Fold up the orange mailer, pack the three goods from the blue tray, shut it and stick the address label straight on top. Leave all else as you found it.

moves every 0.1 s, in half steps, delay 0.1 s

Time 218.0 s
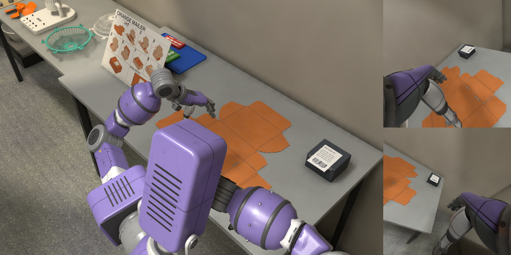C545 R526738398500600500588500548096t515488623i521606624m504606625r487607622e557688332 L492740496500600500412500452096t515512623i521394624m504394625r487393622e416741475

hold
R500494500e508512509 L500494500
R499480499e516522521 L500478500e499480499
R499464499e518520526 L500462500e496464498
R500460500e513510523 L500458500e496458498
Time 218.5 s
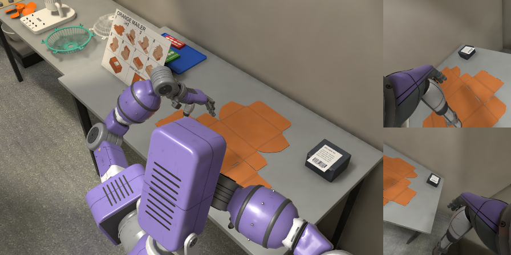C545 R526733398500600500588500548096t515488623i521606624m504606625r487607622e559691335 L492735496500600500412500452096t515512623i521394624m504394625r487393622e416736475

R501470501e510510520 L500470500e496464498
R501486501e509518516
Re507518510
hold
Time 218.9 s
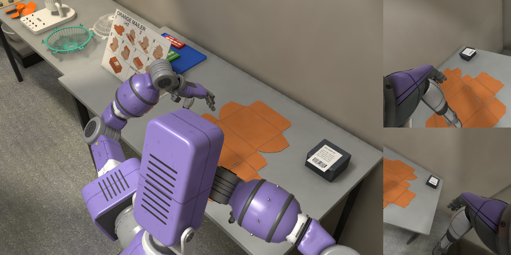C545 R526730398500600500588500548096t515488623i521606624m504606625r487607622e561694338 L492732496500600500412500452096t515512623i521394624m504394625r487393622e415732475

hold
hold
hold
B500501500
B500504501
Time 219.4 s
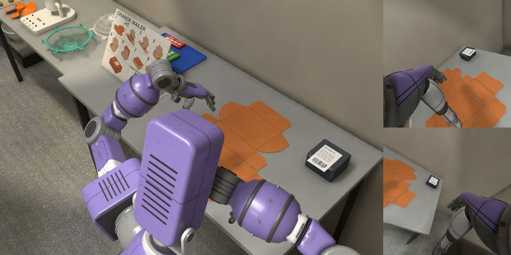C545 R526730398500600500588500548096t515488623i521606624m504606625r487607622e561694339 L492732496500600500412500452096t515512623i521394624m504394625r487393622e415732475

B500508502
B500511502
B500514503
B501517503
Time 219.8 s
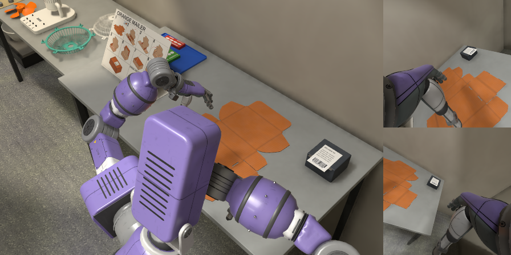C545 R524730402500600500587500549096t515488623i521606624m504606625r487607622e559694343 L489732500500600500413500451096t515512623i521394624m504394625r487393622e413732478

B501520504
B501523505
B500526506
B500528506
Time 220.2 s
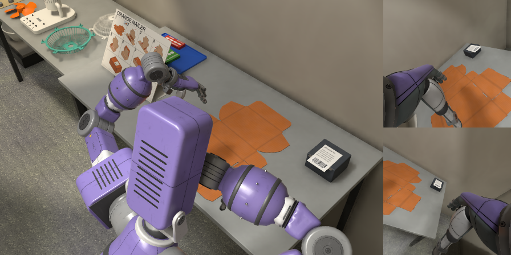C545 R519730411500600500587500550096t515488623i521606624m504606625r487607622e555694352 L483732508500600500413500450096t515512623i521394624m504394625r487393622e407732486

B500531506
B501533506
B501535507
B501537508
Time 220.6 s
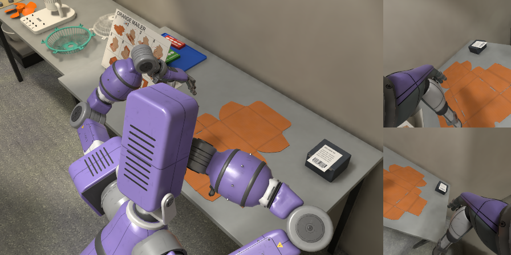C545 R512730424500600500586500551096t515488623i521606624m504606625r487607622e549694366 L474732520500600500414500449096t515512623i521394624m504394625r487393622e398732497

B501538508
B501540508
B501541508
B500541508
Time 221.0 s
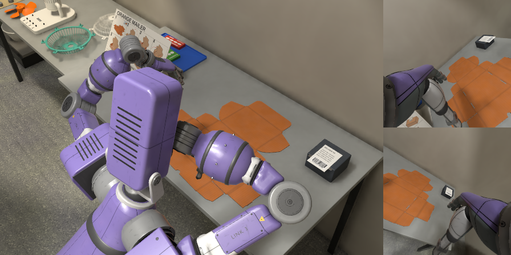C545 R502730440500600500585500553096t515488623i521606624m504606625r487607622e541694383 L463732535500600500415500447096t515512623i521394624m504394625r487393622e387732510

B500541508
B501542509
B501542509
B501542509
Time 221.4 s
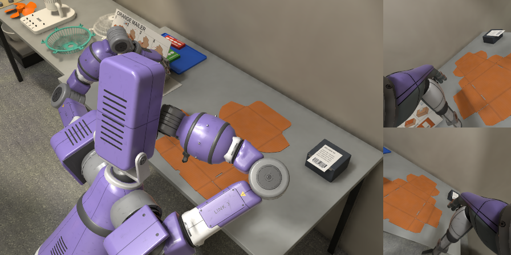C545 R492730456500600500583500555096t515488623i521606624m504606625r487607622e532694400 L450731551500600500417500445096t515512623i521394624m504394625r487393622e375732523

B501541508
B501540508
B500539508
B500537508
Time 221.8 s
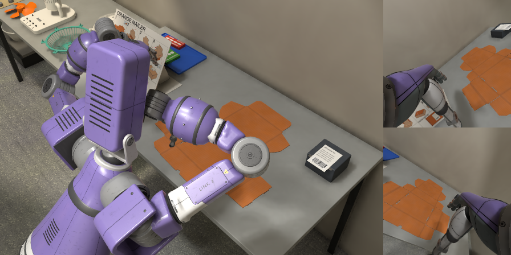C545 R482730472500600500582500557096t515488623i521606624m504606625r487607622e523694416 L437732565500600500418500443096t515512623i521394624m504394625r487393622e364732536

B501536507
B501534507
B501532506
B501530506
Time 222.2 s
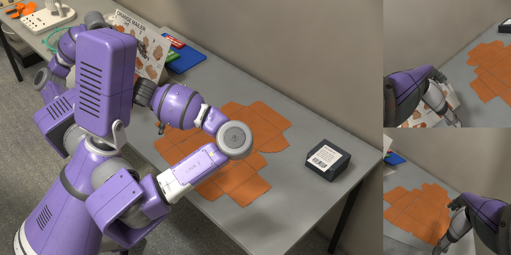C545 R473730485500600500581500559096t515488623i521606624m504606625r487607622e515694431 L426732578500600500419500441096t515512623i521394624m504394625r487393622e353732547

B500527505
B500525505
B500522505
B501519504
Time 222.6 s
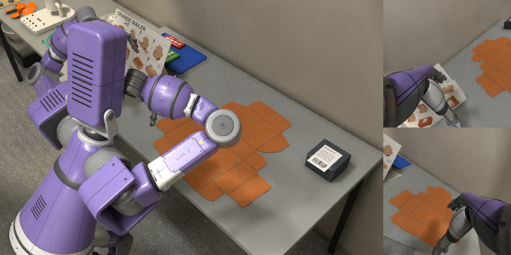C545 R466729495500600500580500560096t515488623i521606624m504606625r487607622e509694441 L418732586500600500420500440096t515512623i521394624m504394625r487393622e345732554

B501516503
B500513503
B500510502
B500506501
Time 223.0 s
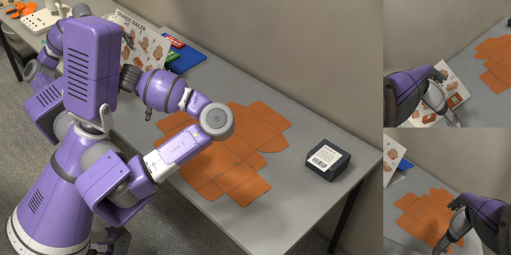C545 R462730500500600500579500561096t515488623i521606624m504606625r487607622e506694446 L414732591500600500421500439096t515512623i521394624m504394625r487393622e341732559

hold
hold
hold
hold
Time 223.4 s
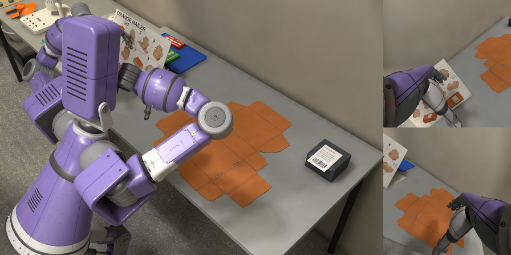C545 R462730500500600500579500561096t515488623i521606624m504606625r487607622e505694447 L414731591500600500421500439096t515512623i521394624m504394625r487393622e341732559

hold
hold
E490511
E474529
E461543
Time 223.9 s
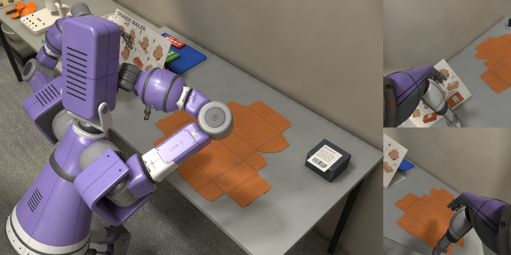C545 R462730500500600500579500561096t515488623i521606624m504606625r487607622e505694447 L413731591500600500421500439096t515512623i521394624m504394625r487393622e341732559

E465539
hold
hold
hold
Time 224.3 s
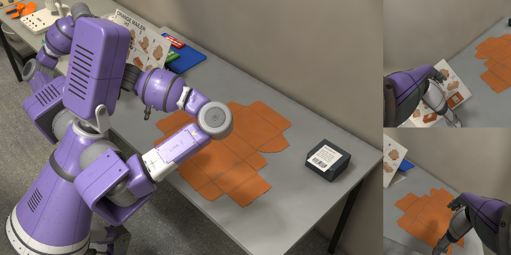C545 R462730500500600500579500561096t515488623i521606624m504606625r487607622e505694447 L413732591500600500421500439096t515512623i521394624m504394625r487393622e341732559

hold
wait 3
Lm500503500
Li498500500m500520498r500513502
Li496500500m500547483r501546492
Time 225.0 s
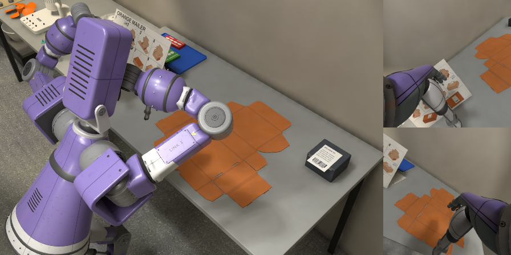C545 R462730500500600500579500561096t515488623i521606624m504606625r487607622e505694447 L413732591500600500421500439096t515512623i521394624m504396625r487394622e341732559

Li495500500m502555459r502561468
Lm502537455r502548450
Li498500500m502514469r502520459
hold
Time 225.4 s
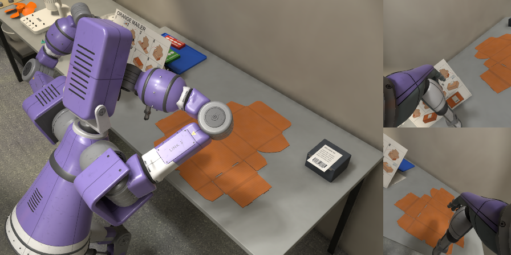C545 R462730500500600500579500561096t515488623i521606624m504606625r487607622e505694447 L413731591500600500421500439072t515512623i516396624m506455581r490460581e341732559

Lr501501493
Lm500500499r500499495
Rm500497500 Lm500500499r500499496
Ri498500500m500480498r500487501
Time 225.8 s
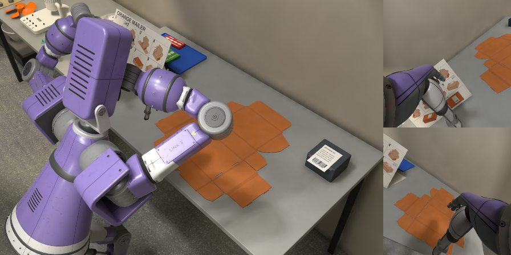C545 R462730500500600500579500561096t515488623i521606624m504606625r487607622e505694447 L413732591500600500421500439072t515512623i515394624m506457575r490460568e341732559

Ri496500500m500453483r500460494
Ri495500500m502445459r502440468
Rm503463455r503451451
Ri498500500m502486469r503478454
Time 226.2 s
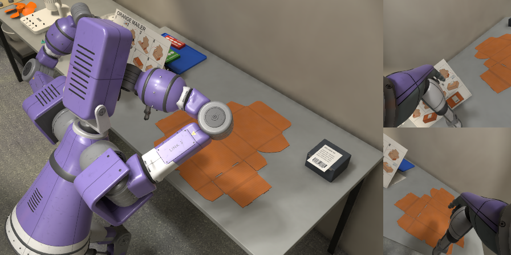C545 R462730500500600500579500561075t515488623i517605624m505550595r488551602e505694447 L413732591500600500421500439072t515512623i515394624m506457574r490460566e341732559

hold
Rm500499496
hold
hold
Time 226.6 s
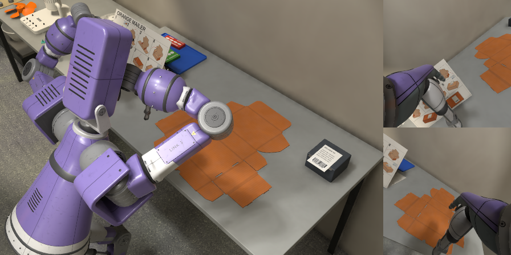C545 R462730500500600500579500561072t515488623i515606624m506543574r490540566e505694447 L413732591500600500421500439072t515512623i515394624m506457574r490460566e341732559

R496506498497500506500
R489512497495498513500
R482520498492498521500
R473526494487498528500e508522500
R465530491484498536500e511528498
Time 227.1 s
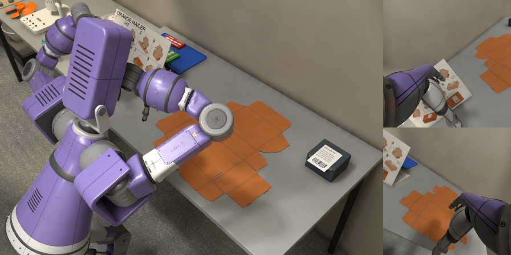C545 R459733500490599495578511561072t515488623i515606624m506543574r490540566e507698447 L413731591500600500421500439072t515512623i515394624m506457574r490460566e341732559

R457530488481498544500e513538499
R447528486479498554500e514546498
R440520484477500561500e513552499
R430512482472502571500e514562498
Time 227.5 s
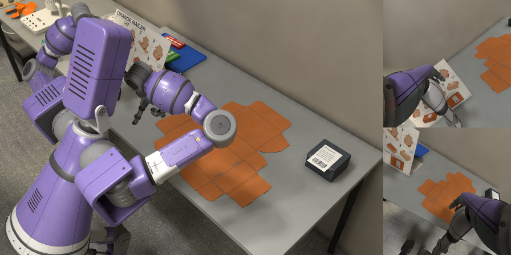C545 R448738496458589482568544559072t515488623i515606624m506543574r490540566e509706447 L413731591500600500421500439072t515512623i515394624m506457574r490460566e341732559

R427498482471504578500e515566492
R426480486467508586500e512572492
R434456492466512593500e509580489
R446436503463516599500e506584486
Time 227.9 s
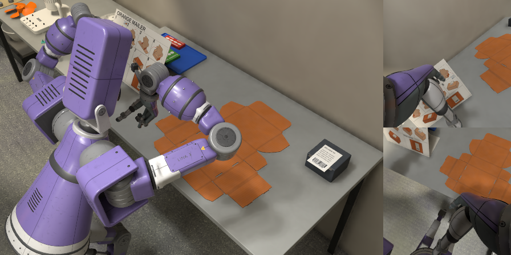C545 R431735493418548470534584542072t515488623i515606624m506543574r490540566e512720446 L413732591500600500421500439072t515512623i515394624m506457574r490460566e341732559

R467416517458522606500e502588482
R493402534452528611500e498590477
R530400554451532612500e494594470
R570404574445536618500e488598465
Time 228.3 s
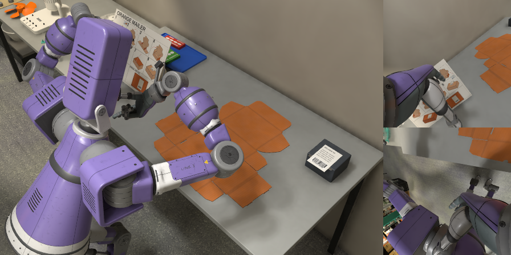C545 R425714498406471482469594514072t515488623i515606624m506543574r490540566e511738441 L413731591500600500421500439072t515512623i515394624m506457574r490460566e341732559

R614424591440538619500e482598462
R653458604435538619500e475596458
R687504611428538620500e470596455
R714560611423540621500e464592449
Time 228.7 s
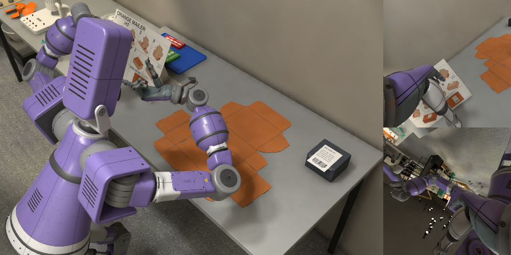C545 R453698519459414529410543499072t515488623i515606624m506543574r490540566e507757433 L413731591500600500421500439072t515512623i515394624m506457574r490460566e341732559

R731622603419544619500e459586443
R731662585415548609500e462570443
R700656557424548583500
R670624532432548556500
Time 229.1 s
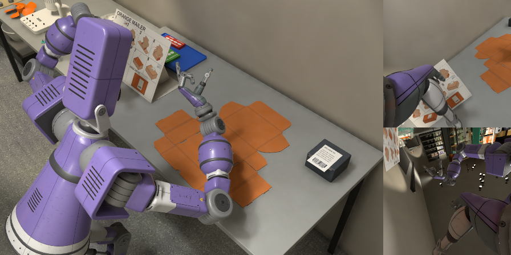C545 R501724540537444574407473526072t515488623i515606624m506543574r490540566e501770423 L413731591500600500421500439072t515512623i515394624m506457574r490460566e341732559

R654596515437546541500
R653594502437544541500
R655606489435542548500e517476498
R646620476434536555500e522468504
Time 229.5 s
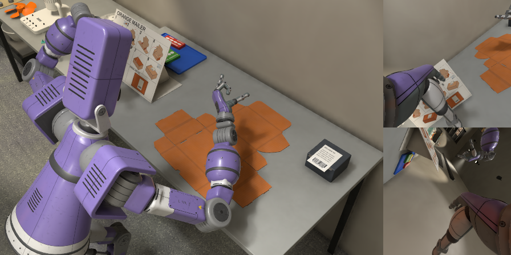C545 R534747542571494571432468566072t515488623i515606624m506543574r490540566e503768421 L413731591500600500421500439072t515512623i515394624m506457574r490460566e341732559

R624626461436530561500e524464508
R597624447439524564500e524462508
R571608436443520565500e522460510
R543586431450512564500
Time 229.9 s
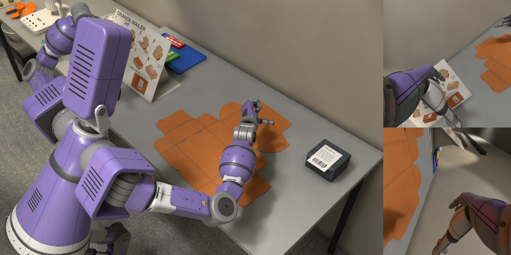C545 R558775533572552546459479589072t515488623i515606624m506543574r490540566e507760422 L413732591500600500421500439072t515512623i515394624m506457574r490460566e341732559

R520564430459508562500
R505546431465504559500
R493528436472500555500e515466505
R486512445478498550500e515464505
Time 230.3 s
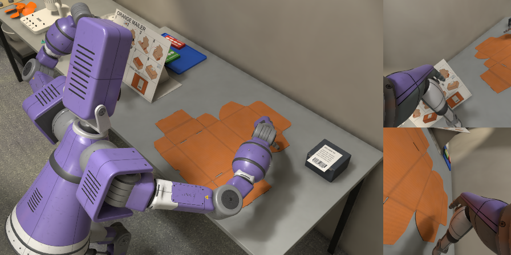C545 R561789518543587523470490595072t515488623i515606624m506543574r490540566e511753423 L413731591500600500421500439072t515512623i515394624m506457574r490460566e341732559

R483500451482496546500e513468505
R479492457487494542500e510474505
R481486464491494535500e508478503
R483482469494494529500e506480503
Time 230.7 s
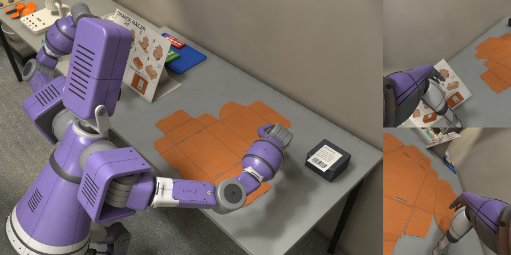C545 R556789508514598514469491595072t515488623i515606624m506543574r490540566e513748423 L413732591500600500421500439072t515512623i515394624m506457574r490460566e341732559

R486482475497494524500e506482503
R488486484498496518500
R492490488498498513500
R495494494498498507500
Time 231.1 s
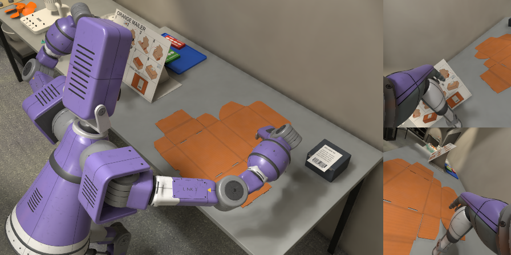C545 R552786503498599512467488594072t515488623i515606624m506543574r490540566e514745424 L413731591500600500421500439072t515512623i515394624m506457574r490460566e341732559

hold
hold
hold
E497503
E484518
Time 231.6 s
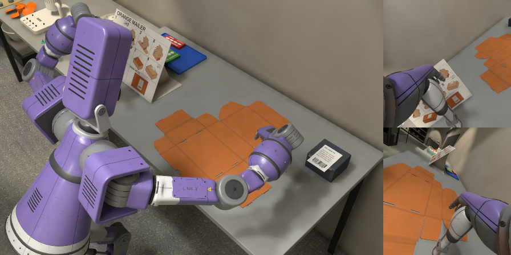C545 R552785502496599511467488594072t515488623i515606624m506543574r490540566e514745424 L413732591500600500421500439072t515512623i515394624m506457574r490460566e341732559

E466538
E456549
E462542
hold
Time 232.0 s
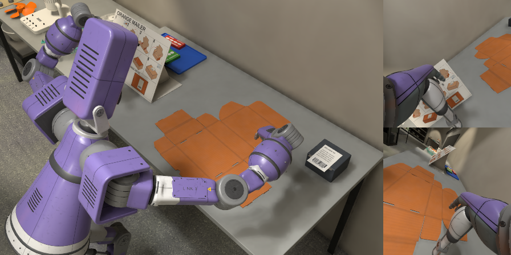C545 R552785502496599511467488594072t515488623i515606624m506543574r490540566e514745424 L413732591500600500421500439072t515512623i515394624m506457574r490460566e341732559

hold
hold
hold
hold
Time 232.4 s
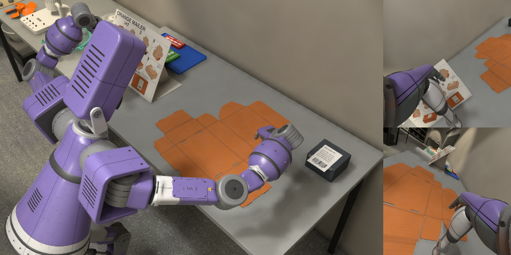C545 R552785502496599511467488594072t515488623i515606624m506543574r490540566e514745424 L413732591500600500421500439072t515512623i515394624m506457574r490460566e341732559

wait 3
Le514512505
Le515520507
R500508500t500504501i500496501 L514510498500506500500t500496501i500504501
R500530500t500510502i500491502 L546532490501520498500t500490502i500509502
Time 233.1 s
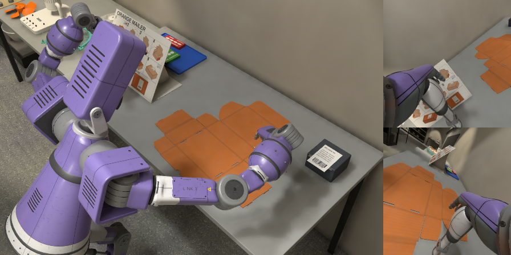C545 R552786502496599511467488594071t515488623i515605624m506543574r490540566e514745424 L414732591500600500420500439071t515512623i515395624m506457574r490460566e343734560

R500550500t500512501i500489501 L573548483500532497500t500489501i500511501
R500562500t500511499i500487496 L587560481498538496500t500489500i500513496e529516512
R503562500t500510495i500489492 L590560481499538494500t500490495i500511492e552538517
R502560501t500510489i500488485 L593560480500538493500t500490489i500512485
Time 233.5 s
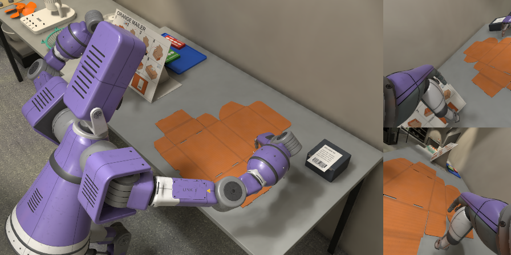C545 R552797502496599511467488594046t515504623i515587621m506543574r490540566e512750426 L430743588502600499408502461046t515496624i515413621m506457574r490460566e348737562

R500552500t500511484i500493490 L591560479502538494500t500488483i500508488
R500530500t500505491i500496493 L590562481501540496500t500494490
Rt500504493i500498496 L590560481499538494500t500496493i500502496
R500500500t499504499i500497499m500500499r500500499 L589560482499538494500t499497499i500503499m500500499r500500499
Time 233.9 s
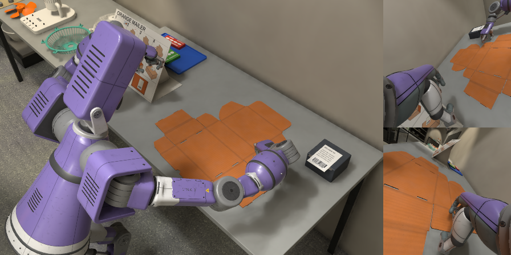C545 R552804503496599511467488594032t516514609i516578609m506543574r490540566e511752428 L449755584505600498401505488031t516485609i516422609m506457574r490460566e363747564

Rt500500499i500500498m500501500 L589560480501538496500t500500499i500500499m500499500
Rt500502499i500498499 L587558481501538496500t500499499m500500501
Rt501507498i501494498m500500498r500500498 L590560481501538496500m500500501
Rt500500499i500501500m500499500r500500501 L589558482501538496500r500500501
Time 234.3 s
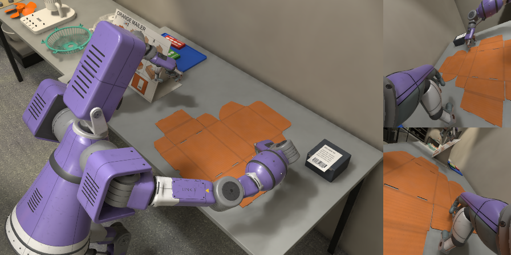C545 R552804502496599511467488594026t516518607i516575608m506544574r490540565e511752428 L468768580507600496401507515029t516484607i516422608m506456575r490460565e380755563

Rm500500501r500500501 L587560481502538494500
L587560481500538493500
Ri500501500 L585562482501536496500
L581562484501532496500
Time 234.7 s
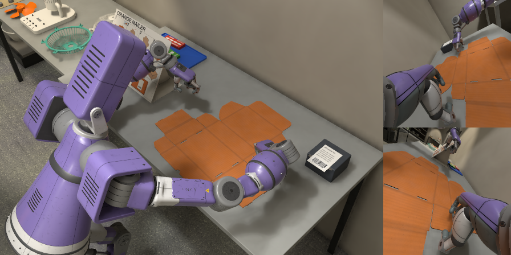C545 R552804502496599511467488594030t516516607i516578608m506544575r490540566e511752428 L486780576509599494410510542029t516483607i516422608m506456575r490460566e399757560

L569566485501528496500
L553574487501522496500
L533576493501514498500
L517582498
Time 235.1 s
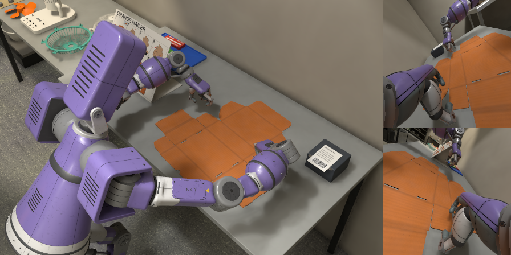C545 R552804502496599511467488594030t516516607i516578608m506544575r490540566e511752428 L497795573510599492418512556029t516483607i516422608m506456575r490460566e413757554

L504566501501502498500
L499538502
hold
L500500500
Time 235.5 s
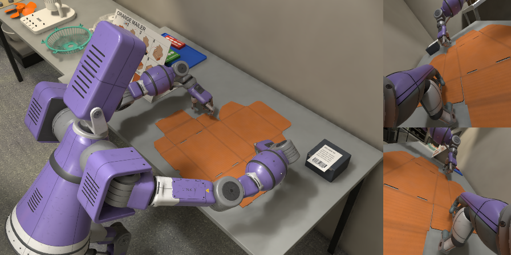C545 R552804502496599511467488594030t516516607i516578608m506544575r490540566e511752428 L498804573510599493419513557029t516483607i516422608m506456575r490460566e415759552

hold
R499508502 L499506502
R498524503 L499524504
R498538503 L499538504
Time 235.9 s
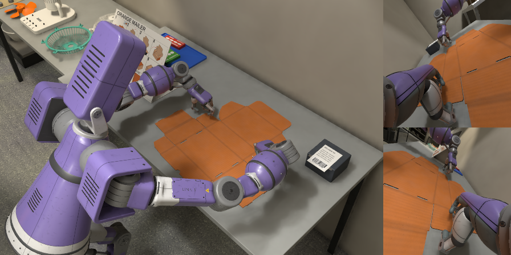C545 R551806503496599511467488594030t516516607i516578608m506544575r490540566e510753428 L498806574510599493418513557029t516483607i516422608m506456575r490460566e415759552

R499538502 L499538502
R499526502 L500526500
R500518500 Lt500501500
L500518500
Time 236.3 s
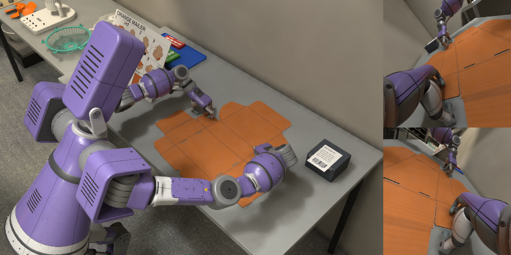C545 R551809503497599511467488594029t515517607i516578608m506544575r490540566e509754431 L497810574511599493418512556029t515483607i516422608m506456575r490460566e417759551

R500518500t501499500
Lt501502501
hold
R499516502t501499500 L501516498
R495512506 L505512494
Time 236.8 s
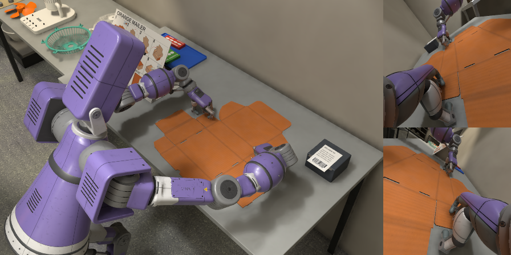C545 R552810503497599511467489594029t515517607i516578608m506544575r490540566e509754430 L498810574510599494418512557029t516483607i516422608m506456575r490460566e417759551

R491508511 L509508489t501502501
R489504514 L511506486
R490500513508500503500 L510500487495500496500t502501500
R494490505515500507500t501499501 L503492492490500487500
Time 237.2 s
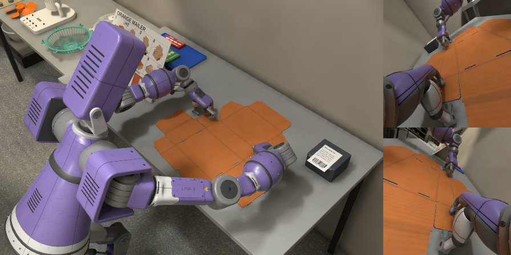C545 R550809505497599511467489594030t516516607i516578608m506544575r490540566e509754430 L499809572510599493418512557031t516485607i516422608m506456575r490460566e417760550

R498482499526500509500 L498482499484500478500
R498476499531500511500t501500500 L497476500481500473500
R498472499530500510500 L498472499482500474500t500498499
R496468502521500509500t501501499e502502481 L501470496486500482500
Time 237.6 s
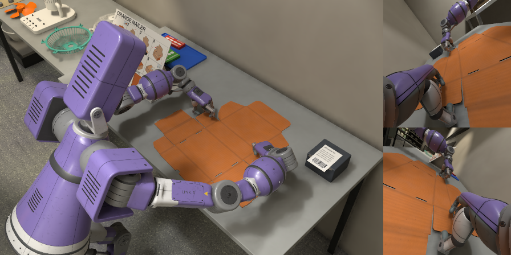C545 R550806505490596528468471590031t516515608i516578608m506544575r490540566e508757427 L499805572524595483422530554032t517486608i516422608m506456575r490460566e413763551

R494464508514500505500 L506464489491500488500
R489460514512500504500 L512460484493500490500t500498499
R481460521514500505500t500502499 L514460478493500490500
R478464526514500505500 L518466473493500490500t500498499
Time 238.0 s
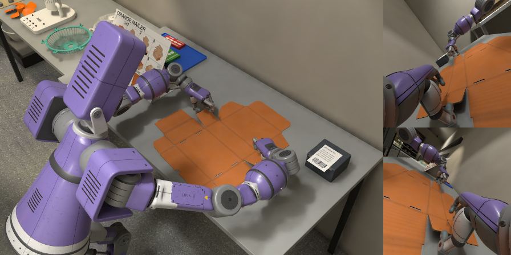C545 R548798507487592538470460586031t517515607i516578608m506544575r490540566e509757423 L501798570533591477425540552031t516485607i516422608m506456575r490460566e412764551

R476472532509500504500t500502499 L523472470493500492500
R474478538 L528478463
R470486543500502500500 L532486461499500502500
R472500544494504498500 L535500461502496507500e509502492
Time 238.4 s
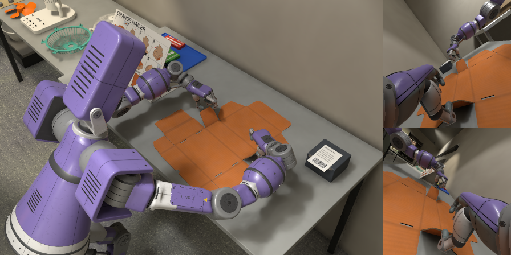C545 R544790513485589543471455584028t516517606i516578608m506544575r490540566e509757423 L505791564537589475427545551028t516482606i516422608m506456575r490460566e413765549

R473518545485508496500 L536516462507490513500
R478536549476514495500 L540534465513486520500t500502501
R484544541478516496500t499495501 L535544474511484519500t500505501
R492518524490510497500 L522522484506490509500
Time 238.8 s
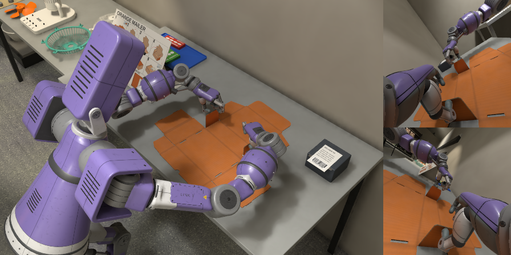C545 R539794522491594532476466591029t516517606i516578608m506544575r490540566e508757427 L512794557529594483419534548028t516483607i516422608m506456575r490460566e415766548

Lt500502500
hold
hold
hold
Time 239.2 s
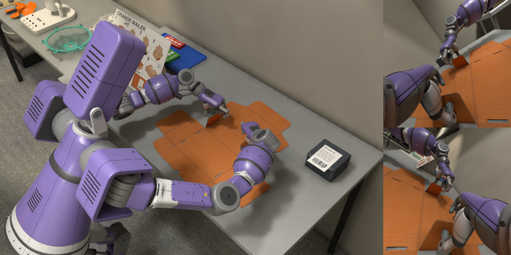C545 R538795523493595530478469593030t516516607i516578608m506544575r490540566e508757427 L513795556527595485417531546031t516485607i516422608m506456575r490460566e416766547

R501500498501496496500i500496500 L499500504503504500500i501504500
R504500495500492493500 L497500508507508498500
R506500495499490492500i500495500 L497500508510510497500i501505500
R506500495499490492500i500495500 L495502506508510499500t499500500i500505500
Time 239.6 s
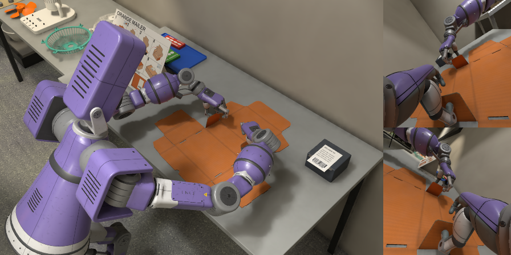C545 R539795523494595530475469592029t516516607i516575608m506544575r490540566e508757427 L513795556528595486418531549029t516485607i517425608m506456575r490460566e416765547

R506502495500490490500i500495500 L495502506508510499500i500505500
R505502494500492490500i500495500 L495502506510508497500i501505500
R505502494499492492500i500495500 L495502506510508497500i501505500
R505500494499490492500i500495500 L495502506508510499500i500505500
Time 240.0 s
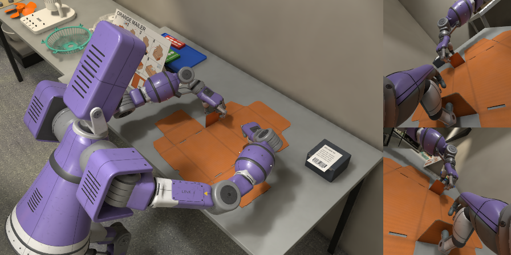C545 R540796521499596530466472590026t516515607i517568608m506544575r490540566e509756427 L512796558528595491423528557026t515485607i517432608m506456575r490460566e416764548

R506500495500490490500i500495500 L497500508508510499500i500505500
R506500495500490490500i501495500 L497500508510510497500i500505500
R506502492499490492500i501495500 L496502509510510497500i501505500
R505502494499490492500i501495500 L494502508508510499500i501505500
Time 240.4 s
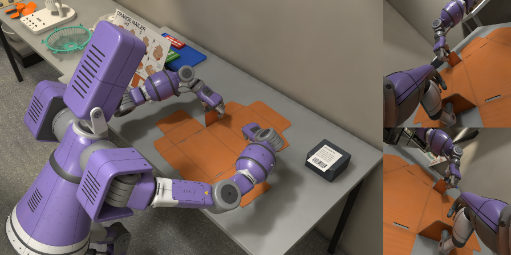C545 R542796520503596529458475587022t516515607i518562608m506544575r490540566e509755428 L511796560529595495427525564023t515485607i518438608m506456575r490460566e416763549

R506500495499490492500i500495500 L495500506508510499500i501505500
R506500495500490490500i500495500 L495500506508510499500i500505500
R505500494502490491500i500495500 L497500508508510496500i500505500
R506502492499490492500i501494499 L497502508508510496500i500505500
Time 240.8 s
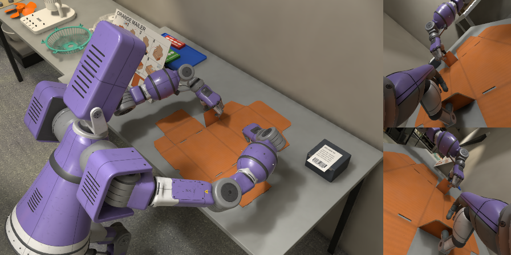C545 R543796519507595530450478584019t516515607i518556608m506544575r490540566e509755428 L510796561530595499432522570020t515485607i519444608m506456575r490460566e417762549

R505502494499492492500t500502500i500498499 L495500506508508499500t500498500i500502499
R505500496497492490500t501507499i501496497m500500498r500500498 L496500505509508502500t501493499i501504497m500500498r500500498
R502502497t501511497i502493495m500500497r500500497 L498500503507504500500t501489498i502507495m500500497r500500497
R500500500497498498500t501512497i502491494m500500497r500500497 L500500500504502501500t501488497i502509494m500500497r500500497
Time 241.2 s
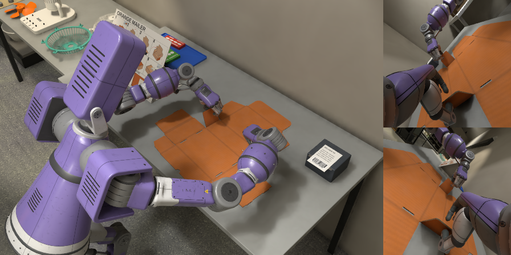C545 R544796517512595529444482581012t516520607i520551606m506544573r490540565e510754429 L510796563531595503437518575013t516481607i519448606m506457573r490460565e417761550

Ri501494496m500500497r500500497 L501502498503500502500m500500497r500500497
R499498502498502499500t501510498i501492497m500500497r500500497 Lt501489497i501509497m500500497r500500497
R499500502498502499500t501509498m500500497r500500497 Lt501490497m500500497r500500497
Rt501509497i501492497m500500497r500500497 L500500500502500501500m500500497r500500497
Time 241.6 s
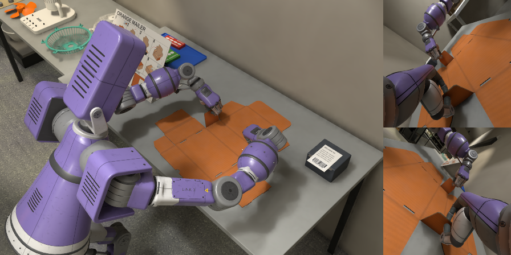C545 R544796518512595528444483581000t517530606i521545604m506544569r490540561e510753429 L510796563530595505437517576000t517470606i521455603m506456569r490460561e417760550

R499504502498500499500t502508495i502491494m500500497r500501497 L500504500t502492495i502508495m500500497r500499497
R502506501m500500497 Lm500500497r500499497
Rm500500497r500501498 Li502510493m500500497
hold
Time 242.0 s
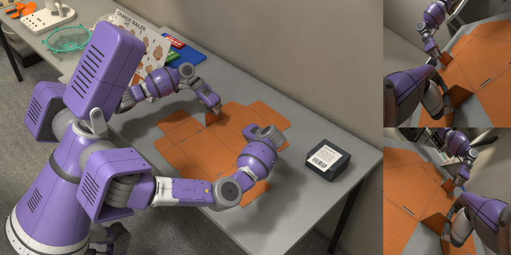C545 R544795518513595527444484581000t517533608i520547606m507544566r490541557e510753429 L510795563530595505437516576000t517467607i520453606m507456566r490459557e417760550

R500506503m500501498r499501499e503494500 L500506503t501494494m500499498r500499499
R495506514 L493506512499498502500
R490506523 L489506521
R490506520499498502500 L490506520i502510492r500499499
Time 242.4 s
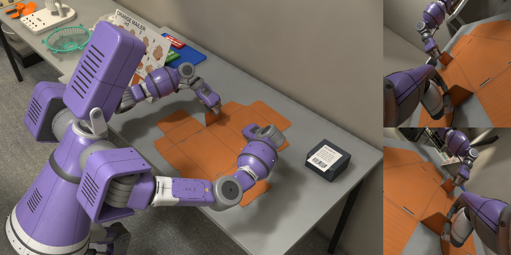C545 R543795519513595527444484581000t517533607i520547606m507545563r489542556e510752430 L509795564530595505436516576000t517467607i520453606m507455563r490458556e417760551

hold
hold
hold
B499497502
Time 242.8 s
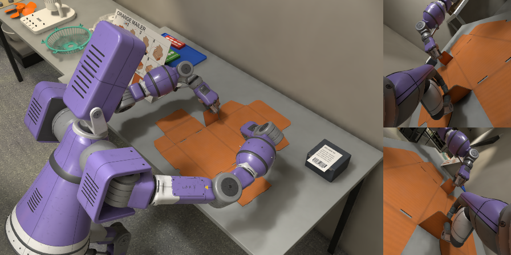C545 R542795521513595527443485581000t517533607i520548606m507545563r489542556e510752431 L508796566530595505436516576000t517467607i520453605m507455563r490457555e416760551

B496491507
B493482514
B490475519
Rt501505495i503488491r500501499 B490472521
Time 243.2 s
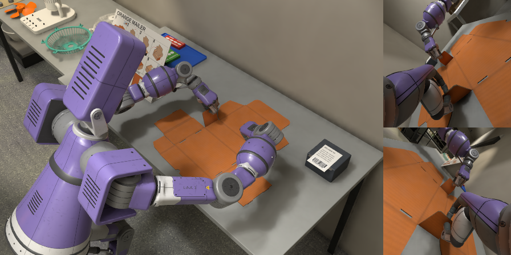C545 R542795521512595527442485580000t517533607i520548606m507545563r489542556e511752430 L506796565530595505435516574000t517467607i520453605m507455563r490457555e415760548

B490473520
B492479516
Lt500495495i502511492 B495488509
hold
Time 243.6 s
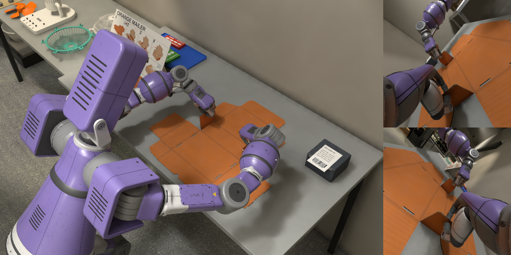C545 R541795517511595528437484576000t517533607i520547606m507545563r489543555e515752425 L503795559529595508431515570000t517467607i520453605m507455563r490457555e413760537

hold
hold
hold
hold
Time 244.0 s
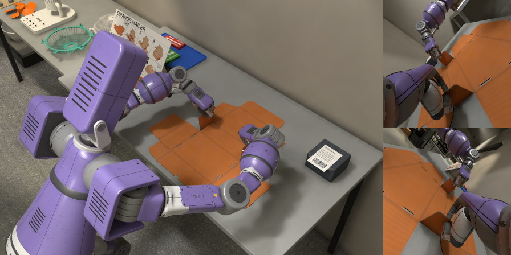C545 R540795517511595528437485576000t517533607i520547606m507545563r489543555e515752425 L502795559529595507430516570000t517467607i520453605m507455563r490457555e413760537

R501502501 L501502501
Rt500504497i502490492 Lt500496497i502509493
R499502504500506506500t500502499i501496498 L504502498494494500500t500499499i501504498
R495502506501512511500t500499500i500501500 L507502493489488501500t500501500i500500501
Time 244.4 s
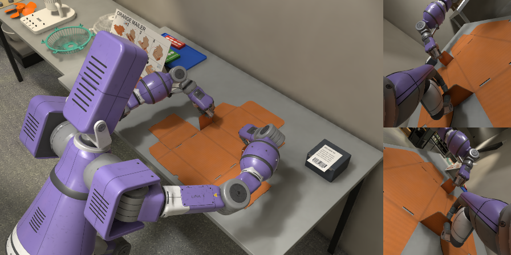C545 R540795517510596528438484577000t517533607i520547606m507545563r489543555e515752425 L503795559529596507430516569000t517467607i520453606m507455563r490457555e413760537

R492502509501516514500t500498500 L511502488486486501500i500499501
R490502508502516515500t501497500i500502501 L511502488486486501500t501502500i500498501
R490500508502516515500t501497500i500502501 L508500488484484499500t501503500i500497500
R490500508502516515500t501495500i499506501m500500501r500499501 L508500488483484501500t500506500i499494500m500500501r500500501
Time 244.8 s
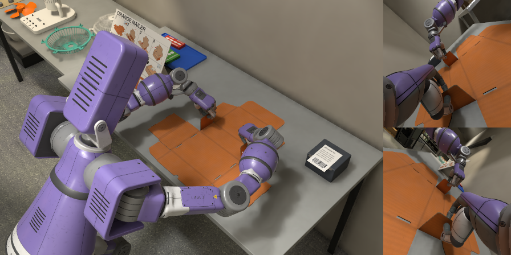C545 R538796519503596528450477583002t517530608i520549607m507545563r489543555e515754424 L504796557528596500423523559001t517469607i520451607m507455563r490457555e412762536

R491500510501516514500t500490499i498516501m500499505r500499505 L507500490483484501500t500511500i498484500m500501505r500501505
R489502509499516516500t499485499i497519500m500498507r501497506 L509500490486484501500t499516499i497480501m500500506
R488504513498520517500t498481503i497520500m500499507r501498507 L512502487485480502500t498519503i497480501m500500506r500501505
R485506516498526517500t496483506i498514500m500500506r500499505 L516506482483476504500t496517506i498486501m500500506r500501505
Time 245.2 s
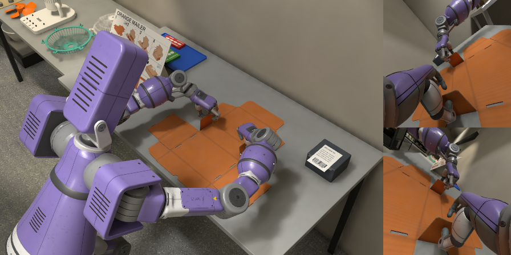C545 R536796521495596528463473589027t516514608i517570608m507543570r490540562e514756423 L506796554527596493416527547029t516486608i517430607m507456569r490458561e412764535

R483516522492530512500t497488505i499508500r500500504 L520516481489470509500t498512505r500501505
R484526524486530504500t497495503 L523526480499470516500t498506504
R486532525482530500500t498499502 L525532482504470520500t498501502m500500501
R489536525481530497500t500501503 L522536485505472518500t499498502
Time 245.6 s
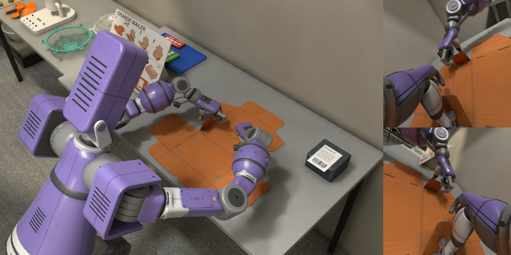C545 R533799525496598520484479597045t510501613i516578608m507544574r490540566e513756425 L510799550519598494406520527045t510499614i516422608m507456574r490459565e413766532

R490544523486524498500t503504503 L520542486503476511500t502495502m500501501
R490552520494518500500t507507502m499499500 L519550490500482506500t506492501
R498544511t508509501 L512548495499488501500t510489501m500502499
Rt506508500e500502497 Lt507492499
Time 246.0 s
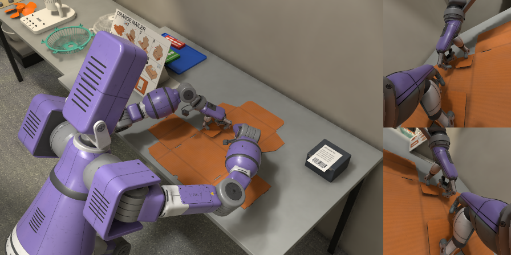C545 R531805528500599513497487599042t511504615i516578608m506544574r490540566e512757428 L513805549513599499402513515040t511495615i516422608m507457575r490459566e415767530

R496516502t506508500 L501514496t507492499
Rt507509500 Lt508493499
R496514504501500501500t507509500m501500500
R496510502t506510500 L499508499497502497500t505495501
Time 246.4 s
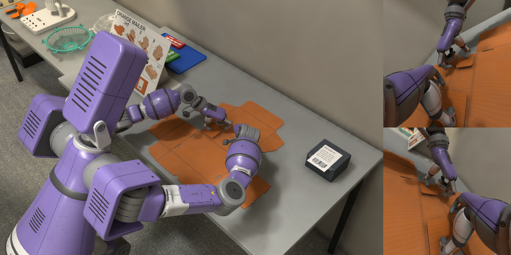C545 R531805528500599513497487599039t512507614i516578608m506544574r490540566e513756428 L513806548513599499402513514035t515490613i516422608m506457575r490459566e415768530

R502486491507488501500 L489482506497514495500
R514456475513474501500t504508500 L474454520498528490500t502496501
R533438454514464502500t502504500 L458436538498536487500t499498501
R539440441509462502500t499499500 L444442547497538492500t498501500
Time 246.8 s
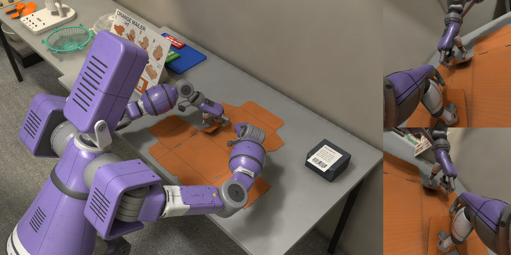C545 R534798524497598518482482597029t517516614i516578608m507544574r490540566e515755424 L509798552518598495406518529031t518485614i516422608m506457575r490459566e412765534

R530438443499470499500t498495500 L448438534502534504500t498503500
R507430453490480496500t498496498 L458434505506530514500t498502497
R471444452489500498500t499499496 L457450464510522519500t499500495
R439468442493520499500t500502495 L451478432510516519500t500497494
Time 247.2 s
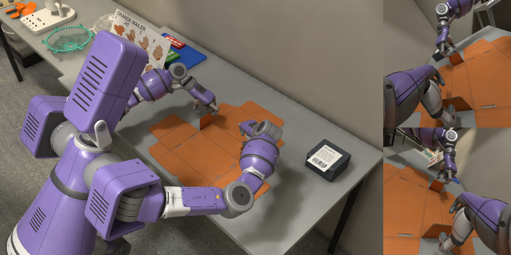C545 R535786513496599514469485594033t516513612i516578608m507544574r490540566e518749417 L499786553510599495413511548033t515487611i516422608m506457574r490459566e411758539

R417492436494532500500t500503495e510500393 L457516413508512518500
R412494440499536501500e503494401 L473542411506510514500
R414502447499536501500 L496568427503506508500t500499499
R417508455499536501500 L516582450
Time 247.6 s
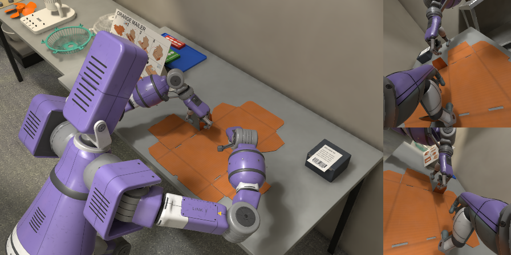C545 R518785500500599512493488599030t516516607i516578608m507544574r490540566e519749397 L493794536501600500416500554030t516484607i516422608m506457575r490459566e405765536

R421516462499538501500 L520584469499502501500
R426520469500538503500 L512576484
R428526473500540503500 L504560496
R434528478500538500500 L500542500
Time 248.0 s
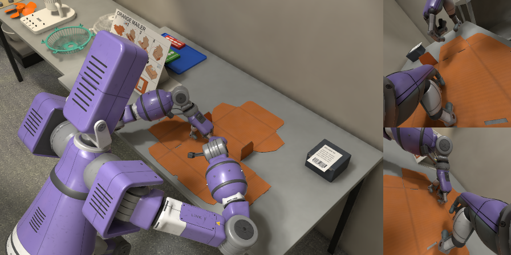C545 R503789493502599512520488597030t516516607i516578608m507544574r490540566e516754391 L495809532500600500416500555029t516484607i516422608m506457575r490459566e406771532

R434530481500538500500 L500524500
R435532482500538500500
R438532482499540501500 L500520500
R435532482499540501500e466560544
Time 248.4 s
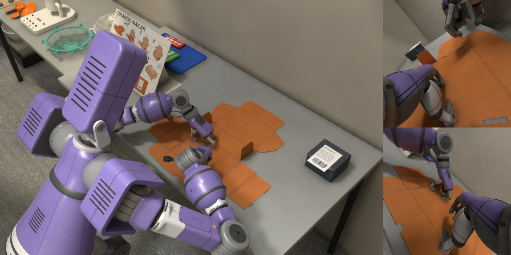C545 R489795489505599511546488588030t516516607i516578608m507544574r490540566e511765396 L495810532500600500416500555029t516484607i516422607m506457575r490459566e406771531

R442544483499536499500e462558539
R450562487499530499500
R467568492499520499500
R487558496
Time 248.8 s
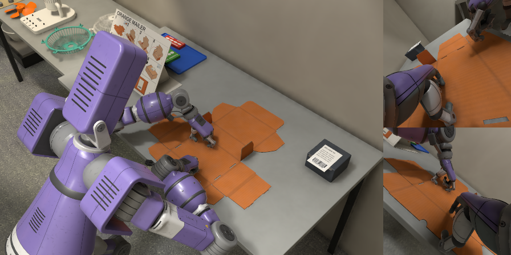C545 R479806486508599510564488576030t516516607i516578608m507544574r490540566e502777401 L495810532500600500416500555029t516484607i516422607m506457575r490459566e407771531

R500538500
hold
hold
Rt501500500 L499520499499500501500i499500501
Lt499501501
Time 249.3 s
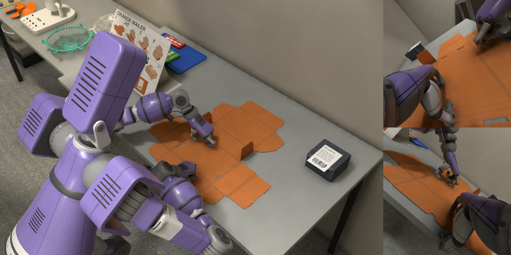C545 R479809486508599509564488576029t515516607i516578608m507544574r490540566e501778400 L495810532500600500416500555029t516484607i516422607m506457575r490459566e407771531

hold
R507508504
R512506508
R515506511
R516506512t501499500
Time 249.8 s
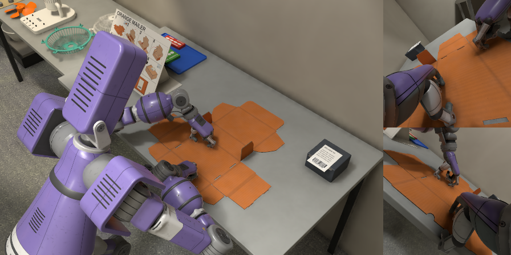C545 R480809486508599509564488576029t516516607i516578608m507544574r490540566e501777400 L495810532500600500416500554029t516484607i516422607m506457575r490459566e407771531

R513506509 Lt500501500
hold
R509504505505500497500t500502500
R507498504508500494500
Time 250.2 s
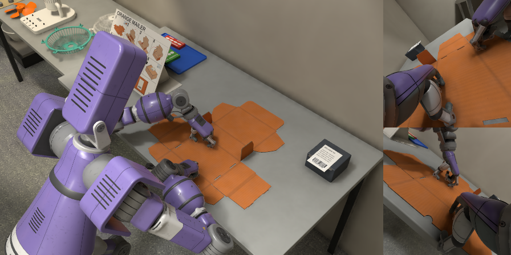C545 R481809487508599509564488576032t517514607i516578608m507544574r490540566e501777400 L495810532500600501416500554029t516484607i516422607m506457575r490459566e407771531

R506494503511500491500t499503499e501498490
R506492503512500489500
R506490503514500488500
R504488504514500488500t499503498 Lt501501501
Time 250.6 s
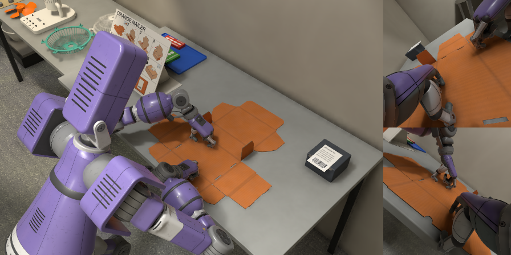C545 R481808487513598516563479575031t516515608i516578608m507544574r490540566e501777398 L496810532500600500416500554029t516484607i516422607m506457575r490459566e407771531

R504486504514500488500t499504498
R504486504514500488500 Li499499501
R504480504514500488500
R506468505516500488500
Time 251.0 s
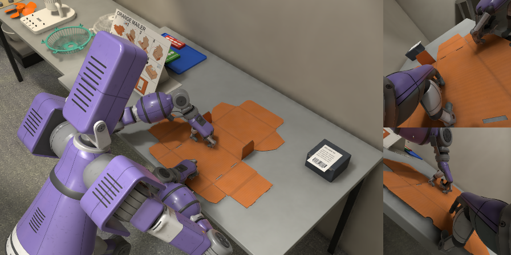C545 R482805487522594525561467572028t516517606i516578608m507544574r490540566e500778396 L496810532501600500416500554029t515483607i516422607m506457575r490459566e407771531

R507462507514500488500t500499501e507492501 Lt501502501
R512462511510500492500t500498501e512490508
R516466515504500496500e513490512
R519468517503500497500e512490514 Lt502502501
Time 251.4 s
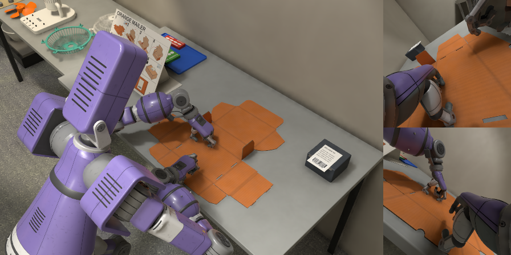C545 R483797489528590533559457569029t516517607i516578608m507544574r490540566e502777397 L496810532501600500416500555029t515484607i516422607m506457575r490459566e407771531

R522470520504500496500e513490512
R524474521508500494500e510490507
R525480523508500494500e510490504
R530482524507500495500e510488507
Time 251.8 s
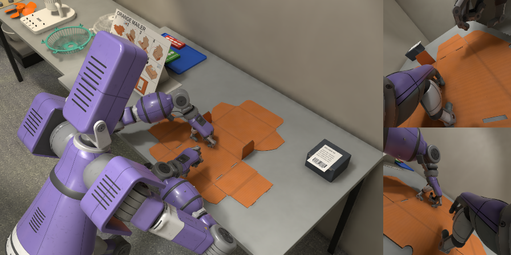C545 R488791493531588536557452567029t516517607i516578608m507544574r490540566e504774399 L496810532500600500416500555029t516484607i516422607m506457575r490459566e407771531

R522488520 Li499499502
hold
hold
Lt502503500
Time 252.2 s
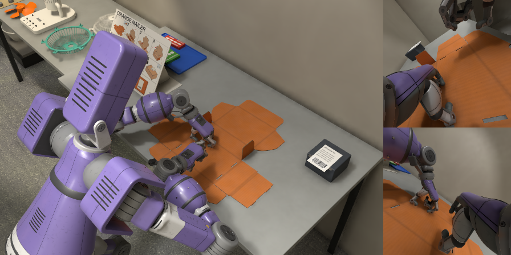C545 R491789496532587538556450566029t516517607i516578608m507544574r490540566e505773400 L496810532501600500416500555029t516484607i516423608m506457575r490459566e407771531

hold
L496522499
R501502501 Lt503502500i499498501
hold
R503504503
hold
R501502501
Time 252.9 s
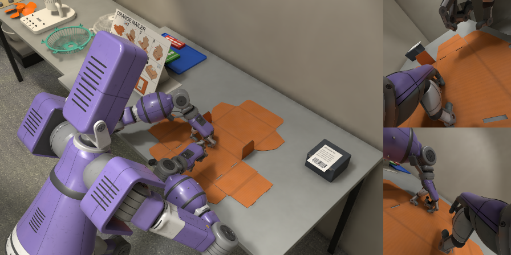C545 R491790496532587538556450566029t516517607i516578608m507544574r490540566e505773400 L496810532501600500416500555029t516484607i516423607m506457575r490459566e407771531

hold
R497504497496500502500
R485516484484498512500 Li499498501
R473528473474498523500
R470534468469498526500
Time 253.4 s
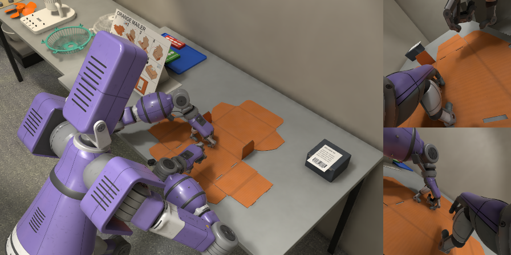C545 R488793493525592530559461571029t516517607i516578608m507544574r490540566e505774400 L496810532501600500416500555029t516484607i516422607m506457575r490459566e407771531

R469540469470498524500e502500507 Lt503503501
R472556472471498523500
R478566477477498520500
R488564486486498512500 Li499497502
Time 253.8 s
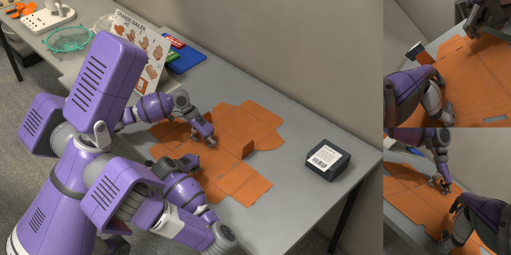C545 R482803486510599512562485577029t516517607i516578608m507544574r490540566e504775400 L496810532500600501416500555029t516484607i516422607m506457575r490459566e407771531

R497554495
R501530501 Lt504503501
hold
Rt501499500
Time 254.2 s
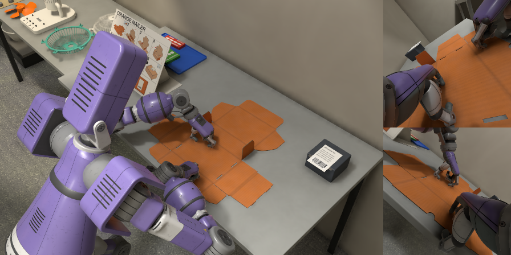C545 R481809485507599510562488577028t515517607i516578608m507544574r490540566e502776398 L496810532501600501416500555029t516484607i516423608m506457575r490459566e407771531

Rt501498500
R503508503 Lt504503500
R509508505t502498501
R513508509
R518508513
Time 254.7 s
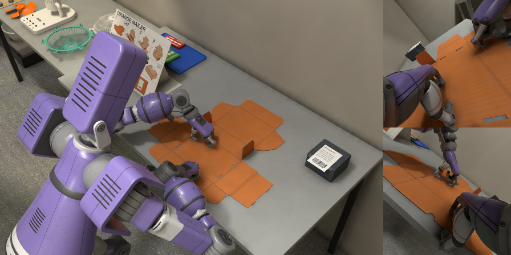C545 R482809486507599509562488578030t516516607i516578608m507544574r490540566e503776398 L496810532501600501416500555029t516484607i516423608m506457575r490459566e407771531

R516508512
R512508508
R510508507503500497500
R509504505507500493500t499502499 Li499496501
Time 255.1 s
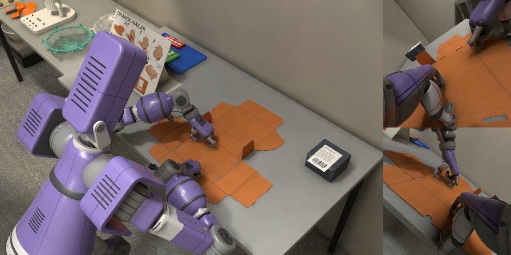C545 R483809487507599509562489578032t517514608i516578608m507544574r490540566e503775399 L496810532501600501416500555029t516484607i516423608m506457575r490459566e407771531

R507500504511500491500 Lt503503500
R507494504512500489500t499503499e499498489
R507492504514502488500t499504499e499498489
R506488505516502488500t499504499e498500487
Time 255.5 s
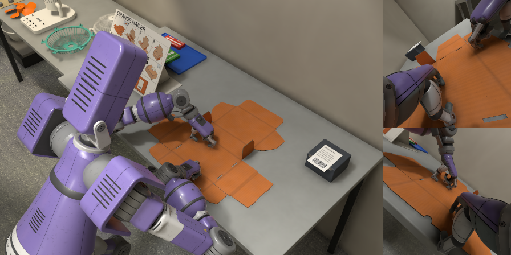C545 R483808487513598516561480577032t516514608i516578608m507544574r490540566e503775396 L496810532501600500416500555030t516484607i516421607m506457575r490459566e407771531

R503488503516500488500t499504498
R504486504515500489500t499504498 Li499498502
R504482504514500488500 Lt503504501
R507472507516500488500t500504498
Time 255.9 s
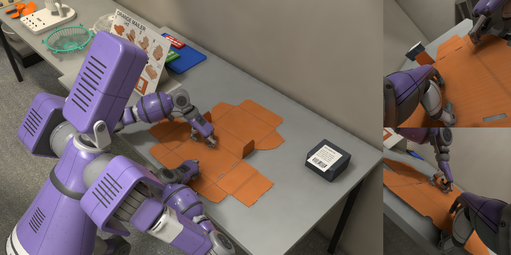C545 R483806487520595525559468574030t515516607i516578608m507544574r490540566e502776393 L496810532501600500416500555030t516484607i516421607m506457575r490459566e407771531

R509462508516500488500 Li499499502
R512458514514502491500
R517460518510502492500
R521460522t500503498
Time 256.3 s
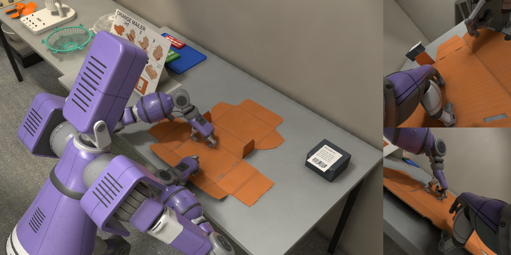C545 R485798488526591533557458571029t515516607i516578608m507544574r490540566e502776393 L496809532501600500416501555030t516484607i516422608m506457575r490459566e407771531

R525464526504500496500e518486519 Li500499501
R528468528508500494500e516486515 Lt503503500
R528474528511500491500t501501499e512490511
R533480529510502492500e510490509 Le493502502
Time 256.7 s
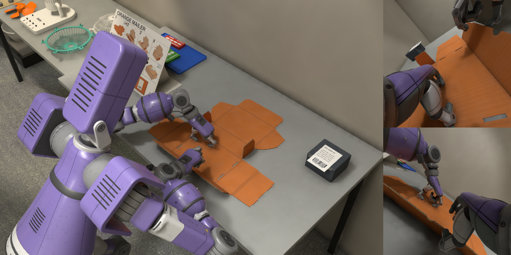C545 R489792493529588537555453569027t515519606i516578608m507544574r490540566e505773396 L496810532501600500416501555030t516484607i516422608m506457575r490459566e407771531

R531486528t501499500
R521490519 Li500499501
Rt500498500 L493522499
R504500504
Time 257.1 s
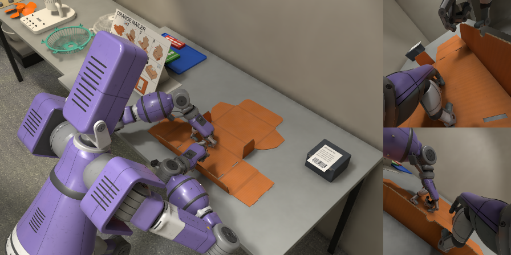C545 R493789496531587539555451568028t516517606i516578608m507544574r490540566e506772398 L496810532501600500416500555030t516484607i516422608m506457575r490459566e407770532

hold
R507506507499500501500t500498500
R519516520492500506500 Lt503502500i500500501
R533524535484500512500t499499500
R540530542480500517500
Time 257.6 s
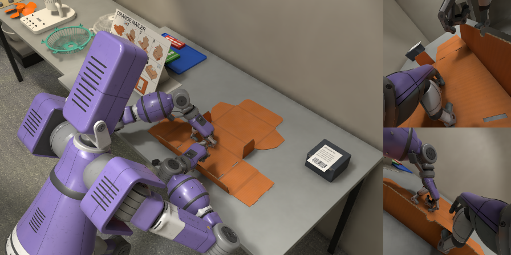C545 R495792498528589535556455570030t517515607i516578608m507544574r490540566e507771400 L496810532501600501416500555030t516484607i516421608m506457575r490459566e407770532

R540528539478500518500
R539528538480500517500
R536528532481500515500t499501499e513482536 Li500501500
R531528528484500512500
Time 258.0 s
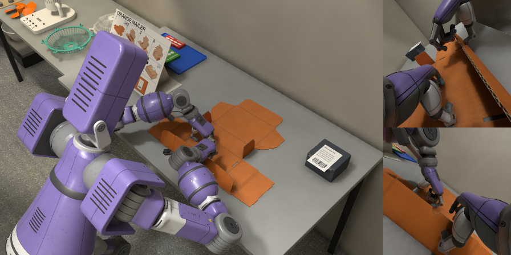C545 R501798505517596521560473575030t516515607i516578608m507544574r490540566e509769408 L496810532501600500416501555030t516484607i516421608m506457575r490459566e407771532

R524524521488500511500
R516514512t499501499
Lt503503501i500501501
hold
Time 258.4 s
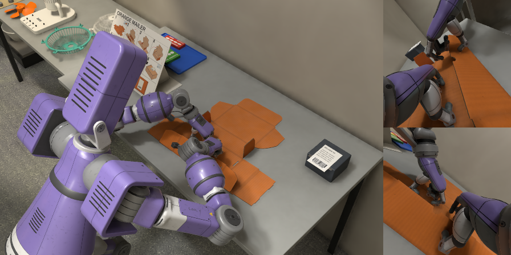C545 R504801507510599514562483577030t515516607i516578608m507544574r490540566e510767411 L496810532501600501416500555029t515484607i516422607m506457575r490459566e407771532

hold
R497500495497500500500t500501499
R485492484496500502500
R475488474
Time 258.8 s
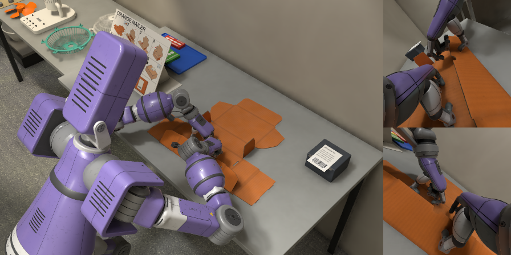C545 R503800506510599512562484577029t516517606i516578608m507544574r490540566e510767410 L496810532500600500416500555029t515484607i516423607m506457575r490459566e407771532

R469490469500500500500t500499500
R464500465503500497500m499499501
R467508462504498496500m499499502
R486518447505490497500e503492430 Li500499501
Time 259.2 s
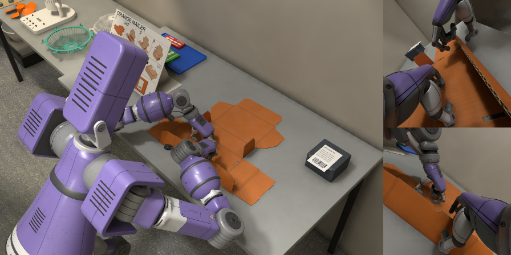C545 R496796500512598515561481577029t516516607i516578608m506544570r490540566e509768406 L496810532501600501416500555029t515484607i516423607m506457575r490459566e407771532

R513524428505480497500m500500504e514468389
R544526416505472497500m500499506 Lt504503501
R556508413505466497500m500500501
R561502415505464497500
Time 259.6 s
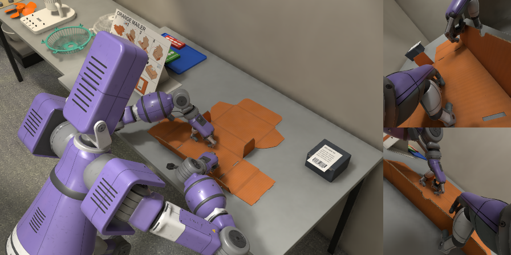C545 R502800484511597520546477586029t516516607i516578608m506543575r490540566e512758382 L496810532500600501416500555029t515484607i516423607m506457575r490459566e407771532

R560502422504466498500 Li499499501
R538502451503478500500
R516500482
R503500500501498501500 Lt503502501
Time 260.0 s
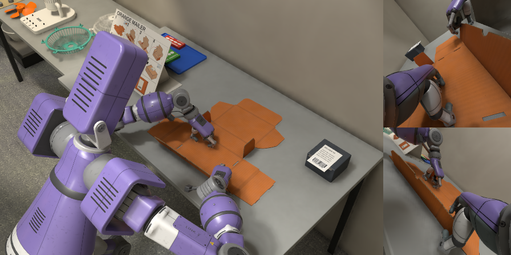C545 R510800473508597524531474592029t516516607i516578608m506544574r490540566e510745366 L496810532500600501416500555029t515484607i516423607m506457575r490459566e407770532

R501500501
hold
R504500504 Li499498501
R524498519500494500500
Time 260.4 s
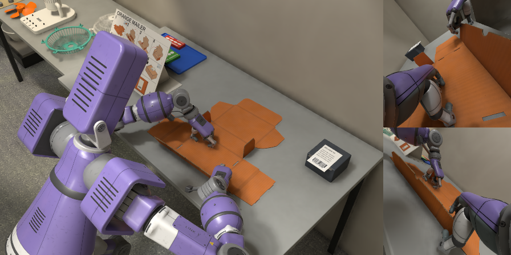C545 R510800473508597525531474592029t516516607i516578608m506544574r490540566e510745366 L496810532501600501416500555029t515484607i516423607m506457575r490459566e407771532

R542496535500488500500
R548492546500478500500
R538490550500472500500
R524488551500466500500e528478549 Lt502502501
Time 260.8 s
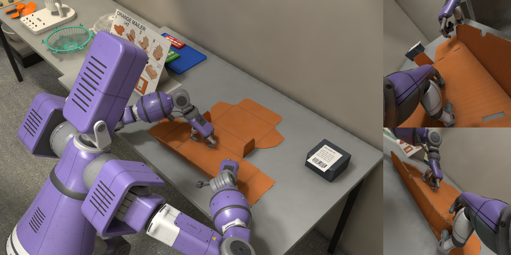C545 R518798481505597525518474595030t516516607i516578608m506544574r490540566e514744373 L496810532501600501416500555029t515484607i516422607m506457575r490459566e407771532

R513488549500464500500
R503488548500462500500
R491492543500464500500
R481494542500462500500
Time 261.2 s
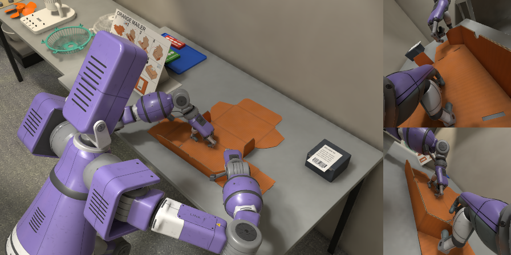C545 R518796491498597526493474596030t516516607i516578608m506544574r490540566e519740383 L496810532501600501416500555029t515484607i516422607m506457575r490459566e407770532

R475496537500462500500
R469498534499462501500
R465498530497462500500
R459502525496462499500
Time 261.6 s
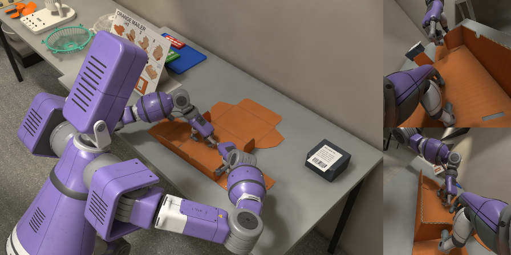C545 R512795498491597524467475591030t516516607i516578608m506544574r490540566e521743393 L496810532501600501416500555029t515484607i516422607m506457575r490459566e407770532

R457504518494462497500
R453510514493462496500 Lt501502501
R454512510493464496500e502502542
R451518504493466496500
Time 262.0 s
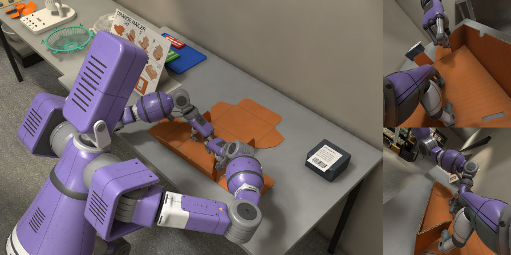C545 R504796500489598518446479582029t515516607i516578608m506544574r490540566e521745399 L496810532500600501416500555029t515484607i516422607m506457575r490459566e407770532

R455520497494468495500t501500500
R457524491494472495500
R464524489494478495500
R478516494 Li499498501
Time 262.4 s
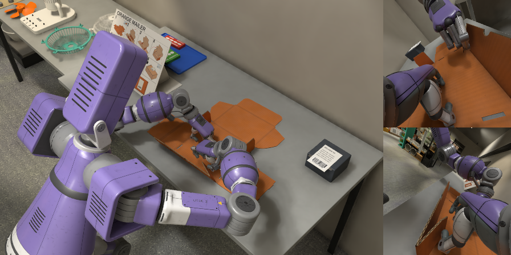C545 R494801498490599511428485568029t516516607i516578608m506544574r490540566e520746407 L496810532501600501416500555029t515484607i516422607m506457575r490459566e407770532

R493506499497496500500 Lt501503501
hold
hold
hold
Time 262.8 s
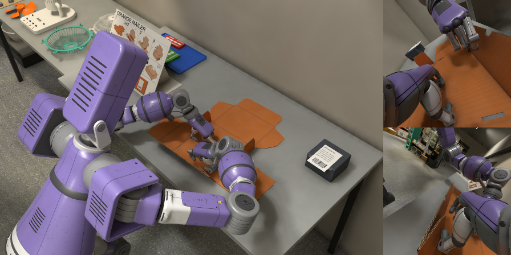C545 R492801498490599509427486567029t516516607i516578608m506544574r490540566e520747407 L496810532500600501416500555029t515484607i516422607m506457575r490459566e407770532

hold
R526486507507514507500
R552472511513526512500
R575468503513532512500
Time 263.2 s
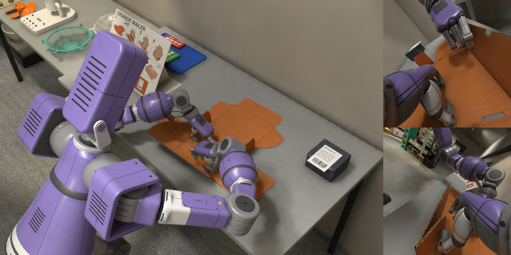C545 R497798499487598515434480572029t516516607i516578608m506544574r490540566e520747404 L496810532500600501416500555029t515484607i516422607m506457575r490459566e407770532

R587474492510530509500
R590480468504526504500e503482452
R584478449500520500500e503474443
R554450443493510493500e504458447
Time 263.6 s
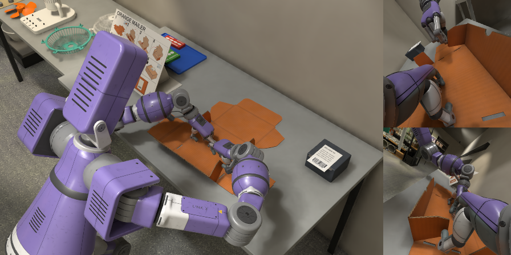C545 R515793494487597521449475582029t516516607i516578608m506544574r490540566e521744394 L496810532500600501416500555029t515484607i516422607m506457575r490459566e407771532

R524428452487500491500e507450466
R539446457485494492500e505464483
R574484454490492496500e503484494
R599514452494492497500e502498504 Lt501503501
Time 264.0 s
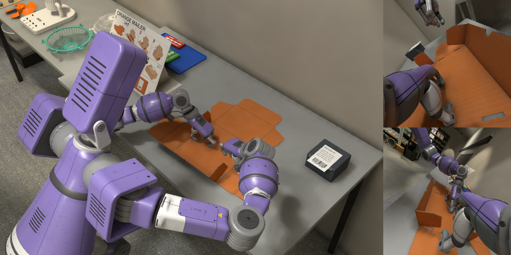C545 R524783483491599514446484583029t516516607i516578608m506544574r490540566e521737389 L496810532500600501416500555029t515484607i516422607m506457575r490459566e407771532

R600532455496492499500e501506514
R587554463496494499500 Lt501503501
R580572467496496496500
R561588477
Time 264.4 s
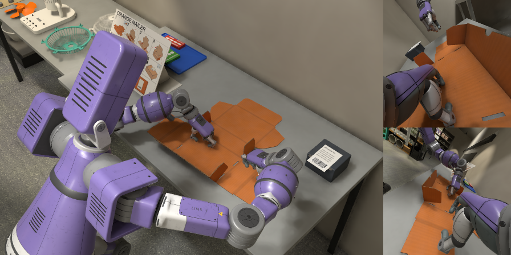C545 R543793474492599511443486581029t516516607i516578608m506544574r490540566e521740393 L496810532500600501416500555029t515484607i516422607m506457575r490459566e407770532

R546596482497500497500
R525586490
R510560498
R503532503
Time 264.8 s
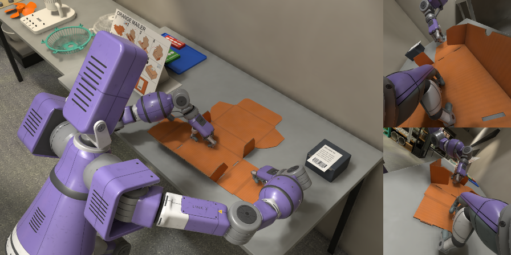C545 R549809472492599510442487581029t516516607i516578608m506544574r490540566e520747400 L496810532500600501416500555029t515484607i516422607m506457575r490459566e407770532

Li500498502
Rt499499500
hold
R499508501
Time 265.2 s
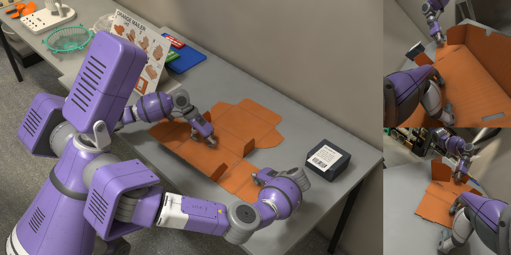C545 R549809472493599510442488581029t517517607i516578608m506544574r490540566e520747400 L496810532501600500416500555029t515484607i516422608m506457575r490459566e407770532

R495508506
R488508511
R485508514500498503500
R485508514e502498504
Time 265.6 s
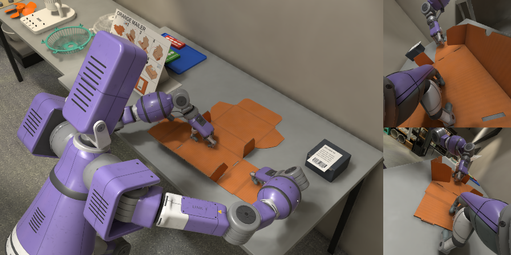C545 R548809473494599510442488581030t515516607i516578608m506544574r490540566e520747399 L496810532501600500416500555029t515484607i516422608m506457575r490459566e407770532

R489508509
hold
R497502503506500505500 Li499498501
R497498503510500509500t501500500
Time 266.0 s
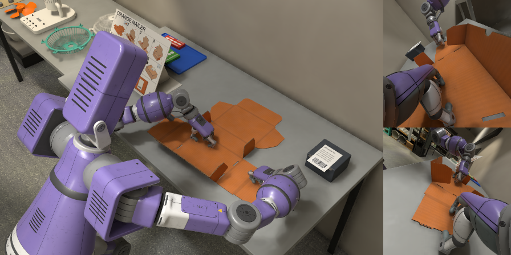C545 R547809474493599511442487580030t515516607i516578608m506544574r490540566e520747399 L496810532501600500416500555029t515484607i516422608m506457575r490459566e407771532

R499494501513500509500
R499490501513500509500
R500482500519500515500t502501500
R500476500524500519500 Lt501503500
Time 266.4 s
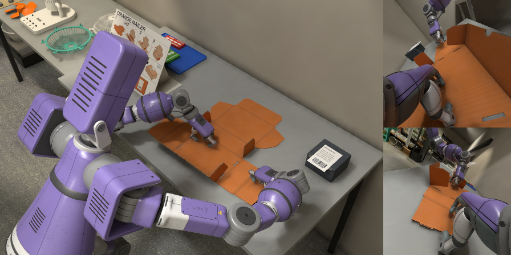C545 R546807474486597521443475578031t515515607i516578608m506544574r490540566e520748399 L496810532501600500416500555029t515484607i516422608m506457575r490459566e407771532

R497472503522500517500
R495472506516500512500
R491468510512500511500t501502499
R488466513510500509500 Lt502502501
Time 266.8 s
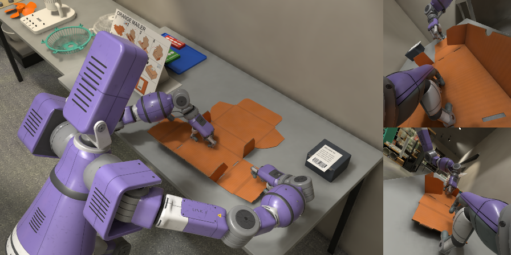C545 R546801474477592533446460574031t516515608i516578608m506544574r490540566e519749398 L496810532501600501416500555030t514484607i516423607m506457575r490459566e407771532

R484468518510498509500
R483472519510500509500 Li499497501
R479474524509500508500t501502499
R474478525507500507500
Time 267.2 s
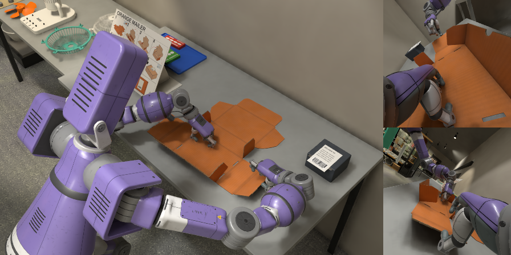C545 R543794477472588539449452571030t516516607i516578608m506544574r490540566e519749396 L496810532500600501416500555030t515484607i516422607m506457575r490459566e407771532

R472482528t501502499e501496493
R470488530e501494496 Lt503502500
R469492531
R470496530
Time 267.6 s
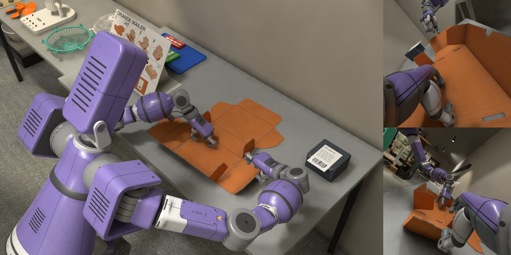C545 R538789482471587540449451571027t517519606i516578608m506544574r490540566e519748395 L496810532501600501416500555029t515484607i516422607m506457575r490459566e407770532

R480502522t500498501
Rt500497501
Rt499496501 Lt503502501
R497510503
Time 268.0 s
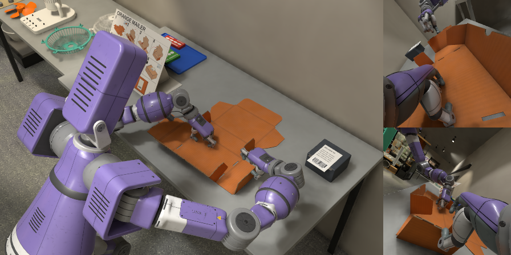C545 R536788484471587540449450570027t517519606i516578608m506544574r490540566e519748395 L496810532501600501416500555029t515484607i516422607m506457575r490459566e407770532

Rt499495501
hold
Rt500495501
R499512504
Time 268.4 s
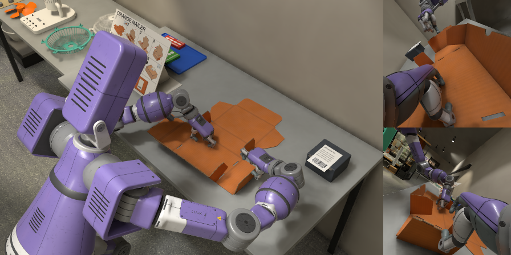C545 R536788484471587540449450570028t516517607i516578608m506544574r490540566e519748395 L496810532501600501416500555029t515484607i516422607m506457575r490459566e407770532

hold
Lt504502501
R500514503
R511518491
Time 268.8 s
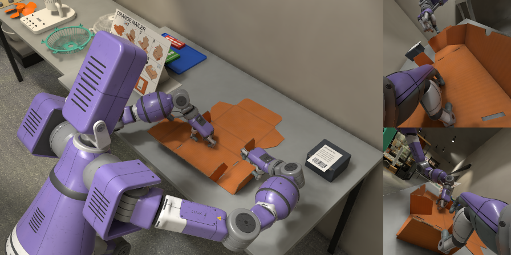C545 R536788484471587540449451570029t516516607i516578608m506544574r490540566e519748395 L496810532501600501416500555029t515484607i516422607m506457575r490459566e407770532

R526522477499498499500
R535534470496498499500
R535542470494500497500t500498500
R526548477493500496500 Lt503503501
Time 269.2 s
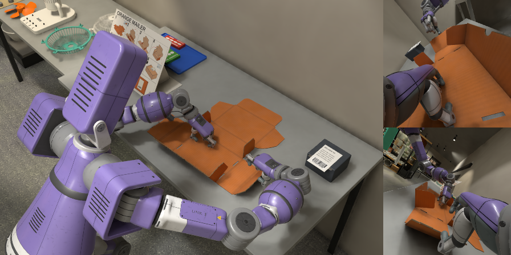C545 R543793478473588538448453571032t516513608i516578608m506544574r490540566e519749396 L496810532501600501416500555029t515484607i516422607m506457575r490459566e407770532

R518550486491500495500
R499540507493500496500t500501500 Li499499502
R479524527t500502499e500504506
R467500537 Li500498502
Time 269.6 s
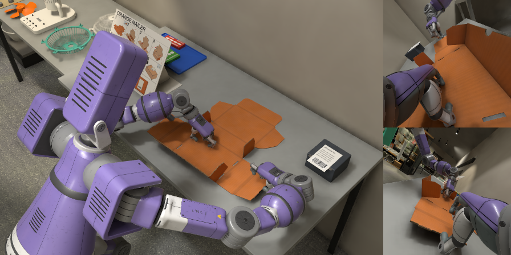C545 R544800477476591534447458574034t516512608i516578608m506544574r490540566e519750398 L496809533500600501416500555031t516486607i516423608m506457575r490459566e407770532

R467478537t500504499
R467466537t500505498 Lt502499500
R468464536t500506498 Lt502498500
R477480525t500505498 Lt501496499i500501499
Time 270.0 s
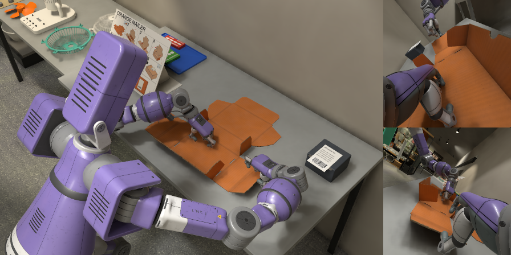C545 R539793482476591534447459574030t516516607i516578608m506544574r490540566e520747396 L496809533500600501416500555032t516486608i516422608m506457575r490459566e406770532

R488498516 Lt501493499i501504499m500500498r500500499
Lt501492498i501507498m500500497r500500497
Rt499499500 Lt500494499i500505499m500500497
Rt499501500i500498500 Lt501498500i499500500m500500497r500500497
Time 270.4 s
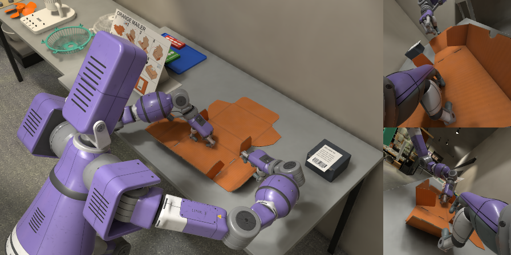C545 R538791483476591534447458574026t517519606i516578608m506544574r490540566e520747396 L495810533500600501416500555023t515480606i517428606m506457572r490459563e406771532

R497506506499498499500t500504501i501495500 Lt501501501i500497501m500500497r500500497
R497506506496498499500i501495500 Lm500500497
R499506504494500497500i501495500 Li499497501
R499506504494500497500i501495500 Lt500502501i499497501m500499500r500500501
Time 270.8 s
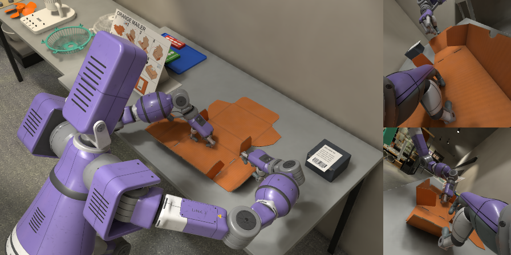C545 R538791483477592532446461575020t517522606i517572608m506544574r490540566e520746396 L495810533500600501416500555024t516481606i517426606m506457568r490459560e406771532

R500506503494500495500i501495500 Lm500500502r500500502
R499504504494498495500t499496501i500495500
R500504503493500496500i500495500 Lm500500502r500500502
R500504503494500497500i500495500 Lm500500502
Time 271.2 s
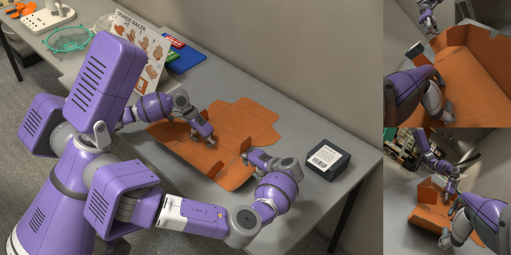C545 R538792483480594528445466576020t516520606i517566608m506543574r490540566e520745396 L495810532500600501416500555025t515481606i516425606m506457570r490459562e406771532

R501504501494500497500i501495500
R500502500493500496500i501495500 Lr500500501
R499500501494500495500i500495500 Lm500500501
R501502501494500495500i500495500
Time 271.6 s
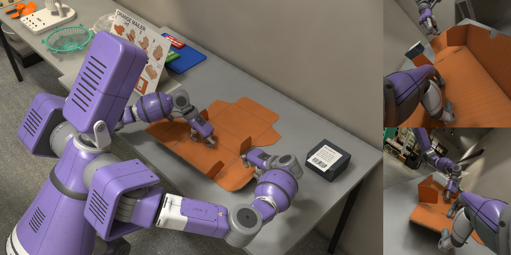C545 R537792483483596524444471577018t516519607i518560608m506543574r490540566e521744396 L496810532500600501416500555025t515481606i516425606m506457572r490459564e406771532

R503502500494500497500i500495500 Lt501502501i500498501r500500501
R503502500493500496500i501494500
R501500501494500495500i501494500
R501498501493500493500t500502500i500498499
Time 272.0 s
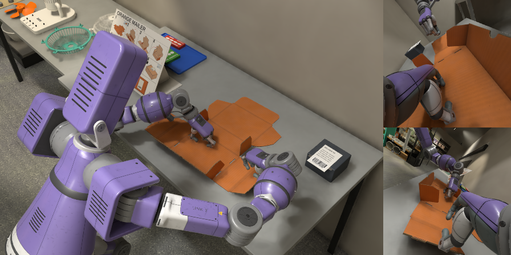C545 R538792482486597520443476579015t516519607i519554609m506543574r490540566e521743396 L496810532500600501416500555026t516481606i517425606m506457572r490459565e406771532

R501500501493500496500t501511498i501492495m500500498r500500499
R500498503493500496500t501504500i500498500m501500500r500500501
R497498503t501505500i500499501m500500501r500500501
R497496503497500497500t501504501
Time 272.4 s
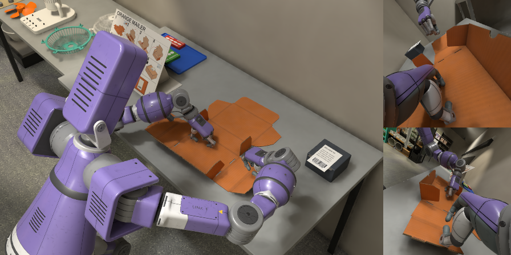C545 R537791482489598515442481580006t517525606i519551608m506543574r490540566e521742396 L496810532500600501416500555026t516481606i517425606m506457572r490459565e406771532

R500500503497500497500
R500498503494500497500t500505500e503488503
R499498504494500497500t500505500e505488507
R497496506496500496500t500506500e503488503
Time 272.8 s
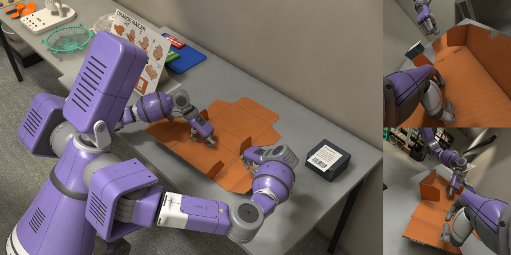C545 R537791483491599512442485580000t517532607i519551608m506543574r490540566e522740397 L496810532500600501416500555026t516481606i517425606m506457572r490459565e406771532

R487486515487500491500t500505500
R476470527475500483500t500505499
R465464539469500478500t500505499
R463470542469500478500t500505500
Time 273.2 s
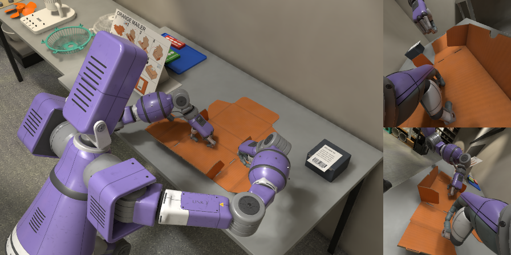C545 R533786487502600498441503581000t517538607i519551608m506543574r490540566e523734402 L496810532500600501416500555026t516482606i517425606m506457572r490459565e406771532

R461476540469500478500t500505500
R462482539471500479500t500502498i500497498m500500499r500500499
R462488539472500480500t501502498i501497498m500500497r500500497
R467492537474500482500
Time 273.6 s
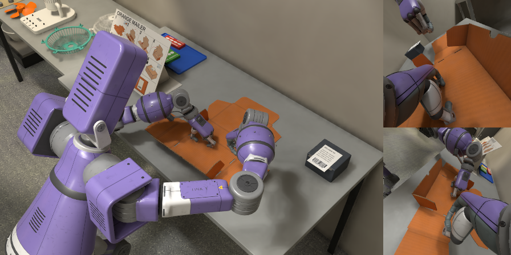C545 R525782494517596477444528578000t517540606i519551608m506543573r490540565e523728415 L496810532500600501416500555026t516482606i517425606m506457572r490459565e406771532

R479496524482500487500m500500497r500500497
Rm500500497r500500497e497486521
R501502501r500501498
Rm500500498
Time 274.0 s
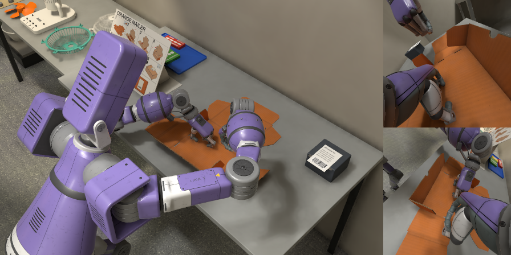C545 R523781496522593470446538575000t518540606i520551608m506543569r490541561e522725422 L496810532500600501416500555026t516482606i517425606m506457572r490459565e406771532

hold
Rr500500499
R507502495504500504500t500500499i500500499r500500499
R516504488512500511500t498491501i498510501m500500502r500499502
R524506479519500515500t498481501i497522501m500500505r500499505
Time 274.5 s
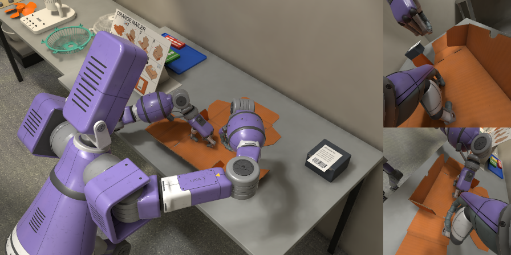C545 R523781496521594472445535576000t518539606i520552607m506543568r490541560e523726419 L496810532500600501416500555026t516482606i517424606m506457572r490459565e406771532

R527508476524500516500t497479501i496525500m500500505r500499505
R528510474525500517500i498516499m500500502
R527510476522500517500t500493499m500500502
R529510477522500517500
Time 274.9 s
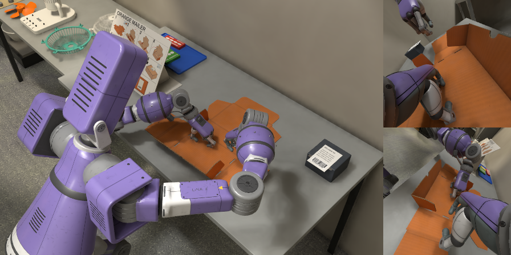C545 R528782491510599488442516580027t515518607i516577608m506543573r490540566e524731407 L496810532500600501416500555026t516482606i517424606m506457572r490459565e406771532

R529508477522500517500
R527508476522500517500
R527510476522500517500
R527510476525502517500
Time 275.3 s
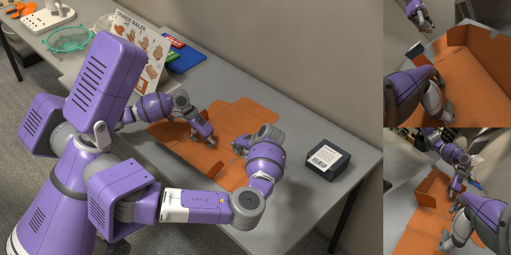C545 R533784487498600503441496581029t516516607i516578608m506543575r490540566e523736399 L496810532500600501416500555026t516482606i517424606m506457572r490459565e406771532

R527510476524502516500
R528512474524500519500e493518478
R528514474524498519500
R533526473524500519500
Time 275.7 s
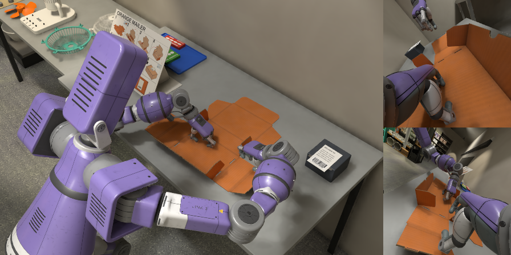C545 R538785482486597521444475579029t516516607i516578608m506543575r490540566e521740394 L496810532500600501416500555026t516482606i517424606m506457572r490459565e406770532

R534548471522502517500
R523564480518500513500
R504568498
R487556515501500501500
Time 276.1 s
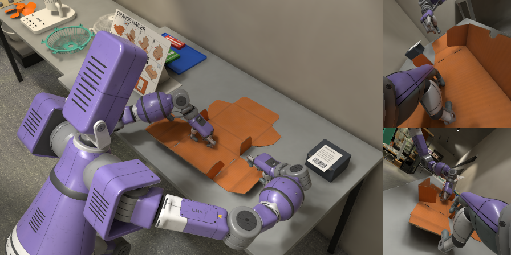C545 R542795478476591534447458574029t516516607i516578608m506543575r490540566e519749396 L496810532500600501416500555026t516482606i517424606m506457572r490459565e406771532

R476538527
R472510531
R475482528500500500500e504490496
R479462524
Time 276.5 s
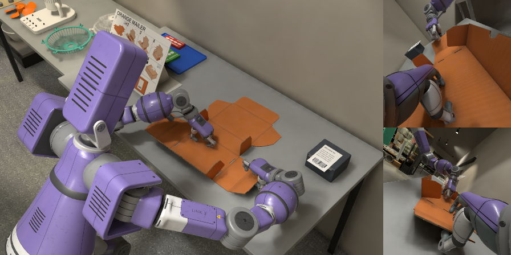C545 R537800483476591534447458574029t516516607i516578608m506543575r490540566e519750397 L496810532500600501416500555026t516482606i517424606m506457572r490459565e406771532

R481454521
R483464519
R492480512
Rt501500500
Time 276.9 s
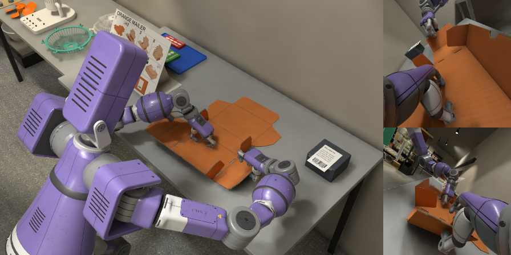C545 R533792487476591534447458574029t516516607i516578608m506543575r490540566e520748396 L496810532500600501416500555026t516482606i517424606m506457572r490459565e406771532

hold
hold
R500502500499500499500i501495500
R500502500494500497500
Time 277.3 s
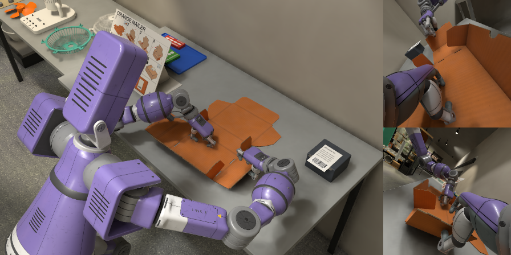C545 R533792487476591534447458574029t516516607i516577608m506543575r490540566e520748396 L496810532500600501416500555026t516482606i517424606m506457572r490459565e406771532

R503500500493500496500i501495500
R501500501493500496500i500495500
R501500501494500495500i500495500
R503500500494500495500t499500500i500495500
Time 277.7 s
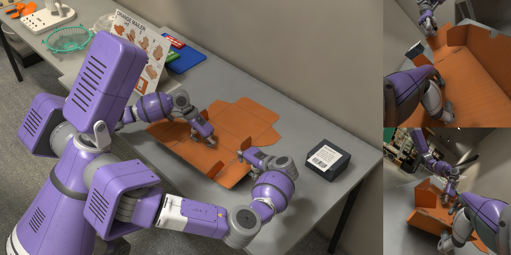C545 R534792486478593530446463576026t516516607i517569608m506543575r490540566e520746396 L496810532500600501416500555026t516482606i517424606m506457572r490459565e406771532

R503500500494500495500i501495500
R503500500493500496500i501495500
R501500501493500496500i501495500
R501500501493500496500i500495500
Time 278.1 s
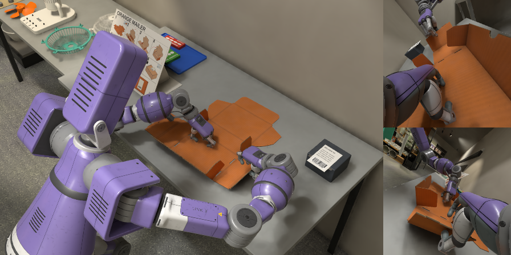C545 R534792486482595526445468577023t516515607i518563608m506543575r490540566e520745396 L496810532500600501416500555026t516482606i517424606m506457572r490459565e406771532

R500500500494500495500i500495500
R500500500494500495500i500495500
R503500500494500497500i501495500
R503502500493500496500i501495500
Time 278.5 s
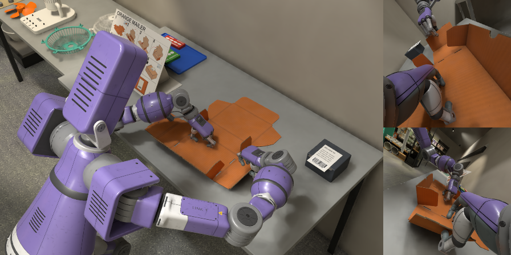C545 R534792486485596522444473578020t515515607i518557608m506543575r490540566e521743396 L496810532500600501416500555026t516482606i517424606m506457572r490459565e406771532

R501502501493500496500i501495500
R500500500493500493500
R499498501494500495500t501507499i501496497m500500499r500500499
R500496503494500495500t501515497i502490492m500500497r500500497
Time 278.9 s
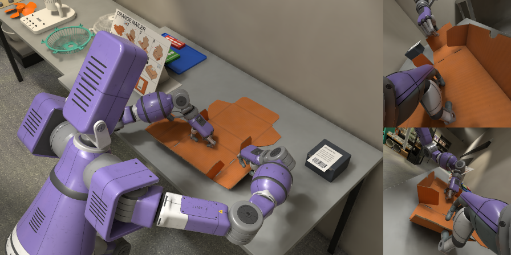C545 R534792485488598517443479580016t516517607i520552607m506543574r490540566e521742396 L496810532500600501416500555026t516482606i517424606m506457572r490459565e406771532

R499498504494500497500t502523493i503484486
R499498504494500497500t502520493i503486489m500500497r500500497
R499498504t503517493i503486492m500500497r500500497
R497496506497500497500t503522489i503484491m500500497
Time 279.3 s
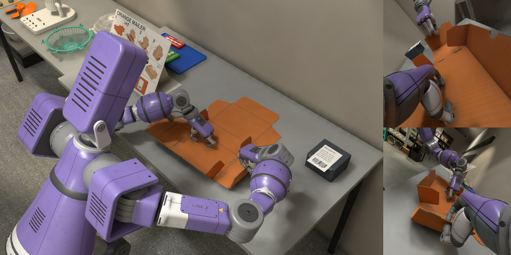C545 R534791485490599514443483580000t516530607i521545603m506543570r490540562e522741397 L496810532500600501416500555026t516482606i517424606m506457572r490459565e406771532

R499498507497500497500t504522486i504483487m500500497r500500497
R498496509493500496500t504522484i504483484m500500497e503484505
R487484518484500491500i505482482m500500497r500501497
R473468530474500482500
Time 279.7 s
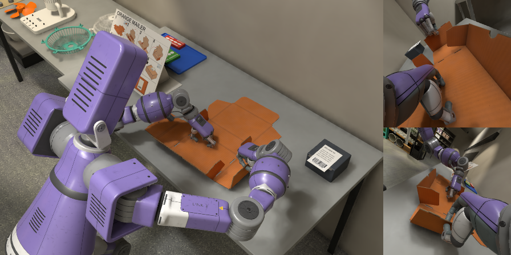C545 R532790487494600508442490581000t516532609i520546605m506543566r490540558e523738399 L496810532500600501416500555026t516482606i517424606m506457572r490459565e406771532

R465464539469500478500i505482483m500500497
R461468543469500478500i505482482m500501498r500501499
R463476542471502479500
R463484542471502479500
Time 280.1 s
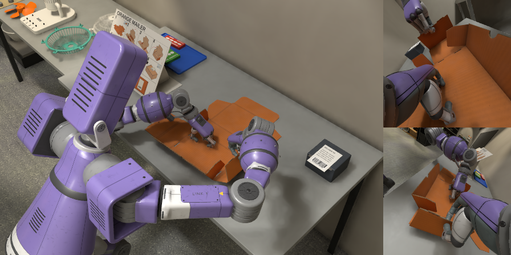C545 R526783493510599487442517580000t515532609i520546606m506544564r490542557e524730410 L496810532500600501416500555026t516482606i517424606m506457572r490459565e406771532

R461488543472500480500i505481481m500501499r500501499e491462578
R464492540474500482500e487468577
R479496527484502488500e490482547
hold
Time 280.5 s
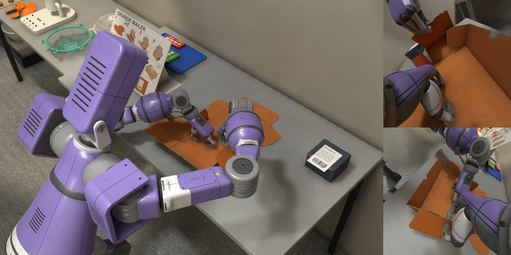C545 R519781499522593471446536576000t515532610i520546606m507545563r490543556e522725422 L496810532500600501416500555026t516481606i517424606m506457572r490459565e406771532

hold
hold
R507506498512500511500t504518488i504484486 Lt500502501
R515506492525500520500t501506496i501494495 Li499498501m500500501
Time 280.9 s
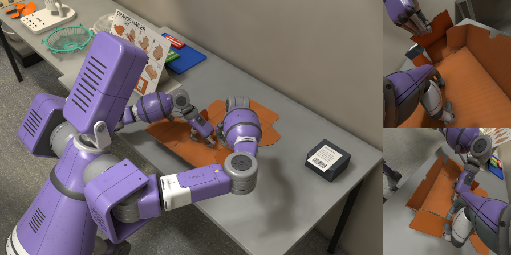C545 R519780499521594472445535576000t515532610i520546607m507545563r490543556e522724423 L496810532500600501416500555026t515481606i517424606m506457572r490459565e406771532

R523508486532502524500t500499500i500501500 Lt500503501r500500501
R525508485534502525500t500498500 Li499497502m500500502
R525508485532500524500t500498500i500501500 Lt501504501
R529506480532500524500t500498499i500501500 L497512500t501504502i499496502
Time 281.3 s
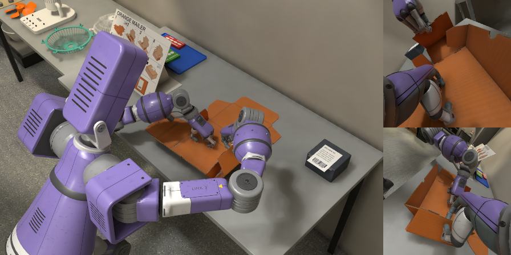C545 R523781497505600494442508581002t515530610i520548607m507545563r490543556e524731410 L496810532500600501416500555027t515482606i516424607m506457574r490459566e406771532

R541506467531500522500t500496499i499507501m500499502r500499502 L497476500
R549500455528500523500t501492499i498516501m500499505r500499505e495522439 L494436500t501505502i499495502
R538468464516502512500t500488497i497519500m500498507r500499505 L483404504498492496500t501502500i500498500
R512438487501504501500t499486498i497519500m500499507r500499506 L465406509497482495500t500500499i500501500
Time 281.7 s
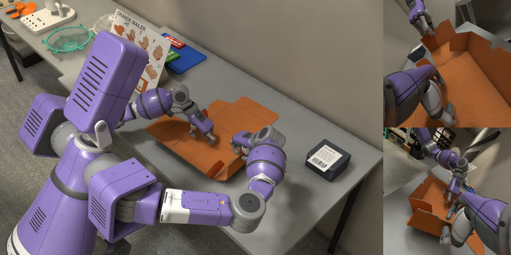C545 R530780490492599512443486581017t516521608i518563608m507544568r490542560e523735399 L495799532501600500415500553033t516486608i515419609m506457575r490459566e405768535

R472450526493504496500t499489504i498515500m500500506r500499505 L445428513497472492500t500499499
R438486560490506493500t499495504r500499504 L436452515497468492500
R421510576490508493500t500501500e502488558 L430468515497466492500
R419516578490508493500t501504496r500500501e499486567 L429472514495466490500
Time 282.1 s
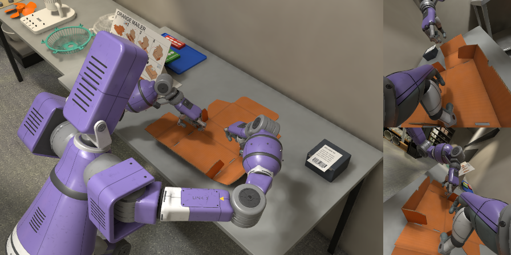C545 R521774500496600506446493584033t515512610i516578608m506543574r490540565e524731406 L482787535507600499406507534032t516485607i516421609m506457575r490459566e390769538

R424534569490506493500 L428478511495466490500
R434556562491506495500m500500501 L431480511497464492500
R451580545 L432488506498464493500
R468598530499502499500 L431498499498464493500
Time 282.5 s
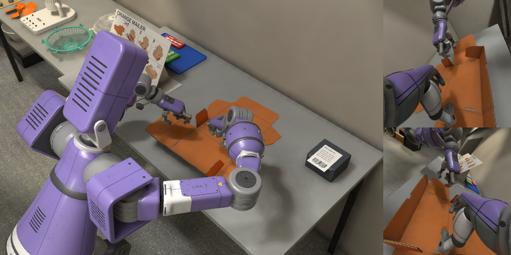C545 R507784512499600500449500586030t516516607i516578608m506543574r490540566e522733419 L468783537514599500401514509031t516485607i516421609m506457575r490459566e371769537

R481604518e486546522 L431514487498464496500
R488600513e485544519 L435528477499464499500
R493586507e486540512 L437546465499464501500
R496570502e489534506 L446560462499466501500
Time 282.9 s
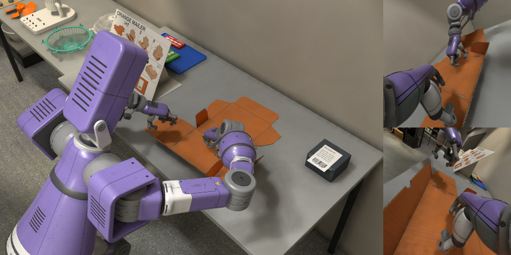C545 R504804515499600499449500586030t516516607i516578608m506544575r490540566e519743423 L455788533516599503403516483031t516485607i516421609m506457575r490459566e354771531

R499550501 L472572480502474491500
R500538500 L497578503506484481500
R500524500 L505558510505492483500
Rt499500500
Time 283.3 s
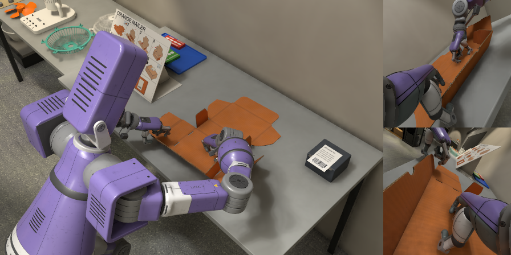C545 R504810515500600500450500586029t516516607i516578607m506544575r490540566e518746424 L452801531524597507408525471031t516485607i516421609m506457575r490459566e345776518

L503504505501500499500
hold
L506500505500502500500
L522488520500508500500
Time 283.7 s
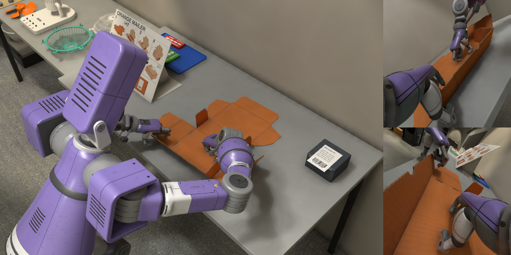C545 R504810515500600500450500586029t517516607i516578607m506544575r490540566e518745424 L452802532525597508408526471031t516485607i516421609m506457575r490459566e344777518

L540476533500516500500
L550472534500526500500
Rt498500500 L551476521499534501500
Ri499500501 L549478509500538500500
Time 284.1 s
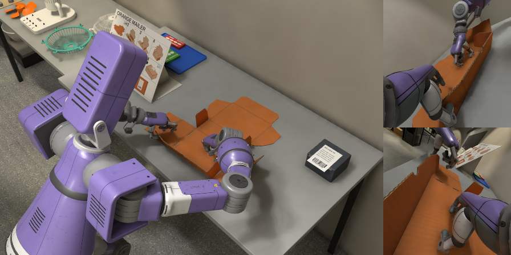C545 R504810515500600500450500586030t516516607i516578607m506544575r490540566e518745424 L461797537525597504404526487032t516486608i516421609m506457575r490459566e353772529

L548480497500540500500t500499500
L545486486499540499500
L541490478499540499500
L537494474500538500500t500499500
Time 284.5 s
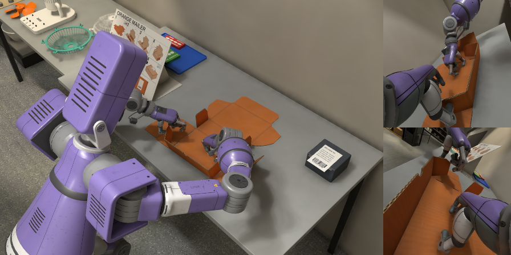C545 R504810515500600500450500586030t516516607i516578607m506544575r490540566e518745424 L469794534526597496405526514032t516485608i516421609m506457575r490459566e363770535

L535496467500540503500t500499500
L529502462499540504500
L525506458500540506500
L519512458502538507500t500499499
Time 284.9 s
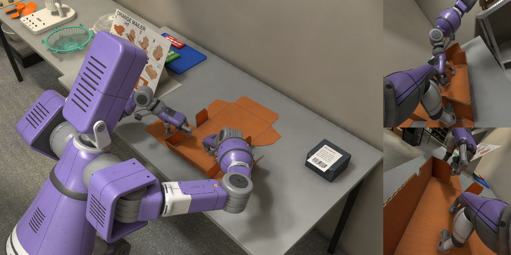C545 R504810515500600500450500586030t516516607i516578607m506544575r490540566e518745424 L475793526521597490412524541031t515485608i516421609m506457575r490459566e374770537

Ri499501501 L516516455505538507500
L509522451506536508500
L503528452506534508500t501500500
L498532458503530508500
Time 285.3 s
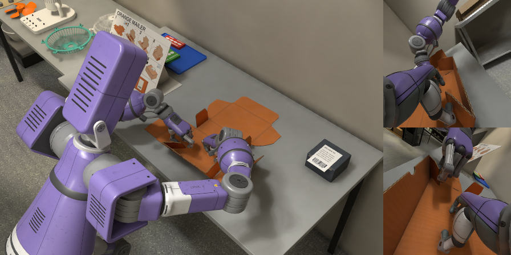C545 R504810515500600500450500586030t516516607i516578607m506544575r490540566e518745424 L476797516514599490424517563030t515484607i516421609m506457575r490459566e382771537

Rt497500501 L495530466503524505500
L498520482503514503500
Ri499501502 L500510494
hold
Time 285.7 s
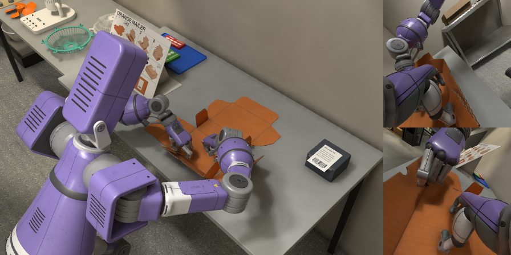C545 R504810515500600500450500586029t516516607i516578607m506544575r490540566e518745424 L475801511510599490432514572031t515484607i516421609m506457575r490459566e385772536

hold
hold
L504484525493486493500t501501501
L504464549487472488500
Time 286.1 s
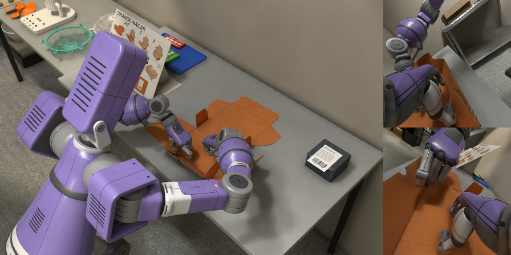C545 R504809515500600500450500586029t516516607i516578608m506544575r490540566e518745424 L476800512512599489430516569031t516485607i516421609m506457575r490459566e384772536

L497458575488468486500
L485462586492470490500
L462472587496474496500
L439472580500480500500t499500500
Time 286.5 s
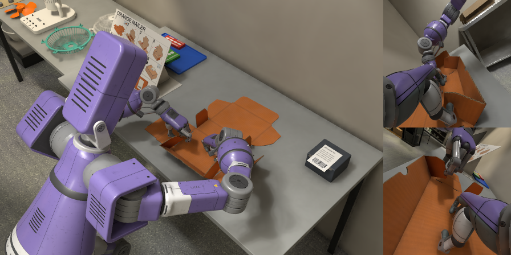C545 R504809515500600501450500586029t516516607i516577608m506544575r490540566e518745424 L473792528521597486418525552031t516485608i516421609m506457575r490459566e374768538

Ri499502501 L434454546505490510500
L443436519508500515500
L460456542508506512500
L469492585505510510500
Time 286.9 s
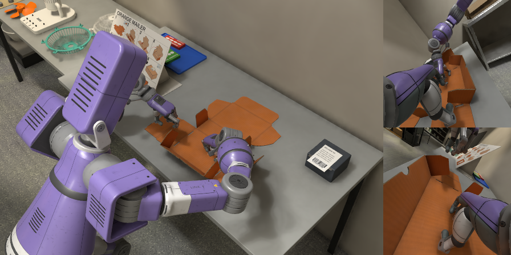C545 R504810515500600501450500586029t516516607i516578607m506544575r490540566e518746424 L460782536515598492415517550031t515485608i516421609m506457575r490459566e365760542

L472520612502510507500
L473534610502508504500
L471554601502504504500
L472572585502502504500
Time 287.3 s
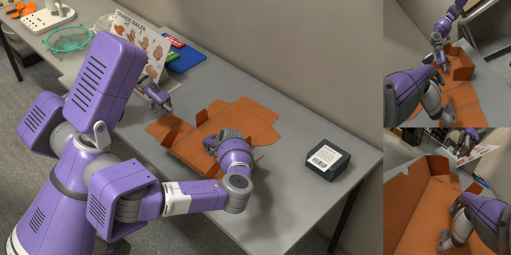C545 R504810515500600500450500586029t516516607i516578607m506544575r490540566e518745424 L454788558512599492418514555031t515485608i516421609m506457575r490459566e368758544

L477590568
L481598551503500503500
L490588529
L498564511
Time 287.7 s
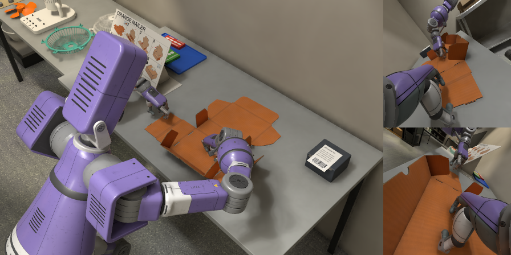C545 R504810515500600500450500586029t516516607i516578607m506544575r490540566e518745424 L449806568510599492418513555031t515485608i516421609m506457575r490459566e371762542

L503536503
hold
L501508501
hold
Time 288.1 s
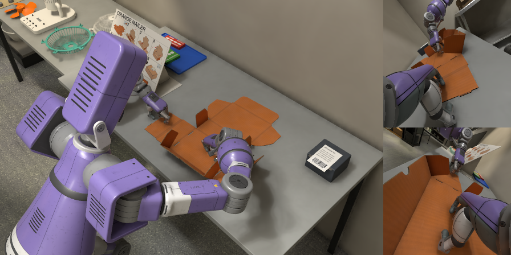C545 R504810515500600500450500587029t516516607i516578607m506544575r490540566e518745424 L449809568510599494418512555031t516485607i516421609m506457575r490459566e371763542

L503508500
Rt497499500 L507506495
Ri499502502 L512506492
Rt498499500 L515506489t501500500
L515506489499502499500
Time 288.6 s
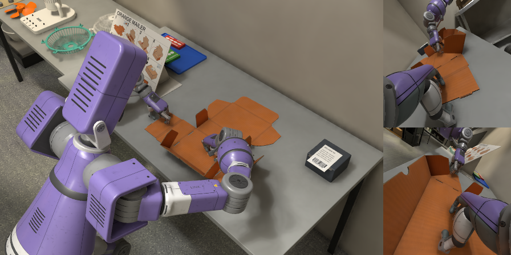C545 R504810515500600500450500587029t516516607i516577607m506544575r490540566e518746424 L451809567510599494418512555031t515485607i516421609m506457575r490459566e372764541

L511506494
L505504497
L504500498496500496500t500500501
L503496500492500490500
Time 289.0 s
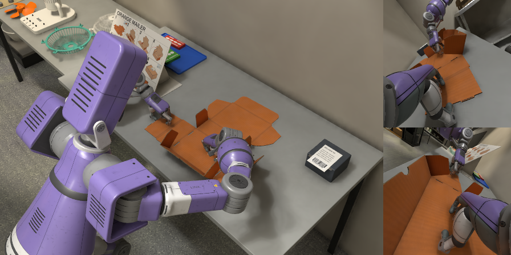C545 R504810515500600501450500587029t516516607i516577607m506544575r490540566e518746424 L452809566511599493418513556031t516485608i516421609m506457575r490459566e372764541

L501492501489500488500
Ri499503501 L501490501491500486500
L501484501488500481500
L500476503483500477500t501499499
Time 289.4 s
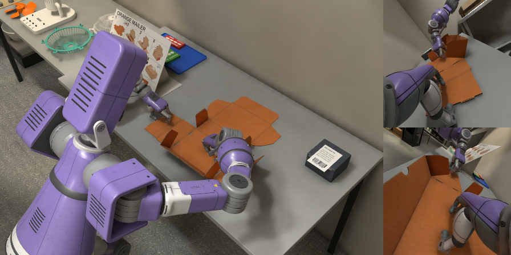C545 R504810515500600500450500587029t516516607i516577607m506544575r490540566e518746424 L452807566519597488420523555032t516486609i516421609m506457575r490459566e372765541

Ri499503502 L503474500483500480500
L505472497488500484500
Ri499504502 L510470492491500486500
L512468489491500489500t501498499
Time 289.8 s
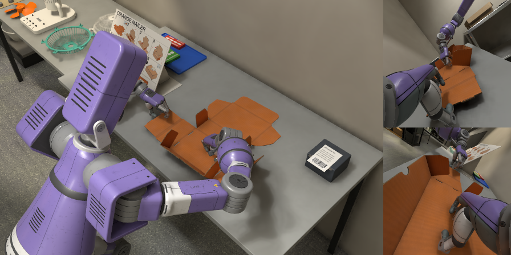C545 R504810515500600500450500587029t516516607i516577607m506544575r490540566e518745424 L452800566534592478425540552032t516486608i516421609m506457575r490459566e370766540

L516470488491500489500
L519472485491500489500
Rt498499501 L523476480492500490500t501498499e499502499
L524478479494500495500t501498499
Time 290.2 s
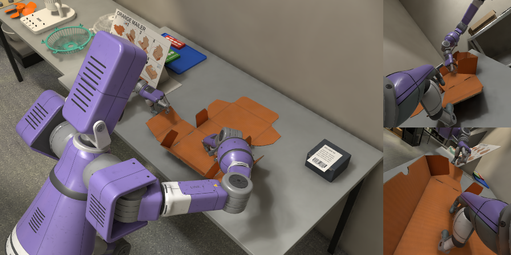C545 R504810515500600500450500587029t516516607i516577607m506544575r490540566e518745424 L455793563540588473428548549031t516485607i516421609m506457575r490459566e370766539

L528484474t501498499
L530488473
L531494471499500499500t501500500
L528498474
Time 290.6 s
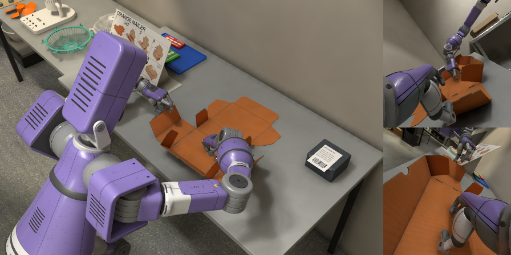C545 R504809515500600500450500586029t516516607i516577607m506544575r490540566e518745424 L460789558541587473428549549029t516483606i516421609m506457575r490459566e371766539

Ri499505502 L520504483t501502501
hold
Lt501503501
Lt500504501
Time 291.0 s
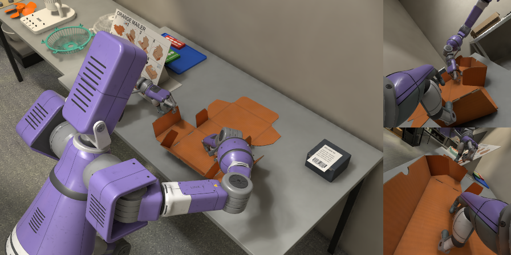C545 R504809515500600500450500586030t516516607i516578607m506544575r490540566e518745424 L462788556541587473428550549028t516482607i516421609m506457575r490459566e371767539

L501508501t500503501i500501499
Rt499499500 L492494512500500503500
L479486527502500507500
L460504547505500510500t501501500
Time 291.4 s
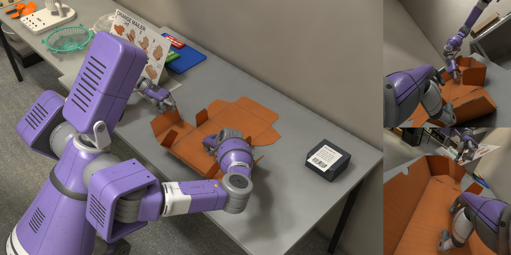C545 R504810515500600500450500586030t516516607i516578607m506544575r490540566e518746424 L460786558540588473427548549031t516485608i516422608m506457575r490459566e370765540

L449534559506500511500t500499500
L465566542506500508500
L492576515
L518564486
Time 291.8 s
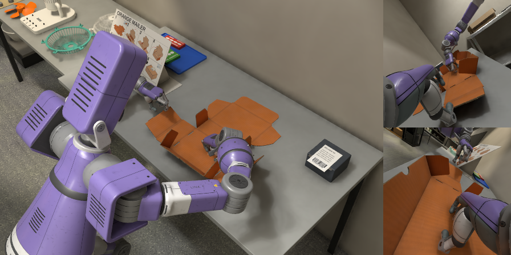C545 R504810515500600501450500586030t516516607i516578607m506544575r490540566e518746424 L453797566535591476425542551030t516484607i516422608m506457575r490459566e371765540

L531534474
L534500471
L530472473e497494503
L524456479t500500499
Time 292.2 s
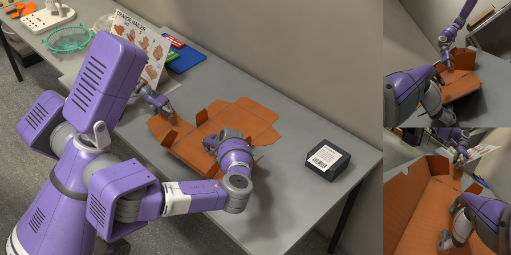C545 R504810515500600501450500586030t516516607i516578607m506544575r490540566e518746424 L458799561535591477425542551030t516484608i516422608m506457575r490459566e372768539

L522456482
L515472489
hold
hold
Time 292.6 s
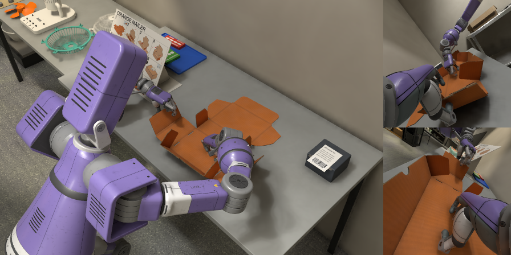C545 R504810515500600501450500586030t516516607i516578607m506544575r490540566e518745424 L462792557535591477425542551030t516484607i516422608m506457575r490459566e372766540

L501502501
Rt499499501 Li500502500
L501502501500500503500i501504500
L503502503503500505500i501505500
L503500503505500507500i501505500
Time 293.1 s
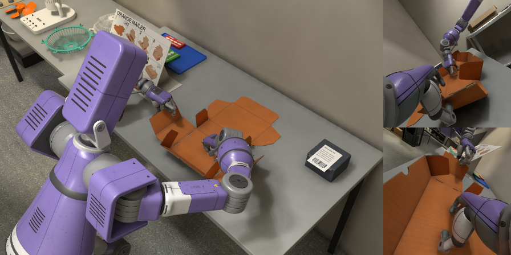C545 R504809515500600500450500586030t516516607i516578607m506544575r490540566e518745424 L461792557534591477424540552028t516484607i517426608m506457575r490459566e372765540

L500500503505500507500i500505500
L500502503505500507500i500505500
L500502503503500505500i500505500
L501502501503500505500i501505500
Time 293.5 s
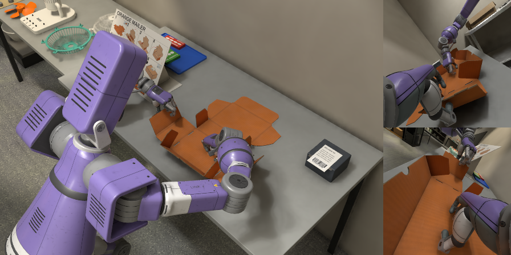C545 R504809515500600500450500586030t516516607i516578607m506544575r490540566e518745424 L461792558530593480423536553025t516484607i517432608m506457575r490459566e372764541

Rt498499501 L500500503503500508500i501505500
L501500501503500508500i501505500
L501500501505500507500i500505500
L500502503503500505500i500505500
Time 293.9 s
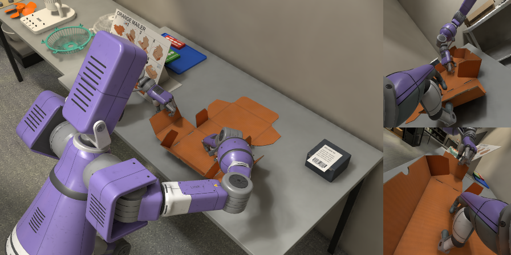C545 R504809515500600500450500586030t516516607i516578607m506544575r490540566e518745424 L461792558525595483421530554022t516484607i518438608m506457575r490459566e372763542

L500502503503500505500i500505500
Rt497499501 L502502504505500507500i501505500
L503500503505500507500i501505500
L501500501505500507500i501505500
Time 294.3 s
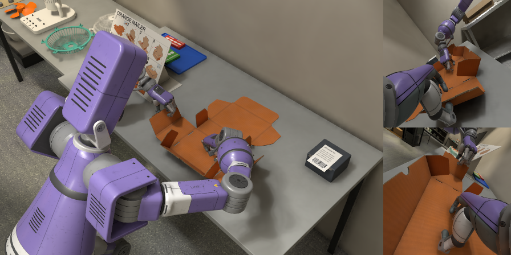C545 R504809515500600500450500586030t516516607i516578607m506544575r490540566e518745424 L460792558521597486420525555019t516484607i519444608m506457575r490459566e373762542

L501500501506500508500i500503500
L501500501506500508500t501493499i501504497m500500499r500500499
L503498500505500507500t501485497i502510492m500500497r500500497
Lt502477493i504516486
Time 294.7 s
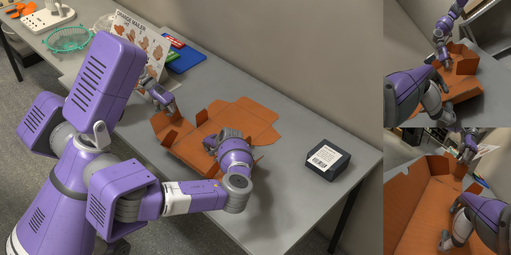C545 R504809515500600500450500586030t516516607i516578607m506544575r490540566e518745424 L460791558516598490419519555008t516477606i520451605m506457573r490459564e373761543

L506498500502500504500t502480493i503514489m500500497r500500497
L506498500502500504500t502483493i503514492m500500497r500500497
L507498498502500504500t503478489i503516490m500500497
L506500500502500504500t504478487i504517487m500500497r500500497
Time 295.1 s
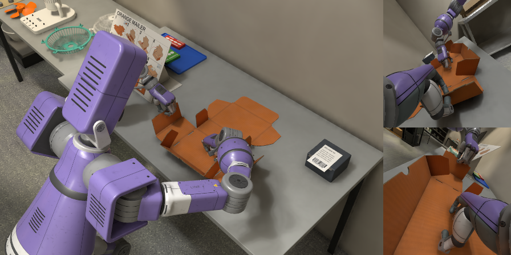C545 R504809515500600500450500586030t516516607i516578608m506544575r490540566e518745424 L460791557513599491419516556000t516469608i520455605m507456569r490459561e374760544

L508496500505500507500t504479485i505518484m500500497
L518484489511500515500t504479484i505519483m500500497r500499497
L530470476517500526500
L539466465522500533500i505518482m500500497r500499498
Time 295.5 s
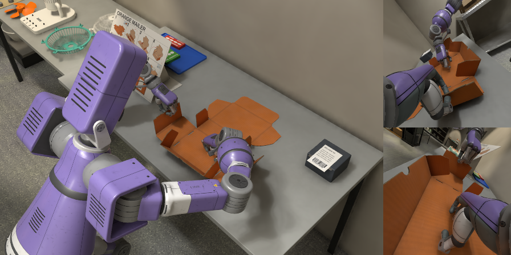C545 R504809515500600500450500587030t516516607i516578608m506544575r490540566e518745424 L463787555503600498418504557000t516468609i520454606m507456566r490458557e378758545

L545470462522500533500
L545478462520498531500
L543484464520498529500i505519481m500499499r500499499
L543490464520500529500
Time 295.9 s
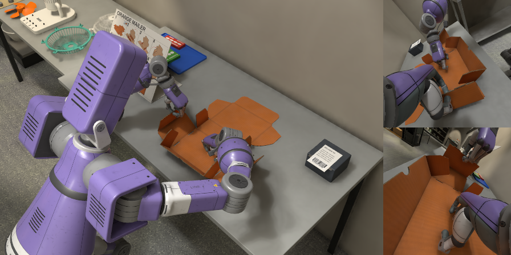C545 R504809515500600501450500587030t516516607i516578608m506544575r490540566e518745424 L470782548481597513420477555000t516467609i520454606m507456563r490458556e394753547

Ri499504502 L539494468517500526500
L527498479511500518500
hold
hold
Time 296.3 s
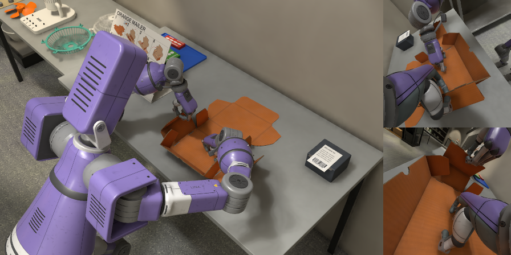C545 R504809515500600501450500587030t516516607i516578608m506544575r490540566e518745424 L475780543469592522424462553000t516467609i520454606m507455563r490457555e404749545

L503504503
Rt496495503i498506504 L503504503497498497500t504483488i504516485
Rt496495504i498507505 L498504509489498485500t501494497i501506496
Rt496494504 L490506518480498474500t500501500i500500501
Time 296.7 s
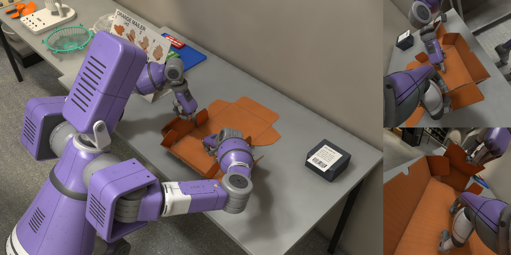C545 R504809515500600501450499587030t515516608i516578609m506544575r490540566e518745424 L474780543472594520423465553000t515468609i520454607m507455563r490457555e402750546

Rt496494504i498508505 L484508524477500469500t500502500i500499501
Rt496493504i498509504 L484508524476500467500t500502499i500498500
Ri498510504 L483508525476500467500t500502499i500498500
Ri498511503 L479508529476500467500t500504499i499493500m500500502r500501502
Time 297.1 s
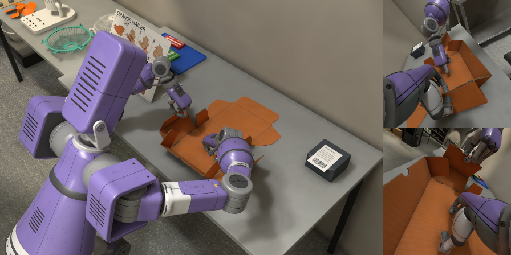C545 R504809516500600501450499587030t515515609i516577610m506544575r490540566e518745424 L472781547494600504418492556002t516470609i520452607m507455563r490457555e390755546

Rt496493503i498512503 L464506543477500469500t501508499i498485500m500501506r500501505
Rt497493503 L455498553480500471500t500512497i497482500m500502507r500502507e432506498
Rt497492503i498511503 L473468551491500484500t501510497m500501507r500502506e468484509
R501526499i498511503 L509442541503502497500t500503499m499500505r500501505
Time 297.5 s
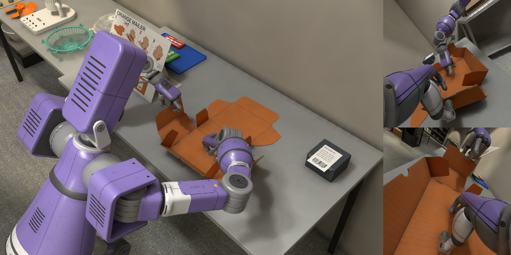C545 R504809516500600501450499586032t515514609i515580610m506544575r490540566e518745424 L465779556513599492418515556021t517481606i517434607m507457570r490459562e378756546

R490506518 L558458531513504504500t500498500
R477488538 L592492526517506502500t500495500m500499502r500500502
R465496554i499507501 L609510525518506500500t500495500
R462508557t501503500i501499501 L610514524520506499500t501495500m500500501
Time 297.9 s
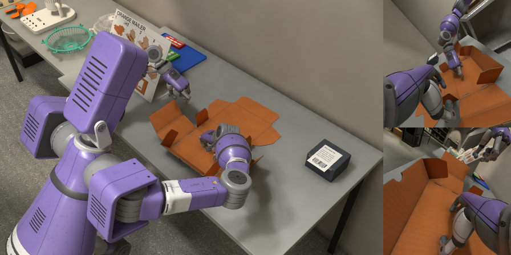C545 R500808522500600500449500586044t512507612i514590613m506544575r490540566e516745430 L480774562512599501421509560019t517478606i517432607m506456574r490460566e396751547

R474524535t503510499i502489500m500500499r500500499 L603528520519506493500
R489532512t503514498i502484499m500500497r500500497 L592546518516506485500t500498500
R499534499t503514497i502485498 L556570513509506478500t500499500
R500532494i502488499m500500497r500500497 L523586507503506476500
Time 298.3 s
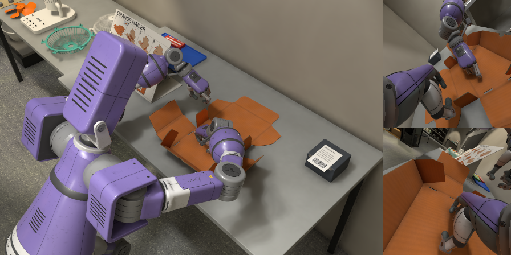C545 R496809528499600502450498586028t514519609i515579611m506544572r490540563e513747436 L498782565520597510424509565015t517474606i517432607m506457574r490460566e411750543

Rt501505499i501492499m500500497r500500497 L503584505500502482500
Rt501499501i500498500m500500497 L501568501
R502526489496498499500t501496501i500500501m500500497r500500497 L503538500500500497500
Rt500494502i499502502m500500497
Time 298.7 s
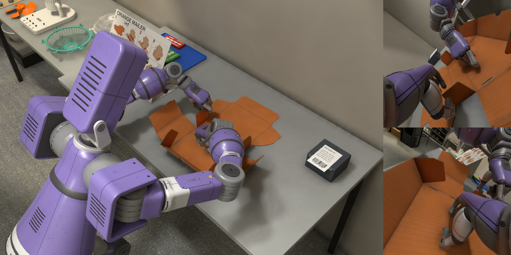C545 R496809528499600502449498586021t515523607i516574608m507544568r490541560e513747436 L499795566529595509426516566015t517474606i517432607m506457574r490460566e409758540

Rt500493502i499503502m500500497r500501498
Rm500500499r500501500
Rt500492502i499504502m500500501r500501501
Rm500500503r500500503
Rm500500503 L501502501
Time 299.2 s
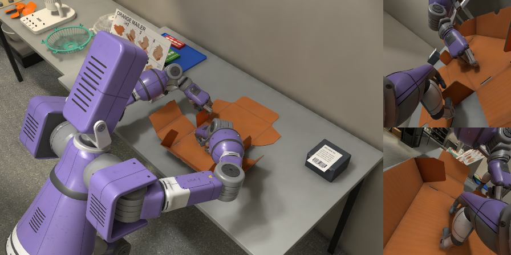C545 R496810528500600501449498586023t515521607i516575607m507544567r490542560e513747436 L499795566529595509426516566015t517474606i517432607m506457574r490460566e409758540

Ri499504503m500500503r500499503
Rt500493503 L503502503
Rm500500502r500500502
Rm500500502 L501502501
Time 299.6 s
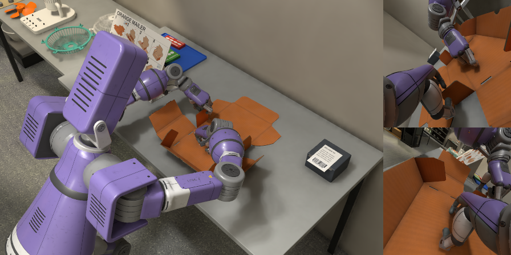C545 R496810528500600501449499586024t515521607i516575608m507544570r490541562e513747436 L499795566529595509426516565015t517474606i517432607m506457574r490460566e409758540

Rr500500501
Lt500496500i500505500
Rr500499501
Rm500500501 Lt500496500
Rr500500501 Li500505500
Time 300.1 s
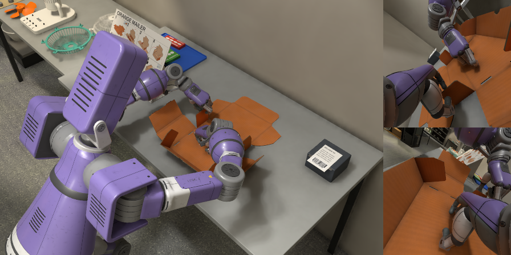C545 R496810528500600501449499586024t515521607i516575608m506544572r490540564e513747436 L499795566529595509426516566010t517471606i518436608m506457574r490460566e409758540

Lt500498500
Lt500498500i500505500
Lt500497500i500505500
Lt500497500i500505500
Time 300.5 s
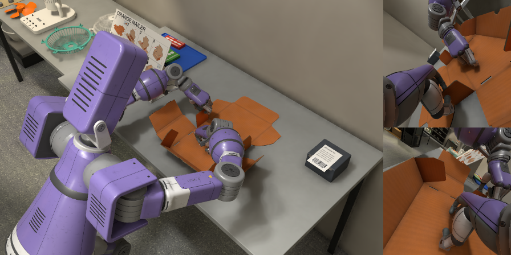C545 R496810528500600501449499586024t515521607i516575608m506544573r490540565e513747436 L499795566529595509426516566003t517468607i518441608m506457574r490460566e409758540

Lt500497500i500505500
Lt501497500i501505500
Lt501497500i501505500
Lt500497500
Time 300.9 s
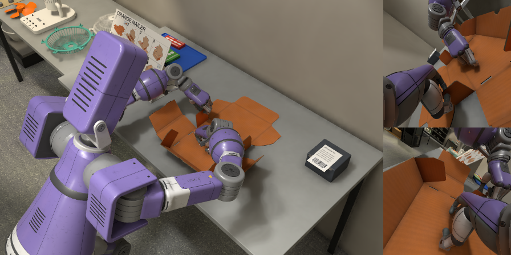C545 R496810528500600501449499586024t515521607i516575608m506544573r490540565e513747436 L499795566529595509426516566000t518464607i519447608m506457574r490460566e409758540

Lt500497499i500502499
Lt500499498i500503498
Lt500495496i501507495m500500497r500500498
Lt501491494i502511493r500500497
Lt501490494m500500497r500500497
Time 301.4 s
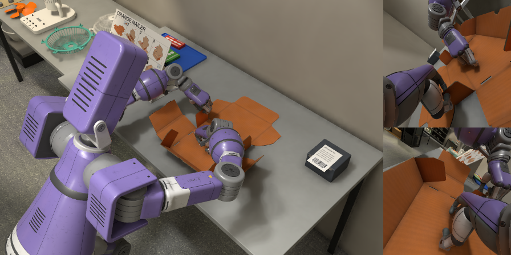C545 R496810528500600501449499586024t515521607i516575608m506544573r490540565e513747436 L499796566529595509426516566000t518463606i519449608m506457572r490460565e409758540

Lt501489494i502511493m500500497r500500497
Lt501488494m500500497r500500497
Lm500500497r500500497
L501502501501500501500m500500497r500499497
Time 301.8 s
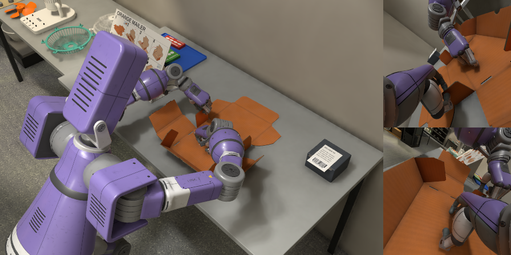C545 R496810528500600501449499586024t515521607i516575608m506544573r490540565e513747436 L499795566529595509426516566000t518463606i520449608m506457569r490460560e409758540

L503502500503498503500
Lm500500497r500499498
L503502500502498504500
Lm500499498r500499498
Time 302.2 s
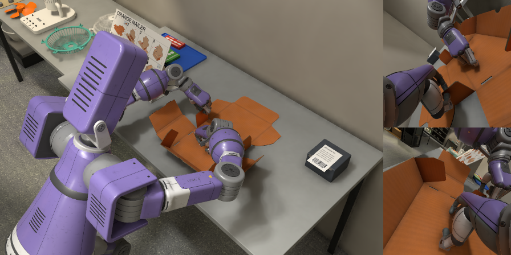C545 R496810528500600501449499586024t515521607i516575608m506544573r490540565e513747436 L499795566528596511425514565000t518463606i520449608m506457565r490459558e409757540

L504502498502500504500
hold
L504502498503500503500m500499499r500499499
L498498496503498503500
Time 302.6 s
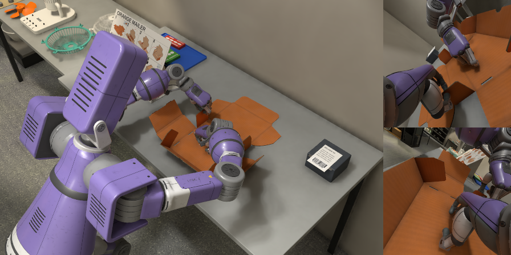C545 R496810528500600501449499586024t515521607i516575608m506544573r490540565e513747436 L499795565525596512425512565000t518463606i520449608m506456564r490458556e410757540

L489494488506498503500
L481490480507498501500
L475490474509498502500e452510511
L470492470509498502500
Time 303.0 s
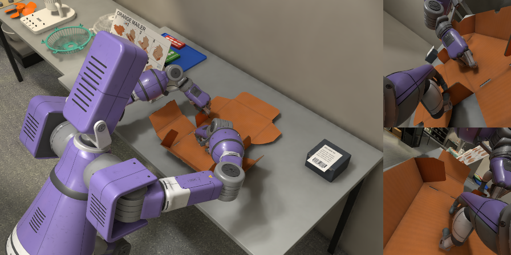C545 R496810528500600501449499586024t515520607i516575608m506544573r490540565e513747436 L497794563524596517424508564000t517462606i520449608m506455563r490457555e403759541

L466494466510498501500
L465500464511498502500
L464506462510498504500
L464514462510496504500
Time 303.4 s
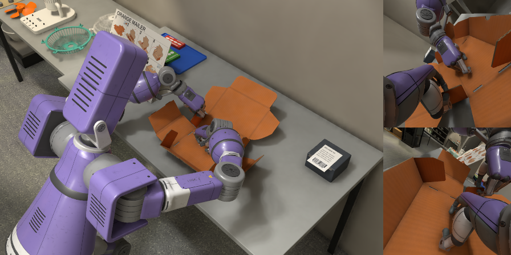C545 R496810528500600501449499586024t515520607i516575608m506544573r490540565e513747436 L491792556523594525423502563000t516462606i520449608m506455563r490457555e393761543

L464520465510496504500t504489494i502512491
L466526466510498504500
L470532470510498504500
L475534474509496502500
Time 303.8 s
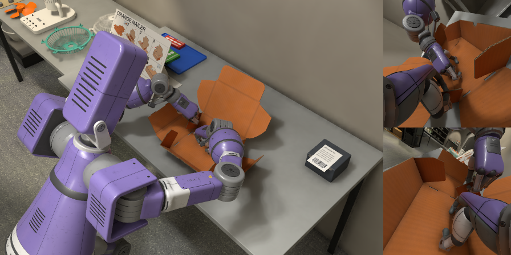C545 R496810528500600501449499586024t515520607i516575608m506544573r490540565e513747436 L484794550522592533421497562000t518463606i519449608m506455563r490457555e385764542

L476536479509496502500
L482530487
L491518495503498503500
hold
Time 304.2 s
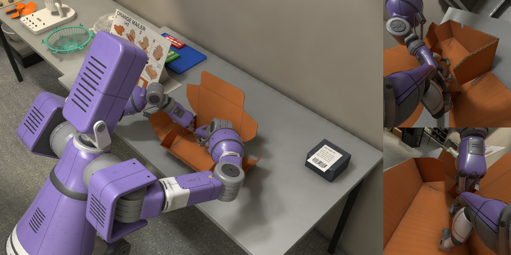C545 R496810528500600501449499586024t515520607i516575608m506544573r490540565e513747436 L480799546521590538420493560000t519463607i519449608m506455563r490457555e381766541

hold
L500506503
R505498488e508488491 L500506503500500500500t502482489i504517488r500500501
R505454483t500495501i499504501m500500501e520464481 L499506501503500497500t503477484i505521483
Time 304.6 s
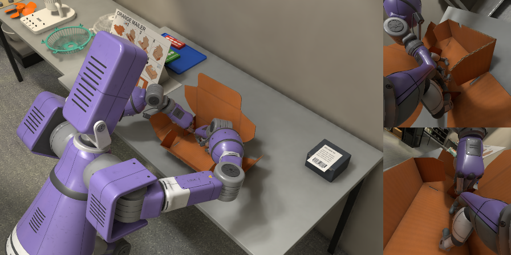C545 R496810528500600501449499586024t515520607i516575608m506544573r490540565e514746435 L480799546521590538420493560000t519463607i519449608m506455563r490457555e381766541

R502414477500504500500i500501499r500500501e528450472 L497506503505500494500t503476483
R494392473503508500500t501501498e530442460 L496506502505502491500i505521482
R481418464503518500500 L499506501505502491500
R465458458504530501500 L499506501505502491500
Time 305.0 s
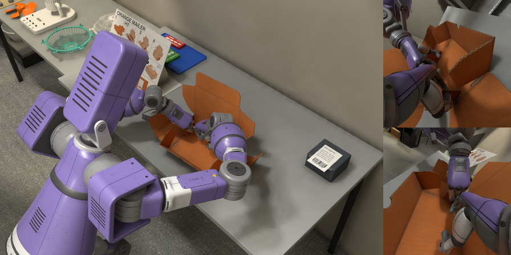C545 R496793523500600502452499588030t516516607i516578608m506544574r490540566e519736428 L480799546526588541421495561000t519463606i519449608m506455563r490457556e378767540

R454492453507536504500 L499506501507500493500
R448506450509538502500 L499506501505500491500
R448510450509538502500 L499506501505502491500
R448512453509540502500 L499506501505502491500
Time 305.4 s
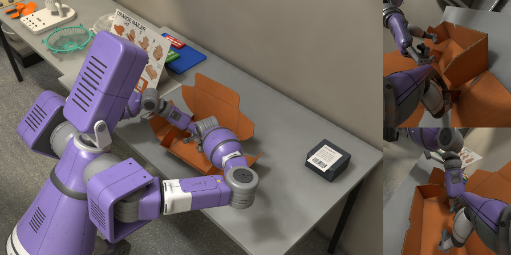C545 R486791513501600507476494597029t516517607i516578608m506544574r490540566e522737417 L480799546531584544421498561000t519462606i519449608m506455563r490457556e375768539

R449510455509540502500 L499506501505502491500
R451510456509538502500 L499504501505502491500
R455516460510538501500 L499504501507502493500
R464524468511538502500 L500504503505502491500
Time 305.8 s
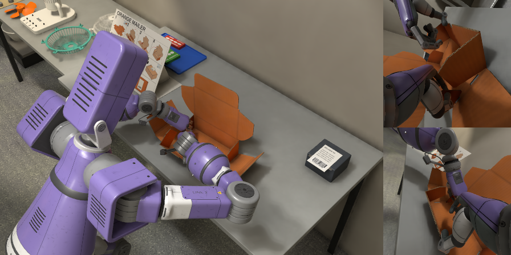C545 R476793504502599513503487599029t516517607i516578608m506544574r490540566e520747412 L480799546537581546422500562000t519462606i519449608m506455563r490457556e372768538

R484532488511532502500e480552498 L500504503507502490500
R512540516508516500500e487530502 L499504501507502490500
R532536534504506498500e495512506 L499504501507502490500
R535516536e500498508 L500504500505502491500
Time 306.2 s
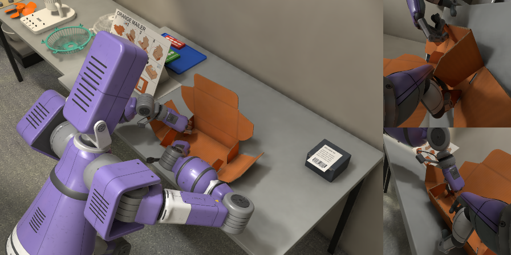C545 R475800503504598519521480596029t516517607i516578608m506544574r490540566e517755412 L480799546543576549423503564000t519462606i519449608m506455563r490457556e369769537

R532496534503500500500e503488511 L500504500505500491500
R530484530 L501504501505500491500
R527478527 L499504501505502491500
R525476526 L499504501507502490500
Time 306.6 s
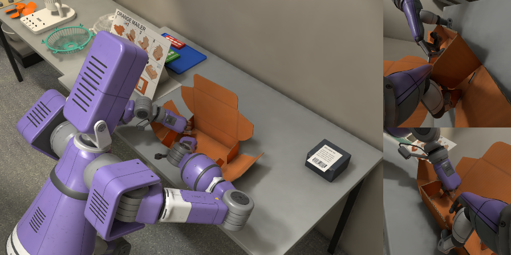C545 R481799510504598521521479596029t516516607i516578608m506544574r490540566e518752415 L480799546548572551423505564000t519462606i519449608m506455563r490457556e366770536

R521480522 L499504501507502493500
L500504500
Rt499500500
hold
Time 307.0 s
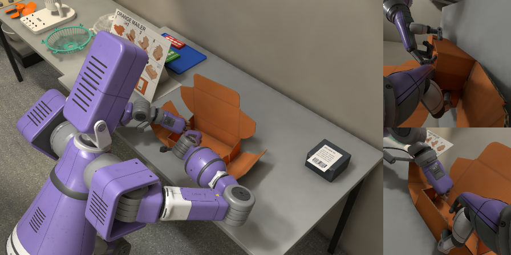C545 R484796513504598521521479595030t516516607i516578608m506544574r490540566e518750416 L480799546551568553424506565000t519462606i519449608m506455563r490457556e365770535

hold
hold
Rt500500499 L500504500505500494500
L500504500512500487500t501477484i505522481
L499504499516500482500
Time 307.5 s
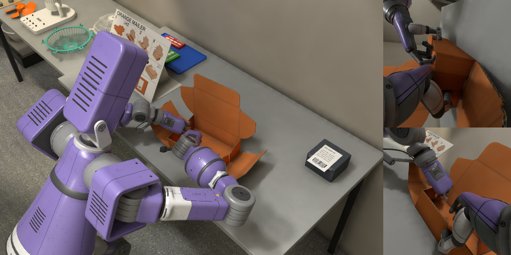C545 R484796513504598521521479595030t516516607i516578608m506544574r490540566e518750416 L480799546553564555425506565000t519462606i519449608m506455563r490457556e364771534

L499504499518500483500
L501502499518500483500
L501504499516500485500
L499506499512500489500
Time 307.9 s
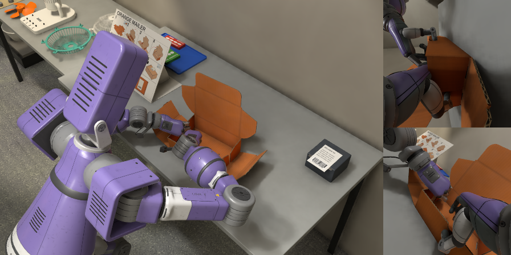C545 R484796513504598521521479595029t516516607i516578608m506544574r490540566e518750416 L481798546560551562425508566000t518462607i519449609m506455563r490457556e361774530

hold
hold
hold
R500458497499498499500
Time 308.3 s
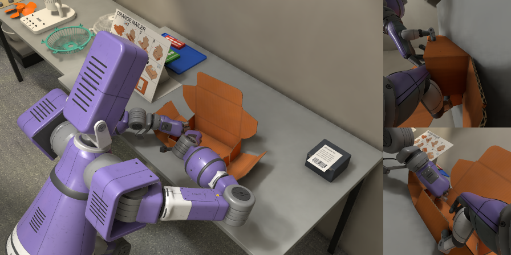C545 R484796513504598521521479595029t516516607i516578608m506544574r490540566e518750416 L480798546560550562425508566000t518462607i519449609m506455563r490457556e361775530

R504420490499494499500
R526416480497484500500
R548442471494472500500e524428443
R562458467494466500500
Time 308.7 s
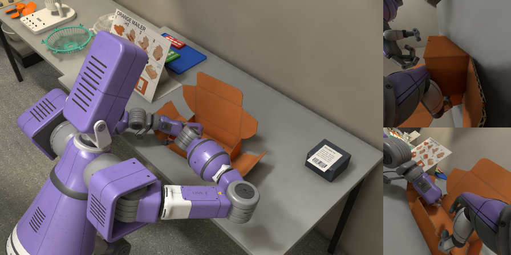C545 R487782510503598519513480597029t516516607i516578608m506544574r490540566e521742414 L480798546560550562426508566000t518462607i519449609m506455563r490457556e361775530

R565466467494464500500
R566470468494462500500
R566474471496462502500
R562480475496464502500
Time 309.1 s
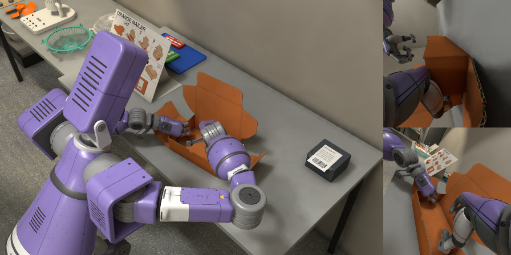C545 R502775503498599516485484598029t516516607i516578608m506544574r490540566e524728399 L480798546560550562426508566000t518462607i519449609m506455563r490457556e361775530

R563484478497464500500
R560488481497464500500
R559492483497462500500
R557494487497462500500
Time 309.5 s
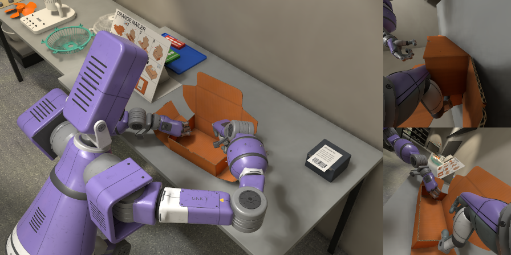C545 R514772498494599513460486591029t516516607i516578608m506544574r490540566e524728398 L480798546560550562426508566000t518462607i519449609m506455563r490457556e361775530

R556498488500462500500
R558498490500462500500
R558502490500462500500
R558500493499462499500
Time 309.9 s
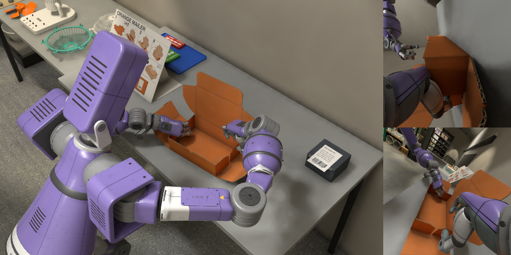C545 R526772496491599511437486577029t516516607i516578608m506544574r490540566e524731406 L480798546560550562425508566000t518462607i519449609m506455563r490457556e361775530

R552502493499466499500
R534500495500478500500
hold
hold
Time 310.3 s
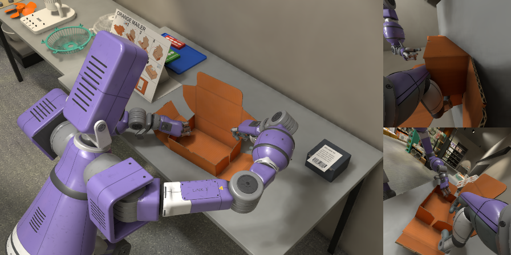C545 R533772495488599510426485565029t516516607i516578608m506544574r490540566e523731414 L480798546560550562426508566000t518462607i519449609m506455563r490457556e361775530

R500500500500500497500
hold
hold
hold
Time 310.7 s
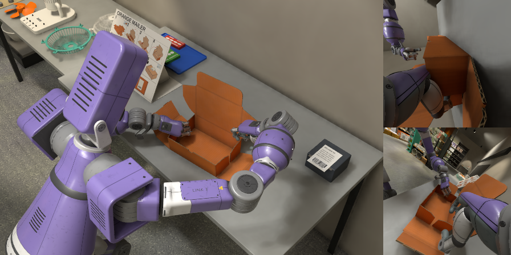C545 R533772495490599510425486565029t516516607i516578608m506544574r490540566e523731414 L480798546560550562426508566000t518462607i519449609m506455563r490457556e361775530

Rt501498504i500503505m500500504r500500501
Rt503491512i501512514m499505523r500498514
Rt500482516i502521516m498528544r499507538
Rt498476511i504522509m497552543r497544553
Rt499482504i505512502m498550525r498561539
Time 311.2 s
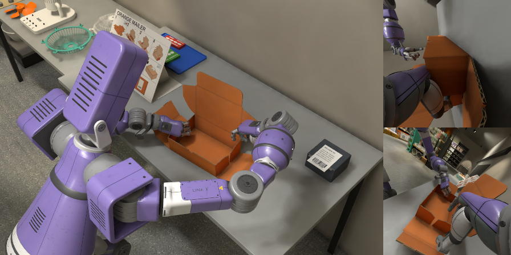C545 R533772495490599510426486565061t517502622i517597624m504558611r489541595e523731414 L480798546560550562426508566000t518462607i519449609m506455563r490457556e361775530

Rt499490500i503505500m501534507r499550515
Rm501517500r500523500
Rr500513498
hold
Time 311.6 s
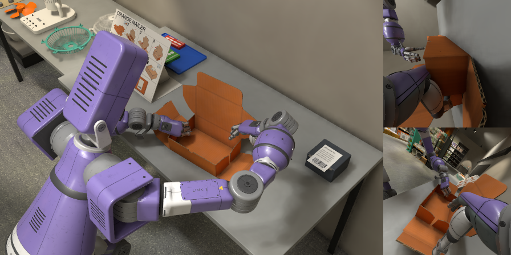C545 R533772495490599510426486565096t515488623i521605624m504606625r488602623e523731414 L480798546560550562426508566000t518462607i519449609m506455563r490457556e361775530

hold
R499500499 L501508499503502497500 B500499502
R497500495500502500500 B501496505
R497500489500504500500e503494481 L503508497504504498500 B502493509
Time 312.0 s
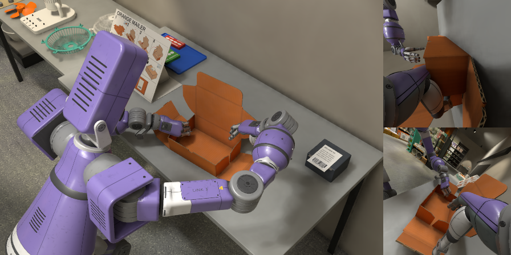C545 R533772495490599510425486565096t515488623i521605625m504607625r488607622e524731413 L480798546561550562426508567000t518462607i519449609m506455563r490457556e361774530

R499500483500506500500 L505508494504506498500 B503491513
R498500482499508501500 L507508493503506497500 B503489516
R494502480499508501500 L507508493503508497500i505522479 B504487518
R493500479500508500500 L508508494503508497500 B504485520
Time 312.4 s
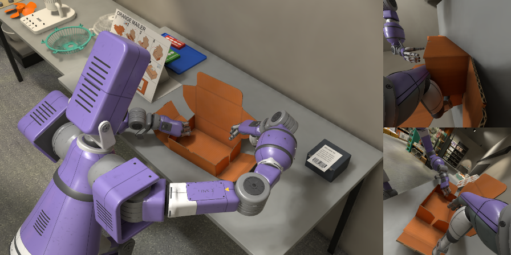C545 R533772495490599509426486566096t515488623i521605625m504607625r488607622e529730410 L480798546561550562426508567000t518462607i519449609m506455563r490457556e361772528

R494500477500508500500 L508508494504508499500 B504485521
R495500477500508500500 L507510493504508499500 B504485520
R495500480500508500500 L506508494503508497500 B504486519
R495500483501506501500 L506508495503508497500 B504487517
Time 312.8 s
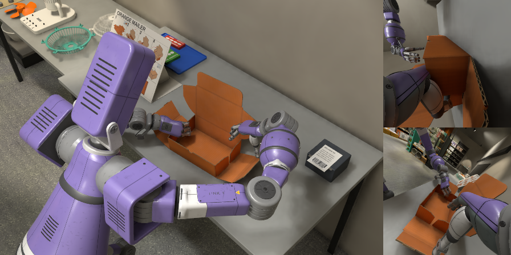C545 R533772494490599509426487566096t515488623i521605625m504607625r488607622e536730407 L481798546561550562426508567000t518462607i519449609m506455563r490457556e361769525

R495502483501506501500 L506508495503506497500 B503489515
R497502487 L505510496503506497500 B503491512
R498500491500504500500 L503510497 B502494509
hold
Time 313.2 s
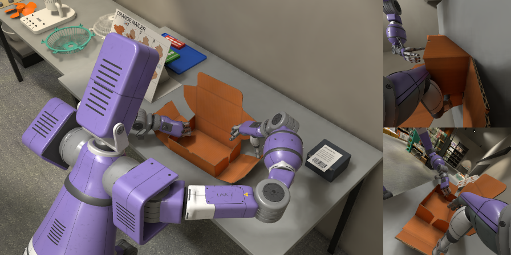C545 R533772494490599510426486566096t515488623i521605625m504607625r488607622e540731406 L481798545561550562426508567000t518462607i519449609m506455563r490457556e362766524

hold
R498500501
hold
hold
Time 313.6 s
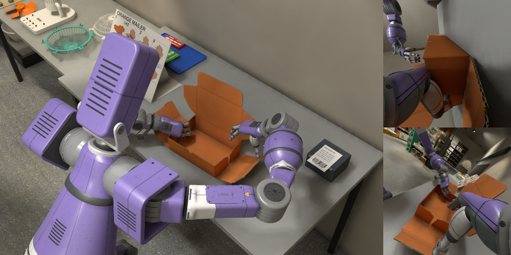C545 R533772494490599510426486566096t515488623i521605625m504607625r488607622e540731406 L481798545561550562426508567000t518462607i519449609m506455563r490457556e362767524

L500500500500500500500
Ri500499500m500499500r500499500
R515504490503500503500t500505501i500494501m500493500r500494500
R541512474506500508500t500511501i500489500m500488500r500488500
R563518460510500512500t500513501m500488500r500489500 L501502502
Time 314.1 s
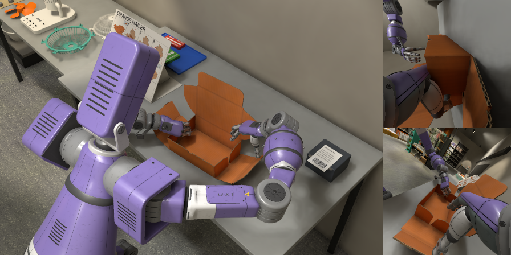C545 R535772493488599511426484566094t516491624i520598627m504602625r488603622e540732404 L481798545561551561426508567000t518462607i519449609m506455563r490457556e362766524

R566520458510500512500t499513500i501495498m500488500r500489500
R566520458510500512500t499512500i501493499m500488500r500488500
R563520460510500512500t500505500i500494500m500495500r500496500
R559524461512500514500t500504500i500494500m500496500r500495500
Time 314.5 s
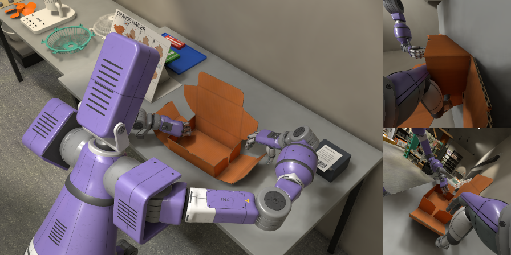C545 R547775486481597517428474564068t515506624i521590625m504588625r488589622e540735401 L481798545561550561426508567000t518462607i519449609m506455563r490457556e362766524

R550532469512498514500t500505500m500499500e497512518
R535538479510498512500t501515499i500493500m500496500e496514524
R518538490510500509500t500503500i500497500m500499500e497522521
R507542496508500509500t500496500i500501500
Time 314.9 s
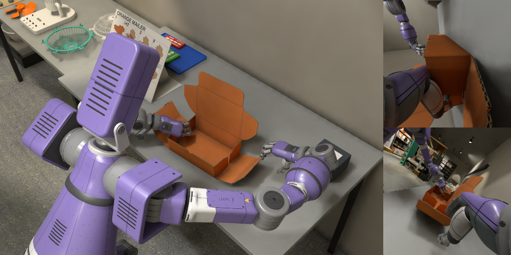C545 R557782479470592526431460560050t515517624i521581625m504583625r488584622e539739405 L481798545561550561426508567000t518462607i519449609m506455563r490457556e362766524

R502540499508500509500
R500538503508500509500
R498538501506500508500
R498530501505500506500
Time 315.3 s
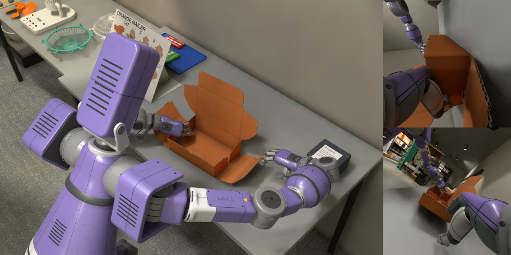C545 R557790479464588532434452558058t515511624i521583625m504584625r488584622e537745411 L481798545561550561426508567000t518462607i519449609m506455563r490457556e362766524

hold
hold
hold
hold
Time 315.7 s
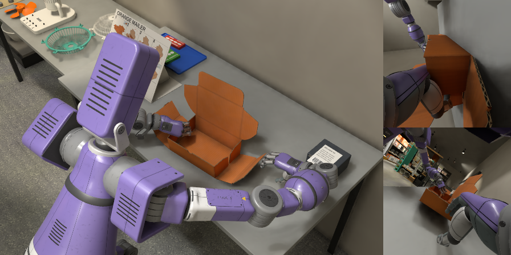C545 R557792479462587533435450557058t515510624i521584625m504584625r488584622e537746412 L481798545561550561426508567000t518462607i519449609m506455563r490457556e362766524

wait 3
R479506512501502502500 L500504500502498499500
R457514523503502503500 L498506501502494499500
R445516530504502505500 L497506500502492499500
R447510531504504505500 L497506500504494499500
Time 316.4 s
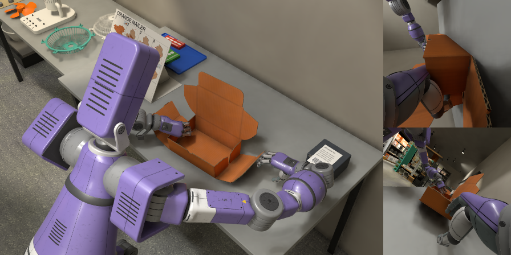C545 R551794482462586534436449557058t515510624i521584625m504584625r488584622e536748407 L481798545560550563424508565000t518462607i519449609m506455563r490457556e362769522

R449498535 L497508500504494499500
R454486536503502503500 L496508501503494497500
R452478540m499500500 L496508501503494497500
R455478540503500503500 L498508501
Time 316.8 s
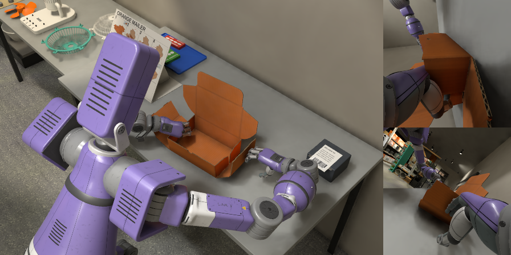C545 R541793489460584536438446557058t515510624i521584625m504583625r488584622e536750404 L480798546557549566422508562000t518462607i519449609m506455563r490457556e362772519

R455476540505498503500
R454480541507500505500
R451486541505500506500m501500500
R452492540504500505500
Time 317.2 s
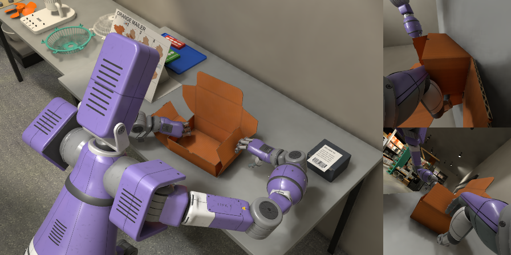C545 R532788498458582539440443555057t515510624i521582625m503583625r488584622e535751405 L480798546557549566422508561000t518462607i519449609m506455563r490457556e362772519

R455494540504500505500i500503501
R461498538
R464502535e497504518
R469504531499500498500e500498518
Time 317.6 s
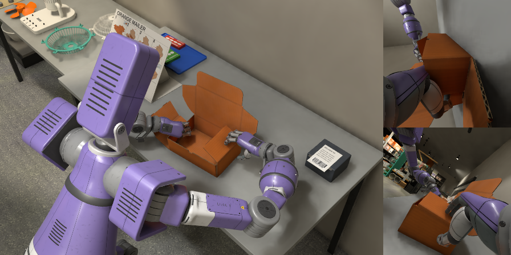C545 R523787505456580540441440554058t515510624i521584626m504583625r488584622e534753409 L480798546557549566421508561000t518462607i519449609m506455563r490457556e362772519

R478506524490500488500
R483512517479500478500
R487514513474500472500
R489514509473500471500i500499499
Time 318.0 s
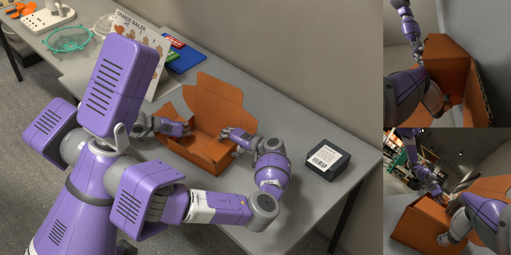C545 R519789509464587533436451559059t515510624i521585626m504583625r488584622e535749413 L480798546557549566421508561000t518462607i519449609m506455563r490457556e362772519

R491514508474500469500
R494512508477500472500m499501501
R497508505483500483500
hold
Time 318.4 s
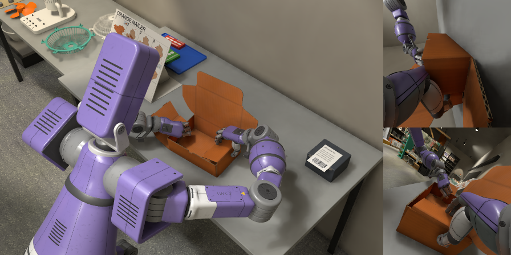C545 R518792510482597517428475565059t515510624i521584625m504584625r488584622e537743417 L480798546557549566421508561000t518462607i519449609m506455563r490457556e362772519

R500502500499500498500
Rm500499500
hold
R501504502499500498500t500503500i500497500r500497500
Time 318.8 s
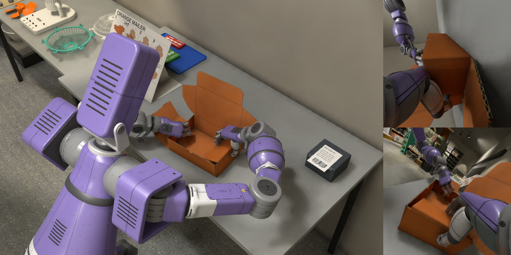C545 R518792510483597516428477566059t515510624i521584625m503584626r488584622e537743417 L480798546557549566421508561000t518462607i519449609m506455563r490457556e362772519

R504510502495498494500t500509500i500491500r500492500
R504516502488498489500t500512500i500487500r500488500e500484518
R504518502486498486500t500506499i500497500m500497499r500497500
R505518503487496485500t500505499
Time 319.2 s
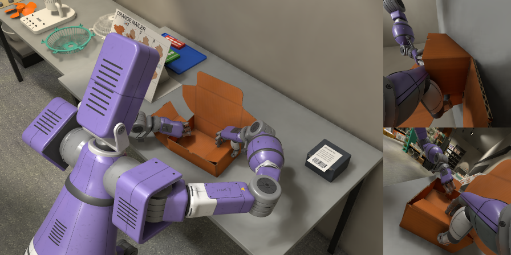C545 R518794510489599510426485566050t515515625i521576625m504584626r488575622e537740420 L480798546557549566421508561000t518462607i519449609m506455563r490457556e362772519

R505520503488496486500t500508499i500498499m500495499r499500500
R504518502491496489500t500505500r500497500
R504516499495496494500i500496500
R506514498497494497500t500505499i499495500m500497500r500497500
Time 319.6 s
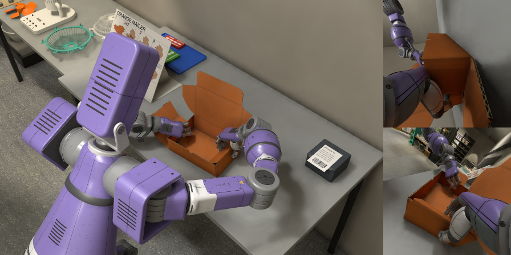C545 R520797510497600503424496565042t515520624i521575624m504579624r487575622e536739423 L480798546557549566421508561000t518462607i519449609m506455563r490457556e362772519

R506514498499494498500t500506499r500497500
R505510496500494500500i500496500m500497500
R506508495503494503500t500505500i500496500m500497500r500497500
R507508496505494506500t500505500i500495500
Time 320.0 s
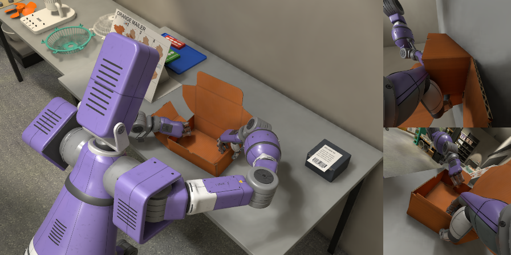C545 R520799509497600502421496561034t515524623i521572625m504575624r488571622e536741424 L480798546557549566421508561000t518462607i519449609m506455563r490457556e362772519

R509506495506494511500t500506499i500493499m500497500r500498500
R508506494506492511500t500507499i500491499m500496500r500497500
R509504492506492511500t500508499i500490498m500496500r500496499
R509502492506492511500t500508498i500488497m500496499r500496499
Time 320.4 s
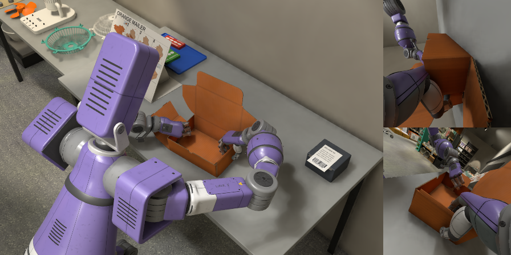C545 R521800509490599507419488557028t516528623i521571625m504572625r487569622e535743424 L480798546557549566422508561000t518462607i519449609m506455563r490457556e362772519

R509502495507492512500t499509498i500486497m500496499r500496499
R509502495507492512500t499509498i500485497m501495499
R509502495507492512500t499510497i500485496r500497499
R507502496506492511500t499511497i499483495m500495499r500497499
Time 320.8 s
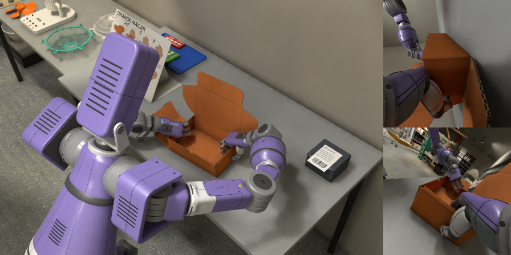C545 R522800508482598511417479552022t516532623i521570626m504569624r487566621e534746424 L480798545557549566422508562000t518462607i519449609m506455563r490457556e362772519

R506502498503494503500t499511497i499483495m500495499
R504504499496496493500t499512497i500482495r501497500
R502506499493496485500t499513496i500481494m500495498
R500508500492498484500t498513496i500481494m500494498r500497499e505482506
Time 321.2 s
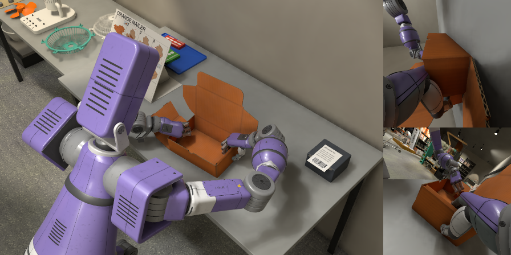C545 R523800508482598510415479548018t517535622i521568625m504566624r488564621e534746426 L480798545557549566422508562000t518462607i519449609m506455563r490457556e362772519

R498508501490498482500t498514496i499481494
R498510501490498485500
R498510501494498490500t499515495i499482494m500496499
Rt499517494i499481494
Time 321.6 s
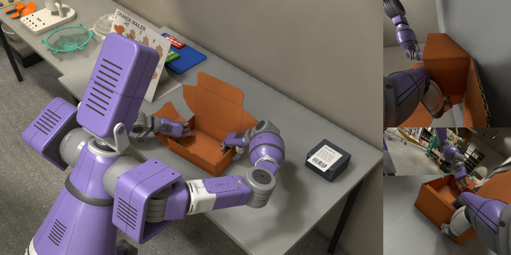C545 R523801507493600504413492548012t516536622i521564625m504563623r488562620e534742427 L480798545557549566422508562000t518462607i519449609m506455563r490457556e362772519

Rt499518493i500481493m500496499
R500508503t500519493i500481493r500499500
hold
Rt500520492i498481492m500497499
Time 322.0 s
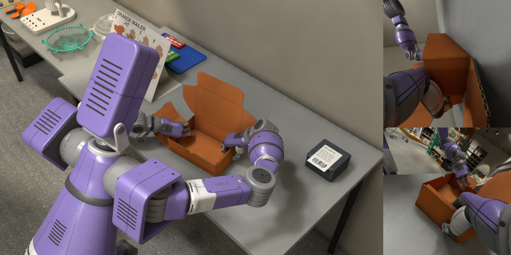C545 R523801507494600504413493548006t516539622i522561624m504560622r488561620e534742427 L480798545557549566422508562000t518462607i519449609m506455563r490457556e362772519

hold
R497506503502500506500t501522491i499479491m500496499r500499500
R498504501506500513500
R498502501510500518500t502523490i499478491m501496499r500498500
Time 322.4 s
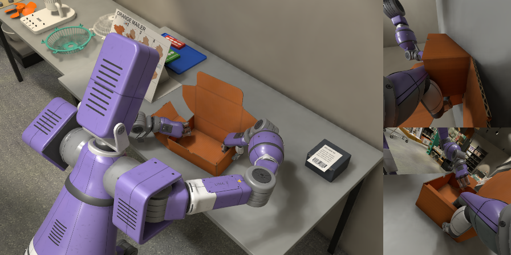C545 R523801507492600505413491548004t515540622i523560624m504558623r488560620e534743426 L480798545557549566422508561000t518462607i519449609m506455563r490457556e362773519

R497502500512500521500t501524489i496478490m501496499
R499500498511500522500
R499498498512500524500t497526487i491477489r500498500
R498498501510498518500i492476488m500496498
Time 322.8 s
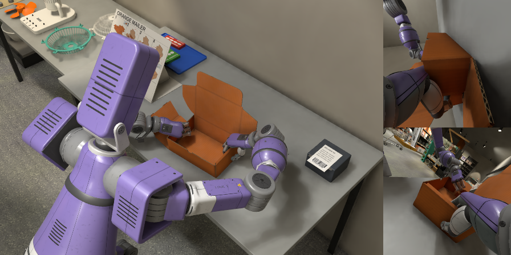C545 R523801507479597512416475548003t519541622i527560625m505558623r488559620e533747425 L480798545557548566422508561000t518462607i519449609m506455563r490457556e362773519

Rt500526487i495474487m500494497r500498500
R498500504499498498500t503527486i501474487r501497499
R497500503494498489500
R494502502490498482500
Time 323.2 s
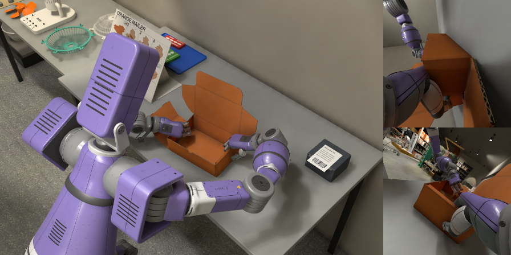C545 R523801507476596513416473547003t515541621i520559625m504558623r488557620e533747426 L480798546557548567421508561000t518462607i519449609m506455563r490457556e362773519

R494506502488498479500e505476503
R495508504488498479500
R497510503486498477500t503526486
R497512503490498482500 Lt502478485
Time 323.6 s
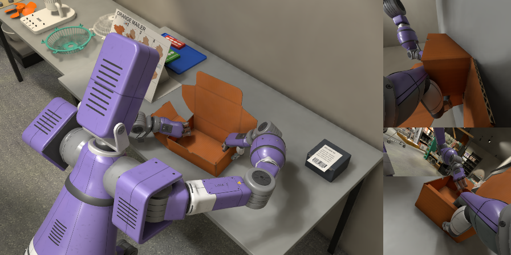C545 R523801508491599505413489548003t516541622i520559624m504558623r488556620e534743427 L480798546557548567421508561000t518462607i519449609m506455563r490457556e362773519

hold
R500512500497500497500
hold
hold
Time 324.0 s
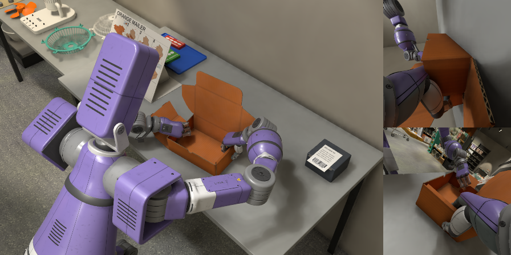C545 R523801508497600502412496548003t516540622i520559624m504557623r488556619e534741428 L480798546557548567421508561000t518462607i519449609m506455563r490457556e362773519

R502510499t501521491i500481492m500498500r499500500 L500506500t501488493i503513490
Rt500516494i500484493m500499500r499501501 Lt500499500i500501500
Rt499512495i500486494m500500501 L500504500t500501500i500499500
Rt499510496i500487495m500501500 Lt500502500i500498500
R502510499t499508497i500488495 L501502502t500502500i500498500
Rt499507498m500501500 L501494502t500503500i500497500
Rt499506498 L501458502t500507500i499490500m500501504r500502504
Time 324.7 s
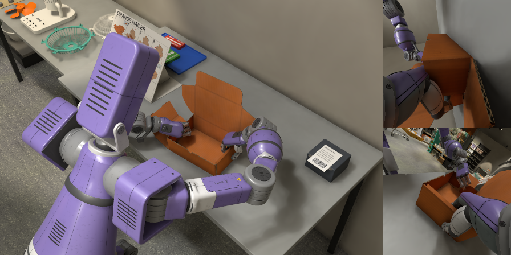C545 R523801508497600502412496548005t515539622i520559624m504559623r487557620e534742428 L480798545557548567421508561000t518465607i519447609m506455563r490457556e362773519

L502420499500500500500t499512500i498486499m500500506r500501505
Rt499508498i500488496m500499500 L504410492488500507500t499515500i498483499m500500506r500501505
Rt499507498 L505432481477502516500t498516504i498483500m500500506r500501505
L505454475473502520500t497515511i498483508m500501505r500501504
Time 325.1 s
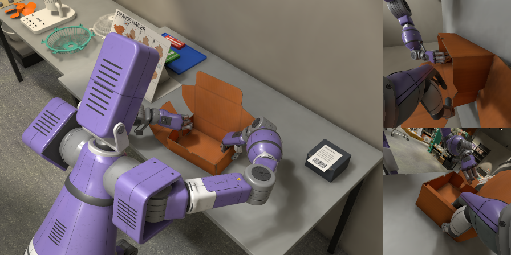C545 R523801508497600502412496548005t515538623i520558624m504559623r487557620e534741428 L480784544555553564421508561022t517479607i517429608m506455569r490458562e364767524

L505474472470502523500t498515515i498483517m500501504r500501503
Ri500489496 L505482472468502524500t502517512i499484514
L507486474468504524500t503516506i500489507r500500501
L507488474470504523500t501509502i500492501r500500501
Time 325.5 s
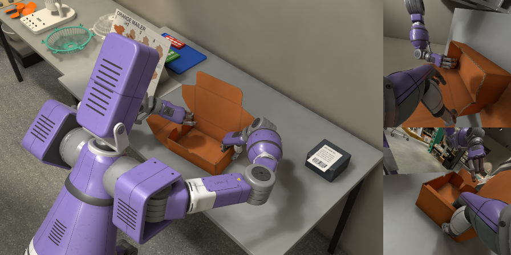C545 R523801508497600502412496548005t515538623i520558624m504558623r487557620e534741428 L481779538546574550421508560054t516500623i515406625m506457574r490460565e371763530

L507488474470502523500t498503500
L507488474470502523500t498500500i500498500
L508490472468502524500
L510490471468502524500
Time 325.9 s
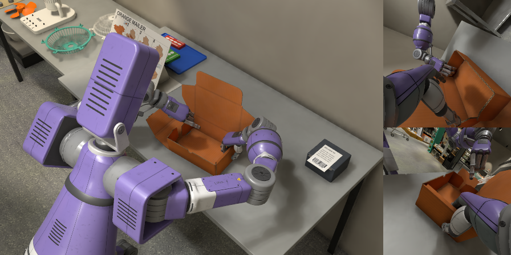C545 R523801508497600502412496548005t515538623i520558624m504558623r487557620e534741428 L481777532534589531421509560063t515506624i515400625m506457574r490460566e380760533

L513492469470502523500
L517494465470502523500
L524496457470502523500
L541502443473502520500
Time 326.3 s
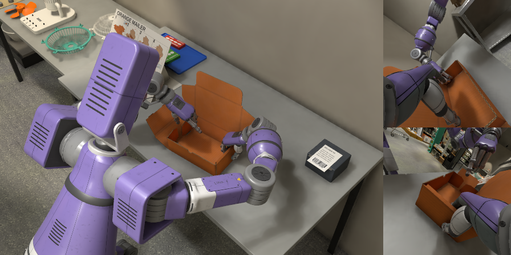C545 R523801508497600502412496548005t515538623i520558624m504558623r487557620e534741428 L484776524518598510420509559063t515506624i515400625m506457574r490460566e391758534

L556510433479502515500
L569520427
L573526429502500499500
L571538433506500495500
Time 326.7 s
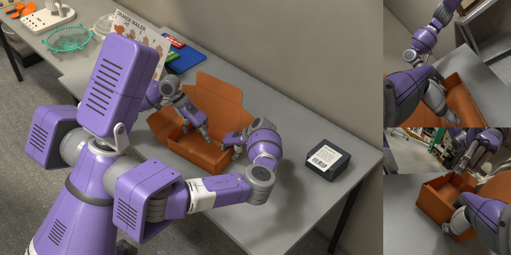C545 R523801508497600502412496548005t515538623i520558624m504558623r487557620e534741428 L493778511509600498420509559063t515506624i515400625m506457574r490460566e403760532

L562546443506500495500
L546556462
L532560476
L518552487
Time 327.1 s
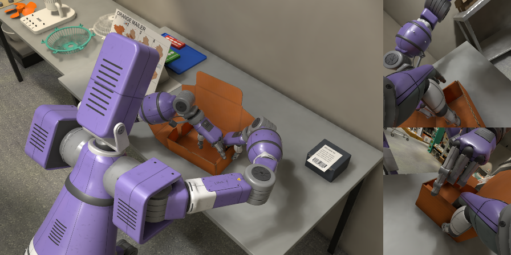C545 R523801508497600502412496548005t515538623i520558624m504558623r487557620e534741428 L506788499511599501420508560063t515506624i515400625m506457574r490460566e414765525

L509540492500500497500
L503522500
hold
hold
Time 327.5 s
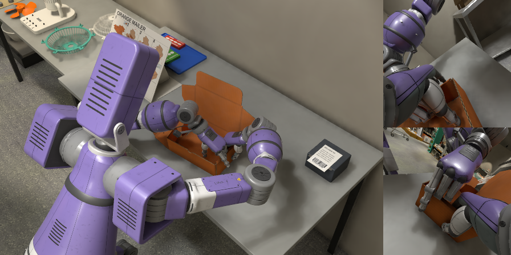C545 R523801508497600502412496548005t515538623i520558624m504558623r487557620e534741428 L508794498513599502420510560063t515506624i515400625m506456574r490460566e414768523

L498512501m500500501
L498518501
L498524501
L498528501
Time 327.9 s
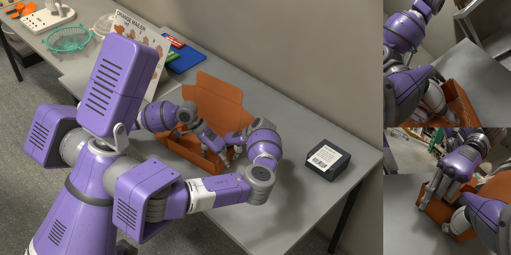C545 R523801508497600502412496548005t515538623i520558624m504558623r487557620e534741428 L508794498515599501421511560063t515506624i515400625m506457572r490460566e414768523

L497528503m500500503
L497526503
R502508499 L497514503
L497502503m499500504
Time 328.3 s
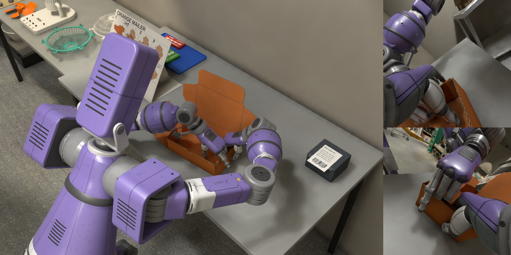C545 R523801508497600502412496548005t515538623i520558624m504558623r487557620e534742428 L508795498515599501421511560063t515506624i515400625m507457573r490460566e413768523

L497500503m499500504
hold
L498508501
L498516501m500499501
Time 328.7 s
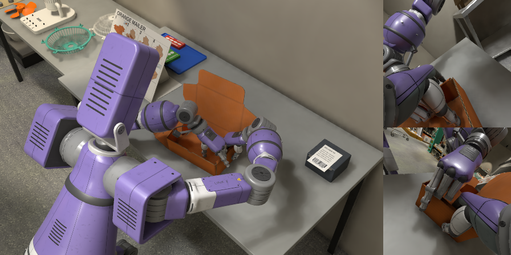C545 R523801508497600502412496548005t515538623i520558624m504558623r487557620e534742428 L508794498513599501420510560062t515506624i515400625m506457575r490460566e414768523

L498522501
L498528501
L497534503
L495540504
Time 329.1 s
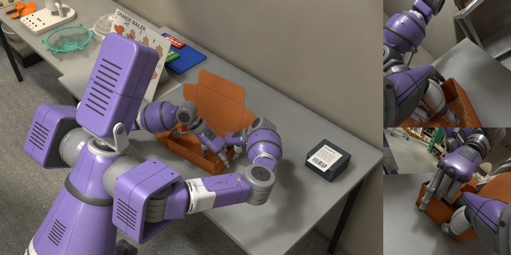C545 R523801508497600502412497548005t515538623i520558624m504558623r487557620e534742428 L508795498516599501421512560063t515506624i515400625m506456573r490460566e413769523

Lm501500503
L495538504
hold
Lm500500504
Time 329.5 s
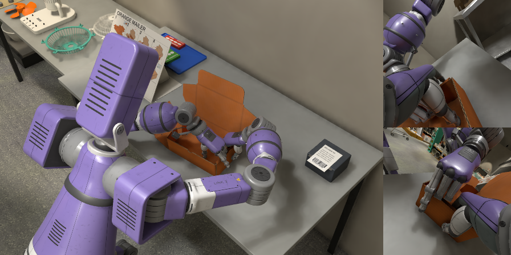C545 R523801508497600502412497548005t515538623i520559624m504558623r487557620e534742428 L508795498517599501421513560063t515506624i515400625m507456572r490460566e412769523

L497528505m499500505
L498518504
L500508503
L500500500m500500504
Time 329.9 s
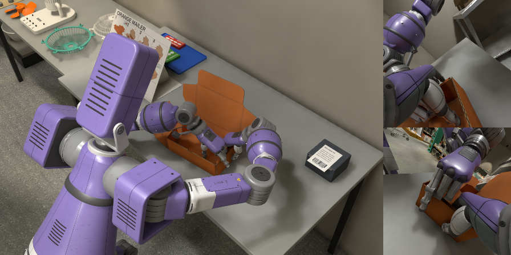C545 R523801508497600502412496548005t515538623i520559624m504558623r487557620e534742428 L508795498515599501421511560063t515506624i515400625m506457575r490460566e413769523

L500500500
hold
Lm500500501
hold
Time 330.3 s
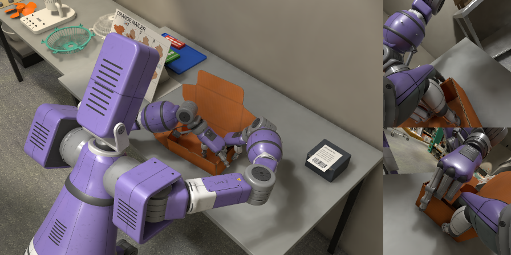C545 R523801508497600502412496548005t515538623i520559624m504558623r487557620e534742428 L508794498513599502420510560062t515506624i515400625m506457577r490460566e414768523

hold
L500456503
L494412508m499500500
L473402530498498501500m500499498
L450428555495496504500m500499497
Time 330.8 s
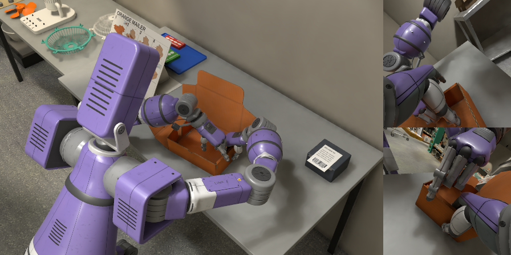C545 R523801508497600502412496548005t515538623i520559624m504558623r487557620e534742428 L506781500513599502420509559063t515506624i515400625m506457577r490460566e415763527

L432452575493496504500
L424468581491496505500
L421480587491496505500e425480529
L421482589493498504500
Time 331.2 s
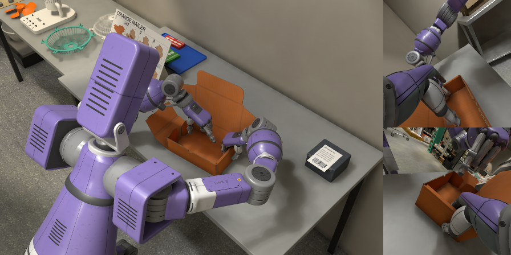C545 R523801508497600502412496548005t515538623i520558624m504558623r487557620e534742428 L491774516510599497418510556063t515506624i515400625m506456574r490460566e401758533

L422488591
L422492591496500501500
L424498590497502500500
L425500591497504500500
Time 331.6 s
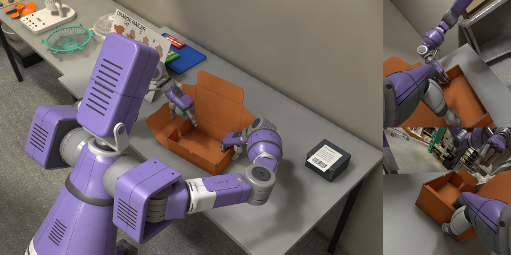C545 R523801508497600502412496548005t515538623i520558624m504558623r487557620e534742428 L475771534510599494418512556063t515506624i515400625m506456574r490460566e387755536

L425500591497506500500
L428500586499504498500
L454502554499502498500
L485502520
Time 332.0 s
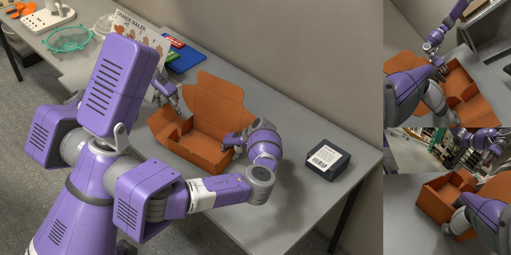C545 R523801508497600502412497548005t515538623i520558624m504558623r487557620e534742428 L461771550512599492420515558063t515506624i515400625m506456574r490460566e379753537

hold
hold
hold
Lt500501500i501499500m500500504r500500501
L500500500t500503500i503497500m499498521r500502513
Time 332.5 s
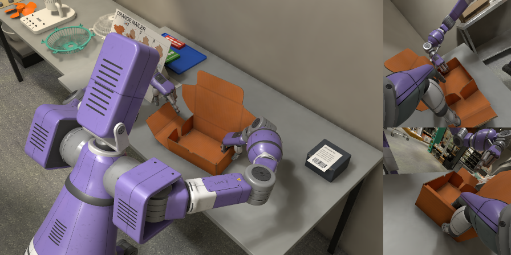C545 R523801508497600502412496548005t515538623i520558624m504558623r487557620e534742428 L461771550512599492420514558063t515506624i515400625m506456575r490460566e380752537

Lt500504499i505496499m498478541r499492537
Lt500505499i505496499m498445543r497456552
Lm499448527r498439540
Lm500462508r499450515
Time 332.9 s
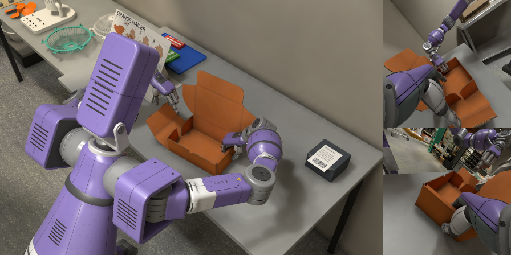C545 R523801508497600502412496548005t515538623i520558624m504558623r487557620e534742428 L461771550511599492420514558087t515511623i520398625m504420623r489436617e380752537

Lm500484500r500473500
Lr500488498
hold
hold
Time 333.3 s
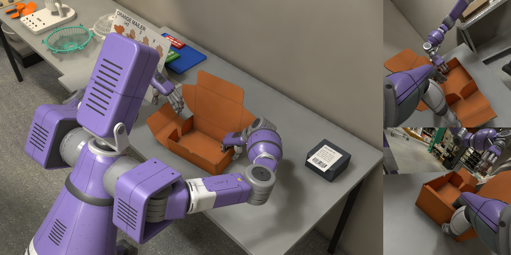C545 R523801508497600502412496548005t515538623i520558624m504558623r487557620e534742428 L461771550511599492420514558096t515513623i521396625m504395626r488395622e380752537

L477508522496500495500t500494502i500501501m500501500r500501500
L453516547494500489500t500488502i500507501m500507500r500507500
L438518560491500486500t500485501i500512501m500512500r500511500
L441518557488500486500t500489500i500512500m500512500r500511500
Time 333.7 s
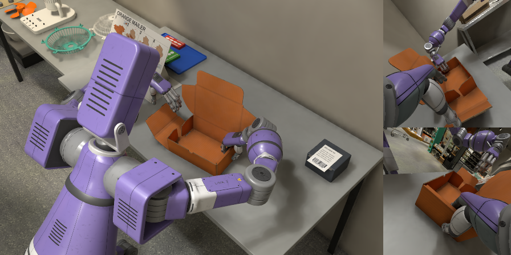C545 R523801508497600502412496548005t515538623i520558624m504558623r487557620e534742428 L455773556516598489421520558088t515504625i521402626m504399625r488399622e375753536

L441518557488500486500t500492499i500509499m500512500r500511500
L442520556490500488500t500496500i500508500m500511500r500511500
L452526548491500486500t500495500i500504500m500505500r500504500e493494501
L460534539491498486500t500498500i500501500m500499500r500504500e498498501
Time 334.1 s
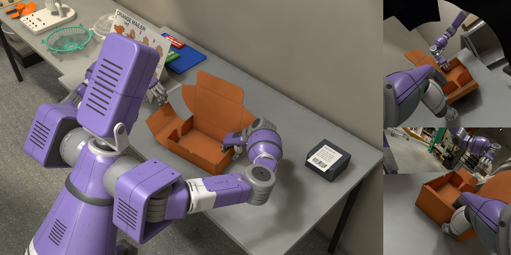C545 R523801508497600502412496548005t515538623i520558624m504558623r487557620e534742428 L444777567526595481423532556064t515493624i521415626m504414625r488413622e373753536

L474538525491498486500t500490500i500504500m500501500
L487542513491500489500t500499500i500501500m500503500r500502500
L498540504492500491500t500494500i500504500r500501500
L501538502492500491500t500503500i500499500
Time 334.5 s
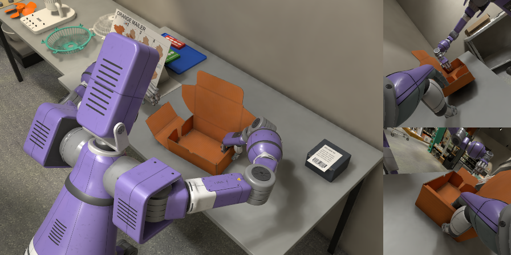C545 R523801508497600502412496548005t515538623i520558624m504558623r487557620e534742428 L439785571535590475427543553056t515488625i521417626m504416626r488415622e375755535

L502536499494500492500
L503536497494500492500
L502522499
hold
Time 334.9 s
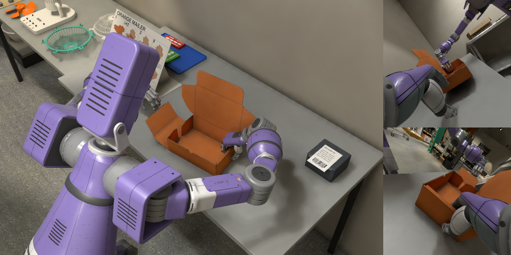C545 R523801508497600502412496548005t515538623i520558624m504558623r487557620e534742428 L440792571540587471430550550058t515490625i521417626m504417626r488416622e378757534

hold
hold
hold
hold
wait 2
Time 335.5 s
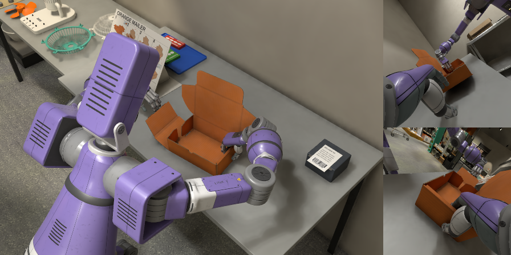C545 R523801508497600502412496548005t515538623i520558624m504558623r487557620e534742428 L440792571540587471429550550058t515490625i521417626m504417626r488416622e378757534

L520508486499500498500
L540516470497500497500
L550520461496500495500
L550514461498500494500
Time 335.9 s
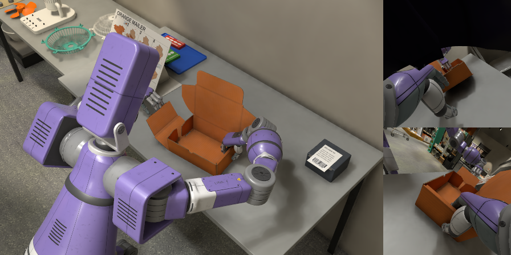C545 R523801508497600502412496548005t515538623i520558624m504558623r487557620e534742428 L446794566542586470430552550058t515490625i521417626m504417625r488416622e378761532

L550502463
L550490461497500497500
L550480461497500497500m500499500e501510494
L549478462497500497500
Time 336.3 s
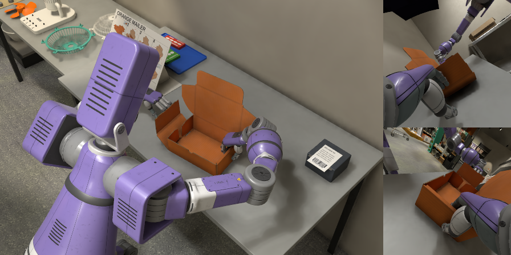C545 R523801508497600502412496548005t515538623i520558624m504558623r487557620e534741428 L456793558544584468432554549058t515490625i521417626m504417625r488416622e379765530

L549476462496500495500
L549480462495500494500
L550486463496500493500
L552490462498500494500
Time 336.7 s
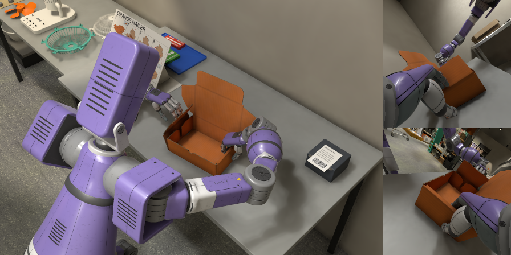C545 R523801508497600502412496548005t515538623i520558624m504558623r487557620e534741428 L466788551547582466434558548057t515490625i521418626m504416625r488416622e381767528

L550494463496500495500i501497500
L547498466
L541502471499500498500
L536504475501500502500
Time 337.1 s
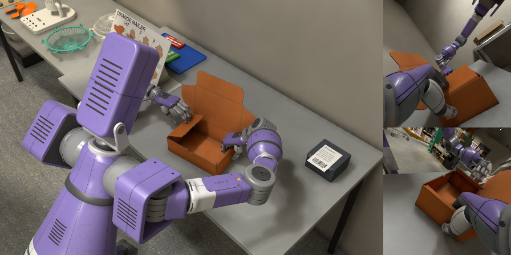C545 R523801508497600502412497548005t515538623i520558624m504558623r487557620e534741428 L476787543549580465435560547059t515490625i522416625m504416625r488416622e385770527

L527506483509500511500
L521510488516500523500e504480515
L515512490523500530500i499500500
L514514491525500534500i499501500
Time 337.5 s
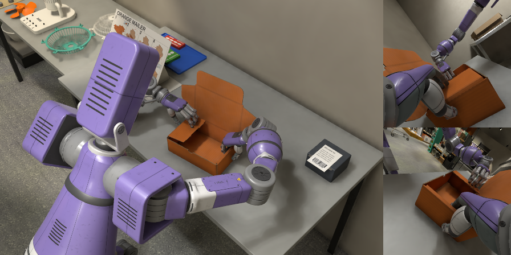C545 R523801508497600502412497548005t515538623i520558624m504558623r487557620e534741428 L480789541537589473428546552059t515490625i521415625m504417625r488416622e387767529

L511516494524500532500
L509514495523500530500t500499500r500502500
L505510496514500520500t500494500i500502500m500502500r500506500
Lt500492500i500503500
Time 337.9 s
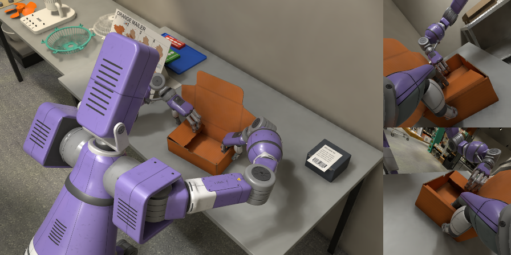C545 R523801508497600502412496548005t515538623i520558624m504558623r487557620e534741428 L481792540519597487421523557059t515490625i521417625m504416625r488418622e390763532

L500502500i500503500
L502500499500500500500i500503500m500503500r500502500
hold
Lt501496500i500501500
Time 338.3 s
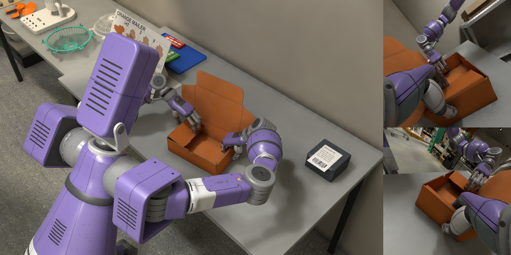C545 R523801508497600502412497548005t515538623i520558624m504558623r487557620e534741428 L481792540518597487421523557056t515489625i521419626m504417625r488422622e390763532

L500502500501500502500t501493500i500501500m500503500
L500508500505500506500
L498516501509500514500t501492499i500502499r500501500
L497520500511498517500t501493499i500503499m500504499r500502500
L496522501511498517500t501493499i500504500m500505499r500503500
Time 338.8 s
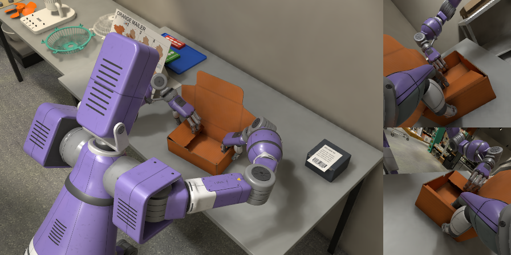C545 R523801508497600502412497548005t515538623i520558624m504558623r487557620e534741428 L480794540512599491420515558051t515485624i521420625m504419625r488423622e391762532

L496520501509500514500
L496518501507502512500t500495500i500504500m500504500r500503500
L495516504t500495500i500504500m500504500
L495514504503504503500i500504500r500502499
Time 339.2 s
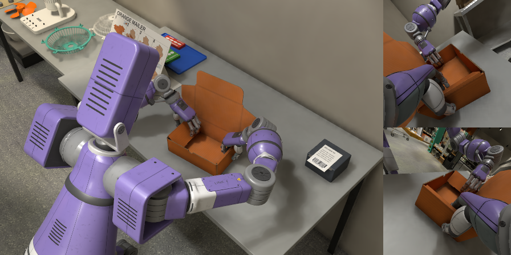C545 R523801508497600502412497548005t515538623i520558624m504558623r487557620e534741428 L479797541503600498419504559041t515480624i521424625m504424625r488426622e392761533

L495512504500506500500t500496500i500503500m500503500r500502499
L495510504500506500500t500496499i500503499m500503500
L494508505497506497500t499496499i500504499m500503500
L494506505495508494500t500496499i500503500
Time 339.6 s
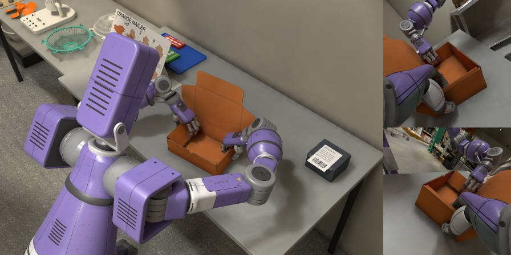C545 R523801508497600502412496548005t515538623i520558624m504558623r487557620e534741428 L478799541503600498421504561033t516476624i520428625m504427625r488428621e393762532

L492504506494508492500t500497500m500502500
L492502506492506491500
L492502506492506491500t500497500i500504500m500503500
L494502508491508489500t500496499i500506499m500504499
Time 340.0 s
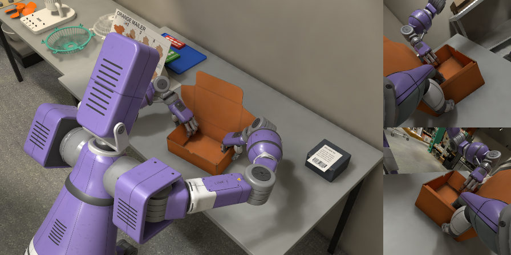C545 R523801508497600502412496548005t515538623i520558624m504558623r487557620e534741428 L477800542509599492425512565030t515472623i520427625m504428625r488428621e392763532

L495500507491508489500t500495499i500507499m500505499
L495498507490508491500t500494499i500508499m500505499
L494498505490508491500t500494499i500509498m501505499
L495500507492508491500t500493499i500510498m501506499
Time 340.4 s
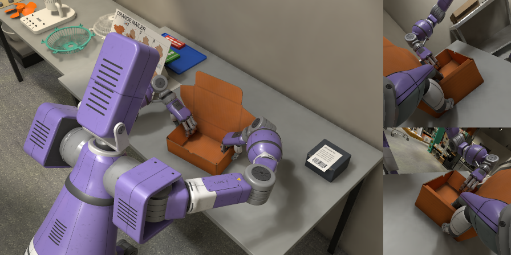C545 R523801508497600502412496548005t515538623i520558624m504558623r487557620e534742428 L476800543515598485430522568025t516469623i521428626m504429625r488428621e393764531

L497502505499506498500t500492498i500511498m500506499r500501500
R503506497 L498504504505504506500t500492497i500512497m500507498
L498504501512504511500t500491497i500513497m500507498
L500506500514504514500t500490497i500514497m500507498r500501500
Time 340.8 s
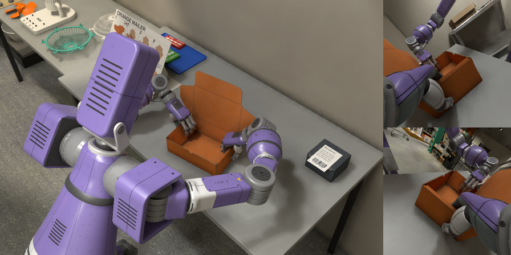C545 R522801508497600502412496548005t515538623i520559624m504558624r487557620e534742428 L476801543515598484433522571020t516466622i521430625m504432625r488429621e394763532

L502508499516502516500t500490497
Ri500488496m500498500 L502508499514500514500t500489497i500513497m500505499r500501500
L500508500509500508500t500487496i500512497m501505499r500501500
Lt500486495i500512497r500502500
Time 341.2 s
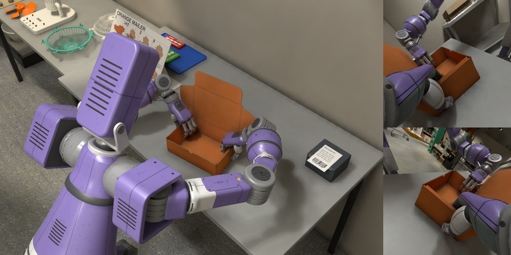C545 R522801508497600502412496548005t515538623i521559625m504558624r487557620e534742428 L476801543506600494432508573014t516464622i521434625m504436624r488430621e395761533

Lt501485495i499513497m500505499
L500506500501500502500t501484494i499513496r500502500
Lt501483494i499514496m500505498r500502500
Lt501482493i500515495m500506498
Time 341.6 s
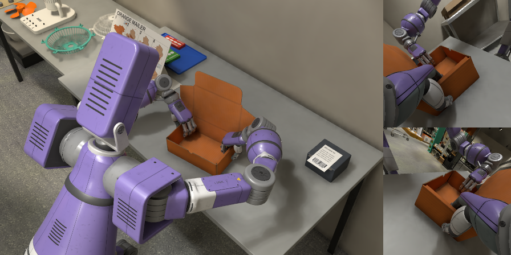C545 R522801508497600502412496548005t515538623i521558625m504558624r487557620e534742428 L475801543505600495432507573011t516463622i521436625m504438624r488432621e395761533

Lt502481492r500502500
Lt502480492i499516495m500507498r500502500
L503506500497500497500t502479491i499517494r500502500
Rt501508498m500498499 L503504500491500492500t502478490i499517494m501507497r500503500
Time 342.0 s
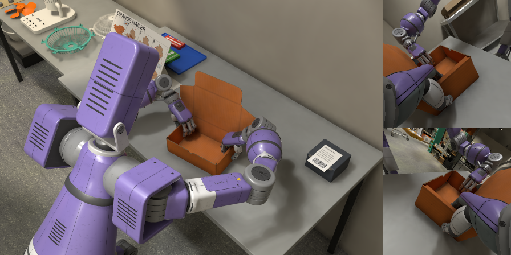C545 R523801508497600502412496548005t515538623i521558625m504558624r487557620e534742428 L475801543505600495432507573008t516462622i521437625m504439625r488435621e395761532

L501502502486500486500t502477490i499518494m501508497
L500500500482500484500t503476489i499519493r500503499
L500498500483498483500
Rt500510497i499488496m500498499 L501498502483498483500t503475488i500521491m500510495r500502500
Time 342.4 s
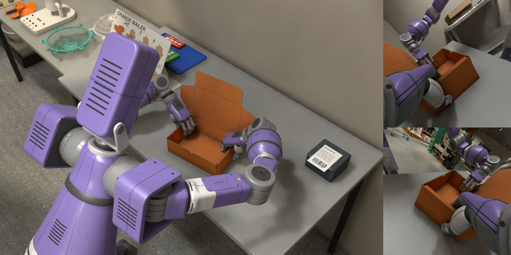C545 R523801508497600502412496548005t515537623i521557624m504557624r487557620e534741428 L475801543514598484433521572007t516460622i520437625m504439625r488438620e394764531

L501496502486498486500
Lt503475488i500523491m500511495r500502500
L504498499501500502500t504474487r500503499
L504500499510502509500e502488509
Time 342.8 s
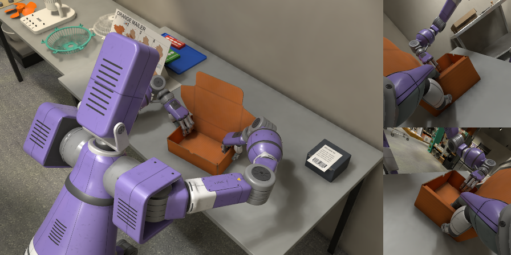C545 R523801508497600502412496548005t515537623i521557625m504556623r487557620e534741428 L475801543521595478434530569006t516460621i523437625m504439625r488440620e394765531

L503502497514502514500t503472485i497524489
L502504496517502517500t502471485m501511495
L502504496518502519500
L502506496520502517500t499470483i489522489m501507496r500501500
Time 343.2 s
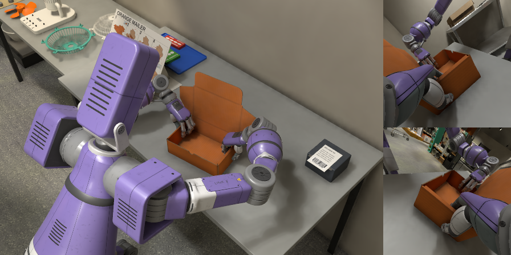C545 R523801508497600502412496548005t515537623i521557625m504556623r487557620e534742428 L476801543511599489432516572002t521460622i531440625m504444623r488442620e394762532

L500508497514502514500t498471484m501506497
L500508500508502509500t498472485i489521490m500505497r500501500
hold
L498508501m500505498r500501500
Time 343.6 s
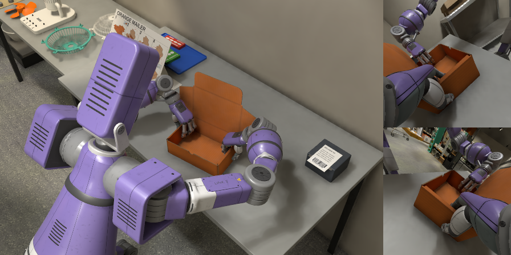C545 R523801508497600502412497548005t515537623i521557625m504556623r487557620e534742428 L476801543503600497431504573003t520459622i527440625m504443623r488443620e395760533

L501508502500502500500t500474486
Rt500507499i500494498m500499500 L501508502t500473486r500501500
Rt500501500i500499500m500499500 Lm501507497r500501500
Rt500499500i500501500m500501500r500501500
Rt500499500i500502500m500502500r500502500
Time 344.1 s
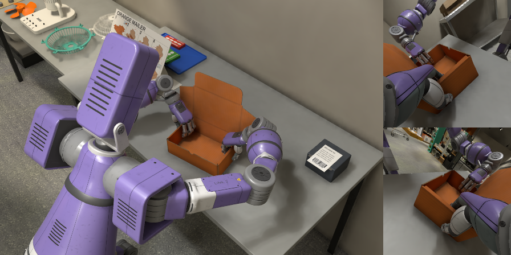C545 R523801508497600502412497548007t515535624i521558625m504556623r487557620e534742428 L475801543503600497432504573003t518459621i524440625m505443624r488444620e395760533

Rt500498500i500502500m500503500r500503500
Rt500498500i500503500m500503500r500503500
Rt500494500i500507500m500506501r500507501
Ri500506500m500506501r500507501
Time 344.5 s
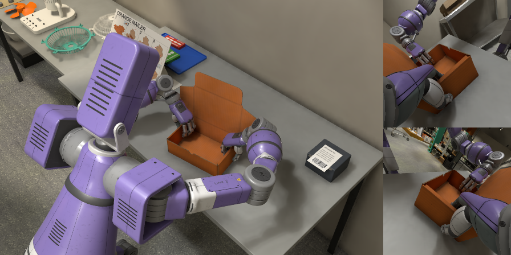C545 R523802507497600501412497548014t515532624i521562625m504561624r487561621e534742428 L476801543503600497432504573003t518459621i524440625m505443624r488444620e396760533

Rt500496500m500505501
Rt500498500m500503501
hold
hold
R500482500501500502500
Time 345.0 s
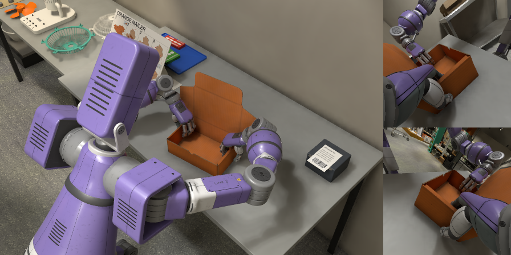C545 R523802507497600502412497548023t515528624i521566625m504566625r487566621e534742428 L476801543503600497432504573003t518459621i524440625m505443624r488444620e396760533

R500442500504502505500 Lt501474487m500506497r500501500
R500406500504504507500e515460480
R497396500504506507500e515454480
R477404501504508507500e513460478
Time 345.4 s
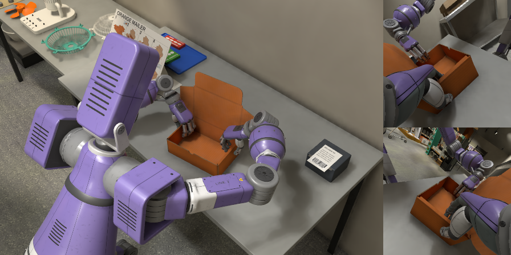C545 R522787507493600504414492550023t515528624i521566625m504566625r487566621e537736425 L476801543503600497432504573003t518459622i524440625m504443624r488444620e396760533

R443426500501512504500
R416448499498514501500
R402456501499516498500 Lt500475487r500502500
R422468500499514498500
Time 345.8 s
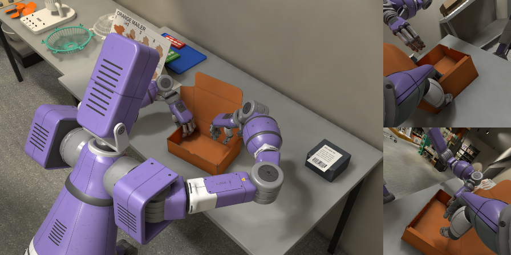C545 R507773507493600505419491558023t515528624i521566625m504566625r487566621e539730421 L476801543503600497432504573003t518459622i524440625m504443624r488444620e396761533

R456482500
Lr500503499
hold
hold
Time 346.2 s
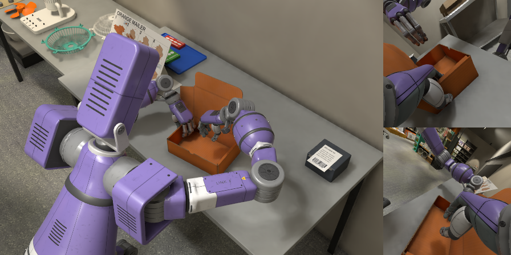C545 R502771507494600505421492561023t515528624i521566625m504566625r487566621e539729421 L476801543503600497432504573003t518459622i524440625m504443624r488445620e396761533

hold
Ri500501500 Lt500475487i496523490r501504499
Rt500496501i500505502m500498498
Rt500485503i498517503m501486488r501490494 Li498521491m501506498r501504498
Rt500472501i496530500m501479471r502475476 Lt500475487i503516493
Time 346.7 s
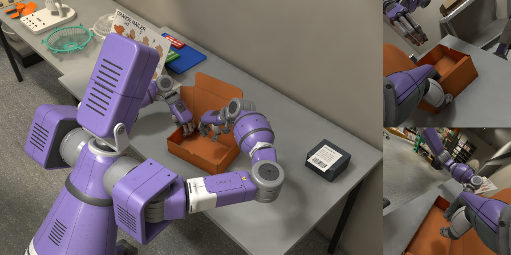C545 R502771507493600505421492561027t515525625i521570627m504564623r487566621e539729421 L476801543503600497432504574002t517459622i516441624m504443624r488446620e396761533

Rt500467498i494531497m502481461r502476460
Rt500475496i496521496m501494468r502487457
Rm501499483r501498472 Lt499476488i501519492m500505498
Rm500499494r500501488
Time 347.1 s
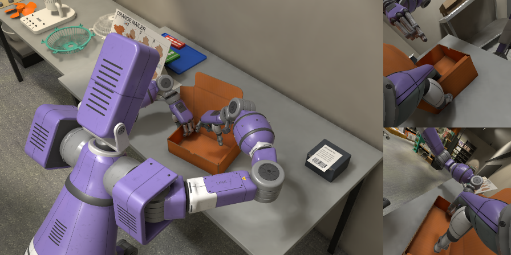C545 R502771507493600505421492561068t515491624i515604624m506544581r490540574e539729421 L476801543503600497432504574002t518459621i520440624m505442624r488445620e396761533

Rm500499495r500500495
Rm500500496
hold
hold
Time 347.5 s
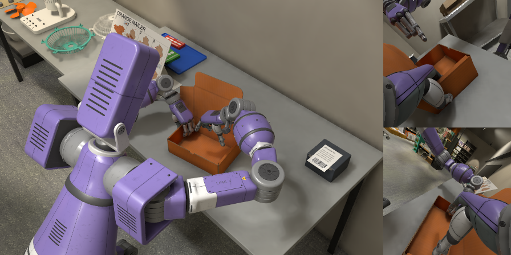C545 R502771507493600505421492561071t515488623i515605624m506543574r490540566e539729421 L476801543503600497432504573003t518459622i520440624m505442624r488446620e396761533

hold
hold
Lt497476488r500505498
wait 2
R461516522504500499500t501506502i500497501e494502524 Lt496479490i499517493m500504498
R422530544507502496500i500496501e487504547 L498506501t495484493i499515494m500503499
R398538556506502495500t500505501i500496501e480506566 Lt495487495i500512496m500501500r501504498
R403538555506502495500t500506501i500497501e475510570 Lt494490496i501510497
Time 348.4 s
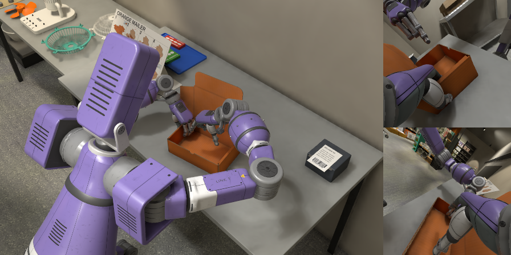C545 R495774511494600507421491561066t515492624i515602625m506543574r490540566e538729425 L476801543503600497432504573003t517459622i519440624m505442624r488446620e396760533

R410542551506500495500t499500500e471514566 Lt494491497r501503498
R419550547507500496500t500499500e469518562 Lt494493497i500509497m500501500
R440560537 L498506501m499500500r500502499
R462564526 Li500508497
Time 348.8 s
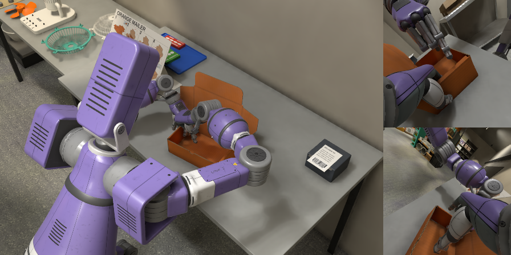C545 R475784523498599512421491561062t515494625i515600626m506543574r490540566e530733441 L476801543503600497432504573004t516460622i519440625m505442625r489445620e396760533

R479556515 Lt495491497i501509497m500502500
R491542508502500499500 Lr500502499
R497524503 Lt496492497
hold
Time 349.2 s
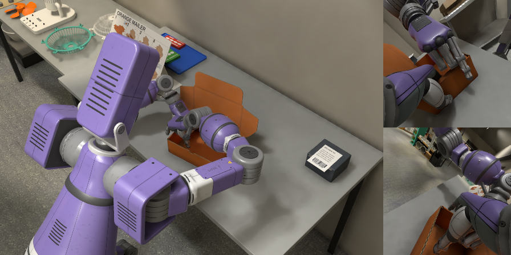C545 R471794526498599512421491561062t515494625i515599626m506543574r490540566e528738444 L476801543503600497432504573004t516460622i520440625m505442625r488445620e396760533

R500506500
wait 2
R502512499m500501501
R502518499m500501502
R502522499
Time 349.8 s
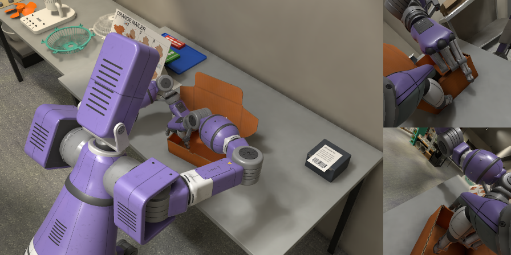C545 R471794526498599514421490561062t515494625i515599626m506543573r490540566e528738443 L476801543503600497432504573004t516460622i520440625m505442625r488445620e396760533

R502528499
Lt496492497
R503524497m500501504 Li500508498
R503512497
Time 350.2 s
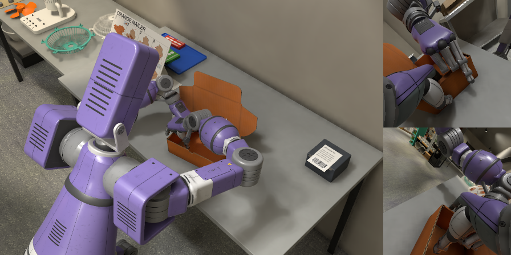C545 R470794526497599515421489560062t515494625i515599626m506544572r490540566e528739443 L476802543503600498432504573005t516461622i520440625m505442625r488445620e396760533

R503502497m500500504
R502500499
hold
R500508500
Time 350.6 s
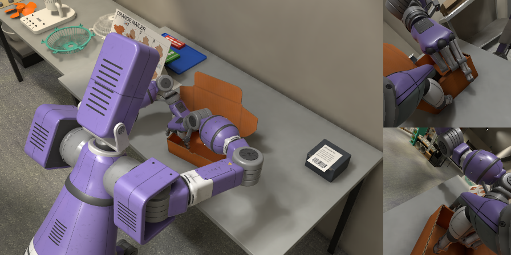C545 R471794526498599513421490561062t515494625i515599626m506543575r490540566e528739443 L476801543503600497432504573005t516461622i520440625m505442625r488445620e396760533

R502514499
R502522499
R503528497m499501501
R505534496e497506503
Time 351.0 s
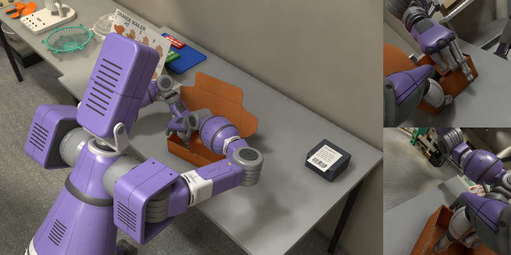C545 R470794526498599514421489561062t515494625i515599626m506543574r490540566e528739443 L476801543503600498432504573005t515461622i520440625m505442625r488445620e396760533

R505538496
R505538496m500500503
hold
hold
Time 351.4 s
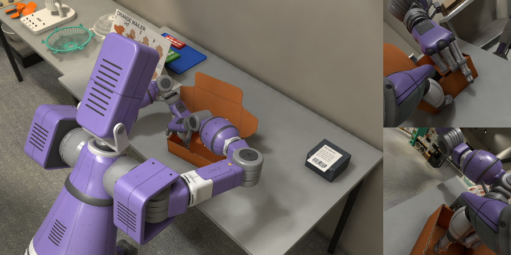C545 R470795526497599516421488560063t515494625i515599626m506544572r490540566e528739443 L476802543503600498432504573005t515461622i520440625m505442625r488445620e396760533

R505534493
R503526495
R502516496m500499504 Lt498492498i500510497m500503499
R502506499m500499504
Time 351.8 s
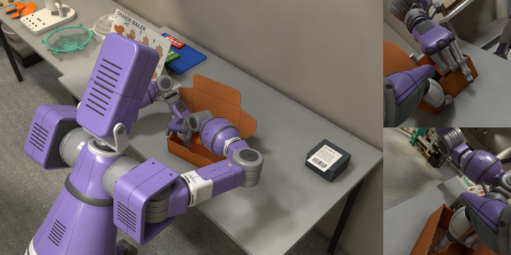C545 R471795526497599516421488560063t515494625i515599626m506544573r490540566e528739443 L476802543502600497432504573005t515461622i520440625m505442625r488445620e396760533

R502498499m500499504
R500498500
Lt498493498i500508497m500502499r500501499
Lt499494498i500507498
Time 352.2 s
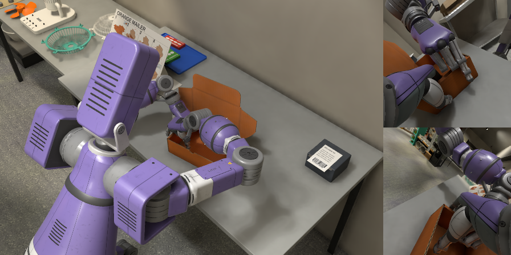C545 R471794526498599513421491561062t515494625i515599626m506543577r490540566e528738443 L476802543502600497432504573005t515461623i520440625m505442625r488445620e396760533

Lt499495498m500501499r500500499
Rm500500499 Lt499496498i500506498r500499500
hold
R500494500m500500498 Lt500493498i500508497m500503499r500497502
R502454499 Lt500490497i500509497r500498501
R506414495500502500500m500501498 L501500502
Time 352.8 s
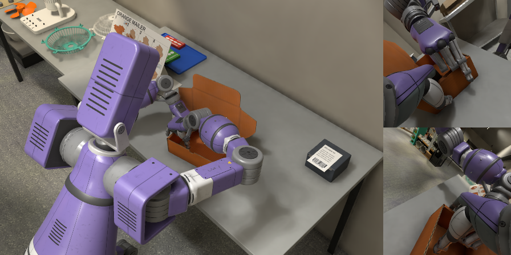C545 R471793526498599512421491561062t515494625i515599626m506543576r490540566e528736443 L476802543502600497432504573005t515461623i520440625m504442625r488442621e396760533

R528408477498508501500e525446471 Lt500489497i500510497m500504499
R554428455495512504500e537454441
R574452439494516505500 Lt500490497m500504498
R583468431494518505500 L500502500t499493497i500509497
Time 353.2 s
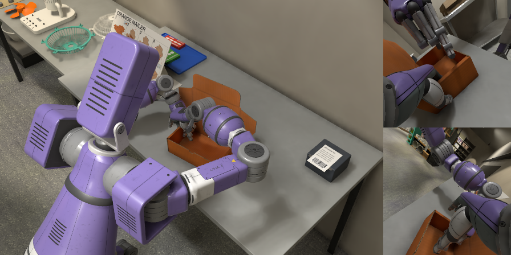C545 R478776520498599511425491566062t515494625i515599626m506544574r490540566e535727433 L476802543502600497432504573005t515461623i520440625m504442626r488442621e396760533

R585478430494518505500 Lt499495499i501507498m500503499r500499501
R585480427494518505500e525486399 Lt499497499i501506498m500502499
R584484422494520505500
R580490421494524502500 Lt500498499i500505498m500501499
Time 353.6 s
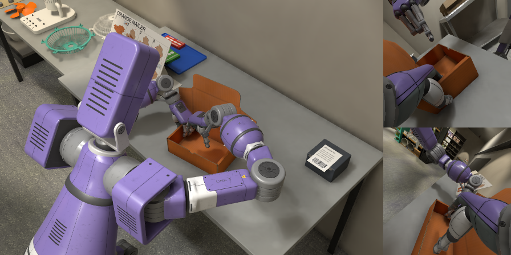C545 R495772505496600508435491575062t515494625i515599626m506544574r490540566e540725412 L476802543503600497432504573005t515462624i521440625m504442625r488441622e396760533

R575498414493526501500 Li500504499
R570502413494528499500 Lt500496499r500501500
R569504408494528499500 Lt500493498i499506499
R568506410496530498500 Lt500491497i499507498m500502499
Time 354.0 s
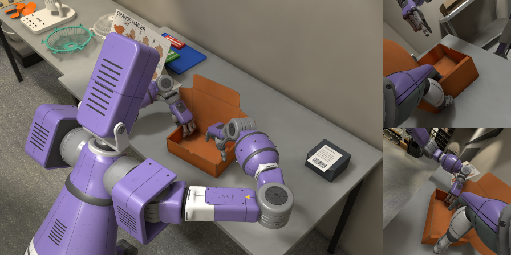C545 R511771487496600506451493587062t515494625i515599626m506544574r490540566e539725389 L476802543503600497432504573006t516462624i521440626m504442625r488441622e396760533

R566508411495530497500 Lr500501500
R569508408493530498500 Lt500494498i500506498m500502500
R569506408494528499500
R566506411496528498500 Lt500495498r500501500
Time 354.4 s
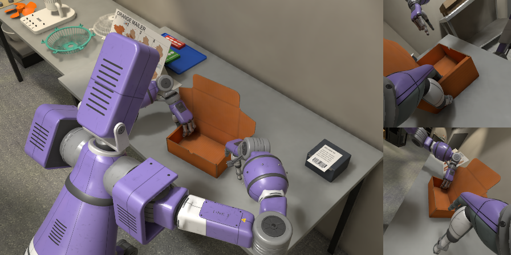C545 R525772468498600503470497595062t515494625i515599626m506544574r490540566e532723368 L476802543503600497432504573005t516462623i520441626m504442625r488442622e396760533

R568508410495530497500 Lt500495499i500505499
R563508413493528498500 Lt500496499
R541506443496518501500
R518502477 Lt500497499i500504498m500501499
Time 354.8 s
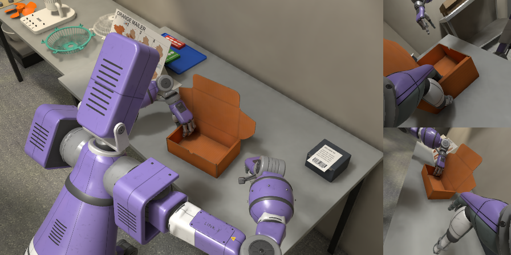C545 R538774450500600500489500599062t515494625i515599626m506544574r490540566e524721355 L476802543503600497432504573006t516462624i521441626m504443625r488443622e396760533

Lt500498500i500503499
R500500503499500498500 Lt499499500i500502499m499500500
Lt499498499i500503499
hold
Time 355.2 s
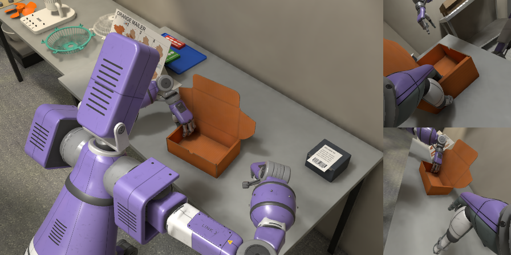C545 R539774449500600500490500600062t515494625i515599626m506544574r490540566e524721355 L476802543502600497432504573007t516463624i521441626m504442625r488443622e396760533

Lt500499500i500502500m501501500 B500500499
Lt500497499i500502499 B502502493
Lt500495498i500503499m501502499 B506506480
Lt500496499m500501499 B511510465
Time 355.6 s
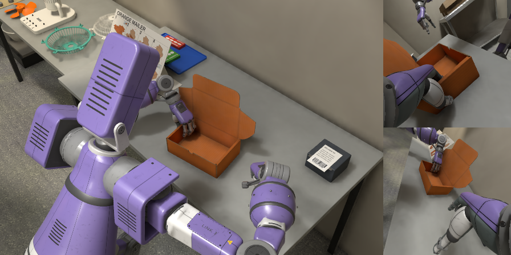C545 R539774449500600500491500600062t515494625i515599626m506544574r490540566e523721354 L476802543502600497432504574007t516464624i521441626m504443625r488443622e396760533

Lt499496499i500502500m500502499 B515514451
Lt500492498i500503499r500501500 B518517439
B521519430
Lt500494498 B523520425
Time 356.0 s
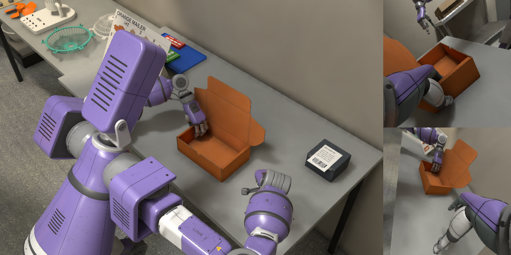C545 R542774438500600500506500600062t515494625i515599626m506544574r490540566e509721346 L494802541502600497445504583006t516462624i521441625m504443625r488444622e417760545

Lt500496499 B524520422
Li500502499 B524520422
Lt500496499i500502500 B523520426
Lt500496499 B520518433
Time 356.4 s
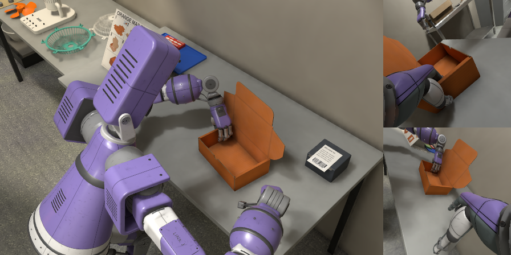C545 R543774422500600500528500596062t515494625i515599626m506544574r490540566e491721340 L519802533501600497464504593006t516463624i521441625m504443625r488444622e445760554

B517515442
Lt500497499m500501499 B514512454
Lt499498499i500501499m500501500 B510509467
B505505481
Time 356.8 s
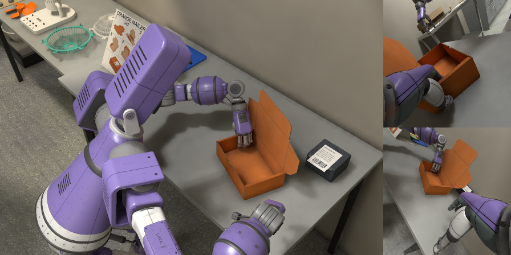C545 R542774411500600500543500590062t515494625i515599626m506544574r490540566e479721337 L536802524501600496479504598006t516463624i521441626m504443625r488444622e463760556

Lt499499500
Lt500495499i500502500
Lt500492497i500503499r500501500
hold
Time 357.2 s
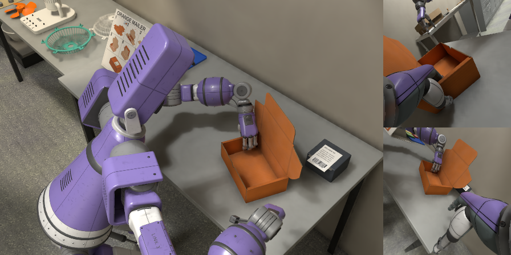C545 R541774409500600500545500589062t515494625i515599626m506544574r490540566e478721337 L538802523501600497481504598006t515463624i521441625m504443626r488444622e464760556

Lt500495499i500502500
Lt500495499m500502499
Lt500492498i500504499
Lt500494498i500503499
Lt500496499
Lt500497499i500502499m500501499
L500500500t500498500i500501500m500501500
Lt500499500m500501500
L500498500498498499500t500500499i500499500m500499500r500499500
Lt500501500r500498500
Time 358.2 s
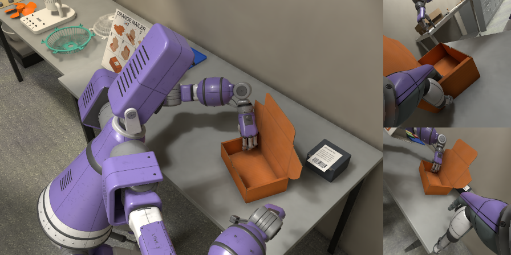C545 R541774410500600500545500589062t515494625i515599626m506544574r490540566e478721337 L538802523501600496481504598007t515463624i521440626m504442626r488444622e464761556

L499498502498498499500t500502500i500498500m500498500r500497500
L499498502498498499500t500502500i500497500m500497500r500497500
L500498500498496499500t500505500i500495500m500494500r500493500
L500498500t500511500i500490500m500489500r500487500
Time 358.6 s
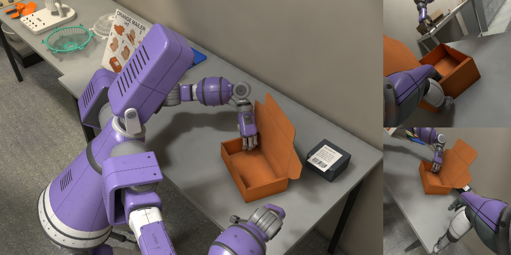C545 R541774410500600500545500589062t515494625i515599626m506544574r490540566e478721337 L538801523501600495480505598012t515466624i521437626m504439626r488441622e463761557

L500498500498498499500t500513501i500490500m500488500r500487500
L499498502t500510500r500491500
L499492502498498499500
L498458499496496499500
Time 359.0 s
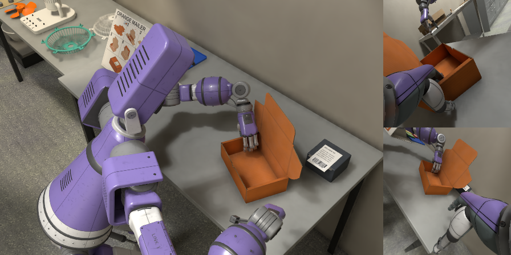C545 R541774410500600500545500589062t515494625i515599626m506544574r490540566e478721337 L538801523502600494478506597035t515478625i521427626m504427626r488427622e463761557

L496420499496494501500
L493398502496494501500
L492398506494490498500
L482424517494480498500
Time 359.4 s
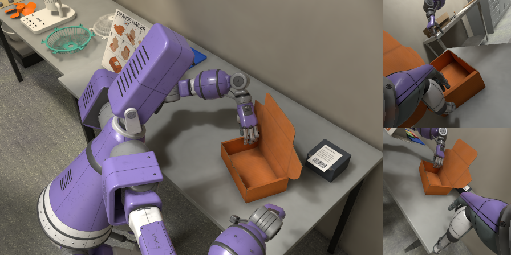C545 R541774410500600500545500589062t515494625i515599626m506544574r490540566e478721337 L537788523502600492475509596038t515480624i521427626m504426626r488426622e463757560

L474452527494470498500
L468470534492464498500
L468476534492464498500
L469478532494466498500e430490534
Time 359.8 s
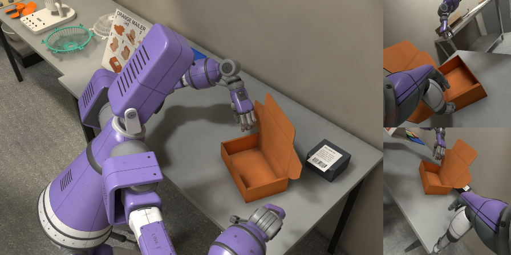C545 R541774410500600500545500589062t515494625i515599626m506544574r490540566e478721337 L532775528507599488455514588038t515480624i521427626m504426626r488426622e450755568

L471478530494468498500
L479486520496478499500
hold
hold
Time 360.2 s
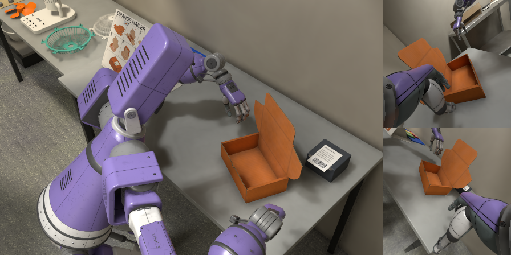C545 R541774410500600500545500589062t515494625i515599626m506544574r490540566e478721337 L526771533511599487439517577038t515480624i521427626m504426626r488426622e441753572

hold
hold
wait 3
Lt500502501i500497500
Lt499515502i500482499m500490500r500496500
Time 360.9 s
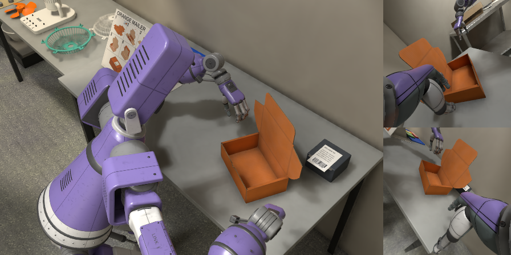C545 R541774410500600500545500589062t515494625i515599626m506544574r490540566e478721337 L527771533510599486439517578038t515480624i521426626m504426626r488426622e441753572

Lt499534497i500464493m500475497r500485500
Lt500545487i500456486m500459491r499464494
Lt500540482i500464484m500457485r500455487
Lt500524484i500479487m500472487r500461483
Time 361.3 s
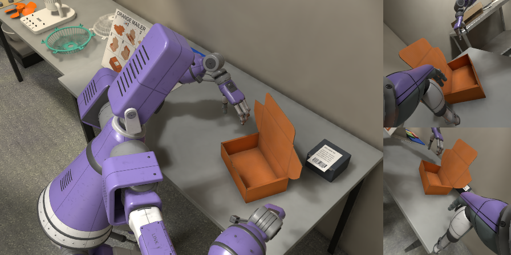C545 R541774410500600500545500589062t515494625i515599626m506544574r490540566e478721337 L527771533510599486439517578096t515520619i521384616m504392621r487399620e441753572

Lm500485490
hold
Lm500497498
hold
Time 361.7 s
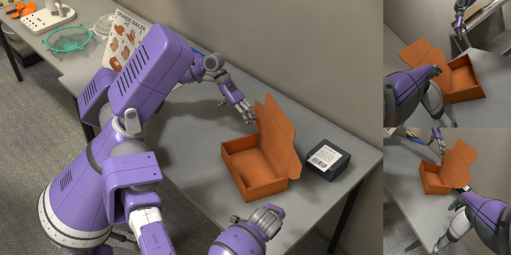C545 R541774410500600500545500589062t515494625i515599626m506544574r490540566e478721337 L527771533510599486439517578096t515536607i521370607m504370608r487369605e441753572

R500498500 L499498497
Re500510500 Le501506503
Re498518499 L500498500e505512504
Re498524499 Le507518504
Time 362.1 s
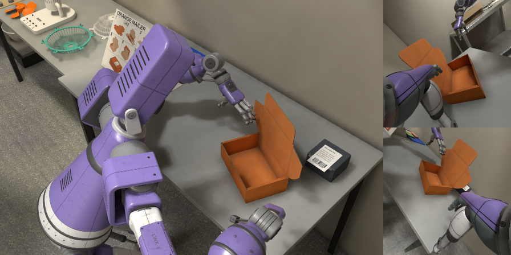C545 R541774410500600500545500589062t515494625i515599626m506544574r490540566e478723337 L526772533510599486439517578096t515536606i521370607m504369608r487369605e442754572

Re500526500 Le509518505
Re500530500 Le509522505
R500498500e502532501 Le511524506
Re502534501 Le513524506
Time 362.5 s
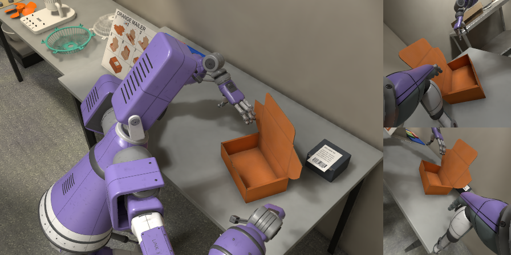C545 R541773409500600500545500589062t515494625i515599626m506544574r490540566e478729337 L527771533510599486439517578096t515536606i521370607m504369608r487369605e444758573

Re504538501 Le515526507
Re506540502 Le515528505
Re506538502 Le515526505
Re508538502 Le515526505
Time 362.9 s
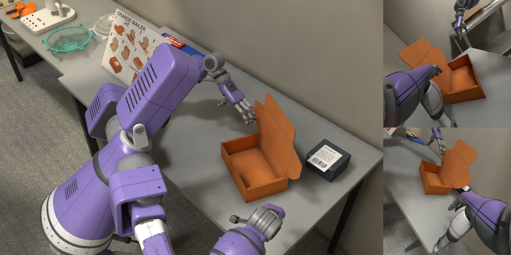C545 R541773409500600500545500589062t515494625i515599626m506544574r490540566e479736338 L527771533510599486439517578096t515536606i521370607m504369608r487369605e447764574

Re509540503 Le517528506
Re509540503 L500500500e518528504
Re509536503 Le516524503
R500500500e509532503 L500500500e514520502
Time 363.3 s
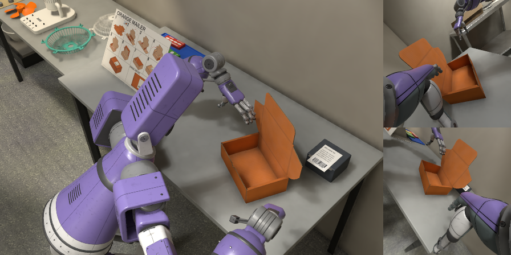C545 R541773409500600500545500589062t515494625i515599626m506544574r490540566e481744338 L526771533510599486439517578096t515536606i521370607m504369608r487369605e451769575

Re509528503 Le513518504
Re508524501 L500502500
R500504500 L500502500
Re504510501 Le504508499
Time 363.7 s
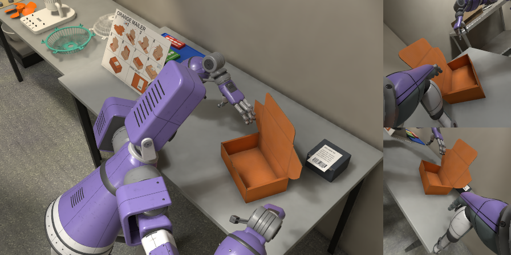C545 R541773409500600500545500589062t515494625i515599626m506544574r490540566e482749339 L526771533510599487439517578096t515536606i521370607m504369608r487369605e453772576

hold
hold
hold
hold
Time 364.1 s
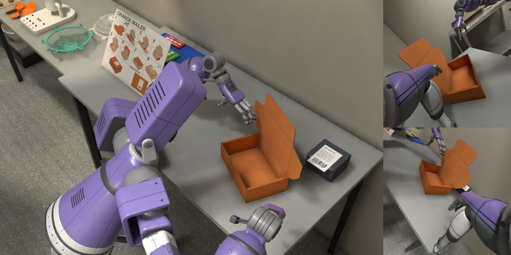C545 R541774409500600500545500589062t515494625i515599626m506544574r490540566e483750339 L526771533510599486439517578096t515536606i521370607m504369608r487369605e453772576

E502499
E517494
E544486
E571478
E583474
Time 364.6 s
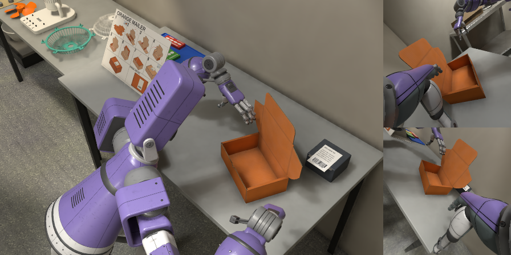C545 R541774409500600500545500589062t515494625i515599626m506544574r490540566e483750339 L526771533510599486439517578096t515536606i521370607m504369608r487369605e453772576

E571477
hold
hold
hold
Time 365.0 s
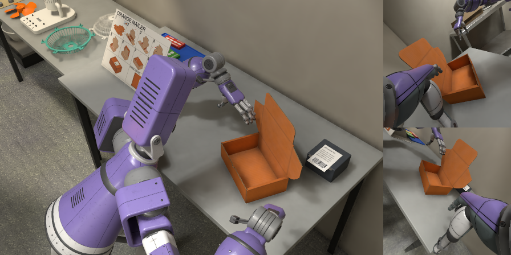C545 R541774409500600500545500589062t515494625i515599626m506544574r490540566e483750339 L526771533510599486439517578096t515536606i521370607m504369608r487369605e453772576

hold
hold
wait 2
L475502539501496498500t500496505i500505505m500505505r500505504
L453502578501490496500t500489509i500511509m500511509r500510509
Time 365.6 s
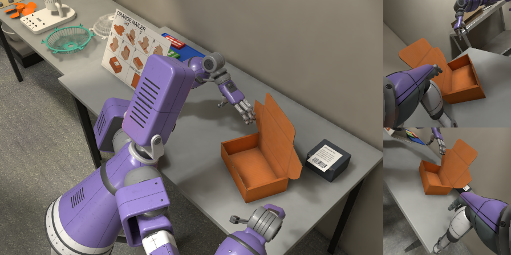C545 R541774409500600500545500589062t515494625i515599626m506544574r490540566e482750339 L526771533510599486439517578096t515536607i521370607m504370608r487369605e451772577

L450504591502478494500t500488509i500512510m500512510r500512510
L464508580506468492500t501490507i500512509m500513509r500512509
L476510566508462491500t500494504i500512508m500513508r500513508
L482508558506462490500t500496502i500513507m500513506r500513506
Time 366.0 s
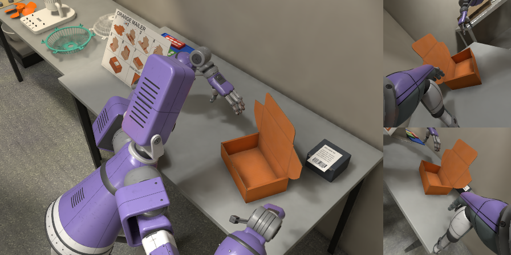C545 R541774409500600500545500589062t515494625i515599626m506544574r490540566e482750339 L518773551517598492427518566096t515523617i521385619m504385620r488384617e431769581

L485510555506460490500t500497501i500514505m500512503r500513504
L486510557506460490500t500495503i500513503m500511502r500511502e405424501
L486510554508462491500t500492504m500511500r500511500e398378490
L487508552508462491500t500491504i500509500m500512500r500512500e417352477
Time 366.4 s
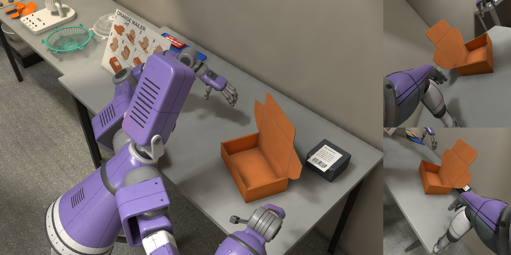C545 R541774409500600500545500589062t515494625i515599626m506544574r490540566e483751339 L515775563525597502413522544096t515518621i521402625m504400625r488400622e411754581

L487506552507462488500t500488503i500512500m500512500r500512500
L488510555507460488500t500489502i500511500m500512500r500512500
L488508555506460490500t500490501i500511500m500510500r500506500
L486510554506462490500t500489500i500505500m500505500r500505500
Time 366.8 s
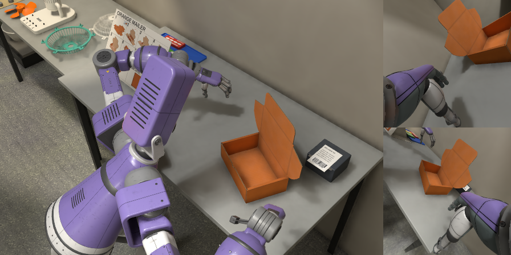C545 R541774409500600500545500589062t515494625i515599626m506544574r490540566e483750339 L512776574530594515406527520073t515503625i521415626m504416625r488416622e401731575

L487510552506462490500t500489500i500504500m500503500r500504500e483476486
L487510552506462490500t500490500r500503500e486510498
L489510553506460490500t500501500
L488510555507460488500t501490499i500507499m500504499
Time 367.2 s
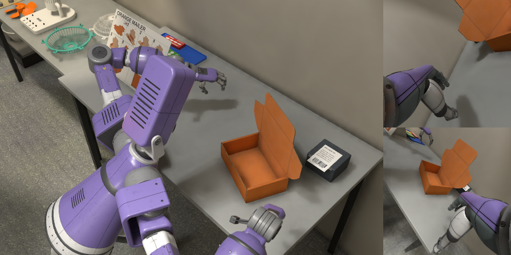C545 R541774409500600500545500589062t515494625i515599626m506544574r490540566e483750339 L510778586531591527406533496056t515491625i521420626m504420625r488420622e398730573

R500500500 L489510553509460489500t500499500i500501500m500501500
L491508555508460491500t500496500i500498500m500499500
L491508555506458490500t500499500
L489510556507458488500
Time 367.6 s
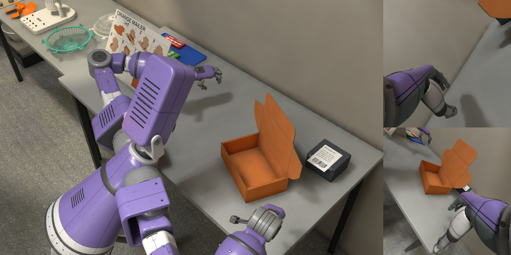C545 R541774409500600500545500589062t515494625i515599626m506544574r490540566e483750339 L507780597528587540413541472052t515488625i521421625m504421625r488420622e398737575

L489510553509460489500
L489510553508462491500
L491508555508460491500
L491510555508460491500
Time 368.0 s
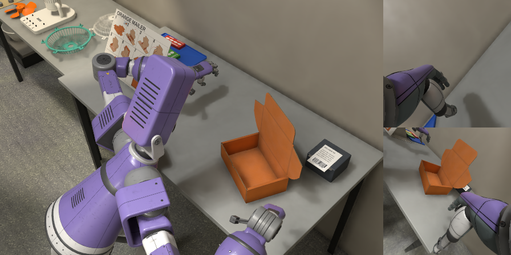C545 R541774409500600500545500589062t515494625i515599626m506544574r490540566e483750339 L505781609522583551427549452051t515486624i521420625m504420625r488420622e402743578

L491512555508460491500
L489512556508460491500
L491510555508460491500
L491510555508460491500
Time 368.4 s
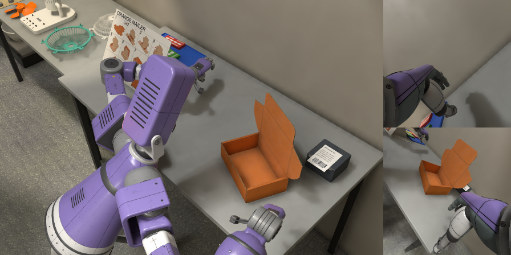C545 R541774409500600500545500589062t515494625i515599626m506544574r490540566e483750339 L502783621512579560447556436051t515486624i521420625m504420625r488420622e409752581

L491510555506462490500
L491510555506460490500
L491510555508460491500
L492510556508460491500
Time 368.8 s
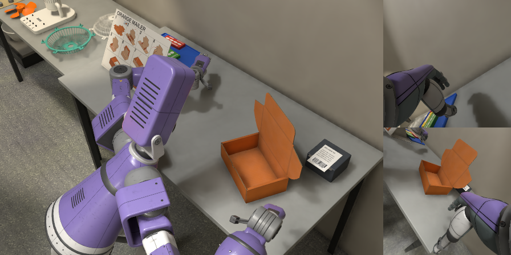C545 R541774409500600500545500589062t515494625i515599626m506544574r490540566e483750339 L500785632500576565471562427051t515486624i521420625m504420625r488420622e418763582

L491508558509462489500
L491508558509462489500
L491510558508460491500
L492510556508460491500
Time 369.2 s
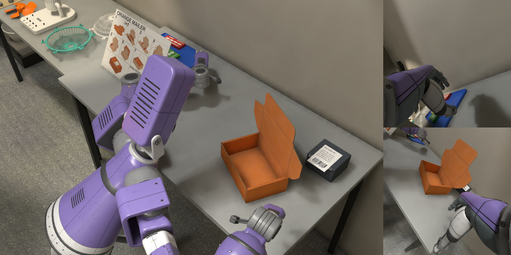C545 R541774409500600500545500589062t515494625i515599626m506544574r490540566e483750339 L498787644487573567496567426051t515486624i521420625m504420625r488420622e429772580

L492510556508460491500e573522488
L491508558509460489500
L491506558507462488500
L493508555506464490500
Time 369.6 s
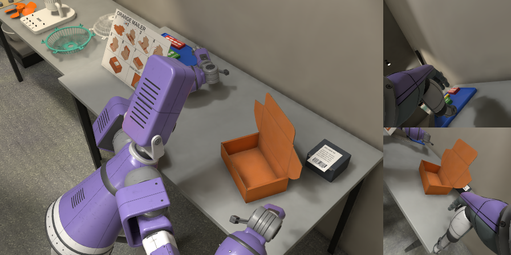C545 R541774409500600500545500589062t515494625i515599626m506544574r490540566e483750339 L495789655474572565522570432051t515486624i521420625m504420625r488420622e445776577

L496504536505476494500
hold
hold
L500500500
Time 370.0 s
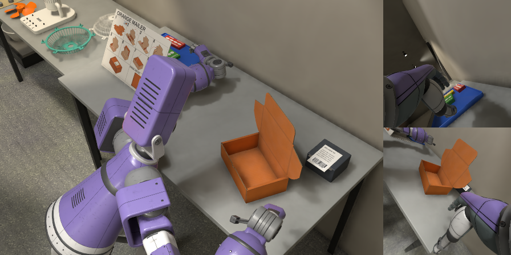C545 R541774409500600500545500589062t515494625i515599626m506544574r490540566e483750339 L494790661467571562534570437051t515486624i521420625m504420625r488420622e454775575

L497502503
L486508520496502499500
L472514536493504496500
L464516546490504494500
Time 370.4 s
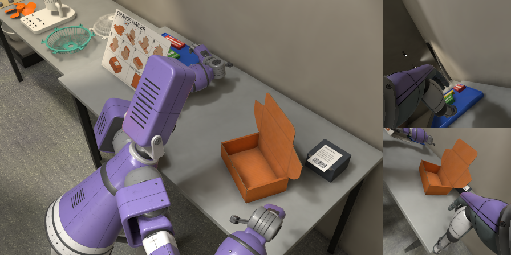C545 R541774409500600500545500589062t515494625i515599626m506544574r490540566e483750339 L492791664468572561533569436051t515486624i521420625m504420625r488420622e452775576

L464516546491504495500
L464516546491506495500
L465518544491506495500
L469522537491504495500
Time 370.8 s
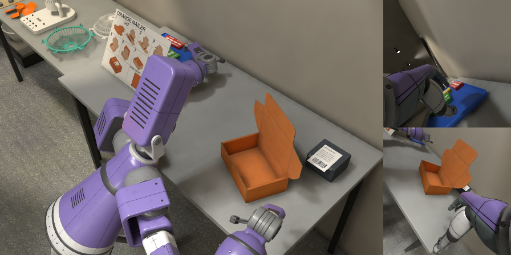C545 R541774409500600500545500589062t515494625i515599626m506544574r490540566e483750339 L485794673473577557533563430051t515486624i521420625m504420625r488420622e450773577

L480524527493502496500
L487526518
L494526508
L506518492500502500500
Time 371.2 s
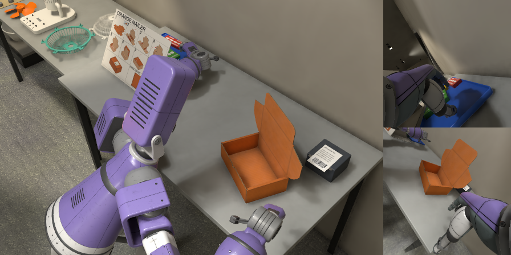C545 R541774409500600500545500589062t515494625i515599626m506544574r490540566e483750339 L481800678475580554534560427051t515486624i521420625m504420625r488420622e451773576

L517508480500504500500
L522504474500506500500t499503500
L524504471500508500500t499505500
L532504462497514500500
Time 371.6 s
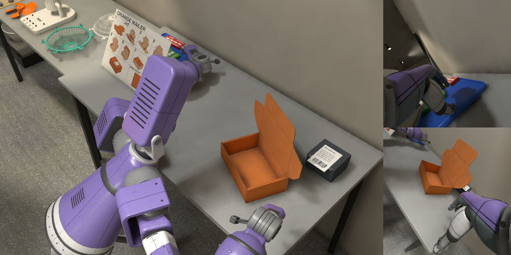C545 R541774409500600500545500589062t515494625i515599626m506544574r490540566e483750339 L484801674477580555532560426046t515481624i521420625m504420625r488420622e447775577

L540504455497518500500t500507501e461502506
L544504451496524499500t501508501e458500509
L542504450496526499500t501508501
L545506446496526499500t501509500
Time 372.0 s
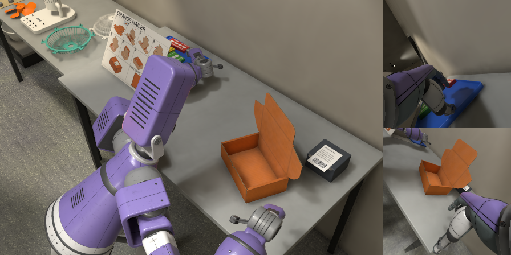C545 R541774409500600500545500589062t515494625i515599626m506544574r490540566e483750339 L492801666485581556521558422046t514482624i521420625m504420625r488420622e439776579

L548506446496526499500t502510500
L547506448494528500500
L547508448494530500500t502510500
L548508446494532500500t502510500
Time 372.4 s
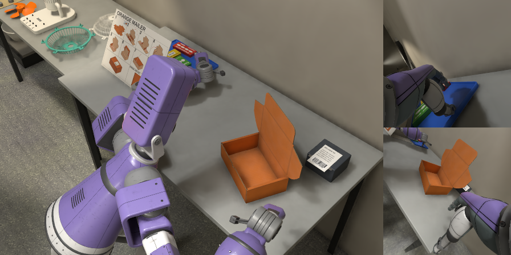C545 R541774409500600500545500589062t515494625i515599626m506544574r490540566e483750339 L500801656495583556508556418048t514483624i521420625m504420625r488420622e435776579

L551508446494538500500t502511500
L549508445493542502500t502511501
L549508445493542502500
L549510445493542502500t503511501
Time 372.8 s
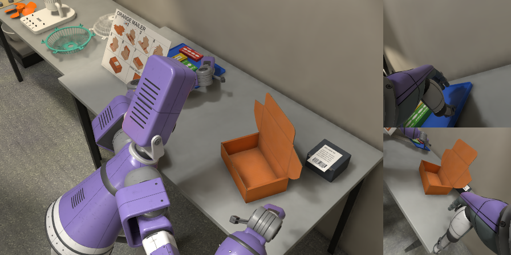C545 R541774409500600500545500589062t515494625i515599626m506544574r490540566e483750339 L511801645509585552484553417049t514485624i521420625m504420625r488420622e428774580

L547510451493540502500e483484504
L530512468494526500500
L514512483t504511500
hold
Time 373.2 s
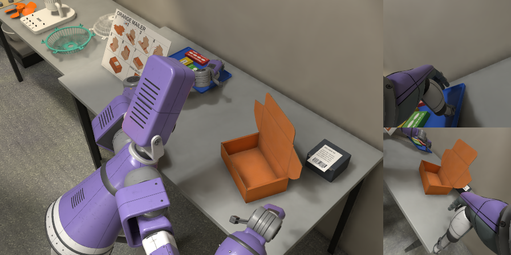C545 R541774409500600500545500589062t515494625i515599626m506544574r490540566e483750339 L519801637520586546466550421050t514485625i521420625m504420625r488420622e426772581

Lt505511500
hold
hold
L505512494500502500500
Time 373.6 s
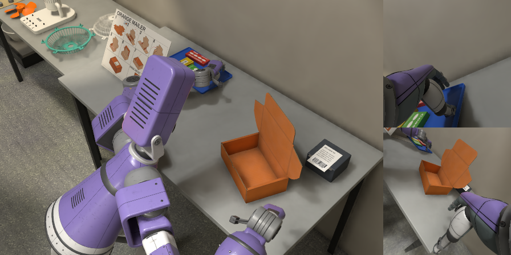C545 R541774409500600500545500589062t515494625i515599626m506544574r490540566e483750339 L519801636520587546466550421050t515486625i521420625m504420625r488420622e426772581

L521512478499516502500
L538512458496532502500
L549512445495540503500
L549512442495542503500
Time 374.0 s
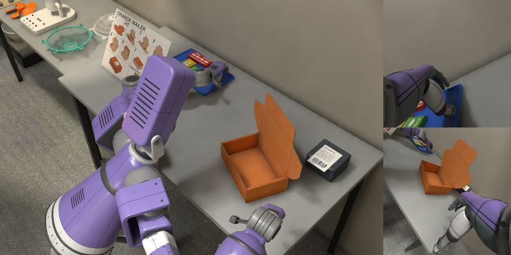C545 R541774409500600500545500589062t515494625i515599626m506544574r490540566e483750339 L525801630527588540452548427051t515486625i521420625m504420625r488420622e425771581

L552514439495542503500
L550514440496542505500
L552514439496542505500t505509500
L550514440495542503500
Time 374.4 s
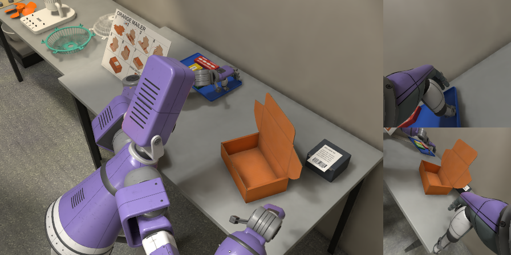C545 R541774409500600500545500589062t515494625i515599626m506544574r490540566e483750339 L535801618534590529431544443052t514487624i521420625m504420625r488420622e427771581

L550514437495540503500t505508500
L549514439496538505500t506507500
L549514439498538506500t506506500
L546514439499536504500t506505500e531502497
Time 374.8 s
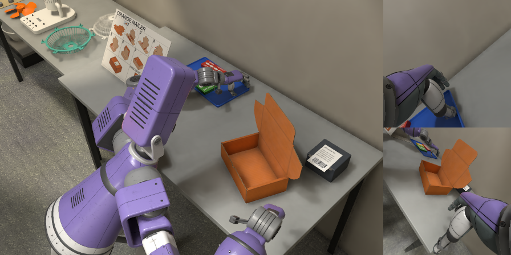C545 R541774409500600500545500589062t515494625i515599626m506544574r490540566e483750339 L544801606537591517416540463054t514489624i521420625m504420625r488420622e432771581

L547514438497536503500t506504500
L546514439497536503500t506503500
L547514438499536504500t506502500
L545514441499534504500t505501501
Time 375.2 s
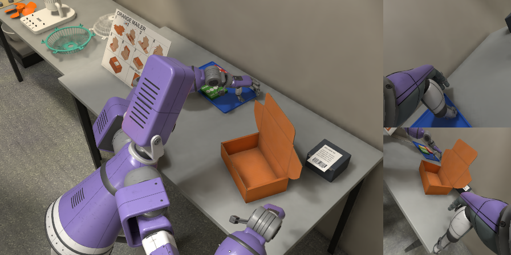C545 R541774409500600500545500589062t515494625i515599626m506544574r490540566e483750339 L553801594537593507409538485054t516490624i521420625m504420625r488420622e439772580

L539512447499528504500t504500501
L533512455497522503500t503499501
L525512464499514502500
L524512465500512500500t502499500
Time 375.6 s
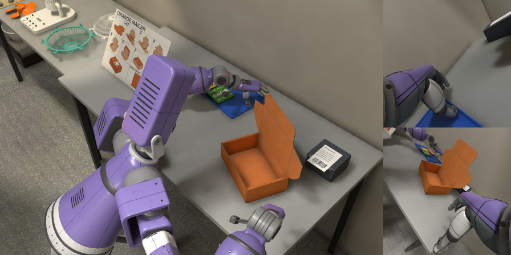C545 R541774409500600500545500589062t515494625i515599626m506544574r490540566e483750339 L560802585535594500406535499052t517488624i521420625m504420625r488420622e447773578

L521512468500510500500
L520508470499510502500
L514490480t501500501
L506468492500504500500
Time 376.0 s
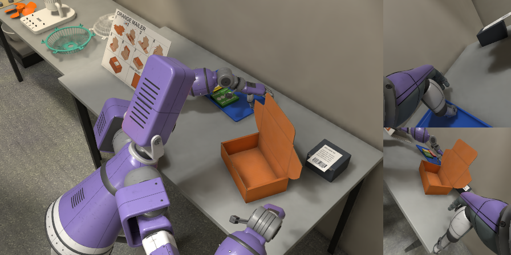C545 R541774409500600500545500589062t515494625i515599626m506544574r490540566e483750339 L563802580534594498406534505052t517487624i521420625m504420625r488420622e451774576

L500450500
L496446502t498499500
L496448502
L497452503t498499499e503476505
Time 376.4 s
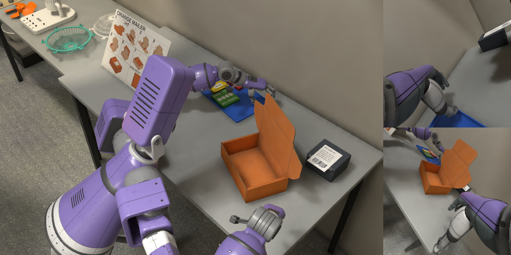C545 R541774409500600500545500589062t515494625i515599626m506544574r490540566e483750339 L563791580534594498406535505051t516486625i521420625m504420625r488420622e452770577

L499466502
L500486500
hold
hold
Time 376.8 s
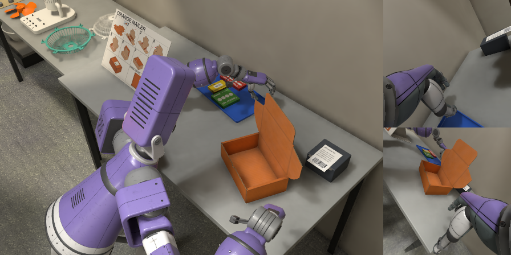C545 R541774409500600500545500589062t515494625i515599626m506544574r490540566e483750339 L563787580534594498406535505050t516486624i521420625m504420625r488420622e452768577

hold
L471498525499488507500t499503500i500497500m500497500r500497500
L442494550497474513500t499509500i500492500m500492500r500491500
L423490566496468515500t500514500i500487500m500487500r500486500
L425492565494470516500t500517500i500484500m500484500r500485500
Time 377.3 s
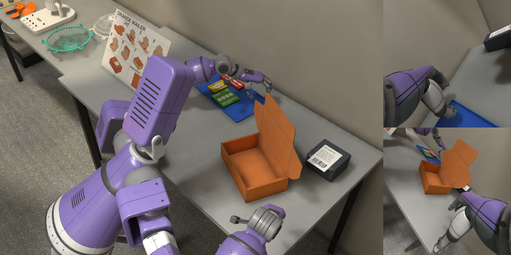C545 R541774409500600500545500590062t515494625i515599626m506544574r490540566e483750339 L555786587529596500405529494062t515491624i521415625m504415625r488414622e445766580

L423492566496468517500t500517499i500486500m500483500r500484500
L427492564496470517500r500489500
L425492565496468517500i500495499
L427494564494470516500
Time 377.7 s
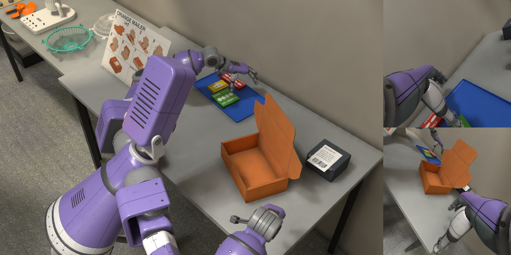C545 R541774409500600500545500589062t515494625i515599626m506544574r490540566e483750339 L539785600518598502406518473096t515510623i521398625m504396625r488395622e436762582

L426492566496468517500
L426494566496468517500
L427504562496470517500e472480502
L435518555496474515500
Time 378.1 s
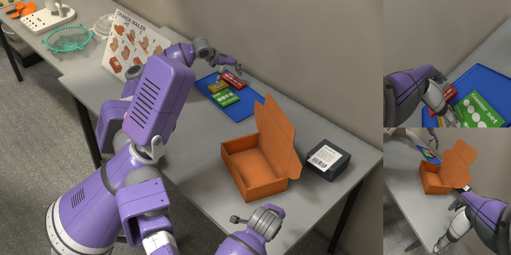C545 R541774409500600500545500589062t515494625i515599626m506544574r490540566e483750339 L524784613506600501413506451096t515511623i521396625m504395625r488395622e429758583

L458544538498482509500
L480564517
L496550505500498503500
hold
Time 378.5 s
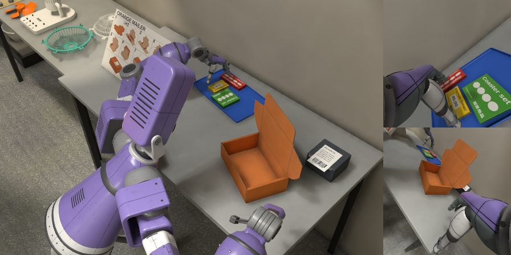C545 R541774409500600500545500589062t515494625i515599626m506544574r490540566e483750339 L516793620501600500418500442096t515511623i521396625m504395625r488395622e426759583

hold
hold
L498522499
L498542496
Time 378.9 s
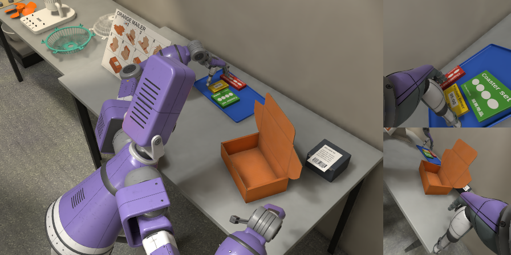C545 R541774409500600500545500589062t515494625i515599626m506544574r490540566e483750339 L516794620500600500418500442096t515511623i521396625m504395625r488395622e426759583

L497546495500498500500
L500534497
L500528500
L499526502
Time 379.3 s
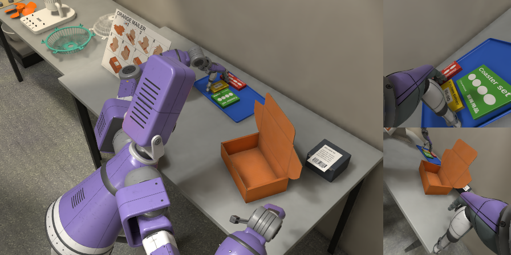C545 R541774409500600500545500589062t515494625i515599626m506544574r490540566e483750339 L515802619500600500419500441096t515511623i521396625m504395625r488395622e424760582

L500516500
hold
L500502500
hold
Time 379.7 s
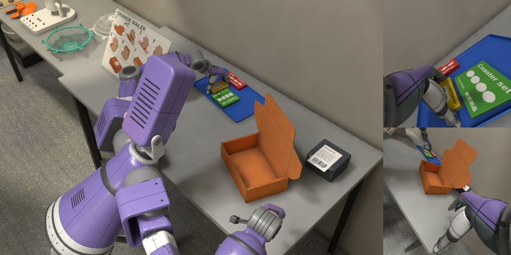C545 R541774409500600500545500589062t515494625i515599626m506544574r490540566e483750339 L515805619500600500419500441096t515511623i521396625m504396625r488395622e424761582

hold
Lm500499500
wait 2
Lm501499501
Lt500492501i500508501m500506500r500504500
Lm500505500
Lt500493501i500506500r500504500
Lt500495500i500504500m500506500r500504500
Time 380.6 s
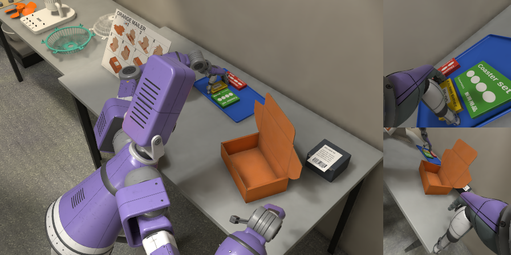C545 R541774409500600500545500589062t515494625i515599626m506544574r490540566e483750339 L515805619500600500419500441087t515503624i521404625m504398625r488399622e424761582

Lt500496500i500505500r500504500
Lt500501500i500501500m500506501r500504500
Lm500506501r500504500
Lr500504500
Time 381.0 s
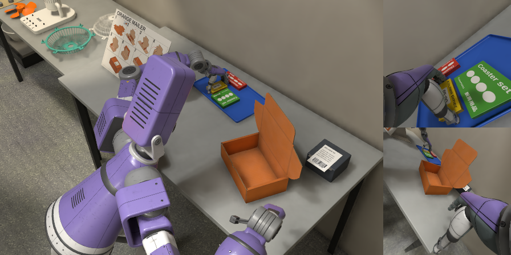C545 R541774409500600500545500589062t515494625i515599626m506544574r490540566e483750339 L515805619500600500419500441085t515503624i521405625m504402625r488403622e424761582

Lm500505500r500504500
Lm500505500r500499500
Lm500505500
Li500501500m500501500r500499500
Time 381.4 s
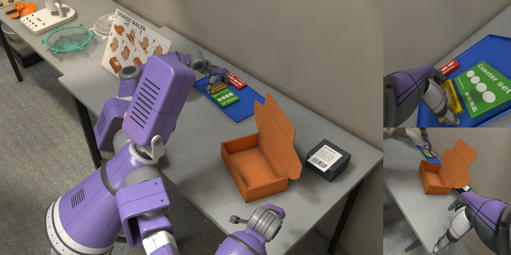C545 R541774409500600500545500589062t515494625i515599626m506544574r490540566e483750339 L515805619501600500419501441084t515505624i521405625m504406625r488404622e424761582

Lt500482502i499510501m500505500r500502500
Lt501464500i499520501m500510500r500504500
Lt503450494i499528499m500516499r500507500
Lr500507500
Lt502454494m500517499r500508500
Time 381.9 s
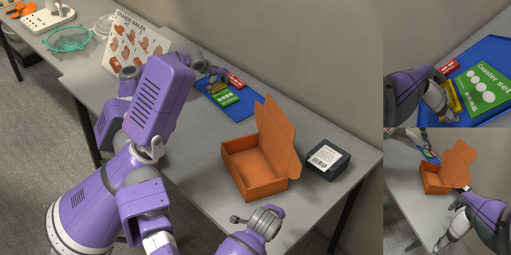C545 R541774409500600500545500589062t515494625i515599626m506544574r490540566e483750339 L515805619500600500419500441078t515499625i521407626m504406625r487405622e424761582

Li500528499
Lm501517499
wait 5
Lt500454494r501508501
hold
L500496500
L500482500
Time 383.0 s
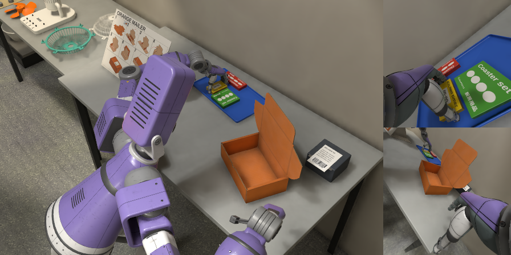C545 R541774409500600500545500589062t515494625i515599626m506544574r490540566e483750339 L515805619500600500419500441077t516499625i521408626m504407625r488406622e424761582

L500452500
L501416498
R500500500 L503398487
L506400465500502500500
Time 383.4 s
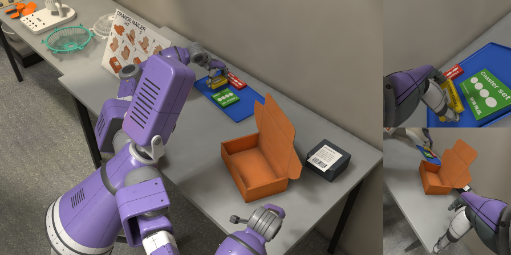C545 R541774409500600500545500589062t515494625i515599626m506544574r490540566e483750339 L515790619500600500419500441077t516500625i521408626m504407625r488406622e426758583

L510418438500504500500t499454493i499528498r500507500
L515446411500506500500e507486501
L519472393500506500500
L519490388500506500500
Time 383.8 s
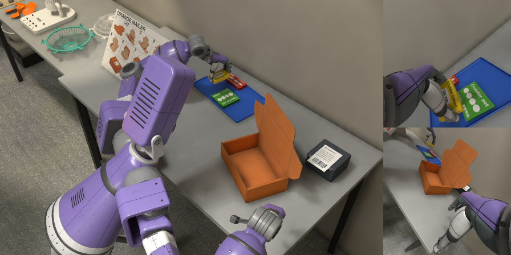C545 R541774410500600500545500589062t515494625i515599626m506544574r490540566e483750339 L518779605501600500417501444077t515500625i521408626m504407625r487406622e427756583

L520498386499506502500
L520500389499506502500
L520500386
L520500386498506499500e545504496
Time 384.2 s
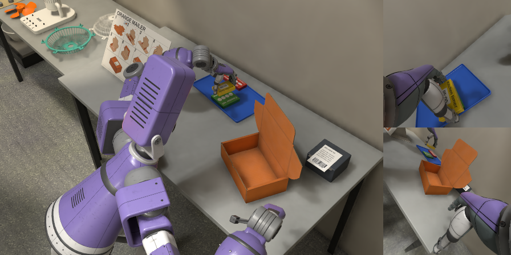C545 R541774410500600500545500589062t515494625i515599626m506544574r490540566e483750339 L522778579500600501415500447077t514500625i521408626m504407625r487406622e433758583

L520500383e552504494
L518500385499506502500e563506490
L520500386499506502500e571508487
L520500389499506502500
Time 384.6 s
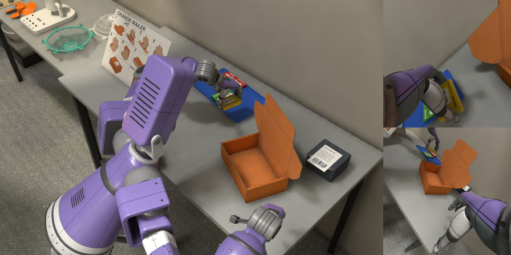C545 R541774409500600500545500589062t515494625i515599626m506544574r490540566e483750339 L526778556500600500413500450077t514500625i521408626m504407625r487406622e445759581

L520498392500506500500
L521500395500508500500
L523500399500508500500e577492468
L524500403499508502500e570474467
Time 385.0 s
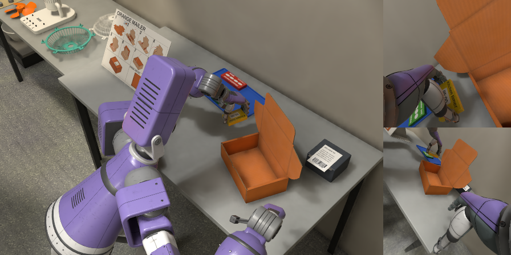C545 R541774410500600500545500589062t515494625i515599626m506544574r490540566e483750339 L530778534501600500411501454077t514500625i521408626m504407625r487406622e462759575

L525500406499508502500e565462466
L526500410498508499500e562466463
L528500414498510499500e559464458
L527498418500510500500t502454494i500527499m500515499e556470455
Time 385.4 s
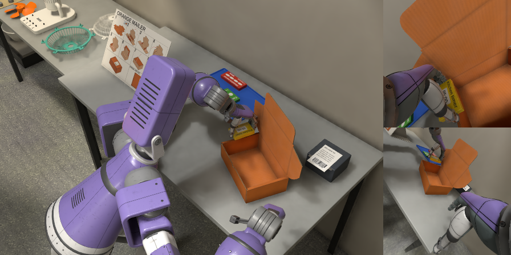C545 R541774409500600500545500589062t515494625i515599626m506544574r490540566e483750339 L536778515500600500408500460077t514500625i521408626m504407625r487406622e475752567

L529500419500510500500e556482453
L529502419500510500500e556490445
L528506427498510499500
L525516433498508499500
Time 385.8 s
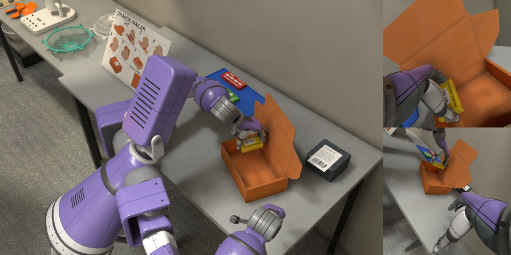C545 R541774409500600500545500589062t515494625i515599626m506544574r490540566e483750339 L541778499500600500406500466077t515500625i521408626m504407625r487406622e486749557

L520522449500506500500
L509514474500504500500
hold
hold
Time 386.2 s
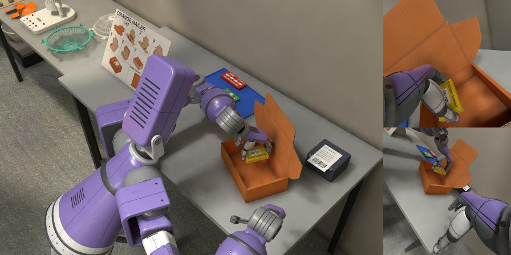C545 R541774409500600500545500589062t515494625i515599626m506544574r490540566e483750339 L544781492500600500405500469077t515500625i521408626m504407625r487406622e490751552

hold
L505530497
L507562495
L505580497
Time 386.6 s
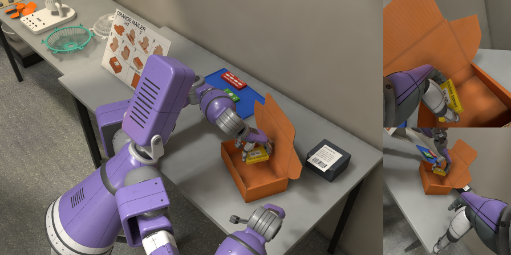C545 R541774409500600500545500589062t515494625i515599626m506544574r490540566e483750339 L545787492500600500405500469077t515500625i521408626m504407625r487406622e490754552

L501576498e495536506
L500566500
L500556500
L500538500
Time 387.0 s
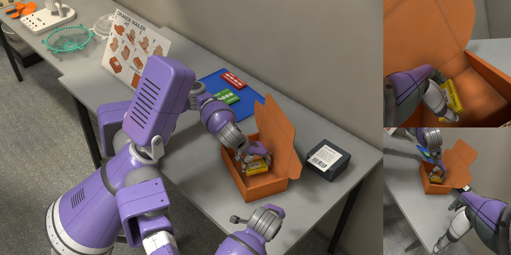C545 R541774409500600500545500589062t515494625i515599626m506544574r490540566e483750339 L545801492500600500405500469077t515500625i521408626m504407625r487406622e489761553

L500528500
L500512500
hold
L500500500
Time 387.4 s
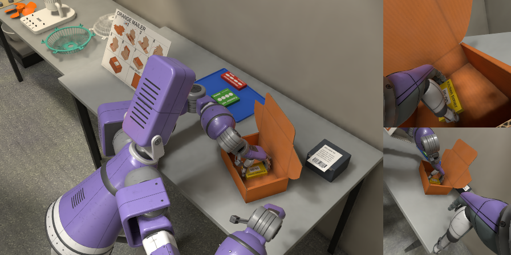C545 R541774410500600500545500589062t515494625i515599626m506544574r490540566e483750339 L545805492500600500405500469077t515500625i521408626m504407625r487406622e489764553

hold
Lt501465498i499520500m500512500r500506500
L500498500t500488501i500507501m500504500r500502500
L500494500t500501500i500499500m500499500r500499500
L500478500m500499500r500499500
L500458500t500501500i500498500m500498500r500498500
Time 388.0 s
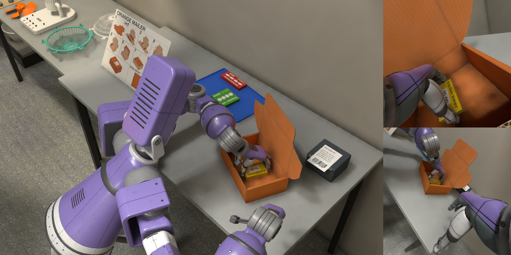C545 R541774410500600500545500589062t515494625i515599626m506544574r490540566e483750339 L545804492500600500405500469082t515503625i521407626m504406625r487405622e489763553

L500426500i500498500m500498500r500497500e506456500
L496402505500502500500t500504500i500494500m500493500r500493500e502442504
L488398524500510500500t500511497i500489498m500488499r500489499
L476414550503520500500t500515494i500485495m500484496r500485496
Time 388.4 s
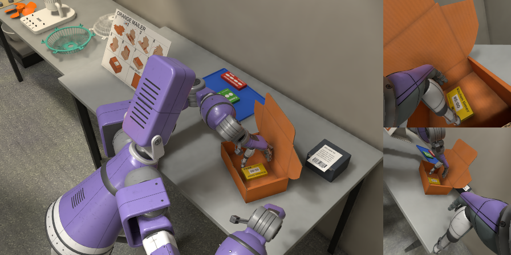C545 R541774409500600500545500589062t515494625i515599626m506544574r490540566e483750339 L544785493501600500404501472096t515509624i521398625m504398625r487397622e488753554

L465450575503530500500t500510495i500489495
L457478595503536500500m500492496
L453498602503538500500e383510590
L454500605503540500500t500501500m500500499e377510577
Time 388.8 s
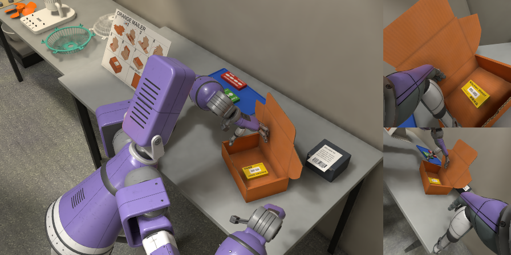C545 R541774410500600500545500589062t515494625i515599626m506544574r490540566e483750339 L536779511501600502400501495096t515518619i521388620m504385621r487386618e471753570

L454500605503540500500m500501501e372508565
L456504605503540500500
L461502608503538500500
L467504611503538500500
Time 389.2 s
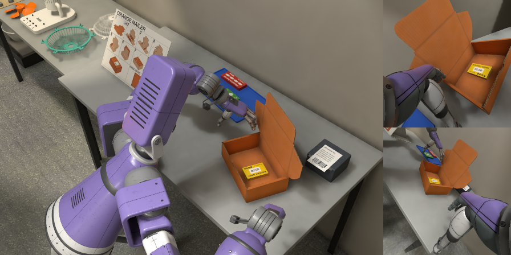C545 R541774410500600500545500589062t515494625i515599626m506544574r490540566e483750339 L528779530503600503402502520096t515519619i521388620m504386622r487386618e451754579

L473502613503540500500
L480504614503540500500
L487506615503538500500
L493508617503538500500
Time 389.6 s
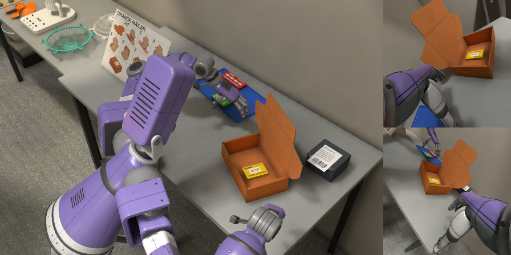C545 R541774409500600500545500589062t515494625i515599626m506544574r490540566e483750339 L523780555504600503412502548096t515519619i521388620m504386622r487386618e432755583

L496506617504536498500
L498508614504536498500e524496499
L500506615506536500500
L500506615506536500500
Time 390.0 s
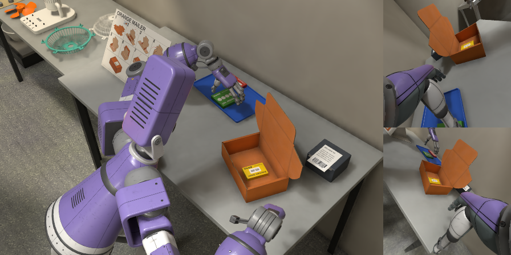C545 R541774409500600500545500589062t515494625i515599626m506544574r490540566e483750339 L522781580506600504428502569096t515519619i521388620m504386622r487386618e436755582

L499516609504534501500
L499526601504532501500
L500552565504520501500
L500570534504510501500
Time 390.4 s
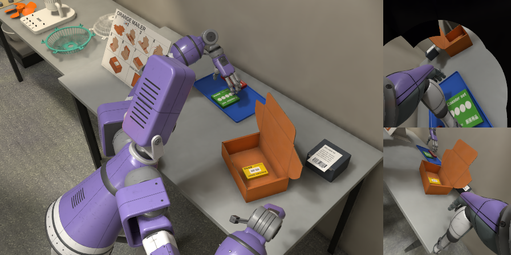C545 R541774410500600500545500589062t515494625i515599626m506544574r490540566e483750339 L522787599508600503444502583096t515519619i521388620m504386622r487386618e450756580

L500556513
hold
L500502500
hold
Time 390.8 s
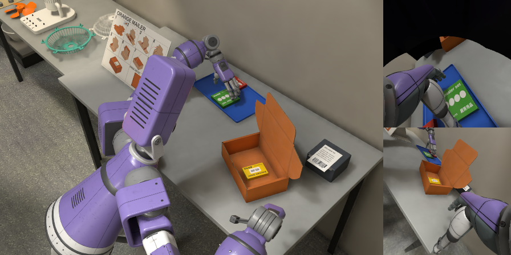C545 R541774409500600500545500589062t515494625i515599626m506544574r490540566e483750339 L522794600507600504445500584096t515519619i521388620m504386622r487386618e450758579

L500504500t500497502i500503502m500504502r500503502
L499520502t500494503i500505503m500506503r500505503
L497538500500498500500t500494503i500506503m500506503r500506503
L497542500t500495502i500506503m500505502r500506502
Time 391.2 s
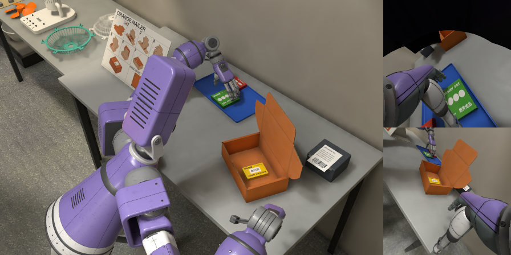C545 R541774409500600500545500589062t515494625i515599626m506544574r490540566e483750339 L522798600507600505445500583096t515515622i521392623m504392624r487391621e449760580

L500534500t500496502i500505502m500505501r500505501
L500528500t500496501m500505500r500504500
L500528500i500503501m500505500r500505500
L499518502t500494501m500505500r500505500
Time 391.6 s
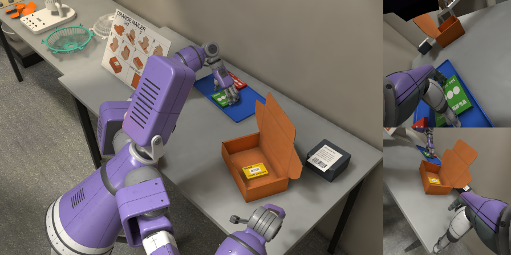C545 R541774409500600500545500589062t515494625i515599626m506544574r490540566e483750339 L521804600507600505444500583096t515510623i521397625m504398625r487397621e448762579

Lt500493501m500505500r500506500
Lt500491503i500505501m500502500r500502500
Lt501472505i499516503m500507501r500504501
L500502500t501455503i499525504m500513501r500508501
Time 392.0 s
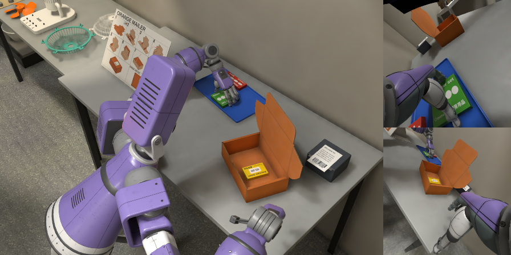C545 R541774409500600500545500589062t515494625i515599626m506544574r490540566e483750339 L521805601507600505444500583094t515508624i521399625m504399625r487399621e448763579

Lt502449500i499528503m500516500r500509501
Lt502451499
Li499529503r501509501
hold
Lm501515500
hold
L500500500
L500490500
L500470500e499482502
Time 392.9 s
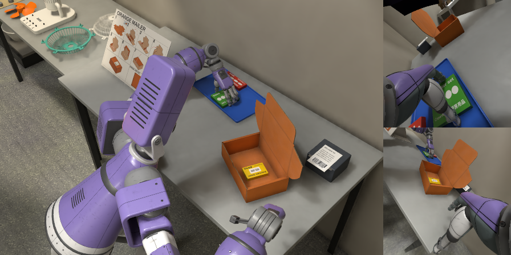C545 R541774409500600500545500589062t515494625i515599626m506544574r490540566e483750339 L521805600507600505445500583091t516506625i521400626m504400625r487400621e448762579

L500434500t500451499r501509501
L500404497
L501398480500504500500
L501402459500508500500t499452499i500528503
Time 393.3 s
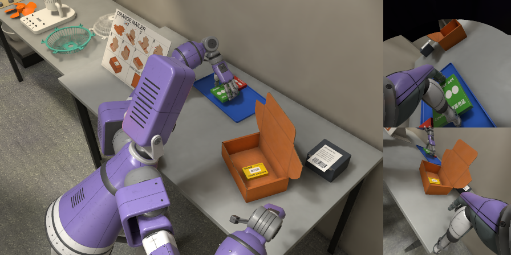C545 R541774410500600500545500589062t515494625i515599626m506544574r490540566e483750339 L521790600507600505444500583091t516506625i521400626m504400625r487400621e449756580

L497432429500514500500
L496460408500520500500e476496506
L498486394500522500500e476504506
L504494393497520500500e485506503
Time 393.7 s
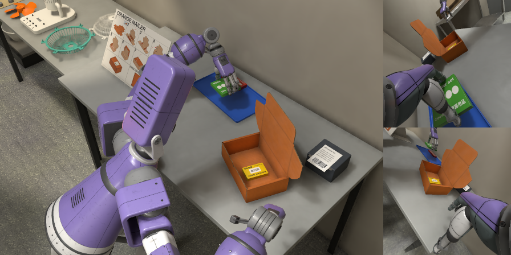C545 R541774410500600500545500589062t515494625i515599626m506544574r490540566e483750339 L521778585508600505454499589091t516506625i521400626m504400625r488400621e446754581

L508500397497516500500
L513502401497512500500
L516502406497508500500t498452499
L518500410498506499500
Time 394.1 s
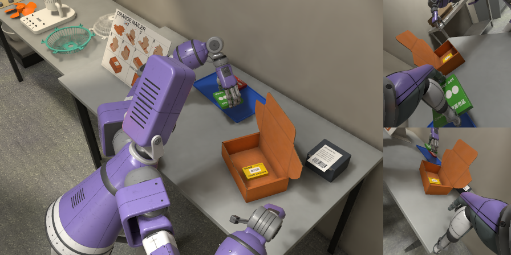C545 R541774410500600500545500589062t515494625i515599626m506544574r490540566e483750339 L523778564508600504463500593091t516506625i521400626m504400625r488400621e446756581

L521500416498506499500
L523500417e528500492
L523500420e535496490
L523500420500502500500e533498489
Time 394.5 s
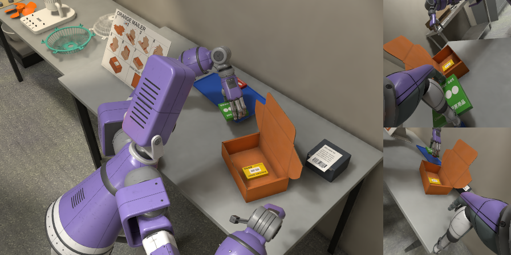C545 R541774410500600500545500589062t515494625i515599626m506544574r490540566e483750339 L527778547509600503466500594091t515506625i521400626m504400625r488400621e452756579

L523502420
L524500421
L524500421
L523500420498502499500
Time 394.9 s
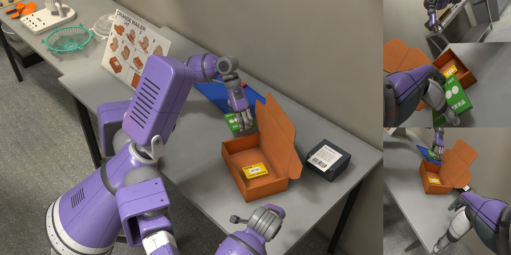C545 R541774410500600500545500589062t515494625i515599626m506544574r490540566e483750339 L532778531508600503467500594091t515506625i521400626m504400625r488400621e461757575

L523500423e545494478
L523500423
L524498421500502500500
L524498421
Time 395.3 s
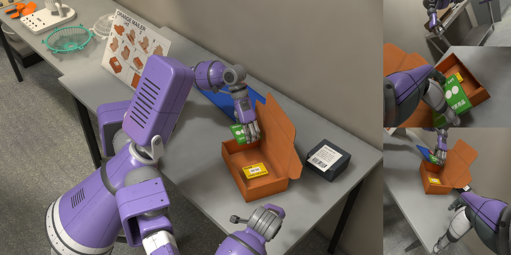C545 R541774409500600500545500589062t515494625i515599626m506544574r490540566e483750339 L537778515508600503468500595091t515506625i521400626m504400625r488400621e470756570

L523500420t499453499r500510502
L523502423
L521512431498502499500e537500468
L518520442i499527502r501509501e530502473
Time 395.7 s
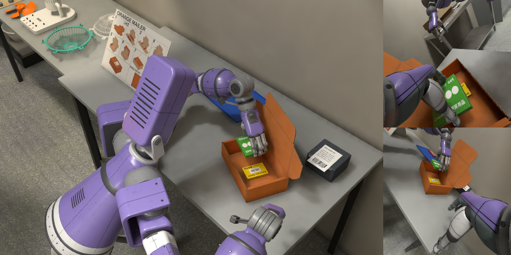C545 R541774409500600500545500589062t515494625i515599626m506544574r490540566e483750339 L542778498508600503469500595091t515506625i521400626m504401625r487400622e480756563

L510516467
L503506487
hold
hold
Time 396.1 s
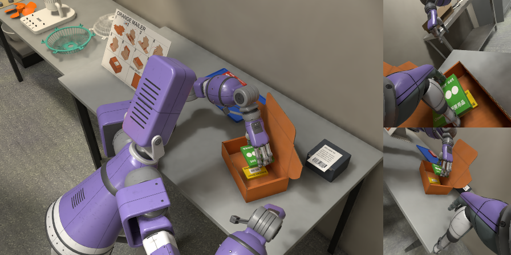C545 R541774409500600500545500589062t515494625i515599626m506544574r490540566e483750339 L543781492508600502469500595091t514507625i521401626m504401625r488400622e482756561

L500528503
L499556504
L498572506
L499564502
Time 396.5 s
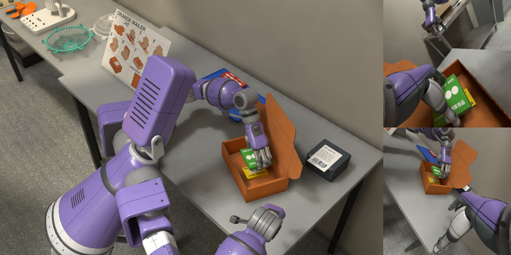C545 R541774410500600500545500589062t515494625i515599626m506544574r490540566e483750339 L543788493508600502469500595091t514507625i521401626m504401625r488400622e481761562

L500552500
L500540500
L499528502
L498522499t501453499i500525502m500515500r500508501
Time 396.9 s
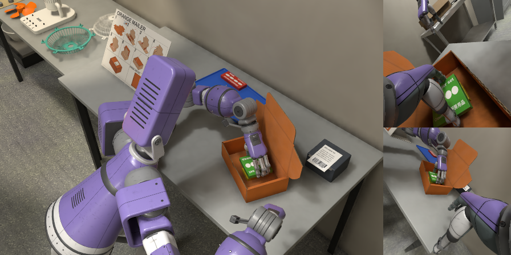C545 R541774409500600500545500589062t515494625i515599626m506544574r490540566e483750339 L543798493509600502469500595091t514507625i521401626m504401625r488400622e479766562

L500512500
hold
hold
hold
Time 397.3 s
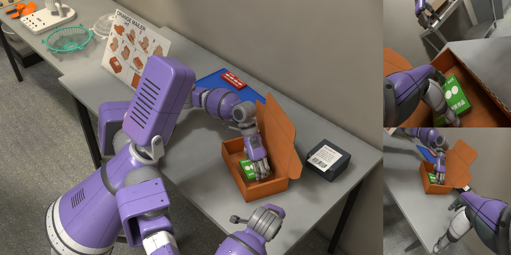C545 R541774409500600500545500589062t515494625i515599626m506544574r490540566e483750339 L543801493509600502469501595090t515506625i521401626m504401625r487400622e479767562

L500498500t500477503i500513503m500508501r500504501
L500496500t499500500i500501500m500501500r500500501
L501492498t500501500i500499500m500499500r500499500
L501484498t500501500m500498500r500498500e503484500
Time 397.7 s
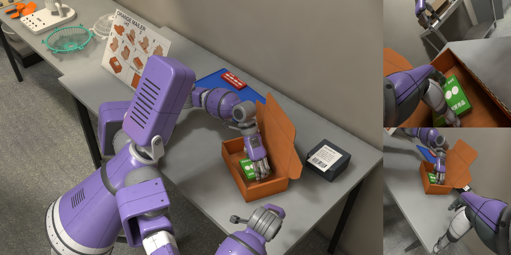C545 R541774410500600500545500589062t515494625i515599626m506544574r490540566e483750339 L543800493509600502469500595095t514510624i521399626m504400626r487400622e479767562

L500454500i500499500m500498500r500498500
L499422502t500501500i500499500m500497500r500497500
L498404499t500504499i500496498m500494499r500495499
L498408499i500496498r500495499
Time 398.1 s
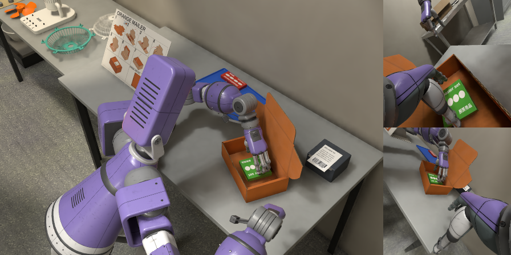C545 R541774410500600500545500589062t515494625i515599626m506544574r490540566e483750339 L543786493509600502469501595096t514511623i521398625m504396625r487396622e481759562

L500442500
hold
Li500495498
Lt501500500
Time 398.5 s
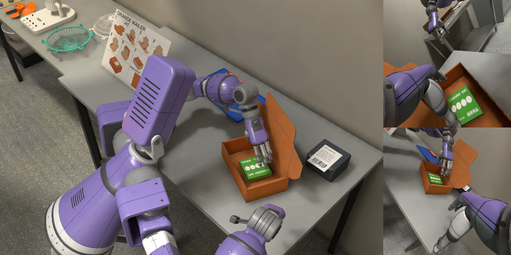C545 R541774410500600500545500589062t515494625i515599626m506544574r490540566e483750339 L543779493509600502469500595096t514513623i521398625m504393625r487392621e482756561

L498500506500498500500t501497501i500501500m500502501r500503500
L482500537500486500500t500492502i500506500m500508501r500509500e466496531
L465500573499470502500t500489501i500509499m500512500r500512500e431496557
L456500593497462500500t500489501i500507499m500511500r500513500e411498566
L456500593497462500500t500489500i500508499m500512500r500511500
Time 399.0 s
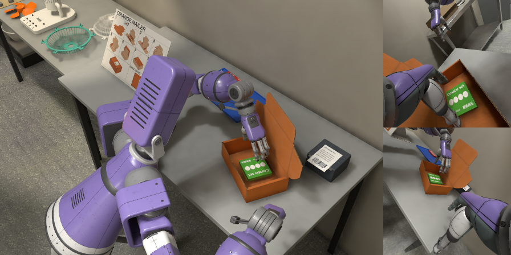C545 R541774410500600500545500589062t515494625i515599626m506544574r490540566e483750339 L539779503508600503457501590083t515503625i521407626m504403625r487403621e471755570

L454502595499462502500t500496500i500505500m500505500r500506500
L455500593499462502500t500496500m500505500r500504500
L457500595499462502500t500497500i500502500m500501500
L456500593499462502500t500487500i500507500m500504500
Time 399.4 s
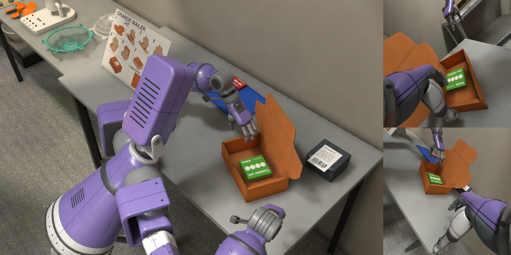C545 R541774409500600500545500589062t515494625i515599626m506544574r490540566e483750339 L529779522507600503434502575069t515496625i521413625m504411625r487412621e451756579

L456500593499462502500t500500499i500501500m500501500
L456502593499462502500t500501500i500498500m500501500
L461500593499462502500
L464500595499460502500t500501500
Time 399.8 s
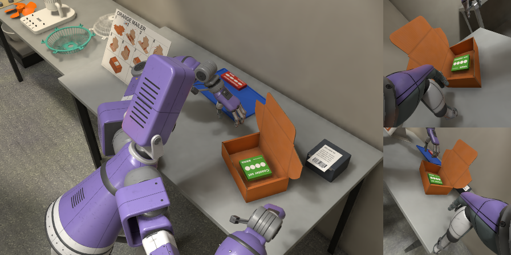C545 R541774410500600500545500589062t515494625i515599626m506544574r490540566e483750339 L520779541506600504416503555064t515493624i521414625m504413625r487413621e432755583

L474500596497462500500
L482502592497464500500
L491504594499462502500
L500504597499460502500
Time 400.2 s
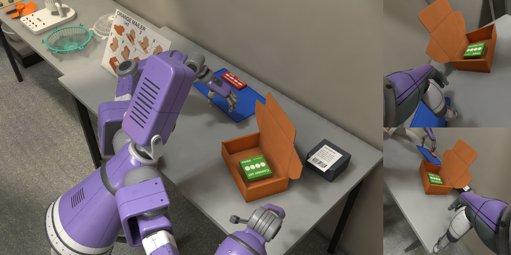C545 R541774409500600500545500589062t515494625i515599626m506544574r490540566e483750339 L515779560504600503405503530065t515493624i521413625m504413625r487413621e421753582

L510504597499460502500
L517504595499462502500
L525504597499462502500e519500503
L531504597500462500500e531496503
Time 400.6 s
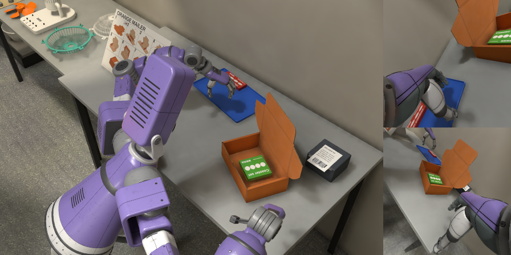C545 R541774409500600500545500589062t515494625i515599626m506544574r490540566e483750339 L517780580502600502400502502065t515493624i521413625m504413625r487413621e422753583

L534504594500462500500
L534504594500462500500
L532504595500462500500
L534504596500462500500
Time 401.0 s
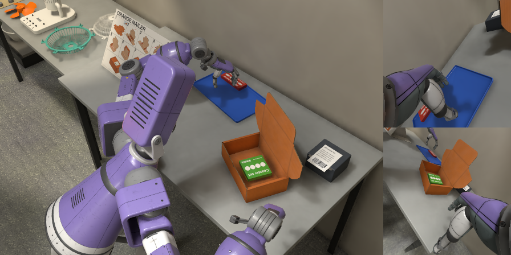C545 R541774409500600500545500589062t515494625i515599626m506544574r490540566e483750339 L524781600501600501403501475065t515493624i521413625m504413625r487413621e430754583

L535504595500462500500
L535504595500462500500
L534512594500462500500
L532526587500466500500
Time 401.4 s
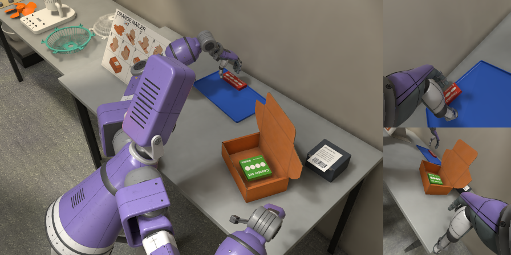C545 R541774410500600500545500589062t515494625i515599626m506544574r490540566e483750339 L530782620500600499413500450065t515493624i521413625m504413625r487413621e444754581

L524550559502476501500
L512568529503488500500
L505552509
hold
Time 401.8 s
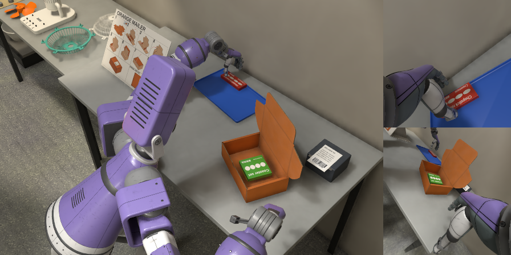C545 R541774410500600500545500589062t515494625i515599626m506544574r490540566e483750339 L534793631500600499422500438065t515493624i521413625m504413625r487413621e451757579

hold
hold
hold
hold
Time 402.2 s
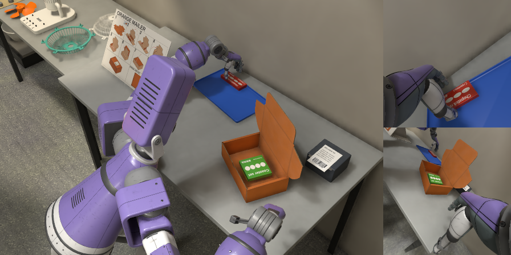C545 R541774410500600500545500589062t515494625i515599626m506544574r490540566e483750339 L534794631500600500422500438065t515493624i521413625m504413625r487413621e451757579

L510520503500504500500
L518540507500508500500
L516546506
L506536502
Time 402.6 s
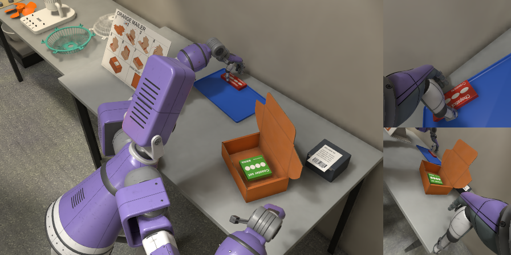C545 R541774410500600500545500589062t515494625i515599626m506544574r490540566e483750339 L537800632500600500419500441065t515493624i521413625m504413625r487413621e454759578

L500518500
L498508499
L495502496e491496505
L491500492e481494507
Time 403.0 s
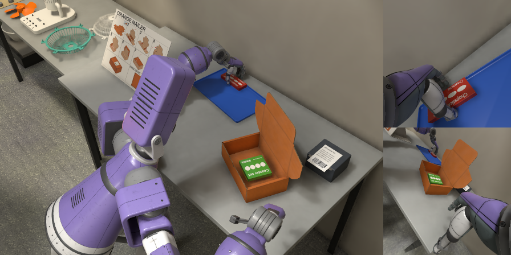C545 R541774409500600500545500589062t515494625i515599626m506544574r490540566e483750339 L536803631500600500419500441065t515493624i521413625m504413625r487413621e453760578

L486498491
L486500491
L486502491
L488500490
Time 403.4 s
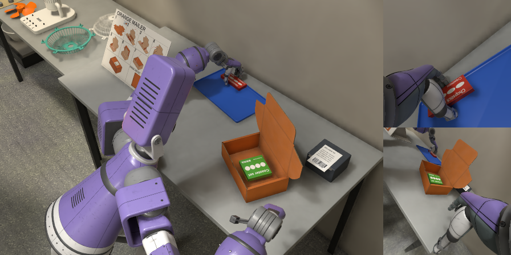C545 R541774410500600500545500589062t515494625i515599626m506544574r490540566e483750339 L534803629501600500419501441065t515493624i521413625m504412625r487413621e448760580

L486500491
L488500490
hold
L497502497m500502500
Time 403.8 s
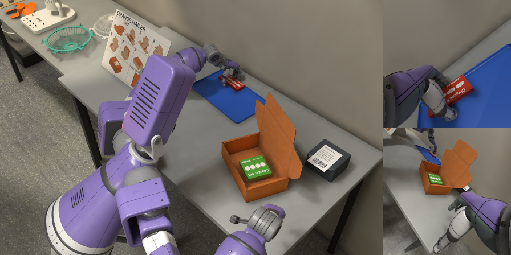C545 R541774410500600500545500589062t515494625i515599626m506544574r490540566e483750339 L531803628501600500419501441065t515493624i521413625m504412625r487413621e445760581

L500510500
L500518500
L498518499
hold
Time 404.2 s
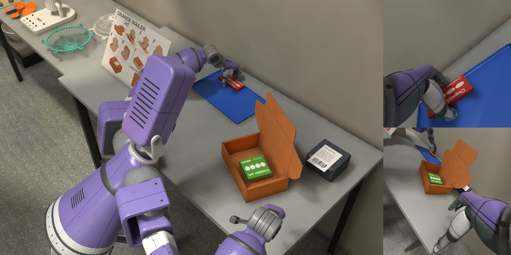C545 R541774409500600500545500589062t515494625i515599626m506544574r490540566e483750339 L532803628502600501419502441065t515493624i521414625m504413625r487413621e444760581

L497516500
hold
Lt500503500i500497500m501499501r500497500
L498514499499500502500t500507500i500492500m501494501r500493500
L498510499500500500500i500491500m501492501
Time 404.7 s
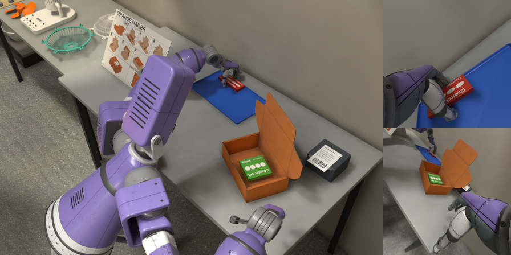C545 R541774409500600500545500589062t515494625i515599626m506544574r490540566e483750339 L532803628503600502420503441069t515496624i521410625m504413624r487410621e443761581

L498506499501500498500i500493500m500492501
L498502499503500497500i500499500m500494501
L498496499504498495500i500502500m500499500
L496496499505498494500m500502500
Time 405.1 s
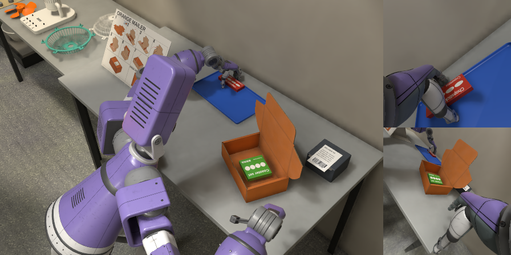C545 R541774409500600500545500589062t515494625i515599626m506544574r490540566e483750339 L531804628505600504420506440080t515500624i521405625m504404626r487406621e441761581

L497502497504500493500
L497506497504500493500
L497506497504500495500
L497508497504500495500
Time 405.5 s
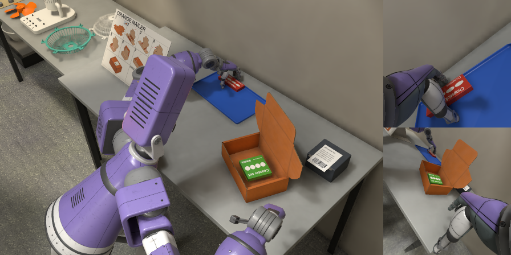C545 R541774409500600500545500589062t515494625i515599626m506544574r490540566e483750339 L531804627510599507421512440078t515500624i521406625m504406626r487406621e437761582

hold
hold
hold
L500510500499500502500t501497500i500503500m500502500r500504500
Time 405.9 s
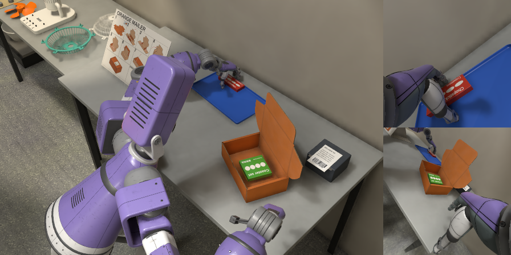C545 R541774409500600500545500589062t515494625i515599626m506544574r490540566e483750339 L531803627511599507421513440078t514499624i521406625m504406626r487406621e436761582

L499510502499500504500t501491500i500509500m500508500r500509500
L497510500t501489500i500512500m500512500r500512500
L497508497t500494501i500502501m499500500r500503500
L494508495501500498500t501481499i500508500m500504499
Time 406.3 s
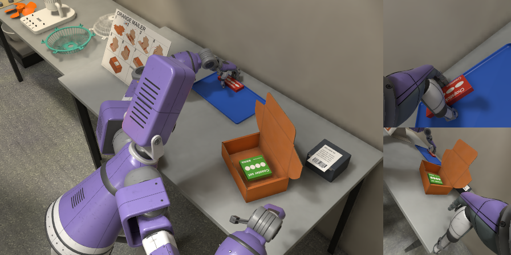C545 R541774409500600500545500589062t515494625i515599626m506544574r490540566e483750339 L531804627509599507421512440063t515491624i521414626m504411626r487416621e437761582

L491508495t502466494i500517499m500508499r500498500
L491510495501500498500t503459489i499524497m500513498
L491508495501500498500t502475493i499519498m500508499
L494506495501500498500t503476492i499524496m500515498r500506500
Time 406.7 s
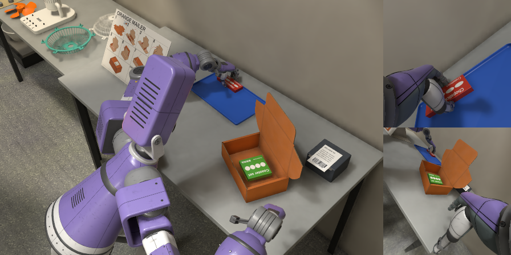C545 R541774409500600500545500589062t515494625i515599626m506544574r490540566e483750339 L529804626511599508421513441045t515475623i521416626m504414625r487414621e435761582

L493506496t502485496i500519497m500513499r500511500
Lt502493499i500514499m500509500r500503500
Lt501500500i500507500m500505500
L497508497t500506501i500502500m500502500
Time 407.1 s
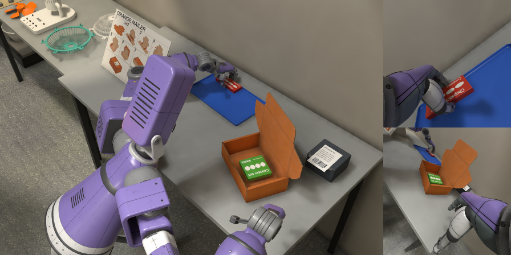C545 R541774409500600500545500589062t515494625i515599626m506544574r490540566e483750339 L528804626512599508421515441046t516479624i521418626m504418625r487418622e433761582

L498508499
L500508500496500505500m500501500
L502508501495500509500
L502508501493500512500
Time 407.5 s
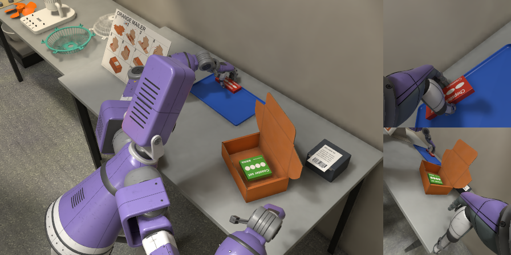C545 R541774409500600500545500589062t515494625i515599626m506544574r490540566e483750339 L529804626510599507421512440050t516483625i521419625m504418625r487418621e434761582

L502508501491500514500m500501500
L502510501490500512500
L500510500490500512500t500503500i500500501r500501500
Li500500501m500501501
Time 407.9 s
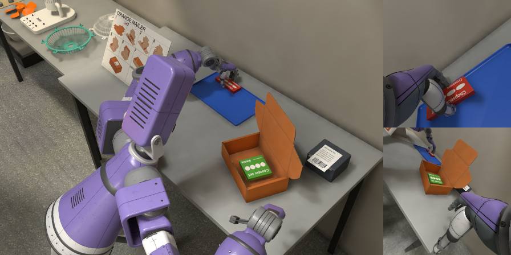C545 R541774409500600500545500589062t515494625i515599626m506544574r490540566e483750339 L529803626503600501420503440051t515485625i521419625m504418624r487418621e439761582

Li501500500
Li500500499m501502501
L502502501500500500500
hold
L500502500m500502501
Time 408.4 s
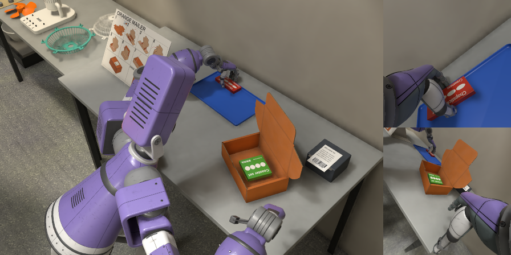C545 R541774409500600500545500589062t515494625i515599626m506544574r490540566e483750339 L529803626503600501420503440052t515487625i521419625m504419625r487418621e439761582

hold
hold
L498506499497500503500
L497510497
L496512499498500506500
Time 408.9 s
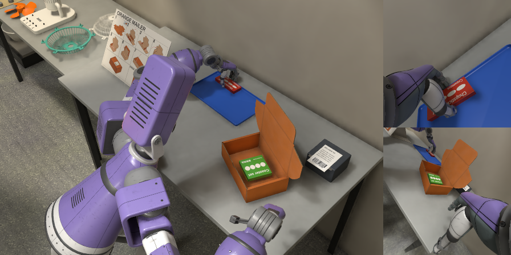C545 R541774409500600500545500589062t515494625i515599626m506544574r490540566e483750339 L529803626503600501420502440053t515487625i521419625m504419626r487418621e440761582

L496516499498500506500m500502500
L496516499498500506500
Lm500503500
Li500500501
hold
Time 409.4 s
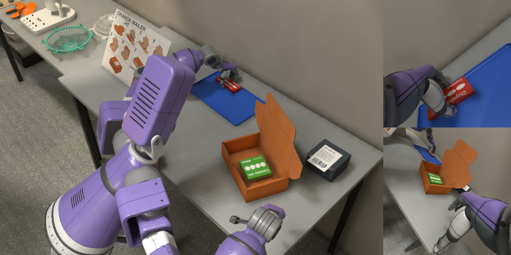C545 R541774409500600500545500589062t515494625i515599626m506544574r490540566e483750339 L529803626501600501420502440053t515487625i521419625m504418625r487418621e440761581

Lt500504500i500497501m500501501r500497500
L494512498499500502500t500509500i500490500m500494501r500491500
L490508497503500497500t500511500i500486500m500490501r500490500
L490506497504500495500i501486499m500490500
L491502498505502494500i500494499m500491500
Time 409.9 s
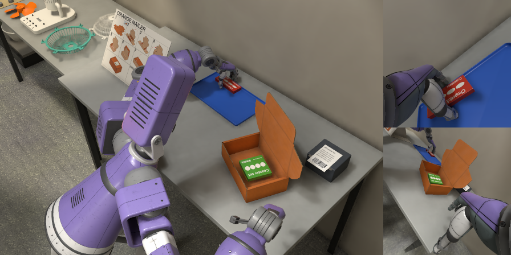C545 R541774410500600500545500589062t515494625i515599626m506544574r490540566e483750339 L527804625504600503420505440075t515497625i521406626m504409626r487409622e436761582

L494498498505502491500i500501500m500495500
L494500495505500491500i500504500m500501500
L495504496504500493500
L497504497504500495500m500503500
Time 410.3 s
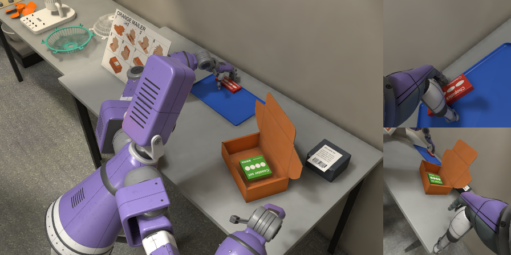C545 R541774409500600500545500589062t515494625i515599626m506544574r490540566e483750339 L526804625510599507420512441076t515499625i521408625m504407625r487408621e431761582

L498506499503500497500
L498508499503500497500
Lt500499500
L500510500501500498500
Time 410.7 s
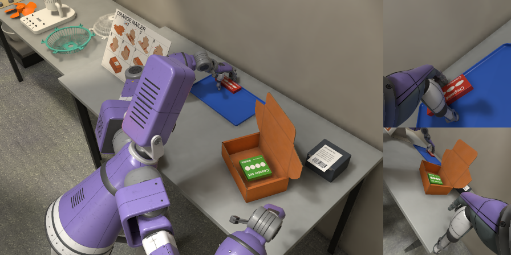C545 R541774409500600500545500589062t515494625i515599626m506544574r490540566e483750339 L526803624512599508420514441075t515498625i521408625m504408626r487408621e430760582

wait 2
Lt500498500i500504501m500503500r500503500
L499510502t500493500i500506500m500508500r500505500
L497510500503500497500t500490500m500510500r500505500
L494510498t500495501i500501500m500499500r500504500
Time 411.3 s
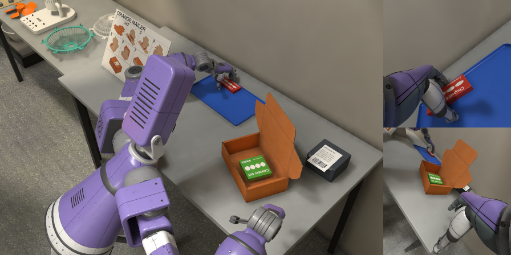C545 R541774409500600500545500589062t515494625i515599626m506544574r490540566e483750339 L526803624512599508420514441069t515497624i521413625m504413626r487412621e429760582

L494510498503500497500t501478499i500511500m500504499r500504500
L494510498504500498500t503462493i499521498m500509498r500505500
L495510496505500497500t504455488i499525496m500514497r500505500
L495506496504500495500t500508500i500498500m500500501r500502500
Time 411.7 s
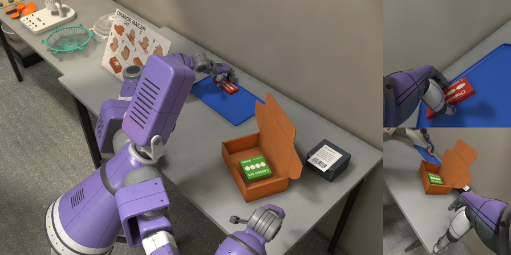C545 R541774409500600500545500589062t515494625i515599626m506544574r490540566e483750339 L525804623513599510421517441045t515480624i521420625m504419625r487417621e427760582

L495506496t500511501
L495506496501500498500t500512501
L497508497501500498500t500511501m500501500
Lt500511500
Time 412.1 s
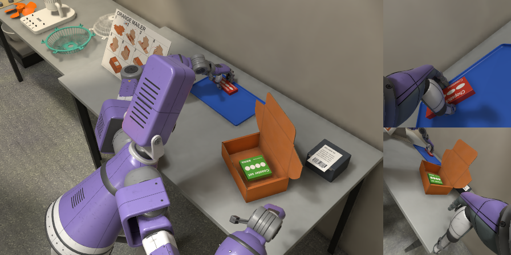C545 R541774409500600500545500589062t515494625i515599626m506544574r490540566e483750339 L524803623516598511421519442051t515484624i521418625m504418626r487418621e425760582

Lt500511500
Lt500511500
hold
Lt500510500
Lt500510500
L500512503496502507500
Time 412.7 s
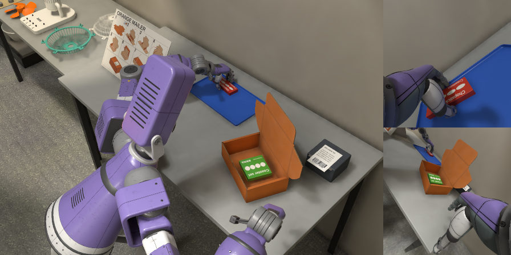C545 R541774409500600500545500589062t515494625i515599626m506544574r490540566e483750339 L524803623516598511421520442054t515487624i521418625m504418626r487418621e425760582

L503512505491502514500
L505512507489504517500
L505510507489504517500t499507500
L505508507491504516500
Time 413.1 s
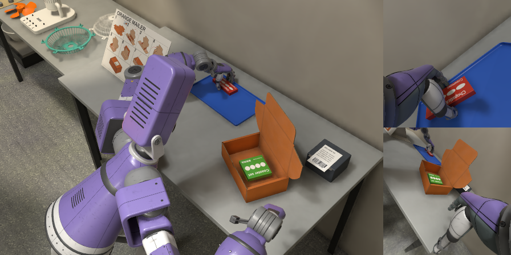C545 R541774409500600500545500589062t515494625i515599626m506544574r490540566e483750339 L525804624506600504419507442059t516493624i521418625m504418626r487418621e431761582

L506506505491504514500t498503500
L504502501495502509500t498500500
Lt499497501
Lt500494500
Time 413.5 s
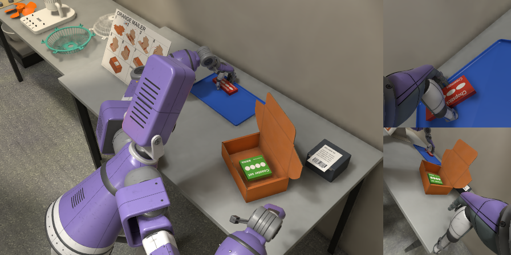C545 R541774409500600500545500589062t515494625i515599626m506544574r490540566e483750339 L525805624499600500417499444061t514495624i521418625m504419625r487418621e436761582

Lt501494500
Lt501495500
Lt500499500i500503500m500503500r500503500
L500502500t500495500i500505500m500505500r500505500
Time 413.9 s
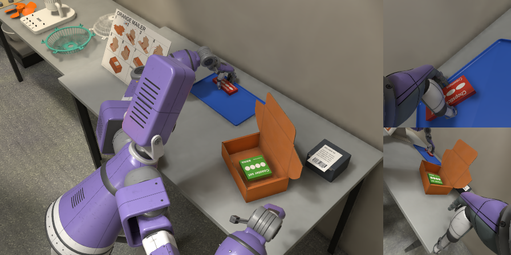C545 R541774409500600500545500589062t515494625i515599626m506544574r490540566e483750339 L525805624500600500417500444054t515488625i521419625m504420625r487419621e436761582

Li500505500m500505500r500505500
Lt500495500i500505500m500505500r500505500
Lt500501500i500505500m499500500r500505500
Li500502500r501500500
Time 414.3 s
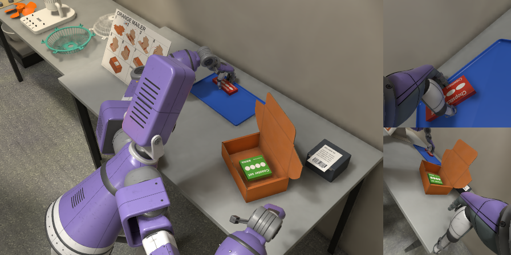C545 R541774409500600500545500589062t515494625i515599626m506544574r490540566e483750339 L525805624500600500417500444048t515487625i521424626m504424625r487425622e436761582

Lt501482498i500508499m500505499r500502500
Lt503464491i499517496m501510497r500504499
Lt504454484i499525493m501514496r500507499
hold
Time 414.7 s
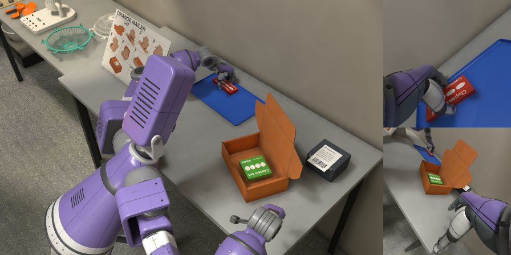C545 R541774409500600500545500589062t515494625i515599626m506544574r490540566e483750339 L525805624500600500417500444044t516483624i521424625m504425625r487425622e436761582

L499502502499500502500t503456484i500528492m501516496r501507499
Lr501507498
Lt502456483
hold
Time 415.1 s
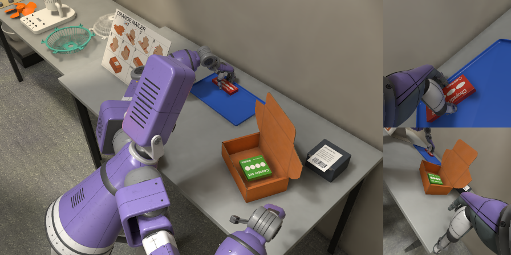C545 R541774409500600500545500589062t515494625i515599626m506544574r490540566e483750339 L525805624500600500417499444043t517483625i522425626m504425625r488426621e436761582

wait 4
L500500500t500455483r500506499
L500488500
L500468500
L503430500
L502400494
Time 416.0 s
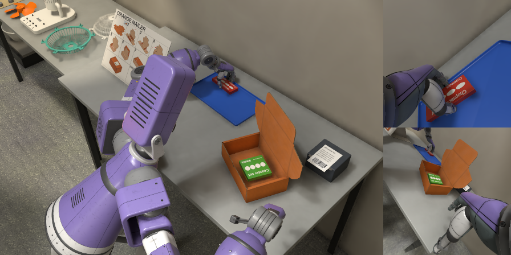C545 R541774410500600500545500589062t515494625i515599626m506544574r490540566e483750339 L525801624499600499417499444043t516483625i522425626m504425626r488425622e437759582

L501392474500502500500e504466501
L500406448500504500500e493468502
L499436421500504500500
L498464399500506500500
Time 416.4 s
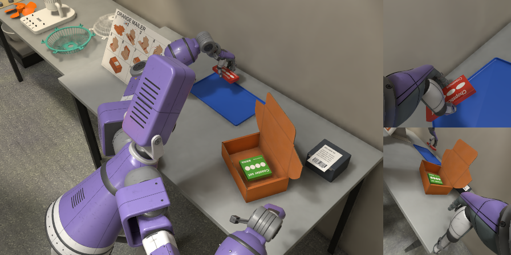C545 R541774409500600500545500589062t515494625i515599626m506544574r490540566e483750339 L525781617500600500417500445043t516483625i522425626m504425626r488425622e436754582

L497484388499506502500
L497496382499508502500
L500500382
L500500385498506499500
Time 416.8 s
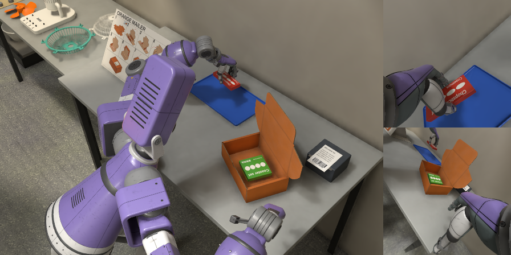C545 R541774409500600500545500589062t515494625i515599626m506544574r490540566e483750339 L525778594499600500414500449043t516483625i522425626m504425626r488425622e433754583

L498500381497508500500
L499500384499508502500e520496498
L503500388499508502500e528494498
L506500390499508502500
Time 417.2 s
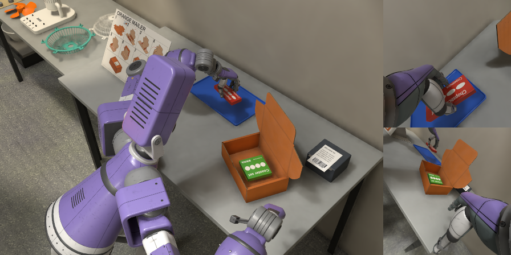C545 R541774410500600500545500589062t515494625i515599626m506544574r490540566e483750339 L525777571500600500412500453043t516483625i522425626m504425626r488425622e436753582

L509502393497506500500
L513500401497506500500
L517500405499506502500
L520500407500506500500
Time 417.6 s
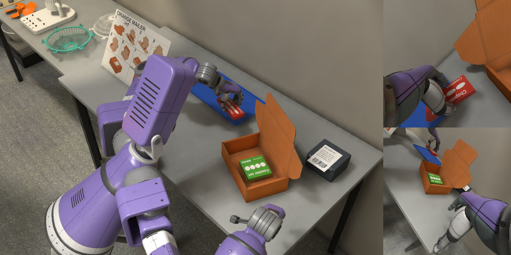C545 R541774410500600500545500589062t515494625i515599626m506544574r490540566e483750339 L527777550500600499410499457043t516483625i522425626m504425626r488425622e448754580

L522500412500506500500e568494479
L525500414500506500500
L525498417500506500500
L527500418500506500500
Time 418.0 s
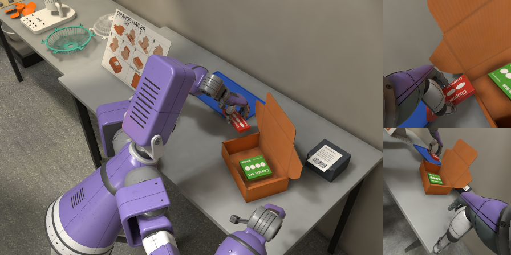C545 R541774409500600500545500589062t515494625i515599626m506544574r490540566e483750339 L531778532499600500408499460043t516483625i522425626m505425626r488425622e462753575

L529500419500506500500
L527500421500506500500
L527500421498506499500e560490456
L527500421498506499500
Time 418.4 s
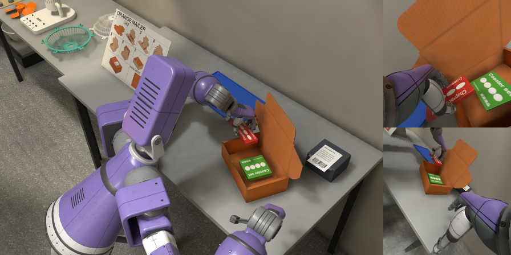C545 R541774410500600500545500589062t515494625i515599626m506544574r490540566e483750339 L537778515499600500407499464043t516483625i522425626m505425626r488425622e477752566

L527500421500506500500
L527502421500506500500
L525512427500506500500
L520520439
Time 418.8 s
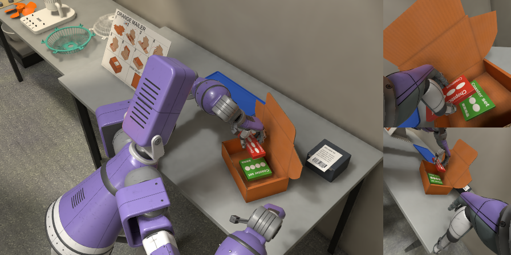C545 R541774409500600500545500589062t515494625i515599626m506544574r490540566e483750339 L543778499499600500405499468043t516483625i522425626m505425626r488425622e488752555

L511516465498502499500
L503506487
hold
hold
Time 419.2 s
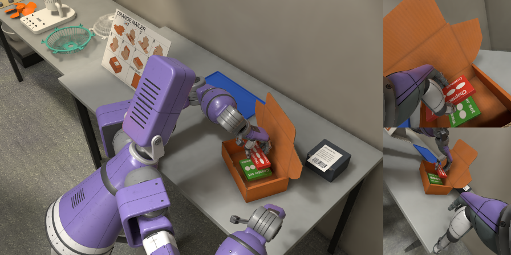C545 R541774410500600500545500589062t515494625i515599626m506544574r490540566e483750339 L545781492500600499405500469043t516483625i522425626m505425626r488425622e490753551

L504530498
L507560498i498527492m500516495r501507499e497526500
L504566498e495528503
L500550500
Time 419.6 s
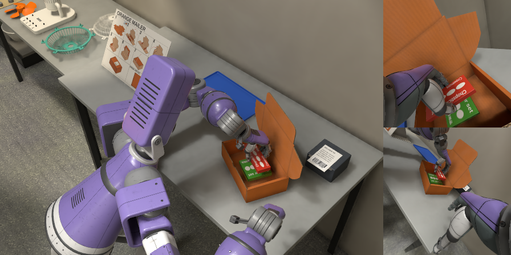C545 R541774410500600500545500589062t515494625i515599626m506544574r490540566e483750339 L546788492500600499405499469043t516483625i521425625m504425626r488425622e490757552

L498538499
L500526500
L500514500
hold
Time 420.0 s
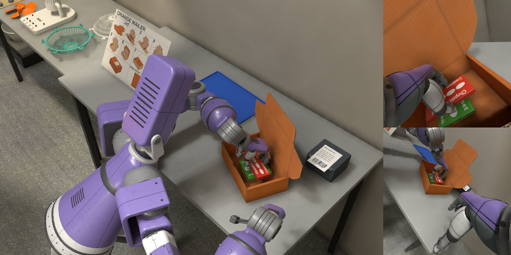C545 R541774409500600500545500589062t515494625i515599626m506544574r490540566e483750339 L545796492500600499405500469043t516483625i520425625m504425625r488425622e489761552

hold
Lt500465490i500521495m500512497r501506499
Lt500488498i500507499m500504499r500502500
Lt500501500i500499500m500499500r500499500
Lt500501500r500498500
Lt500501500i500498500m500498500r500498500
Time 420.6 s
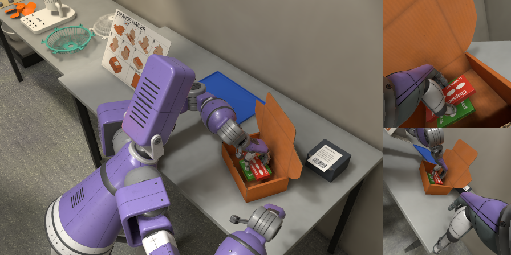C545 R541774409500600500545500589062t515494625i515599626m506544574r490540566e483750339 L545796492500600499405500469047t516486625i521424626m504424626r488424622e489761552

Lt500501500i500498500m500498500r500497500
Lt500505499i500494500m500495500r500495500
Lt500508500i500490500m500490500r500490500
Lt500511500i500486500m500486500r500486500
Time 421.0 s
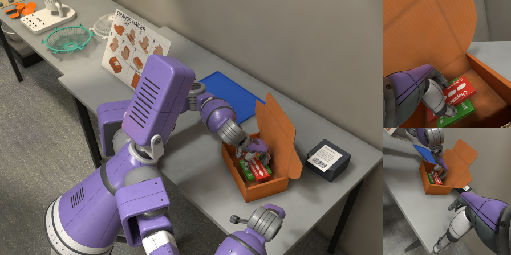C545 R541774409500600500545500589062t515494625i515599626m506544574r490540566e483750339 L545796492500600499405500469055t516490624i521419626m504420626r488420622e489761552

Lt500512500i500484500m500484500r500484500
Lt499511500i500488500m500487500r500486500
Lm501493500r500493499
Li500499500
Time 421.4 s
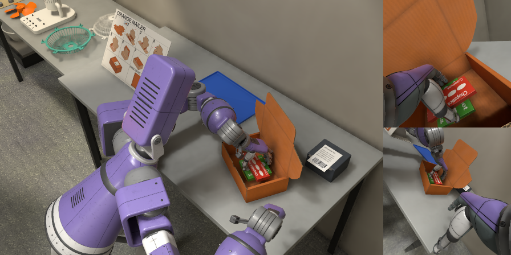C545 R541774410500600500545500589062t515494625i515599626m506544574r490540566e483750339 L545796492500600499405500469088t515504625i521401626m504402626r488401622e489761552

hold
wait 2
L500494500
L500464500
L499432504
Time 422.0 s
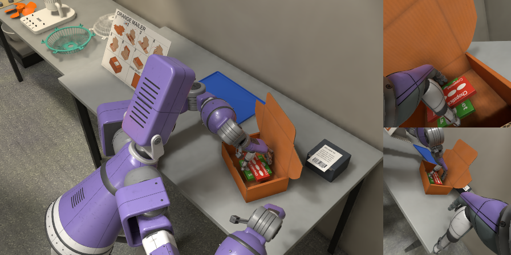C545 R541774410500600500545500589062t515494625i515599626m506544574r490540566e483750339 L545795492500600499405499469090t515506625i521401626m504401626r488400621e489759552

L489416519502494501500e497446510
L474420541502484501500e481428526
L456444565500474500500e457420545
L443474583500468500500e438428555
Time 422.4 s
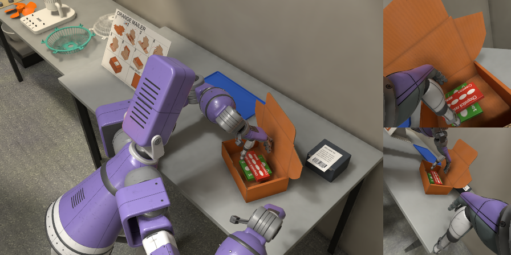C545 R541774409500600500545500589062t515494625i515599626m506544574r490540566e483750339 L542779498500600500407500462090t515506625i521401626m504401626r488400621e486746557

L438496589502466501500e427446562
L436500592502464501500e427462556
L437502593502464501500e422472552
L444502594502464501500e422478546
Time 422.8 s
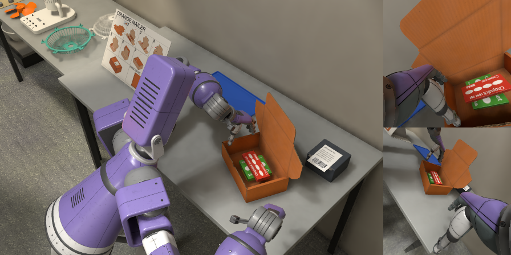C545 R541774409500600500545500589062t515494625i515599626m506544574r490540566e483750339 L529777516500600500419500441090t515506625i521401626m504401626r488400621e470737568

L456502596502464501500e428496542
L466504599500462503500e436512535
L485506602502462501500e446510527
L500512602502462501500
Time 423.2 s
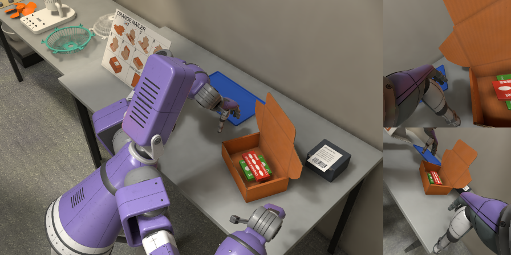C545 R541774409500600500545500589062t515494625i515599626m506544574r490540566e483750339 L520778536500600500438500422090t515506625i521401626m504401626r488400621e456738576

L519512602503462500500
L530514601502462501500
L543514601501462498500
L548516598501464498500
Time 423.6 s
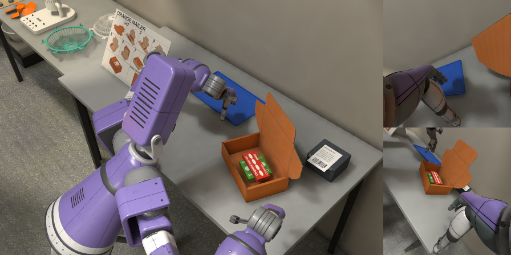C545 R541774409500600500545500589062t515494625i515599626m506544574r490540566e483750339 L524781557499600500461499408090t515506625i521401626m504401626r488400621e454741577

L551516598503466500500
L552518593503466500500e532502487
L547530584501470498500e533504486
L540544570503474497500
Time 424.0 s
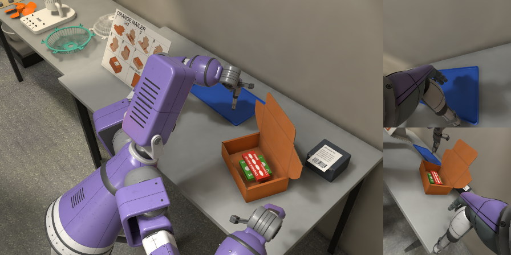C545 R541774410500600500545500589062t515494625i515599626m506544574r490540566e483750339 L534784577499600500485500401090t515506625i521401626m504401626r488400621e460742575

L524564543503484500500
L511572517
L504550501501500498500
hold
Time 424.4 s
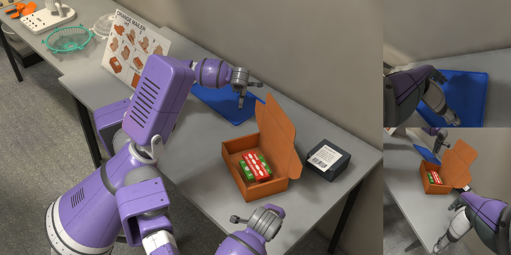C545 R541774410500600500545500589062t515494625i515599626m506544574r490540566e483750339 L538797585498600501494501400090t515506625i521401626m504401626r488400621e463747574

hold
hold
L503520497500494500500
L505538494500490500500
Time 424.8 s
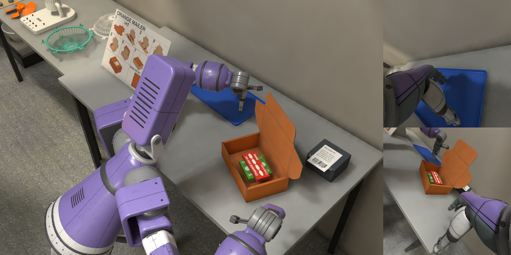C545 R541774409500600500545500589062t515494625i515599626m506544574r490540566e483750339 L539798585500600501495501400090t515506625i521401626m504401626r488400621e464748574

L505542494500492500500
L503532500
L504518514
L507506529e500496500
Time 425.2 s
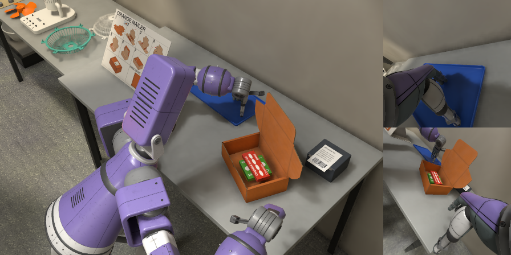C545 R541774409500600500545500589062t515494625i515599626m506544574r490540566e483750339 L540805584500600501499501400090t515506625i521401626m504401626r488400621e465751573

L509504542m500499500
L507504550
L502504557
L493506562500498500500m499498500
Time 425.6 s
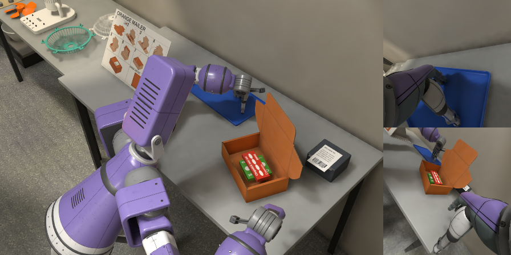C545 R541774409500600500545500589062t515494625i515599626m506544574r490540566e483750339 L541805593499600501499501400089t515506625i521401626m504402625r488400621e466751573

L480506564m499497500
L470504564
L466504563498498499500
L465504560500496500500m500498500e471496512
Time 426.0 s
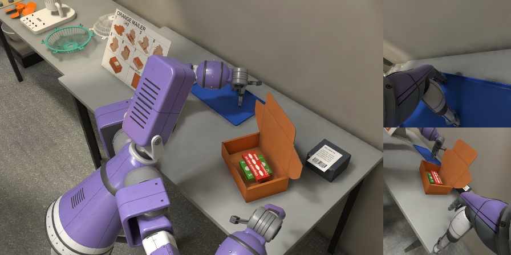C545 R541774409500600500545500589062t515494625i515599626m506544574r490540566e483750339 L537805605499600501500501400091t515506624i521401626m504400625r488400621e461752575

L464504561500496500500t501499500
L461504559
L457504560499496502500
L457504558t500498500
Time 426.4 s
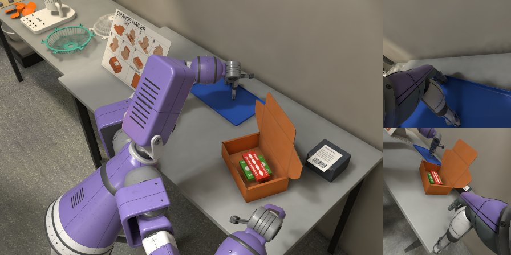C545 R541774409500600500545500589062t515494625i515599626m506544574r490540566e483750339 L530805617500600502502502400091t516506624i521401626m504400625r488400621e455751578

L456504555
L455504554498498499500t499499500m499500500
L454504555498496499500
L454504555
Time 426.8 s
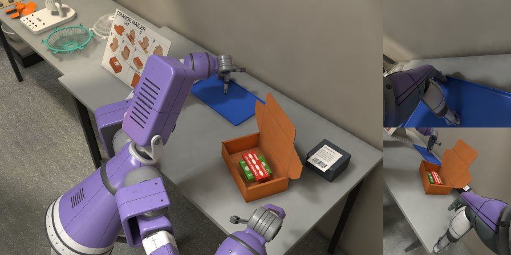C545 R541774409500600500545500589062t515494625i515599626m506544574r490540566e483750339 L521805628500600501504501400090t515505624i521401626m504400625r488400621e449752580

L455504554500498500500e478494508
L455504554500498500500m500500501
L456504552500496500500r499499500
L459504549
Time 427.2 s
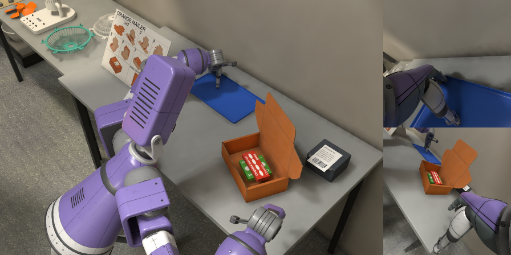C545 R541774409500600500545500589062t515494625i515599626m506544574r490540566e483750339 L513805638500600501506501400090t515505624i521401626m504400625r488401621e445751581

L468504538
L472504534r499498500
L474506528t500501500r499497500
L477504525
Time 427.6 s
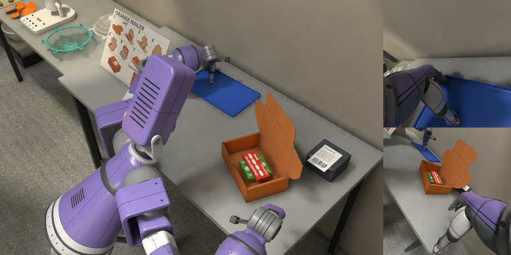C545 R541774409500600500545500589062t515494625i515599626m506544574r490540566e483750339 L507805646499600502507502400090t515505624i521401626m504400626r488402622e443752581

L483492517r498496500
L494478508m501501500r498495500
L499468502
L500468500r500499500
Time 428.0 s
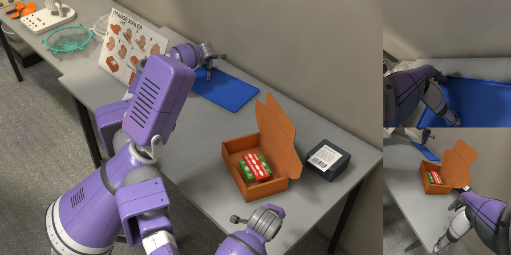C545 R541774410500600500545500589062t515494625i515599626m506544574r490540566e483750339 L504802648499600501507501400091t515506624i521401626m504400626r486398622e442751581

L500480500r501502500
Lm499500500
hold
hold
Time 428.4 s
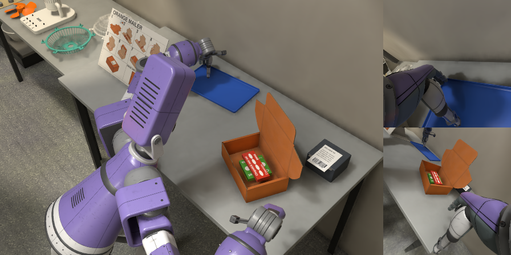C545 R541774410500600500545500589062t515494625i515599626m506544574r490540566e483750339 L504799648499600501507501400091t515506624i521401626m504401626r487400622e442750581

L497504479
L491508458
L487510447
L488512448
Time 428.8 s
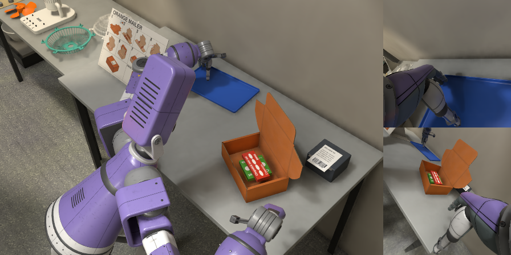C545 R541774410500600500545500589062t515494625i515599626m506544574r490540566e483750339 L503800642500600502507502400091t515506624i521401626m504401626r487400622e436751582

L492516460
L495522478
L498528490
L500526497
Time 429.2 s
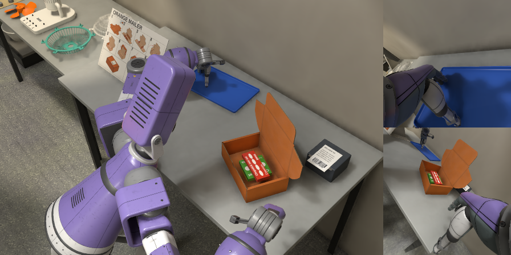C545 R541774409500600500545500589062t515494625i515599626m506544574r490540566e483750339 L502804636500600502507502400091t515506624i521401626m504401626r487400622e433752583

L500516497
L500510500t500499500
L509510508499504502500m501501500
L518510515499508502500
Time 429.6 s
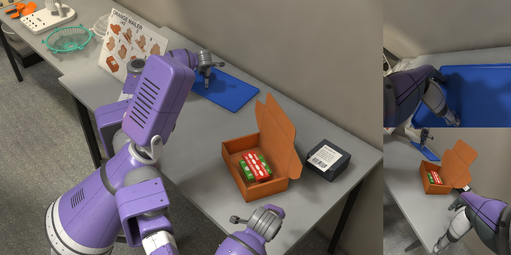C545 R541774409500600500545500589062t515494625i515599626m506544574r490540566e483750339 L502805636499600502506502400091t514507624i521401626m503401625r487400622e433752583

L526510519497510500500e524494497
L526510522497510500500t501497501
L526510522498512499500
L523510519500512500500t502497501m502499501
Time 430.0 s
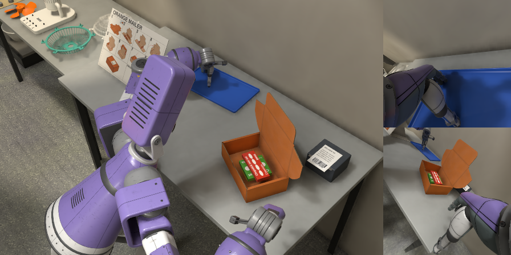C545 R541774409500600500545500589062t515494625i515599626m506544574r490540566e483750339 L507805640499600502499502400091t514507624i521401626m503402624r487400622e438752582

L514510512
Lm502499502
L503510503
Lt503495502
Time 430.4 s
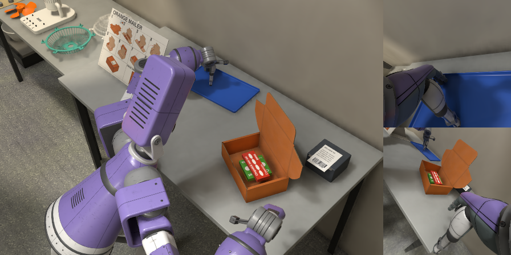C545 R541774409500600500545500589062t515494625i515599626m506544574r490540566e483750339 L508805641499600502497502400091t514507624i521401626m504402625r487400622e440752582

Lm501498501
L502510501497502500500
L500504500493502499500t501496501i500501500m500501500
L500500503492500501500t501490502i500505501m500503500
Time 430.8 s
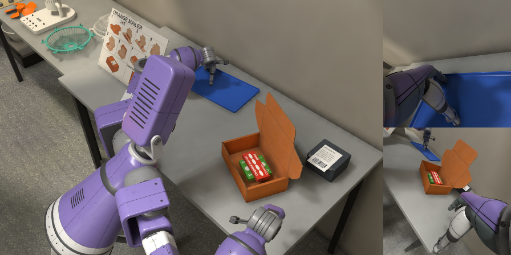C545 R541774409500600500545500589062t515494625i515599626m506544574r490540566e483750339 L509805641499600501496501400089t515505625i521401626m504400626r487400622e440752582

L507500511t500483502i500509502m500506500
L516500516t500482501i500510502m500506500
L522500521t500489500i500506500
L523502522t500500499i500501499m500499500
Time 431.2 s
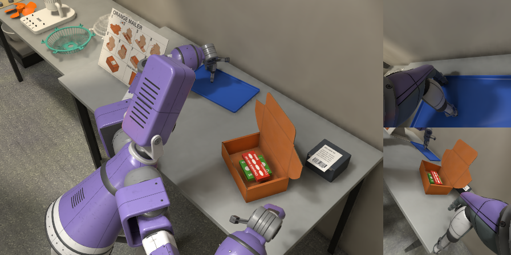C545 R541774409500600500545500589062t515494625i515599626m506544574r490540566e483750339 L511804644499600499497499400062t515486627i520411628m504407625r487400622e445752581

L523504522t500508499i500496499m500497500
L523504522t500519498i501487498m500494500
L523502522t500516498i501485498
L522502521i501487497
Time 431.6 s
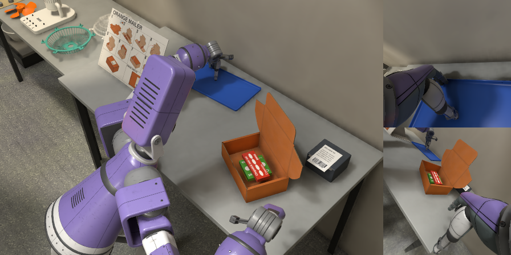C545 R541774409500600500545500589062t515494625i515599626m506544574r490540566e483750339 L516805649499600499496499400085t515502625i520403626m504400625r487400622e455753578

L514502514i501491497
Li501495498
hold
Li501497499m499502500
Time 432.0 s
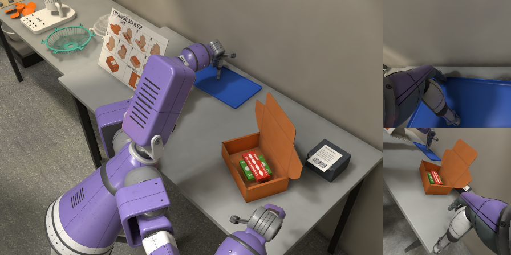C545 R541774409500600500545500589062t515494625i515599626m506544574r490540566e483750339 L517805650499600499496499400092t515505624i521397624m504399625r487400622e460753576

L498494499t500497500i501504501m499503500r500502500
L496462486501502498500t500491500i500512501m500508500r500508500
L497430469504504498500t500488500i500516501m500512500r500511500
L519434443514510496500t500489500i500514500m500512500r500511500e438468521
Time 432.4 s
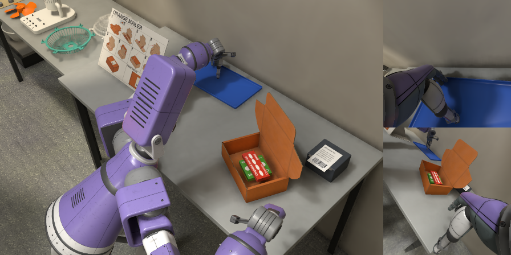C545 R541774410500600500545500589062t515494625i515599626m506544574r490540566e483750339 L517798648500600500495500400074t515497625i521408625m504408625r487407622e454750578

L550464425522516495500t500489500i500512500m500512500r500511500e457480511
L569490415526520493500t500494500i500504500m500501500
L575498414526520493500t501480498i499511500m500505500r500506500
L575500414526518493500t500498500i500503500m500504500
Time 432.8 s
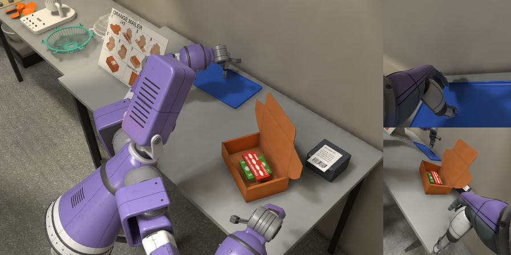C545 R541774409500600500545500589062t515494625i515599626m506544574r490540566e483750339 L529793632505598518483519403051t515484624i521420625m504416625r487418622e449748580

L576498413528520492500t500491499i500508500m500506500
L576498413528520492500t499507500i500498500m500502500e533500489
L572500417528520495500i500497500
L574502416529520493500
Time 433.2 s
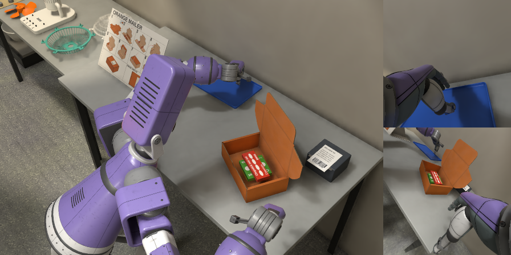C545 R541774410500600500545500589062t515494625i515599626m506544574r490540566e483749339 L545792615514592536472539412046t515483624i521422625m504421625r487420622e456748577

L568508422526518493500
L549524445518514494500
L527542468511508496500e529516488
L508548491506504500500
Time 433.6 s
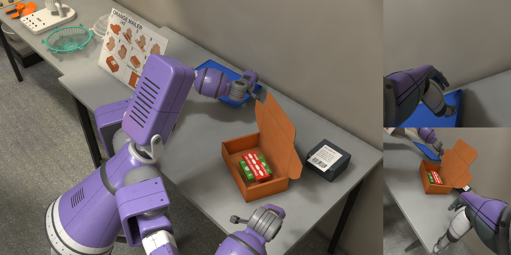C545 R541774409500600500545500589062t515494625i515599626m506544574r490540566e483750339 L556797604521586547465552422049t515485624i521421625m504421625r487420622e463752574

L499538502
L497522503
hold
L500502500
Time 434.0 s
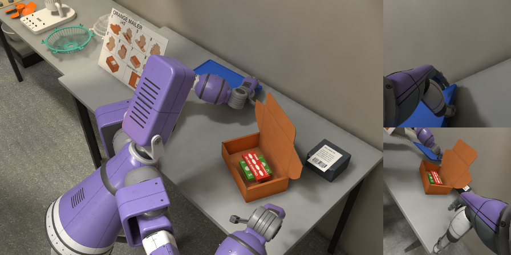C545 R541774409500600500545500589062t515494625i515599626m506544574r490540566e483750339 L555802604521585548465552422049t515485624i521421625m504421625r487420622e464754574

Lt501501501
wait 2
L491502511500498500500
L480502520500496500500
L470502530501492498500t500502500
L462502533501488498500
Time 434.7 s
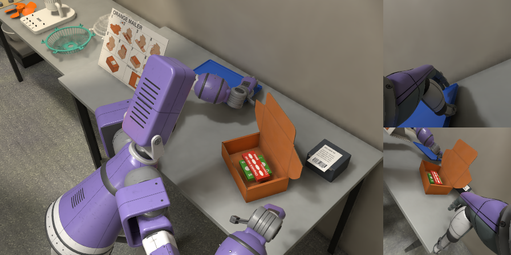C545 R541774409500600500545500589062t515494625i515599626m506544574r490540566e483750339 L553802606520585548466552422049t517485625i521421625m504421625r487420622e461754575

L455502535502486501500t498502500
L451502537502486501500e471496512
L451502537502484501500t497502500e473494511
L452502535503484500500e477500509
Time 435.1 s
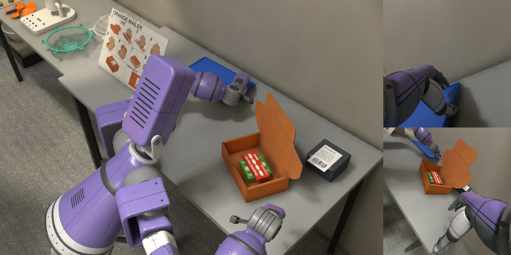C545 R541774409500600500545500589062t515494625i515599626m506544574r490540566e483750339 L544801613516585550474553419049t517485625i521421625m504421625r487420622e456754578

L452502535503484500500e474502509
L452502535500484500500t497502499e475500508
L455502535502484501500e479498506
L458502535503484500500
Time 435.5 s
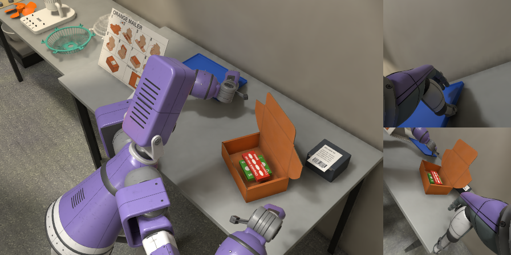C545 R541774409500600500545500589062t515494625i515599626m506544574r490540566e483750339 L534801620510585552483553417050t515486624i521421625m504421625r487420622e451754579

L463502532503486500500
L469502531503486500500
L480502520t498502501
hold
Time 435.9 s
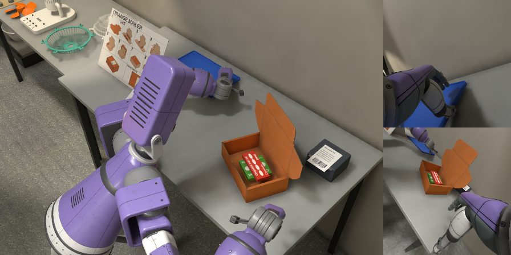C545 R541774409500600500545500589062t515494625i515599626m506544574r490540566e483750339 L526801627505584555492555417050t515486624i521421625m504421625r487420622e449754580

L499502502502500501500t498502501
hold
L497504503
L488504511500496500500
L476504522502490501500
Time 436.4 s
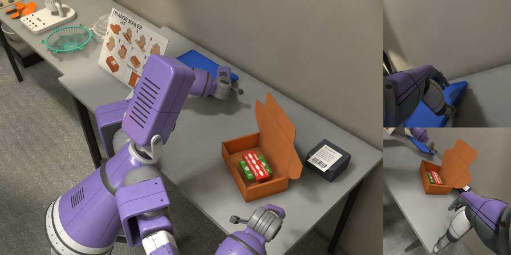C545 R541774409500600500545500589062t515494625i515599626m506544574r490540566e483750339 L526801627505583555492555417050t515486625i521421625m504421625r487420622e448754580

L465504536502484501500
L459502546502482501500
L453502552503480500500
L453504552504478501500t499502499e494498500
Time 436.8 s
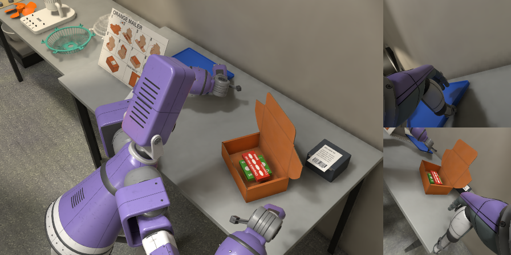C545 R541774409500600500545500589062t515494625i515599626m506544574r490540566e483750339 L518801635498583556502556417050t515486625i521421625m504421625r487420622e446755580

L453504549504478501500t499501499
L455502551504478501500
L455502551504478501500
L455502551503480503500
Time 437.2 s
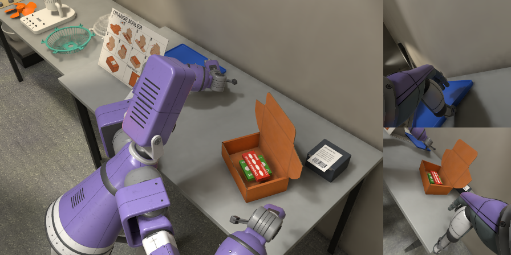C545 R541774409500600500545500589062t515494625i515599626m506544574r490540566e483750339 L508801645489582557515558420050t514486624i521421625m504421625r487420622e446755581

L457502548503484503500
L457502548504486501500t499501501
L459502546504486501500
L457502548503486500500
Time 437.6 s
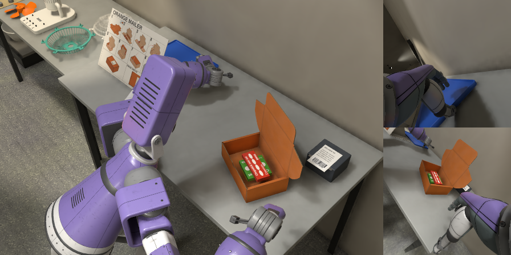C545 R541774409500600500545500589062t515494625i515599626m506544574r490540566e483750339 L499801655482580557523559423050t515486624i521421625m504421625r487420622e446757580

L459502549502488501500t500502500e508500499
L457502548503488503500
L464502543504490501500
L466502537503490500500
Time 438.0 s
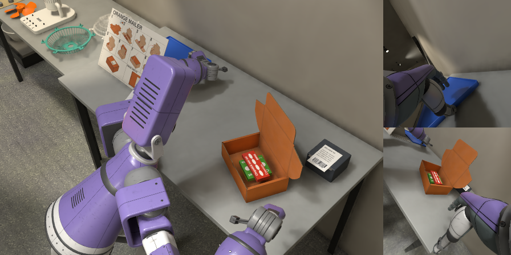C545 R541774409500600500545500589062t515494625i515599626m506544574r490540566e483750339 L490801664476580556530561426050t515486624i521421625m504421625r487420622e447757580

L471502531502492501500
L478502526502494501500
L488502514
hold
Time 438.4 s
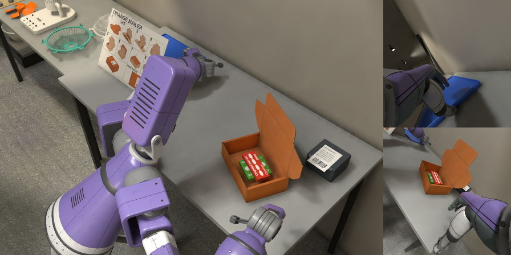C545 R541774409500600500545500589062t515494625i515599626m506544574r490540566e483750339 L485801670473579555534561429050t515486624i521421625m504421625r487420622e449758580

L499502502
hold
L504500498
L517486483
L532472462499504502500
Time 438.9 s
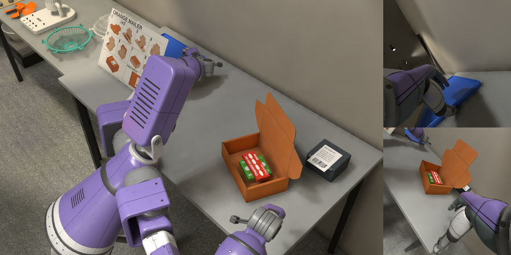C545 R541774410500600500545500589062t515494625i515599626m506544574r490540566e483750339 L486800669473579555534561429051t515487624i521421625m504421625r487420622e449758580

L535468440497516503500t500499500
L529474425495528506500
L520482420495536506500e423474514
L517486420494538508500e423482508
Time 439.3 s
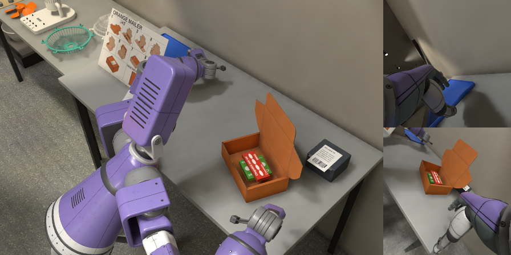C545 R541774410500600500545500589062t515494625i515599626m506544574r490540566e483750339 L492795655480579557519561423050t515486624i521421625m504421625r487420622e437753582

L517488420494540508500e428492505
L516488422492540509500
L518488423494540508500
L516488422494540508500
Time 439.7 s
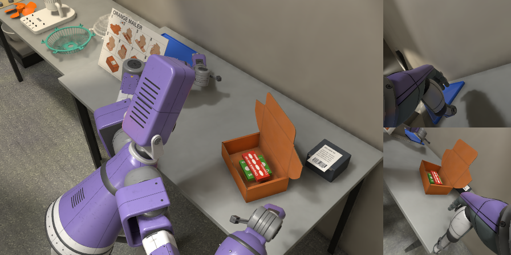C545 R541774410500600500545500589062t515494625i515599626m506544574r490540566e483750339 L496792639491581558493558419050t515486624i521421625m504421625r487420622e424753583

L518488423492540506500
L517486420491540508500
L518486423492540509500
L518488423492540509500
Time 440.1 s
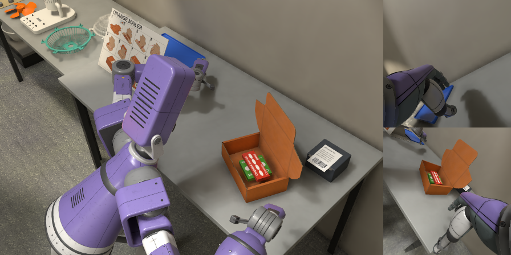C545 R541774409500600500545500589062t515494625i515599626m506544574r490540566e483750339 L500789623503584555467552422050t515486624i521421625m504421625r487420622e415753582

L518488423494540508500
L518488423494540508500
L518488423494540508500
L516488425492540506500
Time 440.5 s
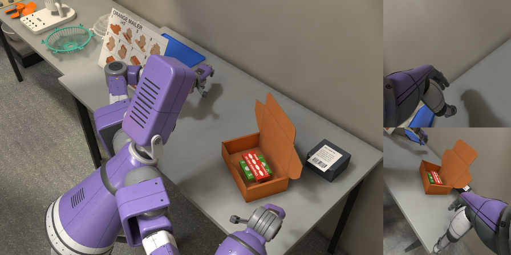C545 R541774409500600500545500589062t515494625i515599626m506544574r490540566e483750339 L504787607512586549443547432050t515486624i521421625m504421625r487420622e409753581

L518488423491540508500
L518488426492540509500
L518488426494540508500
L518486423492540506500
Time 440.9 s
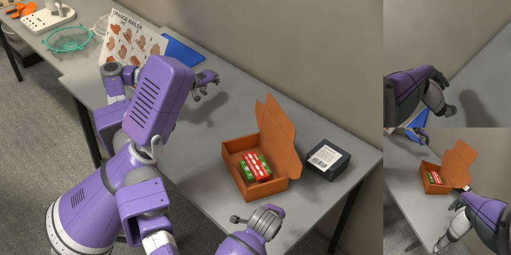C545 R541774409500600500545500589062t515494625i515599626m506544574r490540566e483750339 L507785593519589542426541447050t515486624i521421625m504421625r487420622e406753580

L518486423492540506500
L519486425494540508500
L519486425494540508500
L519488425492540509500
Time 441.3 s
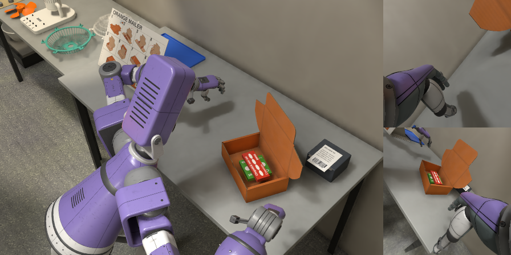C545 R541774409500600500545500589062t515494625i515599626m506544574r490540566e483750339 L511782575525592530410534471050t515486624i521421625m504421625r487420622e406752580

L518488426492540509500
L519488425494540508500
L519488425492540506500
L521488426492540506500
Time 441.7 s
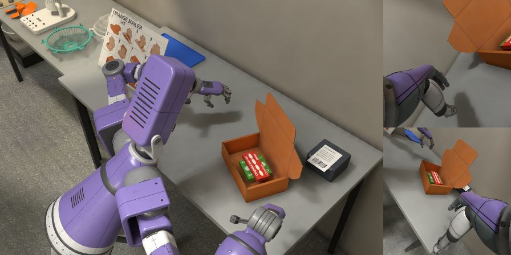C545 R541774409500600500545500589062t515494625i515599626m506544574r490540566e483750339 L515780559526595518404528496050t515486624i521421625m504421625r487420622e411751581

Re500502500 L519488427494540508500e537482505
L520486423494540508500e546478505
Re500502500 L521486426494538508500e546476505
L519490425492540509500
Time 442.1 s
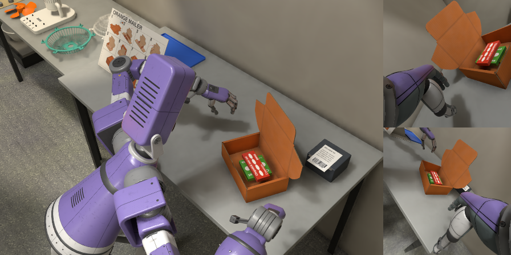C545 R541774409500600500545500589062t515494625i515599626m506544574r490540566e483750339 L519777543524597507405522522050t515486624i521421625m504421625r487420622e420747582

L521488426492540509500
L521488426494540508500
L521488426492538506500
L521488426492538506500e562476492
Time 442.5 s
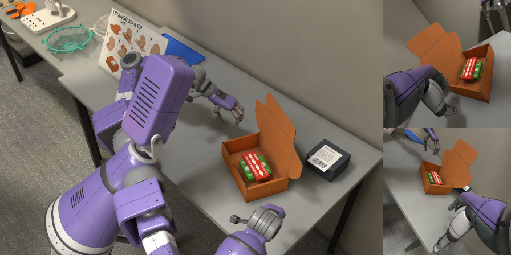C545 R541774409500600500545500589062t515494625i515599626m506544574r490540566e483750339 L523775527519598496414519547050t515486624i521421625m504421625r487420622e432743582

L522486424494540508500
L520486430494538508500
L513492453495524506500
L504498483
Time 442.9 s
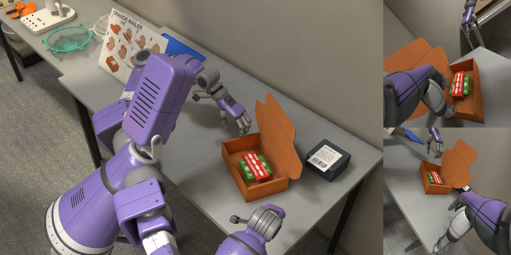C545 R541774409500600500545500589062t515494625i515599626m506544574r490540566e483751339 L527772514512599488427517566050t515486624i521421625m504421625r487420622e445740580

hold
hold
hold
hold
L502502501
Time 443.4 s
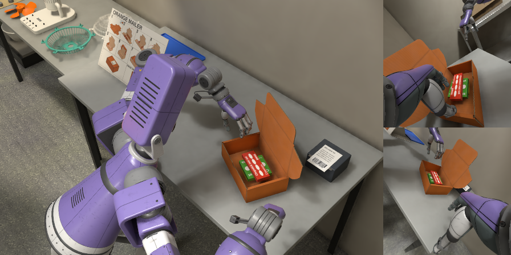C545 R541774409500600500545500589062t515494625i515599626m506544574r490540566e483751339 L527772513512599488427517566050t515486624i521421625m504421625r487420622e445740580

hold
R500502500e496492499 Le497494500
Re494486498 Le497490500
Re494480498 Le496486499
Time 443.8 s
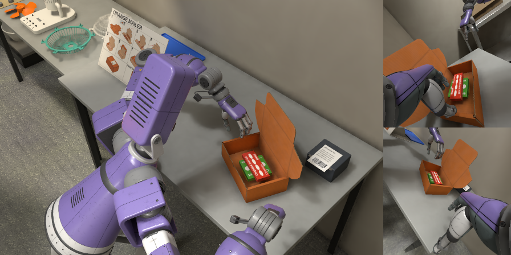C545 R541774410500600500545500589062t515494625i515599626m506544574r490540566e482749339 L527772513512598488427517566050t515486624i521421625m504421625r487420622e445739580

Re494480498 L500504500e496486499
Re493476496 Le496482499
Re491472498 Le496478499
Re491468498 Le496476499
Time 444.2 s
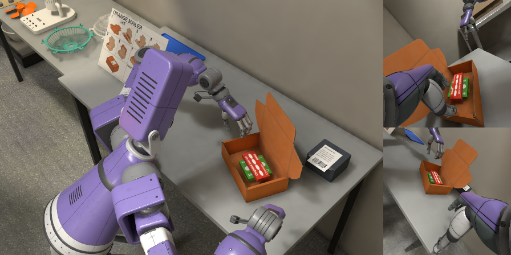C545 R541774410500600500545500589062t515494625i515599626m506544574r490540566e481744338 L527772513512599488427517566050t515486624i521421625m504421625r487420622e444735579

Re491468498 Le496478499
Re493470496 Le496478499
R500502500e494472498 Le497480500
Re496472499 Le498480499
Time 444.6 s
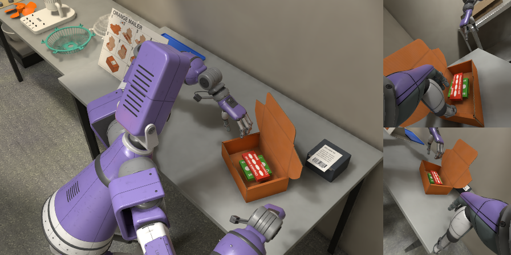C545 R541774410500600500545500589062t515494625i515599626m506544574r490540566e479738338 L527773513512599488427517566050t515486624i521421625m504421625r487420622e444730579

Re496472499 Le498480499
Re496472499 Le498480499
Re497472497 Le497478500
Re498472499 Le498478499
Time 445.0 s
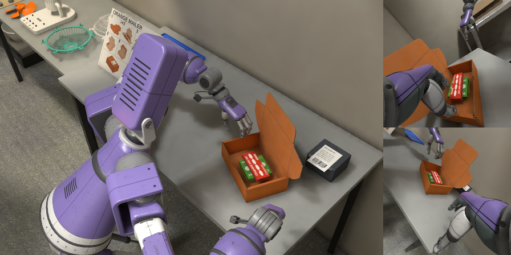C545 R541774410500600500545500589062t515494625i515599626m506544574r490540566e479732337 L527773514512599488427517566050t515486624i521421625m504421625r487420622e444726579

Re498472499 Le498480499
Re498472499 Le500478497
Re498470499 Le500478497
Re500470500 Le500476497
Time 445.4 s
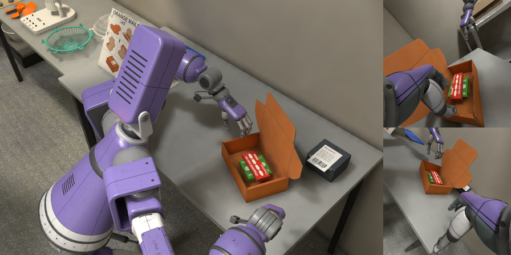C545 R541774410500600500545500590062t515494625i515599626m506544574r490540566e478727337 L527773513512599488427517566050t515486624i521421625m504421625r487420622e444722578

Re500468500 Le500476497
Re500466500 Le501474496
Re502464501 Le501474496
Re503462503 Le501470496
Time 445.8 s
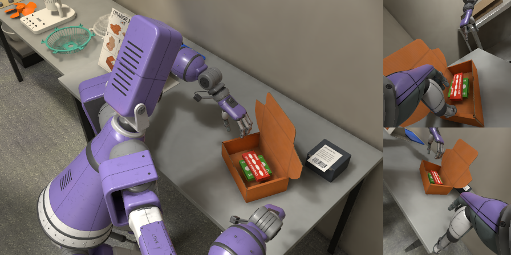C545 R541774410500600500545500590062t515494625i515599626m506544574r490540566e478720337 L527773513512599488427517566050t515486624i521421625m504421625r487420622e444717578

Re504458501 Le502468494
Re506458502 Le504466493
R500500500e506464502 L498500499e502472494
Re504472501 Le501478496
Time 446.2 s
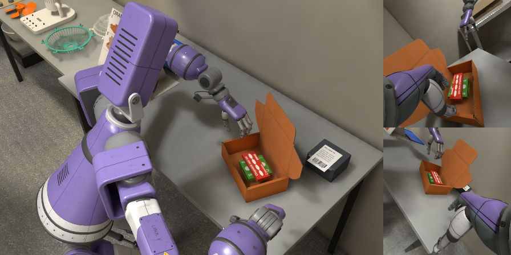C545 R541774410500600500545500589062t515494625i515599626m506544574r490540566e479711338 L527773513512599488427517566050t515486624i521421625m504421625r487420622e445710576

R498498499e503478503 Le501484496
Re502482501 L500498500
hold
R500498500
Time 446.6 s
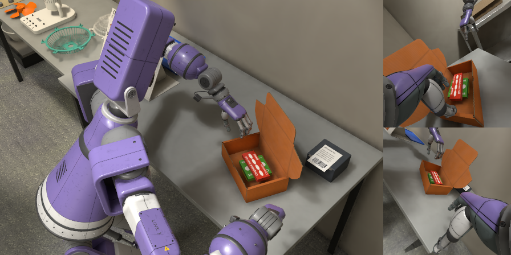C545 R541774409500600500545500590062t515494625i515599626m506544574r490540566e480708338 L527773513512599488427517566050t515486624i521421625m504421625r487420622e445707576

Re502496501 Le500494500
hold
hold
hold
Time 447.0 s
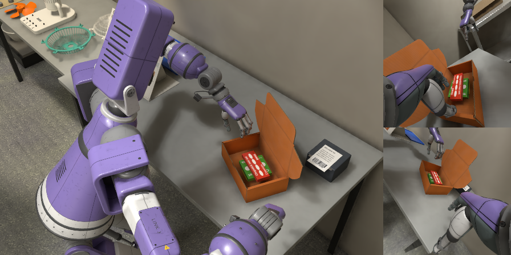C545 R541774409500600500545500589062t515494625i515599626m506544574r490540566e480707338 L527773513512599488427517566050t515486624i521421625m504421625r487420622e446707575

hold
E499501
E486505
E459513
E431522
E417526
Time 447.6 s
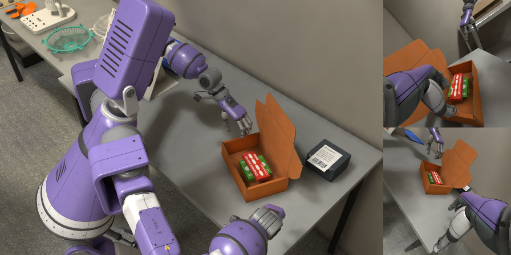C545 R541774409500600500545500589062t515494625i515599626m506544574r490540566e480707338 L527773513512599488427517566050t515486624i521421625m504421625r487420622e446707575

E427523
hold
hold
hold
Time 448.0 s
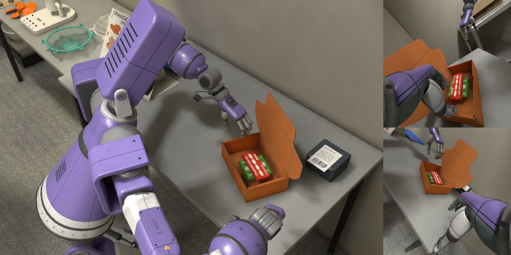C545 R541774409500600500545500589062t515494625i515599626m506544574r490540566e480707338 L527772513512599488427517566050t515486624i521421625m504421625r487420622e446707575

hold
hold
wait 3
Lt500504501i499494501m500507497r500504499
Lt500513501i497485501m501525483r501522490
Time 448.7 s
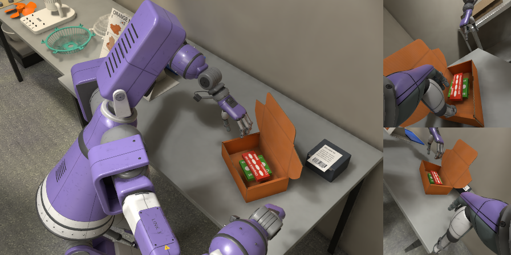C545 R541774409500600500545500589062t515494625i515599626m506544574r490540566e480707338 L527772513512599488427517566051t515487625i521419626m504423624r487421622e446707575

Lt500521500i495480500m502533463r502536472
Lt500521498i495481498m502524458r502532455
Lm501510470r502516457
Lm500503489
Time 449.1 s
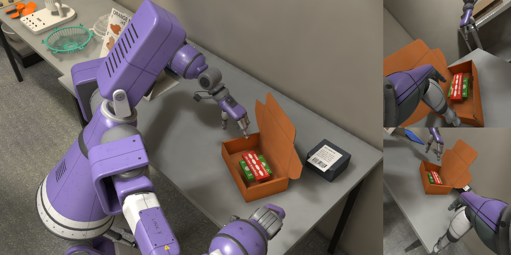C545 R541774409500600500545500589062t515494625i515599626m506544574r490540566e480707338 L527772513512599488427517566069t515510624i515396624m506456579r490460576e446707575

Lm500500495r500500491
Lr500500498
Lr500500499
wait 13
R500498506500502500500t500499500i500502500 L499502502500502500500t500497501i500502501
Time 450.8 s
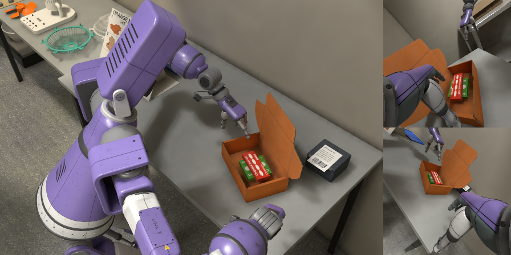C545 R541774409500600500545500589062t515494625i515599626m506544574r490540566e480707338 L527772513512599488427517566072t515512623i515395623m506456575r490460566e446707575

R502480539503512497500t500505500i500497500 L498508506499514497500t500489501i500513502
R505460575507522492500t500510500i500491500 L499516510497526497500t500485501i500518497
R505448599508528490500t500510498 L498520512493534496500t500487498i500514495
R506448603508530490500t500508494i500495498 L498520512493536496500t500490493i500510487
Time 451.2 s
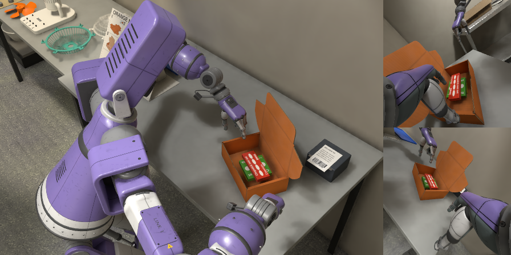C545 R542767422504600503556495583049t515503625i515590626m506544574r490540566e485707341 L526775515512598484438520576048t515497624i515413622m506456575r490460566e445712575

R505448601509530490500t500509488i500494490 L498520512494536494500t501489486i501511486
R505448601509530490500t500510484i500490483 L503522511494534494500t501490485i501511489
R505448599509530490500t501510488i501490484 L506530513496534494500t501490489i502510495
R505448601509530490500t501512493i501490491 L510536514496532494500t501489495i501506499
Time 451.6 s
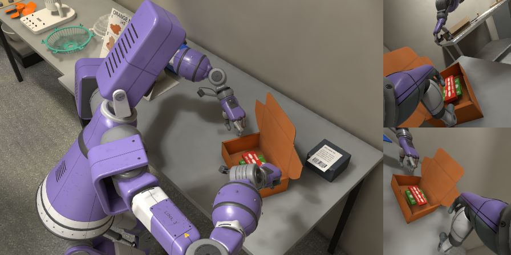C545 R543757443512599507571487569030t516516609i516579610m506544574r490540566e499705350 L526780517510597477459525588027t516484608i516427607m506456575r490460566e447720573

R505450601509530490500t501510498i501490498 L518542514497522497500t501491498i501505500e532526479
R505450601508530490500t500505498i501493498m500500499r500501499 L523542512t500497499i501506499m500500499r500500499
R505448599508530490500t500498500i500499500m501500500r500501500 L519528506500502500500t500503500i500502500m500501500r500499500
R505450599509530490500t500499500i500499500m500500501 Lt500501500r500500501
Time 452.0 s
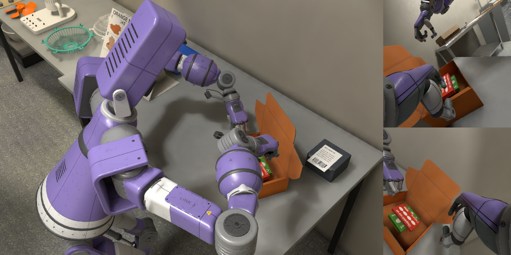C545 R545746463520598509583478552018t516524606i517570607m506544574r490541566e516703370 L530787519509596474468528591017t517477606i518433607m506456574r490460566e453725569

R507450599509528490500i500499501m500500501e556476624 Lt500498500i500502500r500500501
R511450601508528490500t500502499i500497499e545470631 Lt501490497i502509496m500500497r500500498
R526452595505524491500t501511497i502489496m500500497r500500498 Lt500499500i500499500m500499500r500500499
R544454590504518493500t500502500i500498500m500500499r500499500 Lt500501501
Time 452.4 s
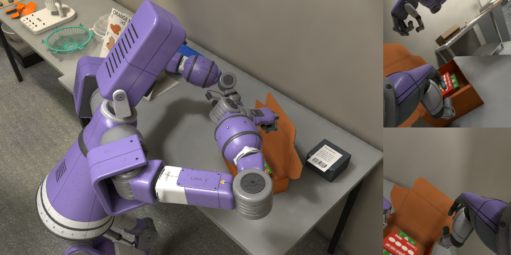C545 R548736484528596510589470533013t517526605i518566606m506544574r490541566e526698395 L530787519509596474468528591010t517472605i519437605m506457573r490460565e453725569

R565462578503510497500t500499501i499503501 Lr500500501
R577470567i499506502m500500502e503488566
R572490551501502498500m500500501e501494549
R554508535
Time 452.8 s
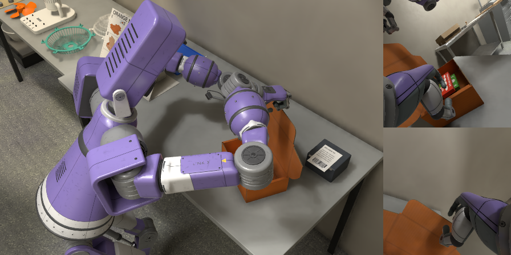C545 R562730498530595509591469528015t517525606i517568607m506543574r490540566e527696410 L530787519509596474468528591016t517475607i517432607m506456574r490460566e453725569

R532512519
hold
hold
R501502498
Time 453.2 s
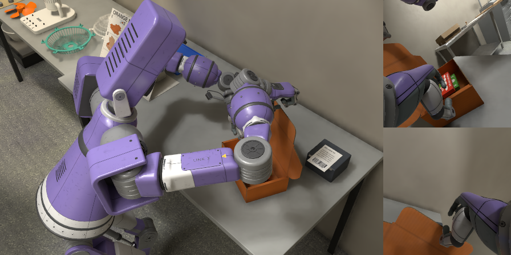C545 R566731500530595509591469528016t517525606i517569607m506543574r490540566e527697413 L530787519509596474468528591016t517475607i517432607m506456574r490460566e453725569

Rt500503500i500497500 L500502500t500497500i500502501
R500512500500498500500t501505500i501495500 L500510500t500495500i500504501
R498522499 L501520498i500505500
R499528497i500495500 L501524498i501505500
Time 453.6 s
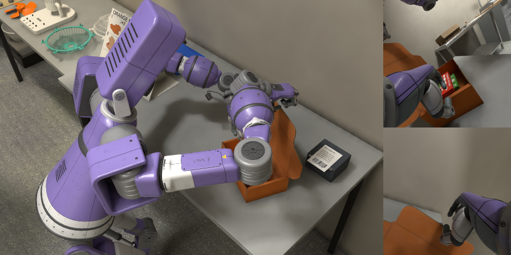C545 R565733500530595509590468529010t518529606i518564608m506543574r490540566e527698412 L530789519509596474468528591010t517471607i517435608m506456574r490460566e454726569

R499526497501498498500i500495500 L501524498500498500500t501498500i501505500
R499526497t500502500i501495500 L501524498i501505500
R496524499t500503500i501495500 L501522498t500498500i500505500
R496516499501500496500t500504500i501495500 L500514500t500497500i500505500
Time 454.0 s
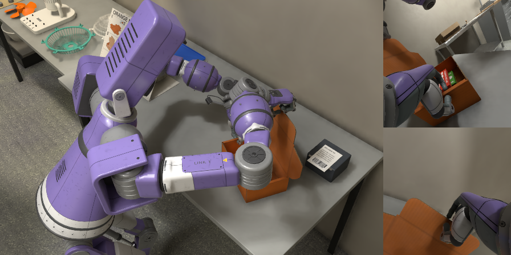C545 R565738500531595510590467530005t518531607i519559608m506544574r490540566e527701411 L530794519509596474467528590005t518469607i519441608m506456574r490460566e454729567

R494510498501500496500t500499500i500495500 Lt500501500i501505500
R496510499501500496500i500495500 L500506500i501506499
R496508499501500496500t500499500i500497500 Lt500499499i500501499
R496508499502500494500t501507497i501496497m500499500r500501499 L500508500t501489495i501508494m500500499r500500499
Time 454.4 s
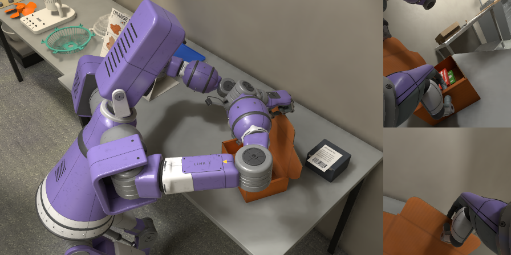C545 R564738500534593511589464529003t518531607i519553608m506544573r490540566e527702410 L531794518510596474467528590003t518470607i519446608m506456573r490460566e454729567

R496508499502500494500t501516493i502490492m500500498r500500497e501498498 Lt502480490i503515489m500500497r500500497
R496508499501500496500t503523487i504484487m500500497r500500497 L500510500500500500500t503476485i505520484
R496506499502500494500t503523485i503485488m500500497r500500497 L501510498m500500497r500500497
R491506497504500489500t503524484i503482487m500500497r500500497 L501510498m500500497r500500497
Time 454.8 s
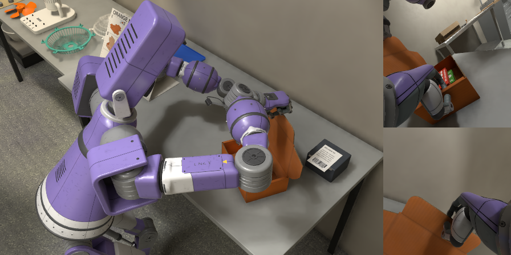C545 R563739499538592512587460529000t518535606i520550605m506545570r490540563e528702410 L530795519510596474467527590001t518466606i519445608m506456570r490460563e454730568

R485508495507500479500i504482487m500500497r500500497 Lm500500497
R477510492509500472500m500500497r500500497 Lm500500497r500500497
R475512492511500466500i504481485m500500497r500501497
R472516491513500462500 Lm500500497r500499497
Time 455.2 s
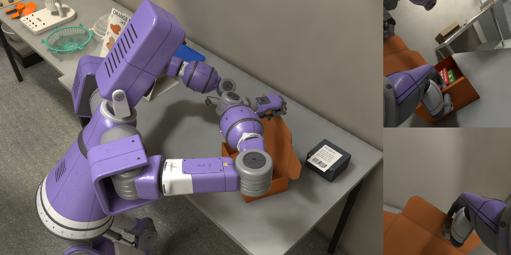C545 R559739498553583518579444526000t517536606i520551606m506545566r490541559e528705408 L530795519510596475467527590001t518466606i519445608m506456566r490459559e454729568

R473518491511500461500m500500497r500501498e499530502
R475522492511500461500e499528510
R477526492511500461500e498532514 Lm500499498r500499499
R477530492513500462500t504522485r500501499e497540516
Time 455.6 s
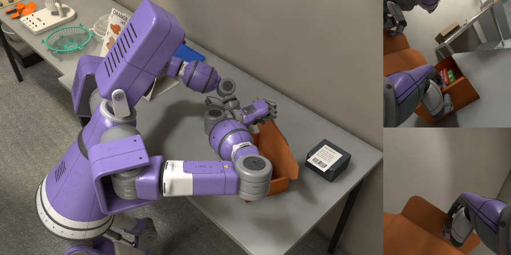C545 R554740496573564524561423520000t517536606i520551606m507545563r490542557e527711410 L530795519510596475467527590001t518466606i519444608m506456563r490458557e454729567

R479530493511500461500e496540518
R481532494511498461500e494548519
R487530496511498461500e489562509
R492532497513500460500e482578503
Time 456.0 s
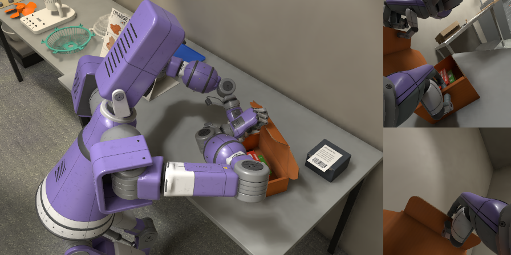C545 R550744495587540529538409513000t518537606i520551606m507545563r490542556e526720413 L530795519510596475467527590001t518466606i519444608m506455562r490458557e454729568

R496532499513500460500e477584501
R502534501513500462500e475578500
R508534503511500461500e472574503
R519534506512500464500e472566510
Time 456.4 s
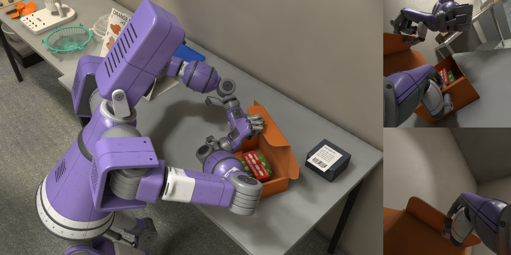C545 R550748495594513531512401504000t518537606i520551606m507545563r490542556e521736413 L530795519510596475467527590001t518466606i519444608m506455562r490458557e454729568

R528534509511500468500e472556516
R536534512507500479500e474546515
R538530513e478536510
R527522509
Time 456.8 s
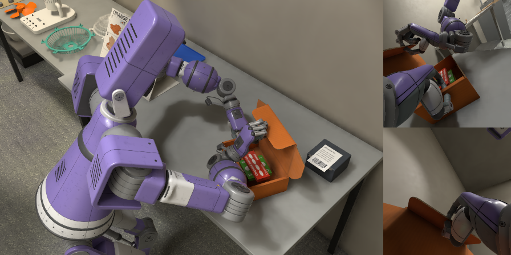C545 R556753497595496531496400498000t518537606i520551606m507545563r490542556e516745415 L530795519510596475467527590001t518466606i519444608m506455562r490458557e454729568

hold
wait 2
L501510496
Le494526494
Le489542490
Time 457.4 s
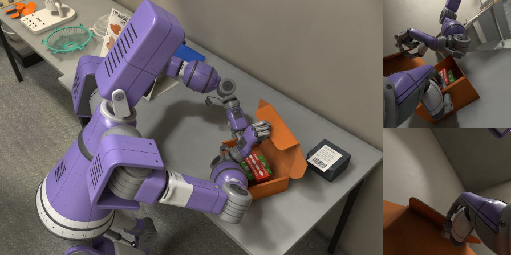C545 R557753497595496532496400498000t518537606i520551606m507545563r490542556e516746416 L530795519510596475467527590001t518466606i519445608m506455562r490458557e453731567

Le486550485
Le487548483
Le488550479
Le490550478
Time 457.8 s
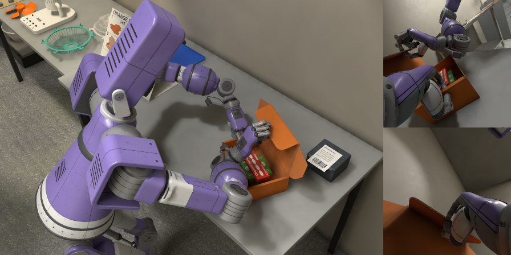C545 R557753497595496532496400498000t518537606i520551606m507545563r490542556e516746416 L530795519510596475467527590001t518466606i519445608m506455562r490458557e450740565

Le492550474
Le493552470
Le494550466
Le495550463
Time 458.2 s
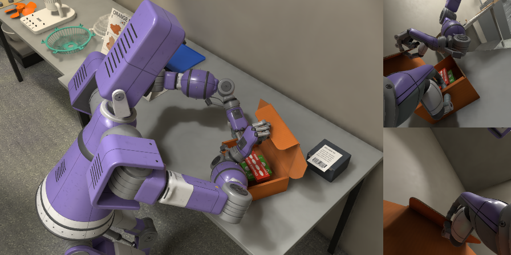C545 R557753497595496532496400498000t518537606i520551606m507545563r490542556e516746416 L530795519510596475467527590001t518466606i519445608m506455562r490458557e449749560

Le499548460
R500504500t502514492i503487492 Lt501487493i503515491e499542464
R494496498496500507500t500502499i500497499 Lt500498499i500503499
R489488496496500513500t500499500i500501500 Lt500501500i500499500
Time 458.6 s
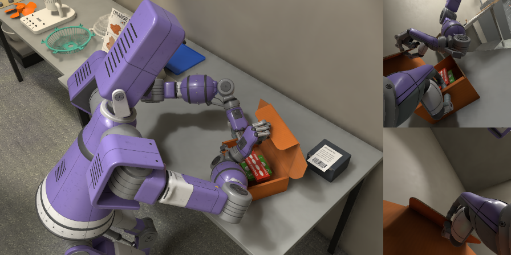C545 R556753497595496532497400499000t518536607i519551606m507545563r490542556e516746415 L530795519510596475467527590001t518466606i519444608m506455562r490458557e448756554

R485480495496500513500t500499499 L501508496t500502500i500499500
R485480495496500513500t500498499i500502500 Lt500503501i500498500
R489478494494500517500t500497500i500502500 L501502498t500503500i500498500
R492478497493500521500t500494500i499509500m500499503r500499503 L500492500t500507500i499491500m500501503r500501503
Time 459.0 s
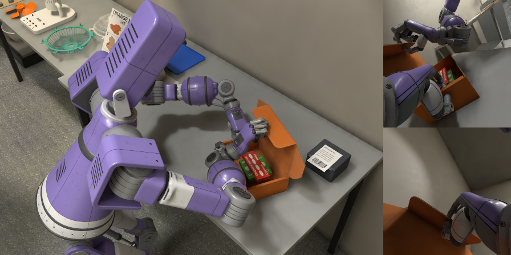C545 R553750496595507532506400502000t518534606i519553607m507545563r490542556e518744410 L531796519510596474467528590005t518468606i519442608m506455562r490458557e448756554

R498476499492502525500t500490500i498517500m500499506r500499505 L500472500t499509500i499490500m500502507r500501505
R498476499491502527500t500493500i498517500m500500506r500498506 L499454502497496501500t499505500m500501508r500501505
R489470496491500527500i498509500m500500506r500499506e511474485 L499448508494486506500t499501500m500501507r500501505
R477466488494498525500i499500501m500500505e510474482 L498454514489474509500m500500505r500501504
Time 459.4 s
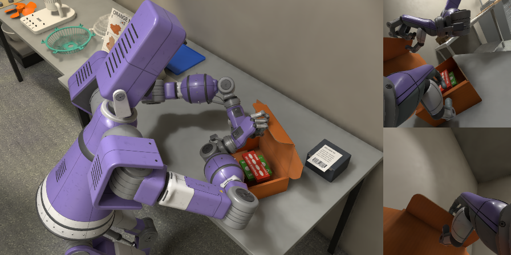C545 R552746496592526530524403508017t518525606i517571607m507544569r490541562e520740407 L530789519510596473465528589017t517476606i518432608m506457570r490459562e448754556

R466468476498498525500i500497501m500499504r500500503e506482475 L497468516484468510500t500499500r500501503
R466478462504496527500e501492460 L495482515484466511500r500500502
R479496449511494529500e495496439 L498486518483466513500
R495510439517492531500e490496423 L498488518483466513500m500500501
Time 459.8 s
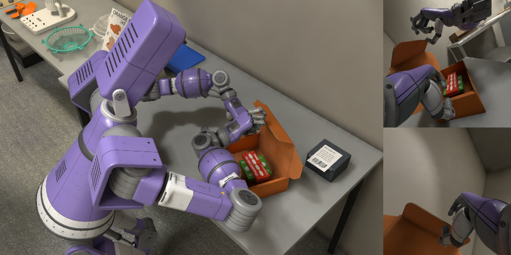C545 R546740490585542533542410509016t518525606i517569608m507543574r490540566e520737399 L530783522509594466444533576015t517475606i517432608m506457574r490460566e441754558

R502516437520490530500e484492415 L496492518484466511500
R502518437519490532500e477488410 L496494518484466511500
R501516439519490532500e473482411 L496490518484466511500
R504518438521490532500e467476409 L497492516484466511500
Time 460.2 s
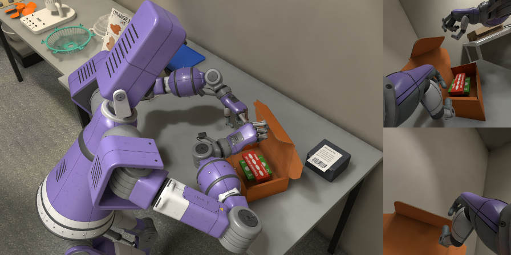C545 R545744478571555545561421501016t518525606i517569608m507543574r490540566e516734381 L529781525511590457425535555015t517475606i517432608m506457574r490460566e434755560

R504518436521490532500e461470407 L495494515484466511500
R504516436519492532500e454464409 L497492516484466511500
R506518437518492533500e449460412 L496492518484466511500
R514520439518490533500e446454421 L496490518485466512500
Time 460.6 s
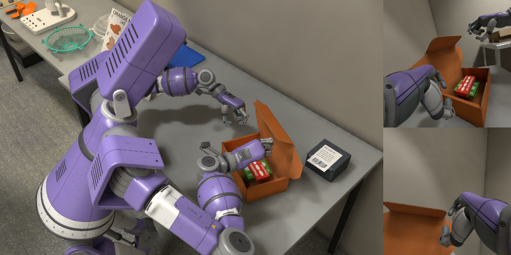C545 R545748465554562557577437495016t518525606i517569608m507543574r490540566e507727362 L529779528515585450411533531015t517475606i517432608m506457574r490460566e427754562

R523522442516490535500 L494492517485466514500
R537520447511492535500 L497490516484466511500
R552520450509492537500 L496494518484466511500
R571520452508492539500 L496490518484466511500
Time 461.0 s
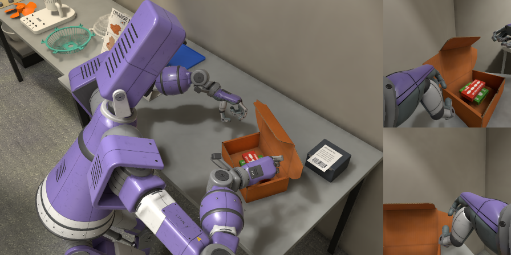C545 R550753454534566567591459495016t518525606i517569608m507543574r490540566e497718350 L528777532520581445404527505015t517475606i517432608m506457574r490460566e421753564

R580522455506494538500 L496488518484466511500
R583520460503494537500 L498490518484466511500
R580520468503494535500e523470514 L500490519484468511500
R575520476504494533500e534466524 L500490519485470512500
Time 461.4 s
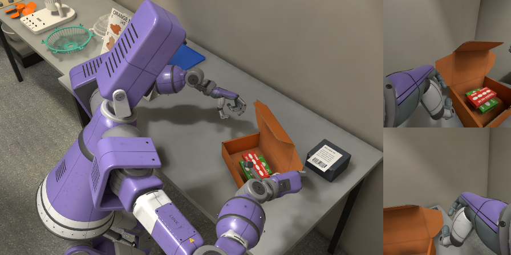C545 R565757445512570570599484498016t518525606i517569608m507543574r490540566e498713349 L528774535528576441404518479015t517475606i517432608m506457574r490460566e417751565

R560520503503496524500 L501486521485468512500
R546520534501498515500 L502484526485466512500e494510492
R530520556499500508500 L508476534484466510500e503510492
R519520557 L515470543484468510500
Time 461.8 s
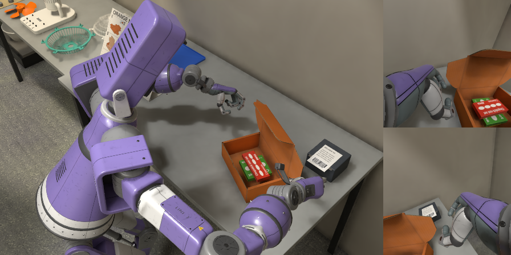C545 R577761448500569572600499501016t518525606i517569608m507543574r490540566e507710358 L528771540535572441410507456015t517475606i517432608m506457574r490460566e416753564

R508514539 L532456555487474506500
R503504516 L548448560493484502500
L561462537498492499500
L563488500500496500500
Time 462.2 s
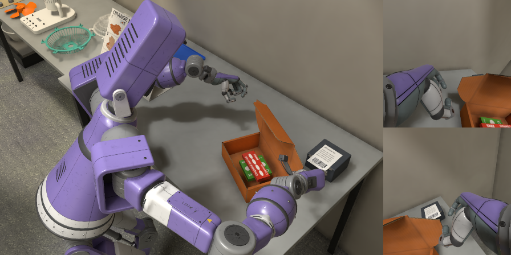C545 R578763455500570572600500501016t518525606i517569608m507543574r490540566e510712362 L536762551542569441418500442015t517475606i517432608m506457574r490460566e425751565

L560506471
L550512462
L532510473
L512504489
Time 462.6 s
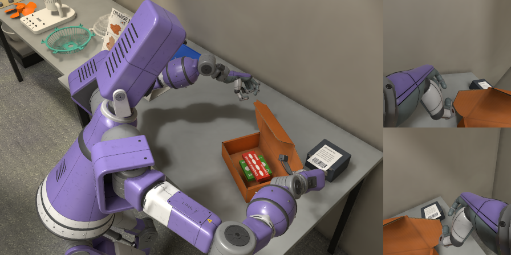C545 R578763455500570572600500500016t518525606i517569608m507543574r490540566e510712362 L548763546542569441419500442015t517475606i517432608m506457574r490460566e436754560

L500500500
hold
Rt499501500i500498500 L501500498t501498500i500503500
R499500510t500504500i501495500 L505500491t500495500i500505500
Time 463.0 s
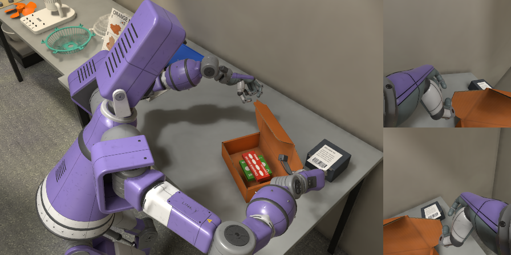C545 R578763455500570572600500501016t518525606i517569608m507543574r490540566e510712362 L548763546542569442419500441015t517475606i517432608m506457574r490460566e436754560

R496500520t500504500 L510502482t500495500i500505500
R495500528500498500500t500504500i500495500 L511502478i500506500
R494500530i500495500 L512500477i501506500
R495502528t500502500i500495500 L509500478t501498500i501506500
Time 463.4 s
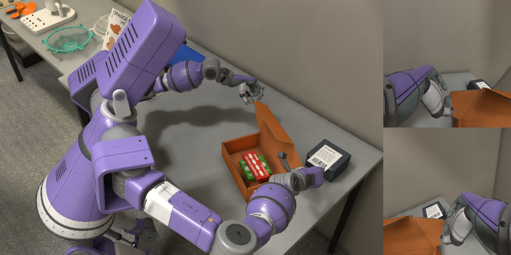C545 R578763459499570572600500501009t517529606i518563608m507543574r490540566e512714364 L550763542542569442419500441007t517470606i518439608m506457574r490460566e438755559

R494500525t500502500i500495500 L509500478t501498500i501506499
R494498517t500503500i500495500 L505500485t500497500i500506500
R496500507500502500500t500504500i500495500 Lt500496500i501505500
R494502500t500504500i501495500 L494500498t500496500i501504500
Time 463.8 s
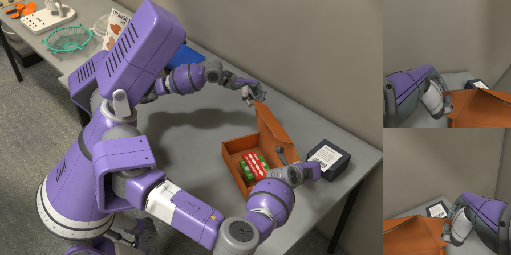C545 R577763463499570572600500501002t517532607i518557608m507543574r490540566e513715366 L552763538543569442419500441000t518467606i519446608m506457574r490460566e440756557

R488502498500502500500t500499500 L489502496500498500500t500499500i500501499
R473506493502504501500t501501498i501498498 L473506491500496500500t500498499i500503498m500500499
R458510488502506501500t501506497i501494496m500500498r500500497 L458510486498494499500t500495497i501506496m500500497r500500497
R451512484502508501500t501512495i501491494m500500497e476510471 L449512483498492499500t501492495i502509495m500500497
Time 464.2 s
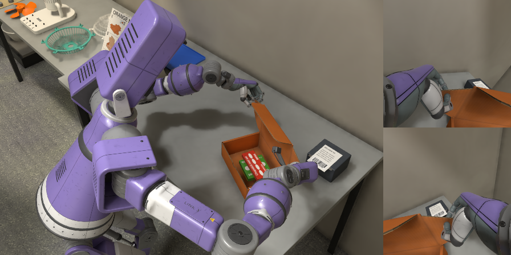C545 R573764462501569572600500499000t518534606i520552607m507543573r490540566e510717363 L548764537544569443420500440000t518464606i519449607m506457574r490460566e435758557

R449512483501508498500t501511495i502491495m500500497r500500497 L447514481498490499500t501490495i502509495m500500497r500500497
R452514486503512499500t501509495m500500497r500500497 L453514482497486497500t501489494i502510494m500500497r500500497
R459514491506518500500t501510495m500500497 L459514482495482496500m500500497
R470512496513524500500t503511494i502490494m500500497r500500497 L472512482492476493500m500500497r500500497
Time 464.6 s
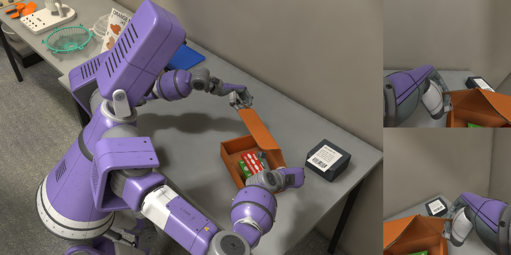C545 R563766459507568573600499491000t516536606i519552607m507543569r490540561e506720358 L538765534550567446426501433000t517465606i519449607m507457570r490460561e425762555

R476508503515530499500m500500497r500501497 L483508482489470490500m500500497r500499497
R481504513518534497500m500500497 L492506479487466487500
R483500520518534496500 L500502475488466485500m500500497r500499497
R484498530519534494500m500501498r500501498e518546542 L504498468488464485500e506550411
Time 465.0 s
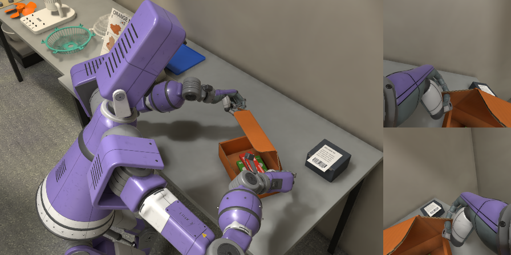C545 R559766459525560576595499470000t517537605i520552607m507543565r490541558e505728359 L535766531566559454442501419000t517464606i520449607m507457566r490459558e421772542

R484496537516534495500 L509496461490464486500
R484494547512534496500 L516496453493464489500m500499498r500499499
R484494556508536496500t501510495m500501499r500501499 L519496447496464492500e542532398
R482496559503534497500e522574606 L521498442499466497500e547518421
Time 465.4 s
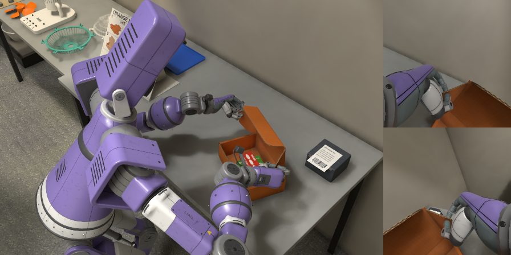C545 R557765465546551573585500447000t519537606i520553607m507544564r490542556e510738373 L537764525581550470465500406000t519464606i519448607m507456563r490458556e426780522

R481500557500530500500e507574601 L520502446500472500500e546508444
R484502541499518502500e499552573 L514502458500482500500e531502464
R491502522500506500500t498514490e501522536 Le515500486
Lt498486490r500499500
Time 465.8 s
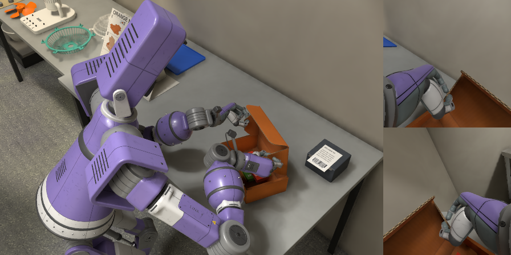C545 R555764473559550564573500432001t522533609i519554607m507545563r490543556e510748386 L540764518585550485483500402001t521467609i519447607m507455563r490457556e432781515

L503500491
R495502509 L501500490499504497500
R484512505503496497500e486518498 L490512486500504494500e477500511
R468524500506496494500e468536489 L475526481499504491500i502511495e453504514
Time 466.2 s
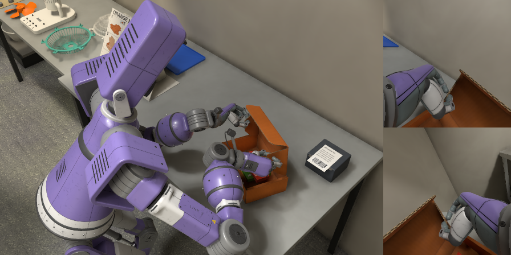C545 R555765473560549563573500432001t522533609i519554607m507545563r490543556e509749386 L539764517586549485483500401001t521467609i519447607m507455563r490456556e431782515

R460534495507496492500t497515489i502488495e455546483 L466536480497504489500e437504507
R460540493507494492500e450546479 L466540482497506489500t497485489i502511496e432504501
R466544493506494494500e449540477 L469544486499506491500e436500502
R469548492506494496500i502489497e447536476 L472548489498506493500i502510498m500499500
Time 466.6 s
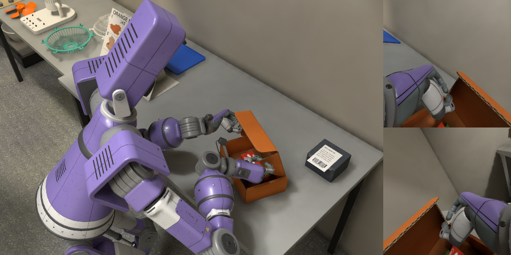C545 R548771470562542567574500432001t520533609i519553605m507545563r490543556e500758382 L532770515589542484482500402001t519468609i519448605m507456563r490456556e417782516

R475548492505492497500e449530475 L477548492498506493500
R478552491503492497500t498516488i501491498e451526475 L479552493499508496500
R484550492498492499500e456522481 L485550495500508500500
R487548494494492504500i500492500e460518487 L488548498502508507500i501508499
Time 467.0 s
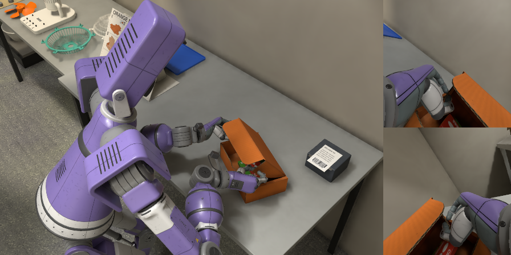C545 R543780467561538570575500434001t520533609i522553605m507545563r490543556e490763377 L527779515591538480479500402001t519467608i519448605m507455563r490456556e407781517

R492542497491492508500e467516491 L492546499503506511500
R493542496489494509500i498494501e471514492 L492544499504506514500
R494530498e482510498 L496530499503506511500
R497516503495496503500e492504499 L499516497t499485489i501507500
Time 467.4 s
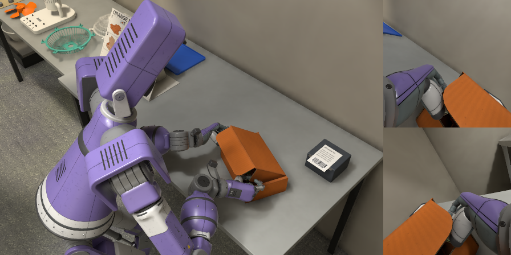C545 R541787465557544570577500437001t519533609i520551605m507545563r490543556e484766375 L525787515587544479476501403000t518467608i520449605m507455563r490456556e405780520

hold
hold
R500502506497496503500t499514491i499495501 L504502495t499487491i500506500
R501500504t500506497i500498501 L503500497501504504500t500495497i500502500
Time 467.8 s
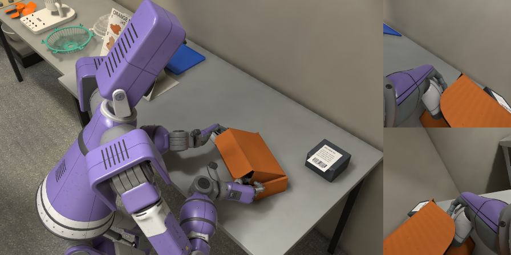C545 R541788465556545570578500437001t519533609i521552605m507545563r490543555e484766375 L524788515587545478476500403001t518467608i520448606m507455563r490456556e405780520

R501498504495496503500t500499500i501500500 Lt500501500i501500500
R501500504495498503500t500499500i501501500 L503500499503504505500t500501500i500499500
R501498503494498504500t499498499i500502500 L503498499503502505500t500502499i500498500
R500496500t500498499i500503500 L500496500500502506500t499502499i499497500
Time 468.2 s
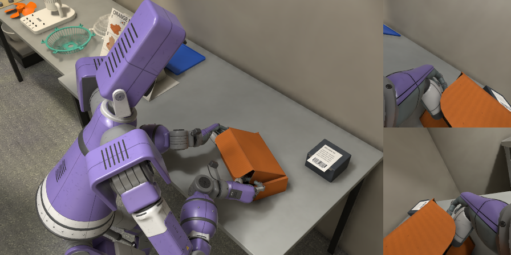C545 R541788465555547569579500438003t519531609i521552604m507545563r490543556e485765375 L524788515585547477474501403003t519469609i520448605m507455563r490456556e406780522

R497494497497498503500t500495500i500507501m500500501r500500501 L496494501501502504500t499505499i499493501m500500501r500501501
R494494492497498501500t499494500i498513502m500499505r500498505 L490492505501502503500t499506500i498487502m500501505r500502505
R501486473497496501500t499498498i498510502m500500506r500499505 L483486520502504501500t499503499i498490502m500502507r500503506
R509478453497492501500t499501498i498506502m500500506r500499505 L480478542500506500500t500500499m500502508r500502507
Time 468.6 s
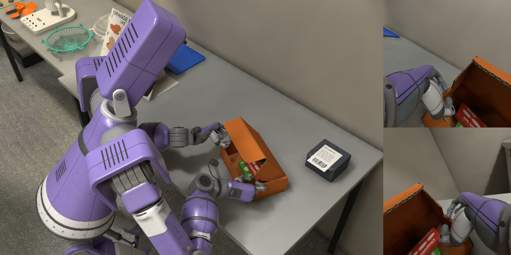C545 R540786464553550569579500439013t518525609i520563606m507544566r490542559e485763372 L523786516584549476473500404013t518474608i518437607m507455566r490458559e405779524

R528470434500488500500i498502501m500500505r500499505e512430420 L483470570500512500500t500498499m500500506r500501505e477460589
R542468425500486500500m500499504r500499505e512412413 L488468587500514500500i500499500e479446609
R534476448500490500500m500499503 L496476564500510500500m500500502r500500502
R513490479
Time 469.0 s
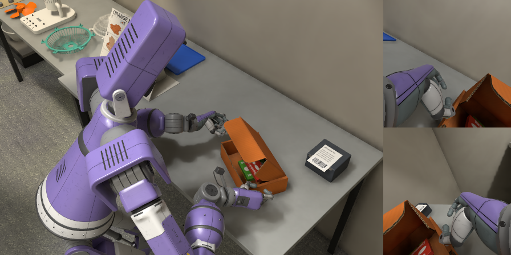C545 R546781451547550573584500446013t518527607i518566608m507544573r490541565e487749357 L520781530582549470465501406013t518473607i517434607m507456573r490460565e401770542

hold
hold
R499490497490490492500t499498499i499503500 L504500506509512505500t500497500i500502500
R497480497481478487500t499492501i499508500 L509498511518526508500t500495500i500505501
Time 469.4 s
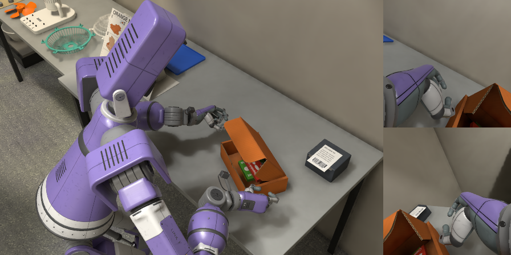C545 R547780450546550573585500447013t518527607i517567608m507544574r490541566e487748356 L520780531581550469464500407013t518473607i518433607m507457574r490460566e401769544

R497476497475472486500t498487503i498513503 L510496516522534509500
R495476496475470486500t497487508i498512508 L510496516520534509500i501505500
R495476496475470486500i499509508 L512496515520534509500t500498500i501506500
R495476496475472486500i500505505 L511496512522532509500i501506500
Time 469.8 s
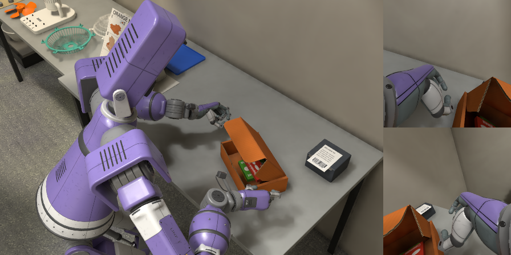C545 R546775449538558572592482466034t515513612i515581614m507544574r490541566e487739351 L522780534570560460444511418005t518468607i518439608m507457574r490460566e404757559

R495474496476472484500t499497502 L510496514522532509500t500498500i501505500
R495472496476470484500t501498501 L510496514522534509500t500497500i501506500
R497474497477470486500 L512496515522534509500t500497500
R497476497477472486500 L513496513522534509500t500497499i500503499
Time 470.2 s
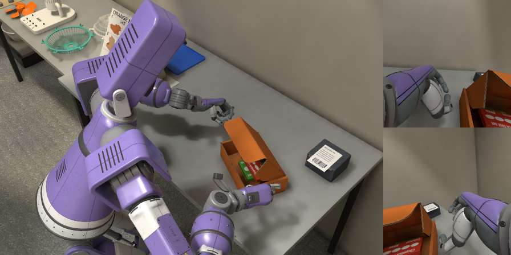C545 R544770448530567568594468490040t515509615i515584617m507544574r490541566e488731347 L523780536555571456425518436000t518465607i519447609m507457574r490460566e409744569

R495474496475472486500 L513496513522534511500t500496499
R495474496475470486500 L511496512522534511500
R495474496476470484500 L511496512522532509500t500496500
R495476496476470484500 L511496512520532509500t500496500i500501500
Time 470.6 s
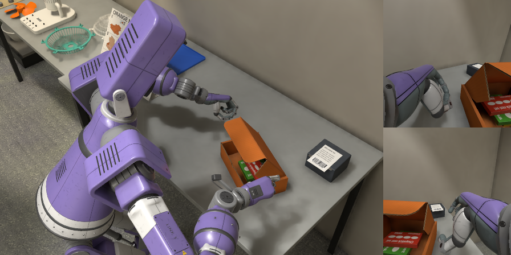C545 R543766447524575561590459515040t515509615i515584617m507544574r490541566e487723344 L525779538539581456411521459000t518461606i519448608m507457574r490460566e415733575

R494476498475472486500 L511496512520534509500t500496500
R494474498475472486500 L511496510522534509500t500499499i500503499m500500499r500500499
R494474500477472486500 L512498508522534509500t501498498i501504498m500500497r500500497
R493474502475472486500 L512498508522534509500
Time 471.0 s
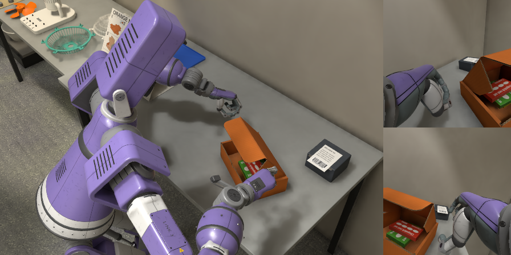C545 R542761447522583552579454540040t515509615i515584617m507544574r490541566e487717342 L527779541524589462403519483000t517460607i519448608m507457573r490460565e422728577

R492472506473472485500 L514496509521534507500m500500497r500500497
R492470512473474485500 L515498507521534507500t500498499m500500497r500499498
R489466526471478486500 L515498507523534508500r500499498
R486464544470486488500e552504534 L515500507523534508500
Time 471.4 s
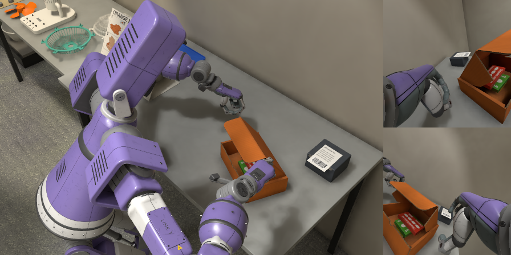C545 R540755448522589540565456562040t515509615i515584617m507544574r490541566e490714344 L529779543511595472402515509000t518460606i520449608m507457569r490459562e429727576

R482466572477504494500 L518500508521534507500i500502499
R484470594485524499500 L518502508522534505500
R484474606493536502500 L521502507522534503500
R484478606497538503500 L522502505522534503500e546496488
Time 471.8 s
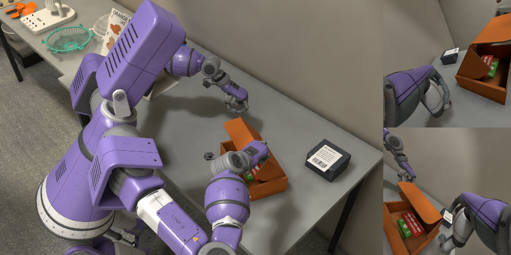C545 R537749463527593525568463564040t515509615i515584617m507544574r490541566e510722363 L532779545502599485406507535000t518460606i519449608m507457569r490459561e438728574

R484488600499538502500 L524502504520536502500t500499499e549494487
R481498595500534500500 L528502503519536500500i500501499
R482510587501530498500e537524649 L531506502518536497500
R483514578501528496500e519516633 L538506500516536495500
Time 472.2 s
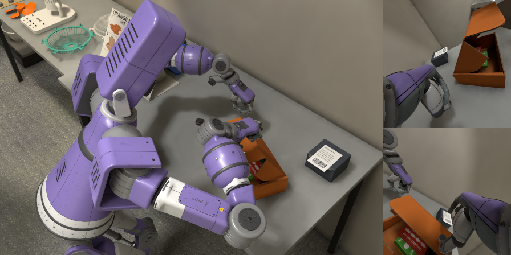C545 R534747482530594517582465546040t515509615i515584617m507544574r490541566e523729396 L538780546499600499418500558000t517461606i519449608m507457568r490459561e448727571

R482516574501526496500 L546510496512536489500
R484514568501524496500 L555512493508534484500
R489512547 L561518488501534477500
R496504520501506498500 L565520481498532474500
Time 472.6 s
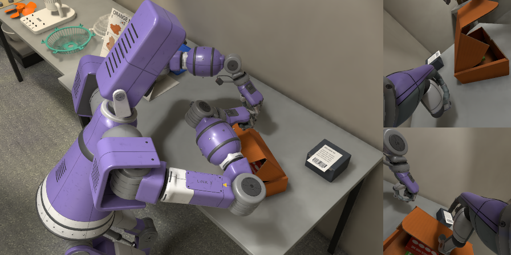C545 R531750497535593512588463530040t515509615i515584617m507544574r490541566e523732417 L548782546508600505435501576000t517461606i519449608m507457568r490459561e459730564

L566522467495528471500t500498499
L561524449493526470500
L549528428489520469500
L540530410487516468500i501502499
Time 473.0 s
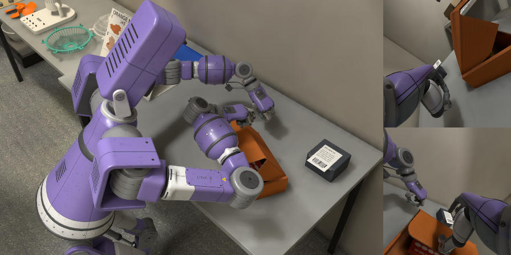C545 R530750498536593512588462529040t515509615i515584617m507544574r490541566e523732418 L562786537528596497454516587000t517461606i519449608m507457568r490459561e468737554

L528528404490510473500e504540468
L521524404492508480500e504532470
L513518410
L504518417
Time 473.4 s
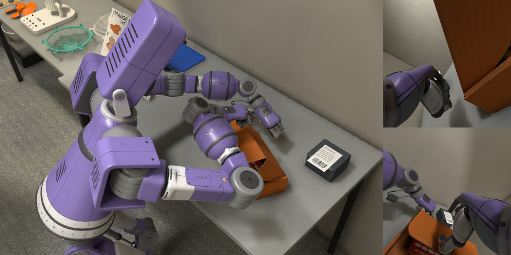C545 R530750498536593512588462529040t515509615i515584617m507544574r490541566e523732418 L568791518543590488464530588000t517461606i520449608m507457568r490459561e469744548

L500510448499500497500
L498504480
hold
hold
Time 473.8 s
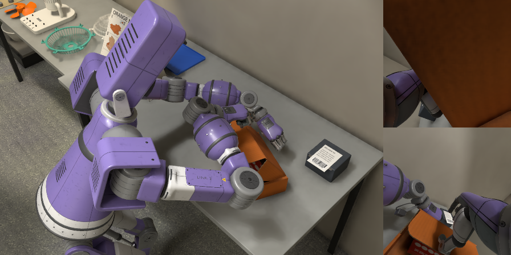C545 R530750498536593512588462529040t515509615i515584617m507544574r490541566e523732418 L568793508544589487464531588000t517461606i520449608m507457568r490459561e469746546

hold
hold
R498518499 L500502500
R496536499
R496544499503498492500 L498502499
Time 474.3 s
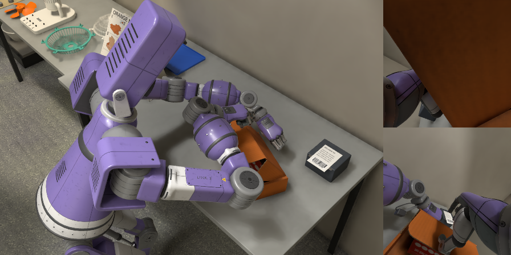C545 R530752498536593512588462529040t515509615i515584617m507544574r490541566e522734417 L568793509544589487464531588000t517461606i520449608m507457568r490459561e469746546

R497540501505498485500e495516490 L498502499
R500538500508500475500 L496504501
R502536501510502470500
R502536501511500466500 L497502501
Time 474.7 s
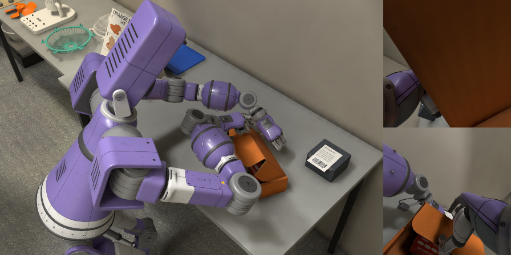C545 R530760498547587516582450528040t515509615i515584617m507544574r490541566e520738415 L567794509544589487464531588000t517461606i520449608m507457568r490459561e468746546

R502534501511500466500 L498502499
R500538500510500470500e489522501 L492504497
R500538500509500473500e489520503 L489502496
R500528500e493514502 L485502495
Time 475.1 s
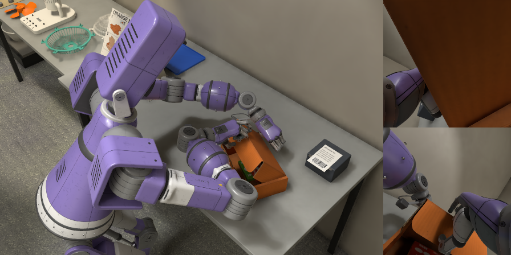C545 R531766498565573521569432524040t515509615i515584617m507544574r490541566e518742415 L566794508544589487464530588000t517461606i520449608m507457568r490459561e467747547

R502514501503500492500 L485500495500498500500t501497499i500503499
L483502494
L484502492
Rt501501501 L489502494t501498499i500502499
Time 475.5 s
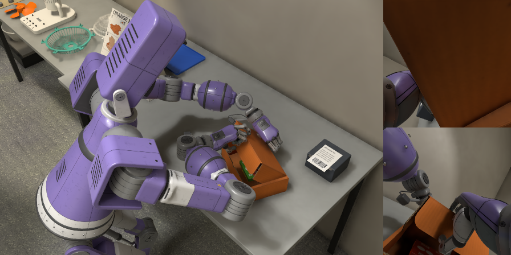C545 R531769498568569523566428522040t514508615i515584617m507544574r490541566e518743415 L563794508544589488463530588000t517460606i520449608m507457568r490459561e465747550

L495502496500500500500
hold
Rt501501500
R502502501499500502500
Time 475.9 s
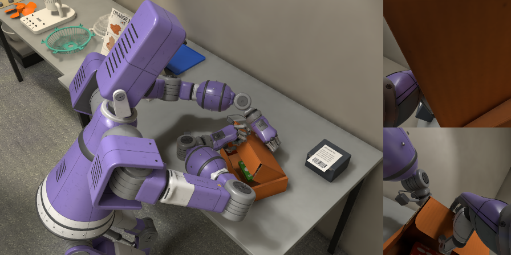C545 R531769498568569523566428522040t514509616i515584617m507544574r490541566e518743415 L562794507544589488464530588000t516461606i519449608m507457568r490459561e464747550

R504512499496498511500 Li500501499
R507524498493498521500
R509536497491498528500t502501500m499500501
R512542502489500532500m499500502e502498488
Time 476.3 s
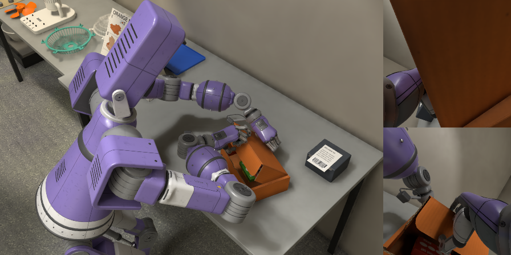C545 R531771497560577521573436525039t515509616i515584617m507543572r490541566e518743413 L563794508544589488464530588000t514461606i519449608m507457568r490459561e464747550

R513548504489500534500e501498492 Lt504490494i502509493
R517550506487500534500e500498494 Lt506481487i504517486m500499499r500500499
R516542503487500532500t500501499m500502506e501500492 Lt507477484i505521483m500499498r500499498
R504528499491500527500m500501503e502498494 Li505520484m500500497r500499497
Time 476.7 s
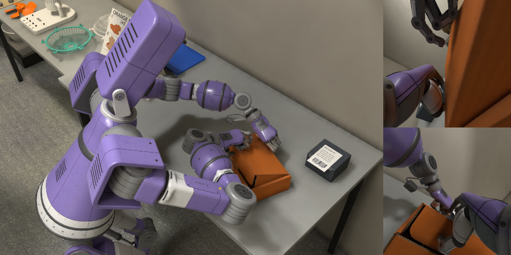C545 R532779498542590514585456529040t516509616i515584617m506544575r490541566e518743413 L563794507544589487464530588000t514458605i520450607m507456567r490459560e464747550

R493520496494500519500t499501499m500500501 Lm500500497
R487514494496500511500 Lt506483489i504515488r500499498
R480510491499500504500 Lt506485491i503513490r500500499
R473506491501500498500t499502500
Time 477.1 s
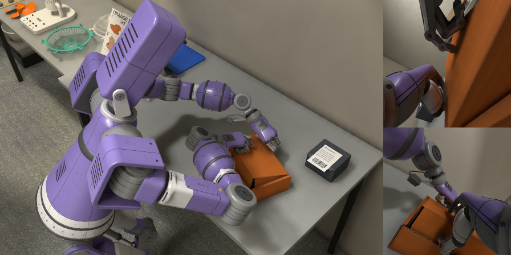C545 R529783496533594511588465531041t516509615i515584617m506544576r490541566e518744412 L562795507543589487464530588000t514458605i519450608m507456565r490457557e464747550

R472508491502500494500t499502500m500499499 Lm500500501r500500501
R473514491503500492500t499502500 Lr500500501
R479524493503500492500m500498498 Lt505484490i503514489
R486530498503498491500
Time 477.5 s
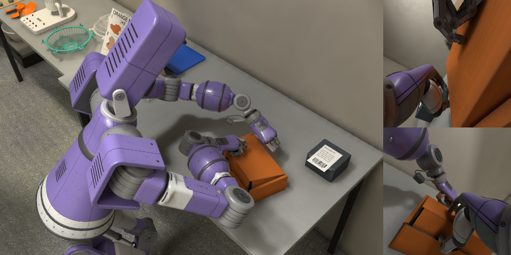C545 R524785494538592513587460530038t515511615i515584617m506544575r490541566e516747412 L562795507544589488464530588000t514458606i520450608m507456565r490458558e464747550

R492534499e492514499 Lt506484490
R498540499501500496500t501497502e494512500
R504546499t502492503 L502502501t506486491i503512490m500499498r500500499
R507552498499500497500t503489505 Lt504490493i502509493m500500497r500499498
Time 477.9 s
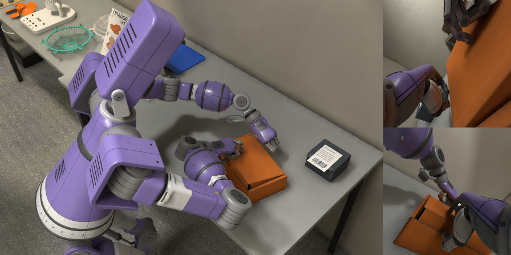C545 R522787495540590515585457530029t512520610i515584617m506543574r490541566e515748412 L562794507544589488464530588000t514458606i520450608m507456565r490458558e464747550

R509550497t505486506m501500500 Lt504492495i502506495m500500497r500499498
Rt506482507 Lt504495496i502504496m500499497r500499498
R506502502500500500500t506480507i500497497 Lt503498498i501501498m500499497r500499498
Rt506478506i500496496 Lt503501500i501499500m500499499
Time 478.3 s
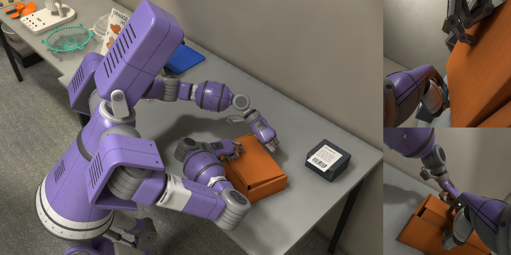C545 R522787494539591514586458531028t513520611i515584616m507543574r490541566e515748412 L562795507544589488464530588000t516458605i521449607m507455561r490456555e464748550

Rt505478504 Lm500501503r500501502
R499518502t506482501i499500500m499500500 Lm500501505r500502504
Rt506483501 Lm500501505r500502504
R497518501i500501501 Lm499500504r500501503
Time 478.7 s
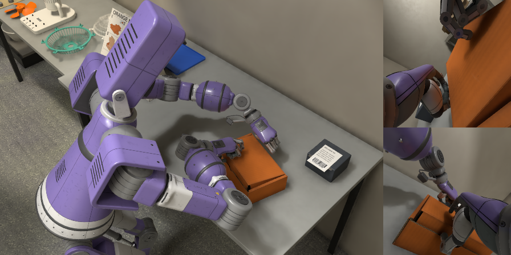C545 R523786495540591515585458530035t513512612i515582614m506543574r490541566e515748411 L562794507544589488464530588000t516460605i521448607m507456565r490458558e464748550

R497516501t507485501
R499514502t508485500
R499512502t508486500 Lr500500501
Rt508488500 Lm500501501
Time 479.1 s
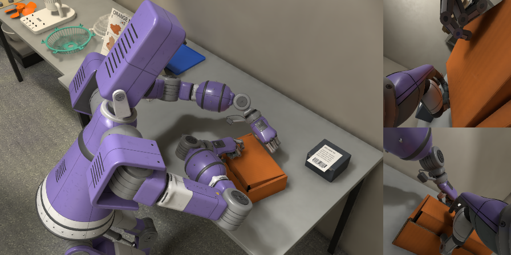C545 R523785495540591515585458531038t514510612i515583614m506543574r490541566e515748411 L562794507544589488464530588000t516460605i521448607m506456567r490458560e464748550

R497508501t508490499
R497508501t507492499
R500506500t505493499 Li500501499
R502498501t498503501
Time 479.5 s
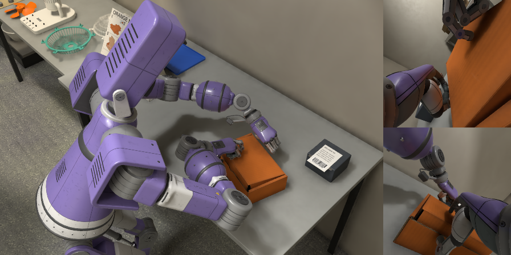C545 R523786495540591515585458531046t521502611i515583614m506543574r490541566e515748411 L562794507544589488464530588000t516460605i521448607m506456568r490458560e464748550

Rt495508502 Lt501499499
R493494496500500500500
R486490491
R478494489t499502501e500498500 Lt501499500
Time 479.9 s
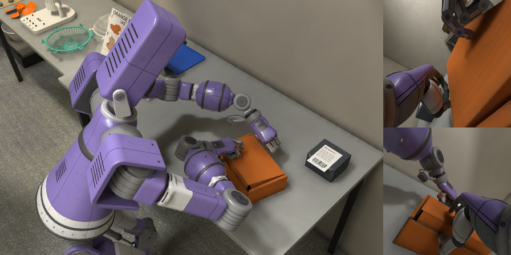C545 R522785494540590515585457530038t516510613i515583614m506543574r490541566e515748411 L562794507544589488464530588000t516460605i521448607m506456568r490458560e464747550

R477502488
R484514491
R492524493
R497530497 Lt501498500
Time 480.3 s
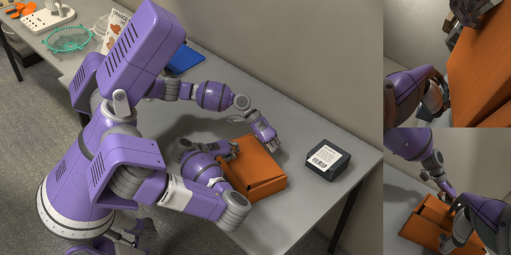C545 R519787492540590515585457530037t515511614i515583614m506543574r490541566e514749410 L562794507544589488464530588000t516460605i521448607m506456568r490458560e464747550

R499530497 Li500501500
R503528499i500499500 L500502500
R504526499
R504516499
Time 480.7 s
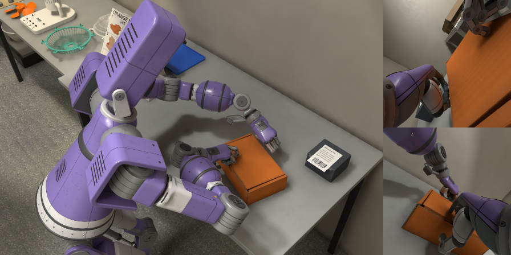C545 R519792492540590515585457530037t515511614i515583614m506543574r490541566e512752410 L562795507544589488464530588000t517459606i521448608m506456568r490458560e464747550

R503508499
hold
Ri500500501
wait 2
R494462498t500501498i500499499e513484506 L514472521
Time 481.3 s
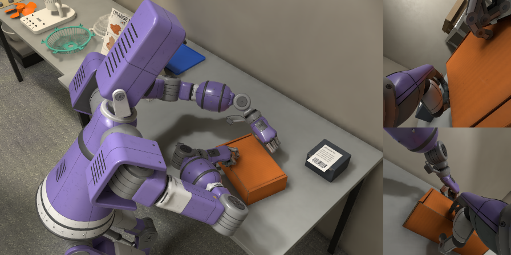C545 R519793491540590515585457530037t515511614i515583614m506543574r490541566e512752409 L562795507544589488464530588000t517459606i521448608m506456568r490458560e464747550

R489422494t501505493i501495493e520470509 L522440543
R491396497e523464512 L505416554499498502500
R494400498t500502500i500498500e520466515 L471416556498496506500
R496434499t500509498i501492498m500500498r500500498e515476513 L437436557498488514500
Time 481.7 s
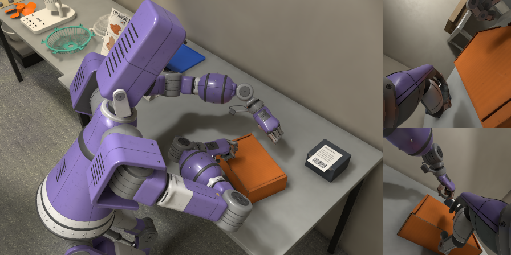C545 R517780491540590515585457530030t516515608i516578608m506543574r490541566e515747411 L565785514544589488463530588000t517459606i521448608m506456568r490458560e465742553

R497474501t500501499i500499499m500501500r500499500 L414462556495482522500
Rm500500501 L403490552493478527500
L398500548492478529500
Rr500500501 L398504546492478529500
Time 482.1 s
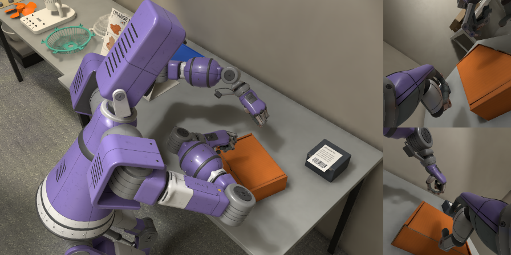C545 R517772491540590515585457531027t516518607i516576608m506543574r490540566e517744412 L546776526531594490447526581000t517459606i521448608m506456568r490458560e447734569

Ri500501500 L395500550492476529500
R500500500 L399488551495472528500
L401474552500470525500
L410454550505468523500
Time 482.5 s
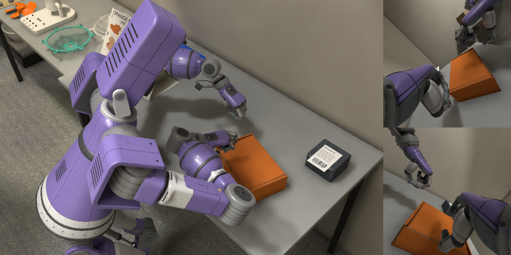C545 R517772491540590515585457530028t516517607i516577608m506543574r490540566e517744412 L524774536515598490429517568000t517459606i521448608m506456568r490458560e428726577

L417440548506468519500
L421430548509466518500
L429436544510470516500
L455456529507480511500
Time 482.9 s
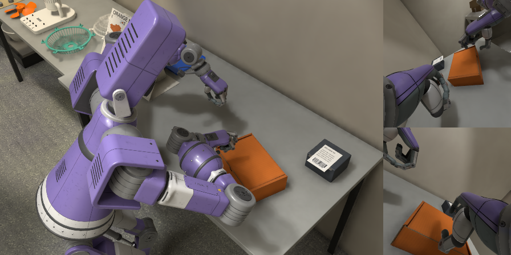C545 R517772491540590515585457530028t516517607i516577608m506543574r490540566e517744412 L506762547503600498414504550000t517459606i521448608m506456568r490458560e412713579

hold
hold
hold
hold
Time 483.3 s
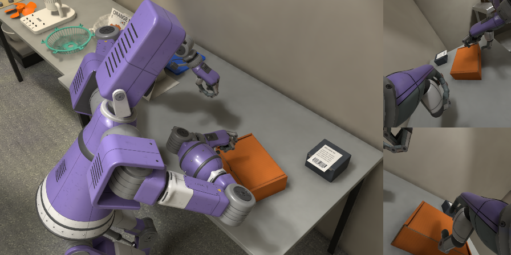C545 R517772491540590515585457530028t516517607i516577608m506543574r490540566e517744412 L503758549500600500411500545000t517459606i521448608m506456568r490458560e410711579

hold
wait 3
B500499502
B500496507
B500491516
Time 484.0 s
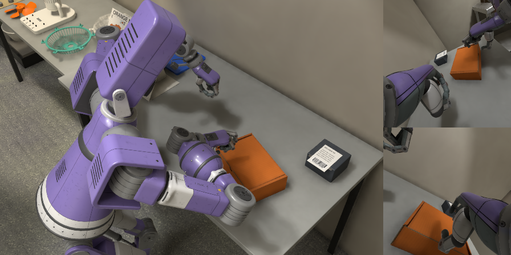C545 R517772491540590515585457531028t516517607i516577608m506543574r490540566e518744413 L502758549500600500411500545000t517459606i521448608m506456568r490458560e409711579

B499485525
B499480534
R499498497 B500476541
B501472548
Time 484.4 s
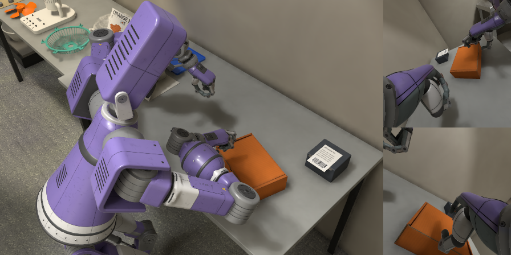C545 R515772492539590518582457537028t516517607i516577608m506543574r490540566e523744414 L496758549500600500407500538000t517459606i521448608m506456568r490458560e400711570

B501469553
B500466559
B500465563
B501463566
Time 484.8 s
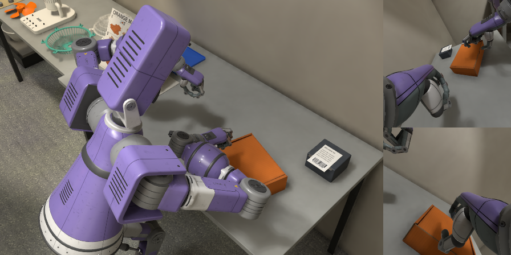C545 R512772494535590524576457550028t516517607i516577608m506543574r490540566e532744419 L485758548500600500403500523000t517459606i521448608m506456568r490458560e386711553

B501461568
B501460568
B501461567
B501462566
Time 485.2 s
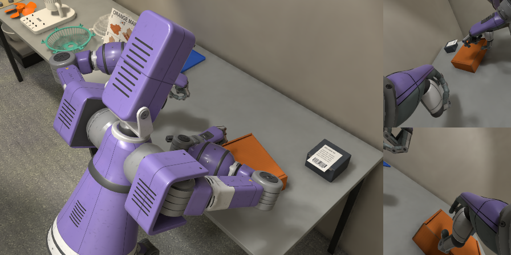C545 R508772497530590530564457563028t516517607i516577608m506543574r490540566e542744427 L470758544500600500400500503000t517459606i521448608m506456568r490458560e372711529

B501465562
B500467559
B500468556
B500472549
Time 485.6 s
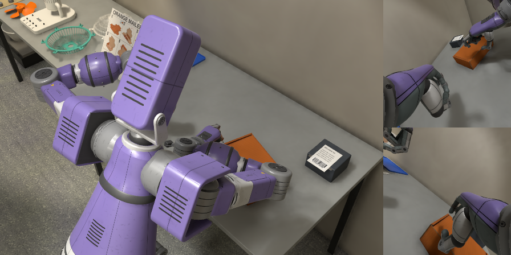C545 R503772498524590535552457574028t516517607i516577608m506543574r490540566e549744435 L458758538500600500401500486000t517459606i521448608m506456568r490458560e365711507

B500476542
B500481533
B500485525
B500491516
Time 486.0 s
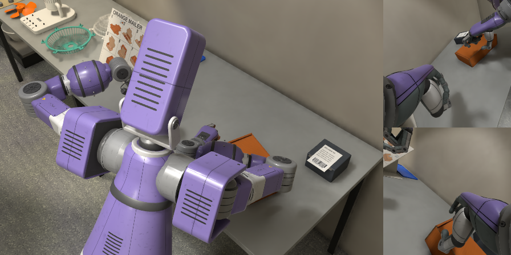C545 R501772499520590538544457579028t516517607i516577608m506543574r490540566e553744441 L452758533500600500403500475000t517459606i521448608m506456568r490458560e362711493

B500496508
hold
hold
hold
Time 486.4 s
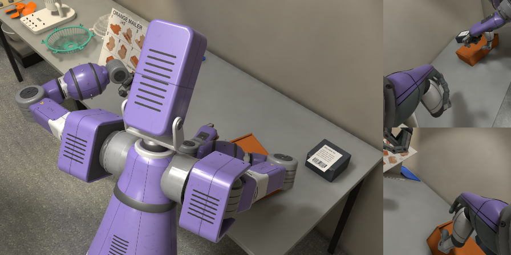C545 R500772499519590538542457580028t516517607i516577608m506543574r490540566e554744442 L450758532500600500404500473000t517459606i521448608m506456568r490458560e362711491

hold
Ri500500501
Rt501497506i500505508m500500508r500500503
Rt503488514i501515516m499509529r500497518
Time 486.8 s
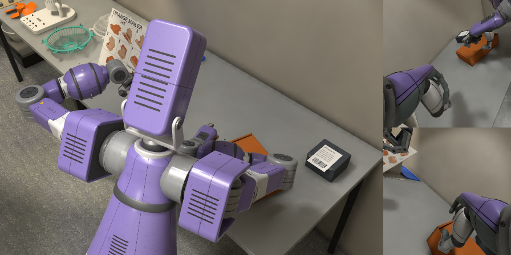C545 R500772499519590538542457580029t516517607i516578609m506543575r490540566e554744442 L450758532500600500404500473000t517459606i521448608m506456568r490458560e362711491

Rt501479515i503523514m498537545r498519545
Rt498477509i504518507m498560538r497552551
Rt499484503i504508502m499544520r498566532
Rt499493500i503504500m500525503
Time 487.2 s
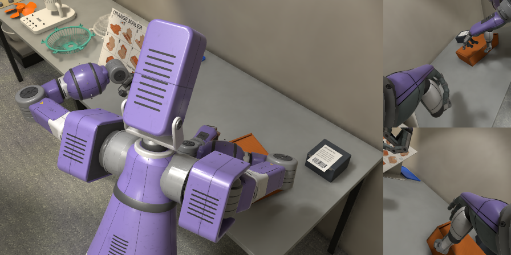C545 R500772499519590538542457580088t516493624i519603625m504589625r488573621e554744442 L450758532500600500404500473000t517459606i521448608m506456568r490458560e362711491

Rt499497499m500511499r500518498
Rm500507499r500506499
Ri500501500m500504500
hold
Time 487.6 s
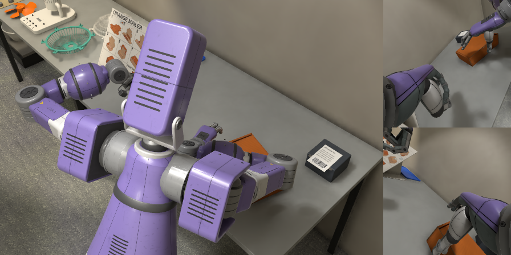C545 R500772499519590538542457580096t515488623i521605624m504606625r487606622e554744442 L450758532500600500404500473000t517459606i521448608m506456568r490458560e362711491

hold
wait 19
R542482506509500495500t500509502i500493501m500497500r500498500
R585464513516500491500t500514502i500488501m500491500r500492500
R611454514519500489500t500517501i500486500m500488500r500489500e582448437
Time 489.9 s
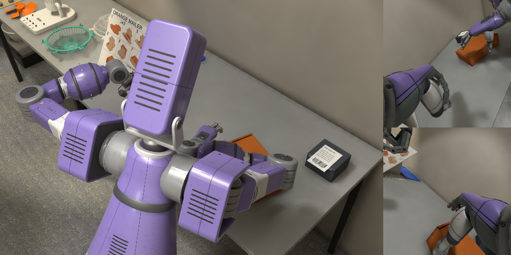C545 R505770500521589541541454579095t515492624i521601625m504605625r488605622e560741437 L450758532500600500404500473000t517459606i521448608m506456568r490458560e362711491

R611456512521500488500t500512500i500488500m500488500r500489500e577446428
R609460506522500490500t500511500i500487500m500488500r500489500e568452417
R610466496522500490500i500488500m500488500r500489500e561458404
R609478478521500488500t500508500i500495500m500488500r500489500e552464391
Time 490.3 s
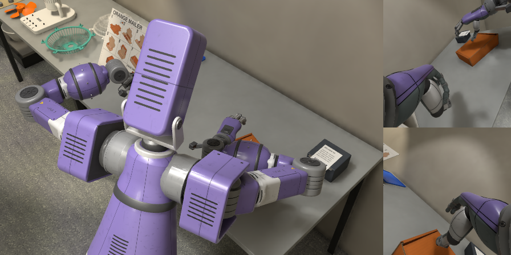C545 R528761502527580553537440571061t515509625i521583625m504588625r488590622e574731421 L450758532500600500404500473000t517459606i521448608m506456568r490458560e362711491

R608490461521502488500i500496500m500495500r500490500e543468380
R599506443519500489500m500495500r500495500e531474373
R590518432516500491500m500499500r500497500e518478371
R584526421516500491500t500512498i500492499m500495499e507476373 Li500502499
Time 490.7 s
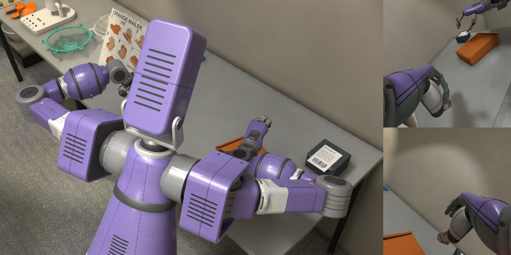C545 R549759494533569564532428562048t515515624i521578625m504579625r488579622e581725395 L450758532500600500404500473000t517459606i521448608m506456568r490458560e362711491

R581530414515500494500t500502500i500499500m500499500e495472384
R575534413515500494500t500498500i500502500m500499500
R575534413514502492500
R573534414514500492500 Lt501499499
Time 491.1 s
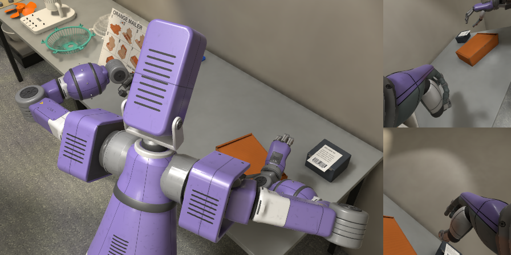C545 R566765477537560571528420554044t515518624i521576625m504577625r488578622e580719373 L450758532500600500404500473000t517459606i521448608m506456568r490458560e362711491

R575536417512500493500
R574544436512500493500
R571554463511502494500
R558560502
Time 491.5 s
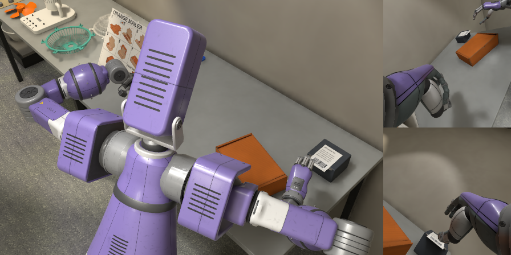C545 R581773462540552576524415546046t515516624i521577625m504577625r488578622e578717366 L450758532500600500404500473000t516459605i521448608m506456568r490458560e362711491

R546562534504500498500
R535560551e509546566
R529554553
R518532536498502501500
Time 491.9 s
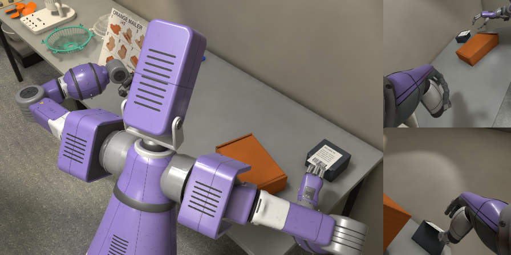C545 R590785468540549577523413544046t515516624i521577625m504577625r488578622e579726378 L450758532500600500404500473000t516459605i521448608m506456568r490458560e362711491

R506514515
hold
R499500498 Li500501499
R503500501t500502500i500498500m500498500r500497500
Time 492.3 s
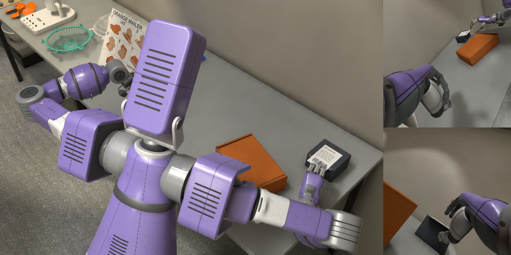C545 R592788472540550577523413544046t515516624i521577625m504577625r488578622e579728380 L450758532500600500404500473000t516459605i521448608m506456568r490458560e362711491

R513504516t500505500i500496500m500495500r500494500
R525508532i500496500
R528510542t500504500i500496500m500495500r500494499
R529508541500502500500t500503500i500496500m500496500r500494499
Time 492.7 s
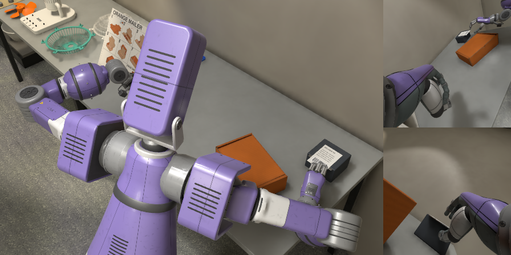C545 R595789476540550577523414544037t515521624i521574625m504573625r488573622e579730383 L450758532500600500404500473000t517459605i520448607m506456568r490458560e362711491

R524506535t500503500i500496500m500496500r500494500
R518502529t500503500i500496500m500496500r500496500
R515500526t500504500i500496500m500496500r500495500
R512500525t500504500i500496500m500496500r500495500
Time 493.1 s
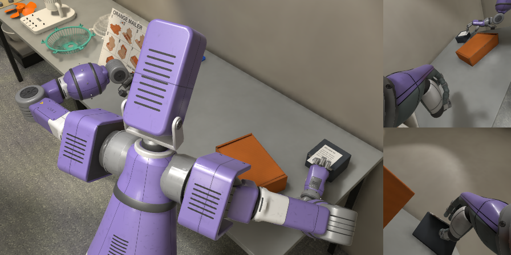C545 R600790483541550576524413544029t515524624i521568625m504567625r488566622e579732388 L450758532500600500404500473000t517459605i520448607m506456568r490458560e362711491

R509500516t500504500i500496500m500496500r500495500
Rt500504500i500496500m500495500r500495500
R500498500t499504500i500496500m500495500r500495500
Rt499504500i500496500m500495500r500495500
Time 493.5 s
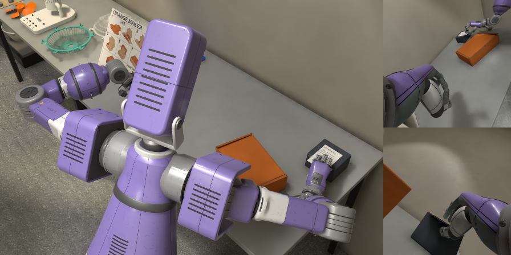C545 R601790486541550576524413544018t516529624i521563625m504562625r488559622e579732389 L450758532500600500404500473000t517459605i520448607m506456568r490458560e362711491

R500496500t500504500i500496500m500495500r500495500
Rt500504500i500496500m500495500r500495500
Rt500504500i500496500m500495500r500495500
R500498500t500504500i500496500m500495500r500497500
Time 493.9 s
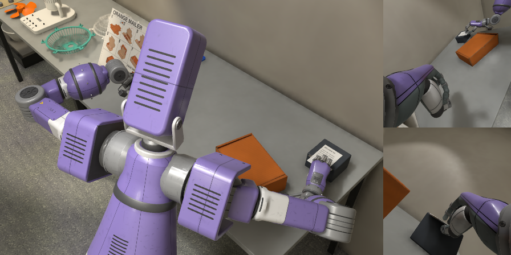C545 R601790486541550576524413544008t515534624i521558625m504555625r488553622e579732389 L450758532500600500404500473000t517459605i520448607m506456568r490458560e362711491

Rt500505500i500495500m500499500r500499500
R500498500t500501500i500495500m500501500
R500498500t500499500i500495500e503494505
R500494500t501506498i499497499m500496499r500498499
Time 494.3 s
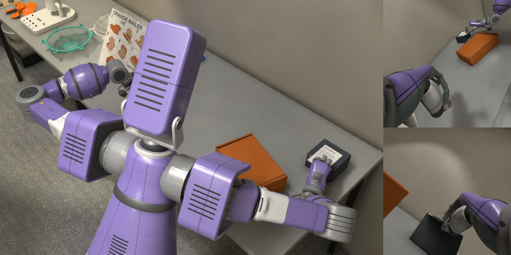C545 R601789486541550576524413544002t515537624i521554626m504555626r487552622e579731389 L450758532500600500404500473000t517459605i520448607m506456568r490458560e362711491

R500482500t501514495i499495497m501494498
R500470500t502518493i499493496m501494497r500498499
R500458500t501514495i500492496
R500448500t501514495i500492497m500496499
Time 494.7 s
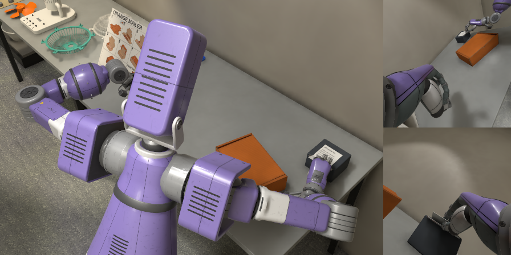C545 R601785486541550576524413544000t516541623i521553625m505551624r487550621e580728387 L450758532500600500404500473000t517459605i520448607m506456568r490458560e362711491

R500440500m500495498
R500430500
R500420500m500494497r500499500
R500420500
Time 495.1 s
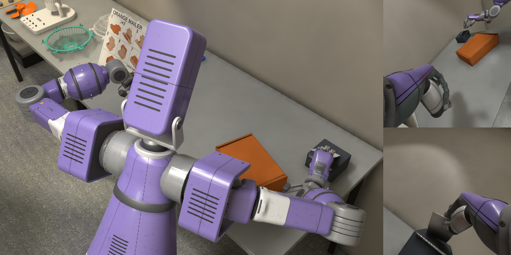C545 R601774486541550576524414544000t516541623i522552625m504551625r487549621e581723382 L450758532500600500404500473000t517459605i520448607m506456568r490458560e362711491

R500448500
R500482500
hold
R500500500
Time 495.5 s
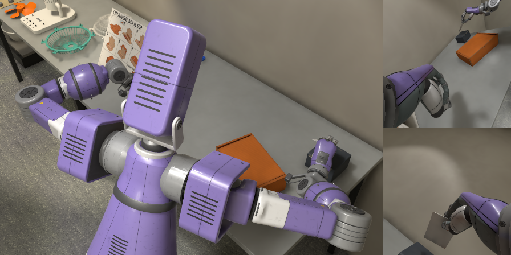C545 R601763486541550576524414544000t516541623i522552625m504551625r487549621e581718377 L450758532500600500404500473000t517459605i520448607m506456568r490458560e362711491

R493500499 L506502499500502500500
R458498498504506500500 L544508494499514498500
R422496500509512500500e502514524 L585516489500528496500
R397498500510516501500 L612520488499536494500
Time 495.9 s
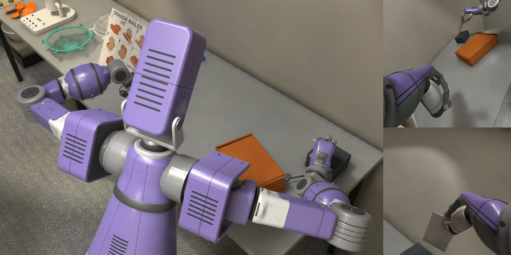C545 R596763485543549576525413542000t516541623i522552625m504551625r487549621e581720378 L456759531501600499402501479000t517459605i520448607m506456568r490458560e368716497

R395496501510516501500 L614522487499536494500
R396498498510516501500 L611520486499534494500
R394496499512516500500 L610520485498536492500
R395496501512518500500e484562575 L613520485498536492500e604534539
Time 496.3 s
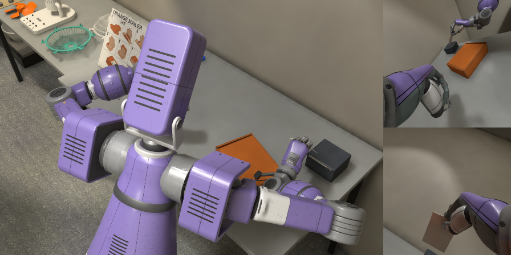C545 R575762485551544574530410532000t516541623i522552625m504551625r487548621e580729388 L479764529505600498400505504000t517459605i520448607m506456568r490458560e387727508

R394494502512516500500 L613522485501536493500
R395494501512516500500e459582571 L612520488501534493500
R395496501510516501500e440602553 L611522486499534494500
R397498500510516501500e425612542 L611520486499536494500
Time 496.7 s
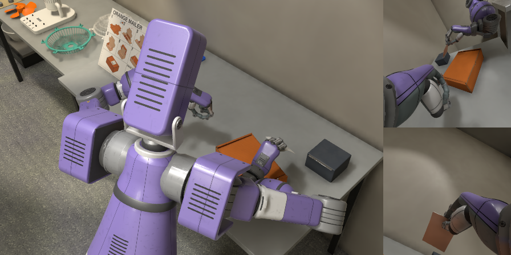C545 R554760485559538571534408521000t516541623i522552625m504551625r487548621e572745402 L502768526509599494405510529000t517459605i520448607m506456568r490458560e411732513

R403504499509514500500e413608530 L613522485501536493500
R428522498508510498500e422586509 L614520487500536491500
R459538500506506499500e442558493 L612522488501534493500
R484532500i499491496r500499500e470528491 L597530490501530493500
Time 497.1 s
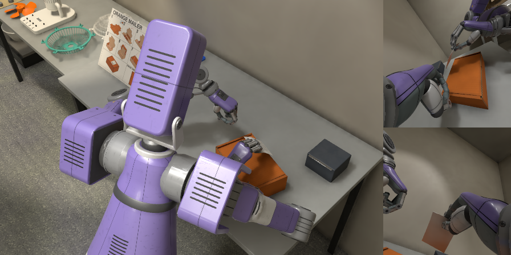C545 R537763484566535567535407513000t516541623i522552625m504551625r487548621e557763405 L525772523512599490416515552000t517459605i520448607m506456568r490458560e439733511

L584540490502526495500
L552532494501516497500
L524514498
L504504503
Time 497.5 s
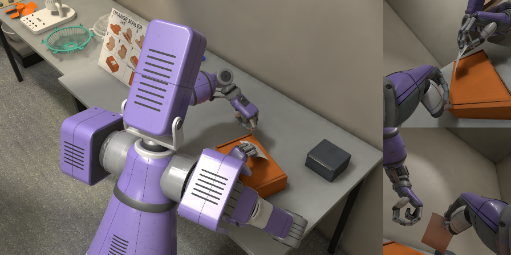C545 R536766484566534567535407512000t516541623i522552625m504551625r487548621e556764405 L540779521513598488426517565000t517459605i520448607m506456568r490458560e458730505

hold
hold
hold
hold
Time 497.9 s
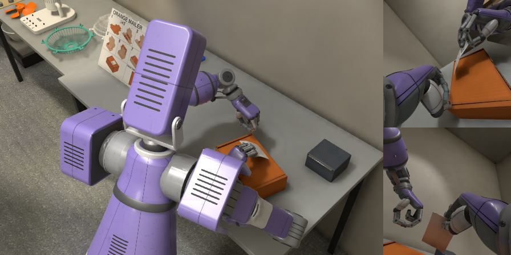C545 R536766484566534567535407512000t516541623i522552625m504551625r487548621e556764405 L540779521513599489426517565000t517459605i520448607m506456568r490458560e458730505

R501502502
hold
hold
hold
R510516506491506496500e490508494
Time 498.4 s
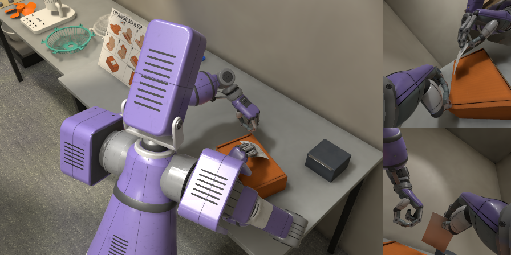C545 R536766484566534567535407512000t516541623i522552625m504551625r487548621e556764405 L540779521513599489426517565000t517459605i520448607m506456568r490458560e458730505

R520532512484512493500t500512495m501493496r500499500e483516489
R516536509486510496500e479518487
R504532503e481518486 L500500500
R491526496495500507500e481516486
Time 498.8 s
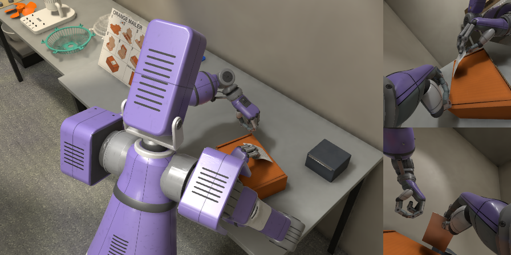C545 R539772486571537560534407518000t516541623i522552625m504551625r487547621e552767402 L540779521513599489426517565000t517459605i520448607m506456568r490458560e458730505

R487522493494500510500e481516486
R485520494493500513500e480516484
R487522493493500513500e480516484
R487522493494500515500e480514484
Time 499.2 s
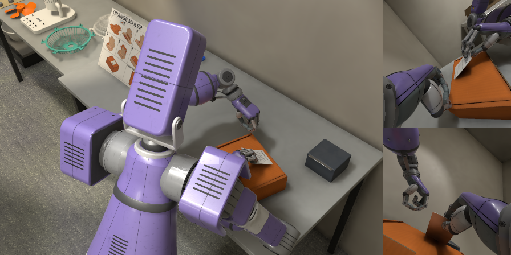C545 R536777485568544559540411521000t516541623i522552625m504551624r487547621e548771399 L540779521513599489426517565000t517459605i520448607m506456568r490458560e458730505

R490524494494500515500e481512483
R494526497493500513500e481512483
R494524497495500512500e482510485
R495514498498500508500e491506491
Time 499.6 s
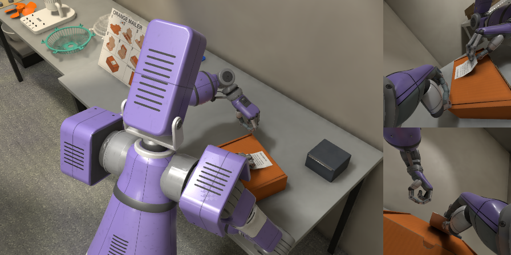C545 R534782484563553556548416525000t516541623i522552625m504551624r487547621e544773396 L540779521513599489426517565000t517459605i520448607m506456568r490458560e458730505

Re496502497
R500502500
hold
L502500495
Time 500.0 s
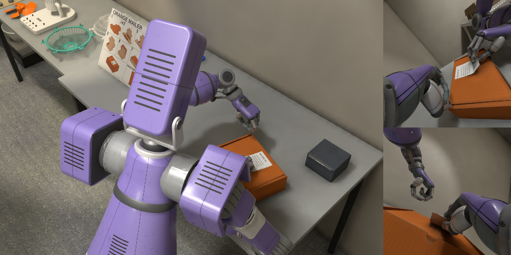C545 R534783483562555556551418525000t516541623i522552625m504551624r487547621e544773395 L540779521513599489426517565000t517459605i520448607m506456568r490458560e458730505

R502500499500498500500 L515506462
R501500497500496500500 L532512425500502500500t501499500
R501500497 L540514403
R503500496500496500500 L542514402
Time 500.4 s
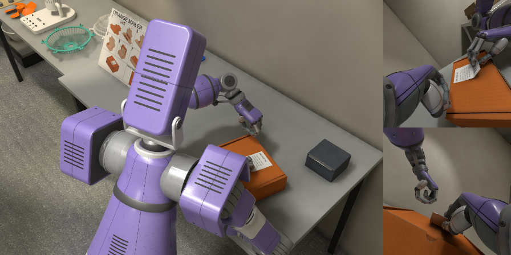C545 R534783483561555557550418526000t516541623i522552625m504551624r487547621e545773395 L544780511513599489426517565000t517460605i520448607m506456568r490458560e457735503

L536520412t501499499e507522484
L532528421e513520482
L520538453e511518483
R500500500 L507542484
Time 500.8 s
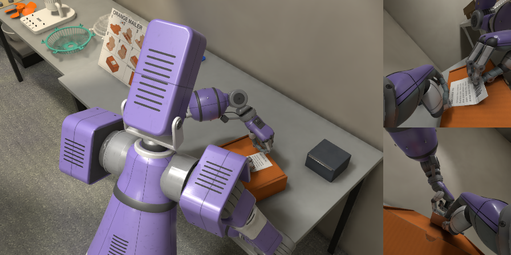C545 R534783483560555558550418527000t516541623i522552625m504550624r487547621e545772394 L552785494512599489426517565000t517460605i520448607m506456568r490458560e459739500

L500538500
L498530501
L500516500
L500516500t502491496i501509495
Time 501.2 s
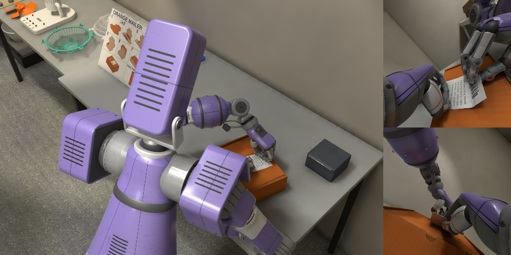C545 R534783483560555558550417527000t516541623i522552625m504551624r487547621e545772394 L552791493513599489426517565000t517459604i521448607m506456568r490458560e460741498

Lt504483490i503516489m500500499
Lt505478485i505519484m500499498r500500498
Rt501510497i499494498m500496498r500499500 Li505519485m500500497
R501498502t500503499i499498499m500498499r500499500 Lm500500497r500499497
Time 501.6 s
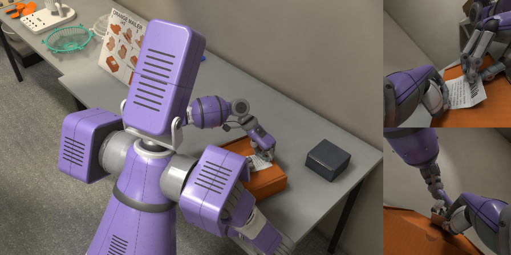C545 R534783483560555558550417527000t516541623i522552625m504551624r487547621e545772394 L552791493513599489426517565000t516459604i519449606m506456567r490458559e460741498

R503496501t500499500i500501500m500501500r500501500 Li505520485m500500497
R504496503t500499500m500501500r500502500 Lt505477485m500499498r500499498
R504496503t500498500i501502500m500502500r500503500
Rt500498500i500503500m500503500r500504500 Li505520484
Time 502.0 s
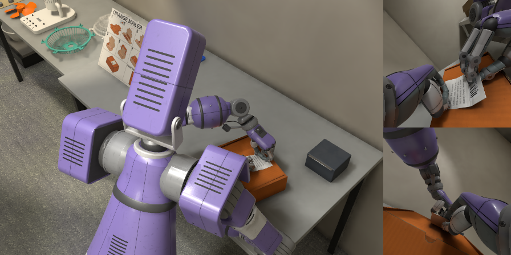C545 R534783483560555558550418527000t516539624i522553625m504552625r487547621e546772394 L552791493513599489426517565000t516459604i519449607m506456563r490457557e460741498

R503498501t500493500i500507500m500508500r500508500
R504498503t500486500i500512500m500513500r500513500
R504496503t499484501i500510501m500512501
R504496503t499487500i500507501r500511501
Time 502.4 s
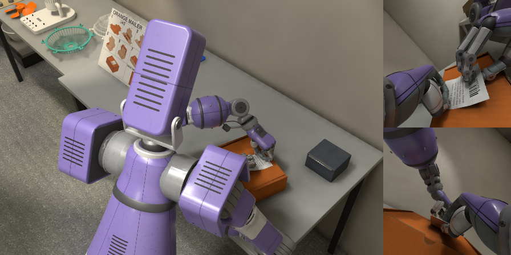C545 R535782483560555558550417527019t516529624i522563625m504563625r487558621e546772394 L552791493513599489426517565000t516458605i519449607m506455563r490457556e460741498

R503496501t499491500r500508501
Ri499501500
R499496498t500498500
R488496495
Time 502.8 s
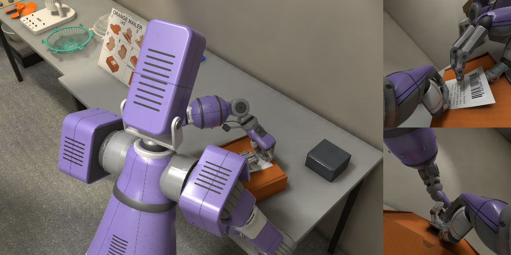C545 R535781484560555558550417527033t515519624i521567625m504567625r487568622e546772394 L552791493513599489426517565000t516458605i519449607m506455563r490457556e460741498

R475496488t499501500e479514491
R463496482t500504500e465522483
R462496477t500507500e463520479
R474486469e469514465
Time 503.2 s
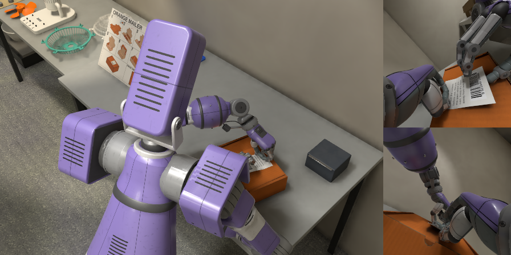C545 R529780481560555558550418527030t515521624i521567625m504567625r487568622e540775391 L552791493513599489426517565000t516458605i519449607m506455563r490457556e460741498

R494476456e487502452
R518470442
R543468437 L499512498
R569476439 L499500498
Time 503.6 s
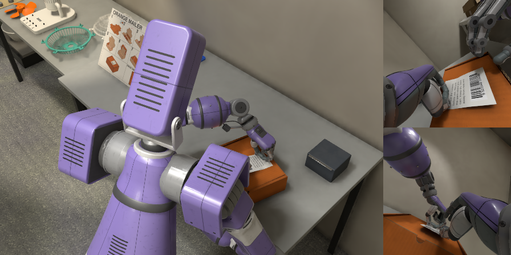C545 R529775471560555558550418527026t515526624i521567625m504567625r487568622e543773380 L552791493513598489426517565000t516458605i519449607m506455563r490457556e460741498

R586486441e579428436 L494488494
R597492440e584410437 L467486482
R599492439e581396439 L439492472t505480486i505519485m500499499r500500499
R597492440e572388444 L446508477t505478483i505521482
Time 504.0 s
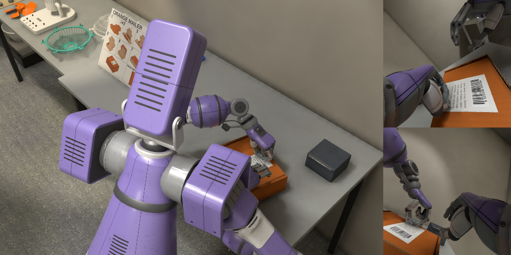C545 R547772458560555558550418527026t515526624i521567625m504567625r487568622e559755367 L548789491513599489426517565000t516458606i519449608m506455563r490457556e452743502

R592492442 L476514490t505478484i505521483
R560496464 L499520498t505479484
L502520499t505480485i505520484
R502502499 Lt505481486i505518485m500501501r500500501
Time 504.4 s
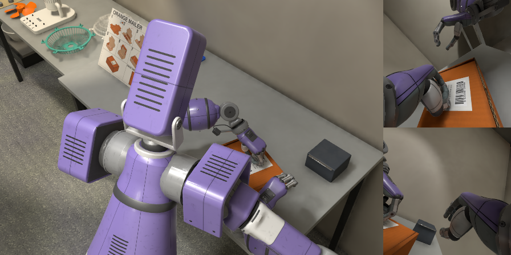C545 R562771449560555558550418527026t515526624i521567625m504567625r487568622e568739361 L543791489513598489426517565000t516458606i519449608m506454562r490457555e449745502

Lt505479484i505520483
L500500500t505478484i505521483
L494486497
L464484485t505479485i505520484
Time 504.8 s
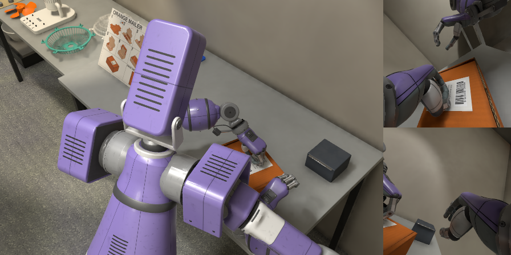C545 R562771449560555558550418527026t515526624i521567625m504567625r487568622e567740361 L543790488513599489426517565000t516457606i519449608m506455563r490457556e448745502

L438492475t504484489i503516488
L446508477m500500501r500500501
L481516490
L499522498t504483488i503516487m500500501
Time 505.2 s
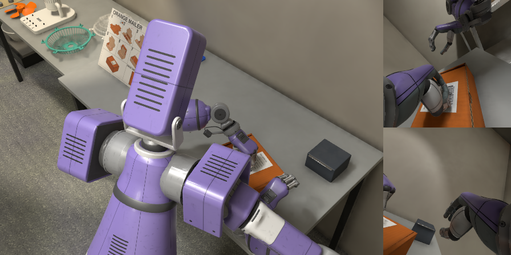C545 R562771449560555558550417527026t515526624i521567625m504567625r487568622e567740361 L534790484513599489426517565000t516458606i520449608m506455564r490457557e439747504

L503520501r500501501
L498516501t505480485i504520484
Lt505478483i505521482r500500499
Lm500500499
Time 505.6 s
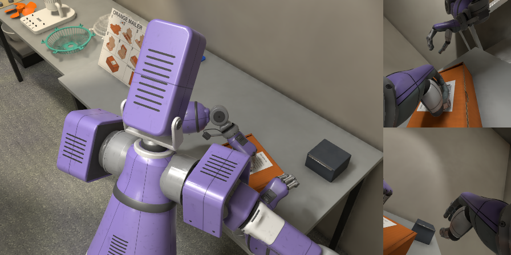C545 R562771449560555558550418527026t515526624i521567625m504567625r487568622e567740361 L534791484513598489426518565000t516457606i519449608m506455564r490458557e439748504

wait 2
Rt500494500i500507500m500506500r500506500 L500494500t505482488i504518487e499490507
Rt500488500i500512500m500512500r500512500 L498474505t502499503i500501502m500499503r500501504
Rt500484500i500516500m500516500r500516500 L486450528499498498500t499522511i497475510m500501505r500502508
Rt500487500i500512500m500512500r500512500 L468444554498494496500t498530510i496466509m500501509r500501507
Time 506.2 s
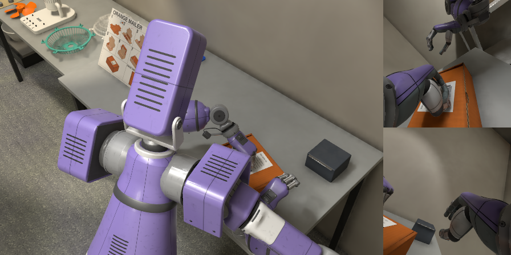C545 R562771449560555558550418527043t515518624i521576626m504576626r487577622e567740361 L534788485513599489426517565000t516458608i519448610m506455565r490458559e438745506

Rt500493500 L453456581498490496500i497471506r500501505
L445474594495490496500t498517502m500500505r500501503
Rm500501500 L442484601495490496500
L443486600495488496500
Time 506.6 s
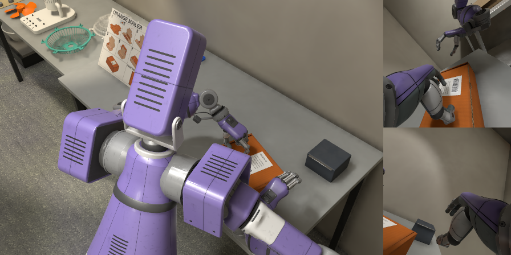C545 R562771449560555558550418527061t515508624i521585626m504585625r487586622e567740361 L526780499516598488423520561036t514487617i515416618m506456573r490460565e430742509

L443484600496488497500e458480512
L442486601498488496500t501500500e463478511
L441484604498488496500t502500500
L445486594498490496500
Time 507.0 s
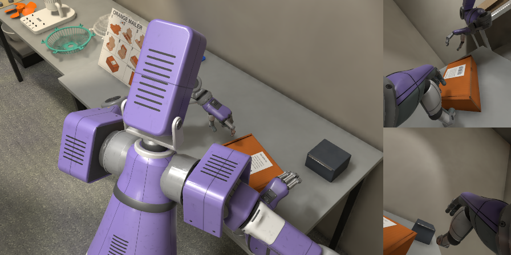C545 R562771449560555558550418527062t515508624i521585626m504585625r487586622e567740361 L512777522521597487419524553041t514491618i515415619m506456574r490460566e419738511

L465490561499494498500
hold
L501500502
hold
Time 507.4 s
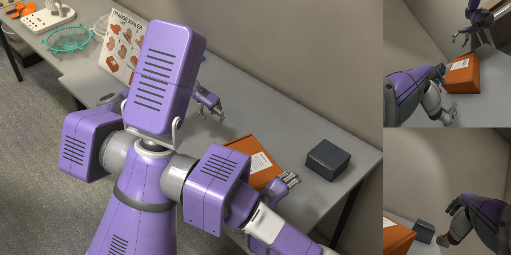C545 R562771449560555558550418527062t515508624i521585626m504585625r487586622e567740361 L506775533522597487417526550041t515492618i515415619m506456574r490460566e418737512

hold
hold
hold
hold
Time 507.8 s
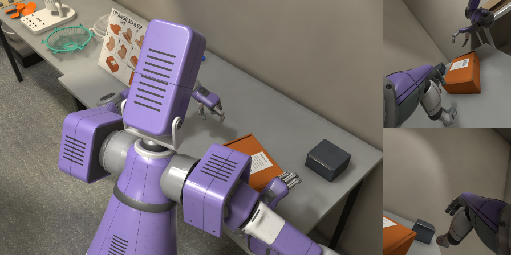C545 R562771449560555558550418527062t515508624i521585626m504585625r487586622e567740361 L506775533522597487417526550041t515492618i515415619m506456574r490460566e418737512

hold
hold
hold
hold
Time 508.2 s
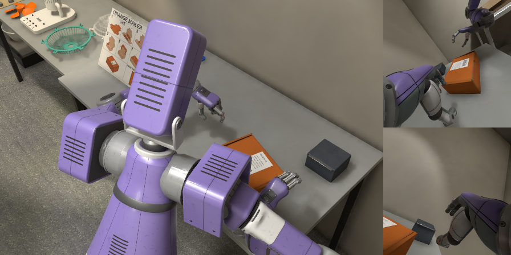C545 R562771449560555558550418527062t515508624i521585626m504585625r487586622e567740361 L507775533522597487417526550041t515492618i515415619m506456574r490460566e418737512

done
